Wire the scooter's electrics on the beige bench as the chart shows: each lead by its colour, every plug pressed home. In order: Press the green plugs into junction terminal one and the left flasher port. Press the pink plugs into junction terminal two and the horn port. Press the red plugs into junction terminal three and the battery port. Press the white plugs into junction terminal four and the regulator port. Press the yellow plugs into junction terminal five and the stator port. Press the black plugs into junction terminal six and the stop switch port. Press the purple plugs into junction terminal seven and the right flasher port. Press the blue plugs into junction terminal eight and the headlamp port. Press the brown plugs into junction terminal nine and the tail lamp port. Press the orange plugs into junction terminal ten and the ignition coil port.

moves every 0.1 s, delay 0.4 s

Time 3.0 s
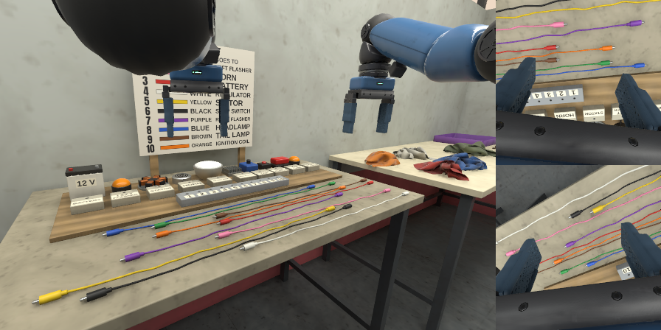C515 R577519404500600500404500474094e585483328 L476519371500600500404500474094e483485295

hold
B501499501
B504496503
B508492505
B512489507
B516486510
B519482512
B522479514
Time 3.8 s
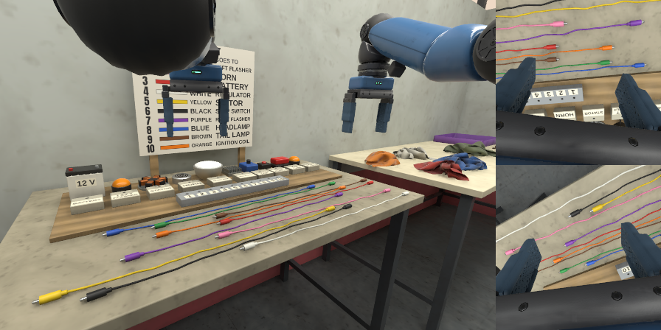C515 R576519405500600500404500473094e585483329 L476519371500600500404500473094e483485296

B525476516
B528474519
B530472520
B531471520
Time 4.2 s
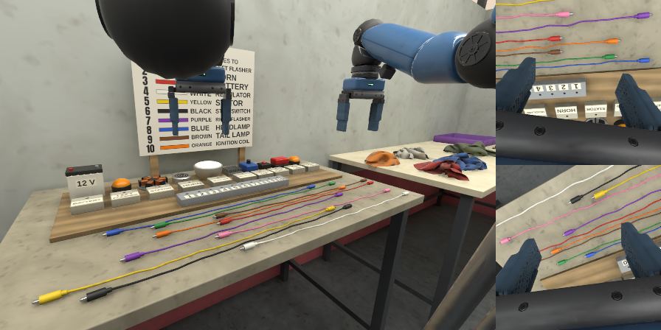C515 R576519415500600500405500470094e587483338 L476519379500600500405500470094e486485302

B533469521
B534469522
B535469522
B535468522
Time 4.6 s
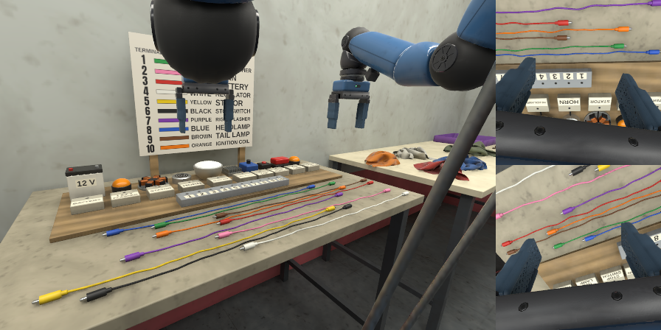C515 R575519432500600500406500465094e590483355 L477519390500600500406500465094e490485314

B534468522
R500500500 L500500500 B532470521
B531472520
B529473519
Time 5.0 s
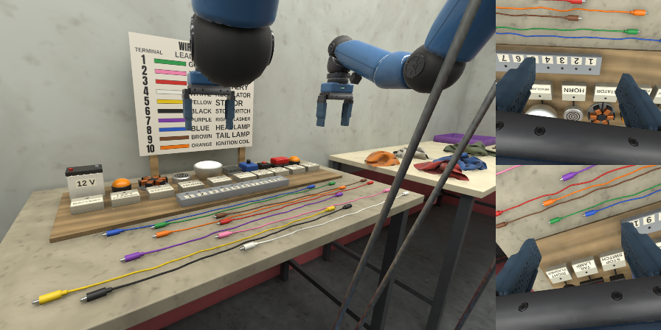C515 R571519452500600500409500459094e592483376 L477519403500600500409500458094e495485328

B526475517
B523478515
B520481513
B518484512
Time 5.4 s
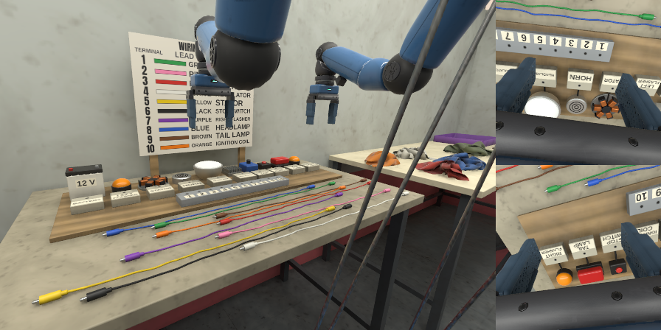C515 R567519471500600500412500453094e592483396 L476519416500600500412500453094e499485342

B514487509
B510491506
B506494504
hold
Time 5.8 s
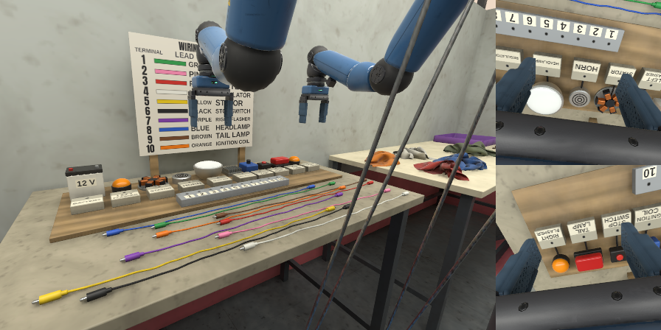C515 R563519485500600500414500448094e592483414 L475519426500600500414500448094e502485355

hold
hold
R500501499 L500502499
R500507500e500507500 L500507500e500507500
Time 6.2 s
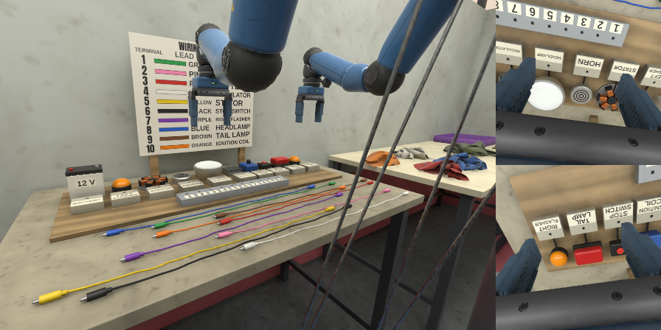C515 R562520489500600499415500447094e591483418 L474519429500600500415500447094e502485358

R500511501e500511500 L500510501e500511500
R500508501e500509501 L500507501e500509501
hold
hold
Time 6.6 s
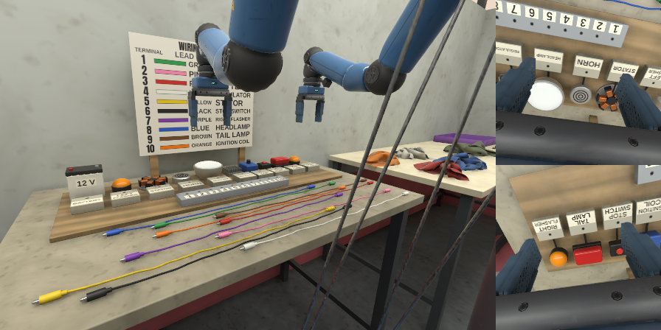C515 R562520488500600500415500447094e591483418 L474520428500600500415500447094e502485358

hold
hold
hold
R502503499503496499460 L498504496501504502460
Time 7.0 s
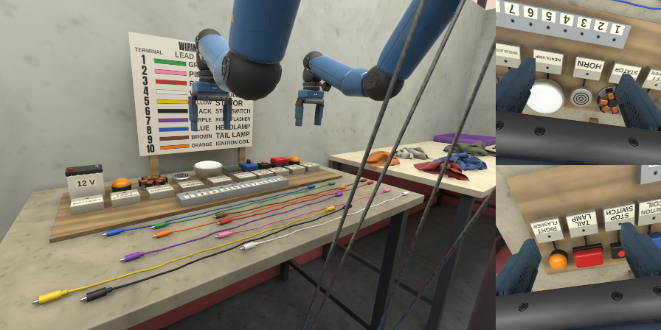C515 R562523489500600500415500447094e591486418 L474523429500600500415500447094e502489358

R505507497506491497460 L496507491501509505460
R508510493505488494460 L494509485499513506460
R510511492503487492500 L492512481497515506500
R511512491501487490460 L491514479495514507500
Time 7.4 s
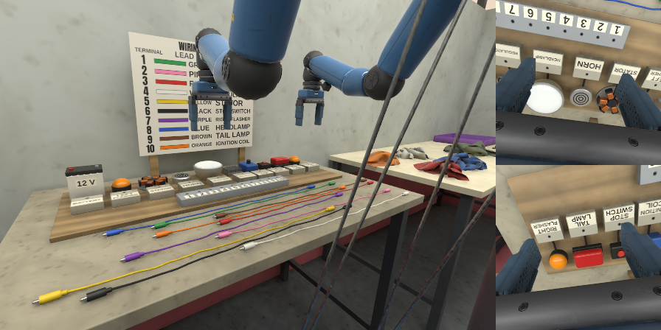C515 R562523489500600500415500447094e591486418 L474523428500600500415500448094e502489358

R511513492500487489460 L490514479494514507460
R511514492499486488472 L490514479492514506460
R511514492498486488500 L490514479490513505471
R511513491498487488500 L491514480490512505500
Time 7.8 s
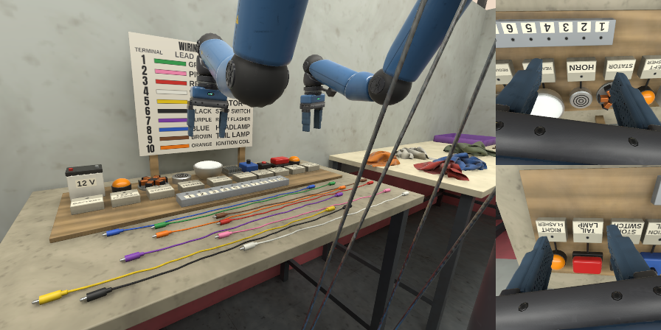C515 R566528485511599507429513431049e592490411 L470528420489599498406489468066e505492350

R510513491498487488500 L491514479489512505500
R510513491498487488500 L491513479488513505500
R511513492498487488500 L491513480488513504500
R510514492498486488500 L491514479488512504500
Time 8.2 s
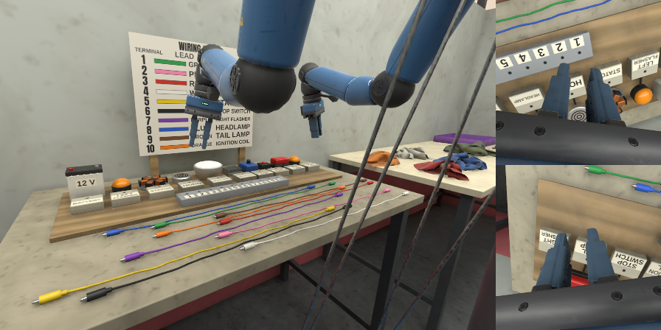C515 R570533482525597508446521419021e592491408 L466534413481598490403480488022e506494347

R510514492497486488500 L491513479487512504500
R510513491497487488500 L491513480487512503500
R510513491497487488500 L491513481487512503500
R509513492497486488500 L491514480487513503500
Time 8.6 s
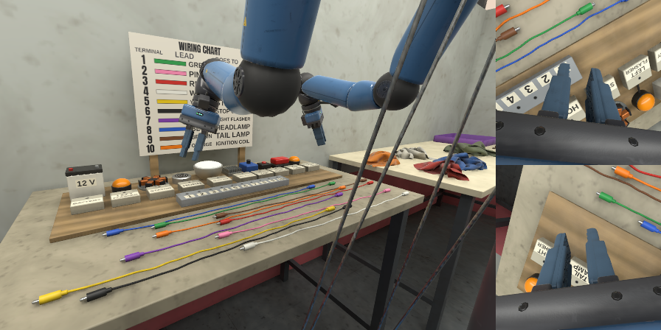C515 R575539478540591511468525409021e592492404 L462540404471593478404472511022e508495343

R509513492497486488500 L491513480487513503500
R510514491497486488500 L491513481486513503500
R509514492496486489500 L491514481486513502500
R508516492496487489500 L492515482486512502500
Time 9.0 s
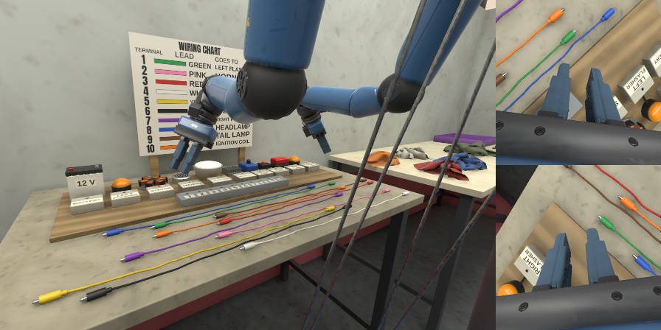C515 R579545474553583516492524403021e593494400 L457546395460586467410472534022e509496340

R507517494497486489500 L493517484486512502500
R506520495497486489500 L494520488487513501500
R505521495498486490500 L495521490487513501500
R502522497498485490500 L496521493486513501500
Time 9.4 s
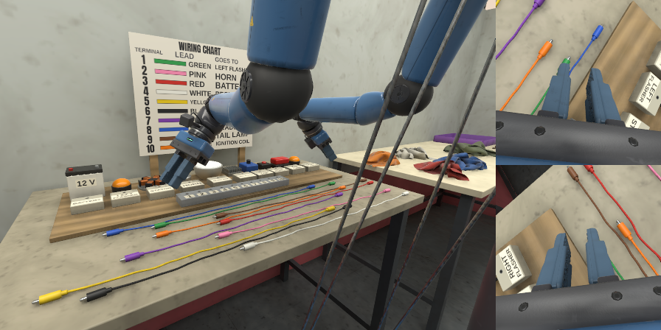C515 R582552471563574524517517403021e594495395 L453552387450576459420478556022e511497337

R501521498498486490500 L497520497487513501500
R500516500499488492500 L499516500490511501500
R499511501499491494500 L500511501493509501500
R499505500499495497500 L500505501496505500500
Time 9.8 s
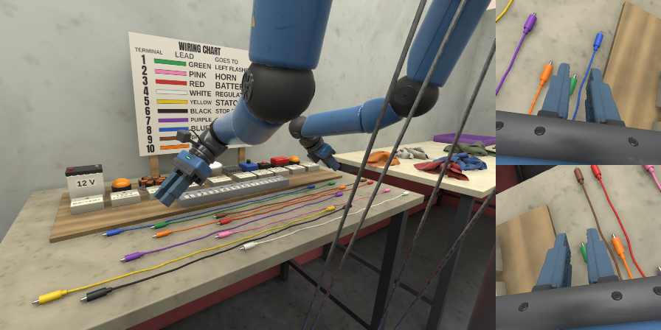C515 R585561468568564535539508408021e595496392 L450561381439565454434490574022e511497337

L500501500
hold
hold
R500506501500500500496 L499505501501500500496
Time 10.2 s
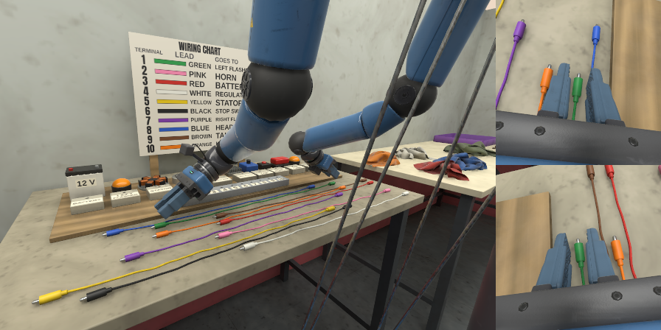C515 R585567468569557544554500416021e594496392 L449568381431557456446500584022e511496340

R499512503 L499511502
R499514503 L499513502
R499513502500501500506 L499513502
R499510501 L499510501
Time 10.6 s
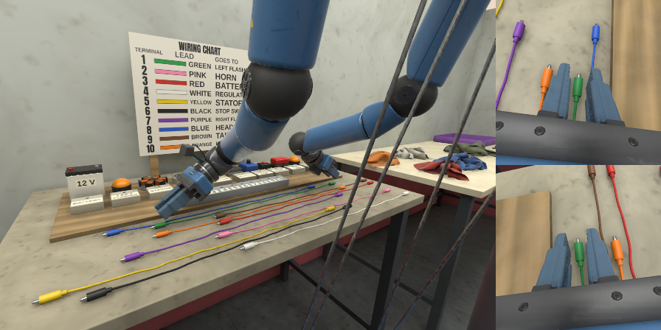C515 R585567468569558545554500416021e594496392 L449568381431557456446500584022e511496340

R500507500 L500507500
R500504499
hold
hold
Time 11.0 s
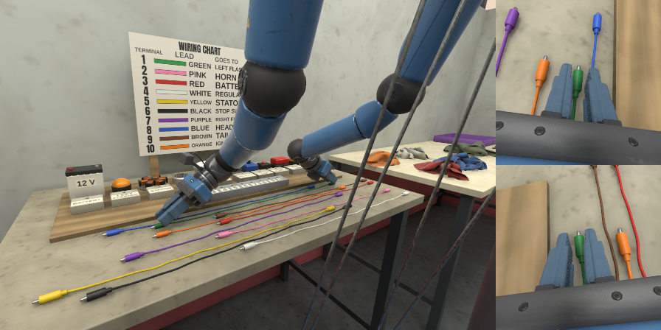C515 R584573469569557544554500416017e590494396 L449573382431557456446500584018e510495344

R500500500500500500482 L500501500500500500482
hold
hold
hold
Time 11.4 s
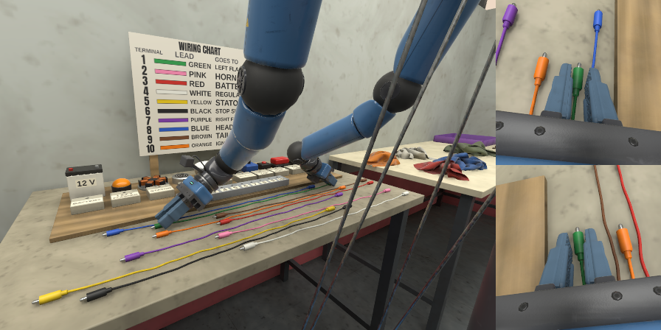C515 R584575469569557544554500416017e588494397 L449574382431557456446499584019e509494346

L501501499
hold
hold
hold
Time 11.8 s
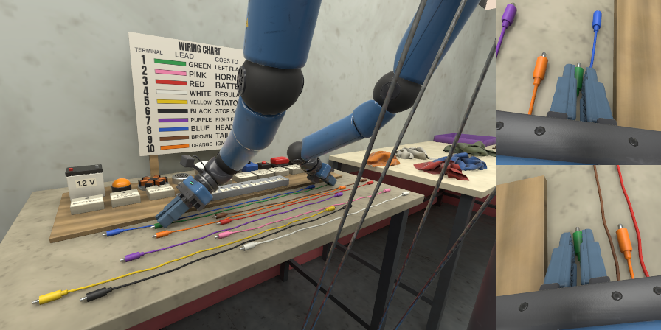C515 R585575469569557544554500416011e589494397 L449574382430557456446499584011e509494346

R497488499501500503500 L500489500502499498500
R494474498502500507500 L500476501504497497500
R491462496502502511500 L499462501507495496500
R488453495502504513500 L497453501510494496500
R485450495501504515500 L494450502511494495500
R482451496501504515500 L492450503511494495500
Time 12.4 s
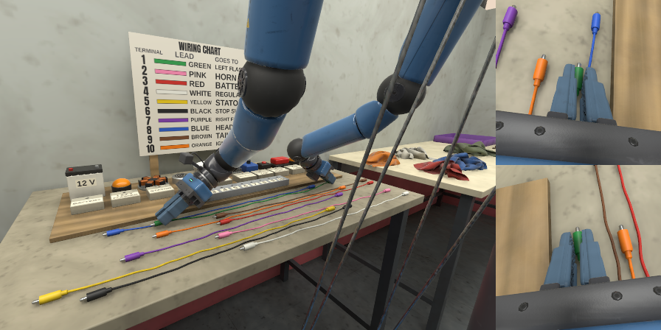C515 R583570469566560545554504416011e593496392 L449570383433560457445498583011e510496341

R478453497500505515500 L488452504511493495500
R475454498500505515500 L484454504512493494500
R470456498499505515500 L479456505512493494500
R465460498499505514500 L473460505511493495500
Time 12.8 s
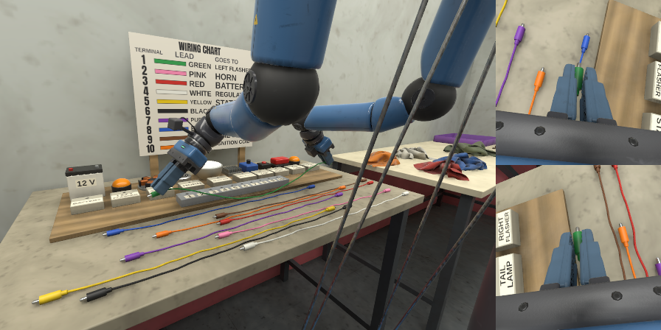C515 R577551467555571544548516414011e599498386 L447551384441571461438491578011e512497334

R458467500498505514500 L466467506511493495500
R452475503498505514500 L461475508512493494500
R448482506498506514500 L459483512512493494500
R446488509497506514500 L459489516512494495500
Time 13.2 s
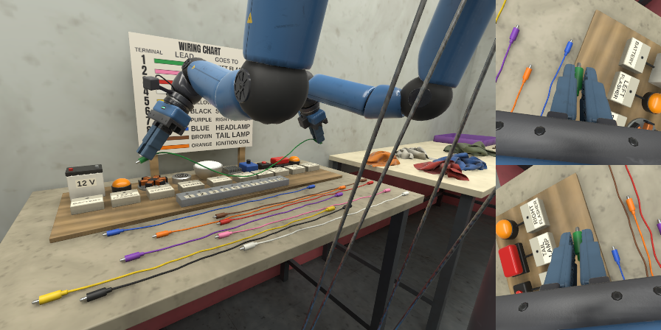C515 R563530467539583540535527410011e596497388 L438529386453583471428483567011e507496337

R445493511497505514500 L460493518512494495500
R445496512497505514500 L462496519512493495500
R445498513497506514500 L463499521513493495500
R445501514498506514500 L464501522513494495500
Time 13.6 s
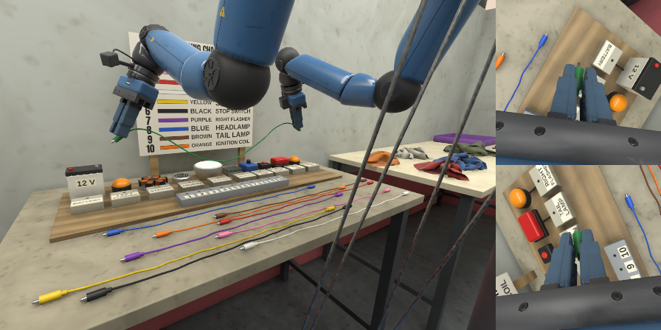C515 R544522469526589536523531408011e587494396 L423522391463591480421480558011e497493344

R444503514498506514500 L465503524513494495500
R443504514497506514500 L466505525512494494500
R443506514497506514500 L467506525512493494500
R444508513497506514500 L469508526513493495500
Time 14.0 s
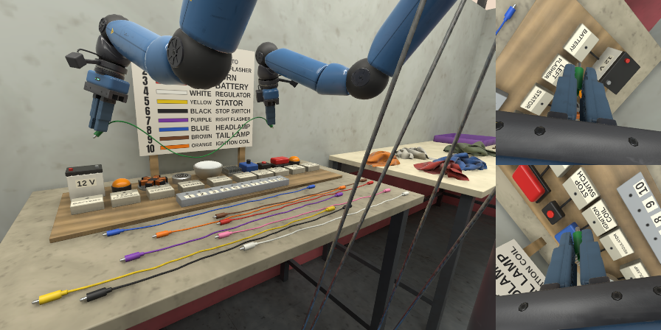C515 R520520476511595531508530405011e574486406 L406521400473596494413478545011e482485352

R448509510497506513500 L475510525512494496500
R453509507497506511500 L480510524511495496500
R458514498498506511500 L489514524511495496500
R464523487498506512500 L500523526511494495500
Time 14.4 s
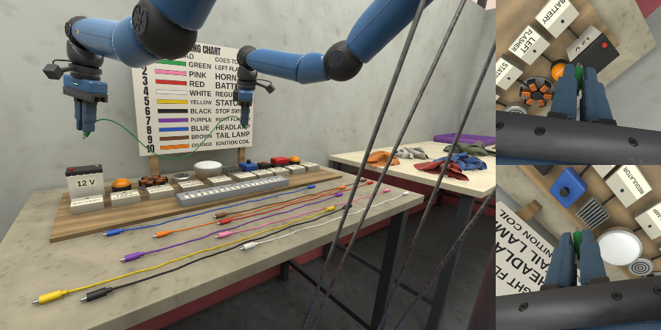C515 R495523483495596527493527404011e562475415 L391523412482598508407480532011e467473358

R469528475497506512500 L513529522511494495500
R472527464497507512500 L524528515512493495500
R478523457497508512500 L529525507512493495500
R487516452497507512500 L526517499512494495500
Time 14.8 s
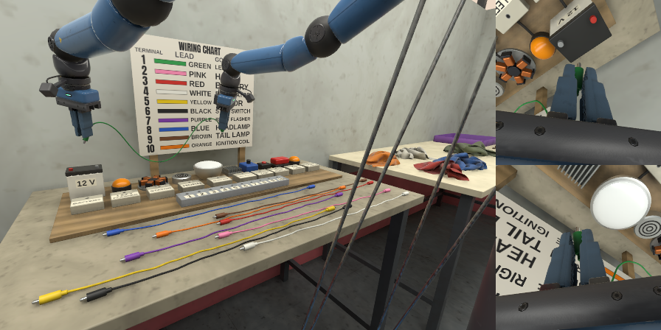C515 R475529484481595525480521404011e550459422 L384529423488597523404483521011e456459363

R493509450498506512500 L522510494512495495500
R495505447499506512500 L521507491512494495500
R496503445499506512500 L520506489511494495500
R497503444499505511500 L519506487509496495500
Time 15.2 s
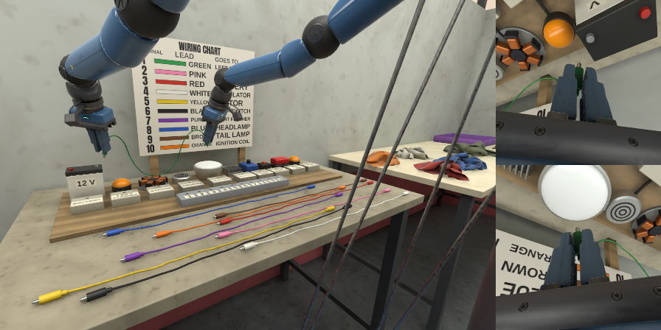C515 R463539469467591524466512407011e547461416 L394541428493592538401489509011e460464361

R498505444499504508500 L516506486507497496500
R499511445 L515511485
R499517449500500501500 L514517486
R499524459500500501500 L512522488
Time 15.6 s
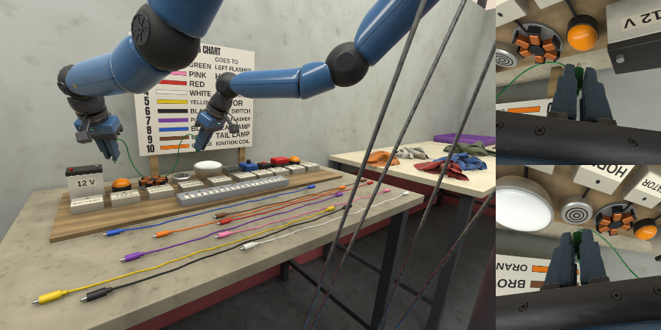C515 R460541446454585526456504410011e558479400 L403544423497585553400497499011e470478351

R500530470 L508525491
R500529482 L505525495500499500500
R500525491 L503521498
R500518496 L502516499500500500500
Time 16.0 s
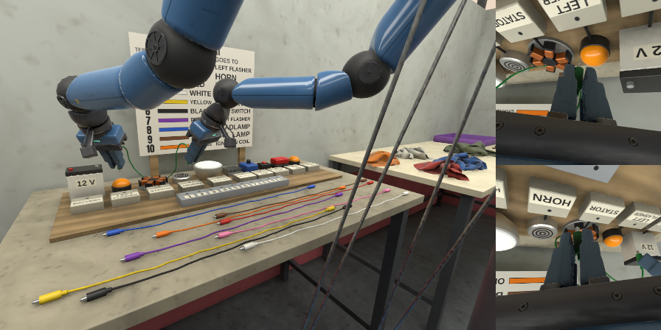C515 R459547423450582527453501412011e564486388 L409549417498583556400500497011e477485344

R501512498 L500510500
L500504500
hold
hold
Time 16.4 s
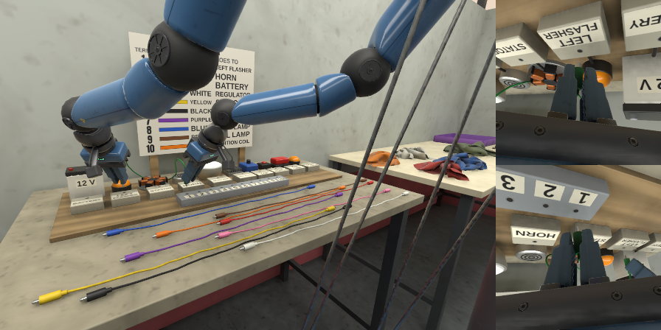C515 R458559416450582527453501412011e563485385 L411560415498583556400500496011e478486343

hold
R500500501
hold
R500502500500500501500 L500501500502500500500
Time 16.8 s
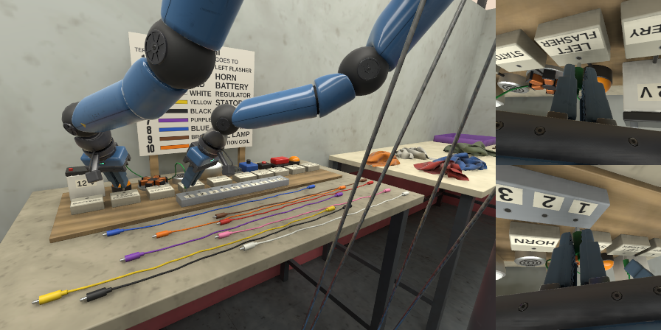C515 R458561415450582527453501412011e562485385 L411561415498583556400500496011e477485343

R501505500499500501500 L501503500503500500500
R501507501 L501504499502500500500
R500506501 L501505500
R500507500 L500506500
R500508499 L500508500
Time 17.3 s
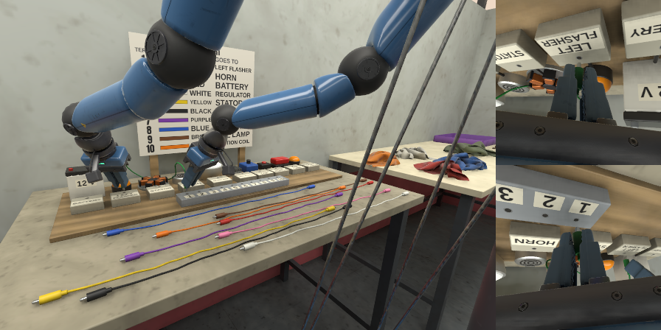C515 R458561416449582527453501412011e562485385 L411562415498582557400500496011e477485343

R501511499 L500511500
R501515500 L501513500500500499500
R501514500 L501513500
L501511500
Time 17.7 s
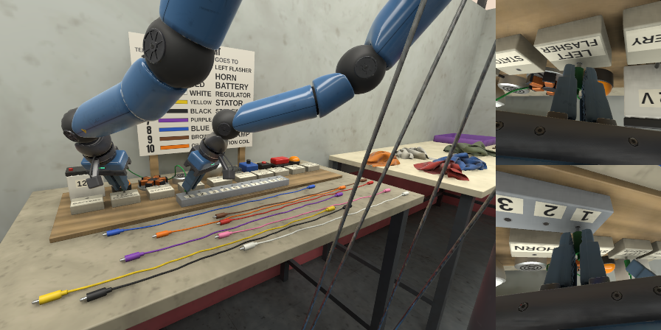C515 R459564416449582527453500412011e560484386 L411564415498581559400500496011e476485343

R501507501 L501506500
R500502501 L500501500
R500499501 L500499500
hold
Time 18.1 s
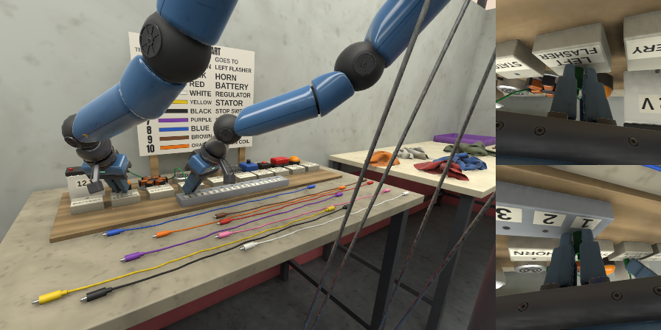C515 R459566416448581528453500412011e559483386 L411566415497580561400499496011e474484344

hold
R500499501501500500514 L500499500500500500514
R500499501500500500511 L500499500500500500511
R500499500500500500500
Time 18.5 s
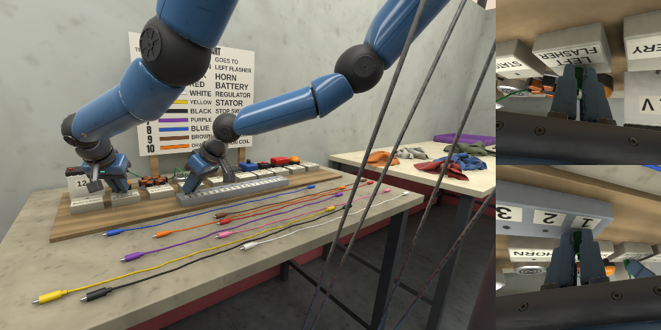C515 R459566416449582526453499412011e560484386 L411566415498580559400501496011e475485344

hold
hold
R500500500
R501499500 L500498499499500500500
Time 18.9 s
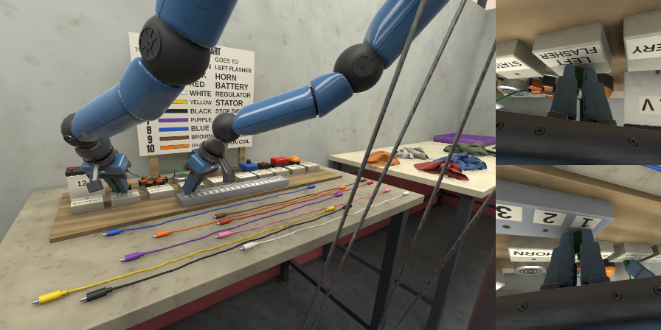C515 R458566416449582526453500412018e559483386 L411566415498581559400501496011e475484344

R504493499500499498500 L501489496498501501500
R510486498500498495500 L503478493496503502500
R521478498501497492500 L507467487493504504500
R533475500501495489500 L512460482490506505500
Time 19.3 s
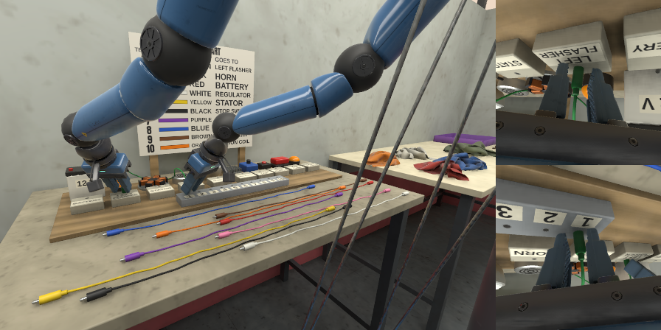C515 R459566416449582527453500412022e559483386 L411565415498581559400500496025e475484344

R543477504501494488500 L519463479489507505500
R550483508501493487500 L524472480488507506500
R553490511501494486500 L528483483487507506500
R554495513501494486500 L529491485487507506500
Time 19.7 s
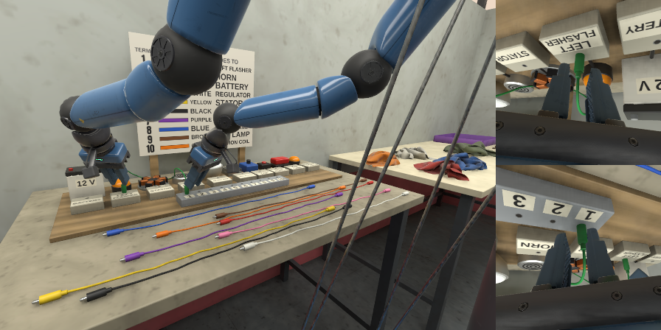C515 R463560415454585526456503410022e565487385 L412557411497584554400497500022e481488340

R554499515501494486500 L529497486488507506500
R554501515501494485500 L530501487488507506500
R554502515501494485500 L529502487487507506500
R554502515501493486500 L528503488487507506500
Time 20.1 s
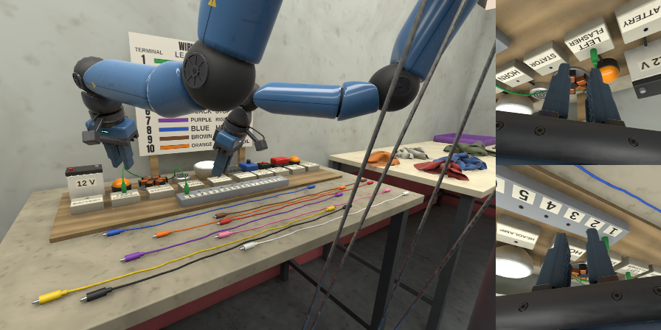C515 R484552417469592522466511406022e579493384 L421544402493592539401488511022e492494336

R555502516501493486500 L527504489488507506500
R554502516501494486500 L526504489488507506500
R554502515501494485500 L526504489488507505500
R554502515501494485500 L526505489488507505500
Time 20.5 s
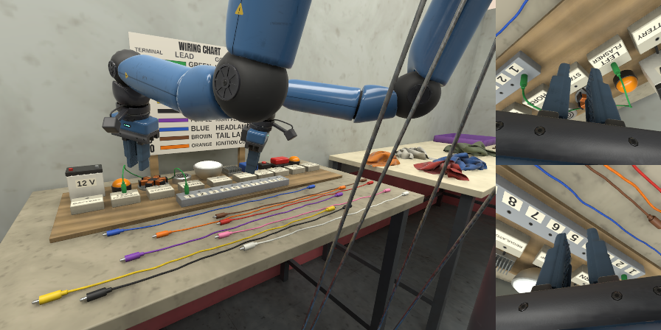C515 R507551422486597520479517404022e590497383 L434543396486596523405481524022e503497332

R553503515501494486500 L525506489487507506500
R553503515502494486500 L524506490487507506500
R553502515502493485500 L524505491488507506500
R553502515501493485500 L524505491488507506500
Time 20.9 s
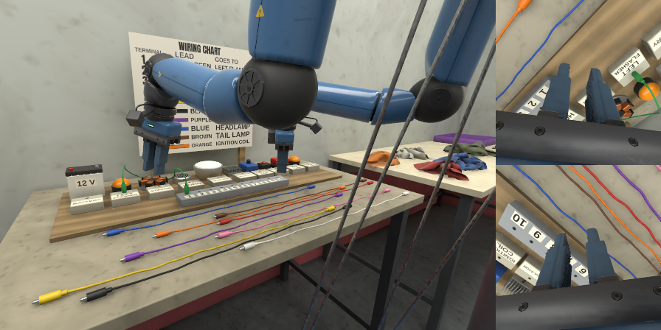C515 R531552428504598520492520402022e600498380 L445545390478597507410477538022e511498327

R553502516501494486500 L524506490488507506500
R553503515501494486500 L524507490488507506500
R553503515502494486500 L523507491488507506500
R553503515502493486500 L523507491488507506500
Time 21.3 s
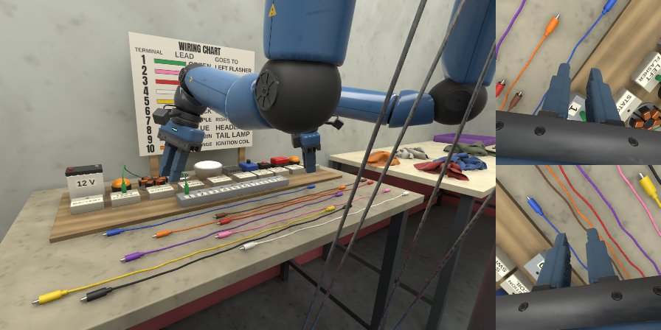C515 R555553433522595522507521402022e608499377 L456547386468594492418477552022e516499322

R553503515501493485500 L523508491488507506500
R553504515501494485500 L523509491487507506500
R552506515502494486500 L523510491488506506500
R551507515502493486500 L523511492488506505500
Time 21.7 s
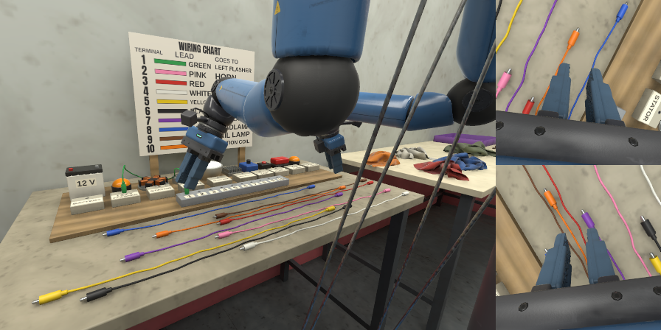C515 R581554440540588526521519404022e616498369 L467550381456587478427480566022e518499317

R551509515502493485500 L523513492488507505500
R550512515502493485500 L523515492488507506500
R546516513501493486500 L521519492488507506500
R537518510501493487500 L517522494488506505500
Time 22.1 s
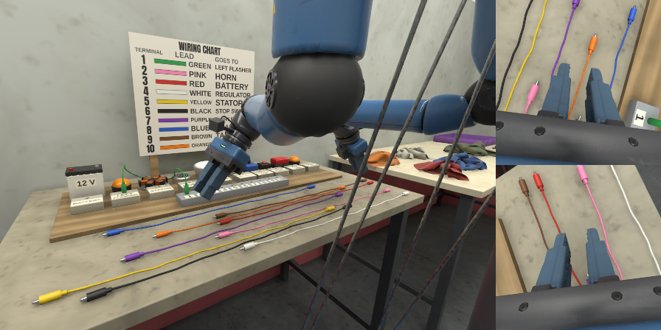C515 R603556445555578531534513407022e618497363 L478555376444576468436486576022e518499316

R523519507501494488500 L511521497490505504500
R511516504501495491500 L506517499493504503500
R504509502501497495500 L502509500496502501500
R501503500
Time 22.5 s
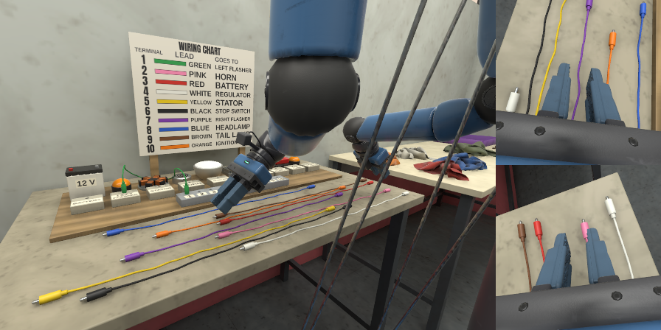C515 R622561450565567536544506410022e617497360 L486561373434565462445493583022e517499319

L500500499500500500500
hold
hold
hold
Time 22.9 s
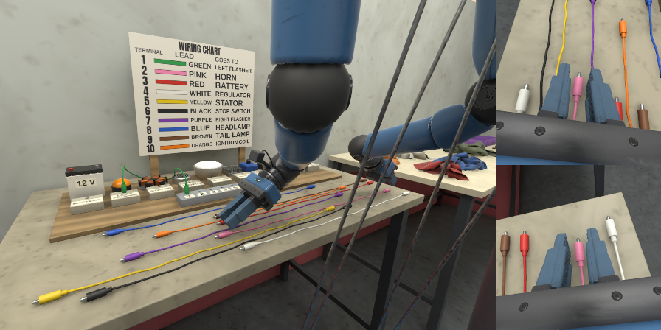C515 R629567452571557542550501414022e615497362 L489568372428557459451500587022e519498325

hold
R500500501 L500500501
hold
hold
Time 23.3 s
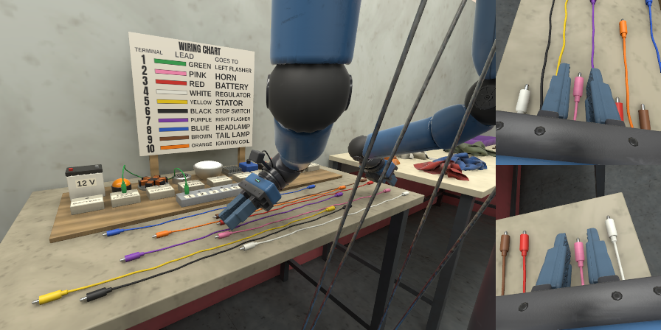C515 R629567451571557542550501414022e615497362 L489568372428557459451500587022e519499325

R500501500500500500496 L500501500500500500496
R500506501 L499505501
R499510502 L498509502
R499512502499501500500 L498512502501500499506
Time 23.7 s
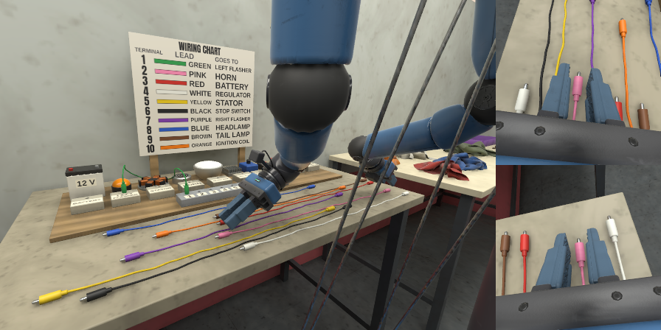C515 R629567452571557542550501414022e615497362 L489568372428557459451500587022e519498326

R499513501 L499512502
R499511501 L500509501
R500507500 L500506500
R500503499 L500504500
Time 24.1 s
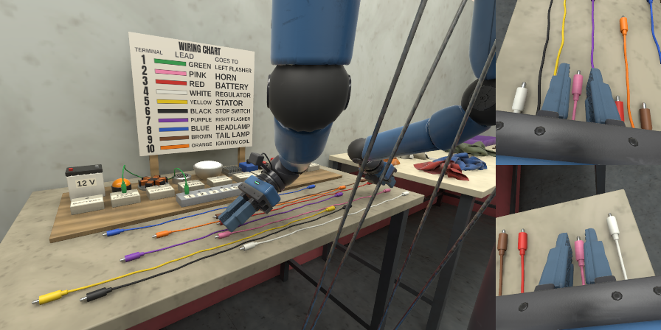C515 R629570452571557541550501414018e614498364 L489571372428557459451500587019e519498328

R500501499
hold
R500500500500500500482 L500499500500500500482
hold
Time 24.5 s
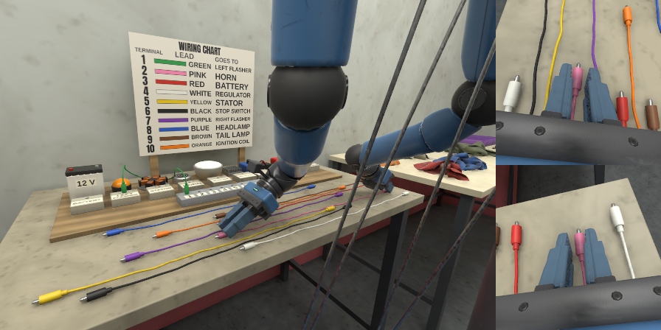C515 R629574453571557540550500413018e613498366 L488574373429557460451500587018e519498330

hold
hold
hold
hold
hold
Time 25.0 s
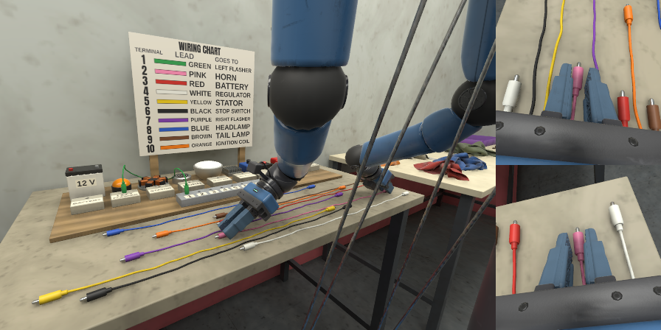C515 R629575453571557541550500413018e613498367 L488575373429557460451500587018e519498330

hold
R496489500501501502500 L498489502502500499500
R490476500502502505500 L496477504505500498500
R484464500503503508500 L493465504507499497500
R480456501503504511500 L489457505509498496500
R476454502502505512500 L485455507510498494500
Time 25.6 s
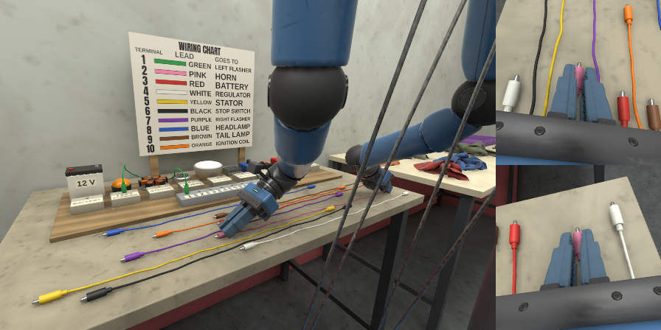C515 R628574453571558540549500413011e614498366 L488574373429558460451500587011e519498328

R473456503502506513500 L483456509509498494500
R470459505502506513500 L479458510509498494500
R467462507502506513500 L476461511509498493500
R463465509502506513500 L472464511509497493500
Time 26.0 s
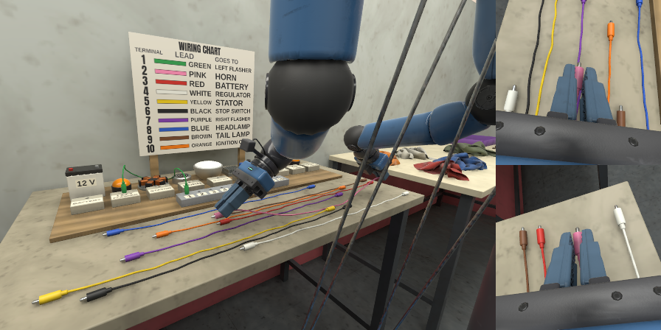C515 R622560453565564540545509411011e616497361 L486561375433566465449494586011e518499320

R459468510502506513500 L468467512509497493500
R456472511501506513500 L464472512509497493500
R453476512501506513500 L461476513508497493500
R451481514501506513500 L459480513508497493500
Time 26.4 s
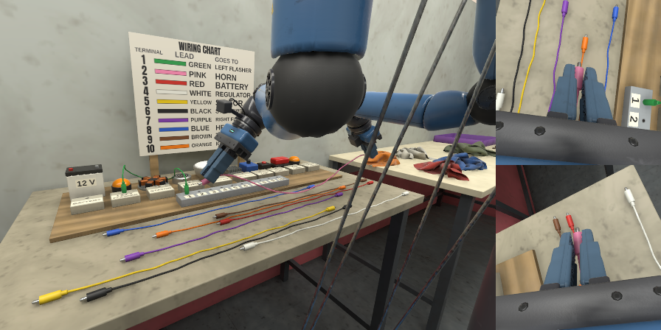C515 R607540456554575538533522408011e615498366 L476540380444579475445487582011e518499317

R450485515501505513500 L458484514508497493500
R448487515500505513500 L458487515508497493500
R447489515500506513500 L459489515508497493500
R448491516500506513500 L460491516509496493500
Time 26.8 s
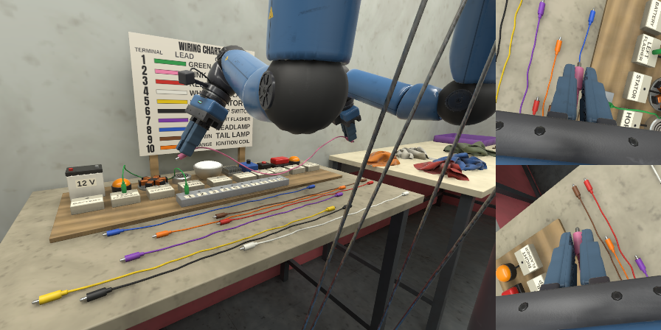C515 R590529460543583536521530407011e609499375 L462530386453587482440484578011e516499324

R448493516500506513500 L462492517509496492500
R447495516500506513500 L464494518508496492500
R446497516500506513500 L465496519508496493500
R446499516500506513500 L466498520508496493500
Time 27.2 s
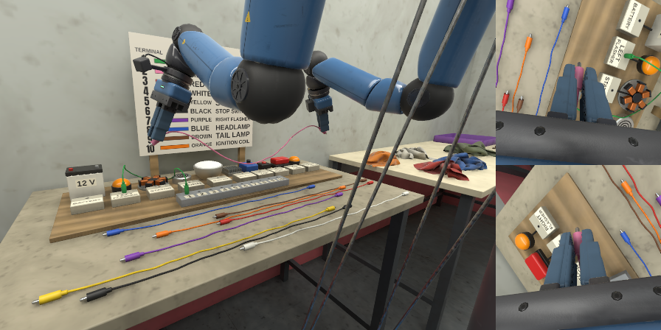C515 R565523469528590534505534406011e595496392 L441523394466594491433483573011e503495339

R446500517499506513500 L468499520508496492500
R446501517499506513500 L470500521508496492500
R446502517500507512500 L471502522508496493500
R446504517500507512500 L472503522508496493500
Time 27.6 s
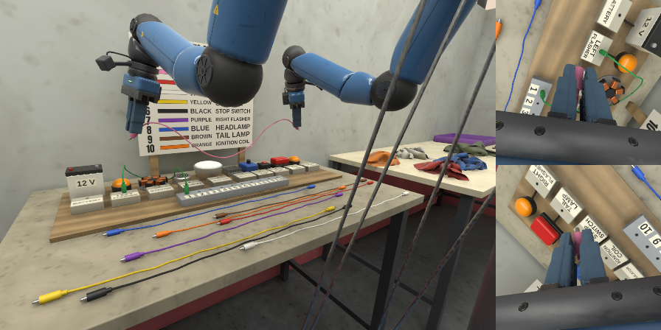C515 R545522476516593532492534406011e586492401 L428521401477597500428483567011e492491346

R445506516499506512500 L474504522508496493500
R445507514499507512500 L477507523508495493500
R445509513500507512500 L480509524508495493500
R449512509500506512500 L486511523508496493500
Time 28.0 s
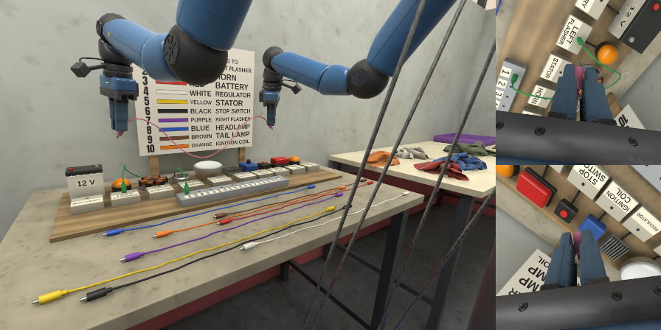C515 R521522484502595531476531408011e575484411 L414522411489599510422486561011e479482354

R453514505499506511500 L492514521508497494500
R457520495499506510500 L505520521508497494500
R462527482500507511500 L520528521509497494500
R471527468500507511500 L532528518509497494500
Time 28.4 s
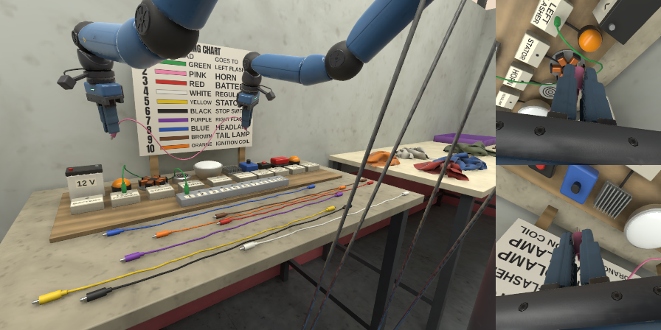C515 R494526493488594531460524412011e559469421 L403526423502598522416490553011e464468362

R480521458499507511500 L538522514509496493500
R487514450500507511500 L540515512509496493500
R492509446501507512500 L539511511509497493500
R495505445501507511500 L538507509508497493500
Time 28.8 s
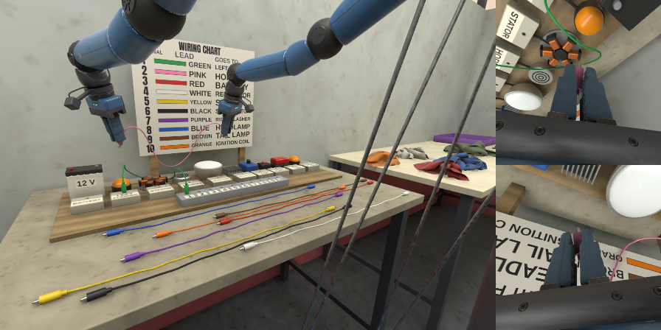C515 R476536489477592532448516416011e550461421 L407536432510594533412493548011e464467363

R496503445501506510500 L536505508507497494500
R496503444501504508500 L535505508506498495500
R498504445500502505500 L533505507504499497500
R500507446500501502500 L532508506
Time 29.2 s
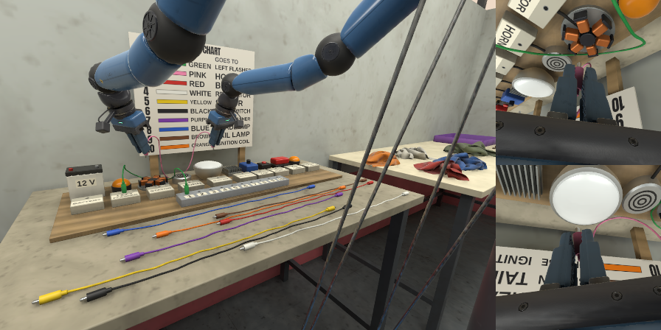C515 R470541470467587535438508422011e556474408 L422542437517588544410496542011e472476359

R501513447 L532512506501500499500
R500519452500500501500 L528518505
R500526462 L521523504
R500529474 L515525503
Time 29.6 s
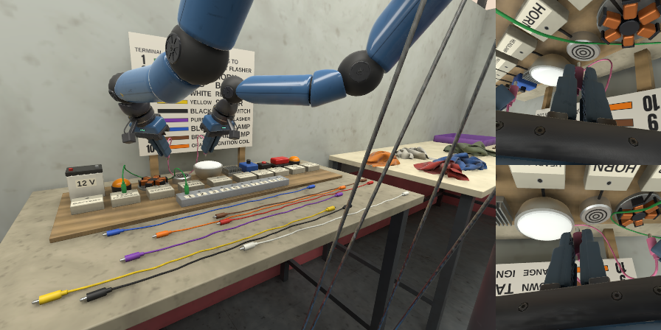C515 R467542446459582539432501426011e565485393 L438544439521583552408499539011e482484354

R500527485 L508523502
R500522493 L504519501
R500516497 L502513500
R500510498 L501508500
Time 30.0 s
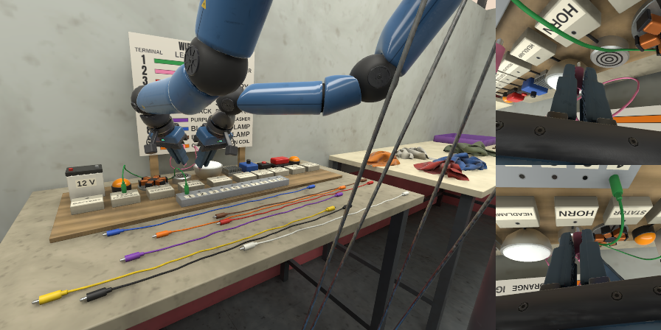C515 R467550425458582540432501427011e568488385 L450552441522582553408500539011e489488352

R501504499
hold
hold
hold
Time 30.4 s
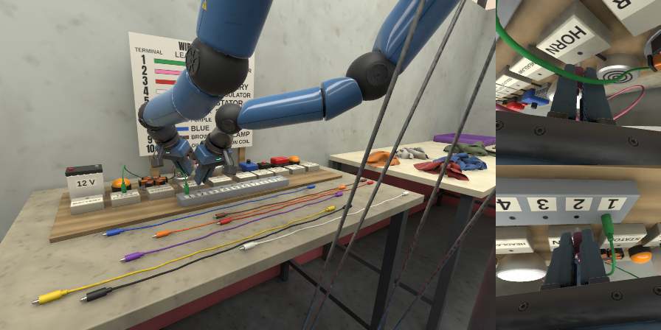C515 R466561421458582539432501427011e565487384 L452561442522582553408500539011e488487353

hold
R501501500500500501500 L500502500501500499500
R501503500 L500504500502500499500
R501504500 L500505500
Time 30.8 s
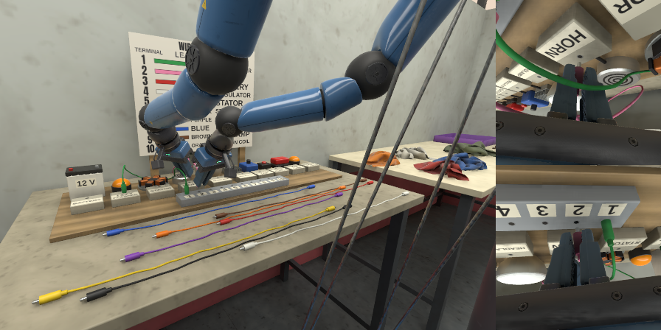C515 R466562421458582539432501427011e565487384 L452561442522582553408500539011e488487353

R500505499 L500506500
R500507499 L500507500
R500509500 L500508500
R501511500499500500500 L500511500
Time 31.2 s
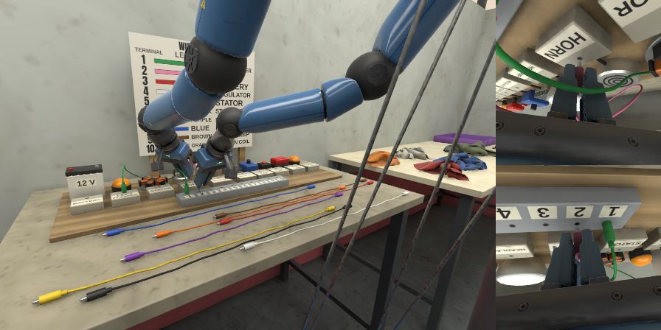C515 R467562421458582539432500427011e565487384 L452562442523581554408500539011e488487353

R501513500 L501513499
R501513500 L501512500
R501509500
R501504500 L500504500
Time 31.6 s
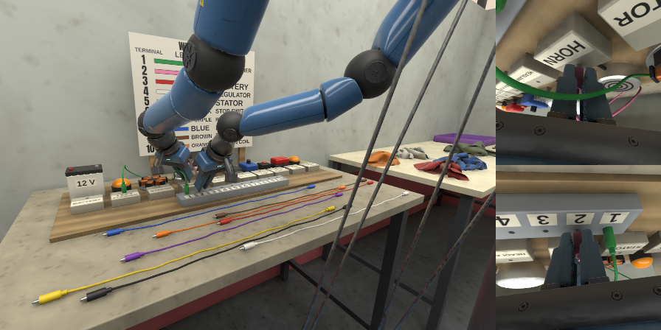C515 R467565420457581540432500427011e564486384 L452564442523581555408500539011e487486354

R500499500 L500499500
R500498500 L500498500
hold
hold
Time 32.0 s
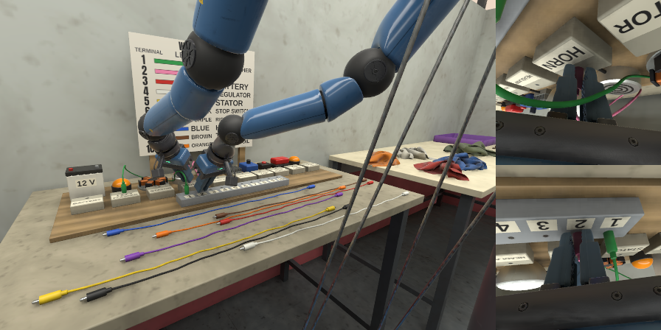C515 R467566420456580540432499427011e563486384 L452566442523580555408500539011e486485355

R500498500500500500514 L500498500500499500515
R500498500500500500511 L500498500500500500511
hold
hold
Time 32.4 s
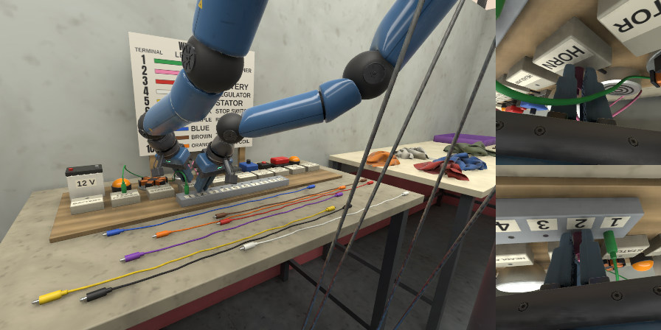C515 R467566420458582539432499427011e564487384 L452566442523581554408501539011e487486355

hold
hold
R501500500 L500499499
R504494499500499498500 L499490496499500501500
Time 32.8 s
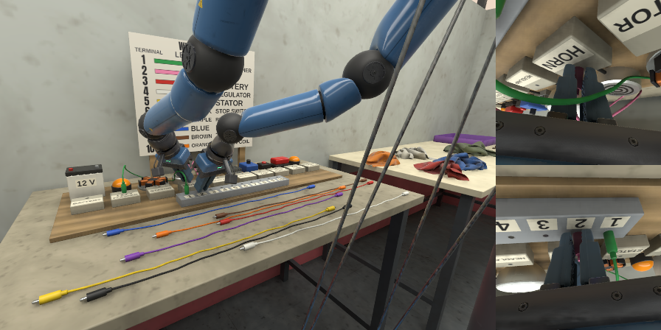C515 R467566420458582539432499427011e564486384 L452565442523581554408500539017e487486355

R509487497500497495500 L499479492497501503500
R519479497500495492500 L501467485494503505500
R530474499500493488500 L504459479491504507500
R542476505499492486500 L509463474489504508500
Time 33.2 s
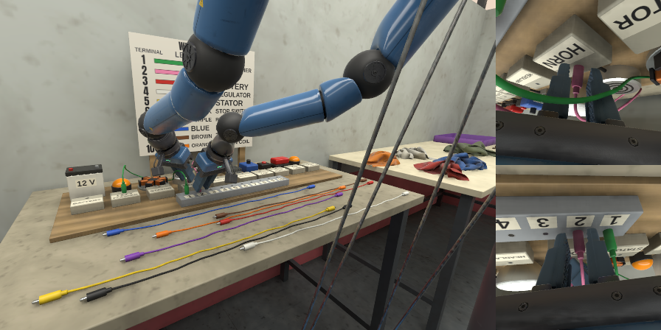C515 R467565420458582539432499427022e564486384 L452565442523581554408500539022e487486354

R550482512499491485500 L514471471488504508500
R554490517499491485500 L517483472488504508500
R554496520500492485500 L519492474489504509500
R554500522500492484500 L520498475489504509500
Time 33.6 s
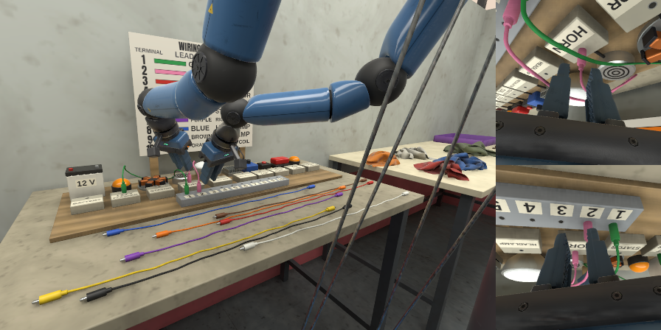C515 R474557419465587536438507422022e572491383 L452552435518587546409496542022e493491348

R554501522499491484500 L519502477488504508500
R554502522499491485500 L518504479488505508500
R554502523500491485500 L518504480488505508500
R554502523500492484500 L516504482489504509500
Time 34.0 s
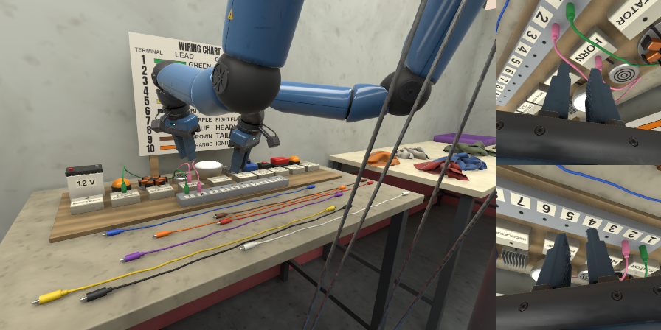C515 R497551425480593530451517414022e585495383 L458543423507595531413491548022e501495341

R554503523500492484500 L515504483489504509500
R553503523500491484500 L514505484489504508500
R553502522499491484500 L513505485489504508500
R553502522499492484500 L512506486488504509500
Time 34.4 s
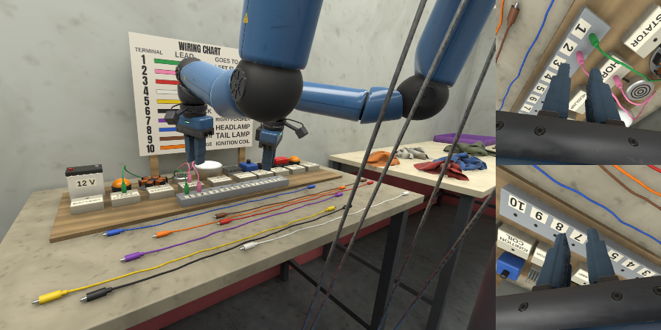C515 R521552433497596526469524408022e594497383 L466544413496599514418489556022e508497336

R553502523500491485500 L512506487488504509500
R553502523500491485500 L512506488489504509500
R553503523500491484500 L512506487489504508500
R553503523500491484500 L511507488489504508500
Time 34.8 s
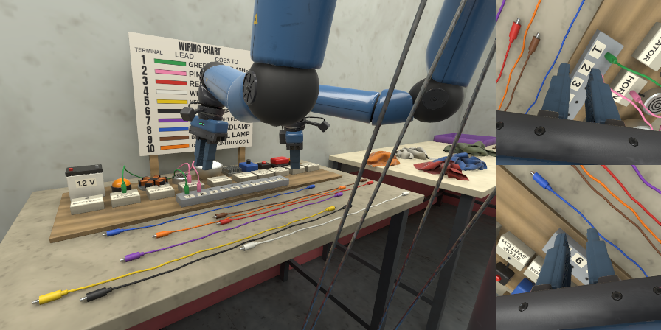C515 R547553443518595525489527404022e602498381 L473546405480598497424487563022e513498332

R553503522500491484500 L511507489489504509500
R552503522500491484500 L511508489489504509500
R552504522500491484500 L511509489489504508500
R552505523500491485500 L510510489488504508500
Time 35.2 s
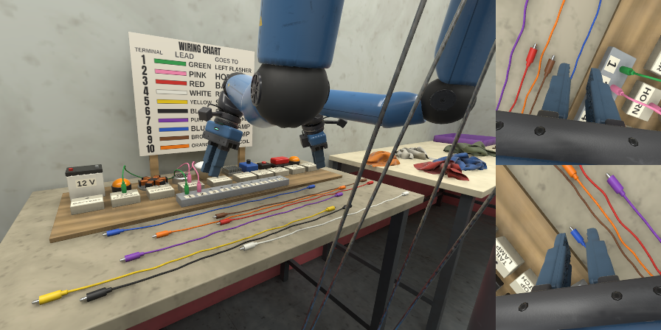C515 R567553451533591526506526404022e605499380 L477549400468593484429487569022e515498332

R551506523500491485500 L510511490489504509500
R551509522500491484500 L511513490489504509500
R549511521500491484500 L511516490489504508500
R545515519500491484500 L510519491489504508500
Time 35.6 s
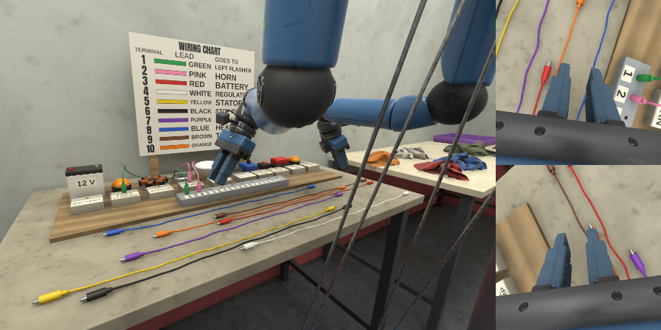C515 R590555460549582530525520405022e608499377 L482552395454584472435490575022e516498332

R538519517500491485500 L508522492489504508500
R525519511500492487500 L505521496491503507500
R512517506500493490500 L503518498493502505500
R504510503 L502510499
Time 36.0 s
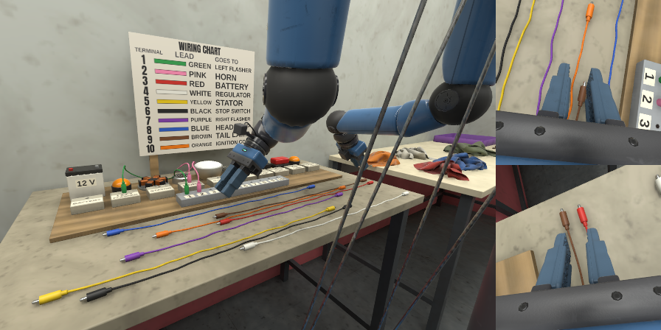C515 R613559468561571536540511409022e609499376 L486558390441571462441494581022e518497335

L501503499499501500500
L500500500
R500500499
R500501500500499499496 L500501500500500500496
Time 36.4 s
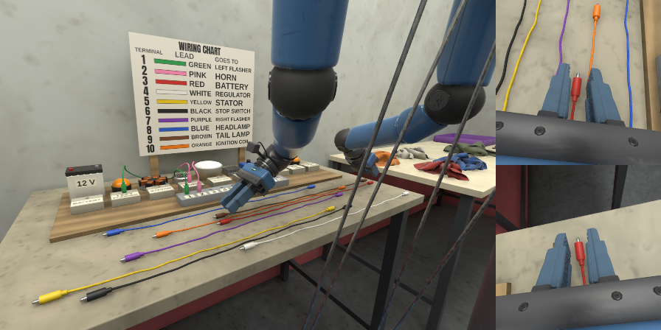C515 R625567473569558543552500415022e608499380 L489568388431557456446499584022e521495344

R500506501 L499505501
R499511502 L498509502
R499514502500500500506 L498512502500500499506
R499513502 L498512501
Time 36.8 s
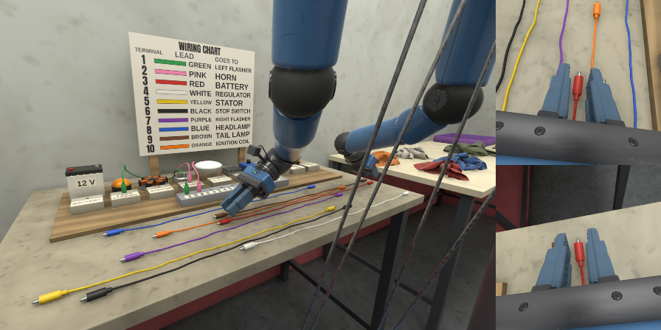C515 R625567473569558543553501415022e608499380 L489568388431557456446500584022e521495344

R499510501 L499509501
R499507500 L500506500
R500504499500500500500 L500503500
hold
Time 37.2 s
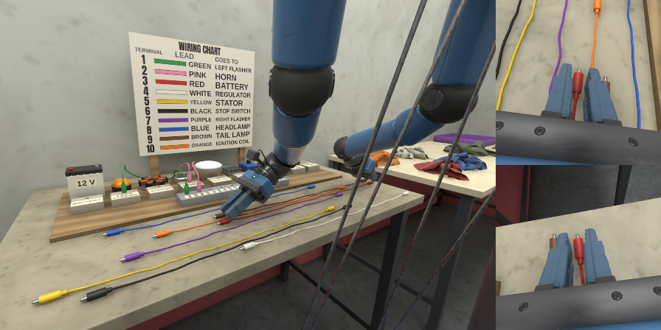C515 R625572474569557544553500415018e607498382 L488572388431557456447500584018e521494348

hold
R500500500500500500482 L500502500500500500482
hold
hold
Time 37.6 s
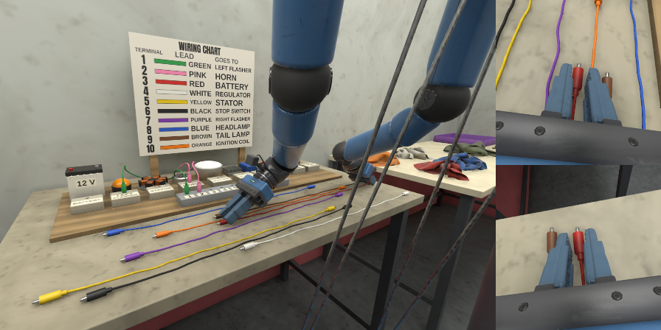C515 R624575474569557544553500415018e606498385 L488574388431557456446500584018e521493351

L500501499
hold
hold
hold
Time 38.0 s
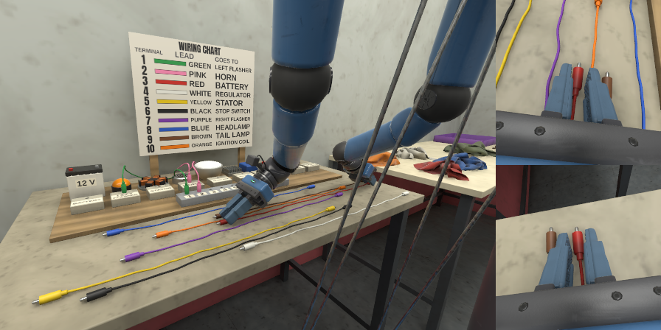C515 R624575474569557544553500415018e606498385 L488574389430557456446499584015e521493351

hold
R496489499501501502500 L498491499503500499500
R491476498502502505500 L496478500507500499500
R485465496502503508500 L492466500510498499500
R481459494501504510500 L489459500511496498500
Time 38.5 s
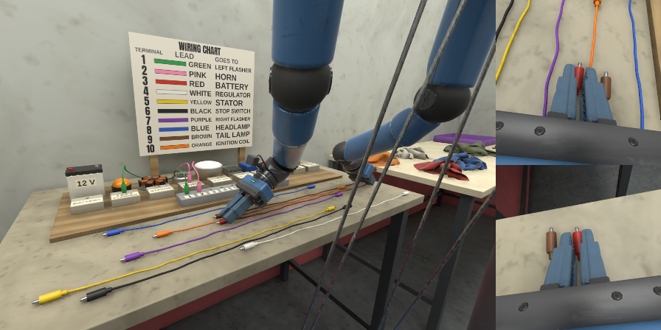C515 R624575474569557544553500415011e606498385 L488574389430557456446499584011e521493351

R477456495501505512500 L486456500513495498500
R474456496501506513500 L483456501514494498500
R470459496501506513500 L479457501513494497500
R467461496501506513500 L475459501513494496500
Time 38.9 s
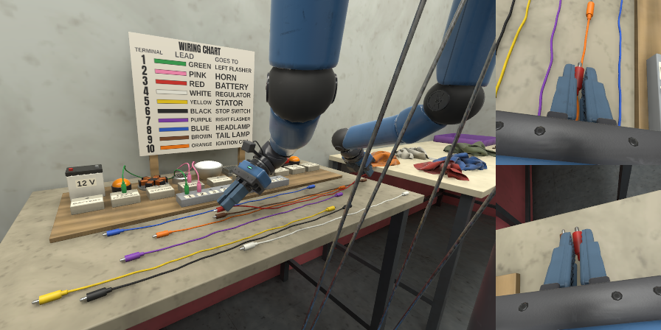C515 R619564473565562543550507414011e608499379 L485564389433564462445491583011e519496339

R462463496501507514500 L470462501513493496500
R458466496500507514500 L466465500512493496500
R455471496500506514500 L462470499512493496500
R452476497500506514500 L459475500512492496500
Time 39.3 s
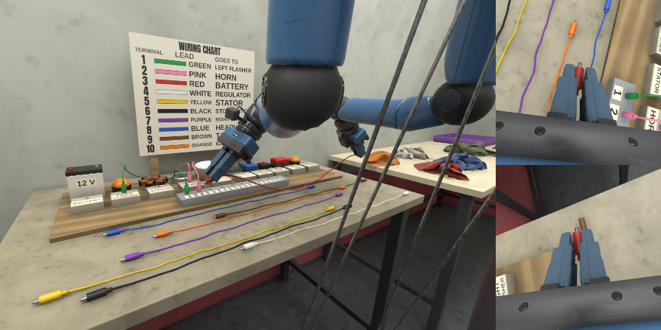C515 R607545471555573540540518410011e609499375 L477545390440575471437478575011e517498328

R448480498500506513500 L456480500512492496500
R446484498500506513500 L453484500511492496500
R444488499499507514500 L452487501511492495500
R443490500499507514500 L452490502511492495500
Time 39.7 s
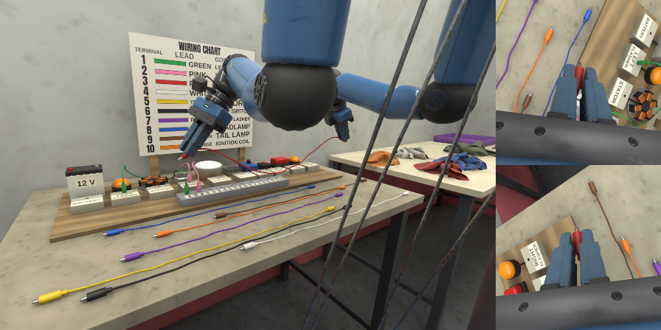C515 R589531470542583537527527408011e606499381 L462531391449584480427471562011e515498327

R443492501499506513500 L453492503511492496500
R443494502499506513500 L454493505511492496500
R443495504499507514500 L454495506511492495500
R443497505499507514500 L455497507511491495500
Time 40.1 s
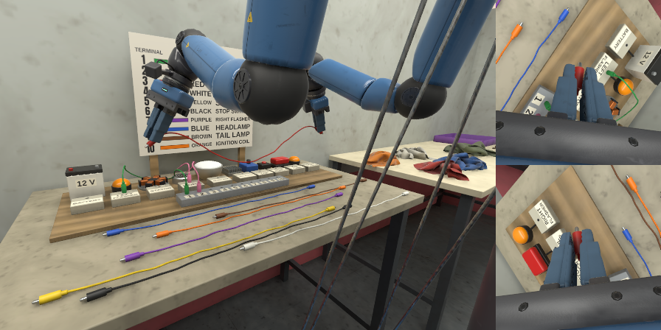C515 R565524470529590534512532406011e598497390 L441524392459590489418468547011e508497334

R442498505498506513500 L456498508511491496500
R441500506498506513500 L456499509511491496500
R441501507499507513500 L457501510510491495500
R442502508499507513500 L457502511510491495500
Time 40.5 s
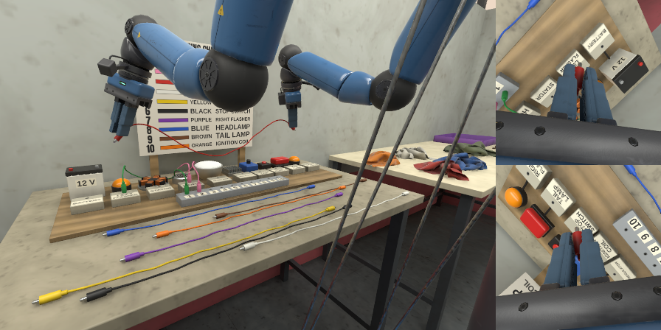C515 R540522472514594531497532405011e587493399 L421522395467594499410469531011e496493342

R442503508499507513500 L458504512511491496500
R442504508499507513500 L459505513511491496500
R442505507498507513500 L459505513510491496500
R443506507498507513500 L460506513510491496500
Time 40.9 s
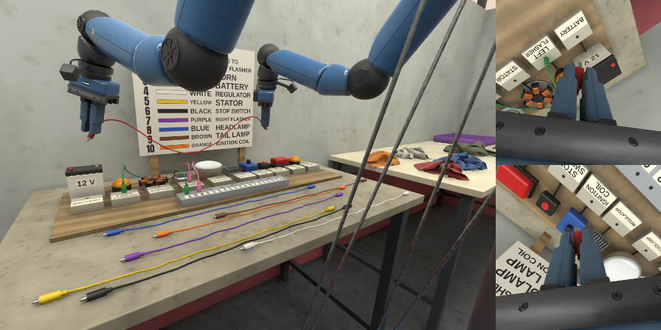C515 R512522476497596529480528406011e572484408 L399523400475596511404474511011e477484349

R447508506499507512500 L465508513510491497500
R452509505499507510500 L471510512510493497500
R458512501499506510500 L478513511510494498500
R467520494499506510500 L490520510510493498500
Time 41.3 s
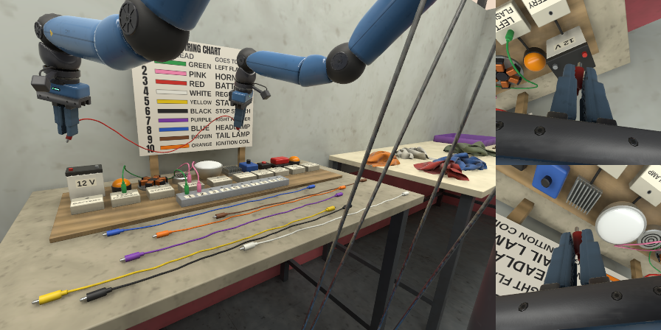C515 R489524480485595528467521408011e563477413 L383525406479596521402480496011e465475352

R476528488499506510500 L501528509510493497500
R487524481499506509500 L509526505509494498500
R497517474499505508500 L514518501507495498500
R504514470499505508500 L518515498507495498500
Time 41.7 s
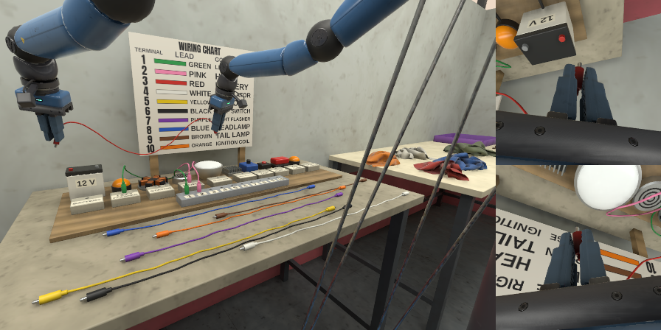C515 R468531481472592529454513412011e548460419 L371532412482592534403488481011e450458355

R507510465499505508500 L519511496508495498500
R509506457500505509500 L522510493509494498500
R512504449500505509500 L521508491509495498500
R514503446500504507500 L520506489506496498500
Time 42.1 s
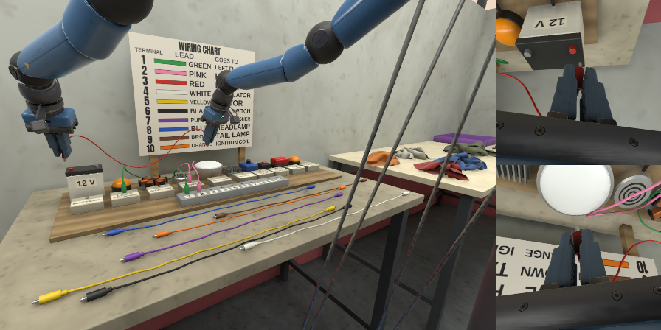C515 R464539472465589530446507416011e549464415 L374540413482589542404494472011e452461353

R514505447 L519506488504498499500
R514511448500501501500 L518512488
R513520454 L515519489
R510527465500500501500 L511525492
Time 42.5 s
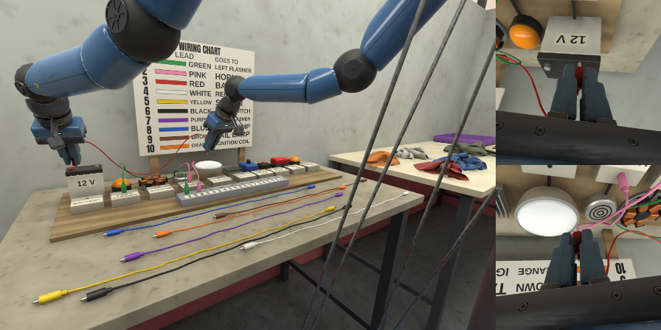C515 R468542452456584533440500420011e563483400 L383544409481584551407501464011e463476346

R506530477 L508527495
R504529487 L505525497500499499500
R502523494 L502519498
R501517498 L501513499
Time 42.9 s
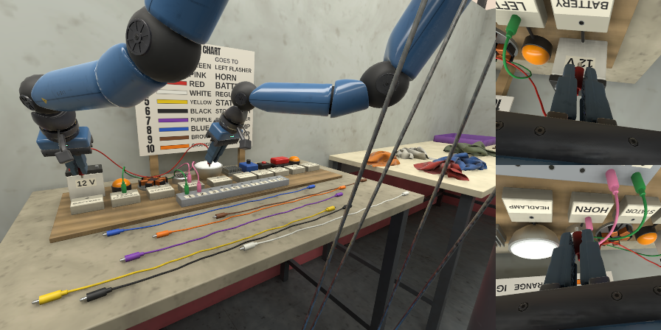C515 R473548431455583534438499421011e575491388 L390550404481583553407502463011e472484340

R500510499 L500508500
L500503500
hold
hold
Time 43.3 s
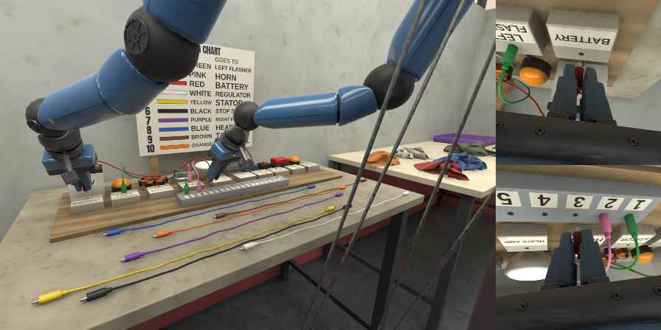C515 R474561426454582534439498421011e576492385 L392561402482583553407503463011e471483340

R501500500
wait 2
R500501500501500501500 L500500500501500501500
R500503500502500502500 L500501501502500502500
R501504500 L500503501
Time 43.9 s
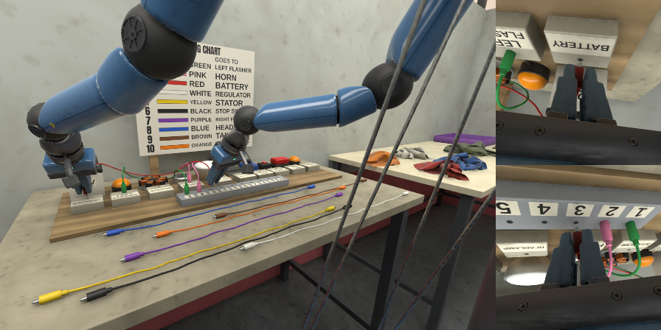C515 R475562426454582534439498421011e576492385 L392562402481583553407503463011e470483341

R501505500 L500505500
R500507500 L500506500
R500509500 L500508500
R500511500 L501511499
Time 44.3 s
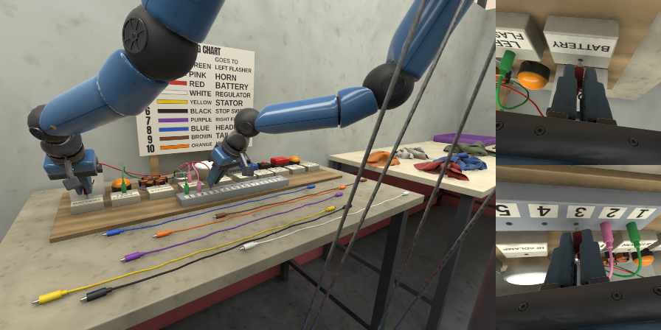C515 R475563426453581535439499421011e576492385 L392562403480581555407502463011e471483340

R500513500 L502513499
R500513500 L502513499499500499500
R500509501 L502511500
R500504500 L501504500
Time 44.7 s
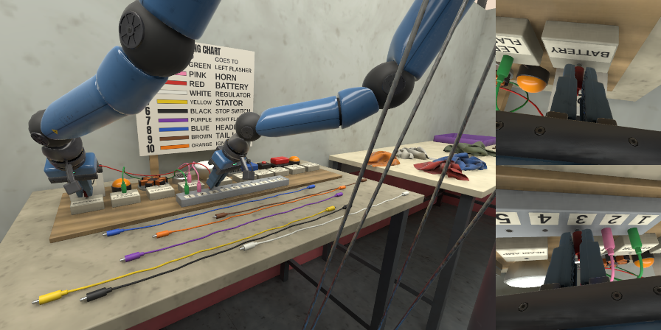C515 R475565425452580536439499421011e575491385 L392564403479580556407502463011e469481341

R501500500 L500500501
R501498500 L500498501
hold
hold
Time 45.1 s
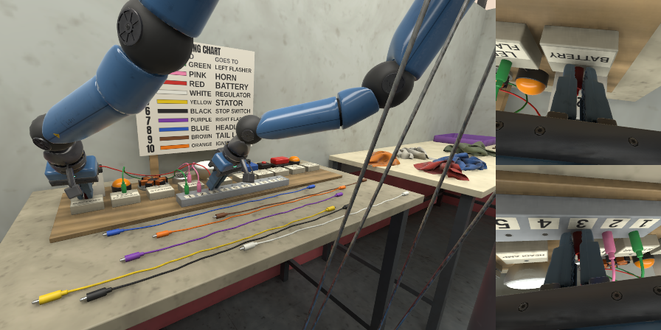C515 R475566426452580536439499421011e575492385 L392565403479580556407502462011e469481341

R500498500500500500515 L500498500500500500515
R500498500500500500511 L500498500500500500511
hold
hold
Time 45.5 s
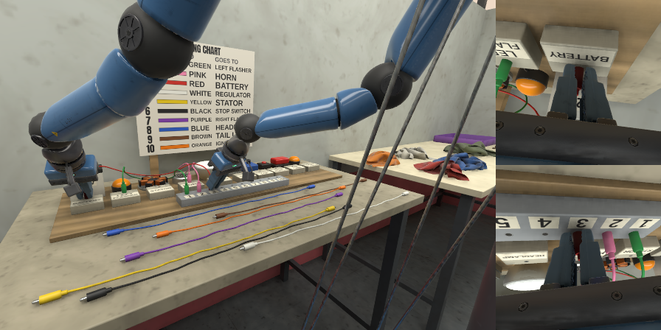C515 R475566426453581535439499421011e575492385 L392565403480581555407502463011e469482341

hold
hold
R501500499
R503495498500499498500 L501491497499502501500
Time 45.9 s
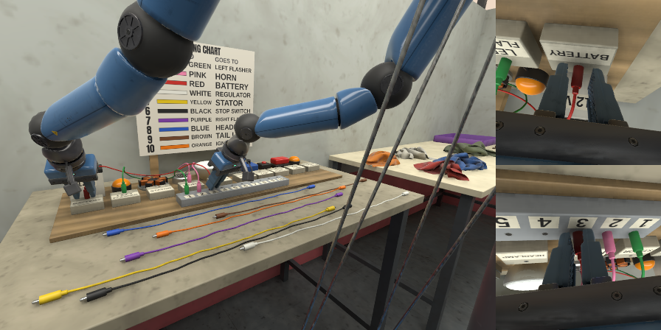C515 R475565426453581535439499421022e575492385 L392565403480581555407502463022e469482341

R508488497500498496500 L504480493497504501500
R518481496500496492500 L510470489494506502500
R527476496500494489500 L516463485491508504500
R538477499500493488500 L524464482489510505500
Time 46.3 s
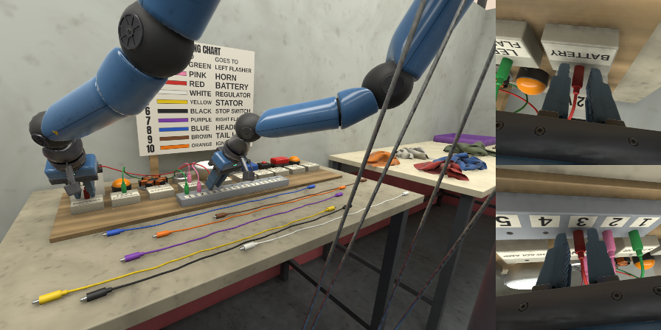C515 R475564425454582535439499421022e576492385 L392563402480581554407501464022e471483340

R549481502500492486500 L531470482488511505500
R556488505499492485500 L535480484487511505500
R557494508500492485500 L537489486487511505500
R558498510500492484500 L538496488487512504500
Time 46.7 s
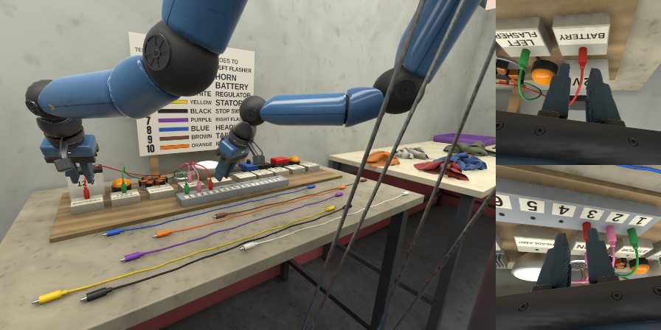C515 R484556424461587531445506417022e581494384 L397551397481586548404494473022e479488337

R557500511500492484500 L539501489487512504500
R557502511500492485500 L538504489487512505500
R558503510500492485500 L538504488487512505500
R558502510500492484500 L539504489487511505500
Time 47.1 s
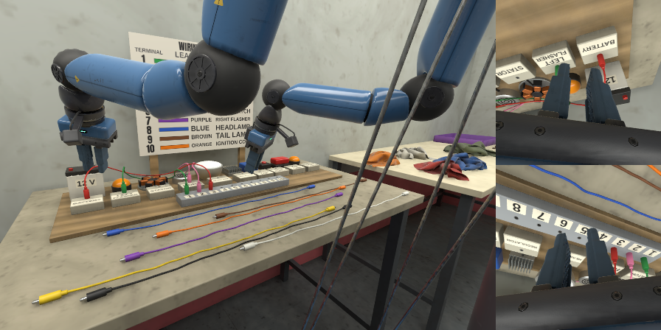C515 R508551425477594526458515410022e594497381 L412543389480592534402482491022e492494332

R557502511500492484500 L539505489487511505500
R557503511500492484500 L538505489487512505500
R557503511501492484500 L537505490487512505500
R556502511501492484500 L538506490487511505500
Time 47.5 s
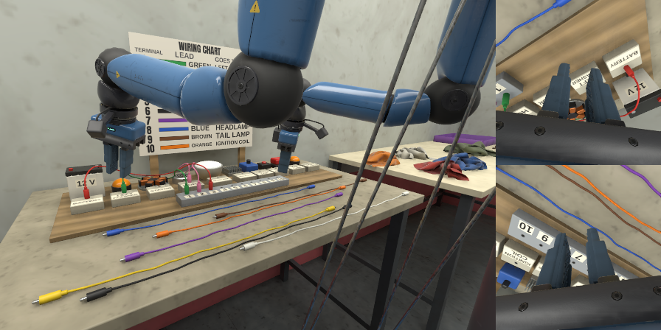C515 R536552429498597523476522405022e607499377 L431544383476595518405473515022e509498326

R557502511500492484500 L538507489487511506500
R557502511500492485500 L538507489488511505500
R556503510500492485500 L538507490488511505500
R556503510501492484500 L538507490487511505500
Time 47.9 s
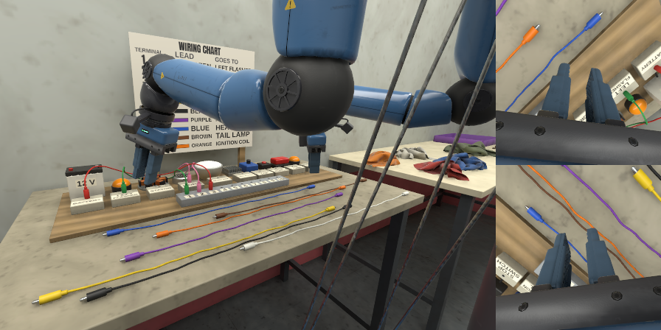C515 R557553432514596523492525403022e613499373 L445546378470595506411470535022e517499320

R556502511501492484500 L538508490487511505500
R556503511500492484500 L538508490488511505500
R556504511500491484500 L539509490487512505500
R555505510501491484500 L538510490487511505500
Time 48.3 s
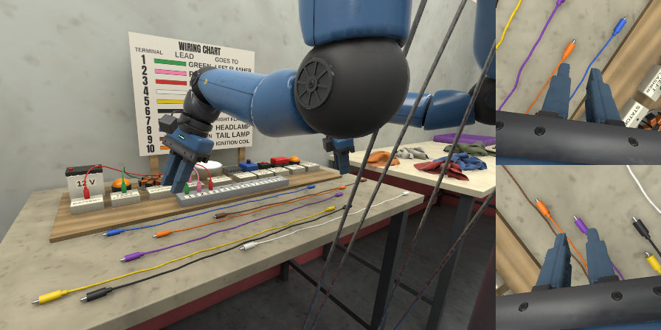C515 R582554435532591525509523403022e620498366 L462549373461592494422471555022e524498309

R555506510501492484500 L538511491487511505500
R555508510500492485500 L538514491487511505500
R554510510500491485500 L538516491487511505500
R549514509501491484500 L535519492487511505500
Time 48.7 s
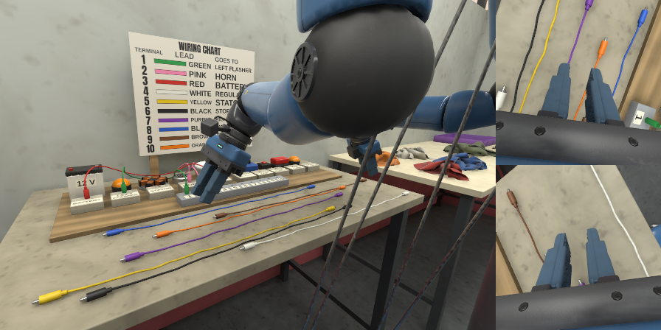C515 R606555439548582529526518405022e622496358 L479553368451585484436476573022e522496299

R544518508501491484500 L532523494487510504500
R531519506500492486500 L523523496487508504500
R517519503500494489500 L514520499488505505500
R506513502500496493500 L506513500491502503500
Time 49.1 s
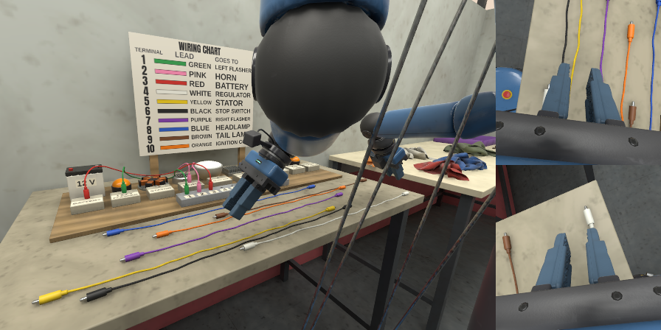C515 R632560443563569536543509410022e617494349 L497560363437575478454487588022e512497301

R502505501 L502505500
L501501500
hold
hold
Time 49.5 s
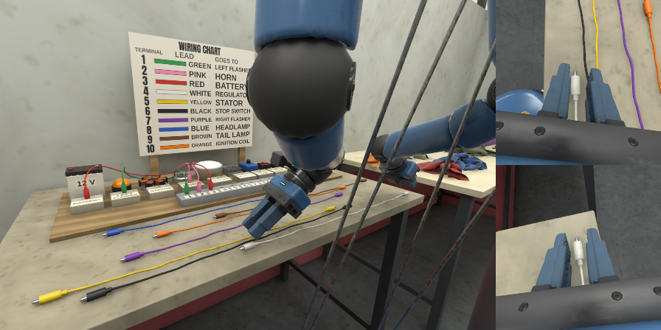C515 R641567444570559541551501414022e614495350 L503568361430565473462498593022e513498309

L500500500
R500502501500500500496 L500502501500500500496
R499507502 L499506502
R498511503 L498510502
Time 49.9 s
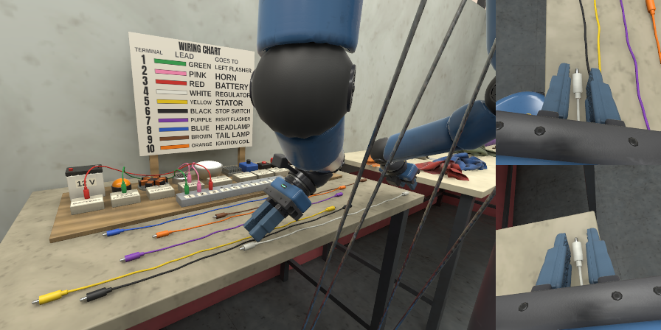C515 R641568444570558542551500414022e614495351 L503568361430565471462500593022e514498312

R498512503501499499500 L498512501
R498511502 L499512501
R499509501500500500500 L499509501
R500506500 L500506501
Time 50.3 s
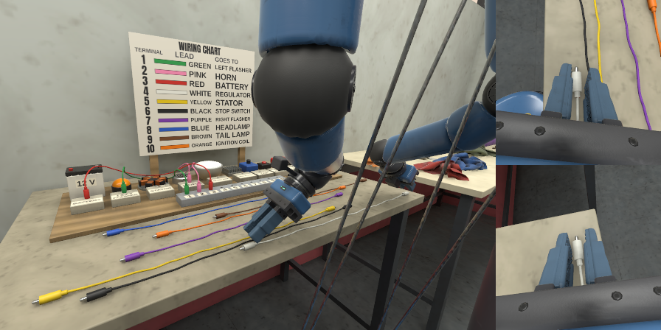C515 R641570445570558542551500414018e614495352 L503570362430565471462500593018e514498312

R500503500
hold
hold
R500500500500500500482 L500501500500500499482
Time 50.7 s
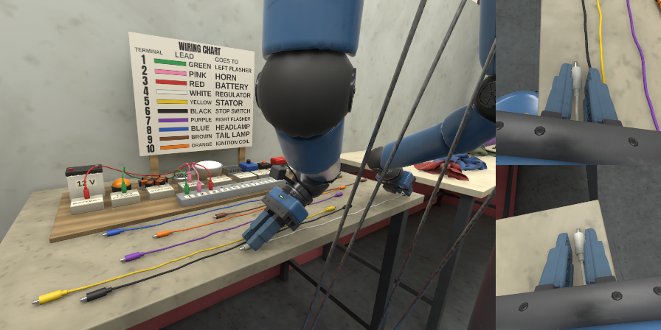C515 R641575445570557543552500415018e614496356 L503575362430565471462500592018e516499315

hold
hold
hold
hold
hold
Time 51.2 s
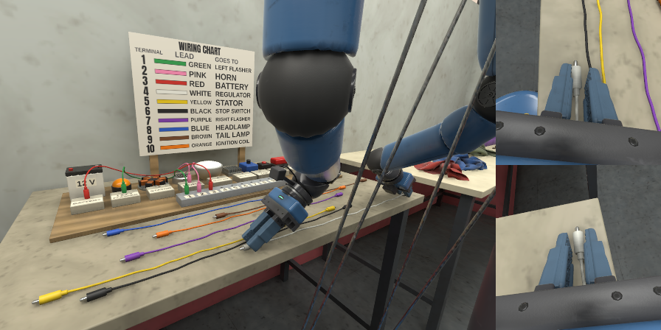C515 R641575445570557543552500415014e614496356 L503575362430565471462500592018e516499315

hold
hold
hold
hold
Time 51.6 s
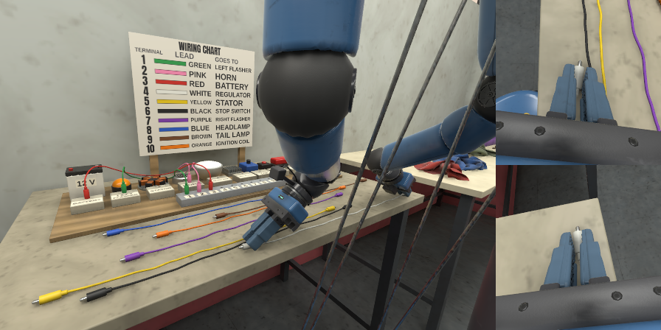C515 R641575445570557543552500415011e614496356 L503575362430565471462500593012e516499315

R496489501500501502500 L498490502504500499500
R491476502500502504500 L496478505508500498500
R486465503499503507500 L493466507511497498500
R481458504499504509500 L490458509514495498500
R477456507500506510500 L487455512515493497500
R475457509499506511500 L484456514514492496500
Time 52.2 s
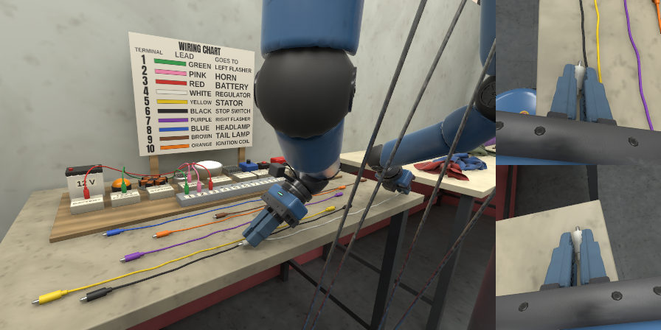C515 R639572446569559542551501414011e614496355 L502572363431568474462497592011e515499313

R473460511499506512500 L481459516513491496500
R470463513499506512500 L479462518513491497500
R466465516499506511500 L475464519513491497500
R464469517499506511500 L472467520512490496500
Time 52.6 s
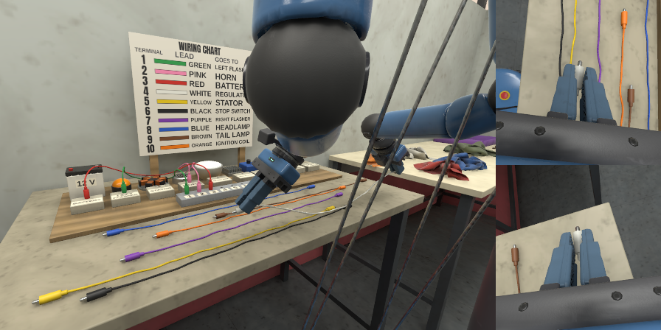C515 R631553448563568538544508411011e616495352 L498554368437576483454481586011e512497303

R461473519499506512500 L469472522511490496500
R459476521499506512500 L467476523511490496500
R457480523499506512500 L464480524512490496500
R456484524499506512500 L462484525511490496500
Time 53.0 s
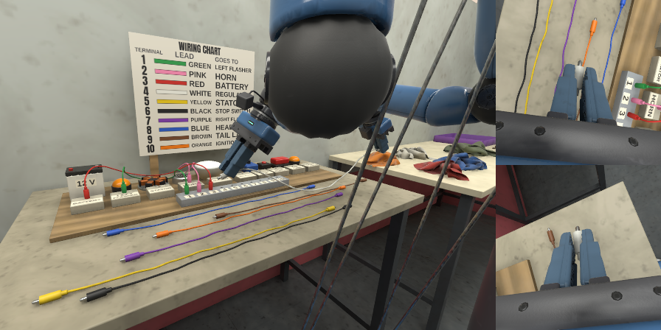C515 R617537455553578532535514407011e615497360 L488538376445583490440469574011e516497302

R454487524499506512500 L461487526511490496500
R454489524499506512500 L462488527511489496500
R454490524499506512500 L463490528511489497500
R453492524499505512500 L463491529511489497500
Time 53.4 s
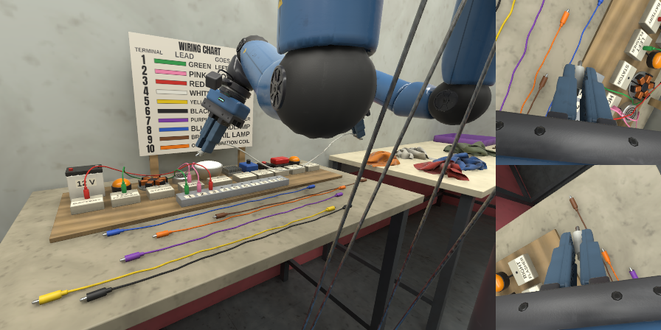C515 R599528465541587528523519405011e609499377 L474528387453588497427463558011e519498312

R452493525500505512500 L464493530511489496500
R453495525500506512500 L465495531511489496500
R452497525499506513500 L465496532511489497500
R451498525499505513500 L466497533510489497500
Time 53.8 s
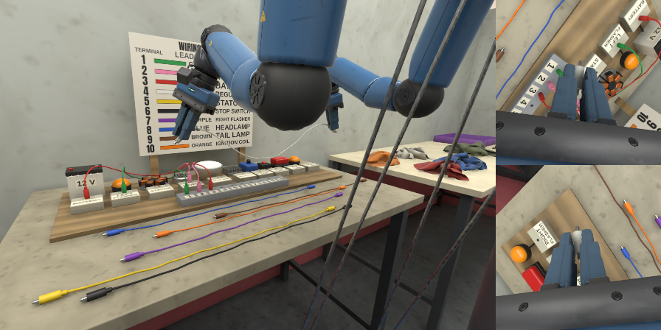C515 R577523478525594523510521403011e597495398 L455523401459591505415460536011e512498331

R451499525500505512500 L467499534510489497500
R451501524500506512500 L468501535511489497500
R451503524500506512500 L469503535511489497500
R451505524500505512500 L471505536511489497500
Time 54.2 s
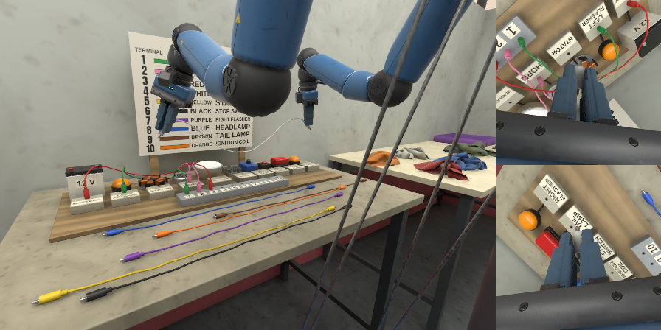C515 R556521489510597521497521402011e588489412 L440521416464592513409462515011e501494345

R450507523500505513500 L473506537512489497500
R449509521500506513500 L475508538512490498500
R448512517500506512500 L481512539513490498500
R448516512500505512500 L488517539513490497500
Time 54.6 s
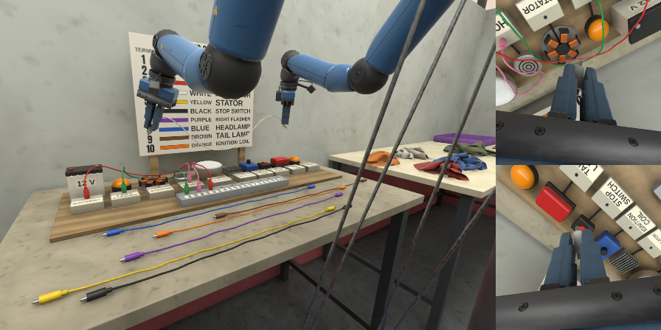C515 R537522500497598520486520403011e582482420 L428522430466592520406466496011e494489354

R454524501500505513500 L505524534513491497500
R461530488500506513500 L523529527513491498500
R472528476500506513500 L539527513513490498500
R483522469500505512500 L551520499513490497500
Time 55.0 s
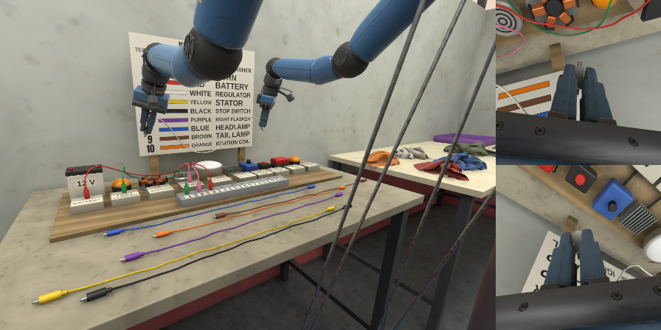C515 R512528509480596521473515405011e570468432 L418528449466589532407475473011e484479366

R493516467500505512500 L555513488513490497500
R497510467500506512500 L554508483512490497500
R499506469500505511500 L552504481511492498500
R500505470500504509500 L550503479509493498500
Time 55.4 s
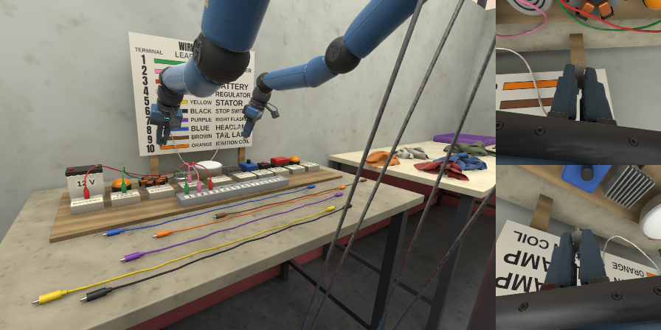C515 R499538503466591523464510407011e567468430 L429538456465584542411484457011e489481365

R502506471499503506500 L548504477506495498500
R504507472499501503500 L548505476503498499500
R505511472500500501500 L547510476
R505517473 L543517476501500500500
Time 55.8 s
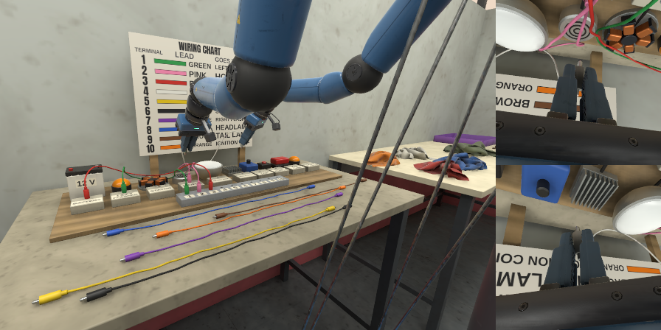C515 R497542489453584527455504411011e575482416 L452541448462577551418497443011e505493347

R504522478500500501500 L535524480
R503525484 L526528486
R502525491 L516528492
R501522496 L508526496
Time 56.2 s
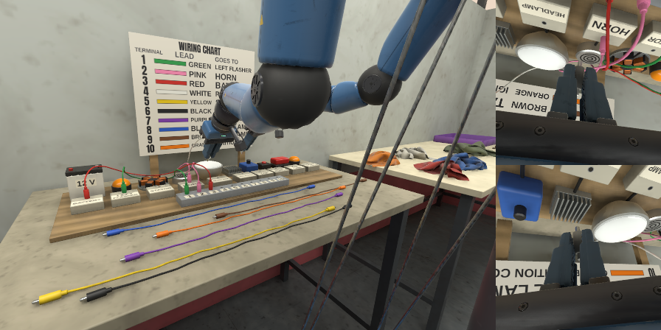C515 R498548476451583527454502411011e583491403 L474546435461576553420501440011e516498326

R500516498 L503519499
R500510499 L502512500
R500504500 L501506499
hold
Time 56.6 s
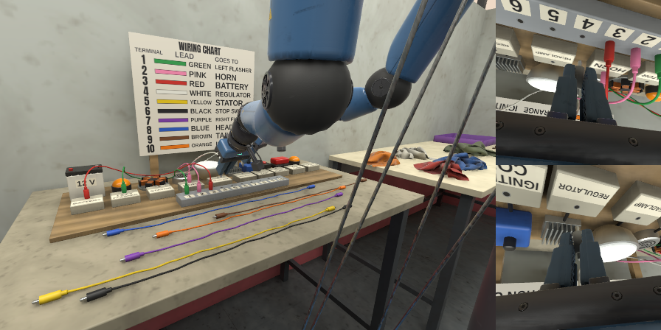C515 R499558471450582527454501411011e584492400 L482558430461575553420501440011e517499321

L500499500500499500500
L500499500
hold
L500500500
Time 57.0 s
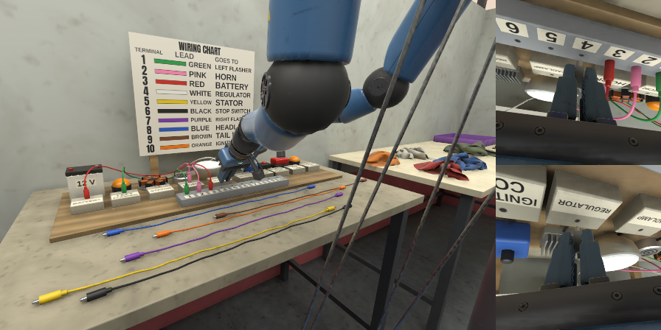C515 R499561471450582527454501411011e584491401 L482561430462576553420501440011e517499322

hold
R500500499
hold
R500499499
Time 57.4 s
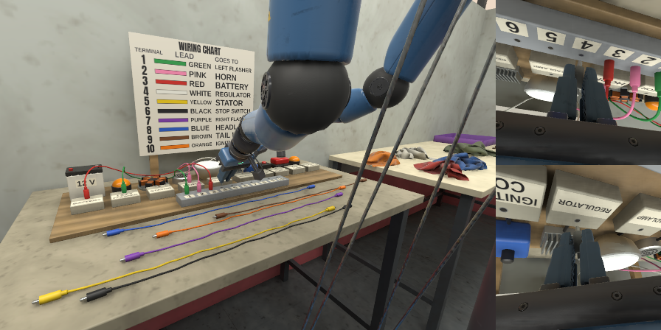C515 R499561471450582527454501411011e584491401 L482561430461576553420501440011e517499322

R500499499
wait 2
R500502500500501501500 L500502500501500500500
R501504500500501502500 L500505500
R501506500 L499506500
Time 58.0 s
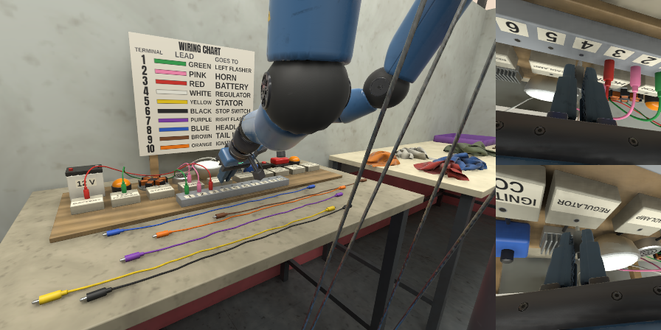C515 R499561470450582527454501411011e584492401 L482561430461576553420501440011e517499322

R500506500 L500505500
R499507500 L500507500
R500508500 L500509500
R500510500 L500511500
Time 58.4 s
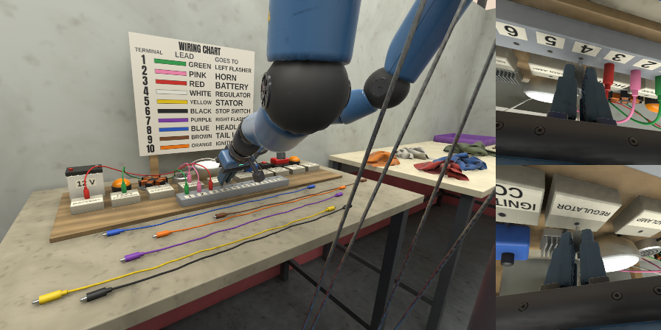C515 R499562470449581528453500412011e584492401 L482563430461575553420502440011e517499322

R500513500 L500513500
R500513500 L500512500
R500510500
R500504500 L501503499
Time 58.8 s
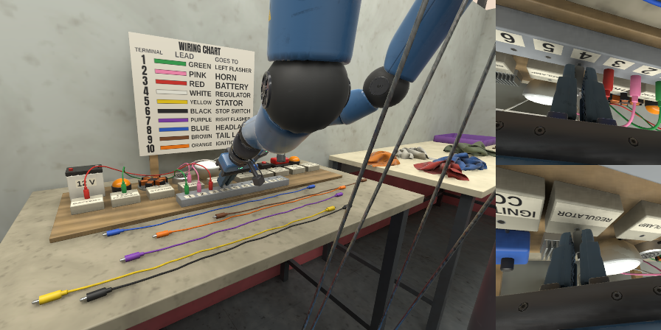C515 R499564470448580528453501412011e583491401 L482565430460574554420501440011e517498323

R500499500 L501499499
R501498500 L501498499
hold
R500498500501500500500
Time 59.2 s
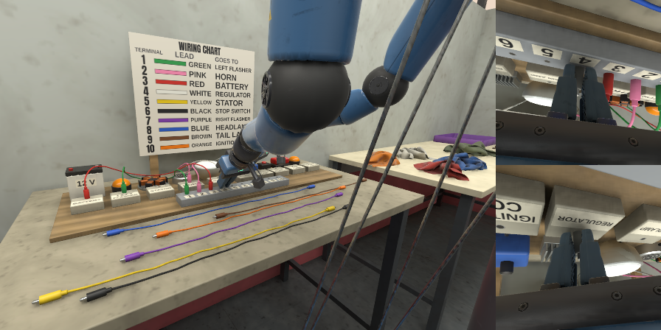C515 R499566470448581528453500412011e583491402 L482566430460574554420501440011e517499323

hold
R501499500500500500500 L501499500
hold
hold
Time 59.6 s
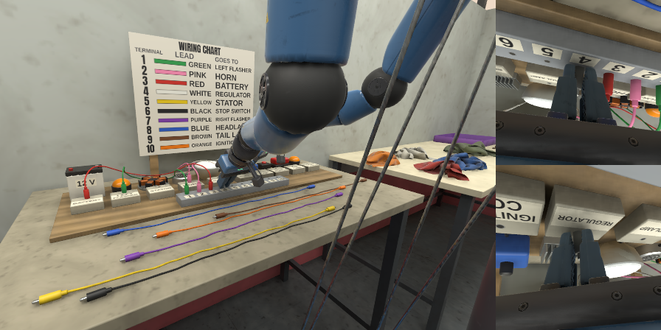C515 R499565470449581527453500412011e583491401 L482566430461575553420501440011e517499323

hold
hold
hold
hold
hold
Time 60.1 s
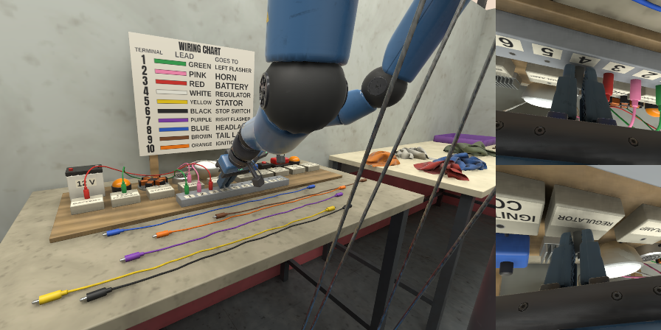C515 R499565470449581527453500412011e583491401 L482566430461575553420501440011e517499323

R501499500500500500515 L501499500500500500515
R501499500500500500511 L501499500500500500511
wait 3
L500500499
hold
R501495499501499499500 L500497498499501500500
R503487498501498497500 L502492496496503501500
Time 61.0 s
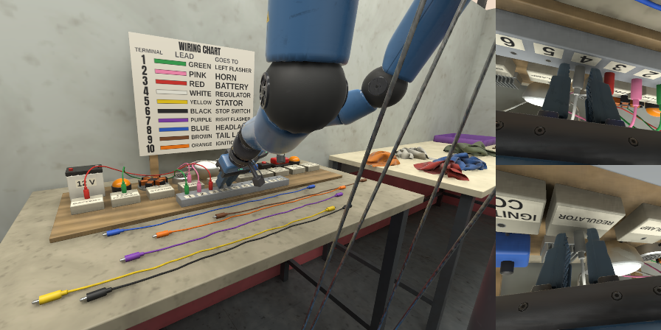C515 R499565470449581527453500412022e583491402 L482565431461575553420501440022e517499324

R508478495501496494500 L503486490492505501500
R512469493502493491500 L504481485489508502500
R517466490502492488500 L502479479486510502500
R521466487502492487500 L499479473484510502500
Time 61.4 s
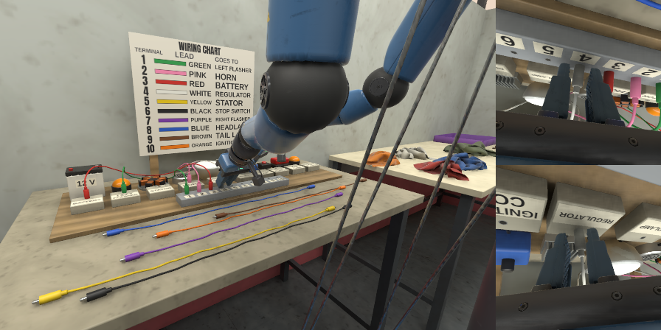C515 R500564470450582527454501411022e584491401 L482564430461576553420500441022e517499323

R525472482502491487500 L493483467484510503500
R527480480503491486500 L487488463484511503500
R527489478503491486500 L483494460483511502500
R526495478502491486500 L481497460483510502500
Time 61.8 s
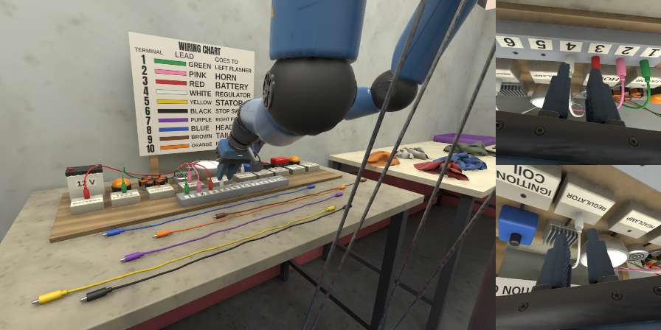C515 R505550467459588525464509407022e587493398 L483556422465583543413488452022e517499319

R526500479502491486500 L480500461484510503500
R525503479502491486500 L479501462484510503500
R524504479503492486500 L478502461483510503500
R523505480503492486500 L478502461483511503500
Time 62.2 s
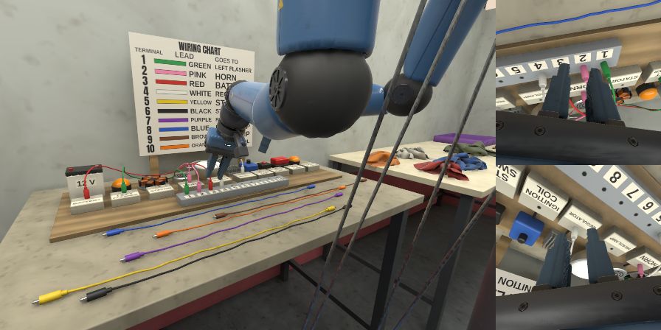C515 R517543457474594524479519404022e591496392 L477552406467590528407475472022e519499314

R523506480503491486500 L479502462483511503500
R523505480503491486500 L479502462483510503500
R523506480502492486500 L478502462484510503500
R522506481503492487500 L479502462484510503500
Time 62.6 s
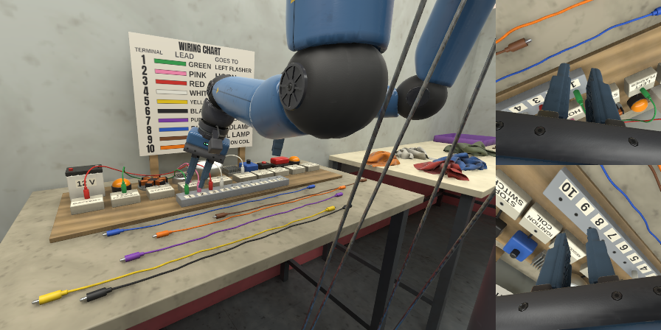C515 R527544448491597525497524403022e595497386 L467552390466593511406466495022e521498311

R522507481503492487500 L479502462483511503500
R521507481503492486500 L478502462483511504500
R521507481503491486500 L478502463483510504500
R521508481503492486500 L479502463483510503500
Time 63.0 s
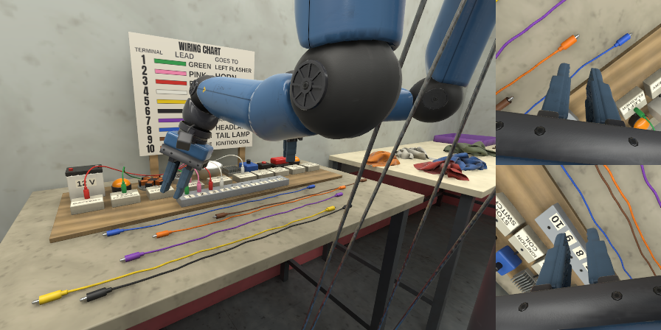C515 R537546439508596528515526405022e600498382 L457553374462592495409463519022e523498310

R521508481503492486500 L479503463484511503500
R520508481503492486500 L479504463484511503500
R521510481503492486500 L480505463483511503500
R520512481503492486500 L480506464483511504500
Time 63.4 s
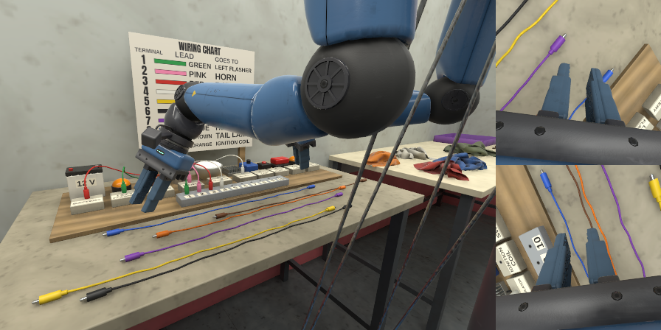C515 R546549430524591534533525409022e605499378 L448554358455587479416466542022e526498309

R520514481503492486500 L480508465484511504500
R519516482503492486500 L480511466484511503500
R517519484503492486500 L482515469483511503500
R514522486502493485500 L485519475483511504500
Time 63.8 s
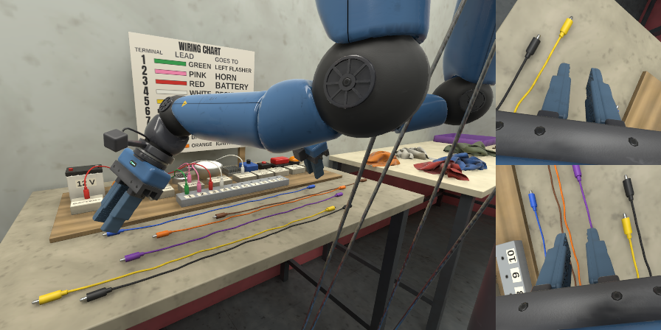C515 R555553421538583542549520415022e609499376 L438556342447578467426476563022e529497309

R509521490502496484500 L489519483485510503500
R504517495502498485500 L493517492488508502500
R501511498501499490500 L497511498493505502500
R500504499500500496500 L500505500
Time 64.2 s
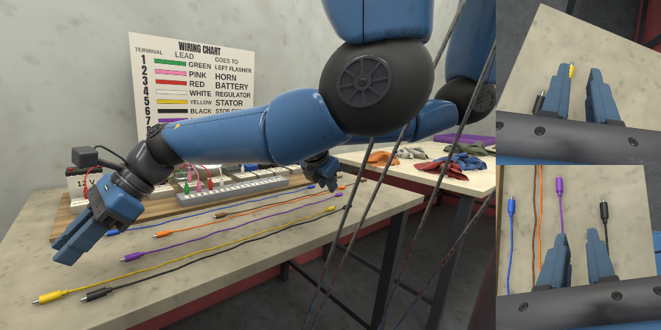C515 R562561413549571550562512423022e611499376 L430561328437566459438490578022e530497311

hold
hold
R500500500
hold
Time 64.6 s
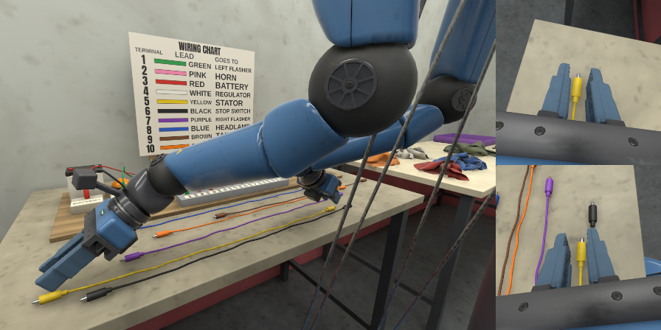C515 R564568411560560553566501425022e602498376 L427568325431558457447499585022e528498312

L499500500
L499500499
hold
L500500499499500500500
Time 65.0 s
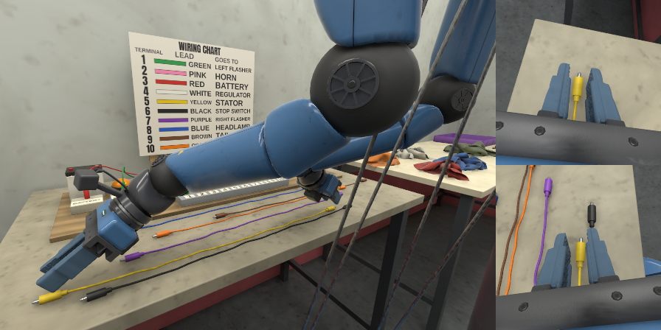C515 R564568411560560553566501425022e601498376 L427568325430557457447499585022e529498312

hold
hold
R500505501500500499496 L500505502500500500496
R499511501 L499510503
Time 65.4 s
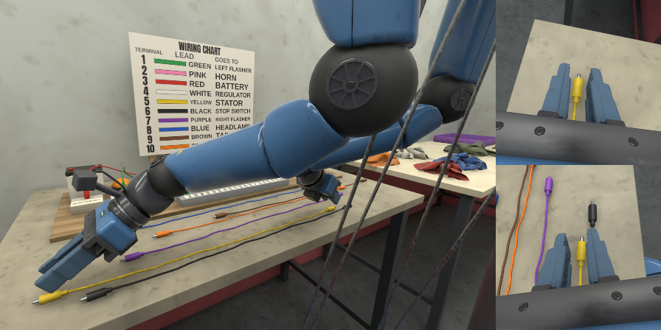C515 R564568411560560553566501425022e601498376 L427568324430557457447500585022e528498312

R499513501499500500500 L499512504
R499512501499500500506 L499512503
R499510501 L500510501
R500507500 L500507500501500500500
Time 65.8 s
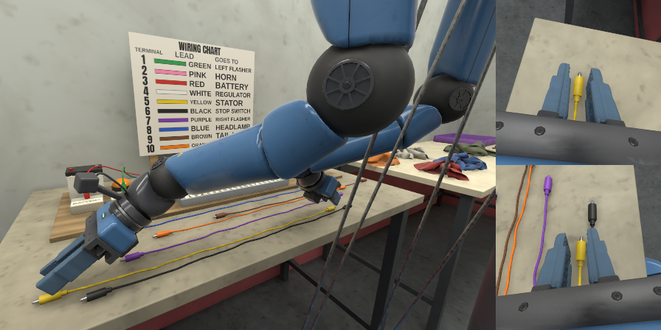C515 R564569411560559553566500425022e600498376 L427569325430557456447500585022e528498313

R501504499
hold
hold
R500501500500500500482 L500500500500501500482
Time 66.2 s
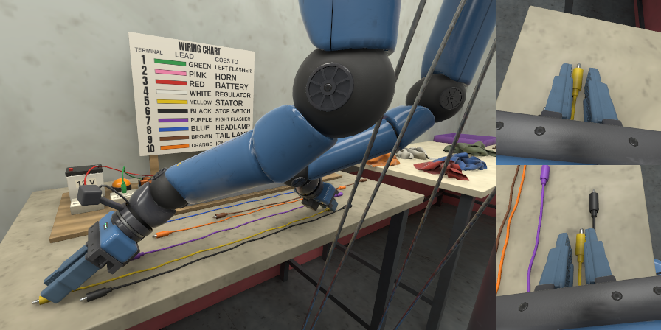C515 R564574412561560553566500425018e597498377 L427574326430557456447500585018e525498314

hold
hold
R500501500499500501500
hold
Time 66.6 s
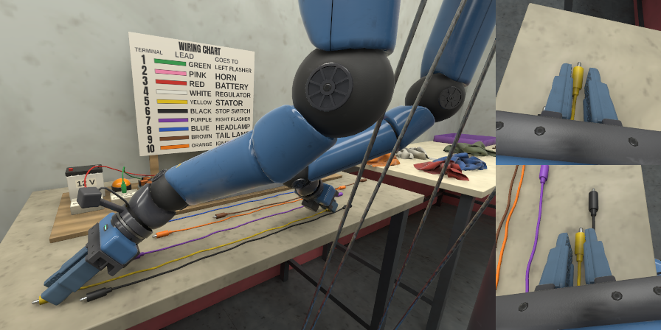C515 R564575412561559553566500425018e596498377 L427575326430557457447499585018e525498315

L500500501
hold
hold
hold
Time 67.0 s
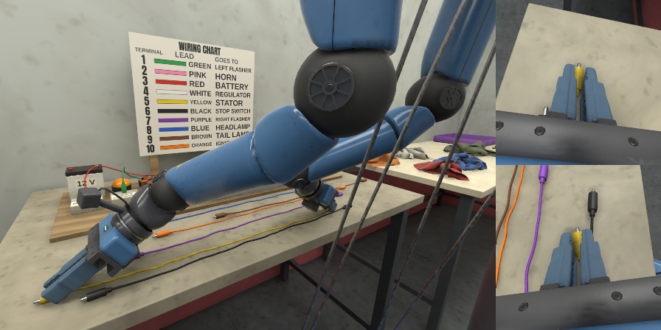C515 R564575411561560553566499425011e596498377 L427575326430557457448499585011e525498314

R497490502501499506500 L500488503502499499500
R493478504502498512500 L500476507504497497500
R491465507502499516500 L499464511507495496500
R489455509501501518500 L498456514510494495500
R487452512499502519500 L496453517511494495500
R484453515499502518500 L494454520512493494500
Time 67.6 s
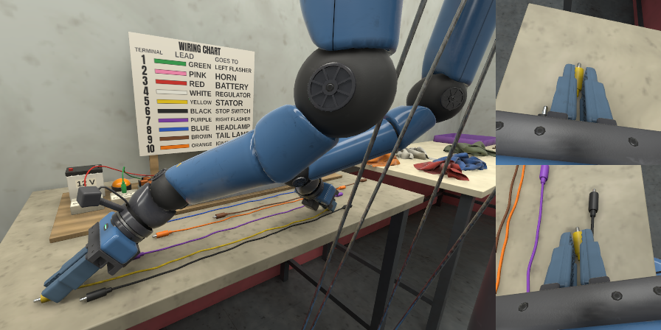C515 R562572412556563554566504425011e602498376 L427571327431559458447498584011e526498313

R481455519498503517500 L491457523512493494500
R479457522497504517500 L489459526512493494500
R477461526497504516500 L486463530512493494500
R476465529497504514500 L483466533512493494500
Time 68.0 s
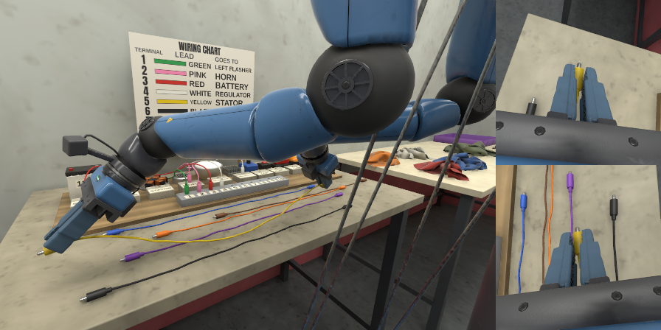C515 R558555416540574554563520425011e613499376 L426555333439569461440492580011e528498313

R473470533496505513500 L480471536512493494500
R472475537495505513500 L478476540512493494500
R470480539494505513500 L477481543512493494500
R468484540494506513500 L476485544512493494500
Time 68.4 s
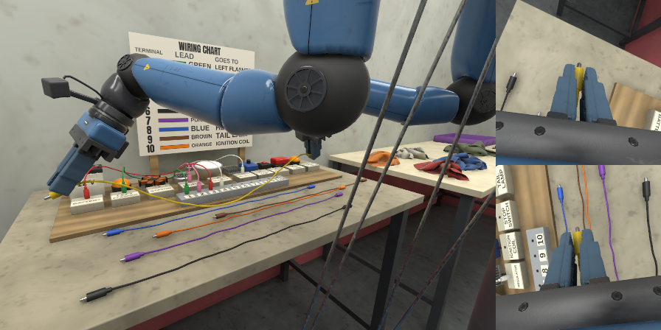C515 R548535427521585548550533420011e610499376 L422535346451582470430483570011e514499321

R468488540495506512500 L476488545512493494500
R467490540495506512500 L477491547512494494500
R465492540494507512500 L478493548513494494500
R465495539494507511500 L478495549513493495500
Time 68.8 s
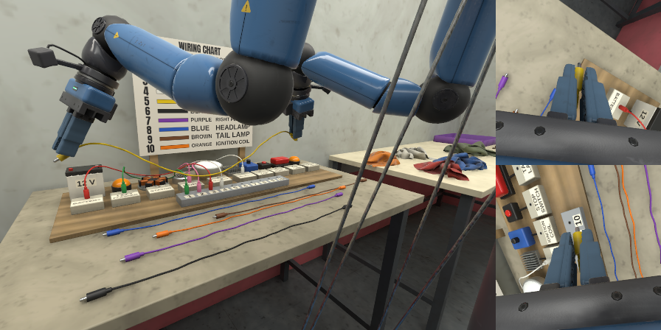C515 R538526441508591541538535415011e600498381 L414526362461590479422480560011e500496331

R464497538494507511500 L477498550513493495500
R463499538494508511500 L478501551513494495500
R461502538494508511500 L479503552513494494500
R461505537495508510500 L480505552512493495500
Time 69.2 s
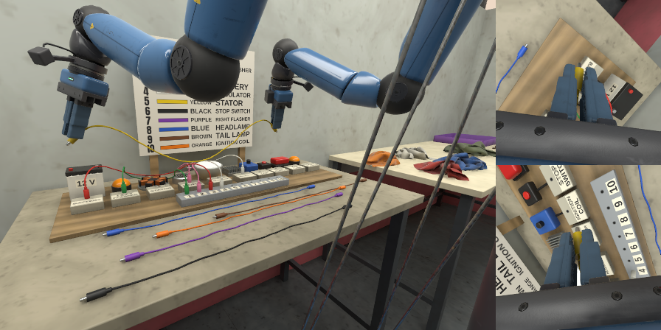C515 R522521462494594532521533408011e583492398 L403522385473596494414478546011e480486346

R461506535495508510500 L482507552512493495500
R461508530495508510500 L485509550512494495500
R464511522496508508500 L492511542511495496500
R470513514497506506500 L499513533509495497500
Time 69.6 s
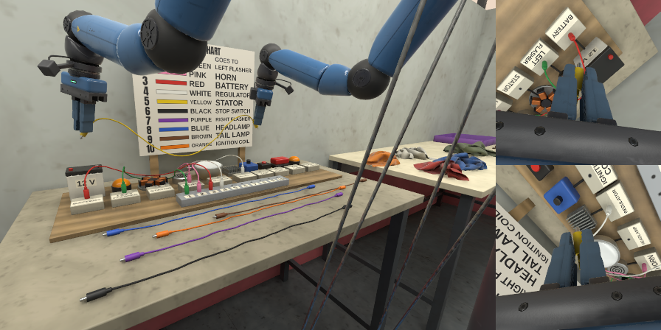C515 R508521478483595526507528404011e574485409 L396522405481598507408480535011e470477354

R472513509497505506500 L502514529508496497500
R474517499497506507500 L510518525509496497500
R475526481496508508500 L524527521510494496500
R481529466496508509500 L533532515511494495500
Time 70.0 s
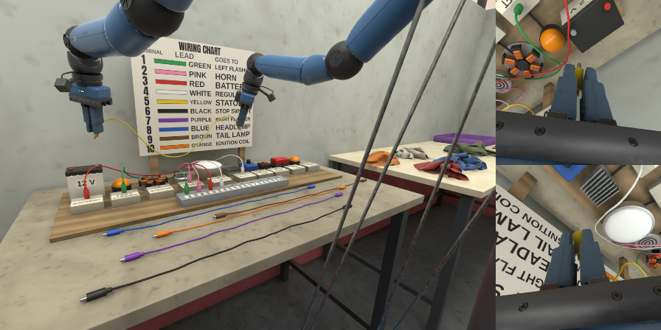C515 R492525492474594522491521403011e564472422 L390526427488597521404483523011e460461365

R492522458497507510500 L533523506511494496500
R502514456498506510500 L532514497511494496500
R508508452498506511500 L533509493511495495500
R513505447497506513500 L533507491512494495500
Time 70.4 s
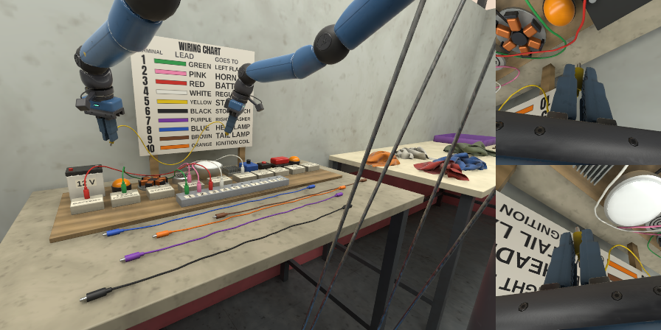C515 R479535491465591520478513403011e557465424 L398537439493594535401488512011e462461368

R517504445497505512500 L533506489510495495500
R518504446498504508500 L531506488507496496500
R519509449499503505500 L528510487504498498500
R519517451 L527516487502499499500
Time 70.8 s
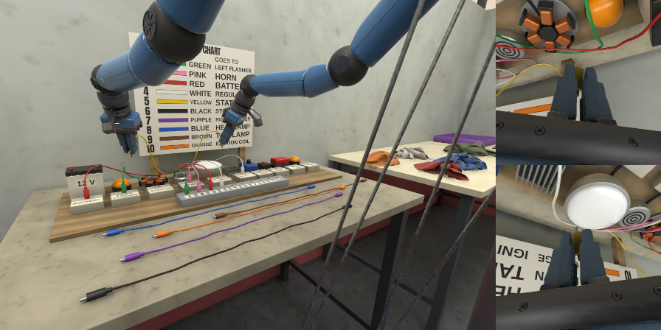C515 R479540474455586522468507405011e567480411 L410542439496588547400493503011e472476359

R516524459 L522521489
R513530470 L516525492
R508531481 L510526495
R504527490 L505523497
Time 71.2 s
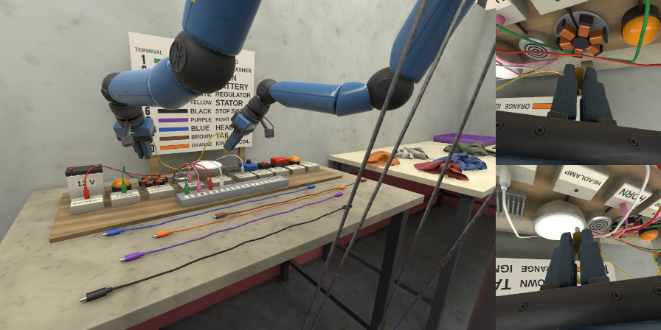C515 R487543448445580524461500408011e588495389 L425546432497583556400499496011e487489346

R502521496 L502517499501500500500
R501514498 L500512500
R500507499 L500506499
hold
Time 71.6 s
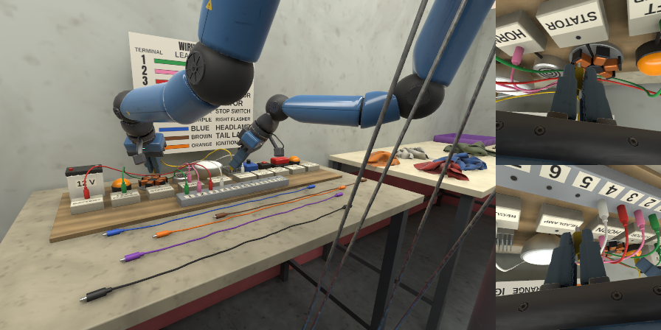C515 R491554437445580524461500408011e593497385 L431556429497582557400500496011e491491343

hold
hold
R501503500500500502500 L502502500
R501506500501500503500 L503505500501501500500
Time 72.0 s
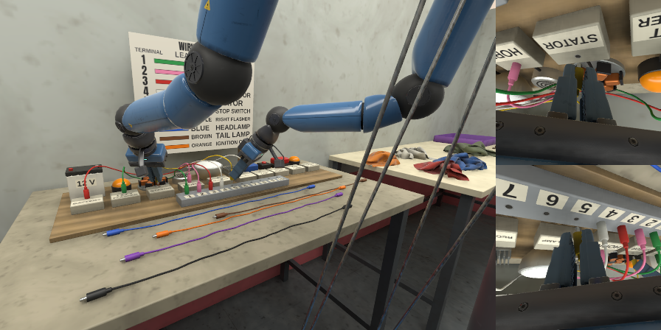C515 R491561436445580523461500408011e592497385 L431561429497582557400500496011e490491344

R501507500 L502506500
R500506499 L500505500
R500507499 L500506500
R501509500 L500509500
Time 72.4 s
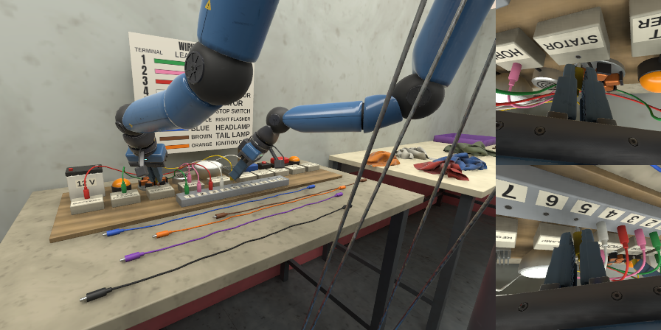C515 R491562436443579523461500408011e593497385 L432562428498582557400500496011e490491343

R500511500 L500511500
R500513500 L501513500
R500512500 L501513500
L501509500
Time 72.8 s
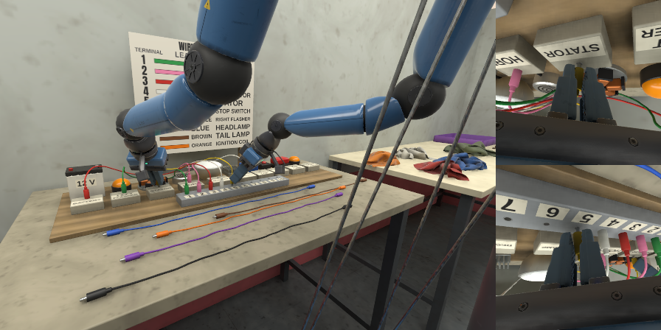C515 R491564436443578524461500408011e593497385 L432564428498581558400500497011e490491344

R501503500 L501504500
R501499500 L501499500
R501498500
hold
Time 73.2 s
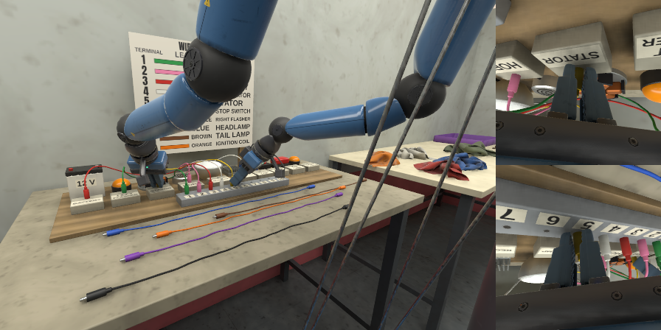C515 R491566436441577525461500408011e592496385 L432566428497580560400499496011e489490344

L500498500
hold
R500500500 L500499500
hold
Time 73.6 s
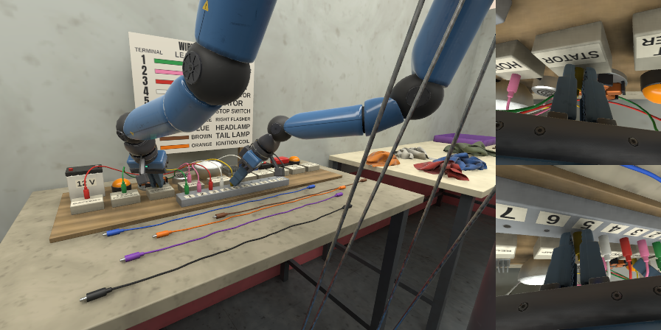C515 R491566436443579524461500408011e593497385 L432566428498581558400500497011e490491344

hold
hold
R501500500500500500515 L501500500500500500515
R501500500500500500511 L501500500500500500511
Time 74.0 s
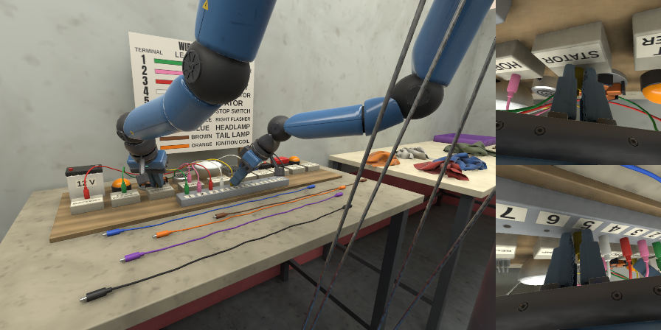C515 R491566436443578524461500408011e592497385 L432566428498581558400500497011e489491344

hold
hold
L500499500
R500499500
hold
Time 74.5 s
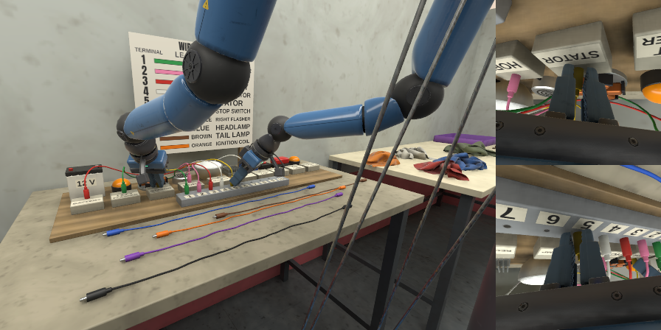C515 R491566436443578524461500408011e592497385 L432566428498581558400500497026e489491344

R502495499500499498500 L500493497498501501500
R506489498500498496500 L500484494496502502500
R511483497501495492500 L501474489492504504500
R517479496502493488500 L502467484488507505500
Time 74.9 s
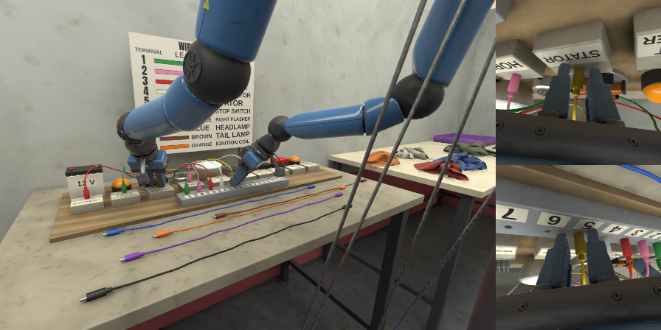C515 R492566436443578524461500408022e592497385 L432566428498581558400500497022e489491344

R522478495503493485500 L502464477486508506500
R527480493503492484500 L503466470485508507500
R531484493502492484500 L504473464484508507500
R535489493502492484500 L505482460484508507500
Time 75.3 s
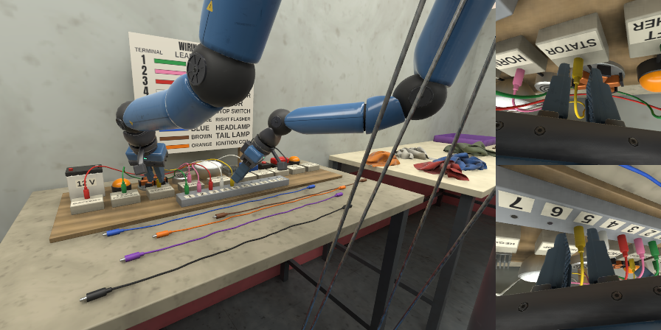C515 R494561435447582522465503406022e594497384 L432559426497585553400496500022e492492342

R537495493502492484500 L506491457485508507500
R538499493503492484500 L507498456485508507500
R538502493503492483500 L507503456484508507500
R538503493502492483500 L507505456484508507500
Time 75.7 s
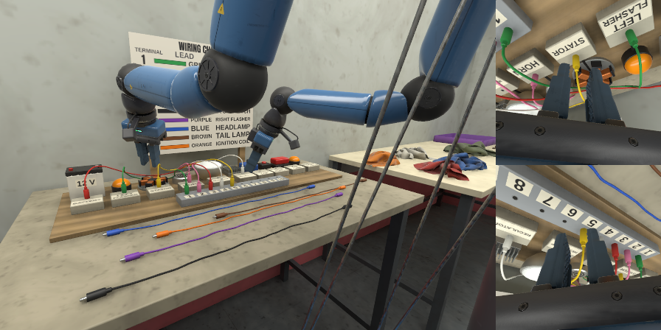C515 R505553432464591520478512403022e597498383 L433545413492594534402486514022e496494339

R538503493502492484500 L507506456484509507500
R537503493503492484500 L507507456484509507500
R537503493503492483500 L507508456484508507500
R537503493503493483500 L508508457484508507500
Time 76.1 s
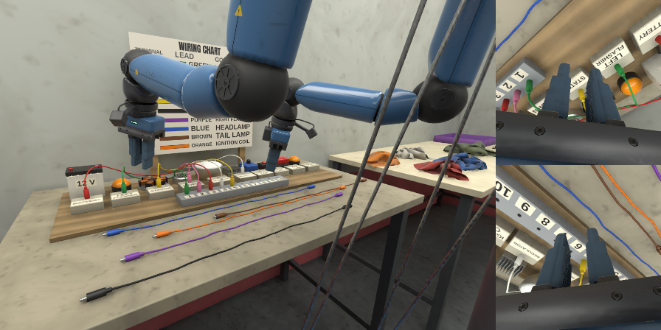C515 R521551428485597519494519402022e601498380 L435543394484598514406480529022e503497333

R536503493503493484500 L508509458485508507500
R536503493502492484500 L507509458485508507500
R536504493502492484500 L507509458484508507500
R535504493503493484500 L508510458484508507500
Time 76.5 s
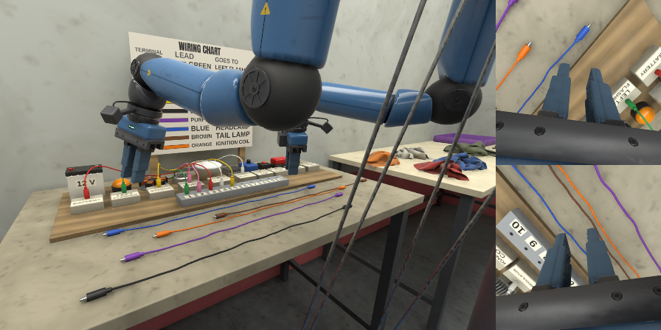C515 R538553425506597522511521403022e606499377 L437546375473596495414478546022e512498325

R535505493503493483500 L508511459485508508500
R535506493503492483500 L508512460485508508500
R534509493503492484500 L507515461485508507500
R532513494503493484500 L507518462485508507500
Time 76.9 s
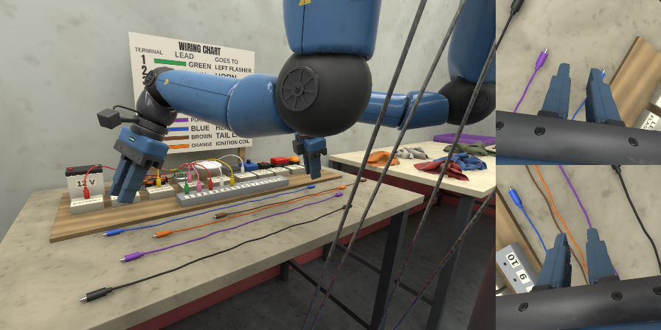C515 R553554421526593526527519406022e612499375 L440550357461589478423481561022e522499315

R527517495502493483500 L507521467485508507500
R521519495502493483500 L506524474485508507500
R513518497502495484500 L503522485487507507500
R505516499501497486500 L502518494490506505500
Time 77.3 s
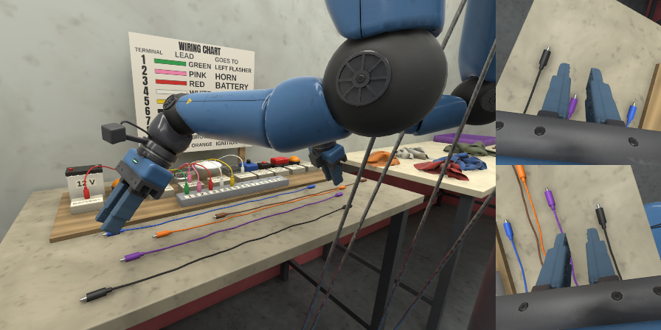C515 R570558417547581535544513411022e619498373 L442556336445575463434489575022e534496305

R501510500500498492500 L500510498494503503500
R500503500500499497500
L501500500
R500500499 L501500500500500500500
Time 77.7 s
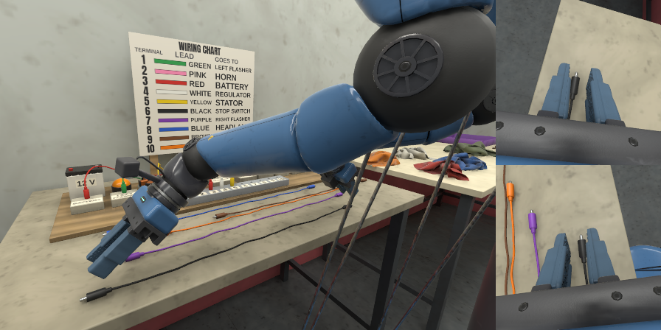C515 R578565415561568541553504415022e616498374 L444565327434562457443497582022e535495302

hold
R500500500500500501496 L500500501500500500496
R499504501 L499504501
R499510502 L498510502
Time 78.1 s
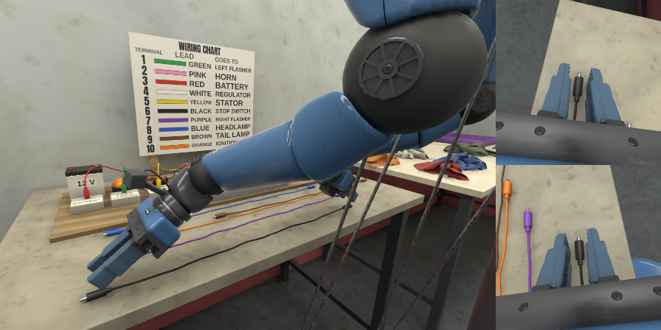C515 R578567415565563542555500416022e612499375 L444568327431558455445500584022e534496303

R498513502500500500506 L497512502500500500506
R499513502 L498512502
R499511501 L499511501
R499508500 L500508500
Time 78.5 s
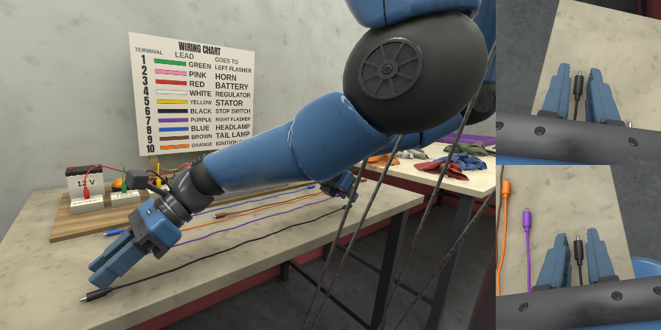C515 R578568415565563542555500416022e612499375 L444568327431557455446500584022e533496303

R500504500 L501504499
L500501500
hold
R500500500500500500482 L500500500500499500482
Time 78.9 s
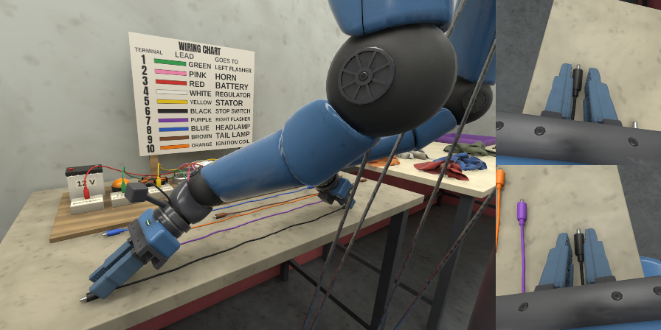C515 R578574416565563542555500416018e608499376 L443574328431557455446500584018e530497306

hold
L500500500500500500500
hold
hold
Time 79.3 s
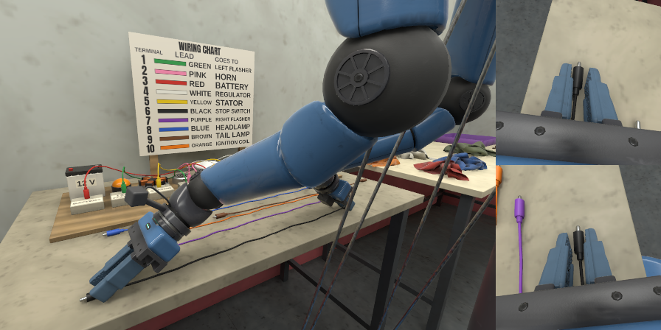C515 R578575416565563542555500416018e608499376 L443575327432557455445500584018e530497306

hold
hold
hold
R498489503501500503500 L501489504502499500500
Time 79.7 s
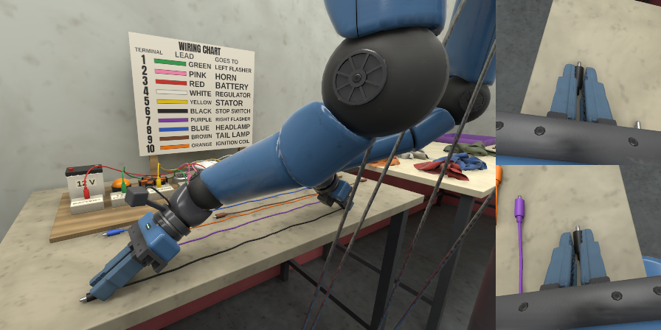C515 R578575416565563542555500416011e608499376 L443575327432557455445500584011e530497306

R497477506502500507500 L502476509505498499500
R496465509502501510500 L503465514508497498500
R495457512502502512500 L504457519510495497500
R494455516501503514500 L504455523511494497500
R494456519501504514500 L502457526511493497500
R493458523501504514500 L501460530512493496500
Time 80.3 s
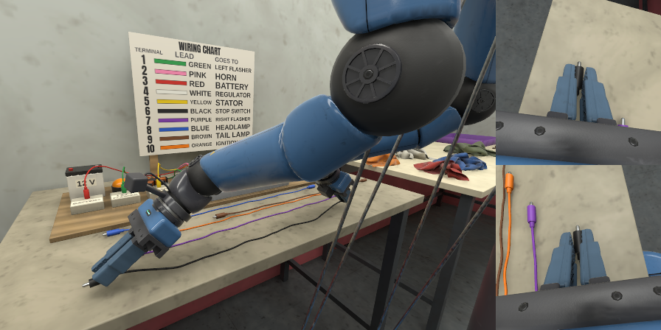C515 R577568418560567543554506416011e612499375 L444568330433561457443496582011e532496304

R492461527500504513500 L500462533512494496500
R492464531499505513500 L499465536512494496500
R492467534499505513500 L499468540512493495500
R492472537499505512500 L498472544512493495500
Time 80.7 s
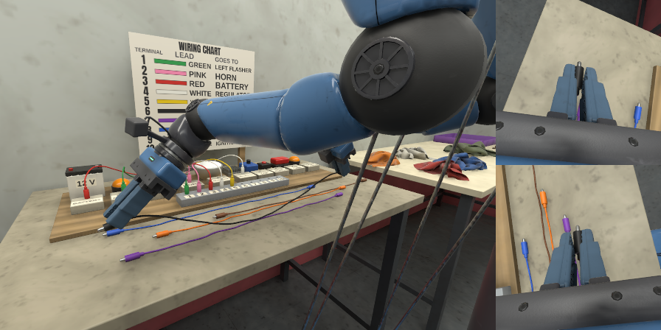C515 R574547426545579542546520414011e621498371 L446547342442572463435485574011e531496303

R492476540499505512500 L497476547512493496500
R492480543498505512500 L496480549512493496500
R492484545498505512500 L496485551512494495500
R492487546498506512500 L496487552512494495500
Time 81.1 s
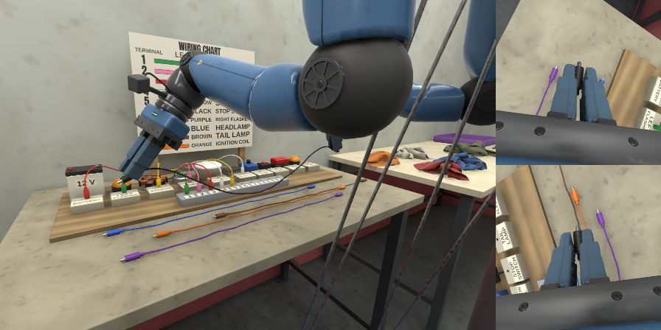C515 R571534439533586538537526411011e617498371 L447534357449581471428478566011e525498309

R491488546498506511500 L496489552512494495500
R489490546498506511500 L496491553512494496500
R488492546498506512500 L496492553512493496500
R487494545498506512500 L496494554512493495500
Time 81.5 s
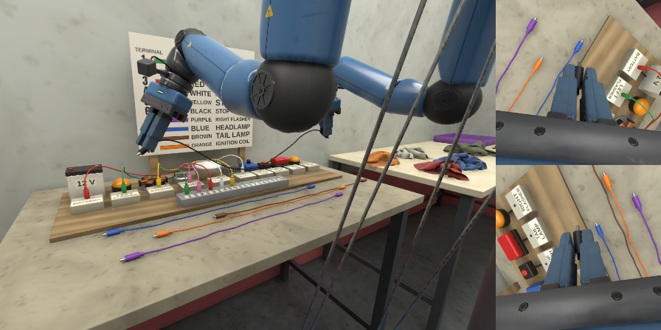C515 R569526458519592534524529407011e607499379 L446526379458589481420473554011e514499324

R486495545498506511500 L496496554513494495500
R484497545498506511500 L496498555513494495500
R483499545498507511500 L496499555512494495500
R482500544497507511500 L495501555512494495500
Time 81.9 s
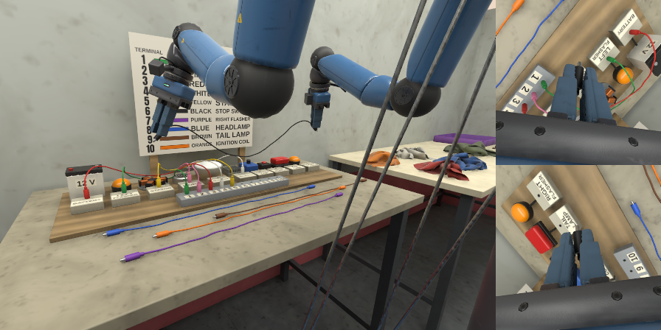C515 R564522481504596529508529405011e597495399 L445522405467594495412471538011e503494344

R481502544497507511500 L495503555512493496500
R480504543498507511500 L496504555512493496500
R479505542498507511500 L498505556512493495500
R477507539498507511500 L499508555512493495500
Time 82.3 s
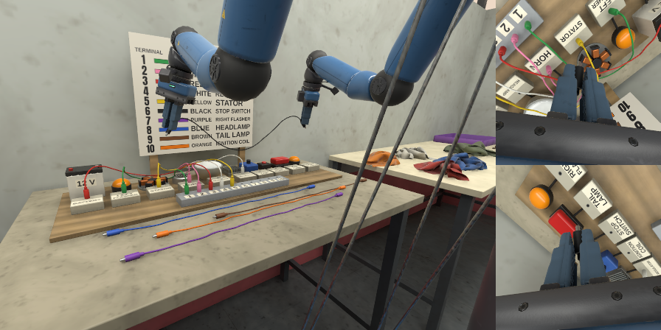C515 R557521502491596526494525403011e592488416 L444522430475596509407474525011e496487358

R475511536499507511500 L501511555512493496500
R473517529499507511500 L506517553512494496500
R471522518499506512500 L513522547512494495500
R471528497500506513500 L525527530513493495500
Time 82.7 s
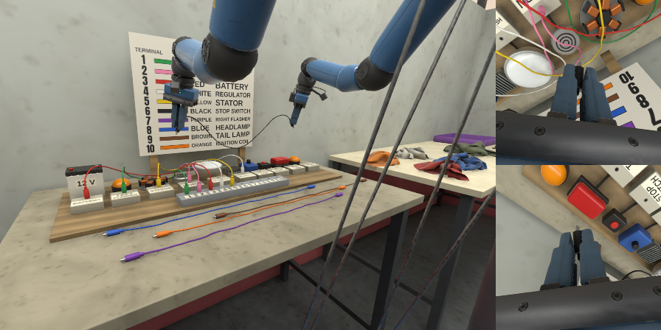C515 R549524521478594524480519404011e589477432 L444524454481596522403478510011e491478371

R474531478500506512500 L537529511512493496500
R482526466500506512500 L544525491512493496500
R490516462500506513500 L547514477512493496500
R497510462499505512500 L547507469511493496500
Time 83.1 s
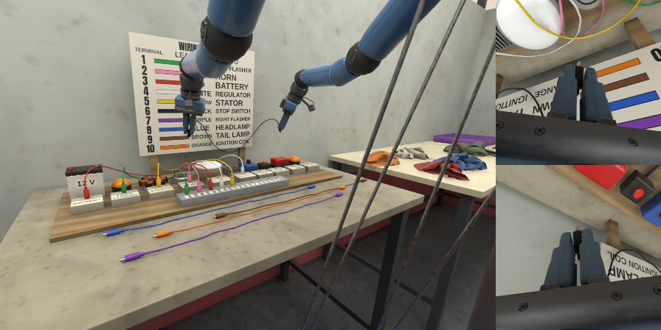C515 R537533530463589526467514406011e586468440 L451534474486592536401486497011e491471380

R500506465499505510500 L545503467510494496500
R502506467499503508500 L542504466507496497500
R504508468500502505500 L540506466504498498500
R504512470 L539511466
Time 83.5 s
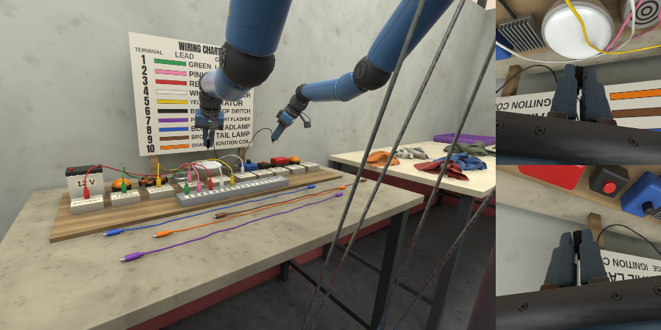C515 R531541517452583529458508410011e588479428 L468541468487587548401493485011e500483367

R505517471 L537517466501500500500
R504522476 L530524472
R503526483500500501500 L521529480
R502526490 L513529488
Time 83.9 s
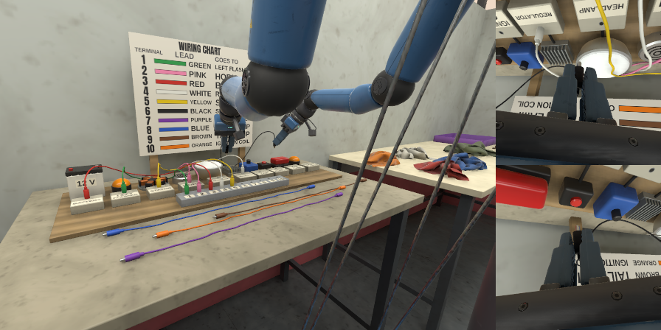C515 R532545501446578532453503412011e595491409 L488544451487583555402499479011e513496340

R501522496 L506525494
R501517498 L502519498
R501511499 L501513499
R500504499
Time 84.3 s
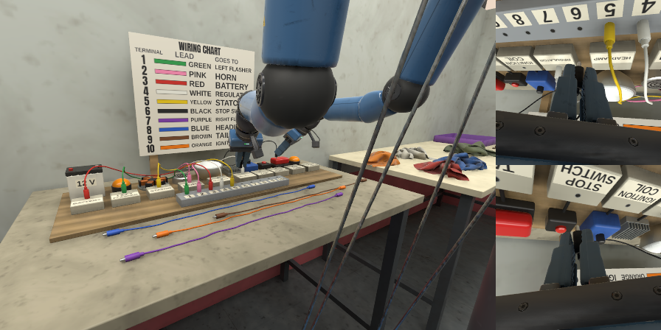C515 R534555493445577532453503412011e597494403 L497555441487582556402499479011e516498329

R500500499 L500501500
L500500500
hold
L500500500501500500500
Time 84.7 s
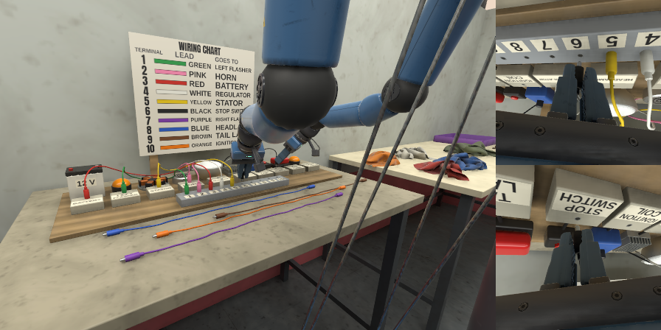C515 R534561492445577532453503412011e597494403 L498561440488582556402499479011e516498329

R500503501499500501500 L500501500
R500505500499500502500 L500503499502499499500
R500505500 L500505499
R500506500 L500506499
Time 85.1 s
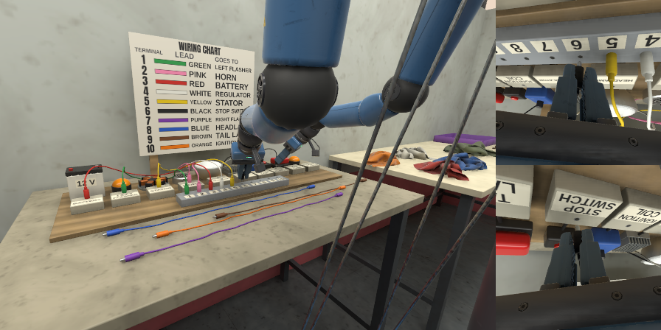C515 R534561492445577532453503412011e597494403 L498561440488582556402499479011e516498330

R500507500 L500507500
R500508500 L500509500
R500511500 L500510500
R500513500 L500512500
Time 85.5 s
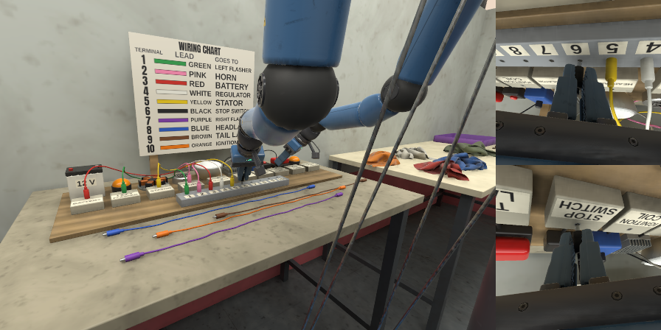C515 R534563492443576531453501412011e597493404 L498563440488581558402500479011e516498329

R500513500 L500512500
R500509500
R500504500 L500503500
R500499500 L500499500
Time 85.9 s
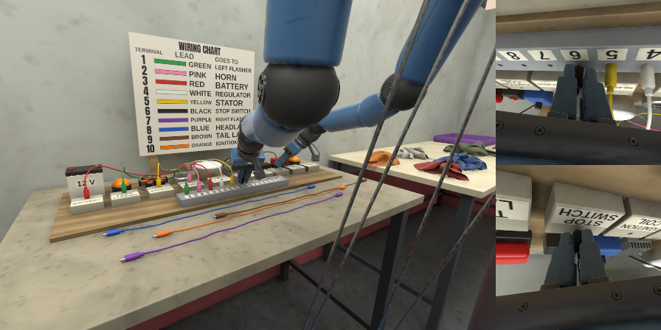C515 R534565492443575532453502412011e597493405 L498565440487580559402500478011e516498330

R501498500 L500498500
hold
hold
R501498500500500500515 L500498500500500501514
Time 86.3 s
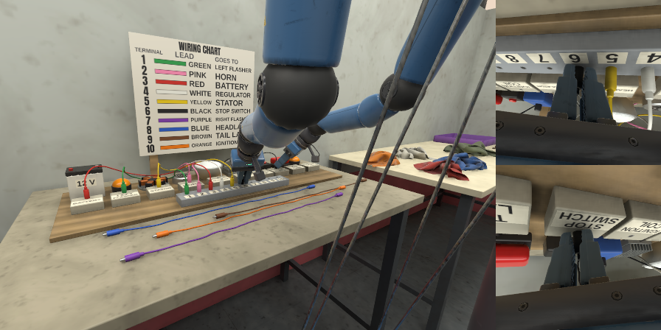C515 R533566492443576531453501412011e596493405 L498565440488580558402501479011e516498330

R501498500500500500511 L500498500500500500511
hold
hold
hold
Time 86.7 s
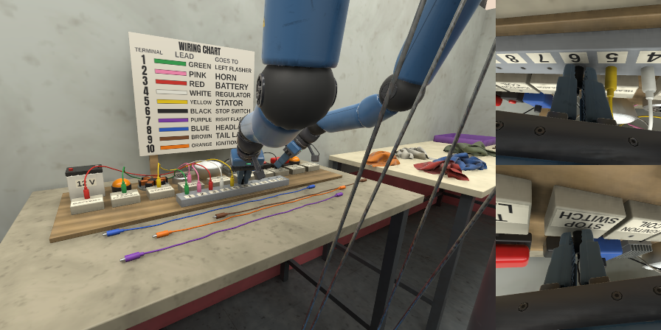C515 R533566492443577531453501412011e597493405 L498565440488581557402500479011e516498330

hold
R500499499 L500499499500500501500
R502493499500499497500 L500495497498502501500
R506484497501497494500 L501490493494503502500
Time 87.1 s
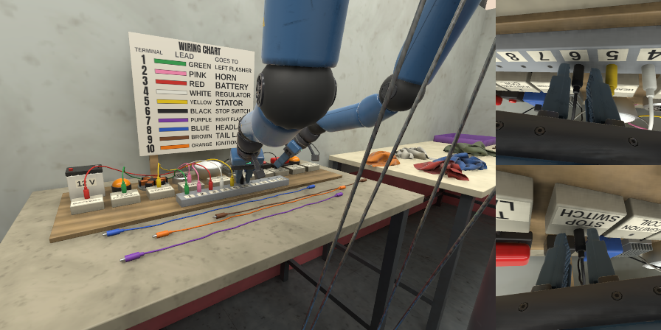C515 R534565492443576531453501412022e597493405 L498565440488581557402501479022e516498330

R510473494501495490500 L500484488490505504500
R515466491501493486500 L499480482487508505500
R520465486501492483500 L496479476485509505500
R523468482501492482500 L492480471484509506500
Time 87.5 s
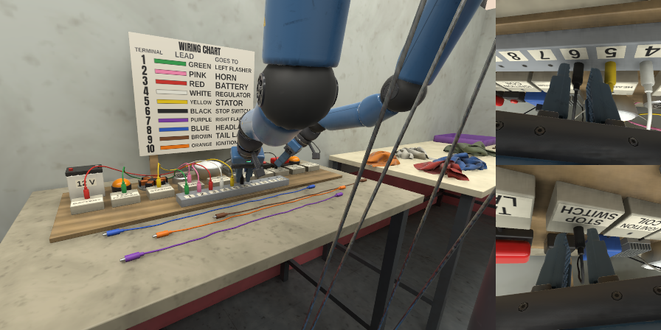C515 R535562492446579530455503411022e597494403 L498563439488583554402498481022e516498329

R525475478501492482500 L486485466483509506500
R527483474502492482500 L482491462483509506500
R527493472501492482500 L480496460484510506500
R526500473501492482500 L479499460484510506500
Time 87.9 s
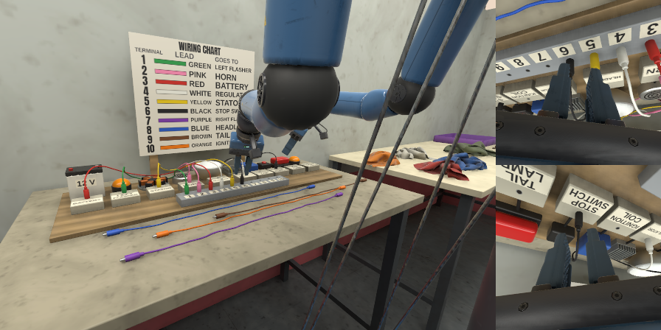C515 R542549487461588526466512407022e598495400 L496555431486591540401488493022e516498328

R523503474501492483500 L478502460483509506500
R522505475501492482500 L477502461483509506500
R520506478501491482500 L477503461483509506500
R519507479501492482500 L478503461483509506500
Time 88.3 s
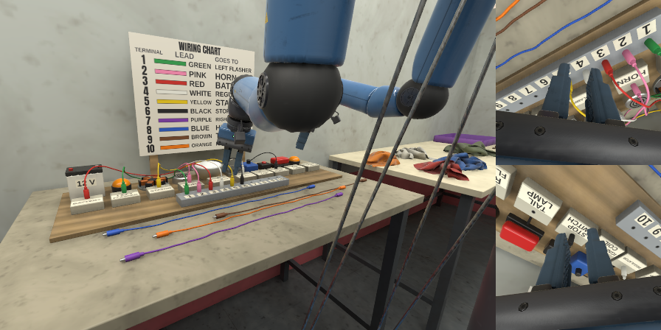C515 R553542475482595524481521404022e601497392 L488551415481596520403479512022e516499325

R518507480501492482500 L478503461484509506500
R517507480502492483500 L478503462484509507500
R517508481502492483500 L478503462483509507500
R516509481501492482500 L478503461483510506500
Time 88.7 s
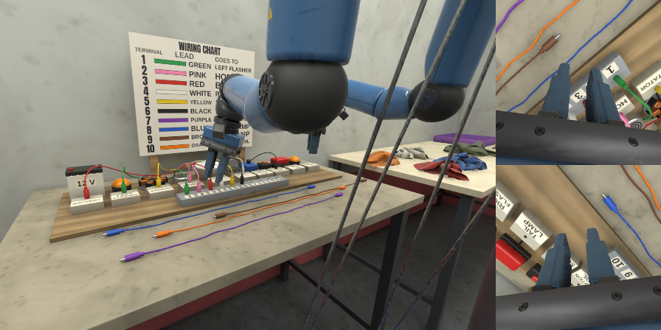C515 R562545464505597524500524403022e603498385 L478552398474596500408475531022e517499322

R515509482501492482500 L478503462484510506500
R514510483501492483500 L479504463484509506500
R515511482501492483500 L479506463484509507500
R514512483502492483500 L479508463484509507500
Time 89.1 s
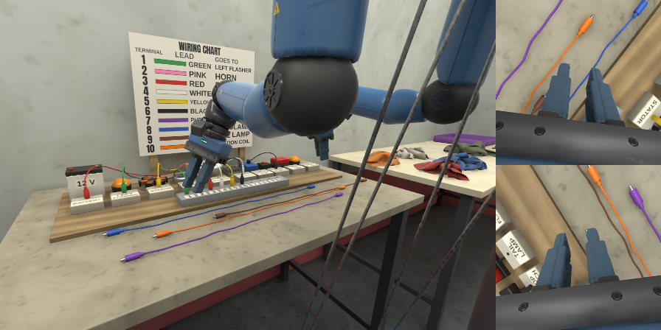C515 R569548455527592528518524405022e606499380 L467553382463591482416476549022e518499319

R514515483502493483500 L479510464484509506500
R513519484501493483500 L480513466483510506500
R511523486501492483500 L483518471483510506500
R508524489501492483500 L487521477485509506500
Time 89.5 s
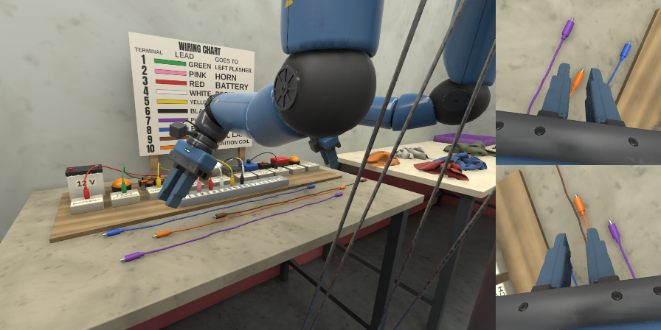C515 R575553448547582534536517408022e608499377 L457556366451581468427481566022e520499314

R504521493501493485500 L492519487487508506500
R501516497501495489500 L496515495490507505500
R500509499500497495500 L498509499494504502500
L500503499
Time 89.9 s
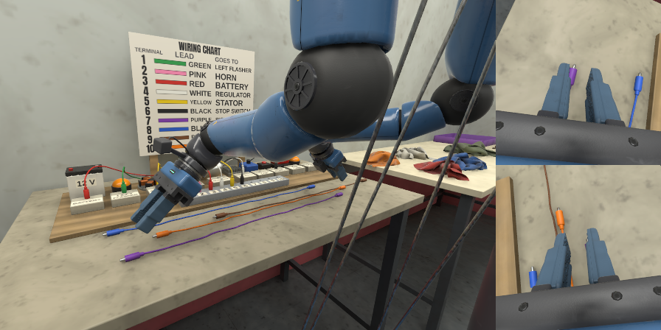C515 R581563440564564542551506414022e608499377 L448563351437565457440494580022e522498311

R500500500500500500500
hold
hold
R499505501500500500496 L499506501500500500496
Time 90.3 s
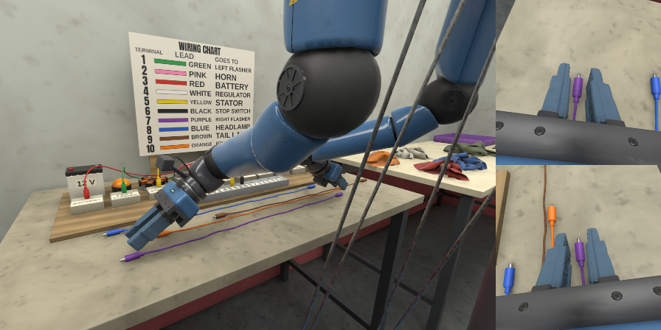C515 R581568439568557546556500417022e605499378 L447568350431557455445500584022e521498313

R499511502 L498512503
R499513502499501500500 L498513503
R499513501 L499512502
R499511500 L500510501
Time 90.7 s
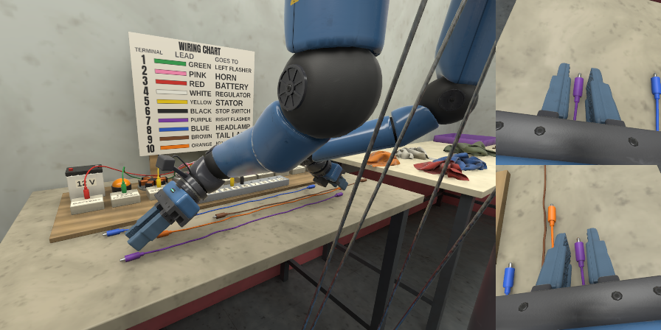C515 R581568439568557546556501417022e604499379 L447568350431557455445500583022e521498313

R500507500 L500507501
R500503500
hold
hold
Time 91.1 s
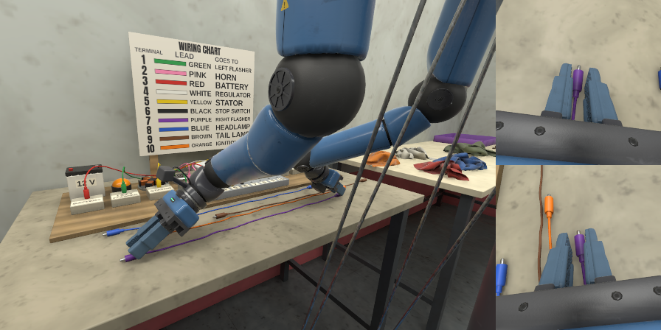C515 R581574440569557545555500416018e600498381 L446574351431557455445500583018e518499317

R500500500500500500482 L500500499500500500482
hold
L500500500
hold
hold
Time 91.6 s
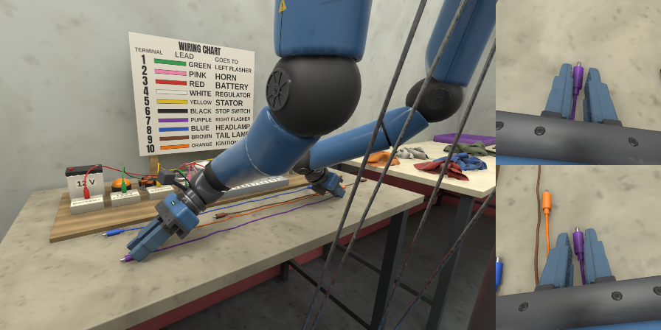C515 R581575440569557545555500416018e599498381 L446575351431557455445500584018e518499318

hold
R499488501500501502500 L502488504503499500500
R498475503500502505500 L503475508507498499500
R498463506499504509500 L505463512511496499500
R499455509499506511500 L507456516513495498500
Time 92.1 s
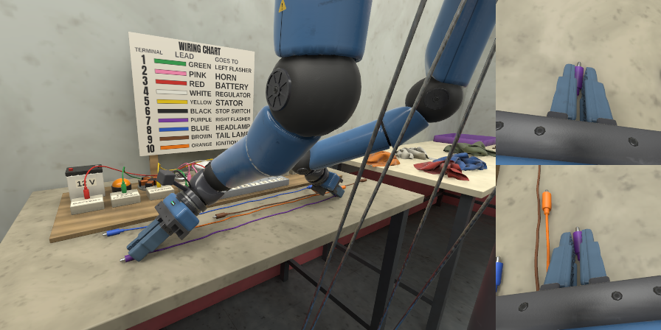C515 R581575440569557545555500416011e599498381 L446575351431557455445500584011e518499318

R499452513499507512500 L508453521514494497500
R498453516500507512500 L507454524515493497500
R497455520499507512500 L506456528515493497500
R498458524499507512500 L505459532515494496500
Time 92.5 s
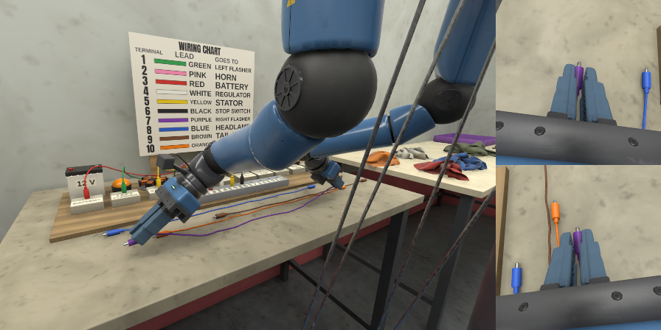C515 R580565442565563542552504415011e605499378 L448565354434562459442492581011e521498313

R499461529499507513500 L505462537515494496500
R500465533499507513500 L506466541514493496500
R501471537499507513500 L506472545514493496500
R501477542500506513500 L505477549514493495500
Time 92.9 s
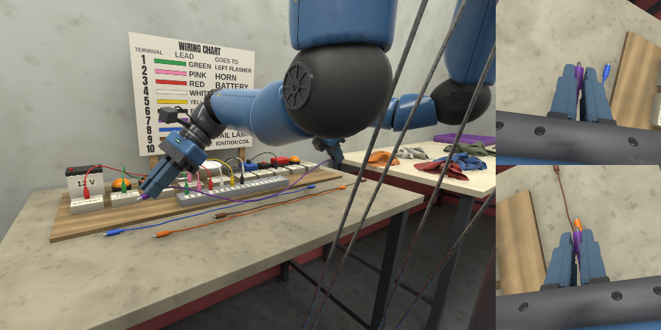C515 R579545448555575535541512410011e608499377 L452545364441574468434478572011e521498311

R501482545500506513500 L504481552514493495500
R500485547499507513500 L503485554514494495500
R498488548499507513500 L502488555513494494500
R497490548499507513500 L502491556513493494500
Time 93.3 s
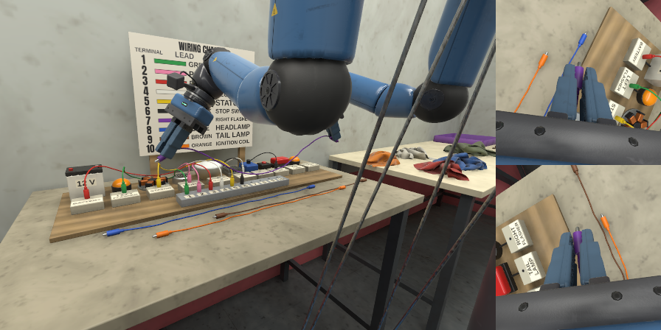C515 R579529463542586529528518406011e602498385 L455530382449584480426468559011e516499322

R496493548499506514500 L501494556514493494500
R494496548500506514500 L500496556514493495500
R493498548500507513500 L499498557513493495500
R492500548499507513500 L498500557513493494500
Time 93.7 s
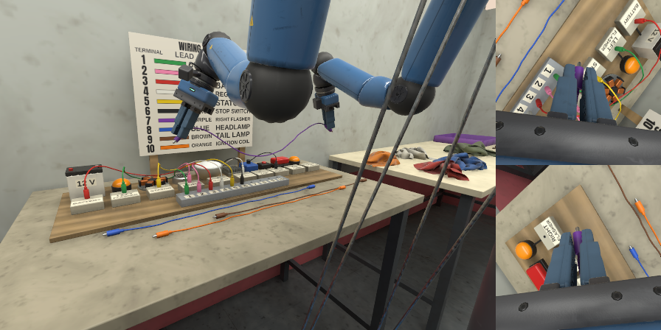C515 R580523483527593525514522403011e597494401 L457523405458590493418465544011e510496339

R490502549499507514500 L497502557513493494500
R489504548500507514500 L497504558513492494500
R488506547500506514500 L497506558513492494500
R488508544500506513500 L498508556513493494500
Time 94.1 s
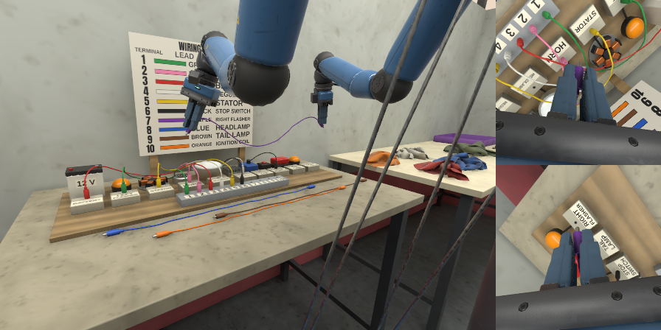C515 R579521504510597522500522402011e596487419 L458521431466594506410466528011e504490355

R490509537500506512500 L499510550511493495500
R490511530500505511500 L499511543510494496500
R491516522500505511500 L501515536510494496500
R491528505499506511500 L508528525511493495500
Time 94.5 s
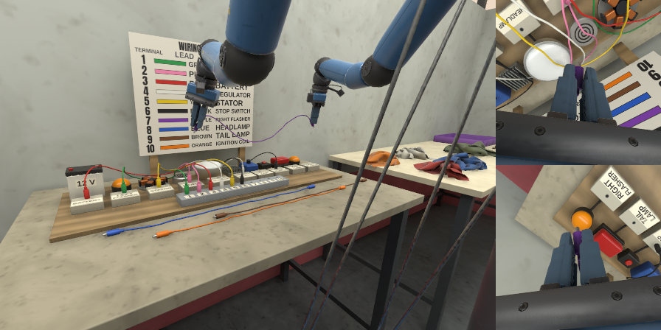C515 R575523526492598521485519403011e596475436 L458523456474595520405472511011e500481370

R492536489499507512500 L518535512511492495500
R496531479500507513500 L531529492511491495500
R499521474500506514500 L540518476512491495500
R502512473499506514500 L545510467512492495500
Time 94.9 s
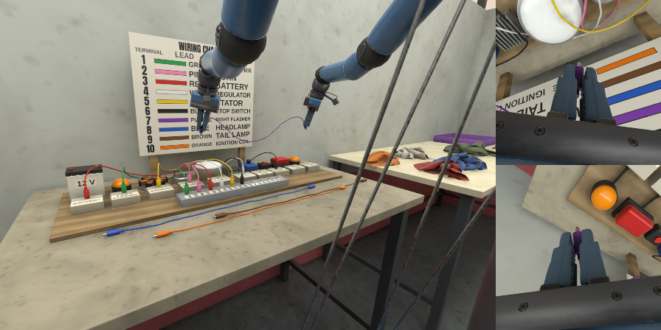C515 R572528541477595522474515405011e597460450 L459528476479593531402479497011e496470382

R503507475499506513500 L546504466511492495500
R503505477499505510500 L545503466509493496500
R503507480499504507500 L544506466507496498500
R504512482499502504500 L542512465503498499500
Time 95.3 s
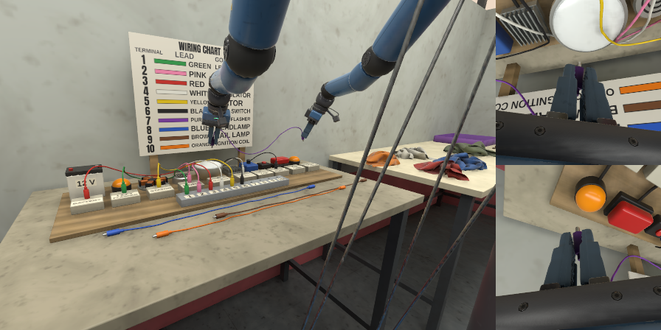C515 R569541534462589524462509408011e601470442 L471540475482588543402489481011e503480372

R505518483 L539518467
R505523486 L532524473500500500500
R504526489 L524529480501500500500
R503525493 L514529488
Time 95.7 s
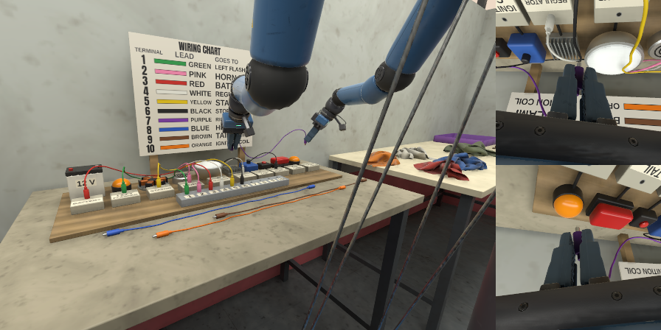C515 R571544524451583527454502411011e605481429 L490541459483583553404498471011e513493349

R501521497 L507526494
R500516499 L503519498
R500511499500500501500 L501513499
R500505500
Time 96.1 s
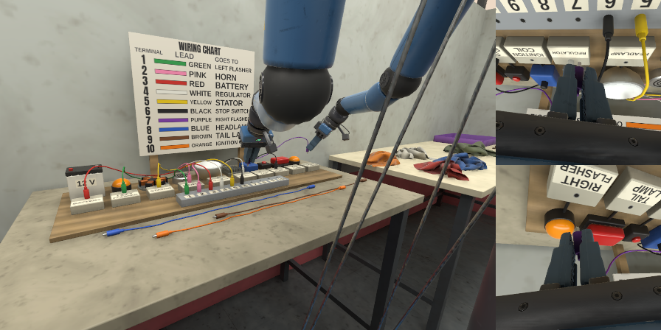C515 R572555517450582527454501411011e606485425 L504553446482582554405499470011e517497335

L500501499
hold
hold
R500501499 L500502499501500500500
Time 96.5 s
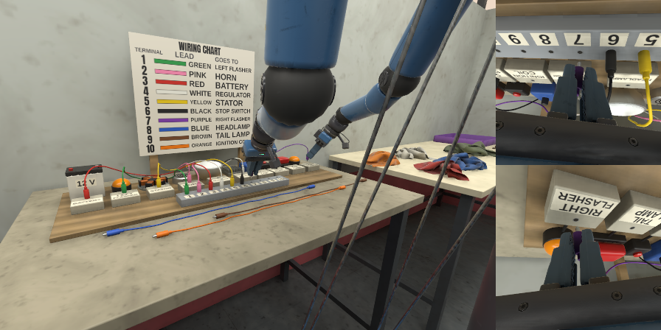C515 R572561517449582527454500411011e606484426 L506560446482582554405499470011e517497335

R500503500 L501505499
R500505500 L501506499
R500505500499501499500 L500506500
R500507499 L500507500
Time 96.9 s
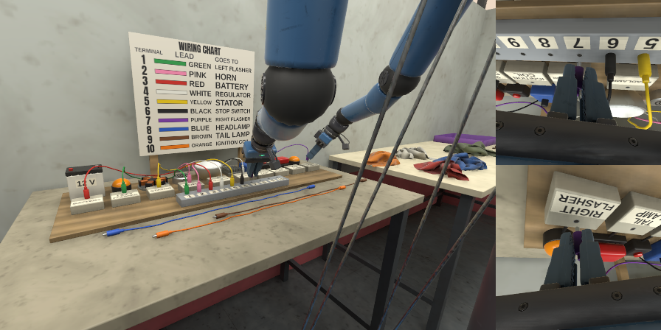C515 R572561516449582527454500411011e606483427 L506561445482582555405499470011e517497335

R500509499500500500500 L500508500
R500510498 L500511500
R500512498 L500513500
R500512498 L500512500
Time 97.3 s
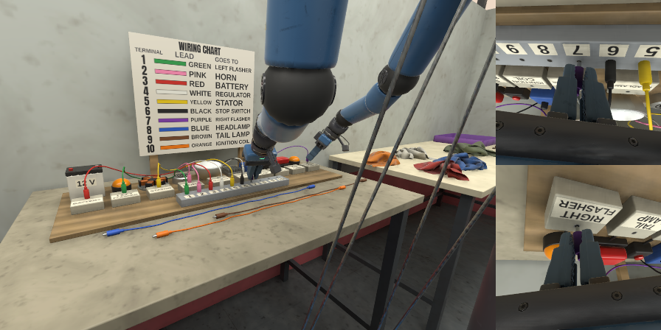C515 R572563517450582527453500412011e606482428 L506564445483582555404500470011e517497335

L499508500
R500503499 L499503500
R500498499 L500499500
R500497500 L500498499
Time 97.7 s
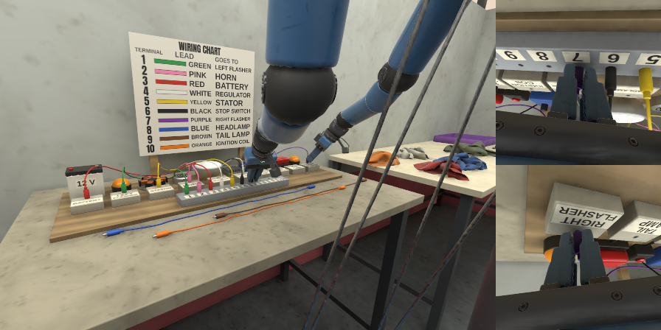C515 R573565516449581528453501412011e606481430 L506565445482581557405500470011e517497336

hold
hold
R500497500501500500515 L500498499500500500515
R500497500500500500511 L500498499500500500511
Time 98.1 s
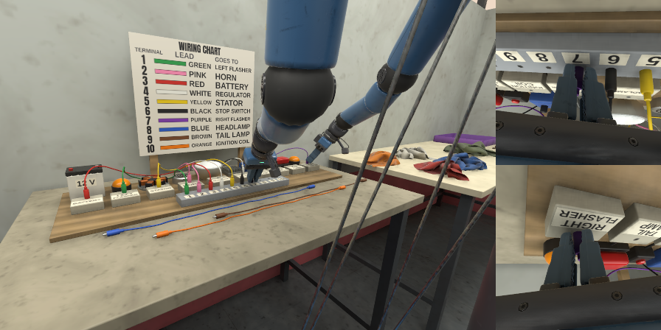C515 R573566517449582527453500412011e606482429 L506566445483582555405500470011e517497335

hold
L500498499
R500497499501500501500
hold
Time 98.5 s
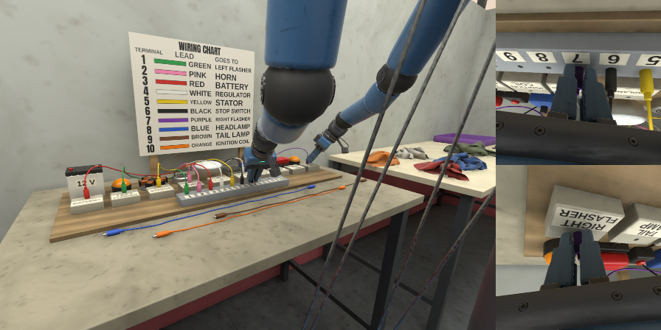C515 R573565517450582527453500412011e606482429 L506566445483582555405500470011e517497335

R501500499500500500500
R502493499500499498500 L500495498498502501500
R504484497500497495500 L500490494495504502500
R507474492501495491500 L499484488491505503500
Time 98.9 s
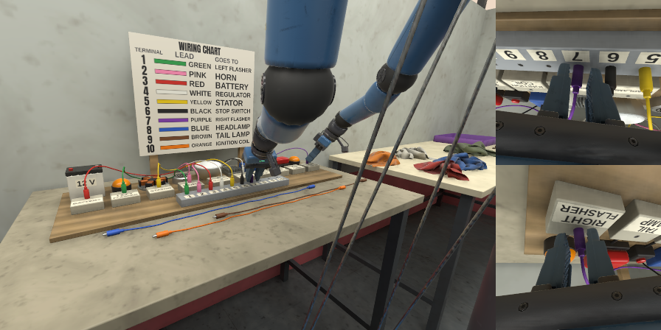C515 R572565516449582527453500412022e606482429 L506565445483582555405500470022e517497335

R508466487501494487500 L497479483488507504500
R507465479501493485500 L492478478486509504500
R504468473501493485500 L487481475485510505500
R501476466501493485500 L481485473485510505500
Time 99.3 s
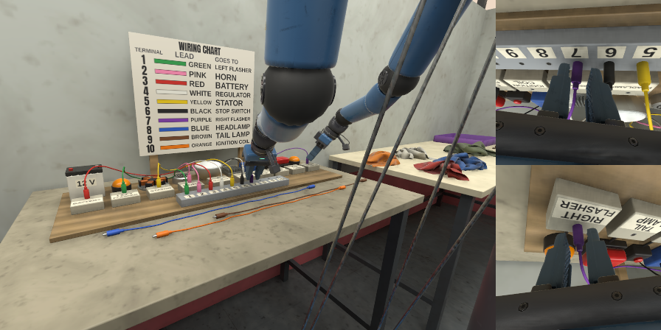C515 R573561516452584526455502411022e606484426 L506563444483583553404497473022e517497335

R497484462501492485500 L476490472484509505500
R494492459501492485500 L473495472484509505500
R491497459500492484500 L471498473485510506500
R491501460500492484500 L469500472485510506500
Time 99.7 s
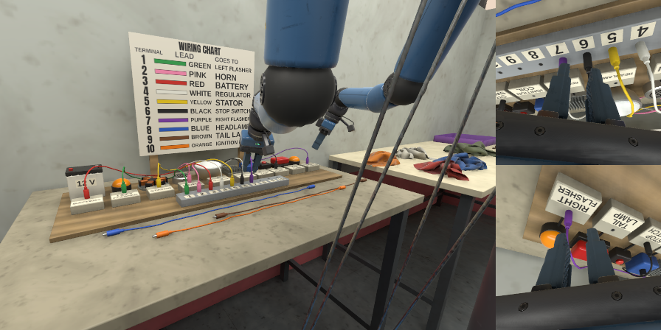C515 R576547507468592523465511407022e604490415 L502554435482591538402486487022e517498333

R491503462501492485500 L467501471484509505500
R492505466501492485500 L466501471484509505500
R493506471501492484500 L467502471485509506500
R494506475501492484500 L468503471485510506500
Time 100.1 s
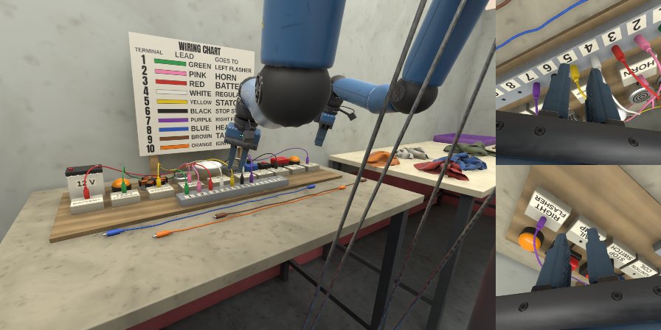C515 R573542488490597521482519404022e602496399 L489551422478596518403476509022e515498333

R494506478501493485500 L467503470484510505500
R495507481500493485500 L467502471485509506500
R495508484500492485500 L468502471485509506500
R495508487501492485500 L468503472485510505500
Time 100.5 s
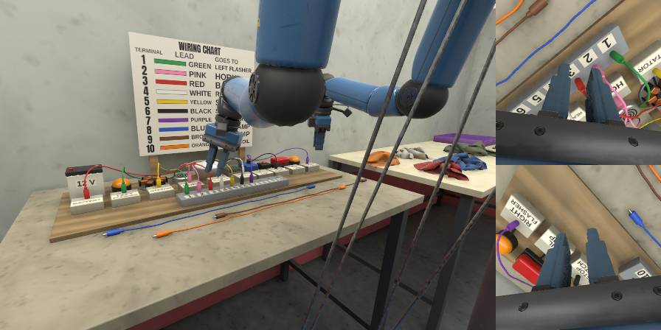C515 R569544476508597522497523403022e601497392 L476552412472596502407472526022e514497334

R496508488501493485500 L468503472485510505500
R497509490501493485500 L468503472485509506500
R497510491501492485500 L468504472485509506500
R497511492501492485500 L468505473485510506500
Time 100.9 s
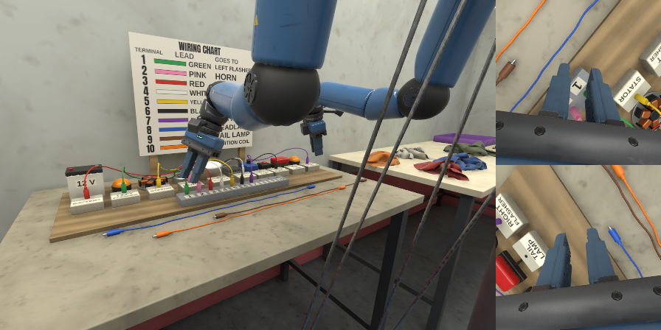C515 R566547466530592525515521404022e598497389 L459553398462591483416473548022e511497334

R496512492501493485500 L469507473485510506500
R496515492501493485500 L470510474485510506500
R497518492501492485500 L470513476485510506500
R497522493501492485500 L474517479485510506500
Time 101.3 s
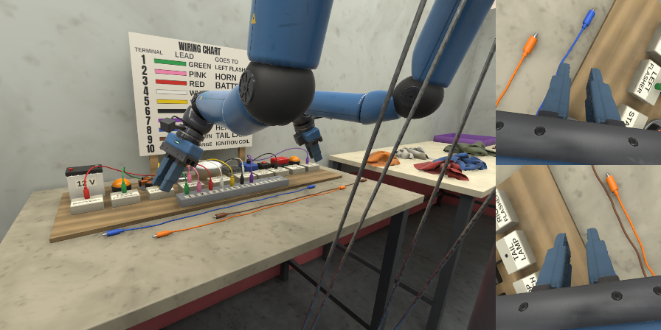C515 R565551462548582530531517406022e594496390 L444555386451582470426479565022e510497333

R497524495501493486500 L480520484486509505500
R497522497501494488500 L488519491488508505500
R498516499501495491500 L495515497491507504500
R499509499500497495500 L499509500495504502500
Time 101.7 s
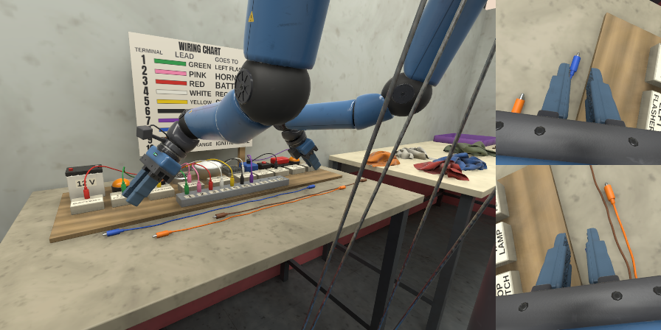C515 R563558459560571536543510410022e589495391 L432559376440571462437488577022e509497333

hold
R501500500
hold
hold
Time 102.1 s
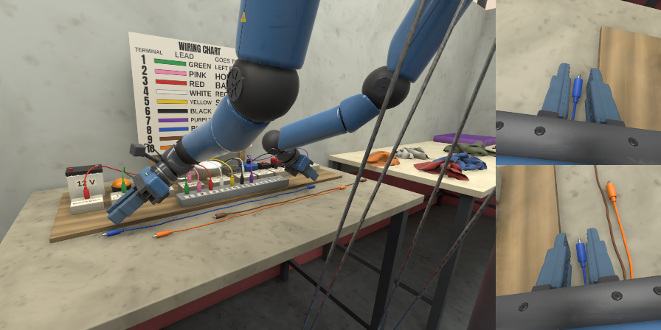C515 R562567458569558543552502415022e579492395 L426567372431558458448499585022e506496337

hold
R499506501500500500496 L499506502500500500496
R499511502 L498511503
R499513502 L498512503
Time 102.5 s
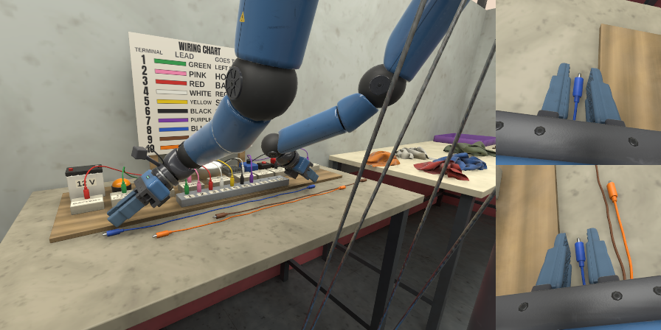C515 R562567458569557544553501415022e578491396 L426568372430557458448500586022e506496338

R499513501 L499512502500500500506
R499510500 L500510502
R499507500 L501507500
hold
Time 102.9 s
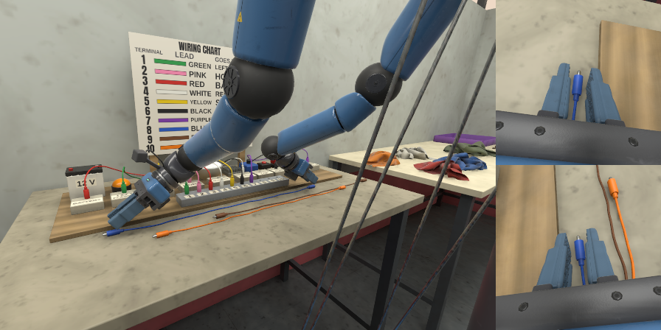C515 R562571458569557544553501415018e574489398 L425571373430557458448500586022e503495341

L500501499
hold
R500500500500500500482 L500500500500500500482
hold
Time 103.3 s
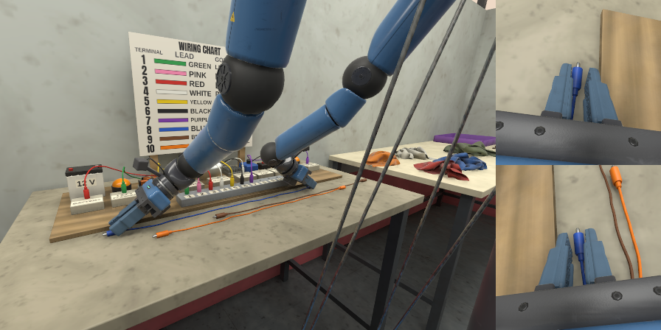C515 R562575459569557544553501415018e570486401 L425575373430557458448500586018e502494343

R500500500
hold
hold
hold
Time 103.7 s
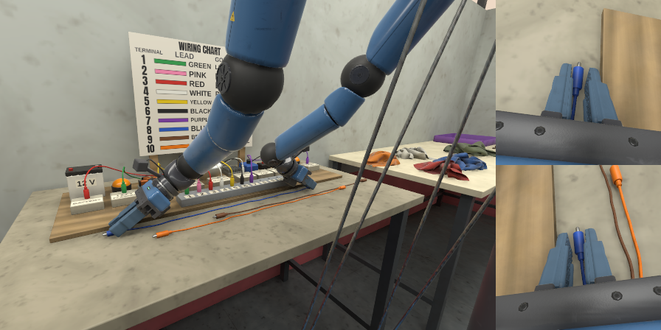C515 R562575459569557544553501415018e569485402 L425575373430557458448500586018e502494344

hold
hold
hold
hold
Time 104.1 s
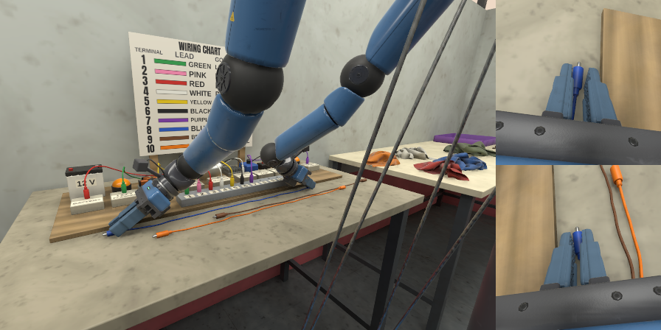C515 R562575459569557544553501415011e569485402 L425575373430557458448500586012e502494344

R499492500501500502500 L501492501502499499500
R498484500501500504500 L502483502503498498500
R499478499502501506500 L503477502504497498500
R498470500502502509500 L504472503506497497500
R497465500502503511500 L504467505507496496500
R497461501502505512500 L505462507508495496500
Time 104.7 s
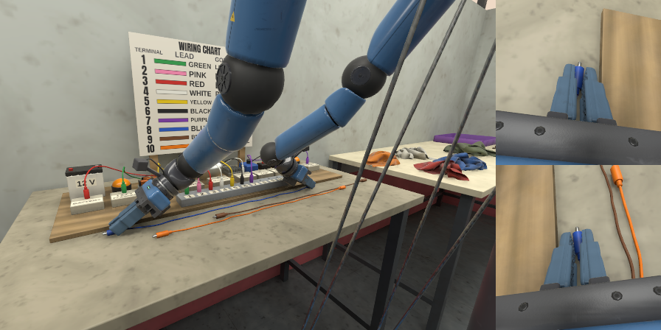C515 R561574459569558544553502415011e572487400 L425574373430558458448499585011e502494342

R496455503501506513500 L505456509510494495500
R495451505501506515500 L505453511512493493500
R494451506501506516500 L505452513512493493500
R494452510500507515500 L505453517512493493500
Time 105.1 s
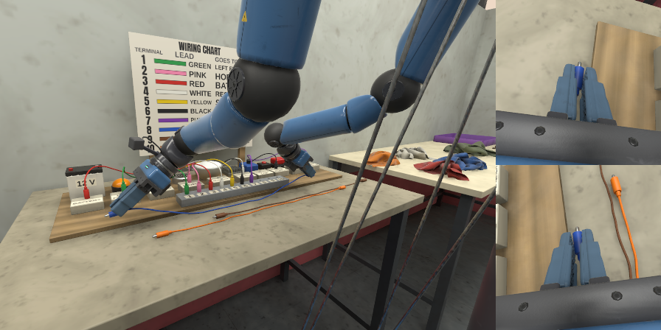C515 R560562459562565544550511414011e586494391 L427562375436565460444495583011e507497336

R494454515500507515500 L504455521512493493500
R492459523500507515500 L501459528512493493500
R489468531499507514500 L498467538512493493500
R485477538498508514500 L496477546512493493500
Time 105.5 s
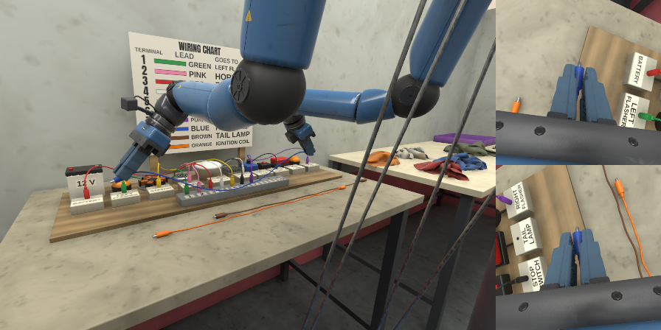C515 R558539461547578540537524410011e593496389 L430539381448579468434486574011e506497335

R480486542498508515500 L494487551512493493500
R477493543499507515500 L492493553512493493500
R475498542499507515500 L491497554513494493500
R474501541499508515500 L491501554514494493500
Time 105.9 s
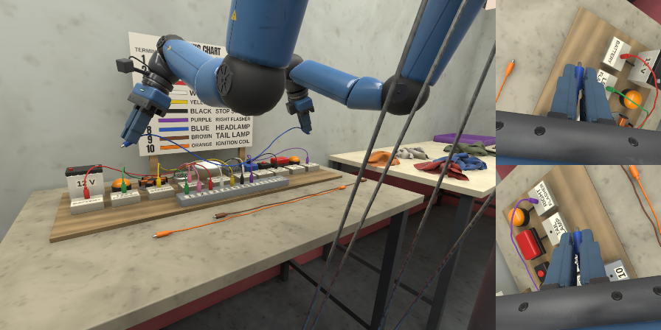C515 R554523472533588535520530407011e587493399 L431523394460589479425482564011e498492347

R474503541499508514500 L491503554514493494500
R472505540499508514500 L492505555513493494500
R471508539499508515500 L493508556513494493500
R469511536499508514500 L495510555513494493500
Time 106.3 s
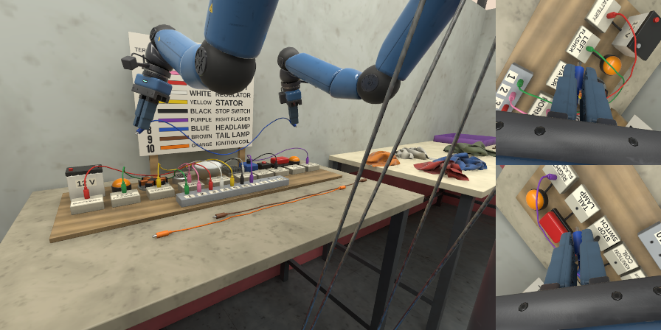C515 R544520491516594531502531405011e581485414 L428520418472596492417480553011e488483361

R468513531498508514500 L499513553513493494500
R466518522498508514500 L506518550513493494500
R465526506499509514500 L516526543513494494500
R467530487499509514500 L526530532514494494500
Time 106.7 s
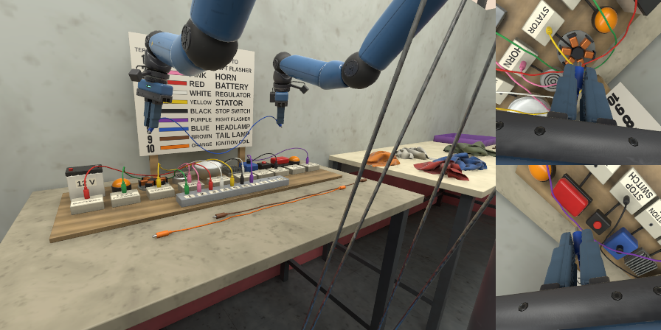C515 R534523507502596528486528405011e577477425 L426523439482598505411481542011e482474371

R475527466499509514500 L535528519514493494500
R485521451499509514500 L540523507513493493500
R494514444499509513500 L540516499513493493500
R498507442499509513500 L538511495513494493500
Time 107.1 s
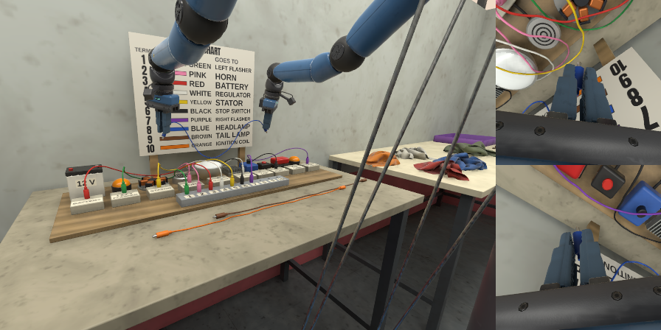C515 R520531517487595526468521408011e571466435 L430531461491597521406485530011e478461382

R501505442499508514500 L536508493513494493500
R503504443500507514500 L534506492512494494500
R504505444500506512500 L534506491510495495500
R506508445500504509500 L533508491508496496500
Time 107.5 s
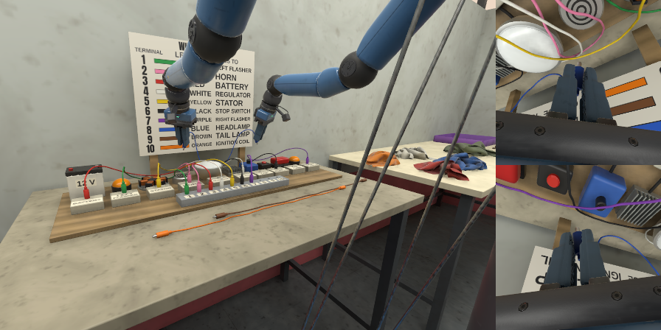C515 R512540500471591529452512413011e577481419 L446541466498592539402491517011e486473374

R507513446500502505500 L530513490
R507519451 L527518490501499499500
R506526462 L521523492
R505529474 L515525495
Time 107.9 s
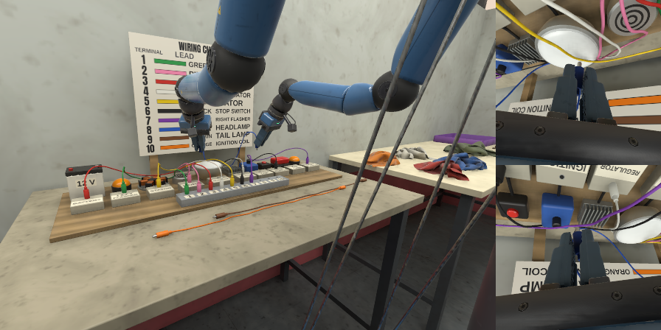C515 R512542476458584533441502419011e590494397 L461544461502584554400498507011e497487359

R503528485 L508524498
R501524492 L504521499501500500500
R500518497500501501500 L502515499
R501511499 L501508499
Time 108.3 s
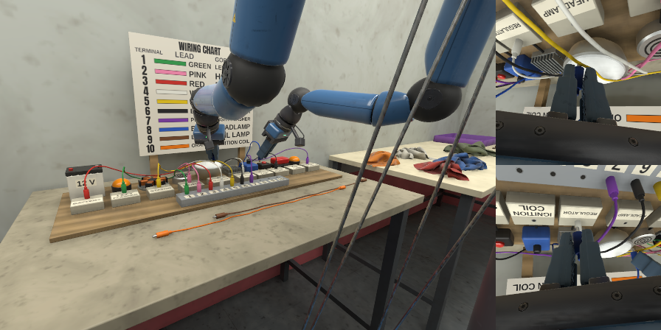C515 R515551454455582534439500421011e602498382 L473552457503582557400500504011e504492351

R501504499500500500500 L500503499
hold
hold
hold
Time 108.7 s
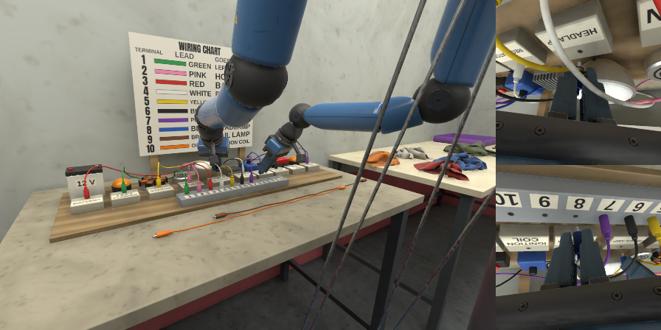C515 R515560451455582534439499421011e603498381 L475560456503582558400500504011e504492351

R500501500500500501500 L501502500500501499500
R500503500501500502500 L501504499
R500505500 L500505499
R500506500 L500505500501500500500
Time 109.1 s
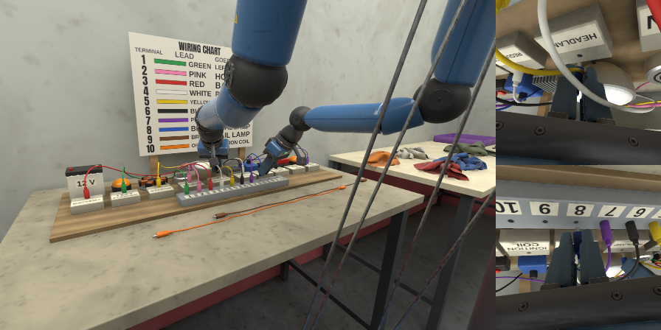C515 R515561451455582534439499421011e603498381 L475561456503582558400500504011e504492351

R500507500 L500507500
R500508500 L500508500
R500510500 L500510500
R499513500 L500513500
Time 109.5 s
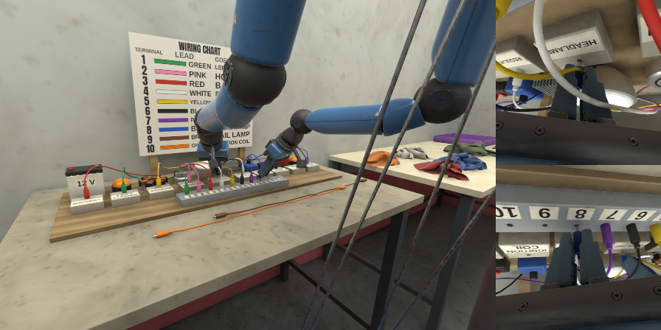C515 R515563451453581535439499421011e603498381 L475563456504582558400501505011e503492352

R499512500 L500513500
L500509500
R500503500 L500503500
R500499500 L500499500
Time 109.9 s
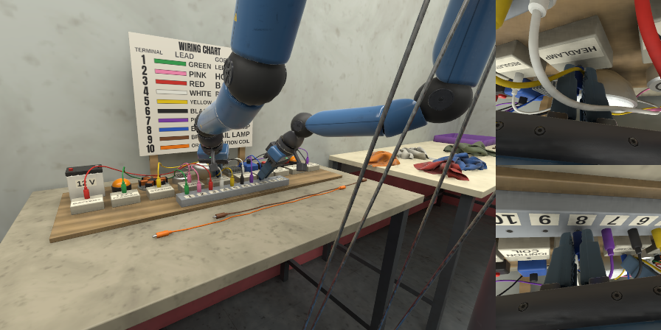C515 R515565451452580536439499421011e603498381 L475565456503580559400500505011e503491352

R500498500 L500498500
hold
hold
R500498500500500500514 L500498500500500500514
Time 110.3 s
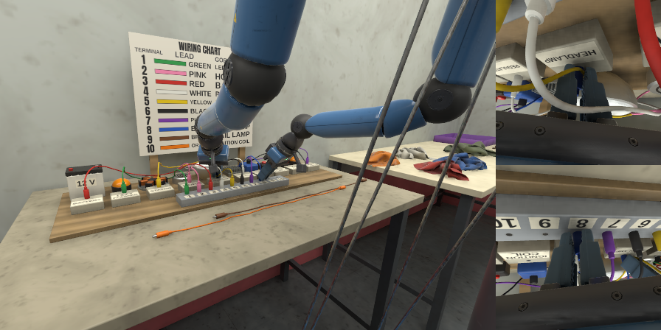C515 R515566451453581536439499421011e603498381 L475566456504581559400501505011e503491352

R500498500500500500511 L500498499500500500511
hold
hold
hold
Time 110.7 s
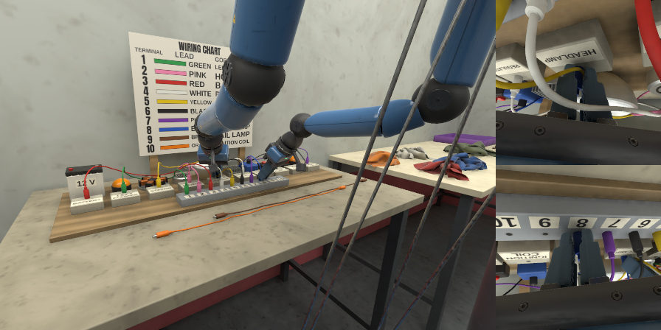C515 R515566451453581535439499421011e603498381 L475566456504581558400501505011e503491353

hold
R502497499500499499500 L500496498498500501500
R504492498500498496500 L500488496496501502500
R509486497500496492500 L500477491493504504500
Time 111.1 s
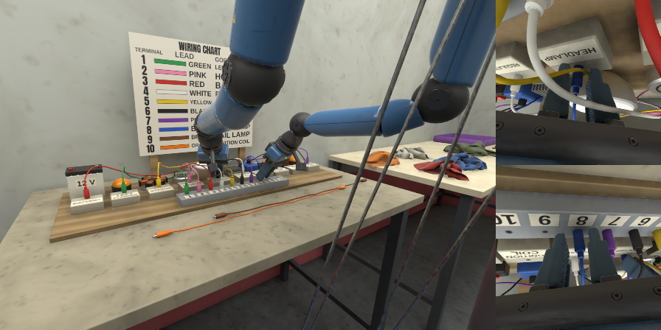C515 R515565451453581535439499421022e603498381 L475565456504581558400501505022e503491352

R515479497500493487500 L501468484490506506500
R522477498500491484500 L502464477487507507500
R529478501499491484500 L504465471485507507500
R536482506499491483500 L505472465485507508500
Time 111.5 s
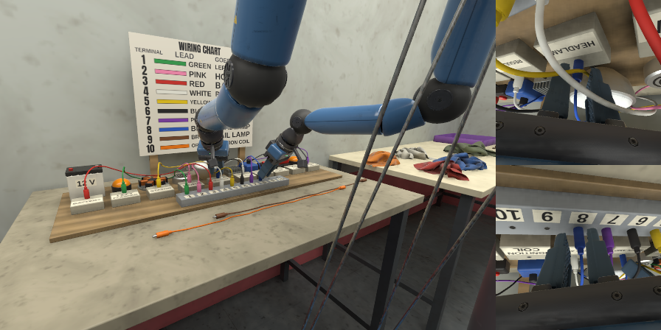C515 R517562450457584533442502419022e603498381 L475559454502585553400498508022e504492350

R541488510500490482500 L507481460485508508500
R544494514500490482500 L509491459485508507500
R546499516500491482500 L509498460485508508500
R546501517500491483500 L508502464484508508500
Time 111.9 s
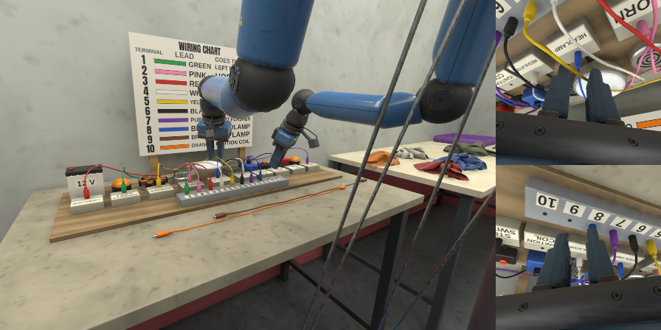C515 R527553450472592528453512412022e604498381 L476546443497592538402490518022e506493348

R545502517500491483500 L507504468484508508500
R545502518500490482500 L507506472484508508500
R545502518500490482500 L506507475485508508500
R544503518500491482500 L505507478485507508500
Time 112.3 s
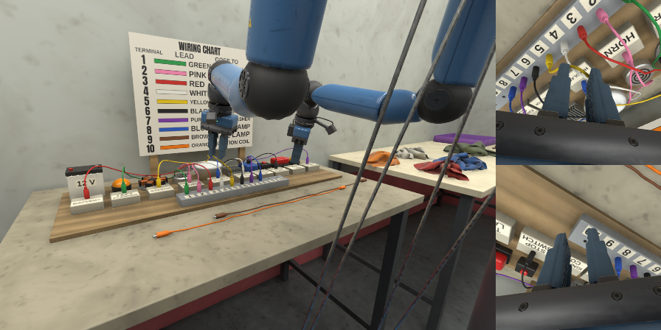C515 R546551455492597524471521407022e604498381 L479543426488598519407483533022e510496341

R544503517500491482500 L505507480485507508500
R544502517500490482500 L504508482485508508500
R545503517500490482500 L504508484485508508500
R544503517501491482500 L504509485485507508500
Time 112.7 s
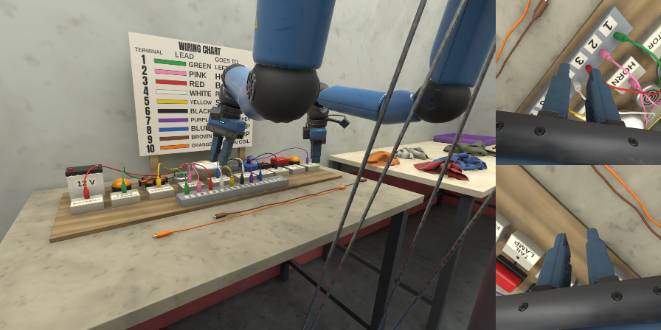C515 R566552461514596523491525403022e604498383 L481545414476597499414480547022e513497338

R544504517501491483500 L504509487486507508500
R543505517500490483500 L504510487486507507500
R543506516500490482500 L503511487485508507500
R543508516500490482500 L503514488485508508500
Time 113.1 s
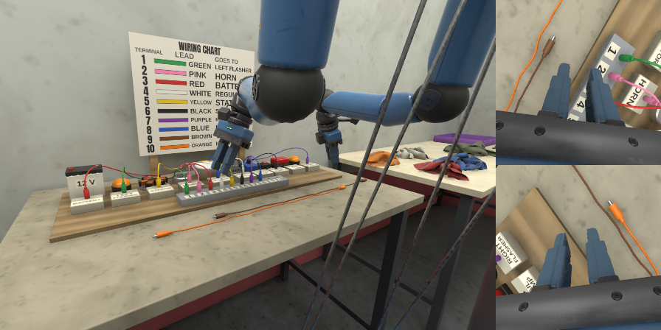C515 R585553468535590526512523403022e605498384 L482549406463591481423481561022e515497338

R542511516500490482500 L504517488486507508500
R538515515501490482500 L504520489486507508500
R532520513501490483500 L503524491486508508500
R522521509500491484500 L502524494487507507500
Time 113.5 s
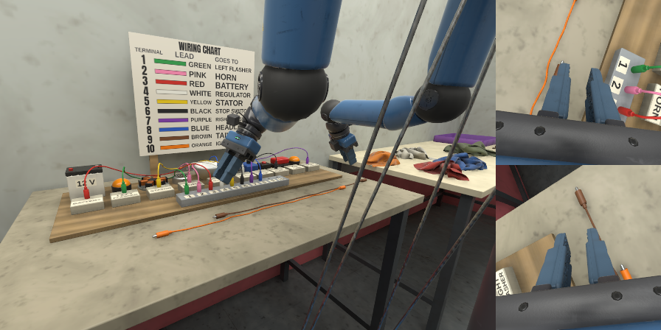C515 R604555475552579531531517406022e605498384 L484553401449580468433487573022e516496340

R511518505500492487500 L501519498489505505500
R503513503500494491500 L501513500493504503500
hold
hold
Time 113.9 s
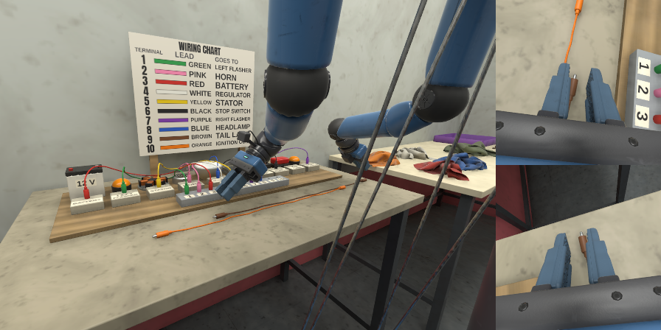C515 R621564480567563540548504412022e605498387 L485564396434562458444496583022e519494348

L500500498500500500500
hold
hold
R501507501500500500496 L499505502500500500496
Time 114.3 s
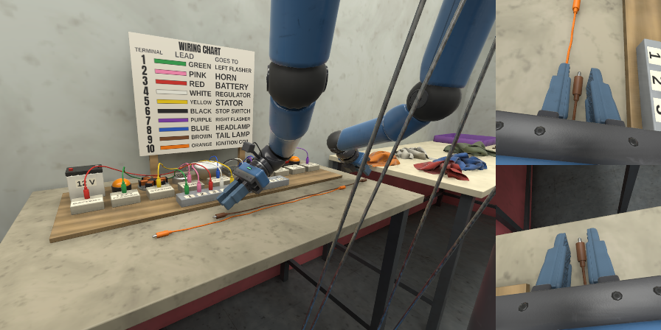C515 R621567481570557543553500415022e605498388 L485568396430557457447500585022e520492354

R500513501 L498511503
R500514502 L497513504
R500513501 L498512502500500499506
R500511501 L499509501
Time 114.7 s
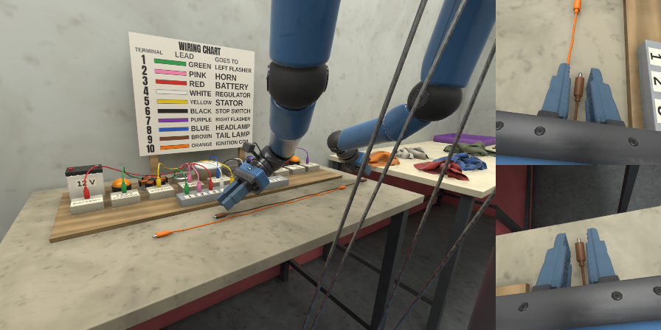C515 R621567481570557543553500415022e605498388 L485568396430557457447500585022e520492354

R499508500 L500507500
R500504499
hold
hold
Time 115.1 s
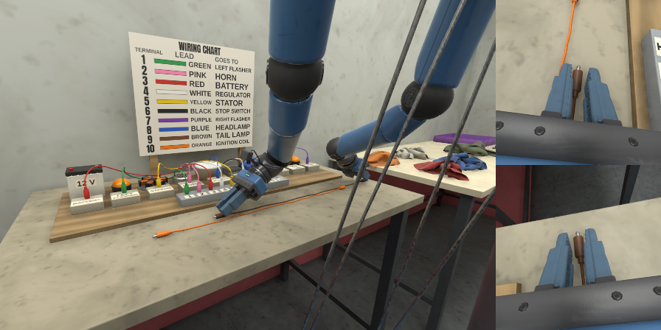C515 R622573482570557543553500415018e603497392 L484573397430557456447500585018e521489361

R500500500500500500482 L501501500501500500482
hold
hold
hold
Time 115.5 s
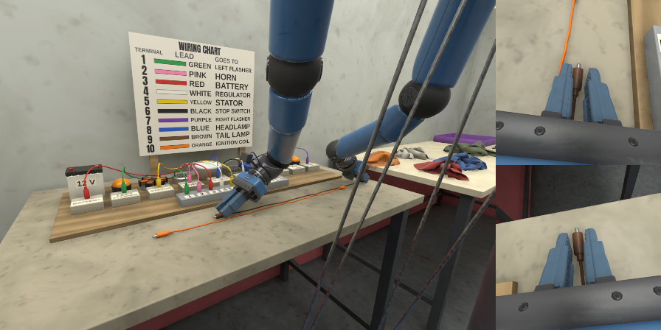C515 R621575482570557543553500415018e603497394 L484574397430557457447500585018e521487364

L500501500
hold
hold
hold
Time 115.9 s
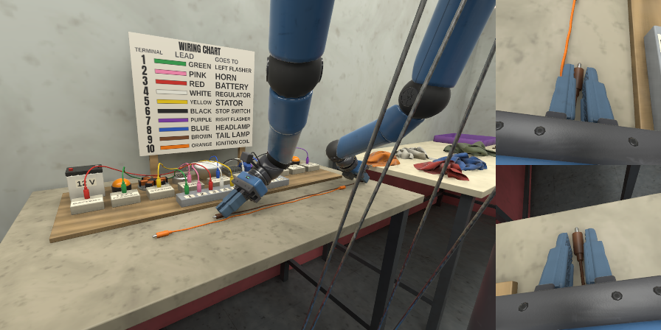C515 R621575481570557543553500415012e603497394 L484574397430557457447500585011e521487363

R498492500500501502500 L500494502505501500500
R497484500500502503500 L500486504509501500500
R496475500500503505500 L501476503511500500500
R495468500500503507500 L501468504514498500500
R494464500499504509500 L501464504516496500500
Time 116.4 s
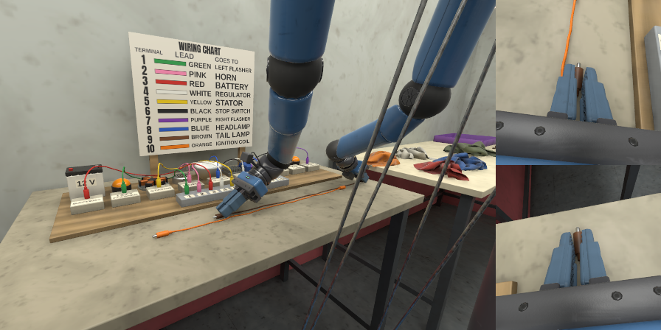C515 R621574482569558543552501415011e603497393 L484573398430558459448498585011e521490359

R493463501499505511500 L501462506517495500500
R492462503499506511500 L500461508517494499500
R491462505499506511500 L499461509517494498500
R490462506499506511500 L498462510516493497500
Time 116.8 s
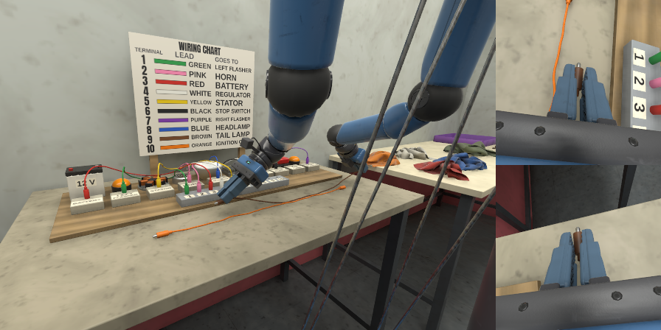C515 R619563482566564540549505413011e605498388 L485563399432566468446484583011e519495345

R488462508499506511500 L497462513516493497500
R486464510499506512500 L496463515515492497500
R485466513499506512500 L494465517514492496500
R483469517499506511500 L490469521513492496500
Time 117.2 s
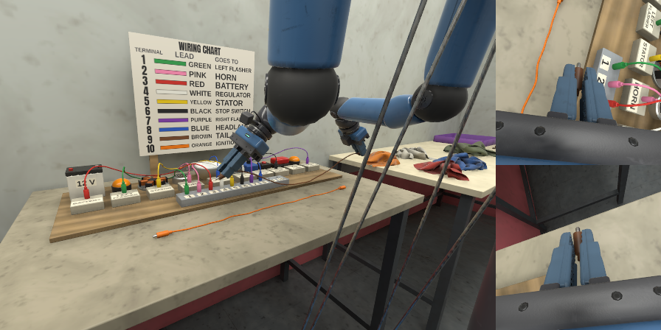C515 R615546483556575534540512409011e606498386 L485546403437575481438466571011e518497335

R480473522499506511500 L487474526513491496500
R476479526499506512500 L485479529512490496500
R474485528499506512500 L484484532512490496500
R472489529500506512500 L484488535512491496500
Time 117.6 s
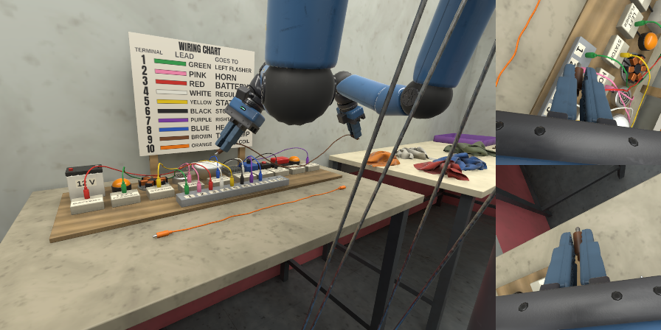C515 R609530488545584530529518406011e604497394 L483531410444582492428456554011e517497336

R470492530500505512500 L484492537511490495500
R470495530499505512500 L484495537510490495500
R469498530499506512500 L484498538511490496500
R468500530500506512500 L484500539511489496500
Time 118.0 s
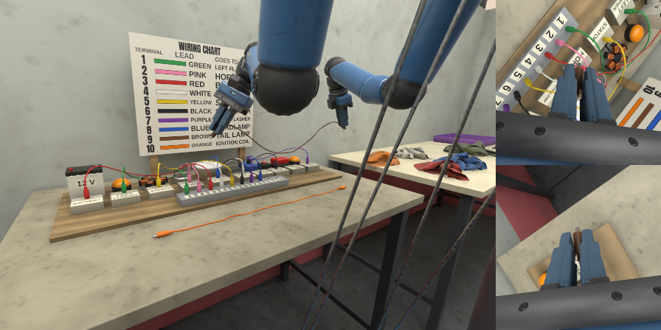C515 R597522502530592525515522403011e599490413 L476522426451587500417453532011e514493350

R468502530500505512500 L484501539510489496500
R467503530500505512500 L485503540510489496500
R467504529500505512500 L485505540510488496500
R466506528500505512500 L487505540509488496500
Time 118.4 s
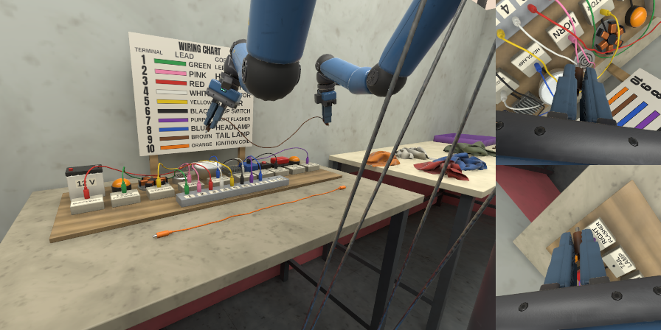C515 R584521516516596522502522403011e595481428 L469521443457590506410457510011e509487363

R464508526500506512500 L489507541509488497500
R465510522500506512500 L492510538509488498500
R468513517500505511500 L497512533508490498500
R470514512500504509500 L502513528507491498500
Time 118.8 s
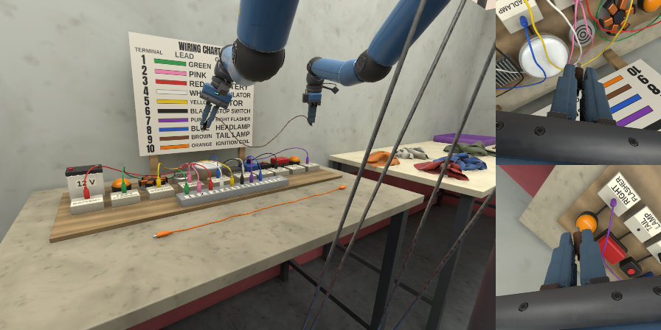C515 R572522528502598521492521403011e592473437 L464523459461592510408462491011e505480373

R471518501500504510500 L512518521507490498500
R472525489500505511500 L524524512508488498500
R478528480500506512500 L534525505510488498500
R486522478500505512500 L539520501511490499500
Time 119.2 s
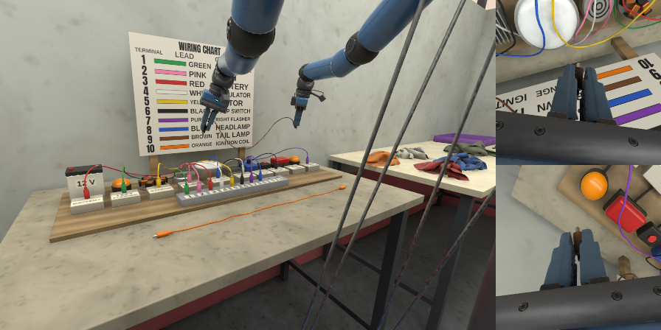C515 R558527537488597521480519404011e588459448 L462527475463592514410468471011e502466387

R494516476500505512500 L542514495512490499500
R499511476500506512500 L542509489513490499500
R503509476499506512500 L541506484513490500500
R505506477499505512500 L540504483513490500500
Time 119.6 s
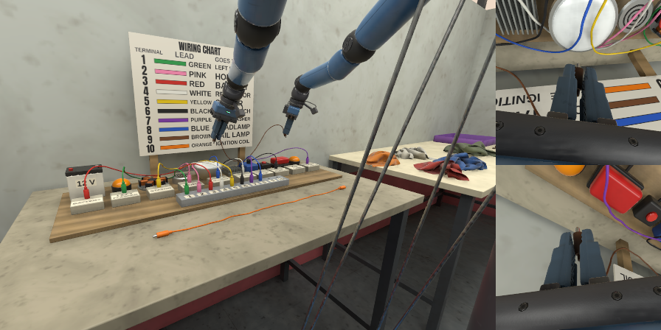C515 R547538533475594523470514406011e585458448 L472537479463591519416476452011e505461392

R506505478500505511500 L540503483512491499500
R507504479500504510500 L539502482510493499500
R508505479499503507500 L538503481506495500500
R509507479499502504500 L538506480503497500500
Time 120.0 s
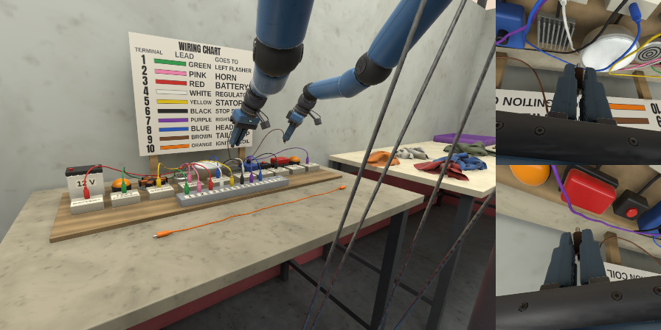C515 R546542523460588525460508409011e591475434 L491541474461587531424488436011e515477378

R510512480 L536512480502498500500
R510518482 L534519481
R508522486 L527523485
R505524490 L520526490
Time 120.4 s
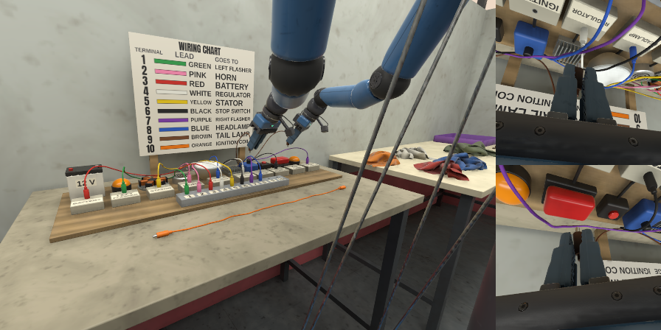C515 R549544513451583528454502411011e597486422 L507542465458583538431498428011e522486365

R503523493 L512526493
R502519497 L506523497
R501514499500500501500 L503517499
R500509499 L501511499501500500500
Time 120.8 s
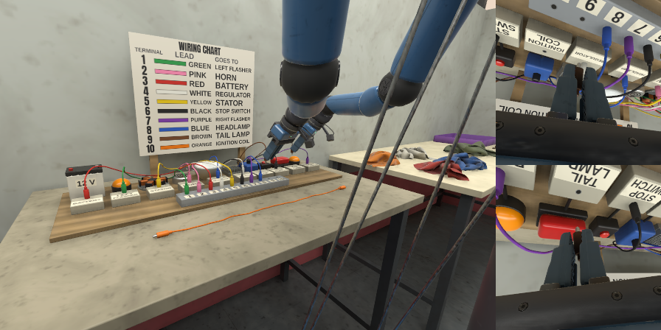C515 R552552506450582528453502412011e600490414 L520550457458582538432499427011e527490358

R500505499 L500506499
hold
L500499500
hold
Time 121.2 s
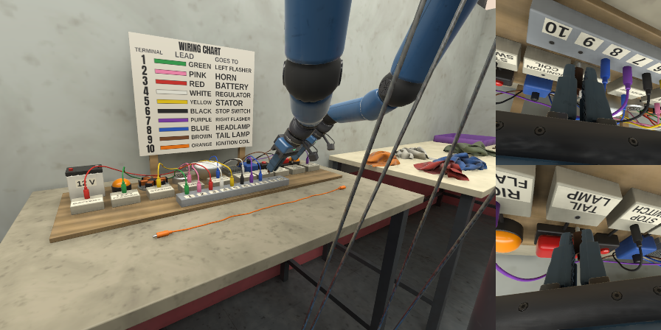C515 R553560505450582528453501412011e600490413 L523560456458582538432499427011e528489359

hold
hold
R501502499 L500503500
R501504499499500501500 L500506500
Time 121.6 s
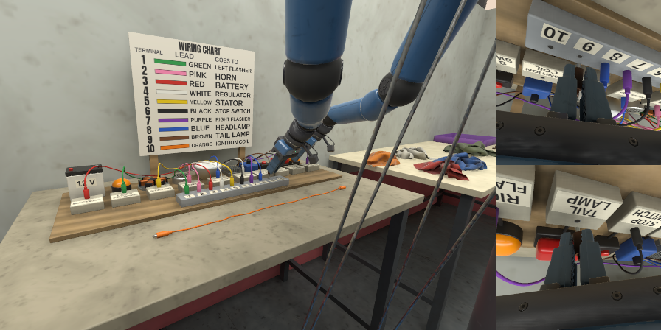C515 R553561505450582528453502412011e600490414 L523561455458582539432499427011e528489359

R500505499 L500506499
R500505500 L501506499500499500500
R500507499 L500507500
R500509500 L500509500500500500500
R500511499 L500510499
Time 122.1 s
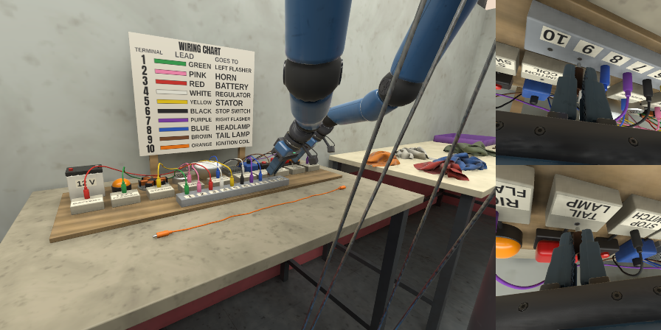C515 R553562504449581527453500412011e600490414 L523562456458582539432499427011e528489360

R501513499 L500512499
R500513499499500499500 L500512499
R500509500
R500504500 L499503500
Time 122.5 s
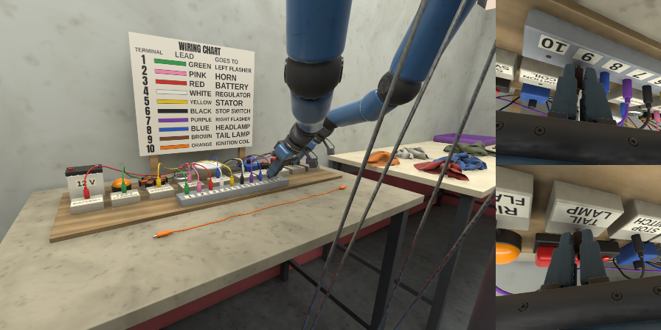C515 R553564504448581528453501412011e600489415 L523564455457581539432499426011e529488361

R500499500 L499499500
R500498499 L500498500
hold
hold
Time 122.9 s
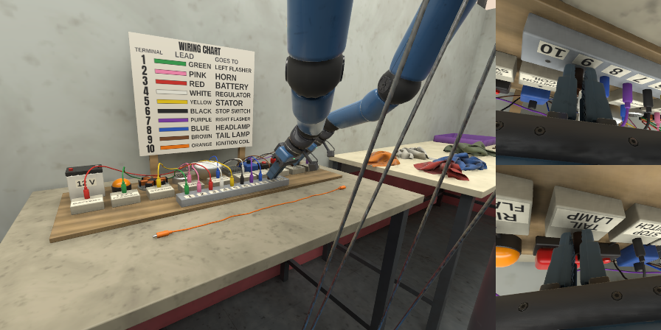C515 R553566504448580529453501412011e600489416 L523566455456581540432500426011e529487362

hold
L500498500
R500499499
hold
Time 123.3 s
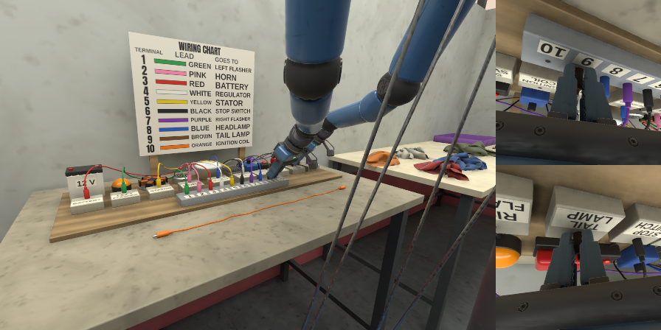C515 R553566504449581527453500412011e600490415 L523566455457582538432499426011e529488361

hold
hold
hold
hold
hold
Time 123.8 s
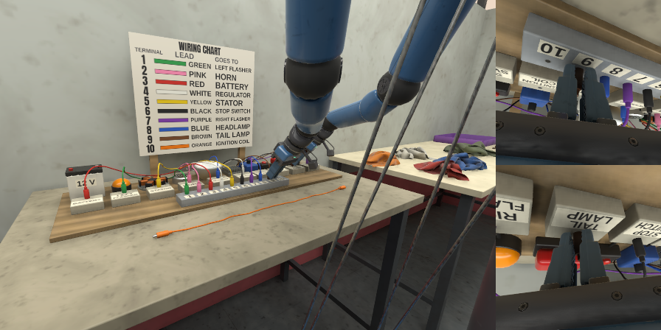C515 R553566504449581528453501412011e600489415 L523566455458582538432499426011e529488361

hold
R500499499500500500514 L500498499501500501515
R500499499500500500511 L500498499501500501511
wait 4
R501498500 L500500499499500500500
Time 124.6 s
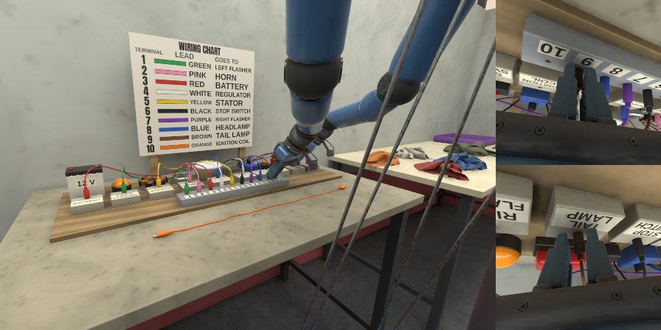C515 R553566504449581528453501412024e600489415 L523566455457582538432499426011e529488361

R502492499498502500500 L501496498498502500500
R504485497495504500500 L503491497496504500500
R507478494492507500500 L503487492492506500500
R510472492489510500500 L503483489489508501500
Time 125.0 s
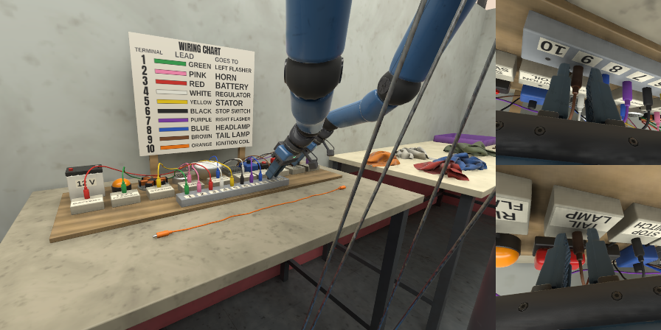C515 R553565504449581528453501412022e600489415 L523565455457582539432499426022e529488361

R513470489487512499500 L501482485487510501500
R515471486486513499500 L498482482486511501500
R517474483485513499500 L493484478486510501500
R518478479485512499500 L488487476486510501500
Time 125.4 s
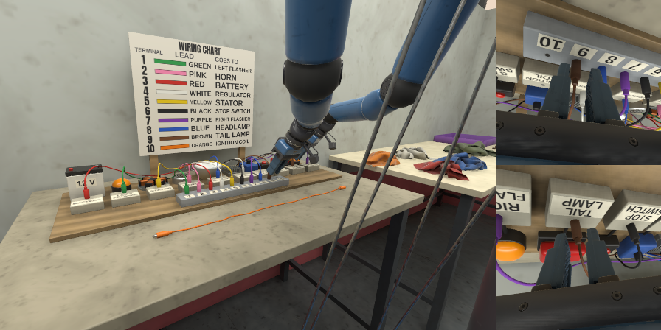C515 R555558502451584524446493416022e601491412 L524561453459585534427492432022e528489359

R519485477485512500500 L483492472486511501500
R520492476486513500500 L480495471486511501500
R519497476486513499500 L478498471486510501500
R517500478485512499500 L477500471486510501500
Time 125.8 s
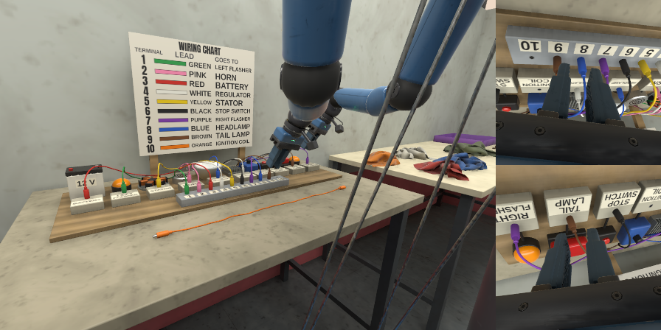C515 R563545494456589514430475433022e603493407 L521552443462590521417477450022e525492353

R515502480485512499500 L476502472486510501500
R514503482486513499500 L476502472486511501500
R512504484486513500500 L476501473486511501500
R511504485485512500500 L476502472486510501500
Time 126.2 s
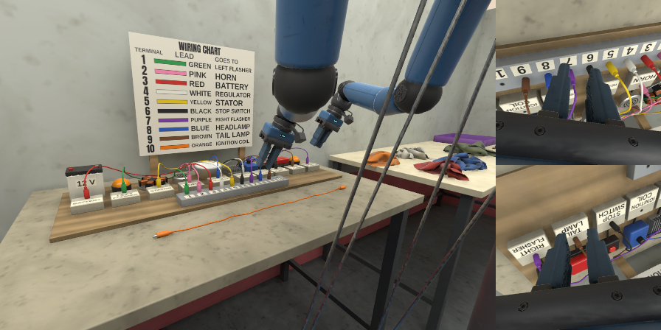C515 R570542485457590505420464452022e605494403 L513551432463592510411468468022e522494349

R511504486485512499500 L477501473486510501500
R510505487486512499500 L477501472486511501500
R509505488486513499500 L477501473487511501500
R508505488486513499500 L477502473487510501500
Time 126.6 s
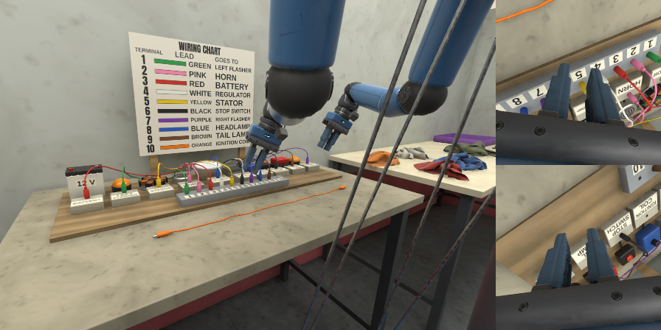C515 R575544477457590494413456478022e607495401 L502552421462592497408462490022e519495343

R508505489486512499500 L477502473486510502500
R507506490486512500500 L476502473486511502500
R507506491486513500500 L477502473486511501500
R507506491486513499500 L477502474486511501500
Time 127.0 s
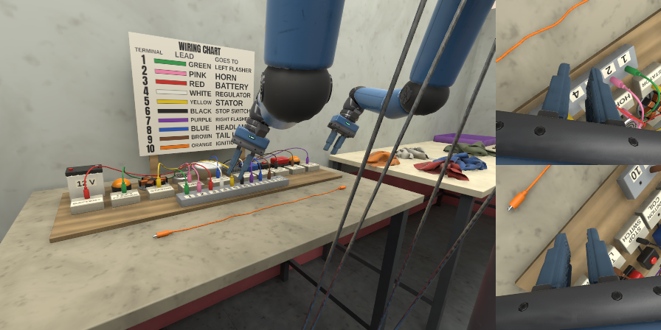C515 R579546471455587482411455505022e608495402 L491553409459590485409461514022e517497339

R506506492486512499500 L477502474486510501500
R506507493486512499500 L477503474486510501500
R506508493486512499500 L477504474486511501500
R506509493486513499500 L478505474486511501500
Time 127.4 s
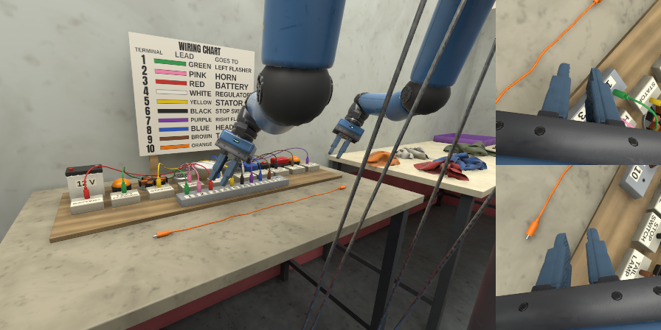C515 R583549466450582472415459534022e610495403 L479554396452583472415465539022e516498333

R507510493486513499500 L478506475487511501500
R507512493486512500500 L478507476487511501500
R506514493486512499500 L479510475486511502500
R506517494486513499500 L480513478486511502500
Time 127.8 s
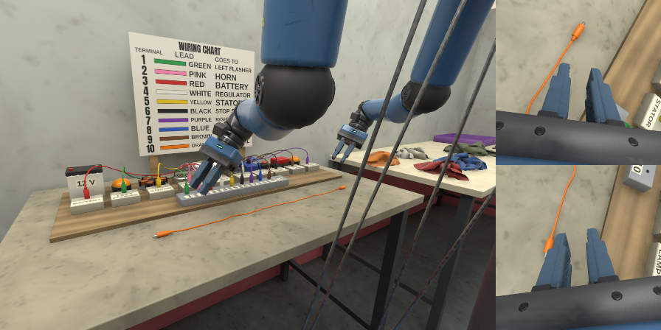C515 R585552463445576466422468555022e611494405 L469555386447577464422473557022e515498330

R505520495486513499500 L483517482487511501500
R504521497487512499500 L487518486487510501500
R502517499489510499500 L493516492489509501500
R501512501492508499500 L497512498492507501500
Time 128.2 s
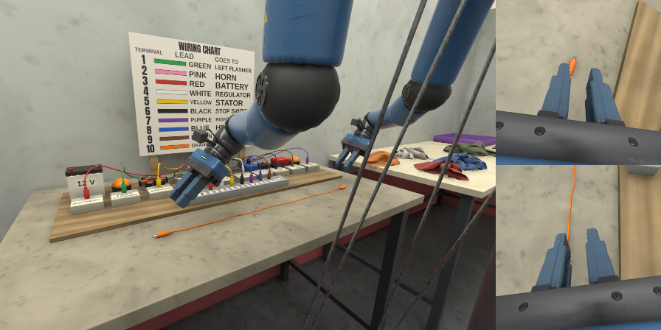C515 R588558460438568461435483574022e613493407 L459559376438567459434484573022e516498326

R500506501496504499500 L499506500496504500500
hold
R500500499500500500500
hold
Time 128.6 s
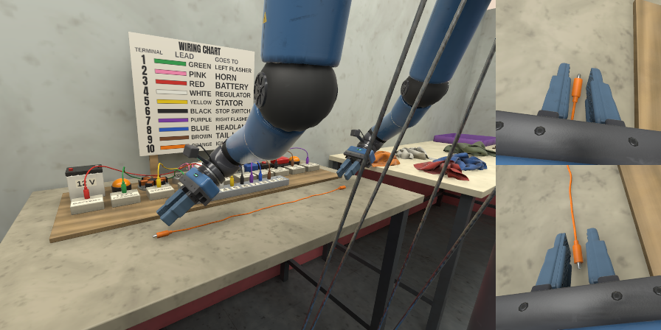C515 R589566459431561460449498586022e616490414 L454567371431558457445498584022e515498327

hold
hold
hold
L500500501
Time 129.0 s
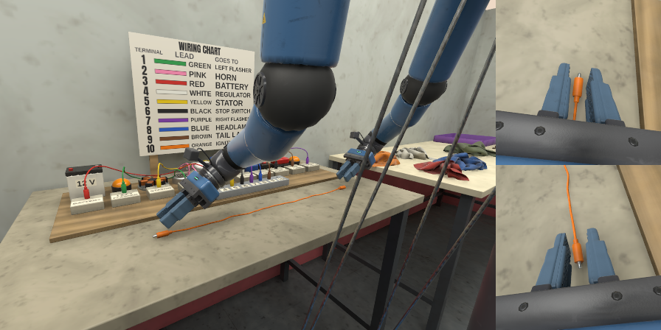C515 R589567459430560460451500587022e617489416 L454568371430558457447500585022e515498328

R500499500
hold
hold
hold
R500500500502497499500
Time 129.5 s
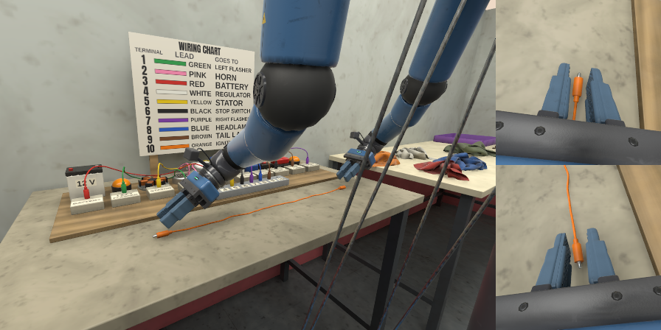C515 R589567459430560460451500587022e617489416 L454568371430558457447499585022e515498328

R500499499504493498500
R500499498505489498500
R500499497506486497500
R500499498507484497500
R500499497507483497500
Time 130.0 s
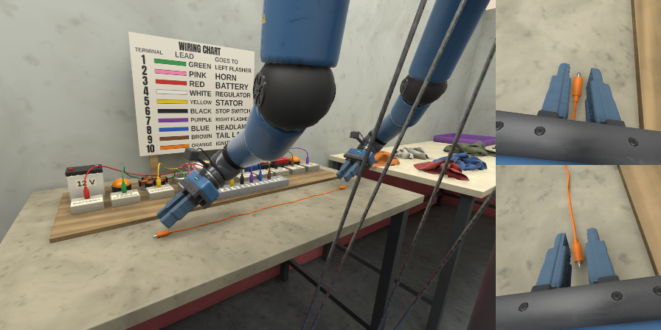C515 R589567459432561460449500586022e617489416 L454568371430558457447499585022e515498328

R501499498507482497500
R501500498507482497500
R501499498507482497500
R501499497507482497500
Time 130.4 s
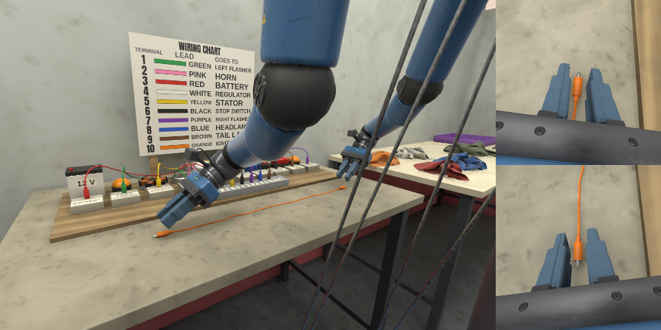C515 R589567458443567453433495574022e614489416 L454568371430558457447499585022e515498328

R501500498506481498500
R501500498505481498500
R501499499505481497500
R502499498505481497500
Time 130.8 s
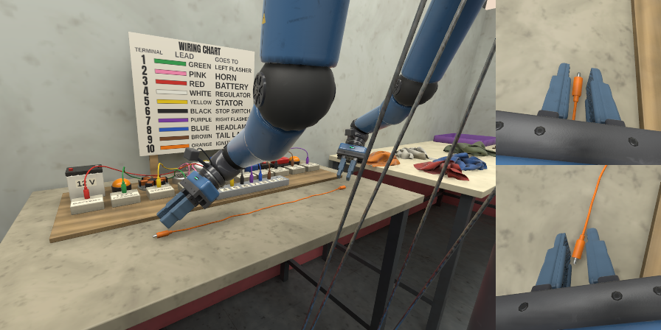C515 R589567457460575447415492552022e610490415 L454568371430558457447499585022e515498328

R502499499505481498500
R501500499504481498500
R501500498504481498500
R502499499504481498500
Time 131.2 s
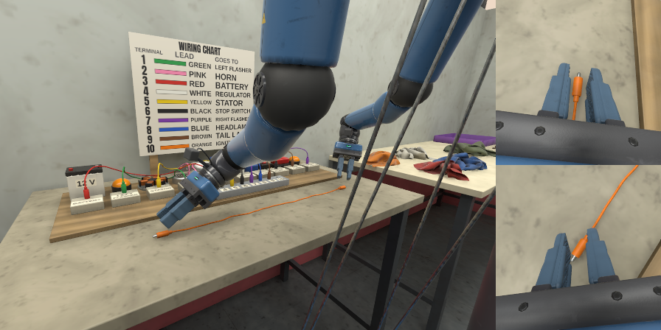C515 R590567456479581445403492525022e607490414 L454568371430558457447499585022e515498328

R502499499503481498500
R501500499502481498500
R502500499502481497500
R502499500503481497500
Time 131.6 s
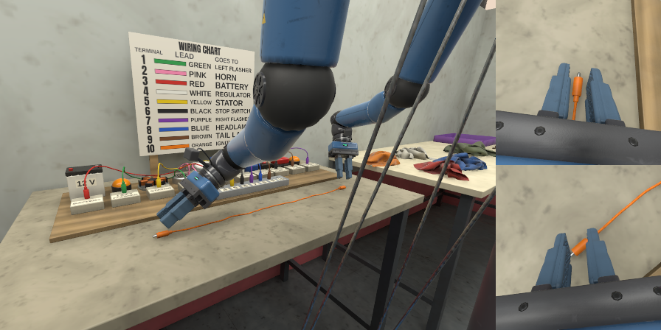C515 R590566456498585448400495496022e603491412 L454568371430558457447499585022e515498328

R501500500502480497500
R501500500501480497500
R501499500501481497500
R501500500502482497500
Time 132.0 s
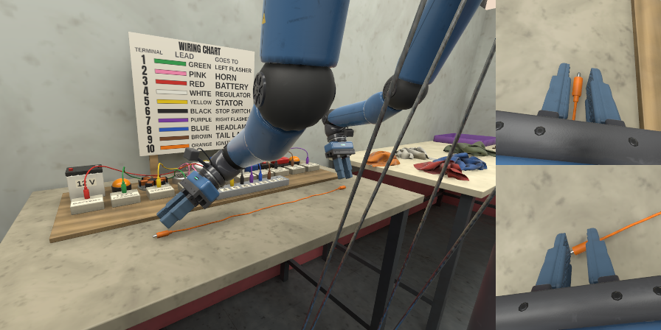C515 R591566456516587453406499467022e601492409 L454568371430558457447499585022e515498328

R501500500501481497500 L501499500
R501500501500481497500
R501500501500481496500
R501500501501480496500
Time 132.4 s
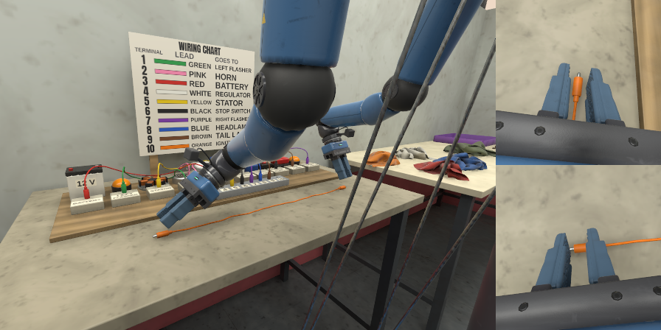C515 R592566456532587462420504440022e599493405 L454568371430558457447499585022e515498328

R501500501501481496500
R501500500500482495500
R500500500500481495500
R500499501500481495500
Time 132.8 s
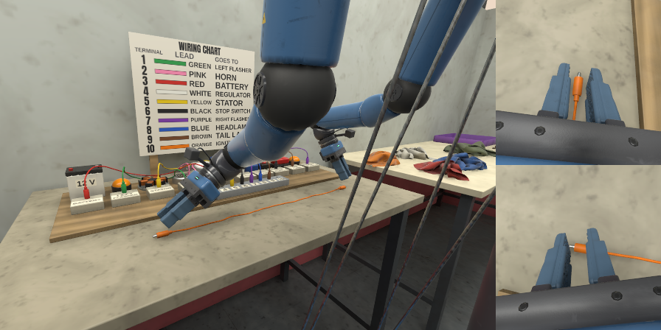C515 R592566456546585474441508420022e597494401 L454567371430558457447499585022e515498328

R500500501499481494500
R499500501499481493500
R499500501499481493500
R500500501499481493500
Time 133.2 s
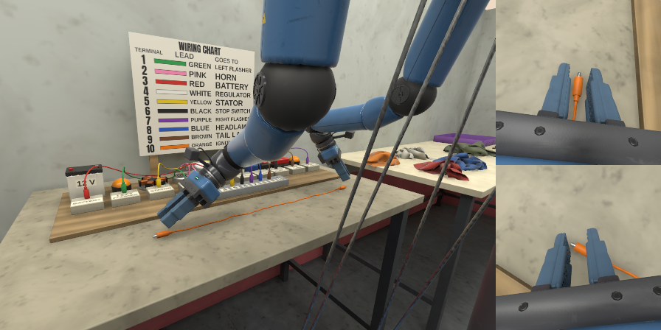C515 R592566456558581492471512405022e598496395 L454568371430558457447499585022e515498328

R500500501500482493500
R499500500500483493500
R499500500499483493500
R499500501499483492500
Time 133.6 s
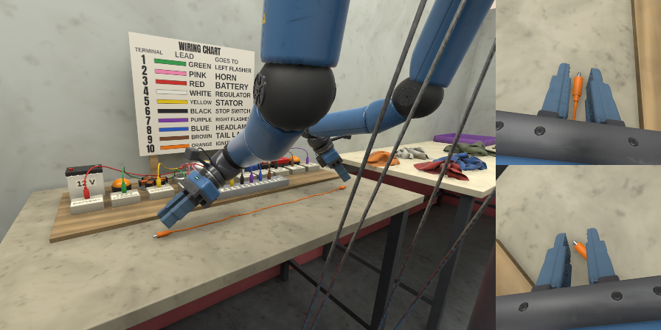C515 R592566457565576506497511401022e598497392 L454568371430558457447499585022e515498328

R499501501499484492500
R498502500500486492500
R499502499500490495500
R500501499500493498500
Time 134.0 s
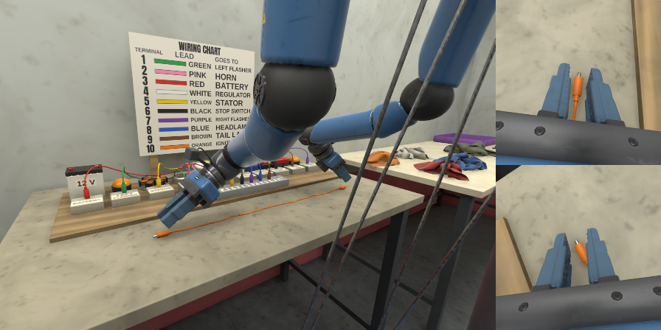C515 R592566457569568524524509403022e600498387 L454567371430558457447499585022e515498328

R500500500500496500500 L500500500
hold
hold
R499506500500499499496 L499505501500500500496
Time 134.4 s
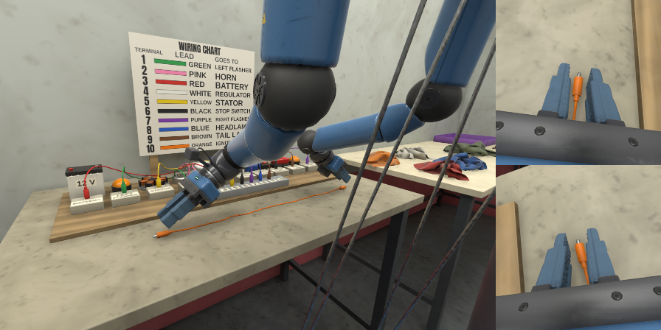C515 R591567457570561537545504411022e602498384 L454568371430558457447499585022e515498328

R498512501500497497500 L498511502
R497514501500497497500 L498513502499500500500
R497513501500497497500 L499512502
R499510501500497498500 L499510501
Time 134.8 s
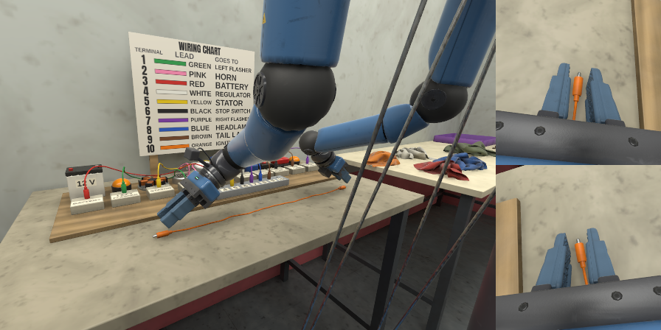C515 R591567457568561540548504412022e603498383 L454568371430558457447499585022e515498328

R500507500500498499500 L500507500
R500504499
hold
L500500500
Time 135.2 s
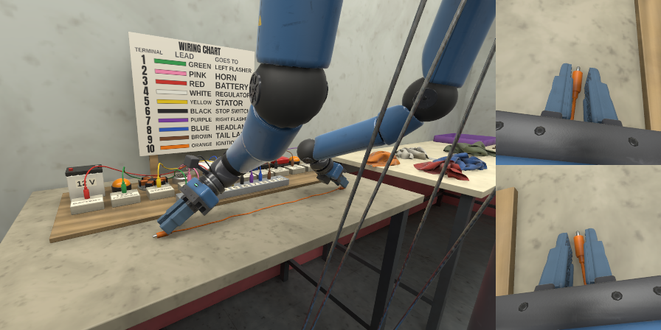C515 R590573458569558543552501414018e599498385 L454573372430557456447500585018e514498332

R500500500499500500482 L500501500500500500482
hold
R500500500500500500500
hold
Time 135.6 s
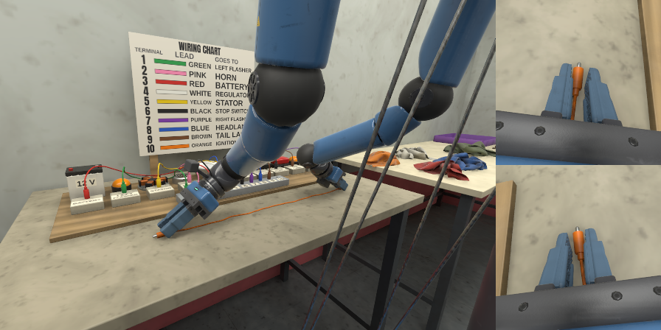C515 R590575458569557544553501415018e598497386 L454574372430557457447500585018e513498333

hold
hold
hold
hold
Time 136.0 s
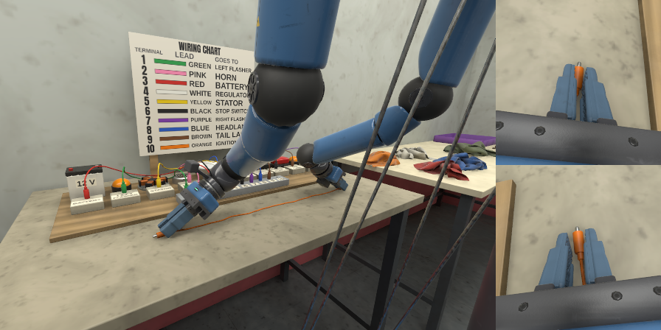C515 R590575458569558544553500415012e598497386 L454575372430557457447500585011e513497334

R499488501500500502500 L501488502503499500500
R497475502499501504500 L502475505506498500500
R495463502498503507500 L503463507509497499500
R493454503497503509500 L503455509512495498500
R491451506497503510500 L502452512514494497500
R490451509497504511500 L501452514514494497500
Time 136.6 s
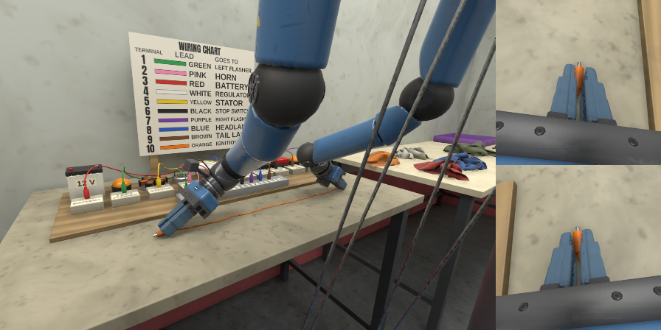C515 R590571458568559543553501415011e601498384 L454571373431559458446497584011e514498330

R489453511496504511500 L499453518513494497500
R488454515496504511500 L498455521513493496500
R487457520497504512500 L496457525513493496500
R485460524497504512500 L494460529513493496500
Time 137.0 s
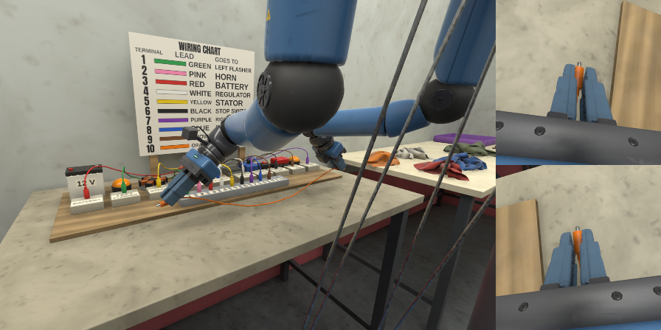C515 R587554460561569539550505413011e605498380 L455555377436568464441486580011e516499323

R483466531496504511500 L491467535513493496500
R480473536496504511500 L489473541513493495500
R477481539497504512500 L487480546512493495500
R475486541497503512500 L485487549512493495500
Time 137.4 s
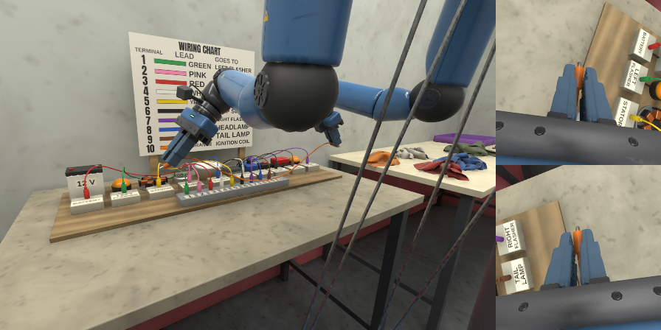C515 R582534466549581532543509410011e602498385 L455535386443578473433475570011e515498327

R473491541497503512500 L485492550513493495500
R472495539497504513500 L486495550513493495500
R471498538497504513500 L486498551513493495500
R470501538497503512500 L486501551513493495500
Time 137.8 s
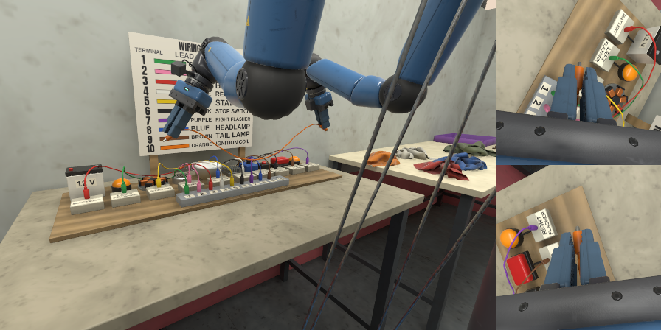C515 R572522484534591524535512407011e591491407 L450522406453587484422468554011e506494347

R469504537497503512500 L487504552513493494500
R468506536497504513500 L487506553512493494500
R467508534497504513500 L489508554512492495500
R466511530497503512500 L492511553512492495500
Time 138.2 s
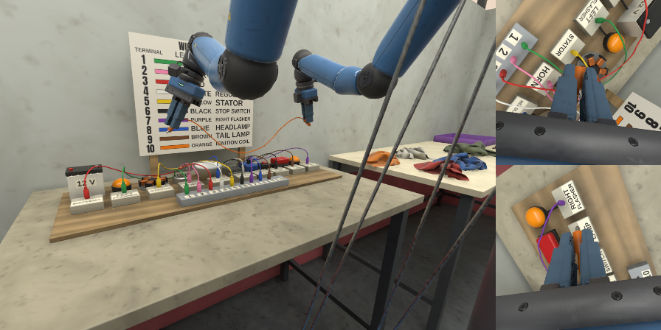C515 R562520500520596519528513405011e586484420 L445520426461592495415467541011e500488359

R468514521498503511500 L499514547511493495500
R471516512498503510500 L503516540510494496500
R472520501498503510500 L511519534510494496500
R472525486498503511500 L526525527511493495500
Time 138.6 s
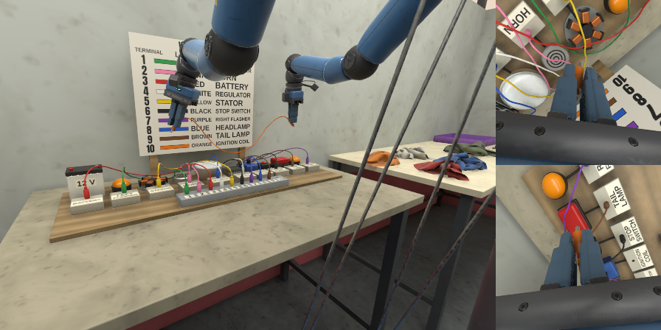C515 R547523518501599513519512403011e579465440 L440523453470595508408469523011e491472377

R475529474497503512500 L540528519512492495500
R480525469497503513500 L551523509512492495500
R484517469497504513500 L556516501512491495500
R488512470496504512500 L557510497511491495500
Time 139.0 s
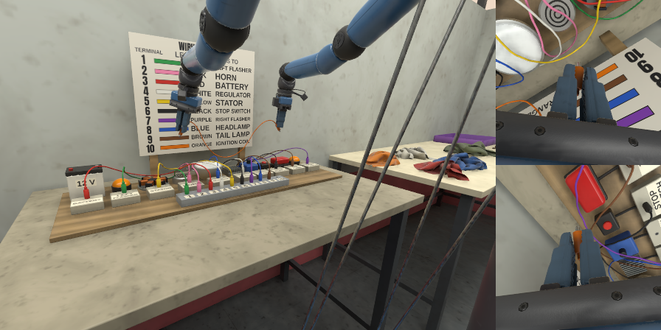C515 R536529523488599510514511402011e576456446 L442530468476595517404474511011e489463385

R490508472496503512500 L557506495511492495500
R491507474496503512500 L556505494512492495500
R492506475496504512500 L555504494513492496500
R492504476497504512500 L554502494512493496500
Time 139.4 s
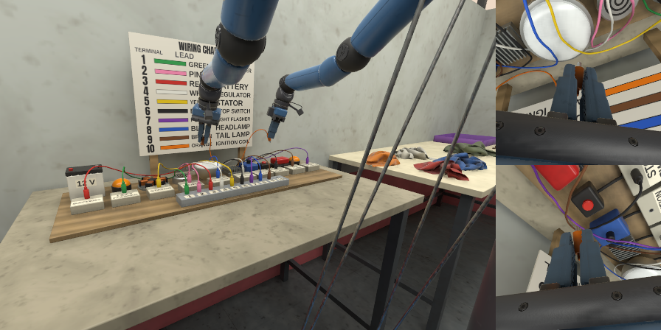C515 R525540510469595507505509401011e580471435 L466540472481593532402482492011e502477376

R493503476497503511500 L554503493511494496500
R494505476498502508500 L554505492508495497500
R495509477498501505500 L553508491505497498500
R496513478 L551512491
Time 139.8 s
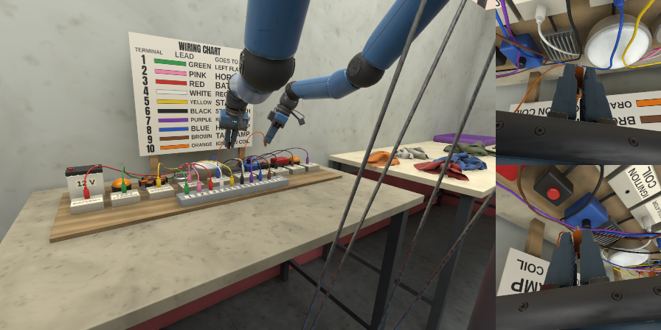C515 R521543500454589505499505400011e584479427 L487541469482588545403491479011e510486364

R496517480500500501500 L547518491501500500500
R497522484 L538525492
R498524488 L527527495
R499522493 L516525497
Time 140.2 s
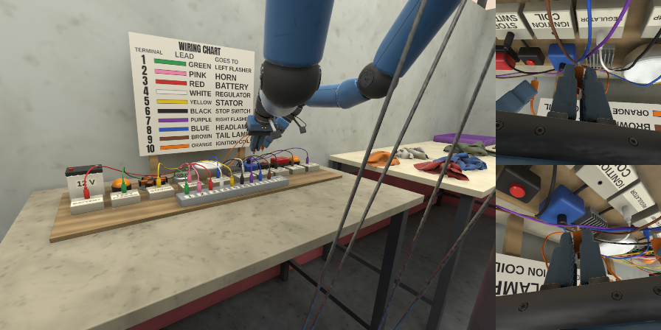C515 R518546489444582504495501400011e588487416 L514544464483582554404499471011e520492353

R500519496 L508522498
R500514499500500501500 L504517499
R500509499 L501510500
L500504500
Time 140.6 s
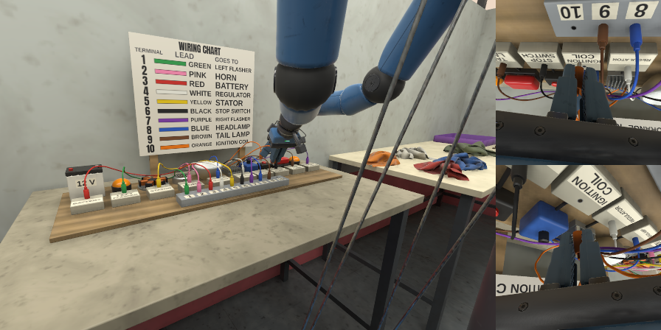C515 R517554483443582504495502400011e588488413 L528553461482582554404499470011e524493352

R500500500
hold
hold
hold
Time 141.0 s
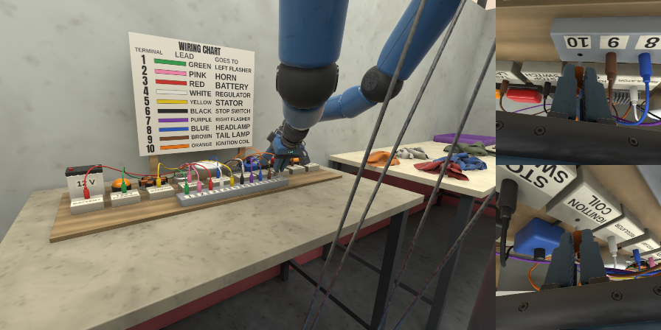C515 R516561482442582504495501400011e588488414 L530561461483582554404499471011e525492353

R500502500499500501500 L500502499501499499500
R500503499499500502500 L501504498502499499500
R500504499 L501505498
R501506499 L500506499
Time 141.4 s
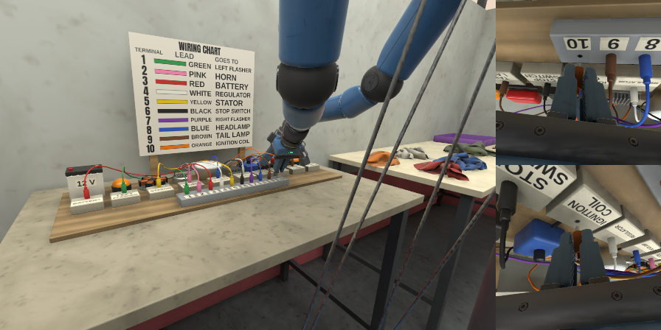C515 R516561482442582504495501400011e588488414 L530561461483582554404499471011e525492353

R500507500 L500507500
R500509500 L500509500
R501511499 L500511500
R501513499 L500513500
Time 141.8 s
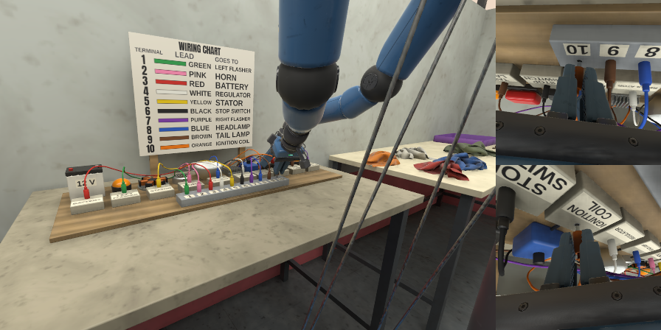C515 R516563482441581503495501400011e588487414 L530563460483581556405501470011e524492353

R501513499
R501509499
R501504499 L500504499
R500499500 L500499499
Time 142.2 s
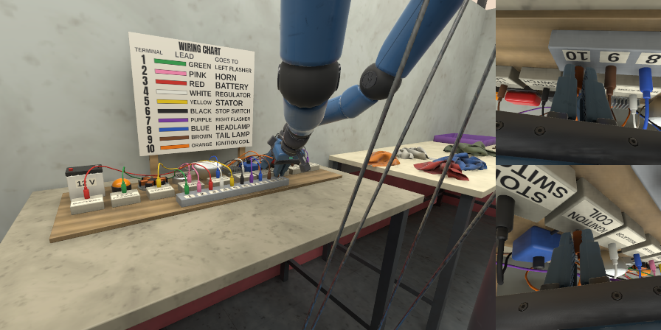C515 R516565482440580504495502400011e587486416 L530565460482580557405500470011e525491354

R500498500 L500498499
hold
R501498500
hold
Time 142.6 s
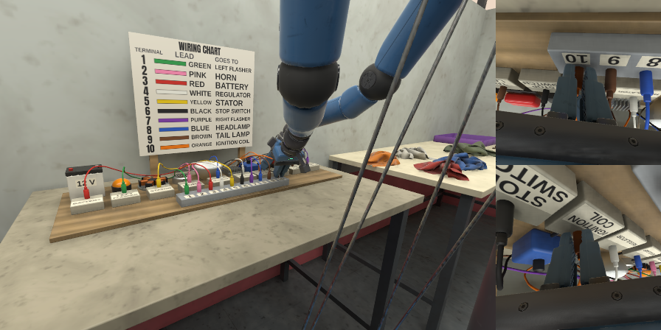C515 R516565482440580504495501400011e587486416 L530566460483581557405501470011e525492354

R500499499 L500499499
hold
hold
hold
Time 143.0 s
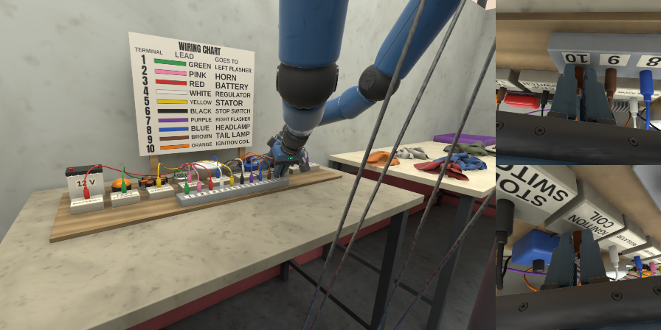C515 R516565482441581503495500400011e587487416 L530566460483581556405501470011e525492354

hold
hold
hold
hold
R500499499500500500514 L500499499500500500515
R500499499500500500511 L500499499500500500511
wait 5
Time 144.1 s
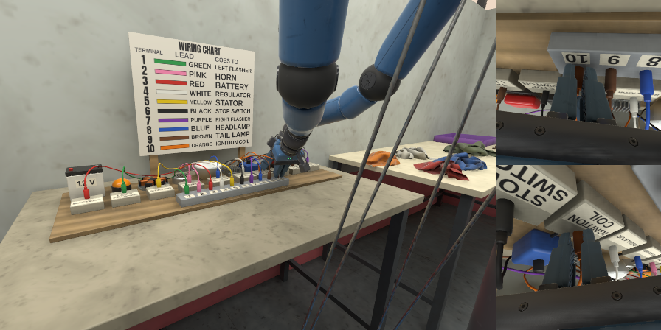C515 R516565482441581503495501400022e587487415 L530566460483581556405501470012e525492354

R502494500 L501497499
R506485500 L502491496
R511475498 L503483492
R515467496 L503477488
R521464491 L504474485
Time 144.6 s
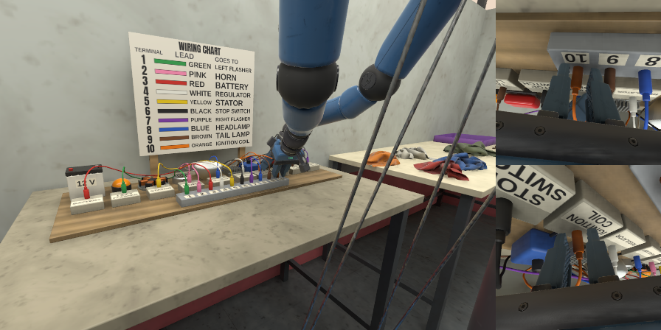C515 R516565481441581503495501400022e587487415 L530565460483581556405501470022e525492353

R526465486 L504473483
R530472480 L503475483
R533482474 L502479484
R535491470 L501484485
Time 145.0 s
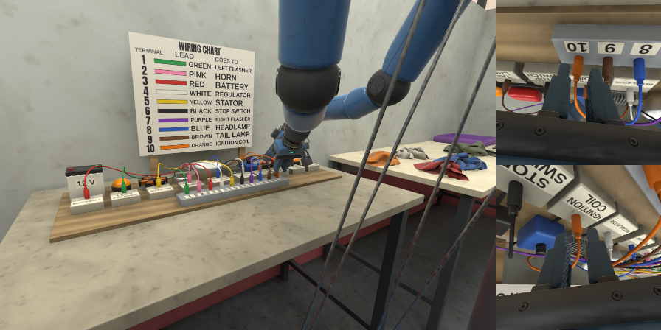C515 R521555481441581504495501400022e592490409 L531559457483581556405501470022e524494348

R535496468 L500486484
R535497467 L500487480
R535496467 L500487474
R533494468 L499487469
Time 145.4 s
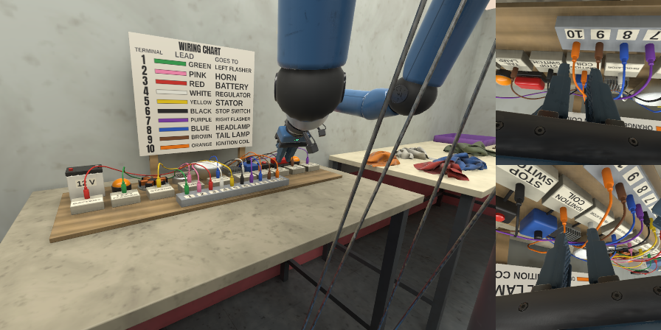C515 R533543472441581504495501400022e600496397 L532548450483581556405501470022e523496339

R531492471 L499488465
R524492477 L499491469
R516494484 L500494477
R509497491499500500500 L500497487
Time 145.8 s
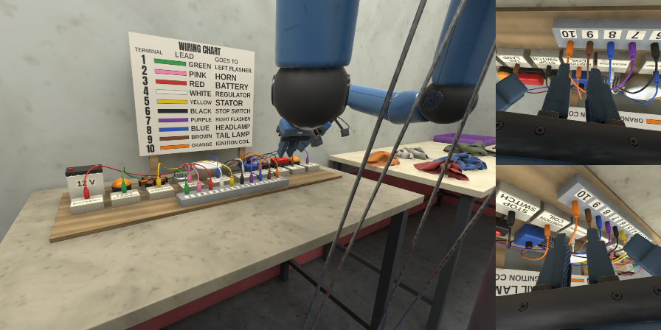C515 R550540456441581504495501400022e609499375 L532541439483581556405501470022e520498327

hold
hold
hold
R501500500
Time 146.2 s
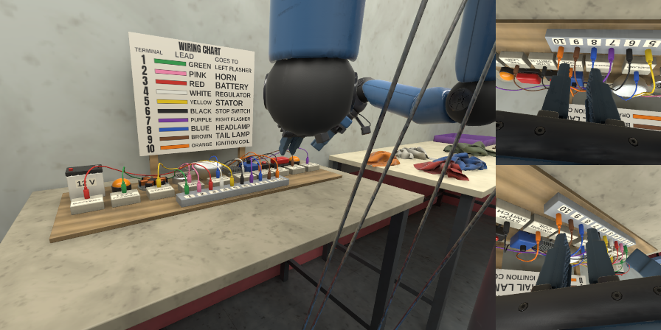C515 R559537447441581504495501400022e611498367 L531538427483581556405501470022e517499319

hold
hold
hold
hold
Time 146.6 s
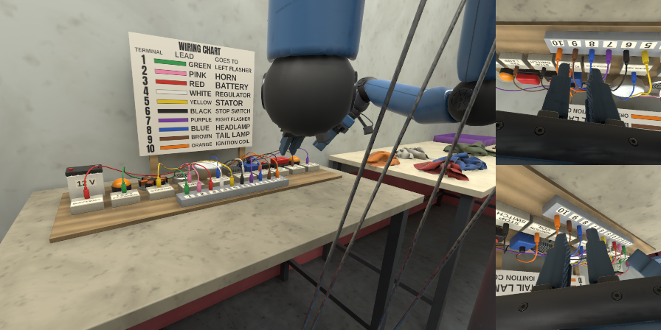C515 R559537446441581503495500400022e611498367 L531538426483581556405501470022e517499318

hold
hold
hold
hold
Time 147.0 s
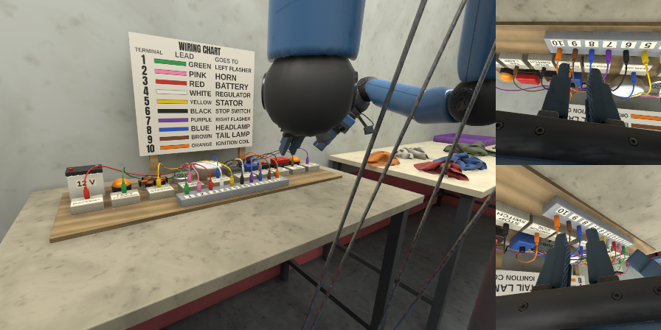C515 R559537446441581503495500400022e611498366 L531537426483581556405501470022e517499318

hold
hold
hold
hold
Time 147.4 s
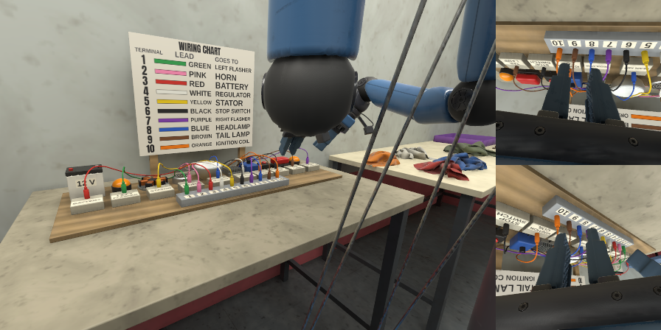C515 R559537446441581503495500400022e611498366 L531537426483581556405501470022e517499318

hold
hold
hold
hold
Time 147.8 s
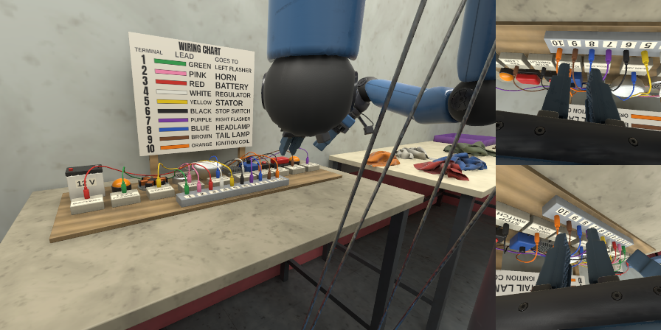C515 R559537446441581503495500400022e611498366 L531537426483581556405501470022e517499318

done
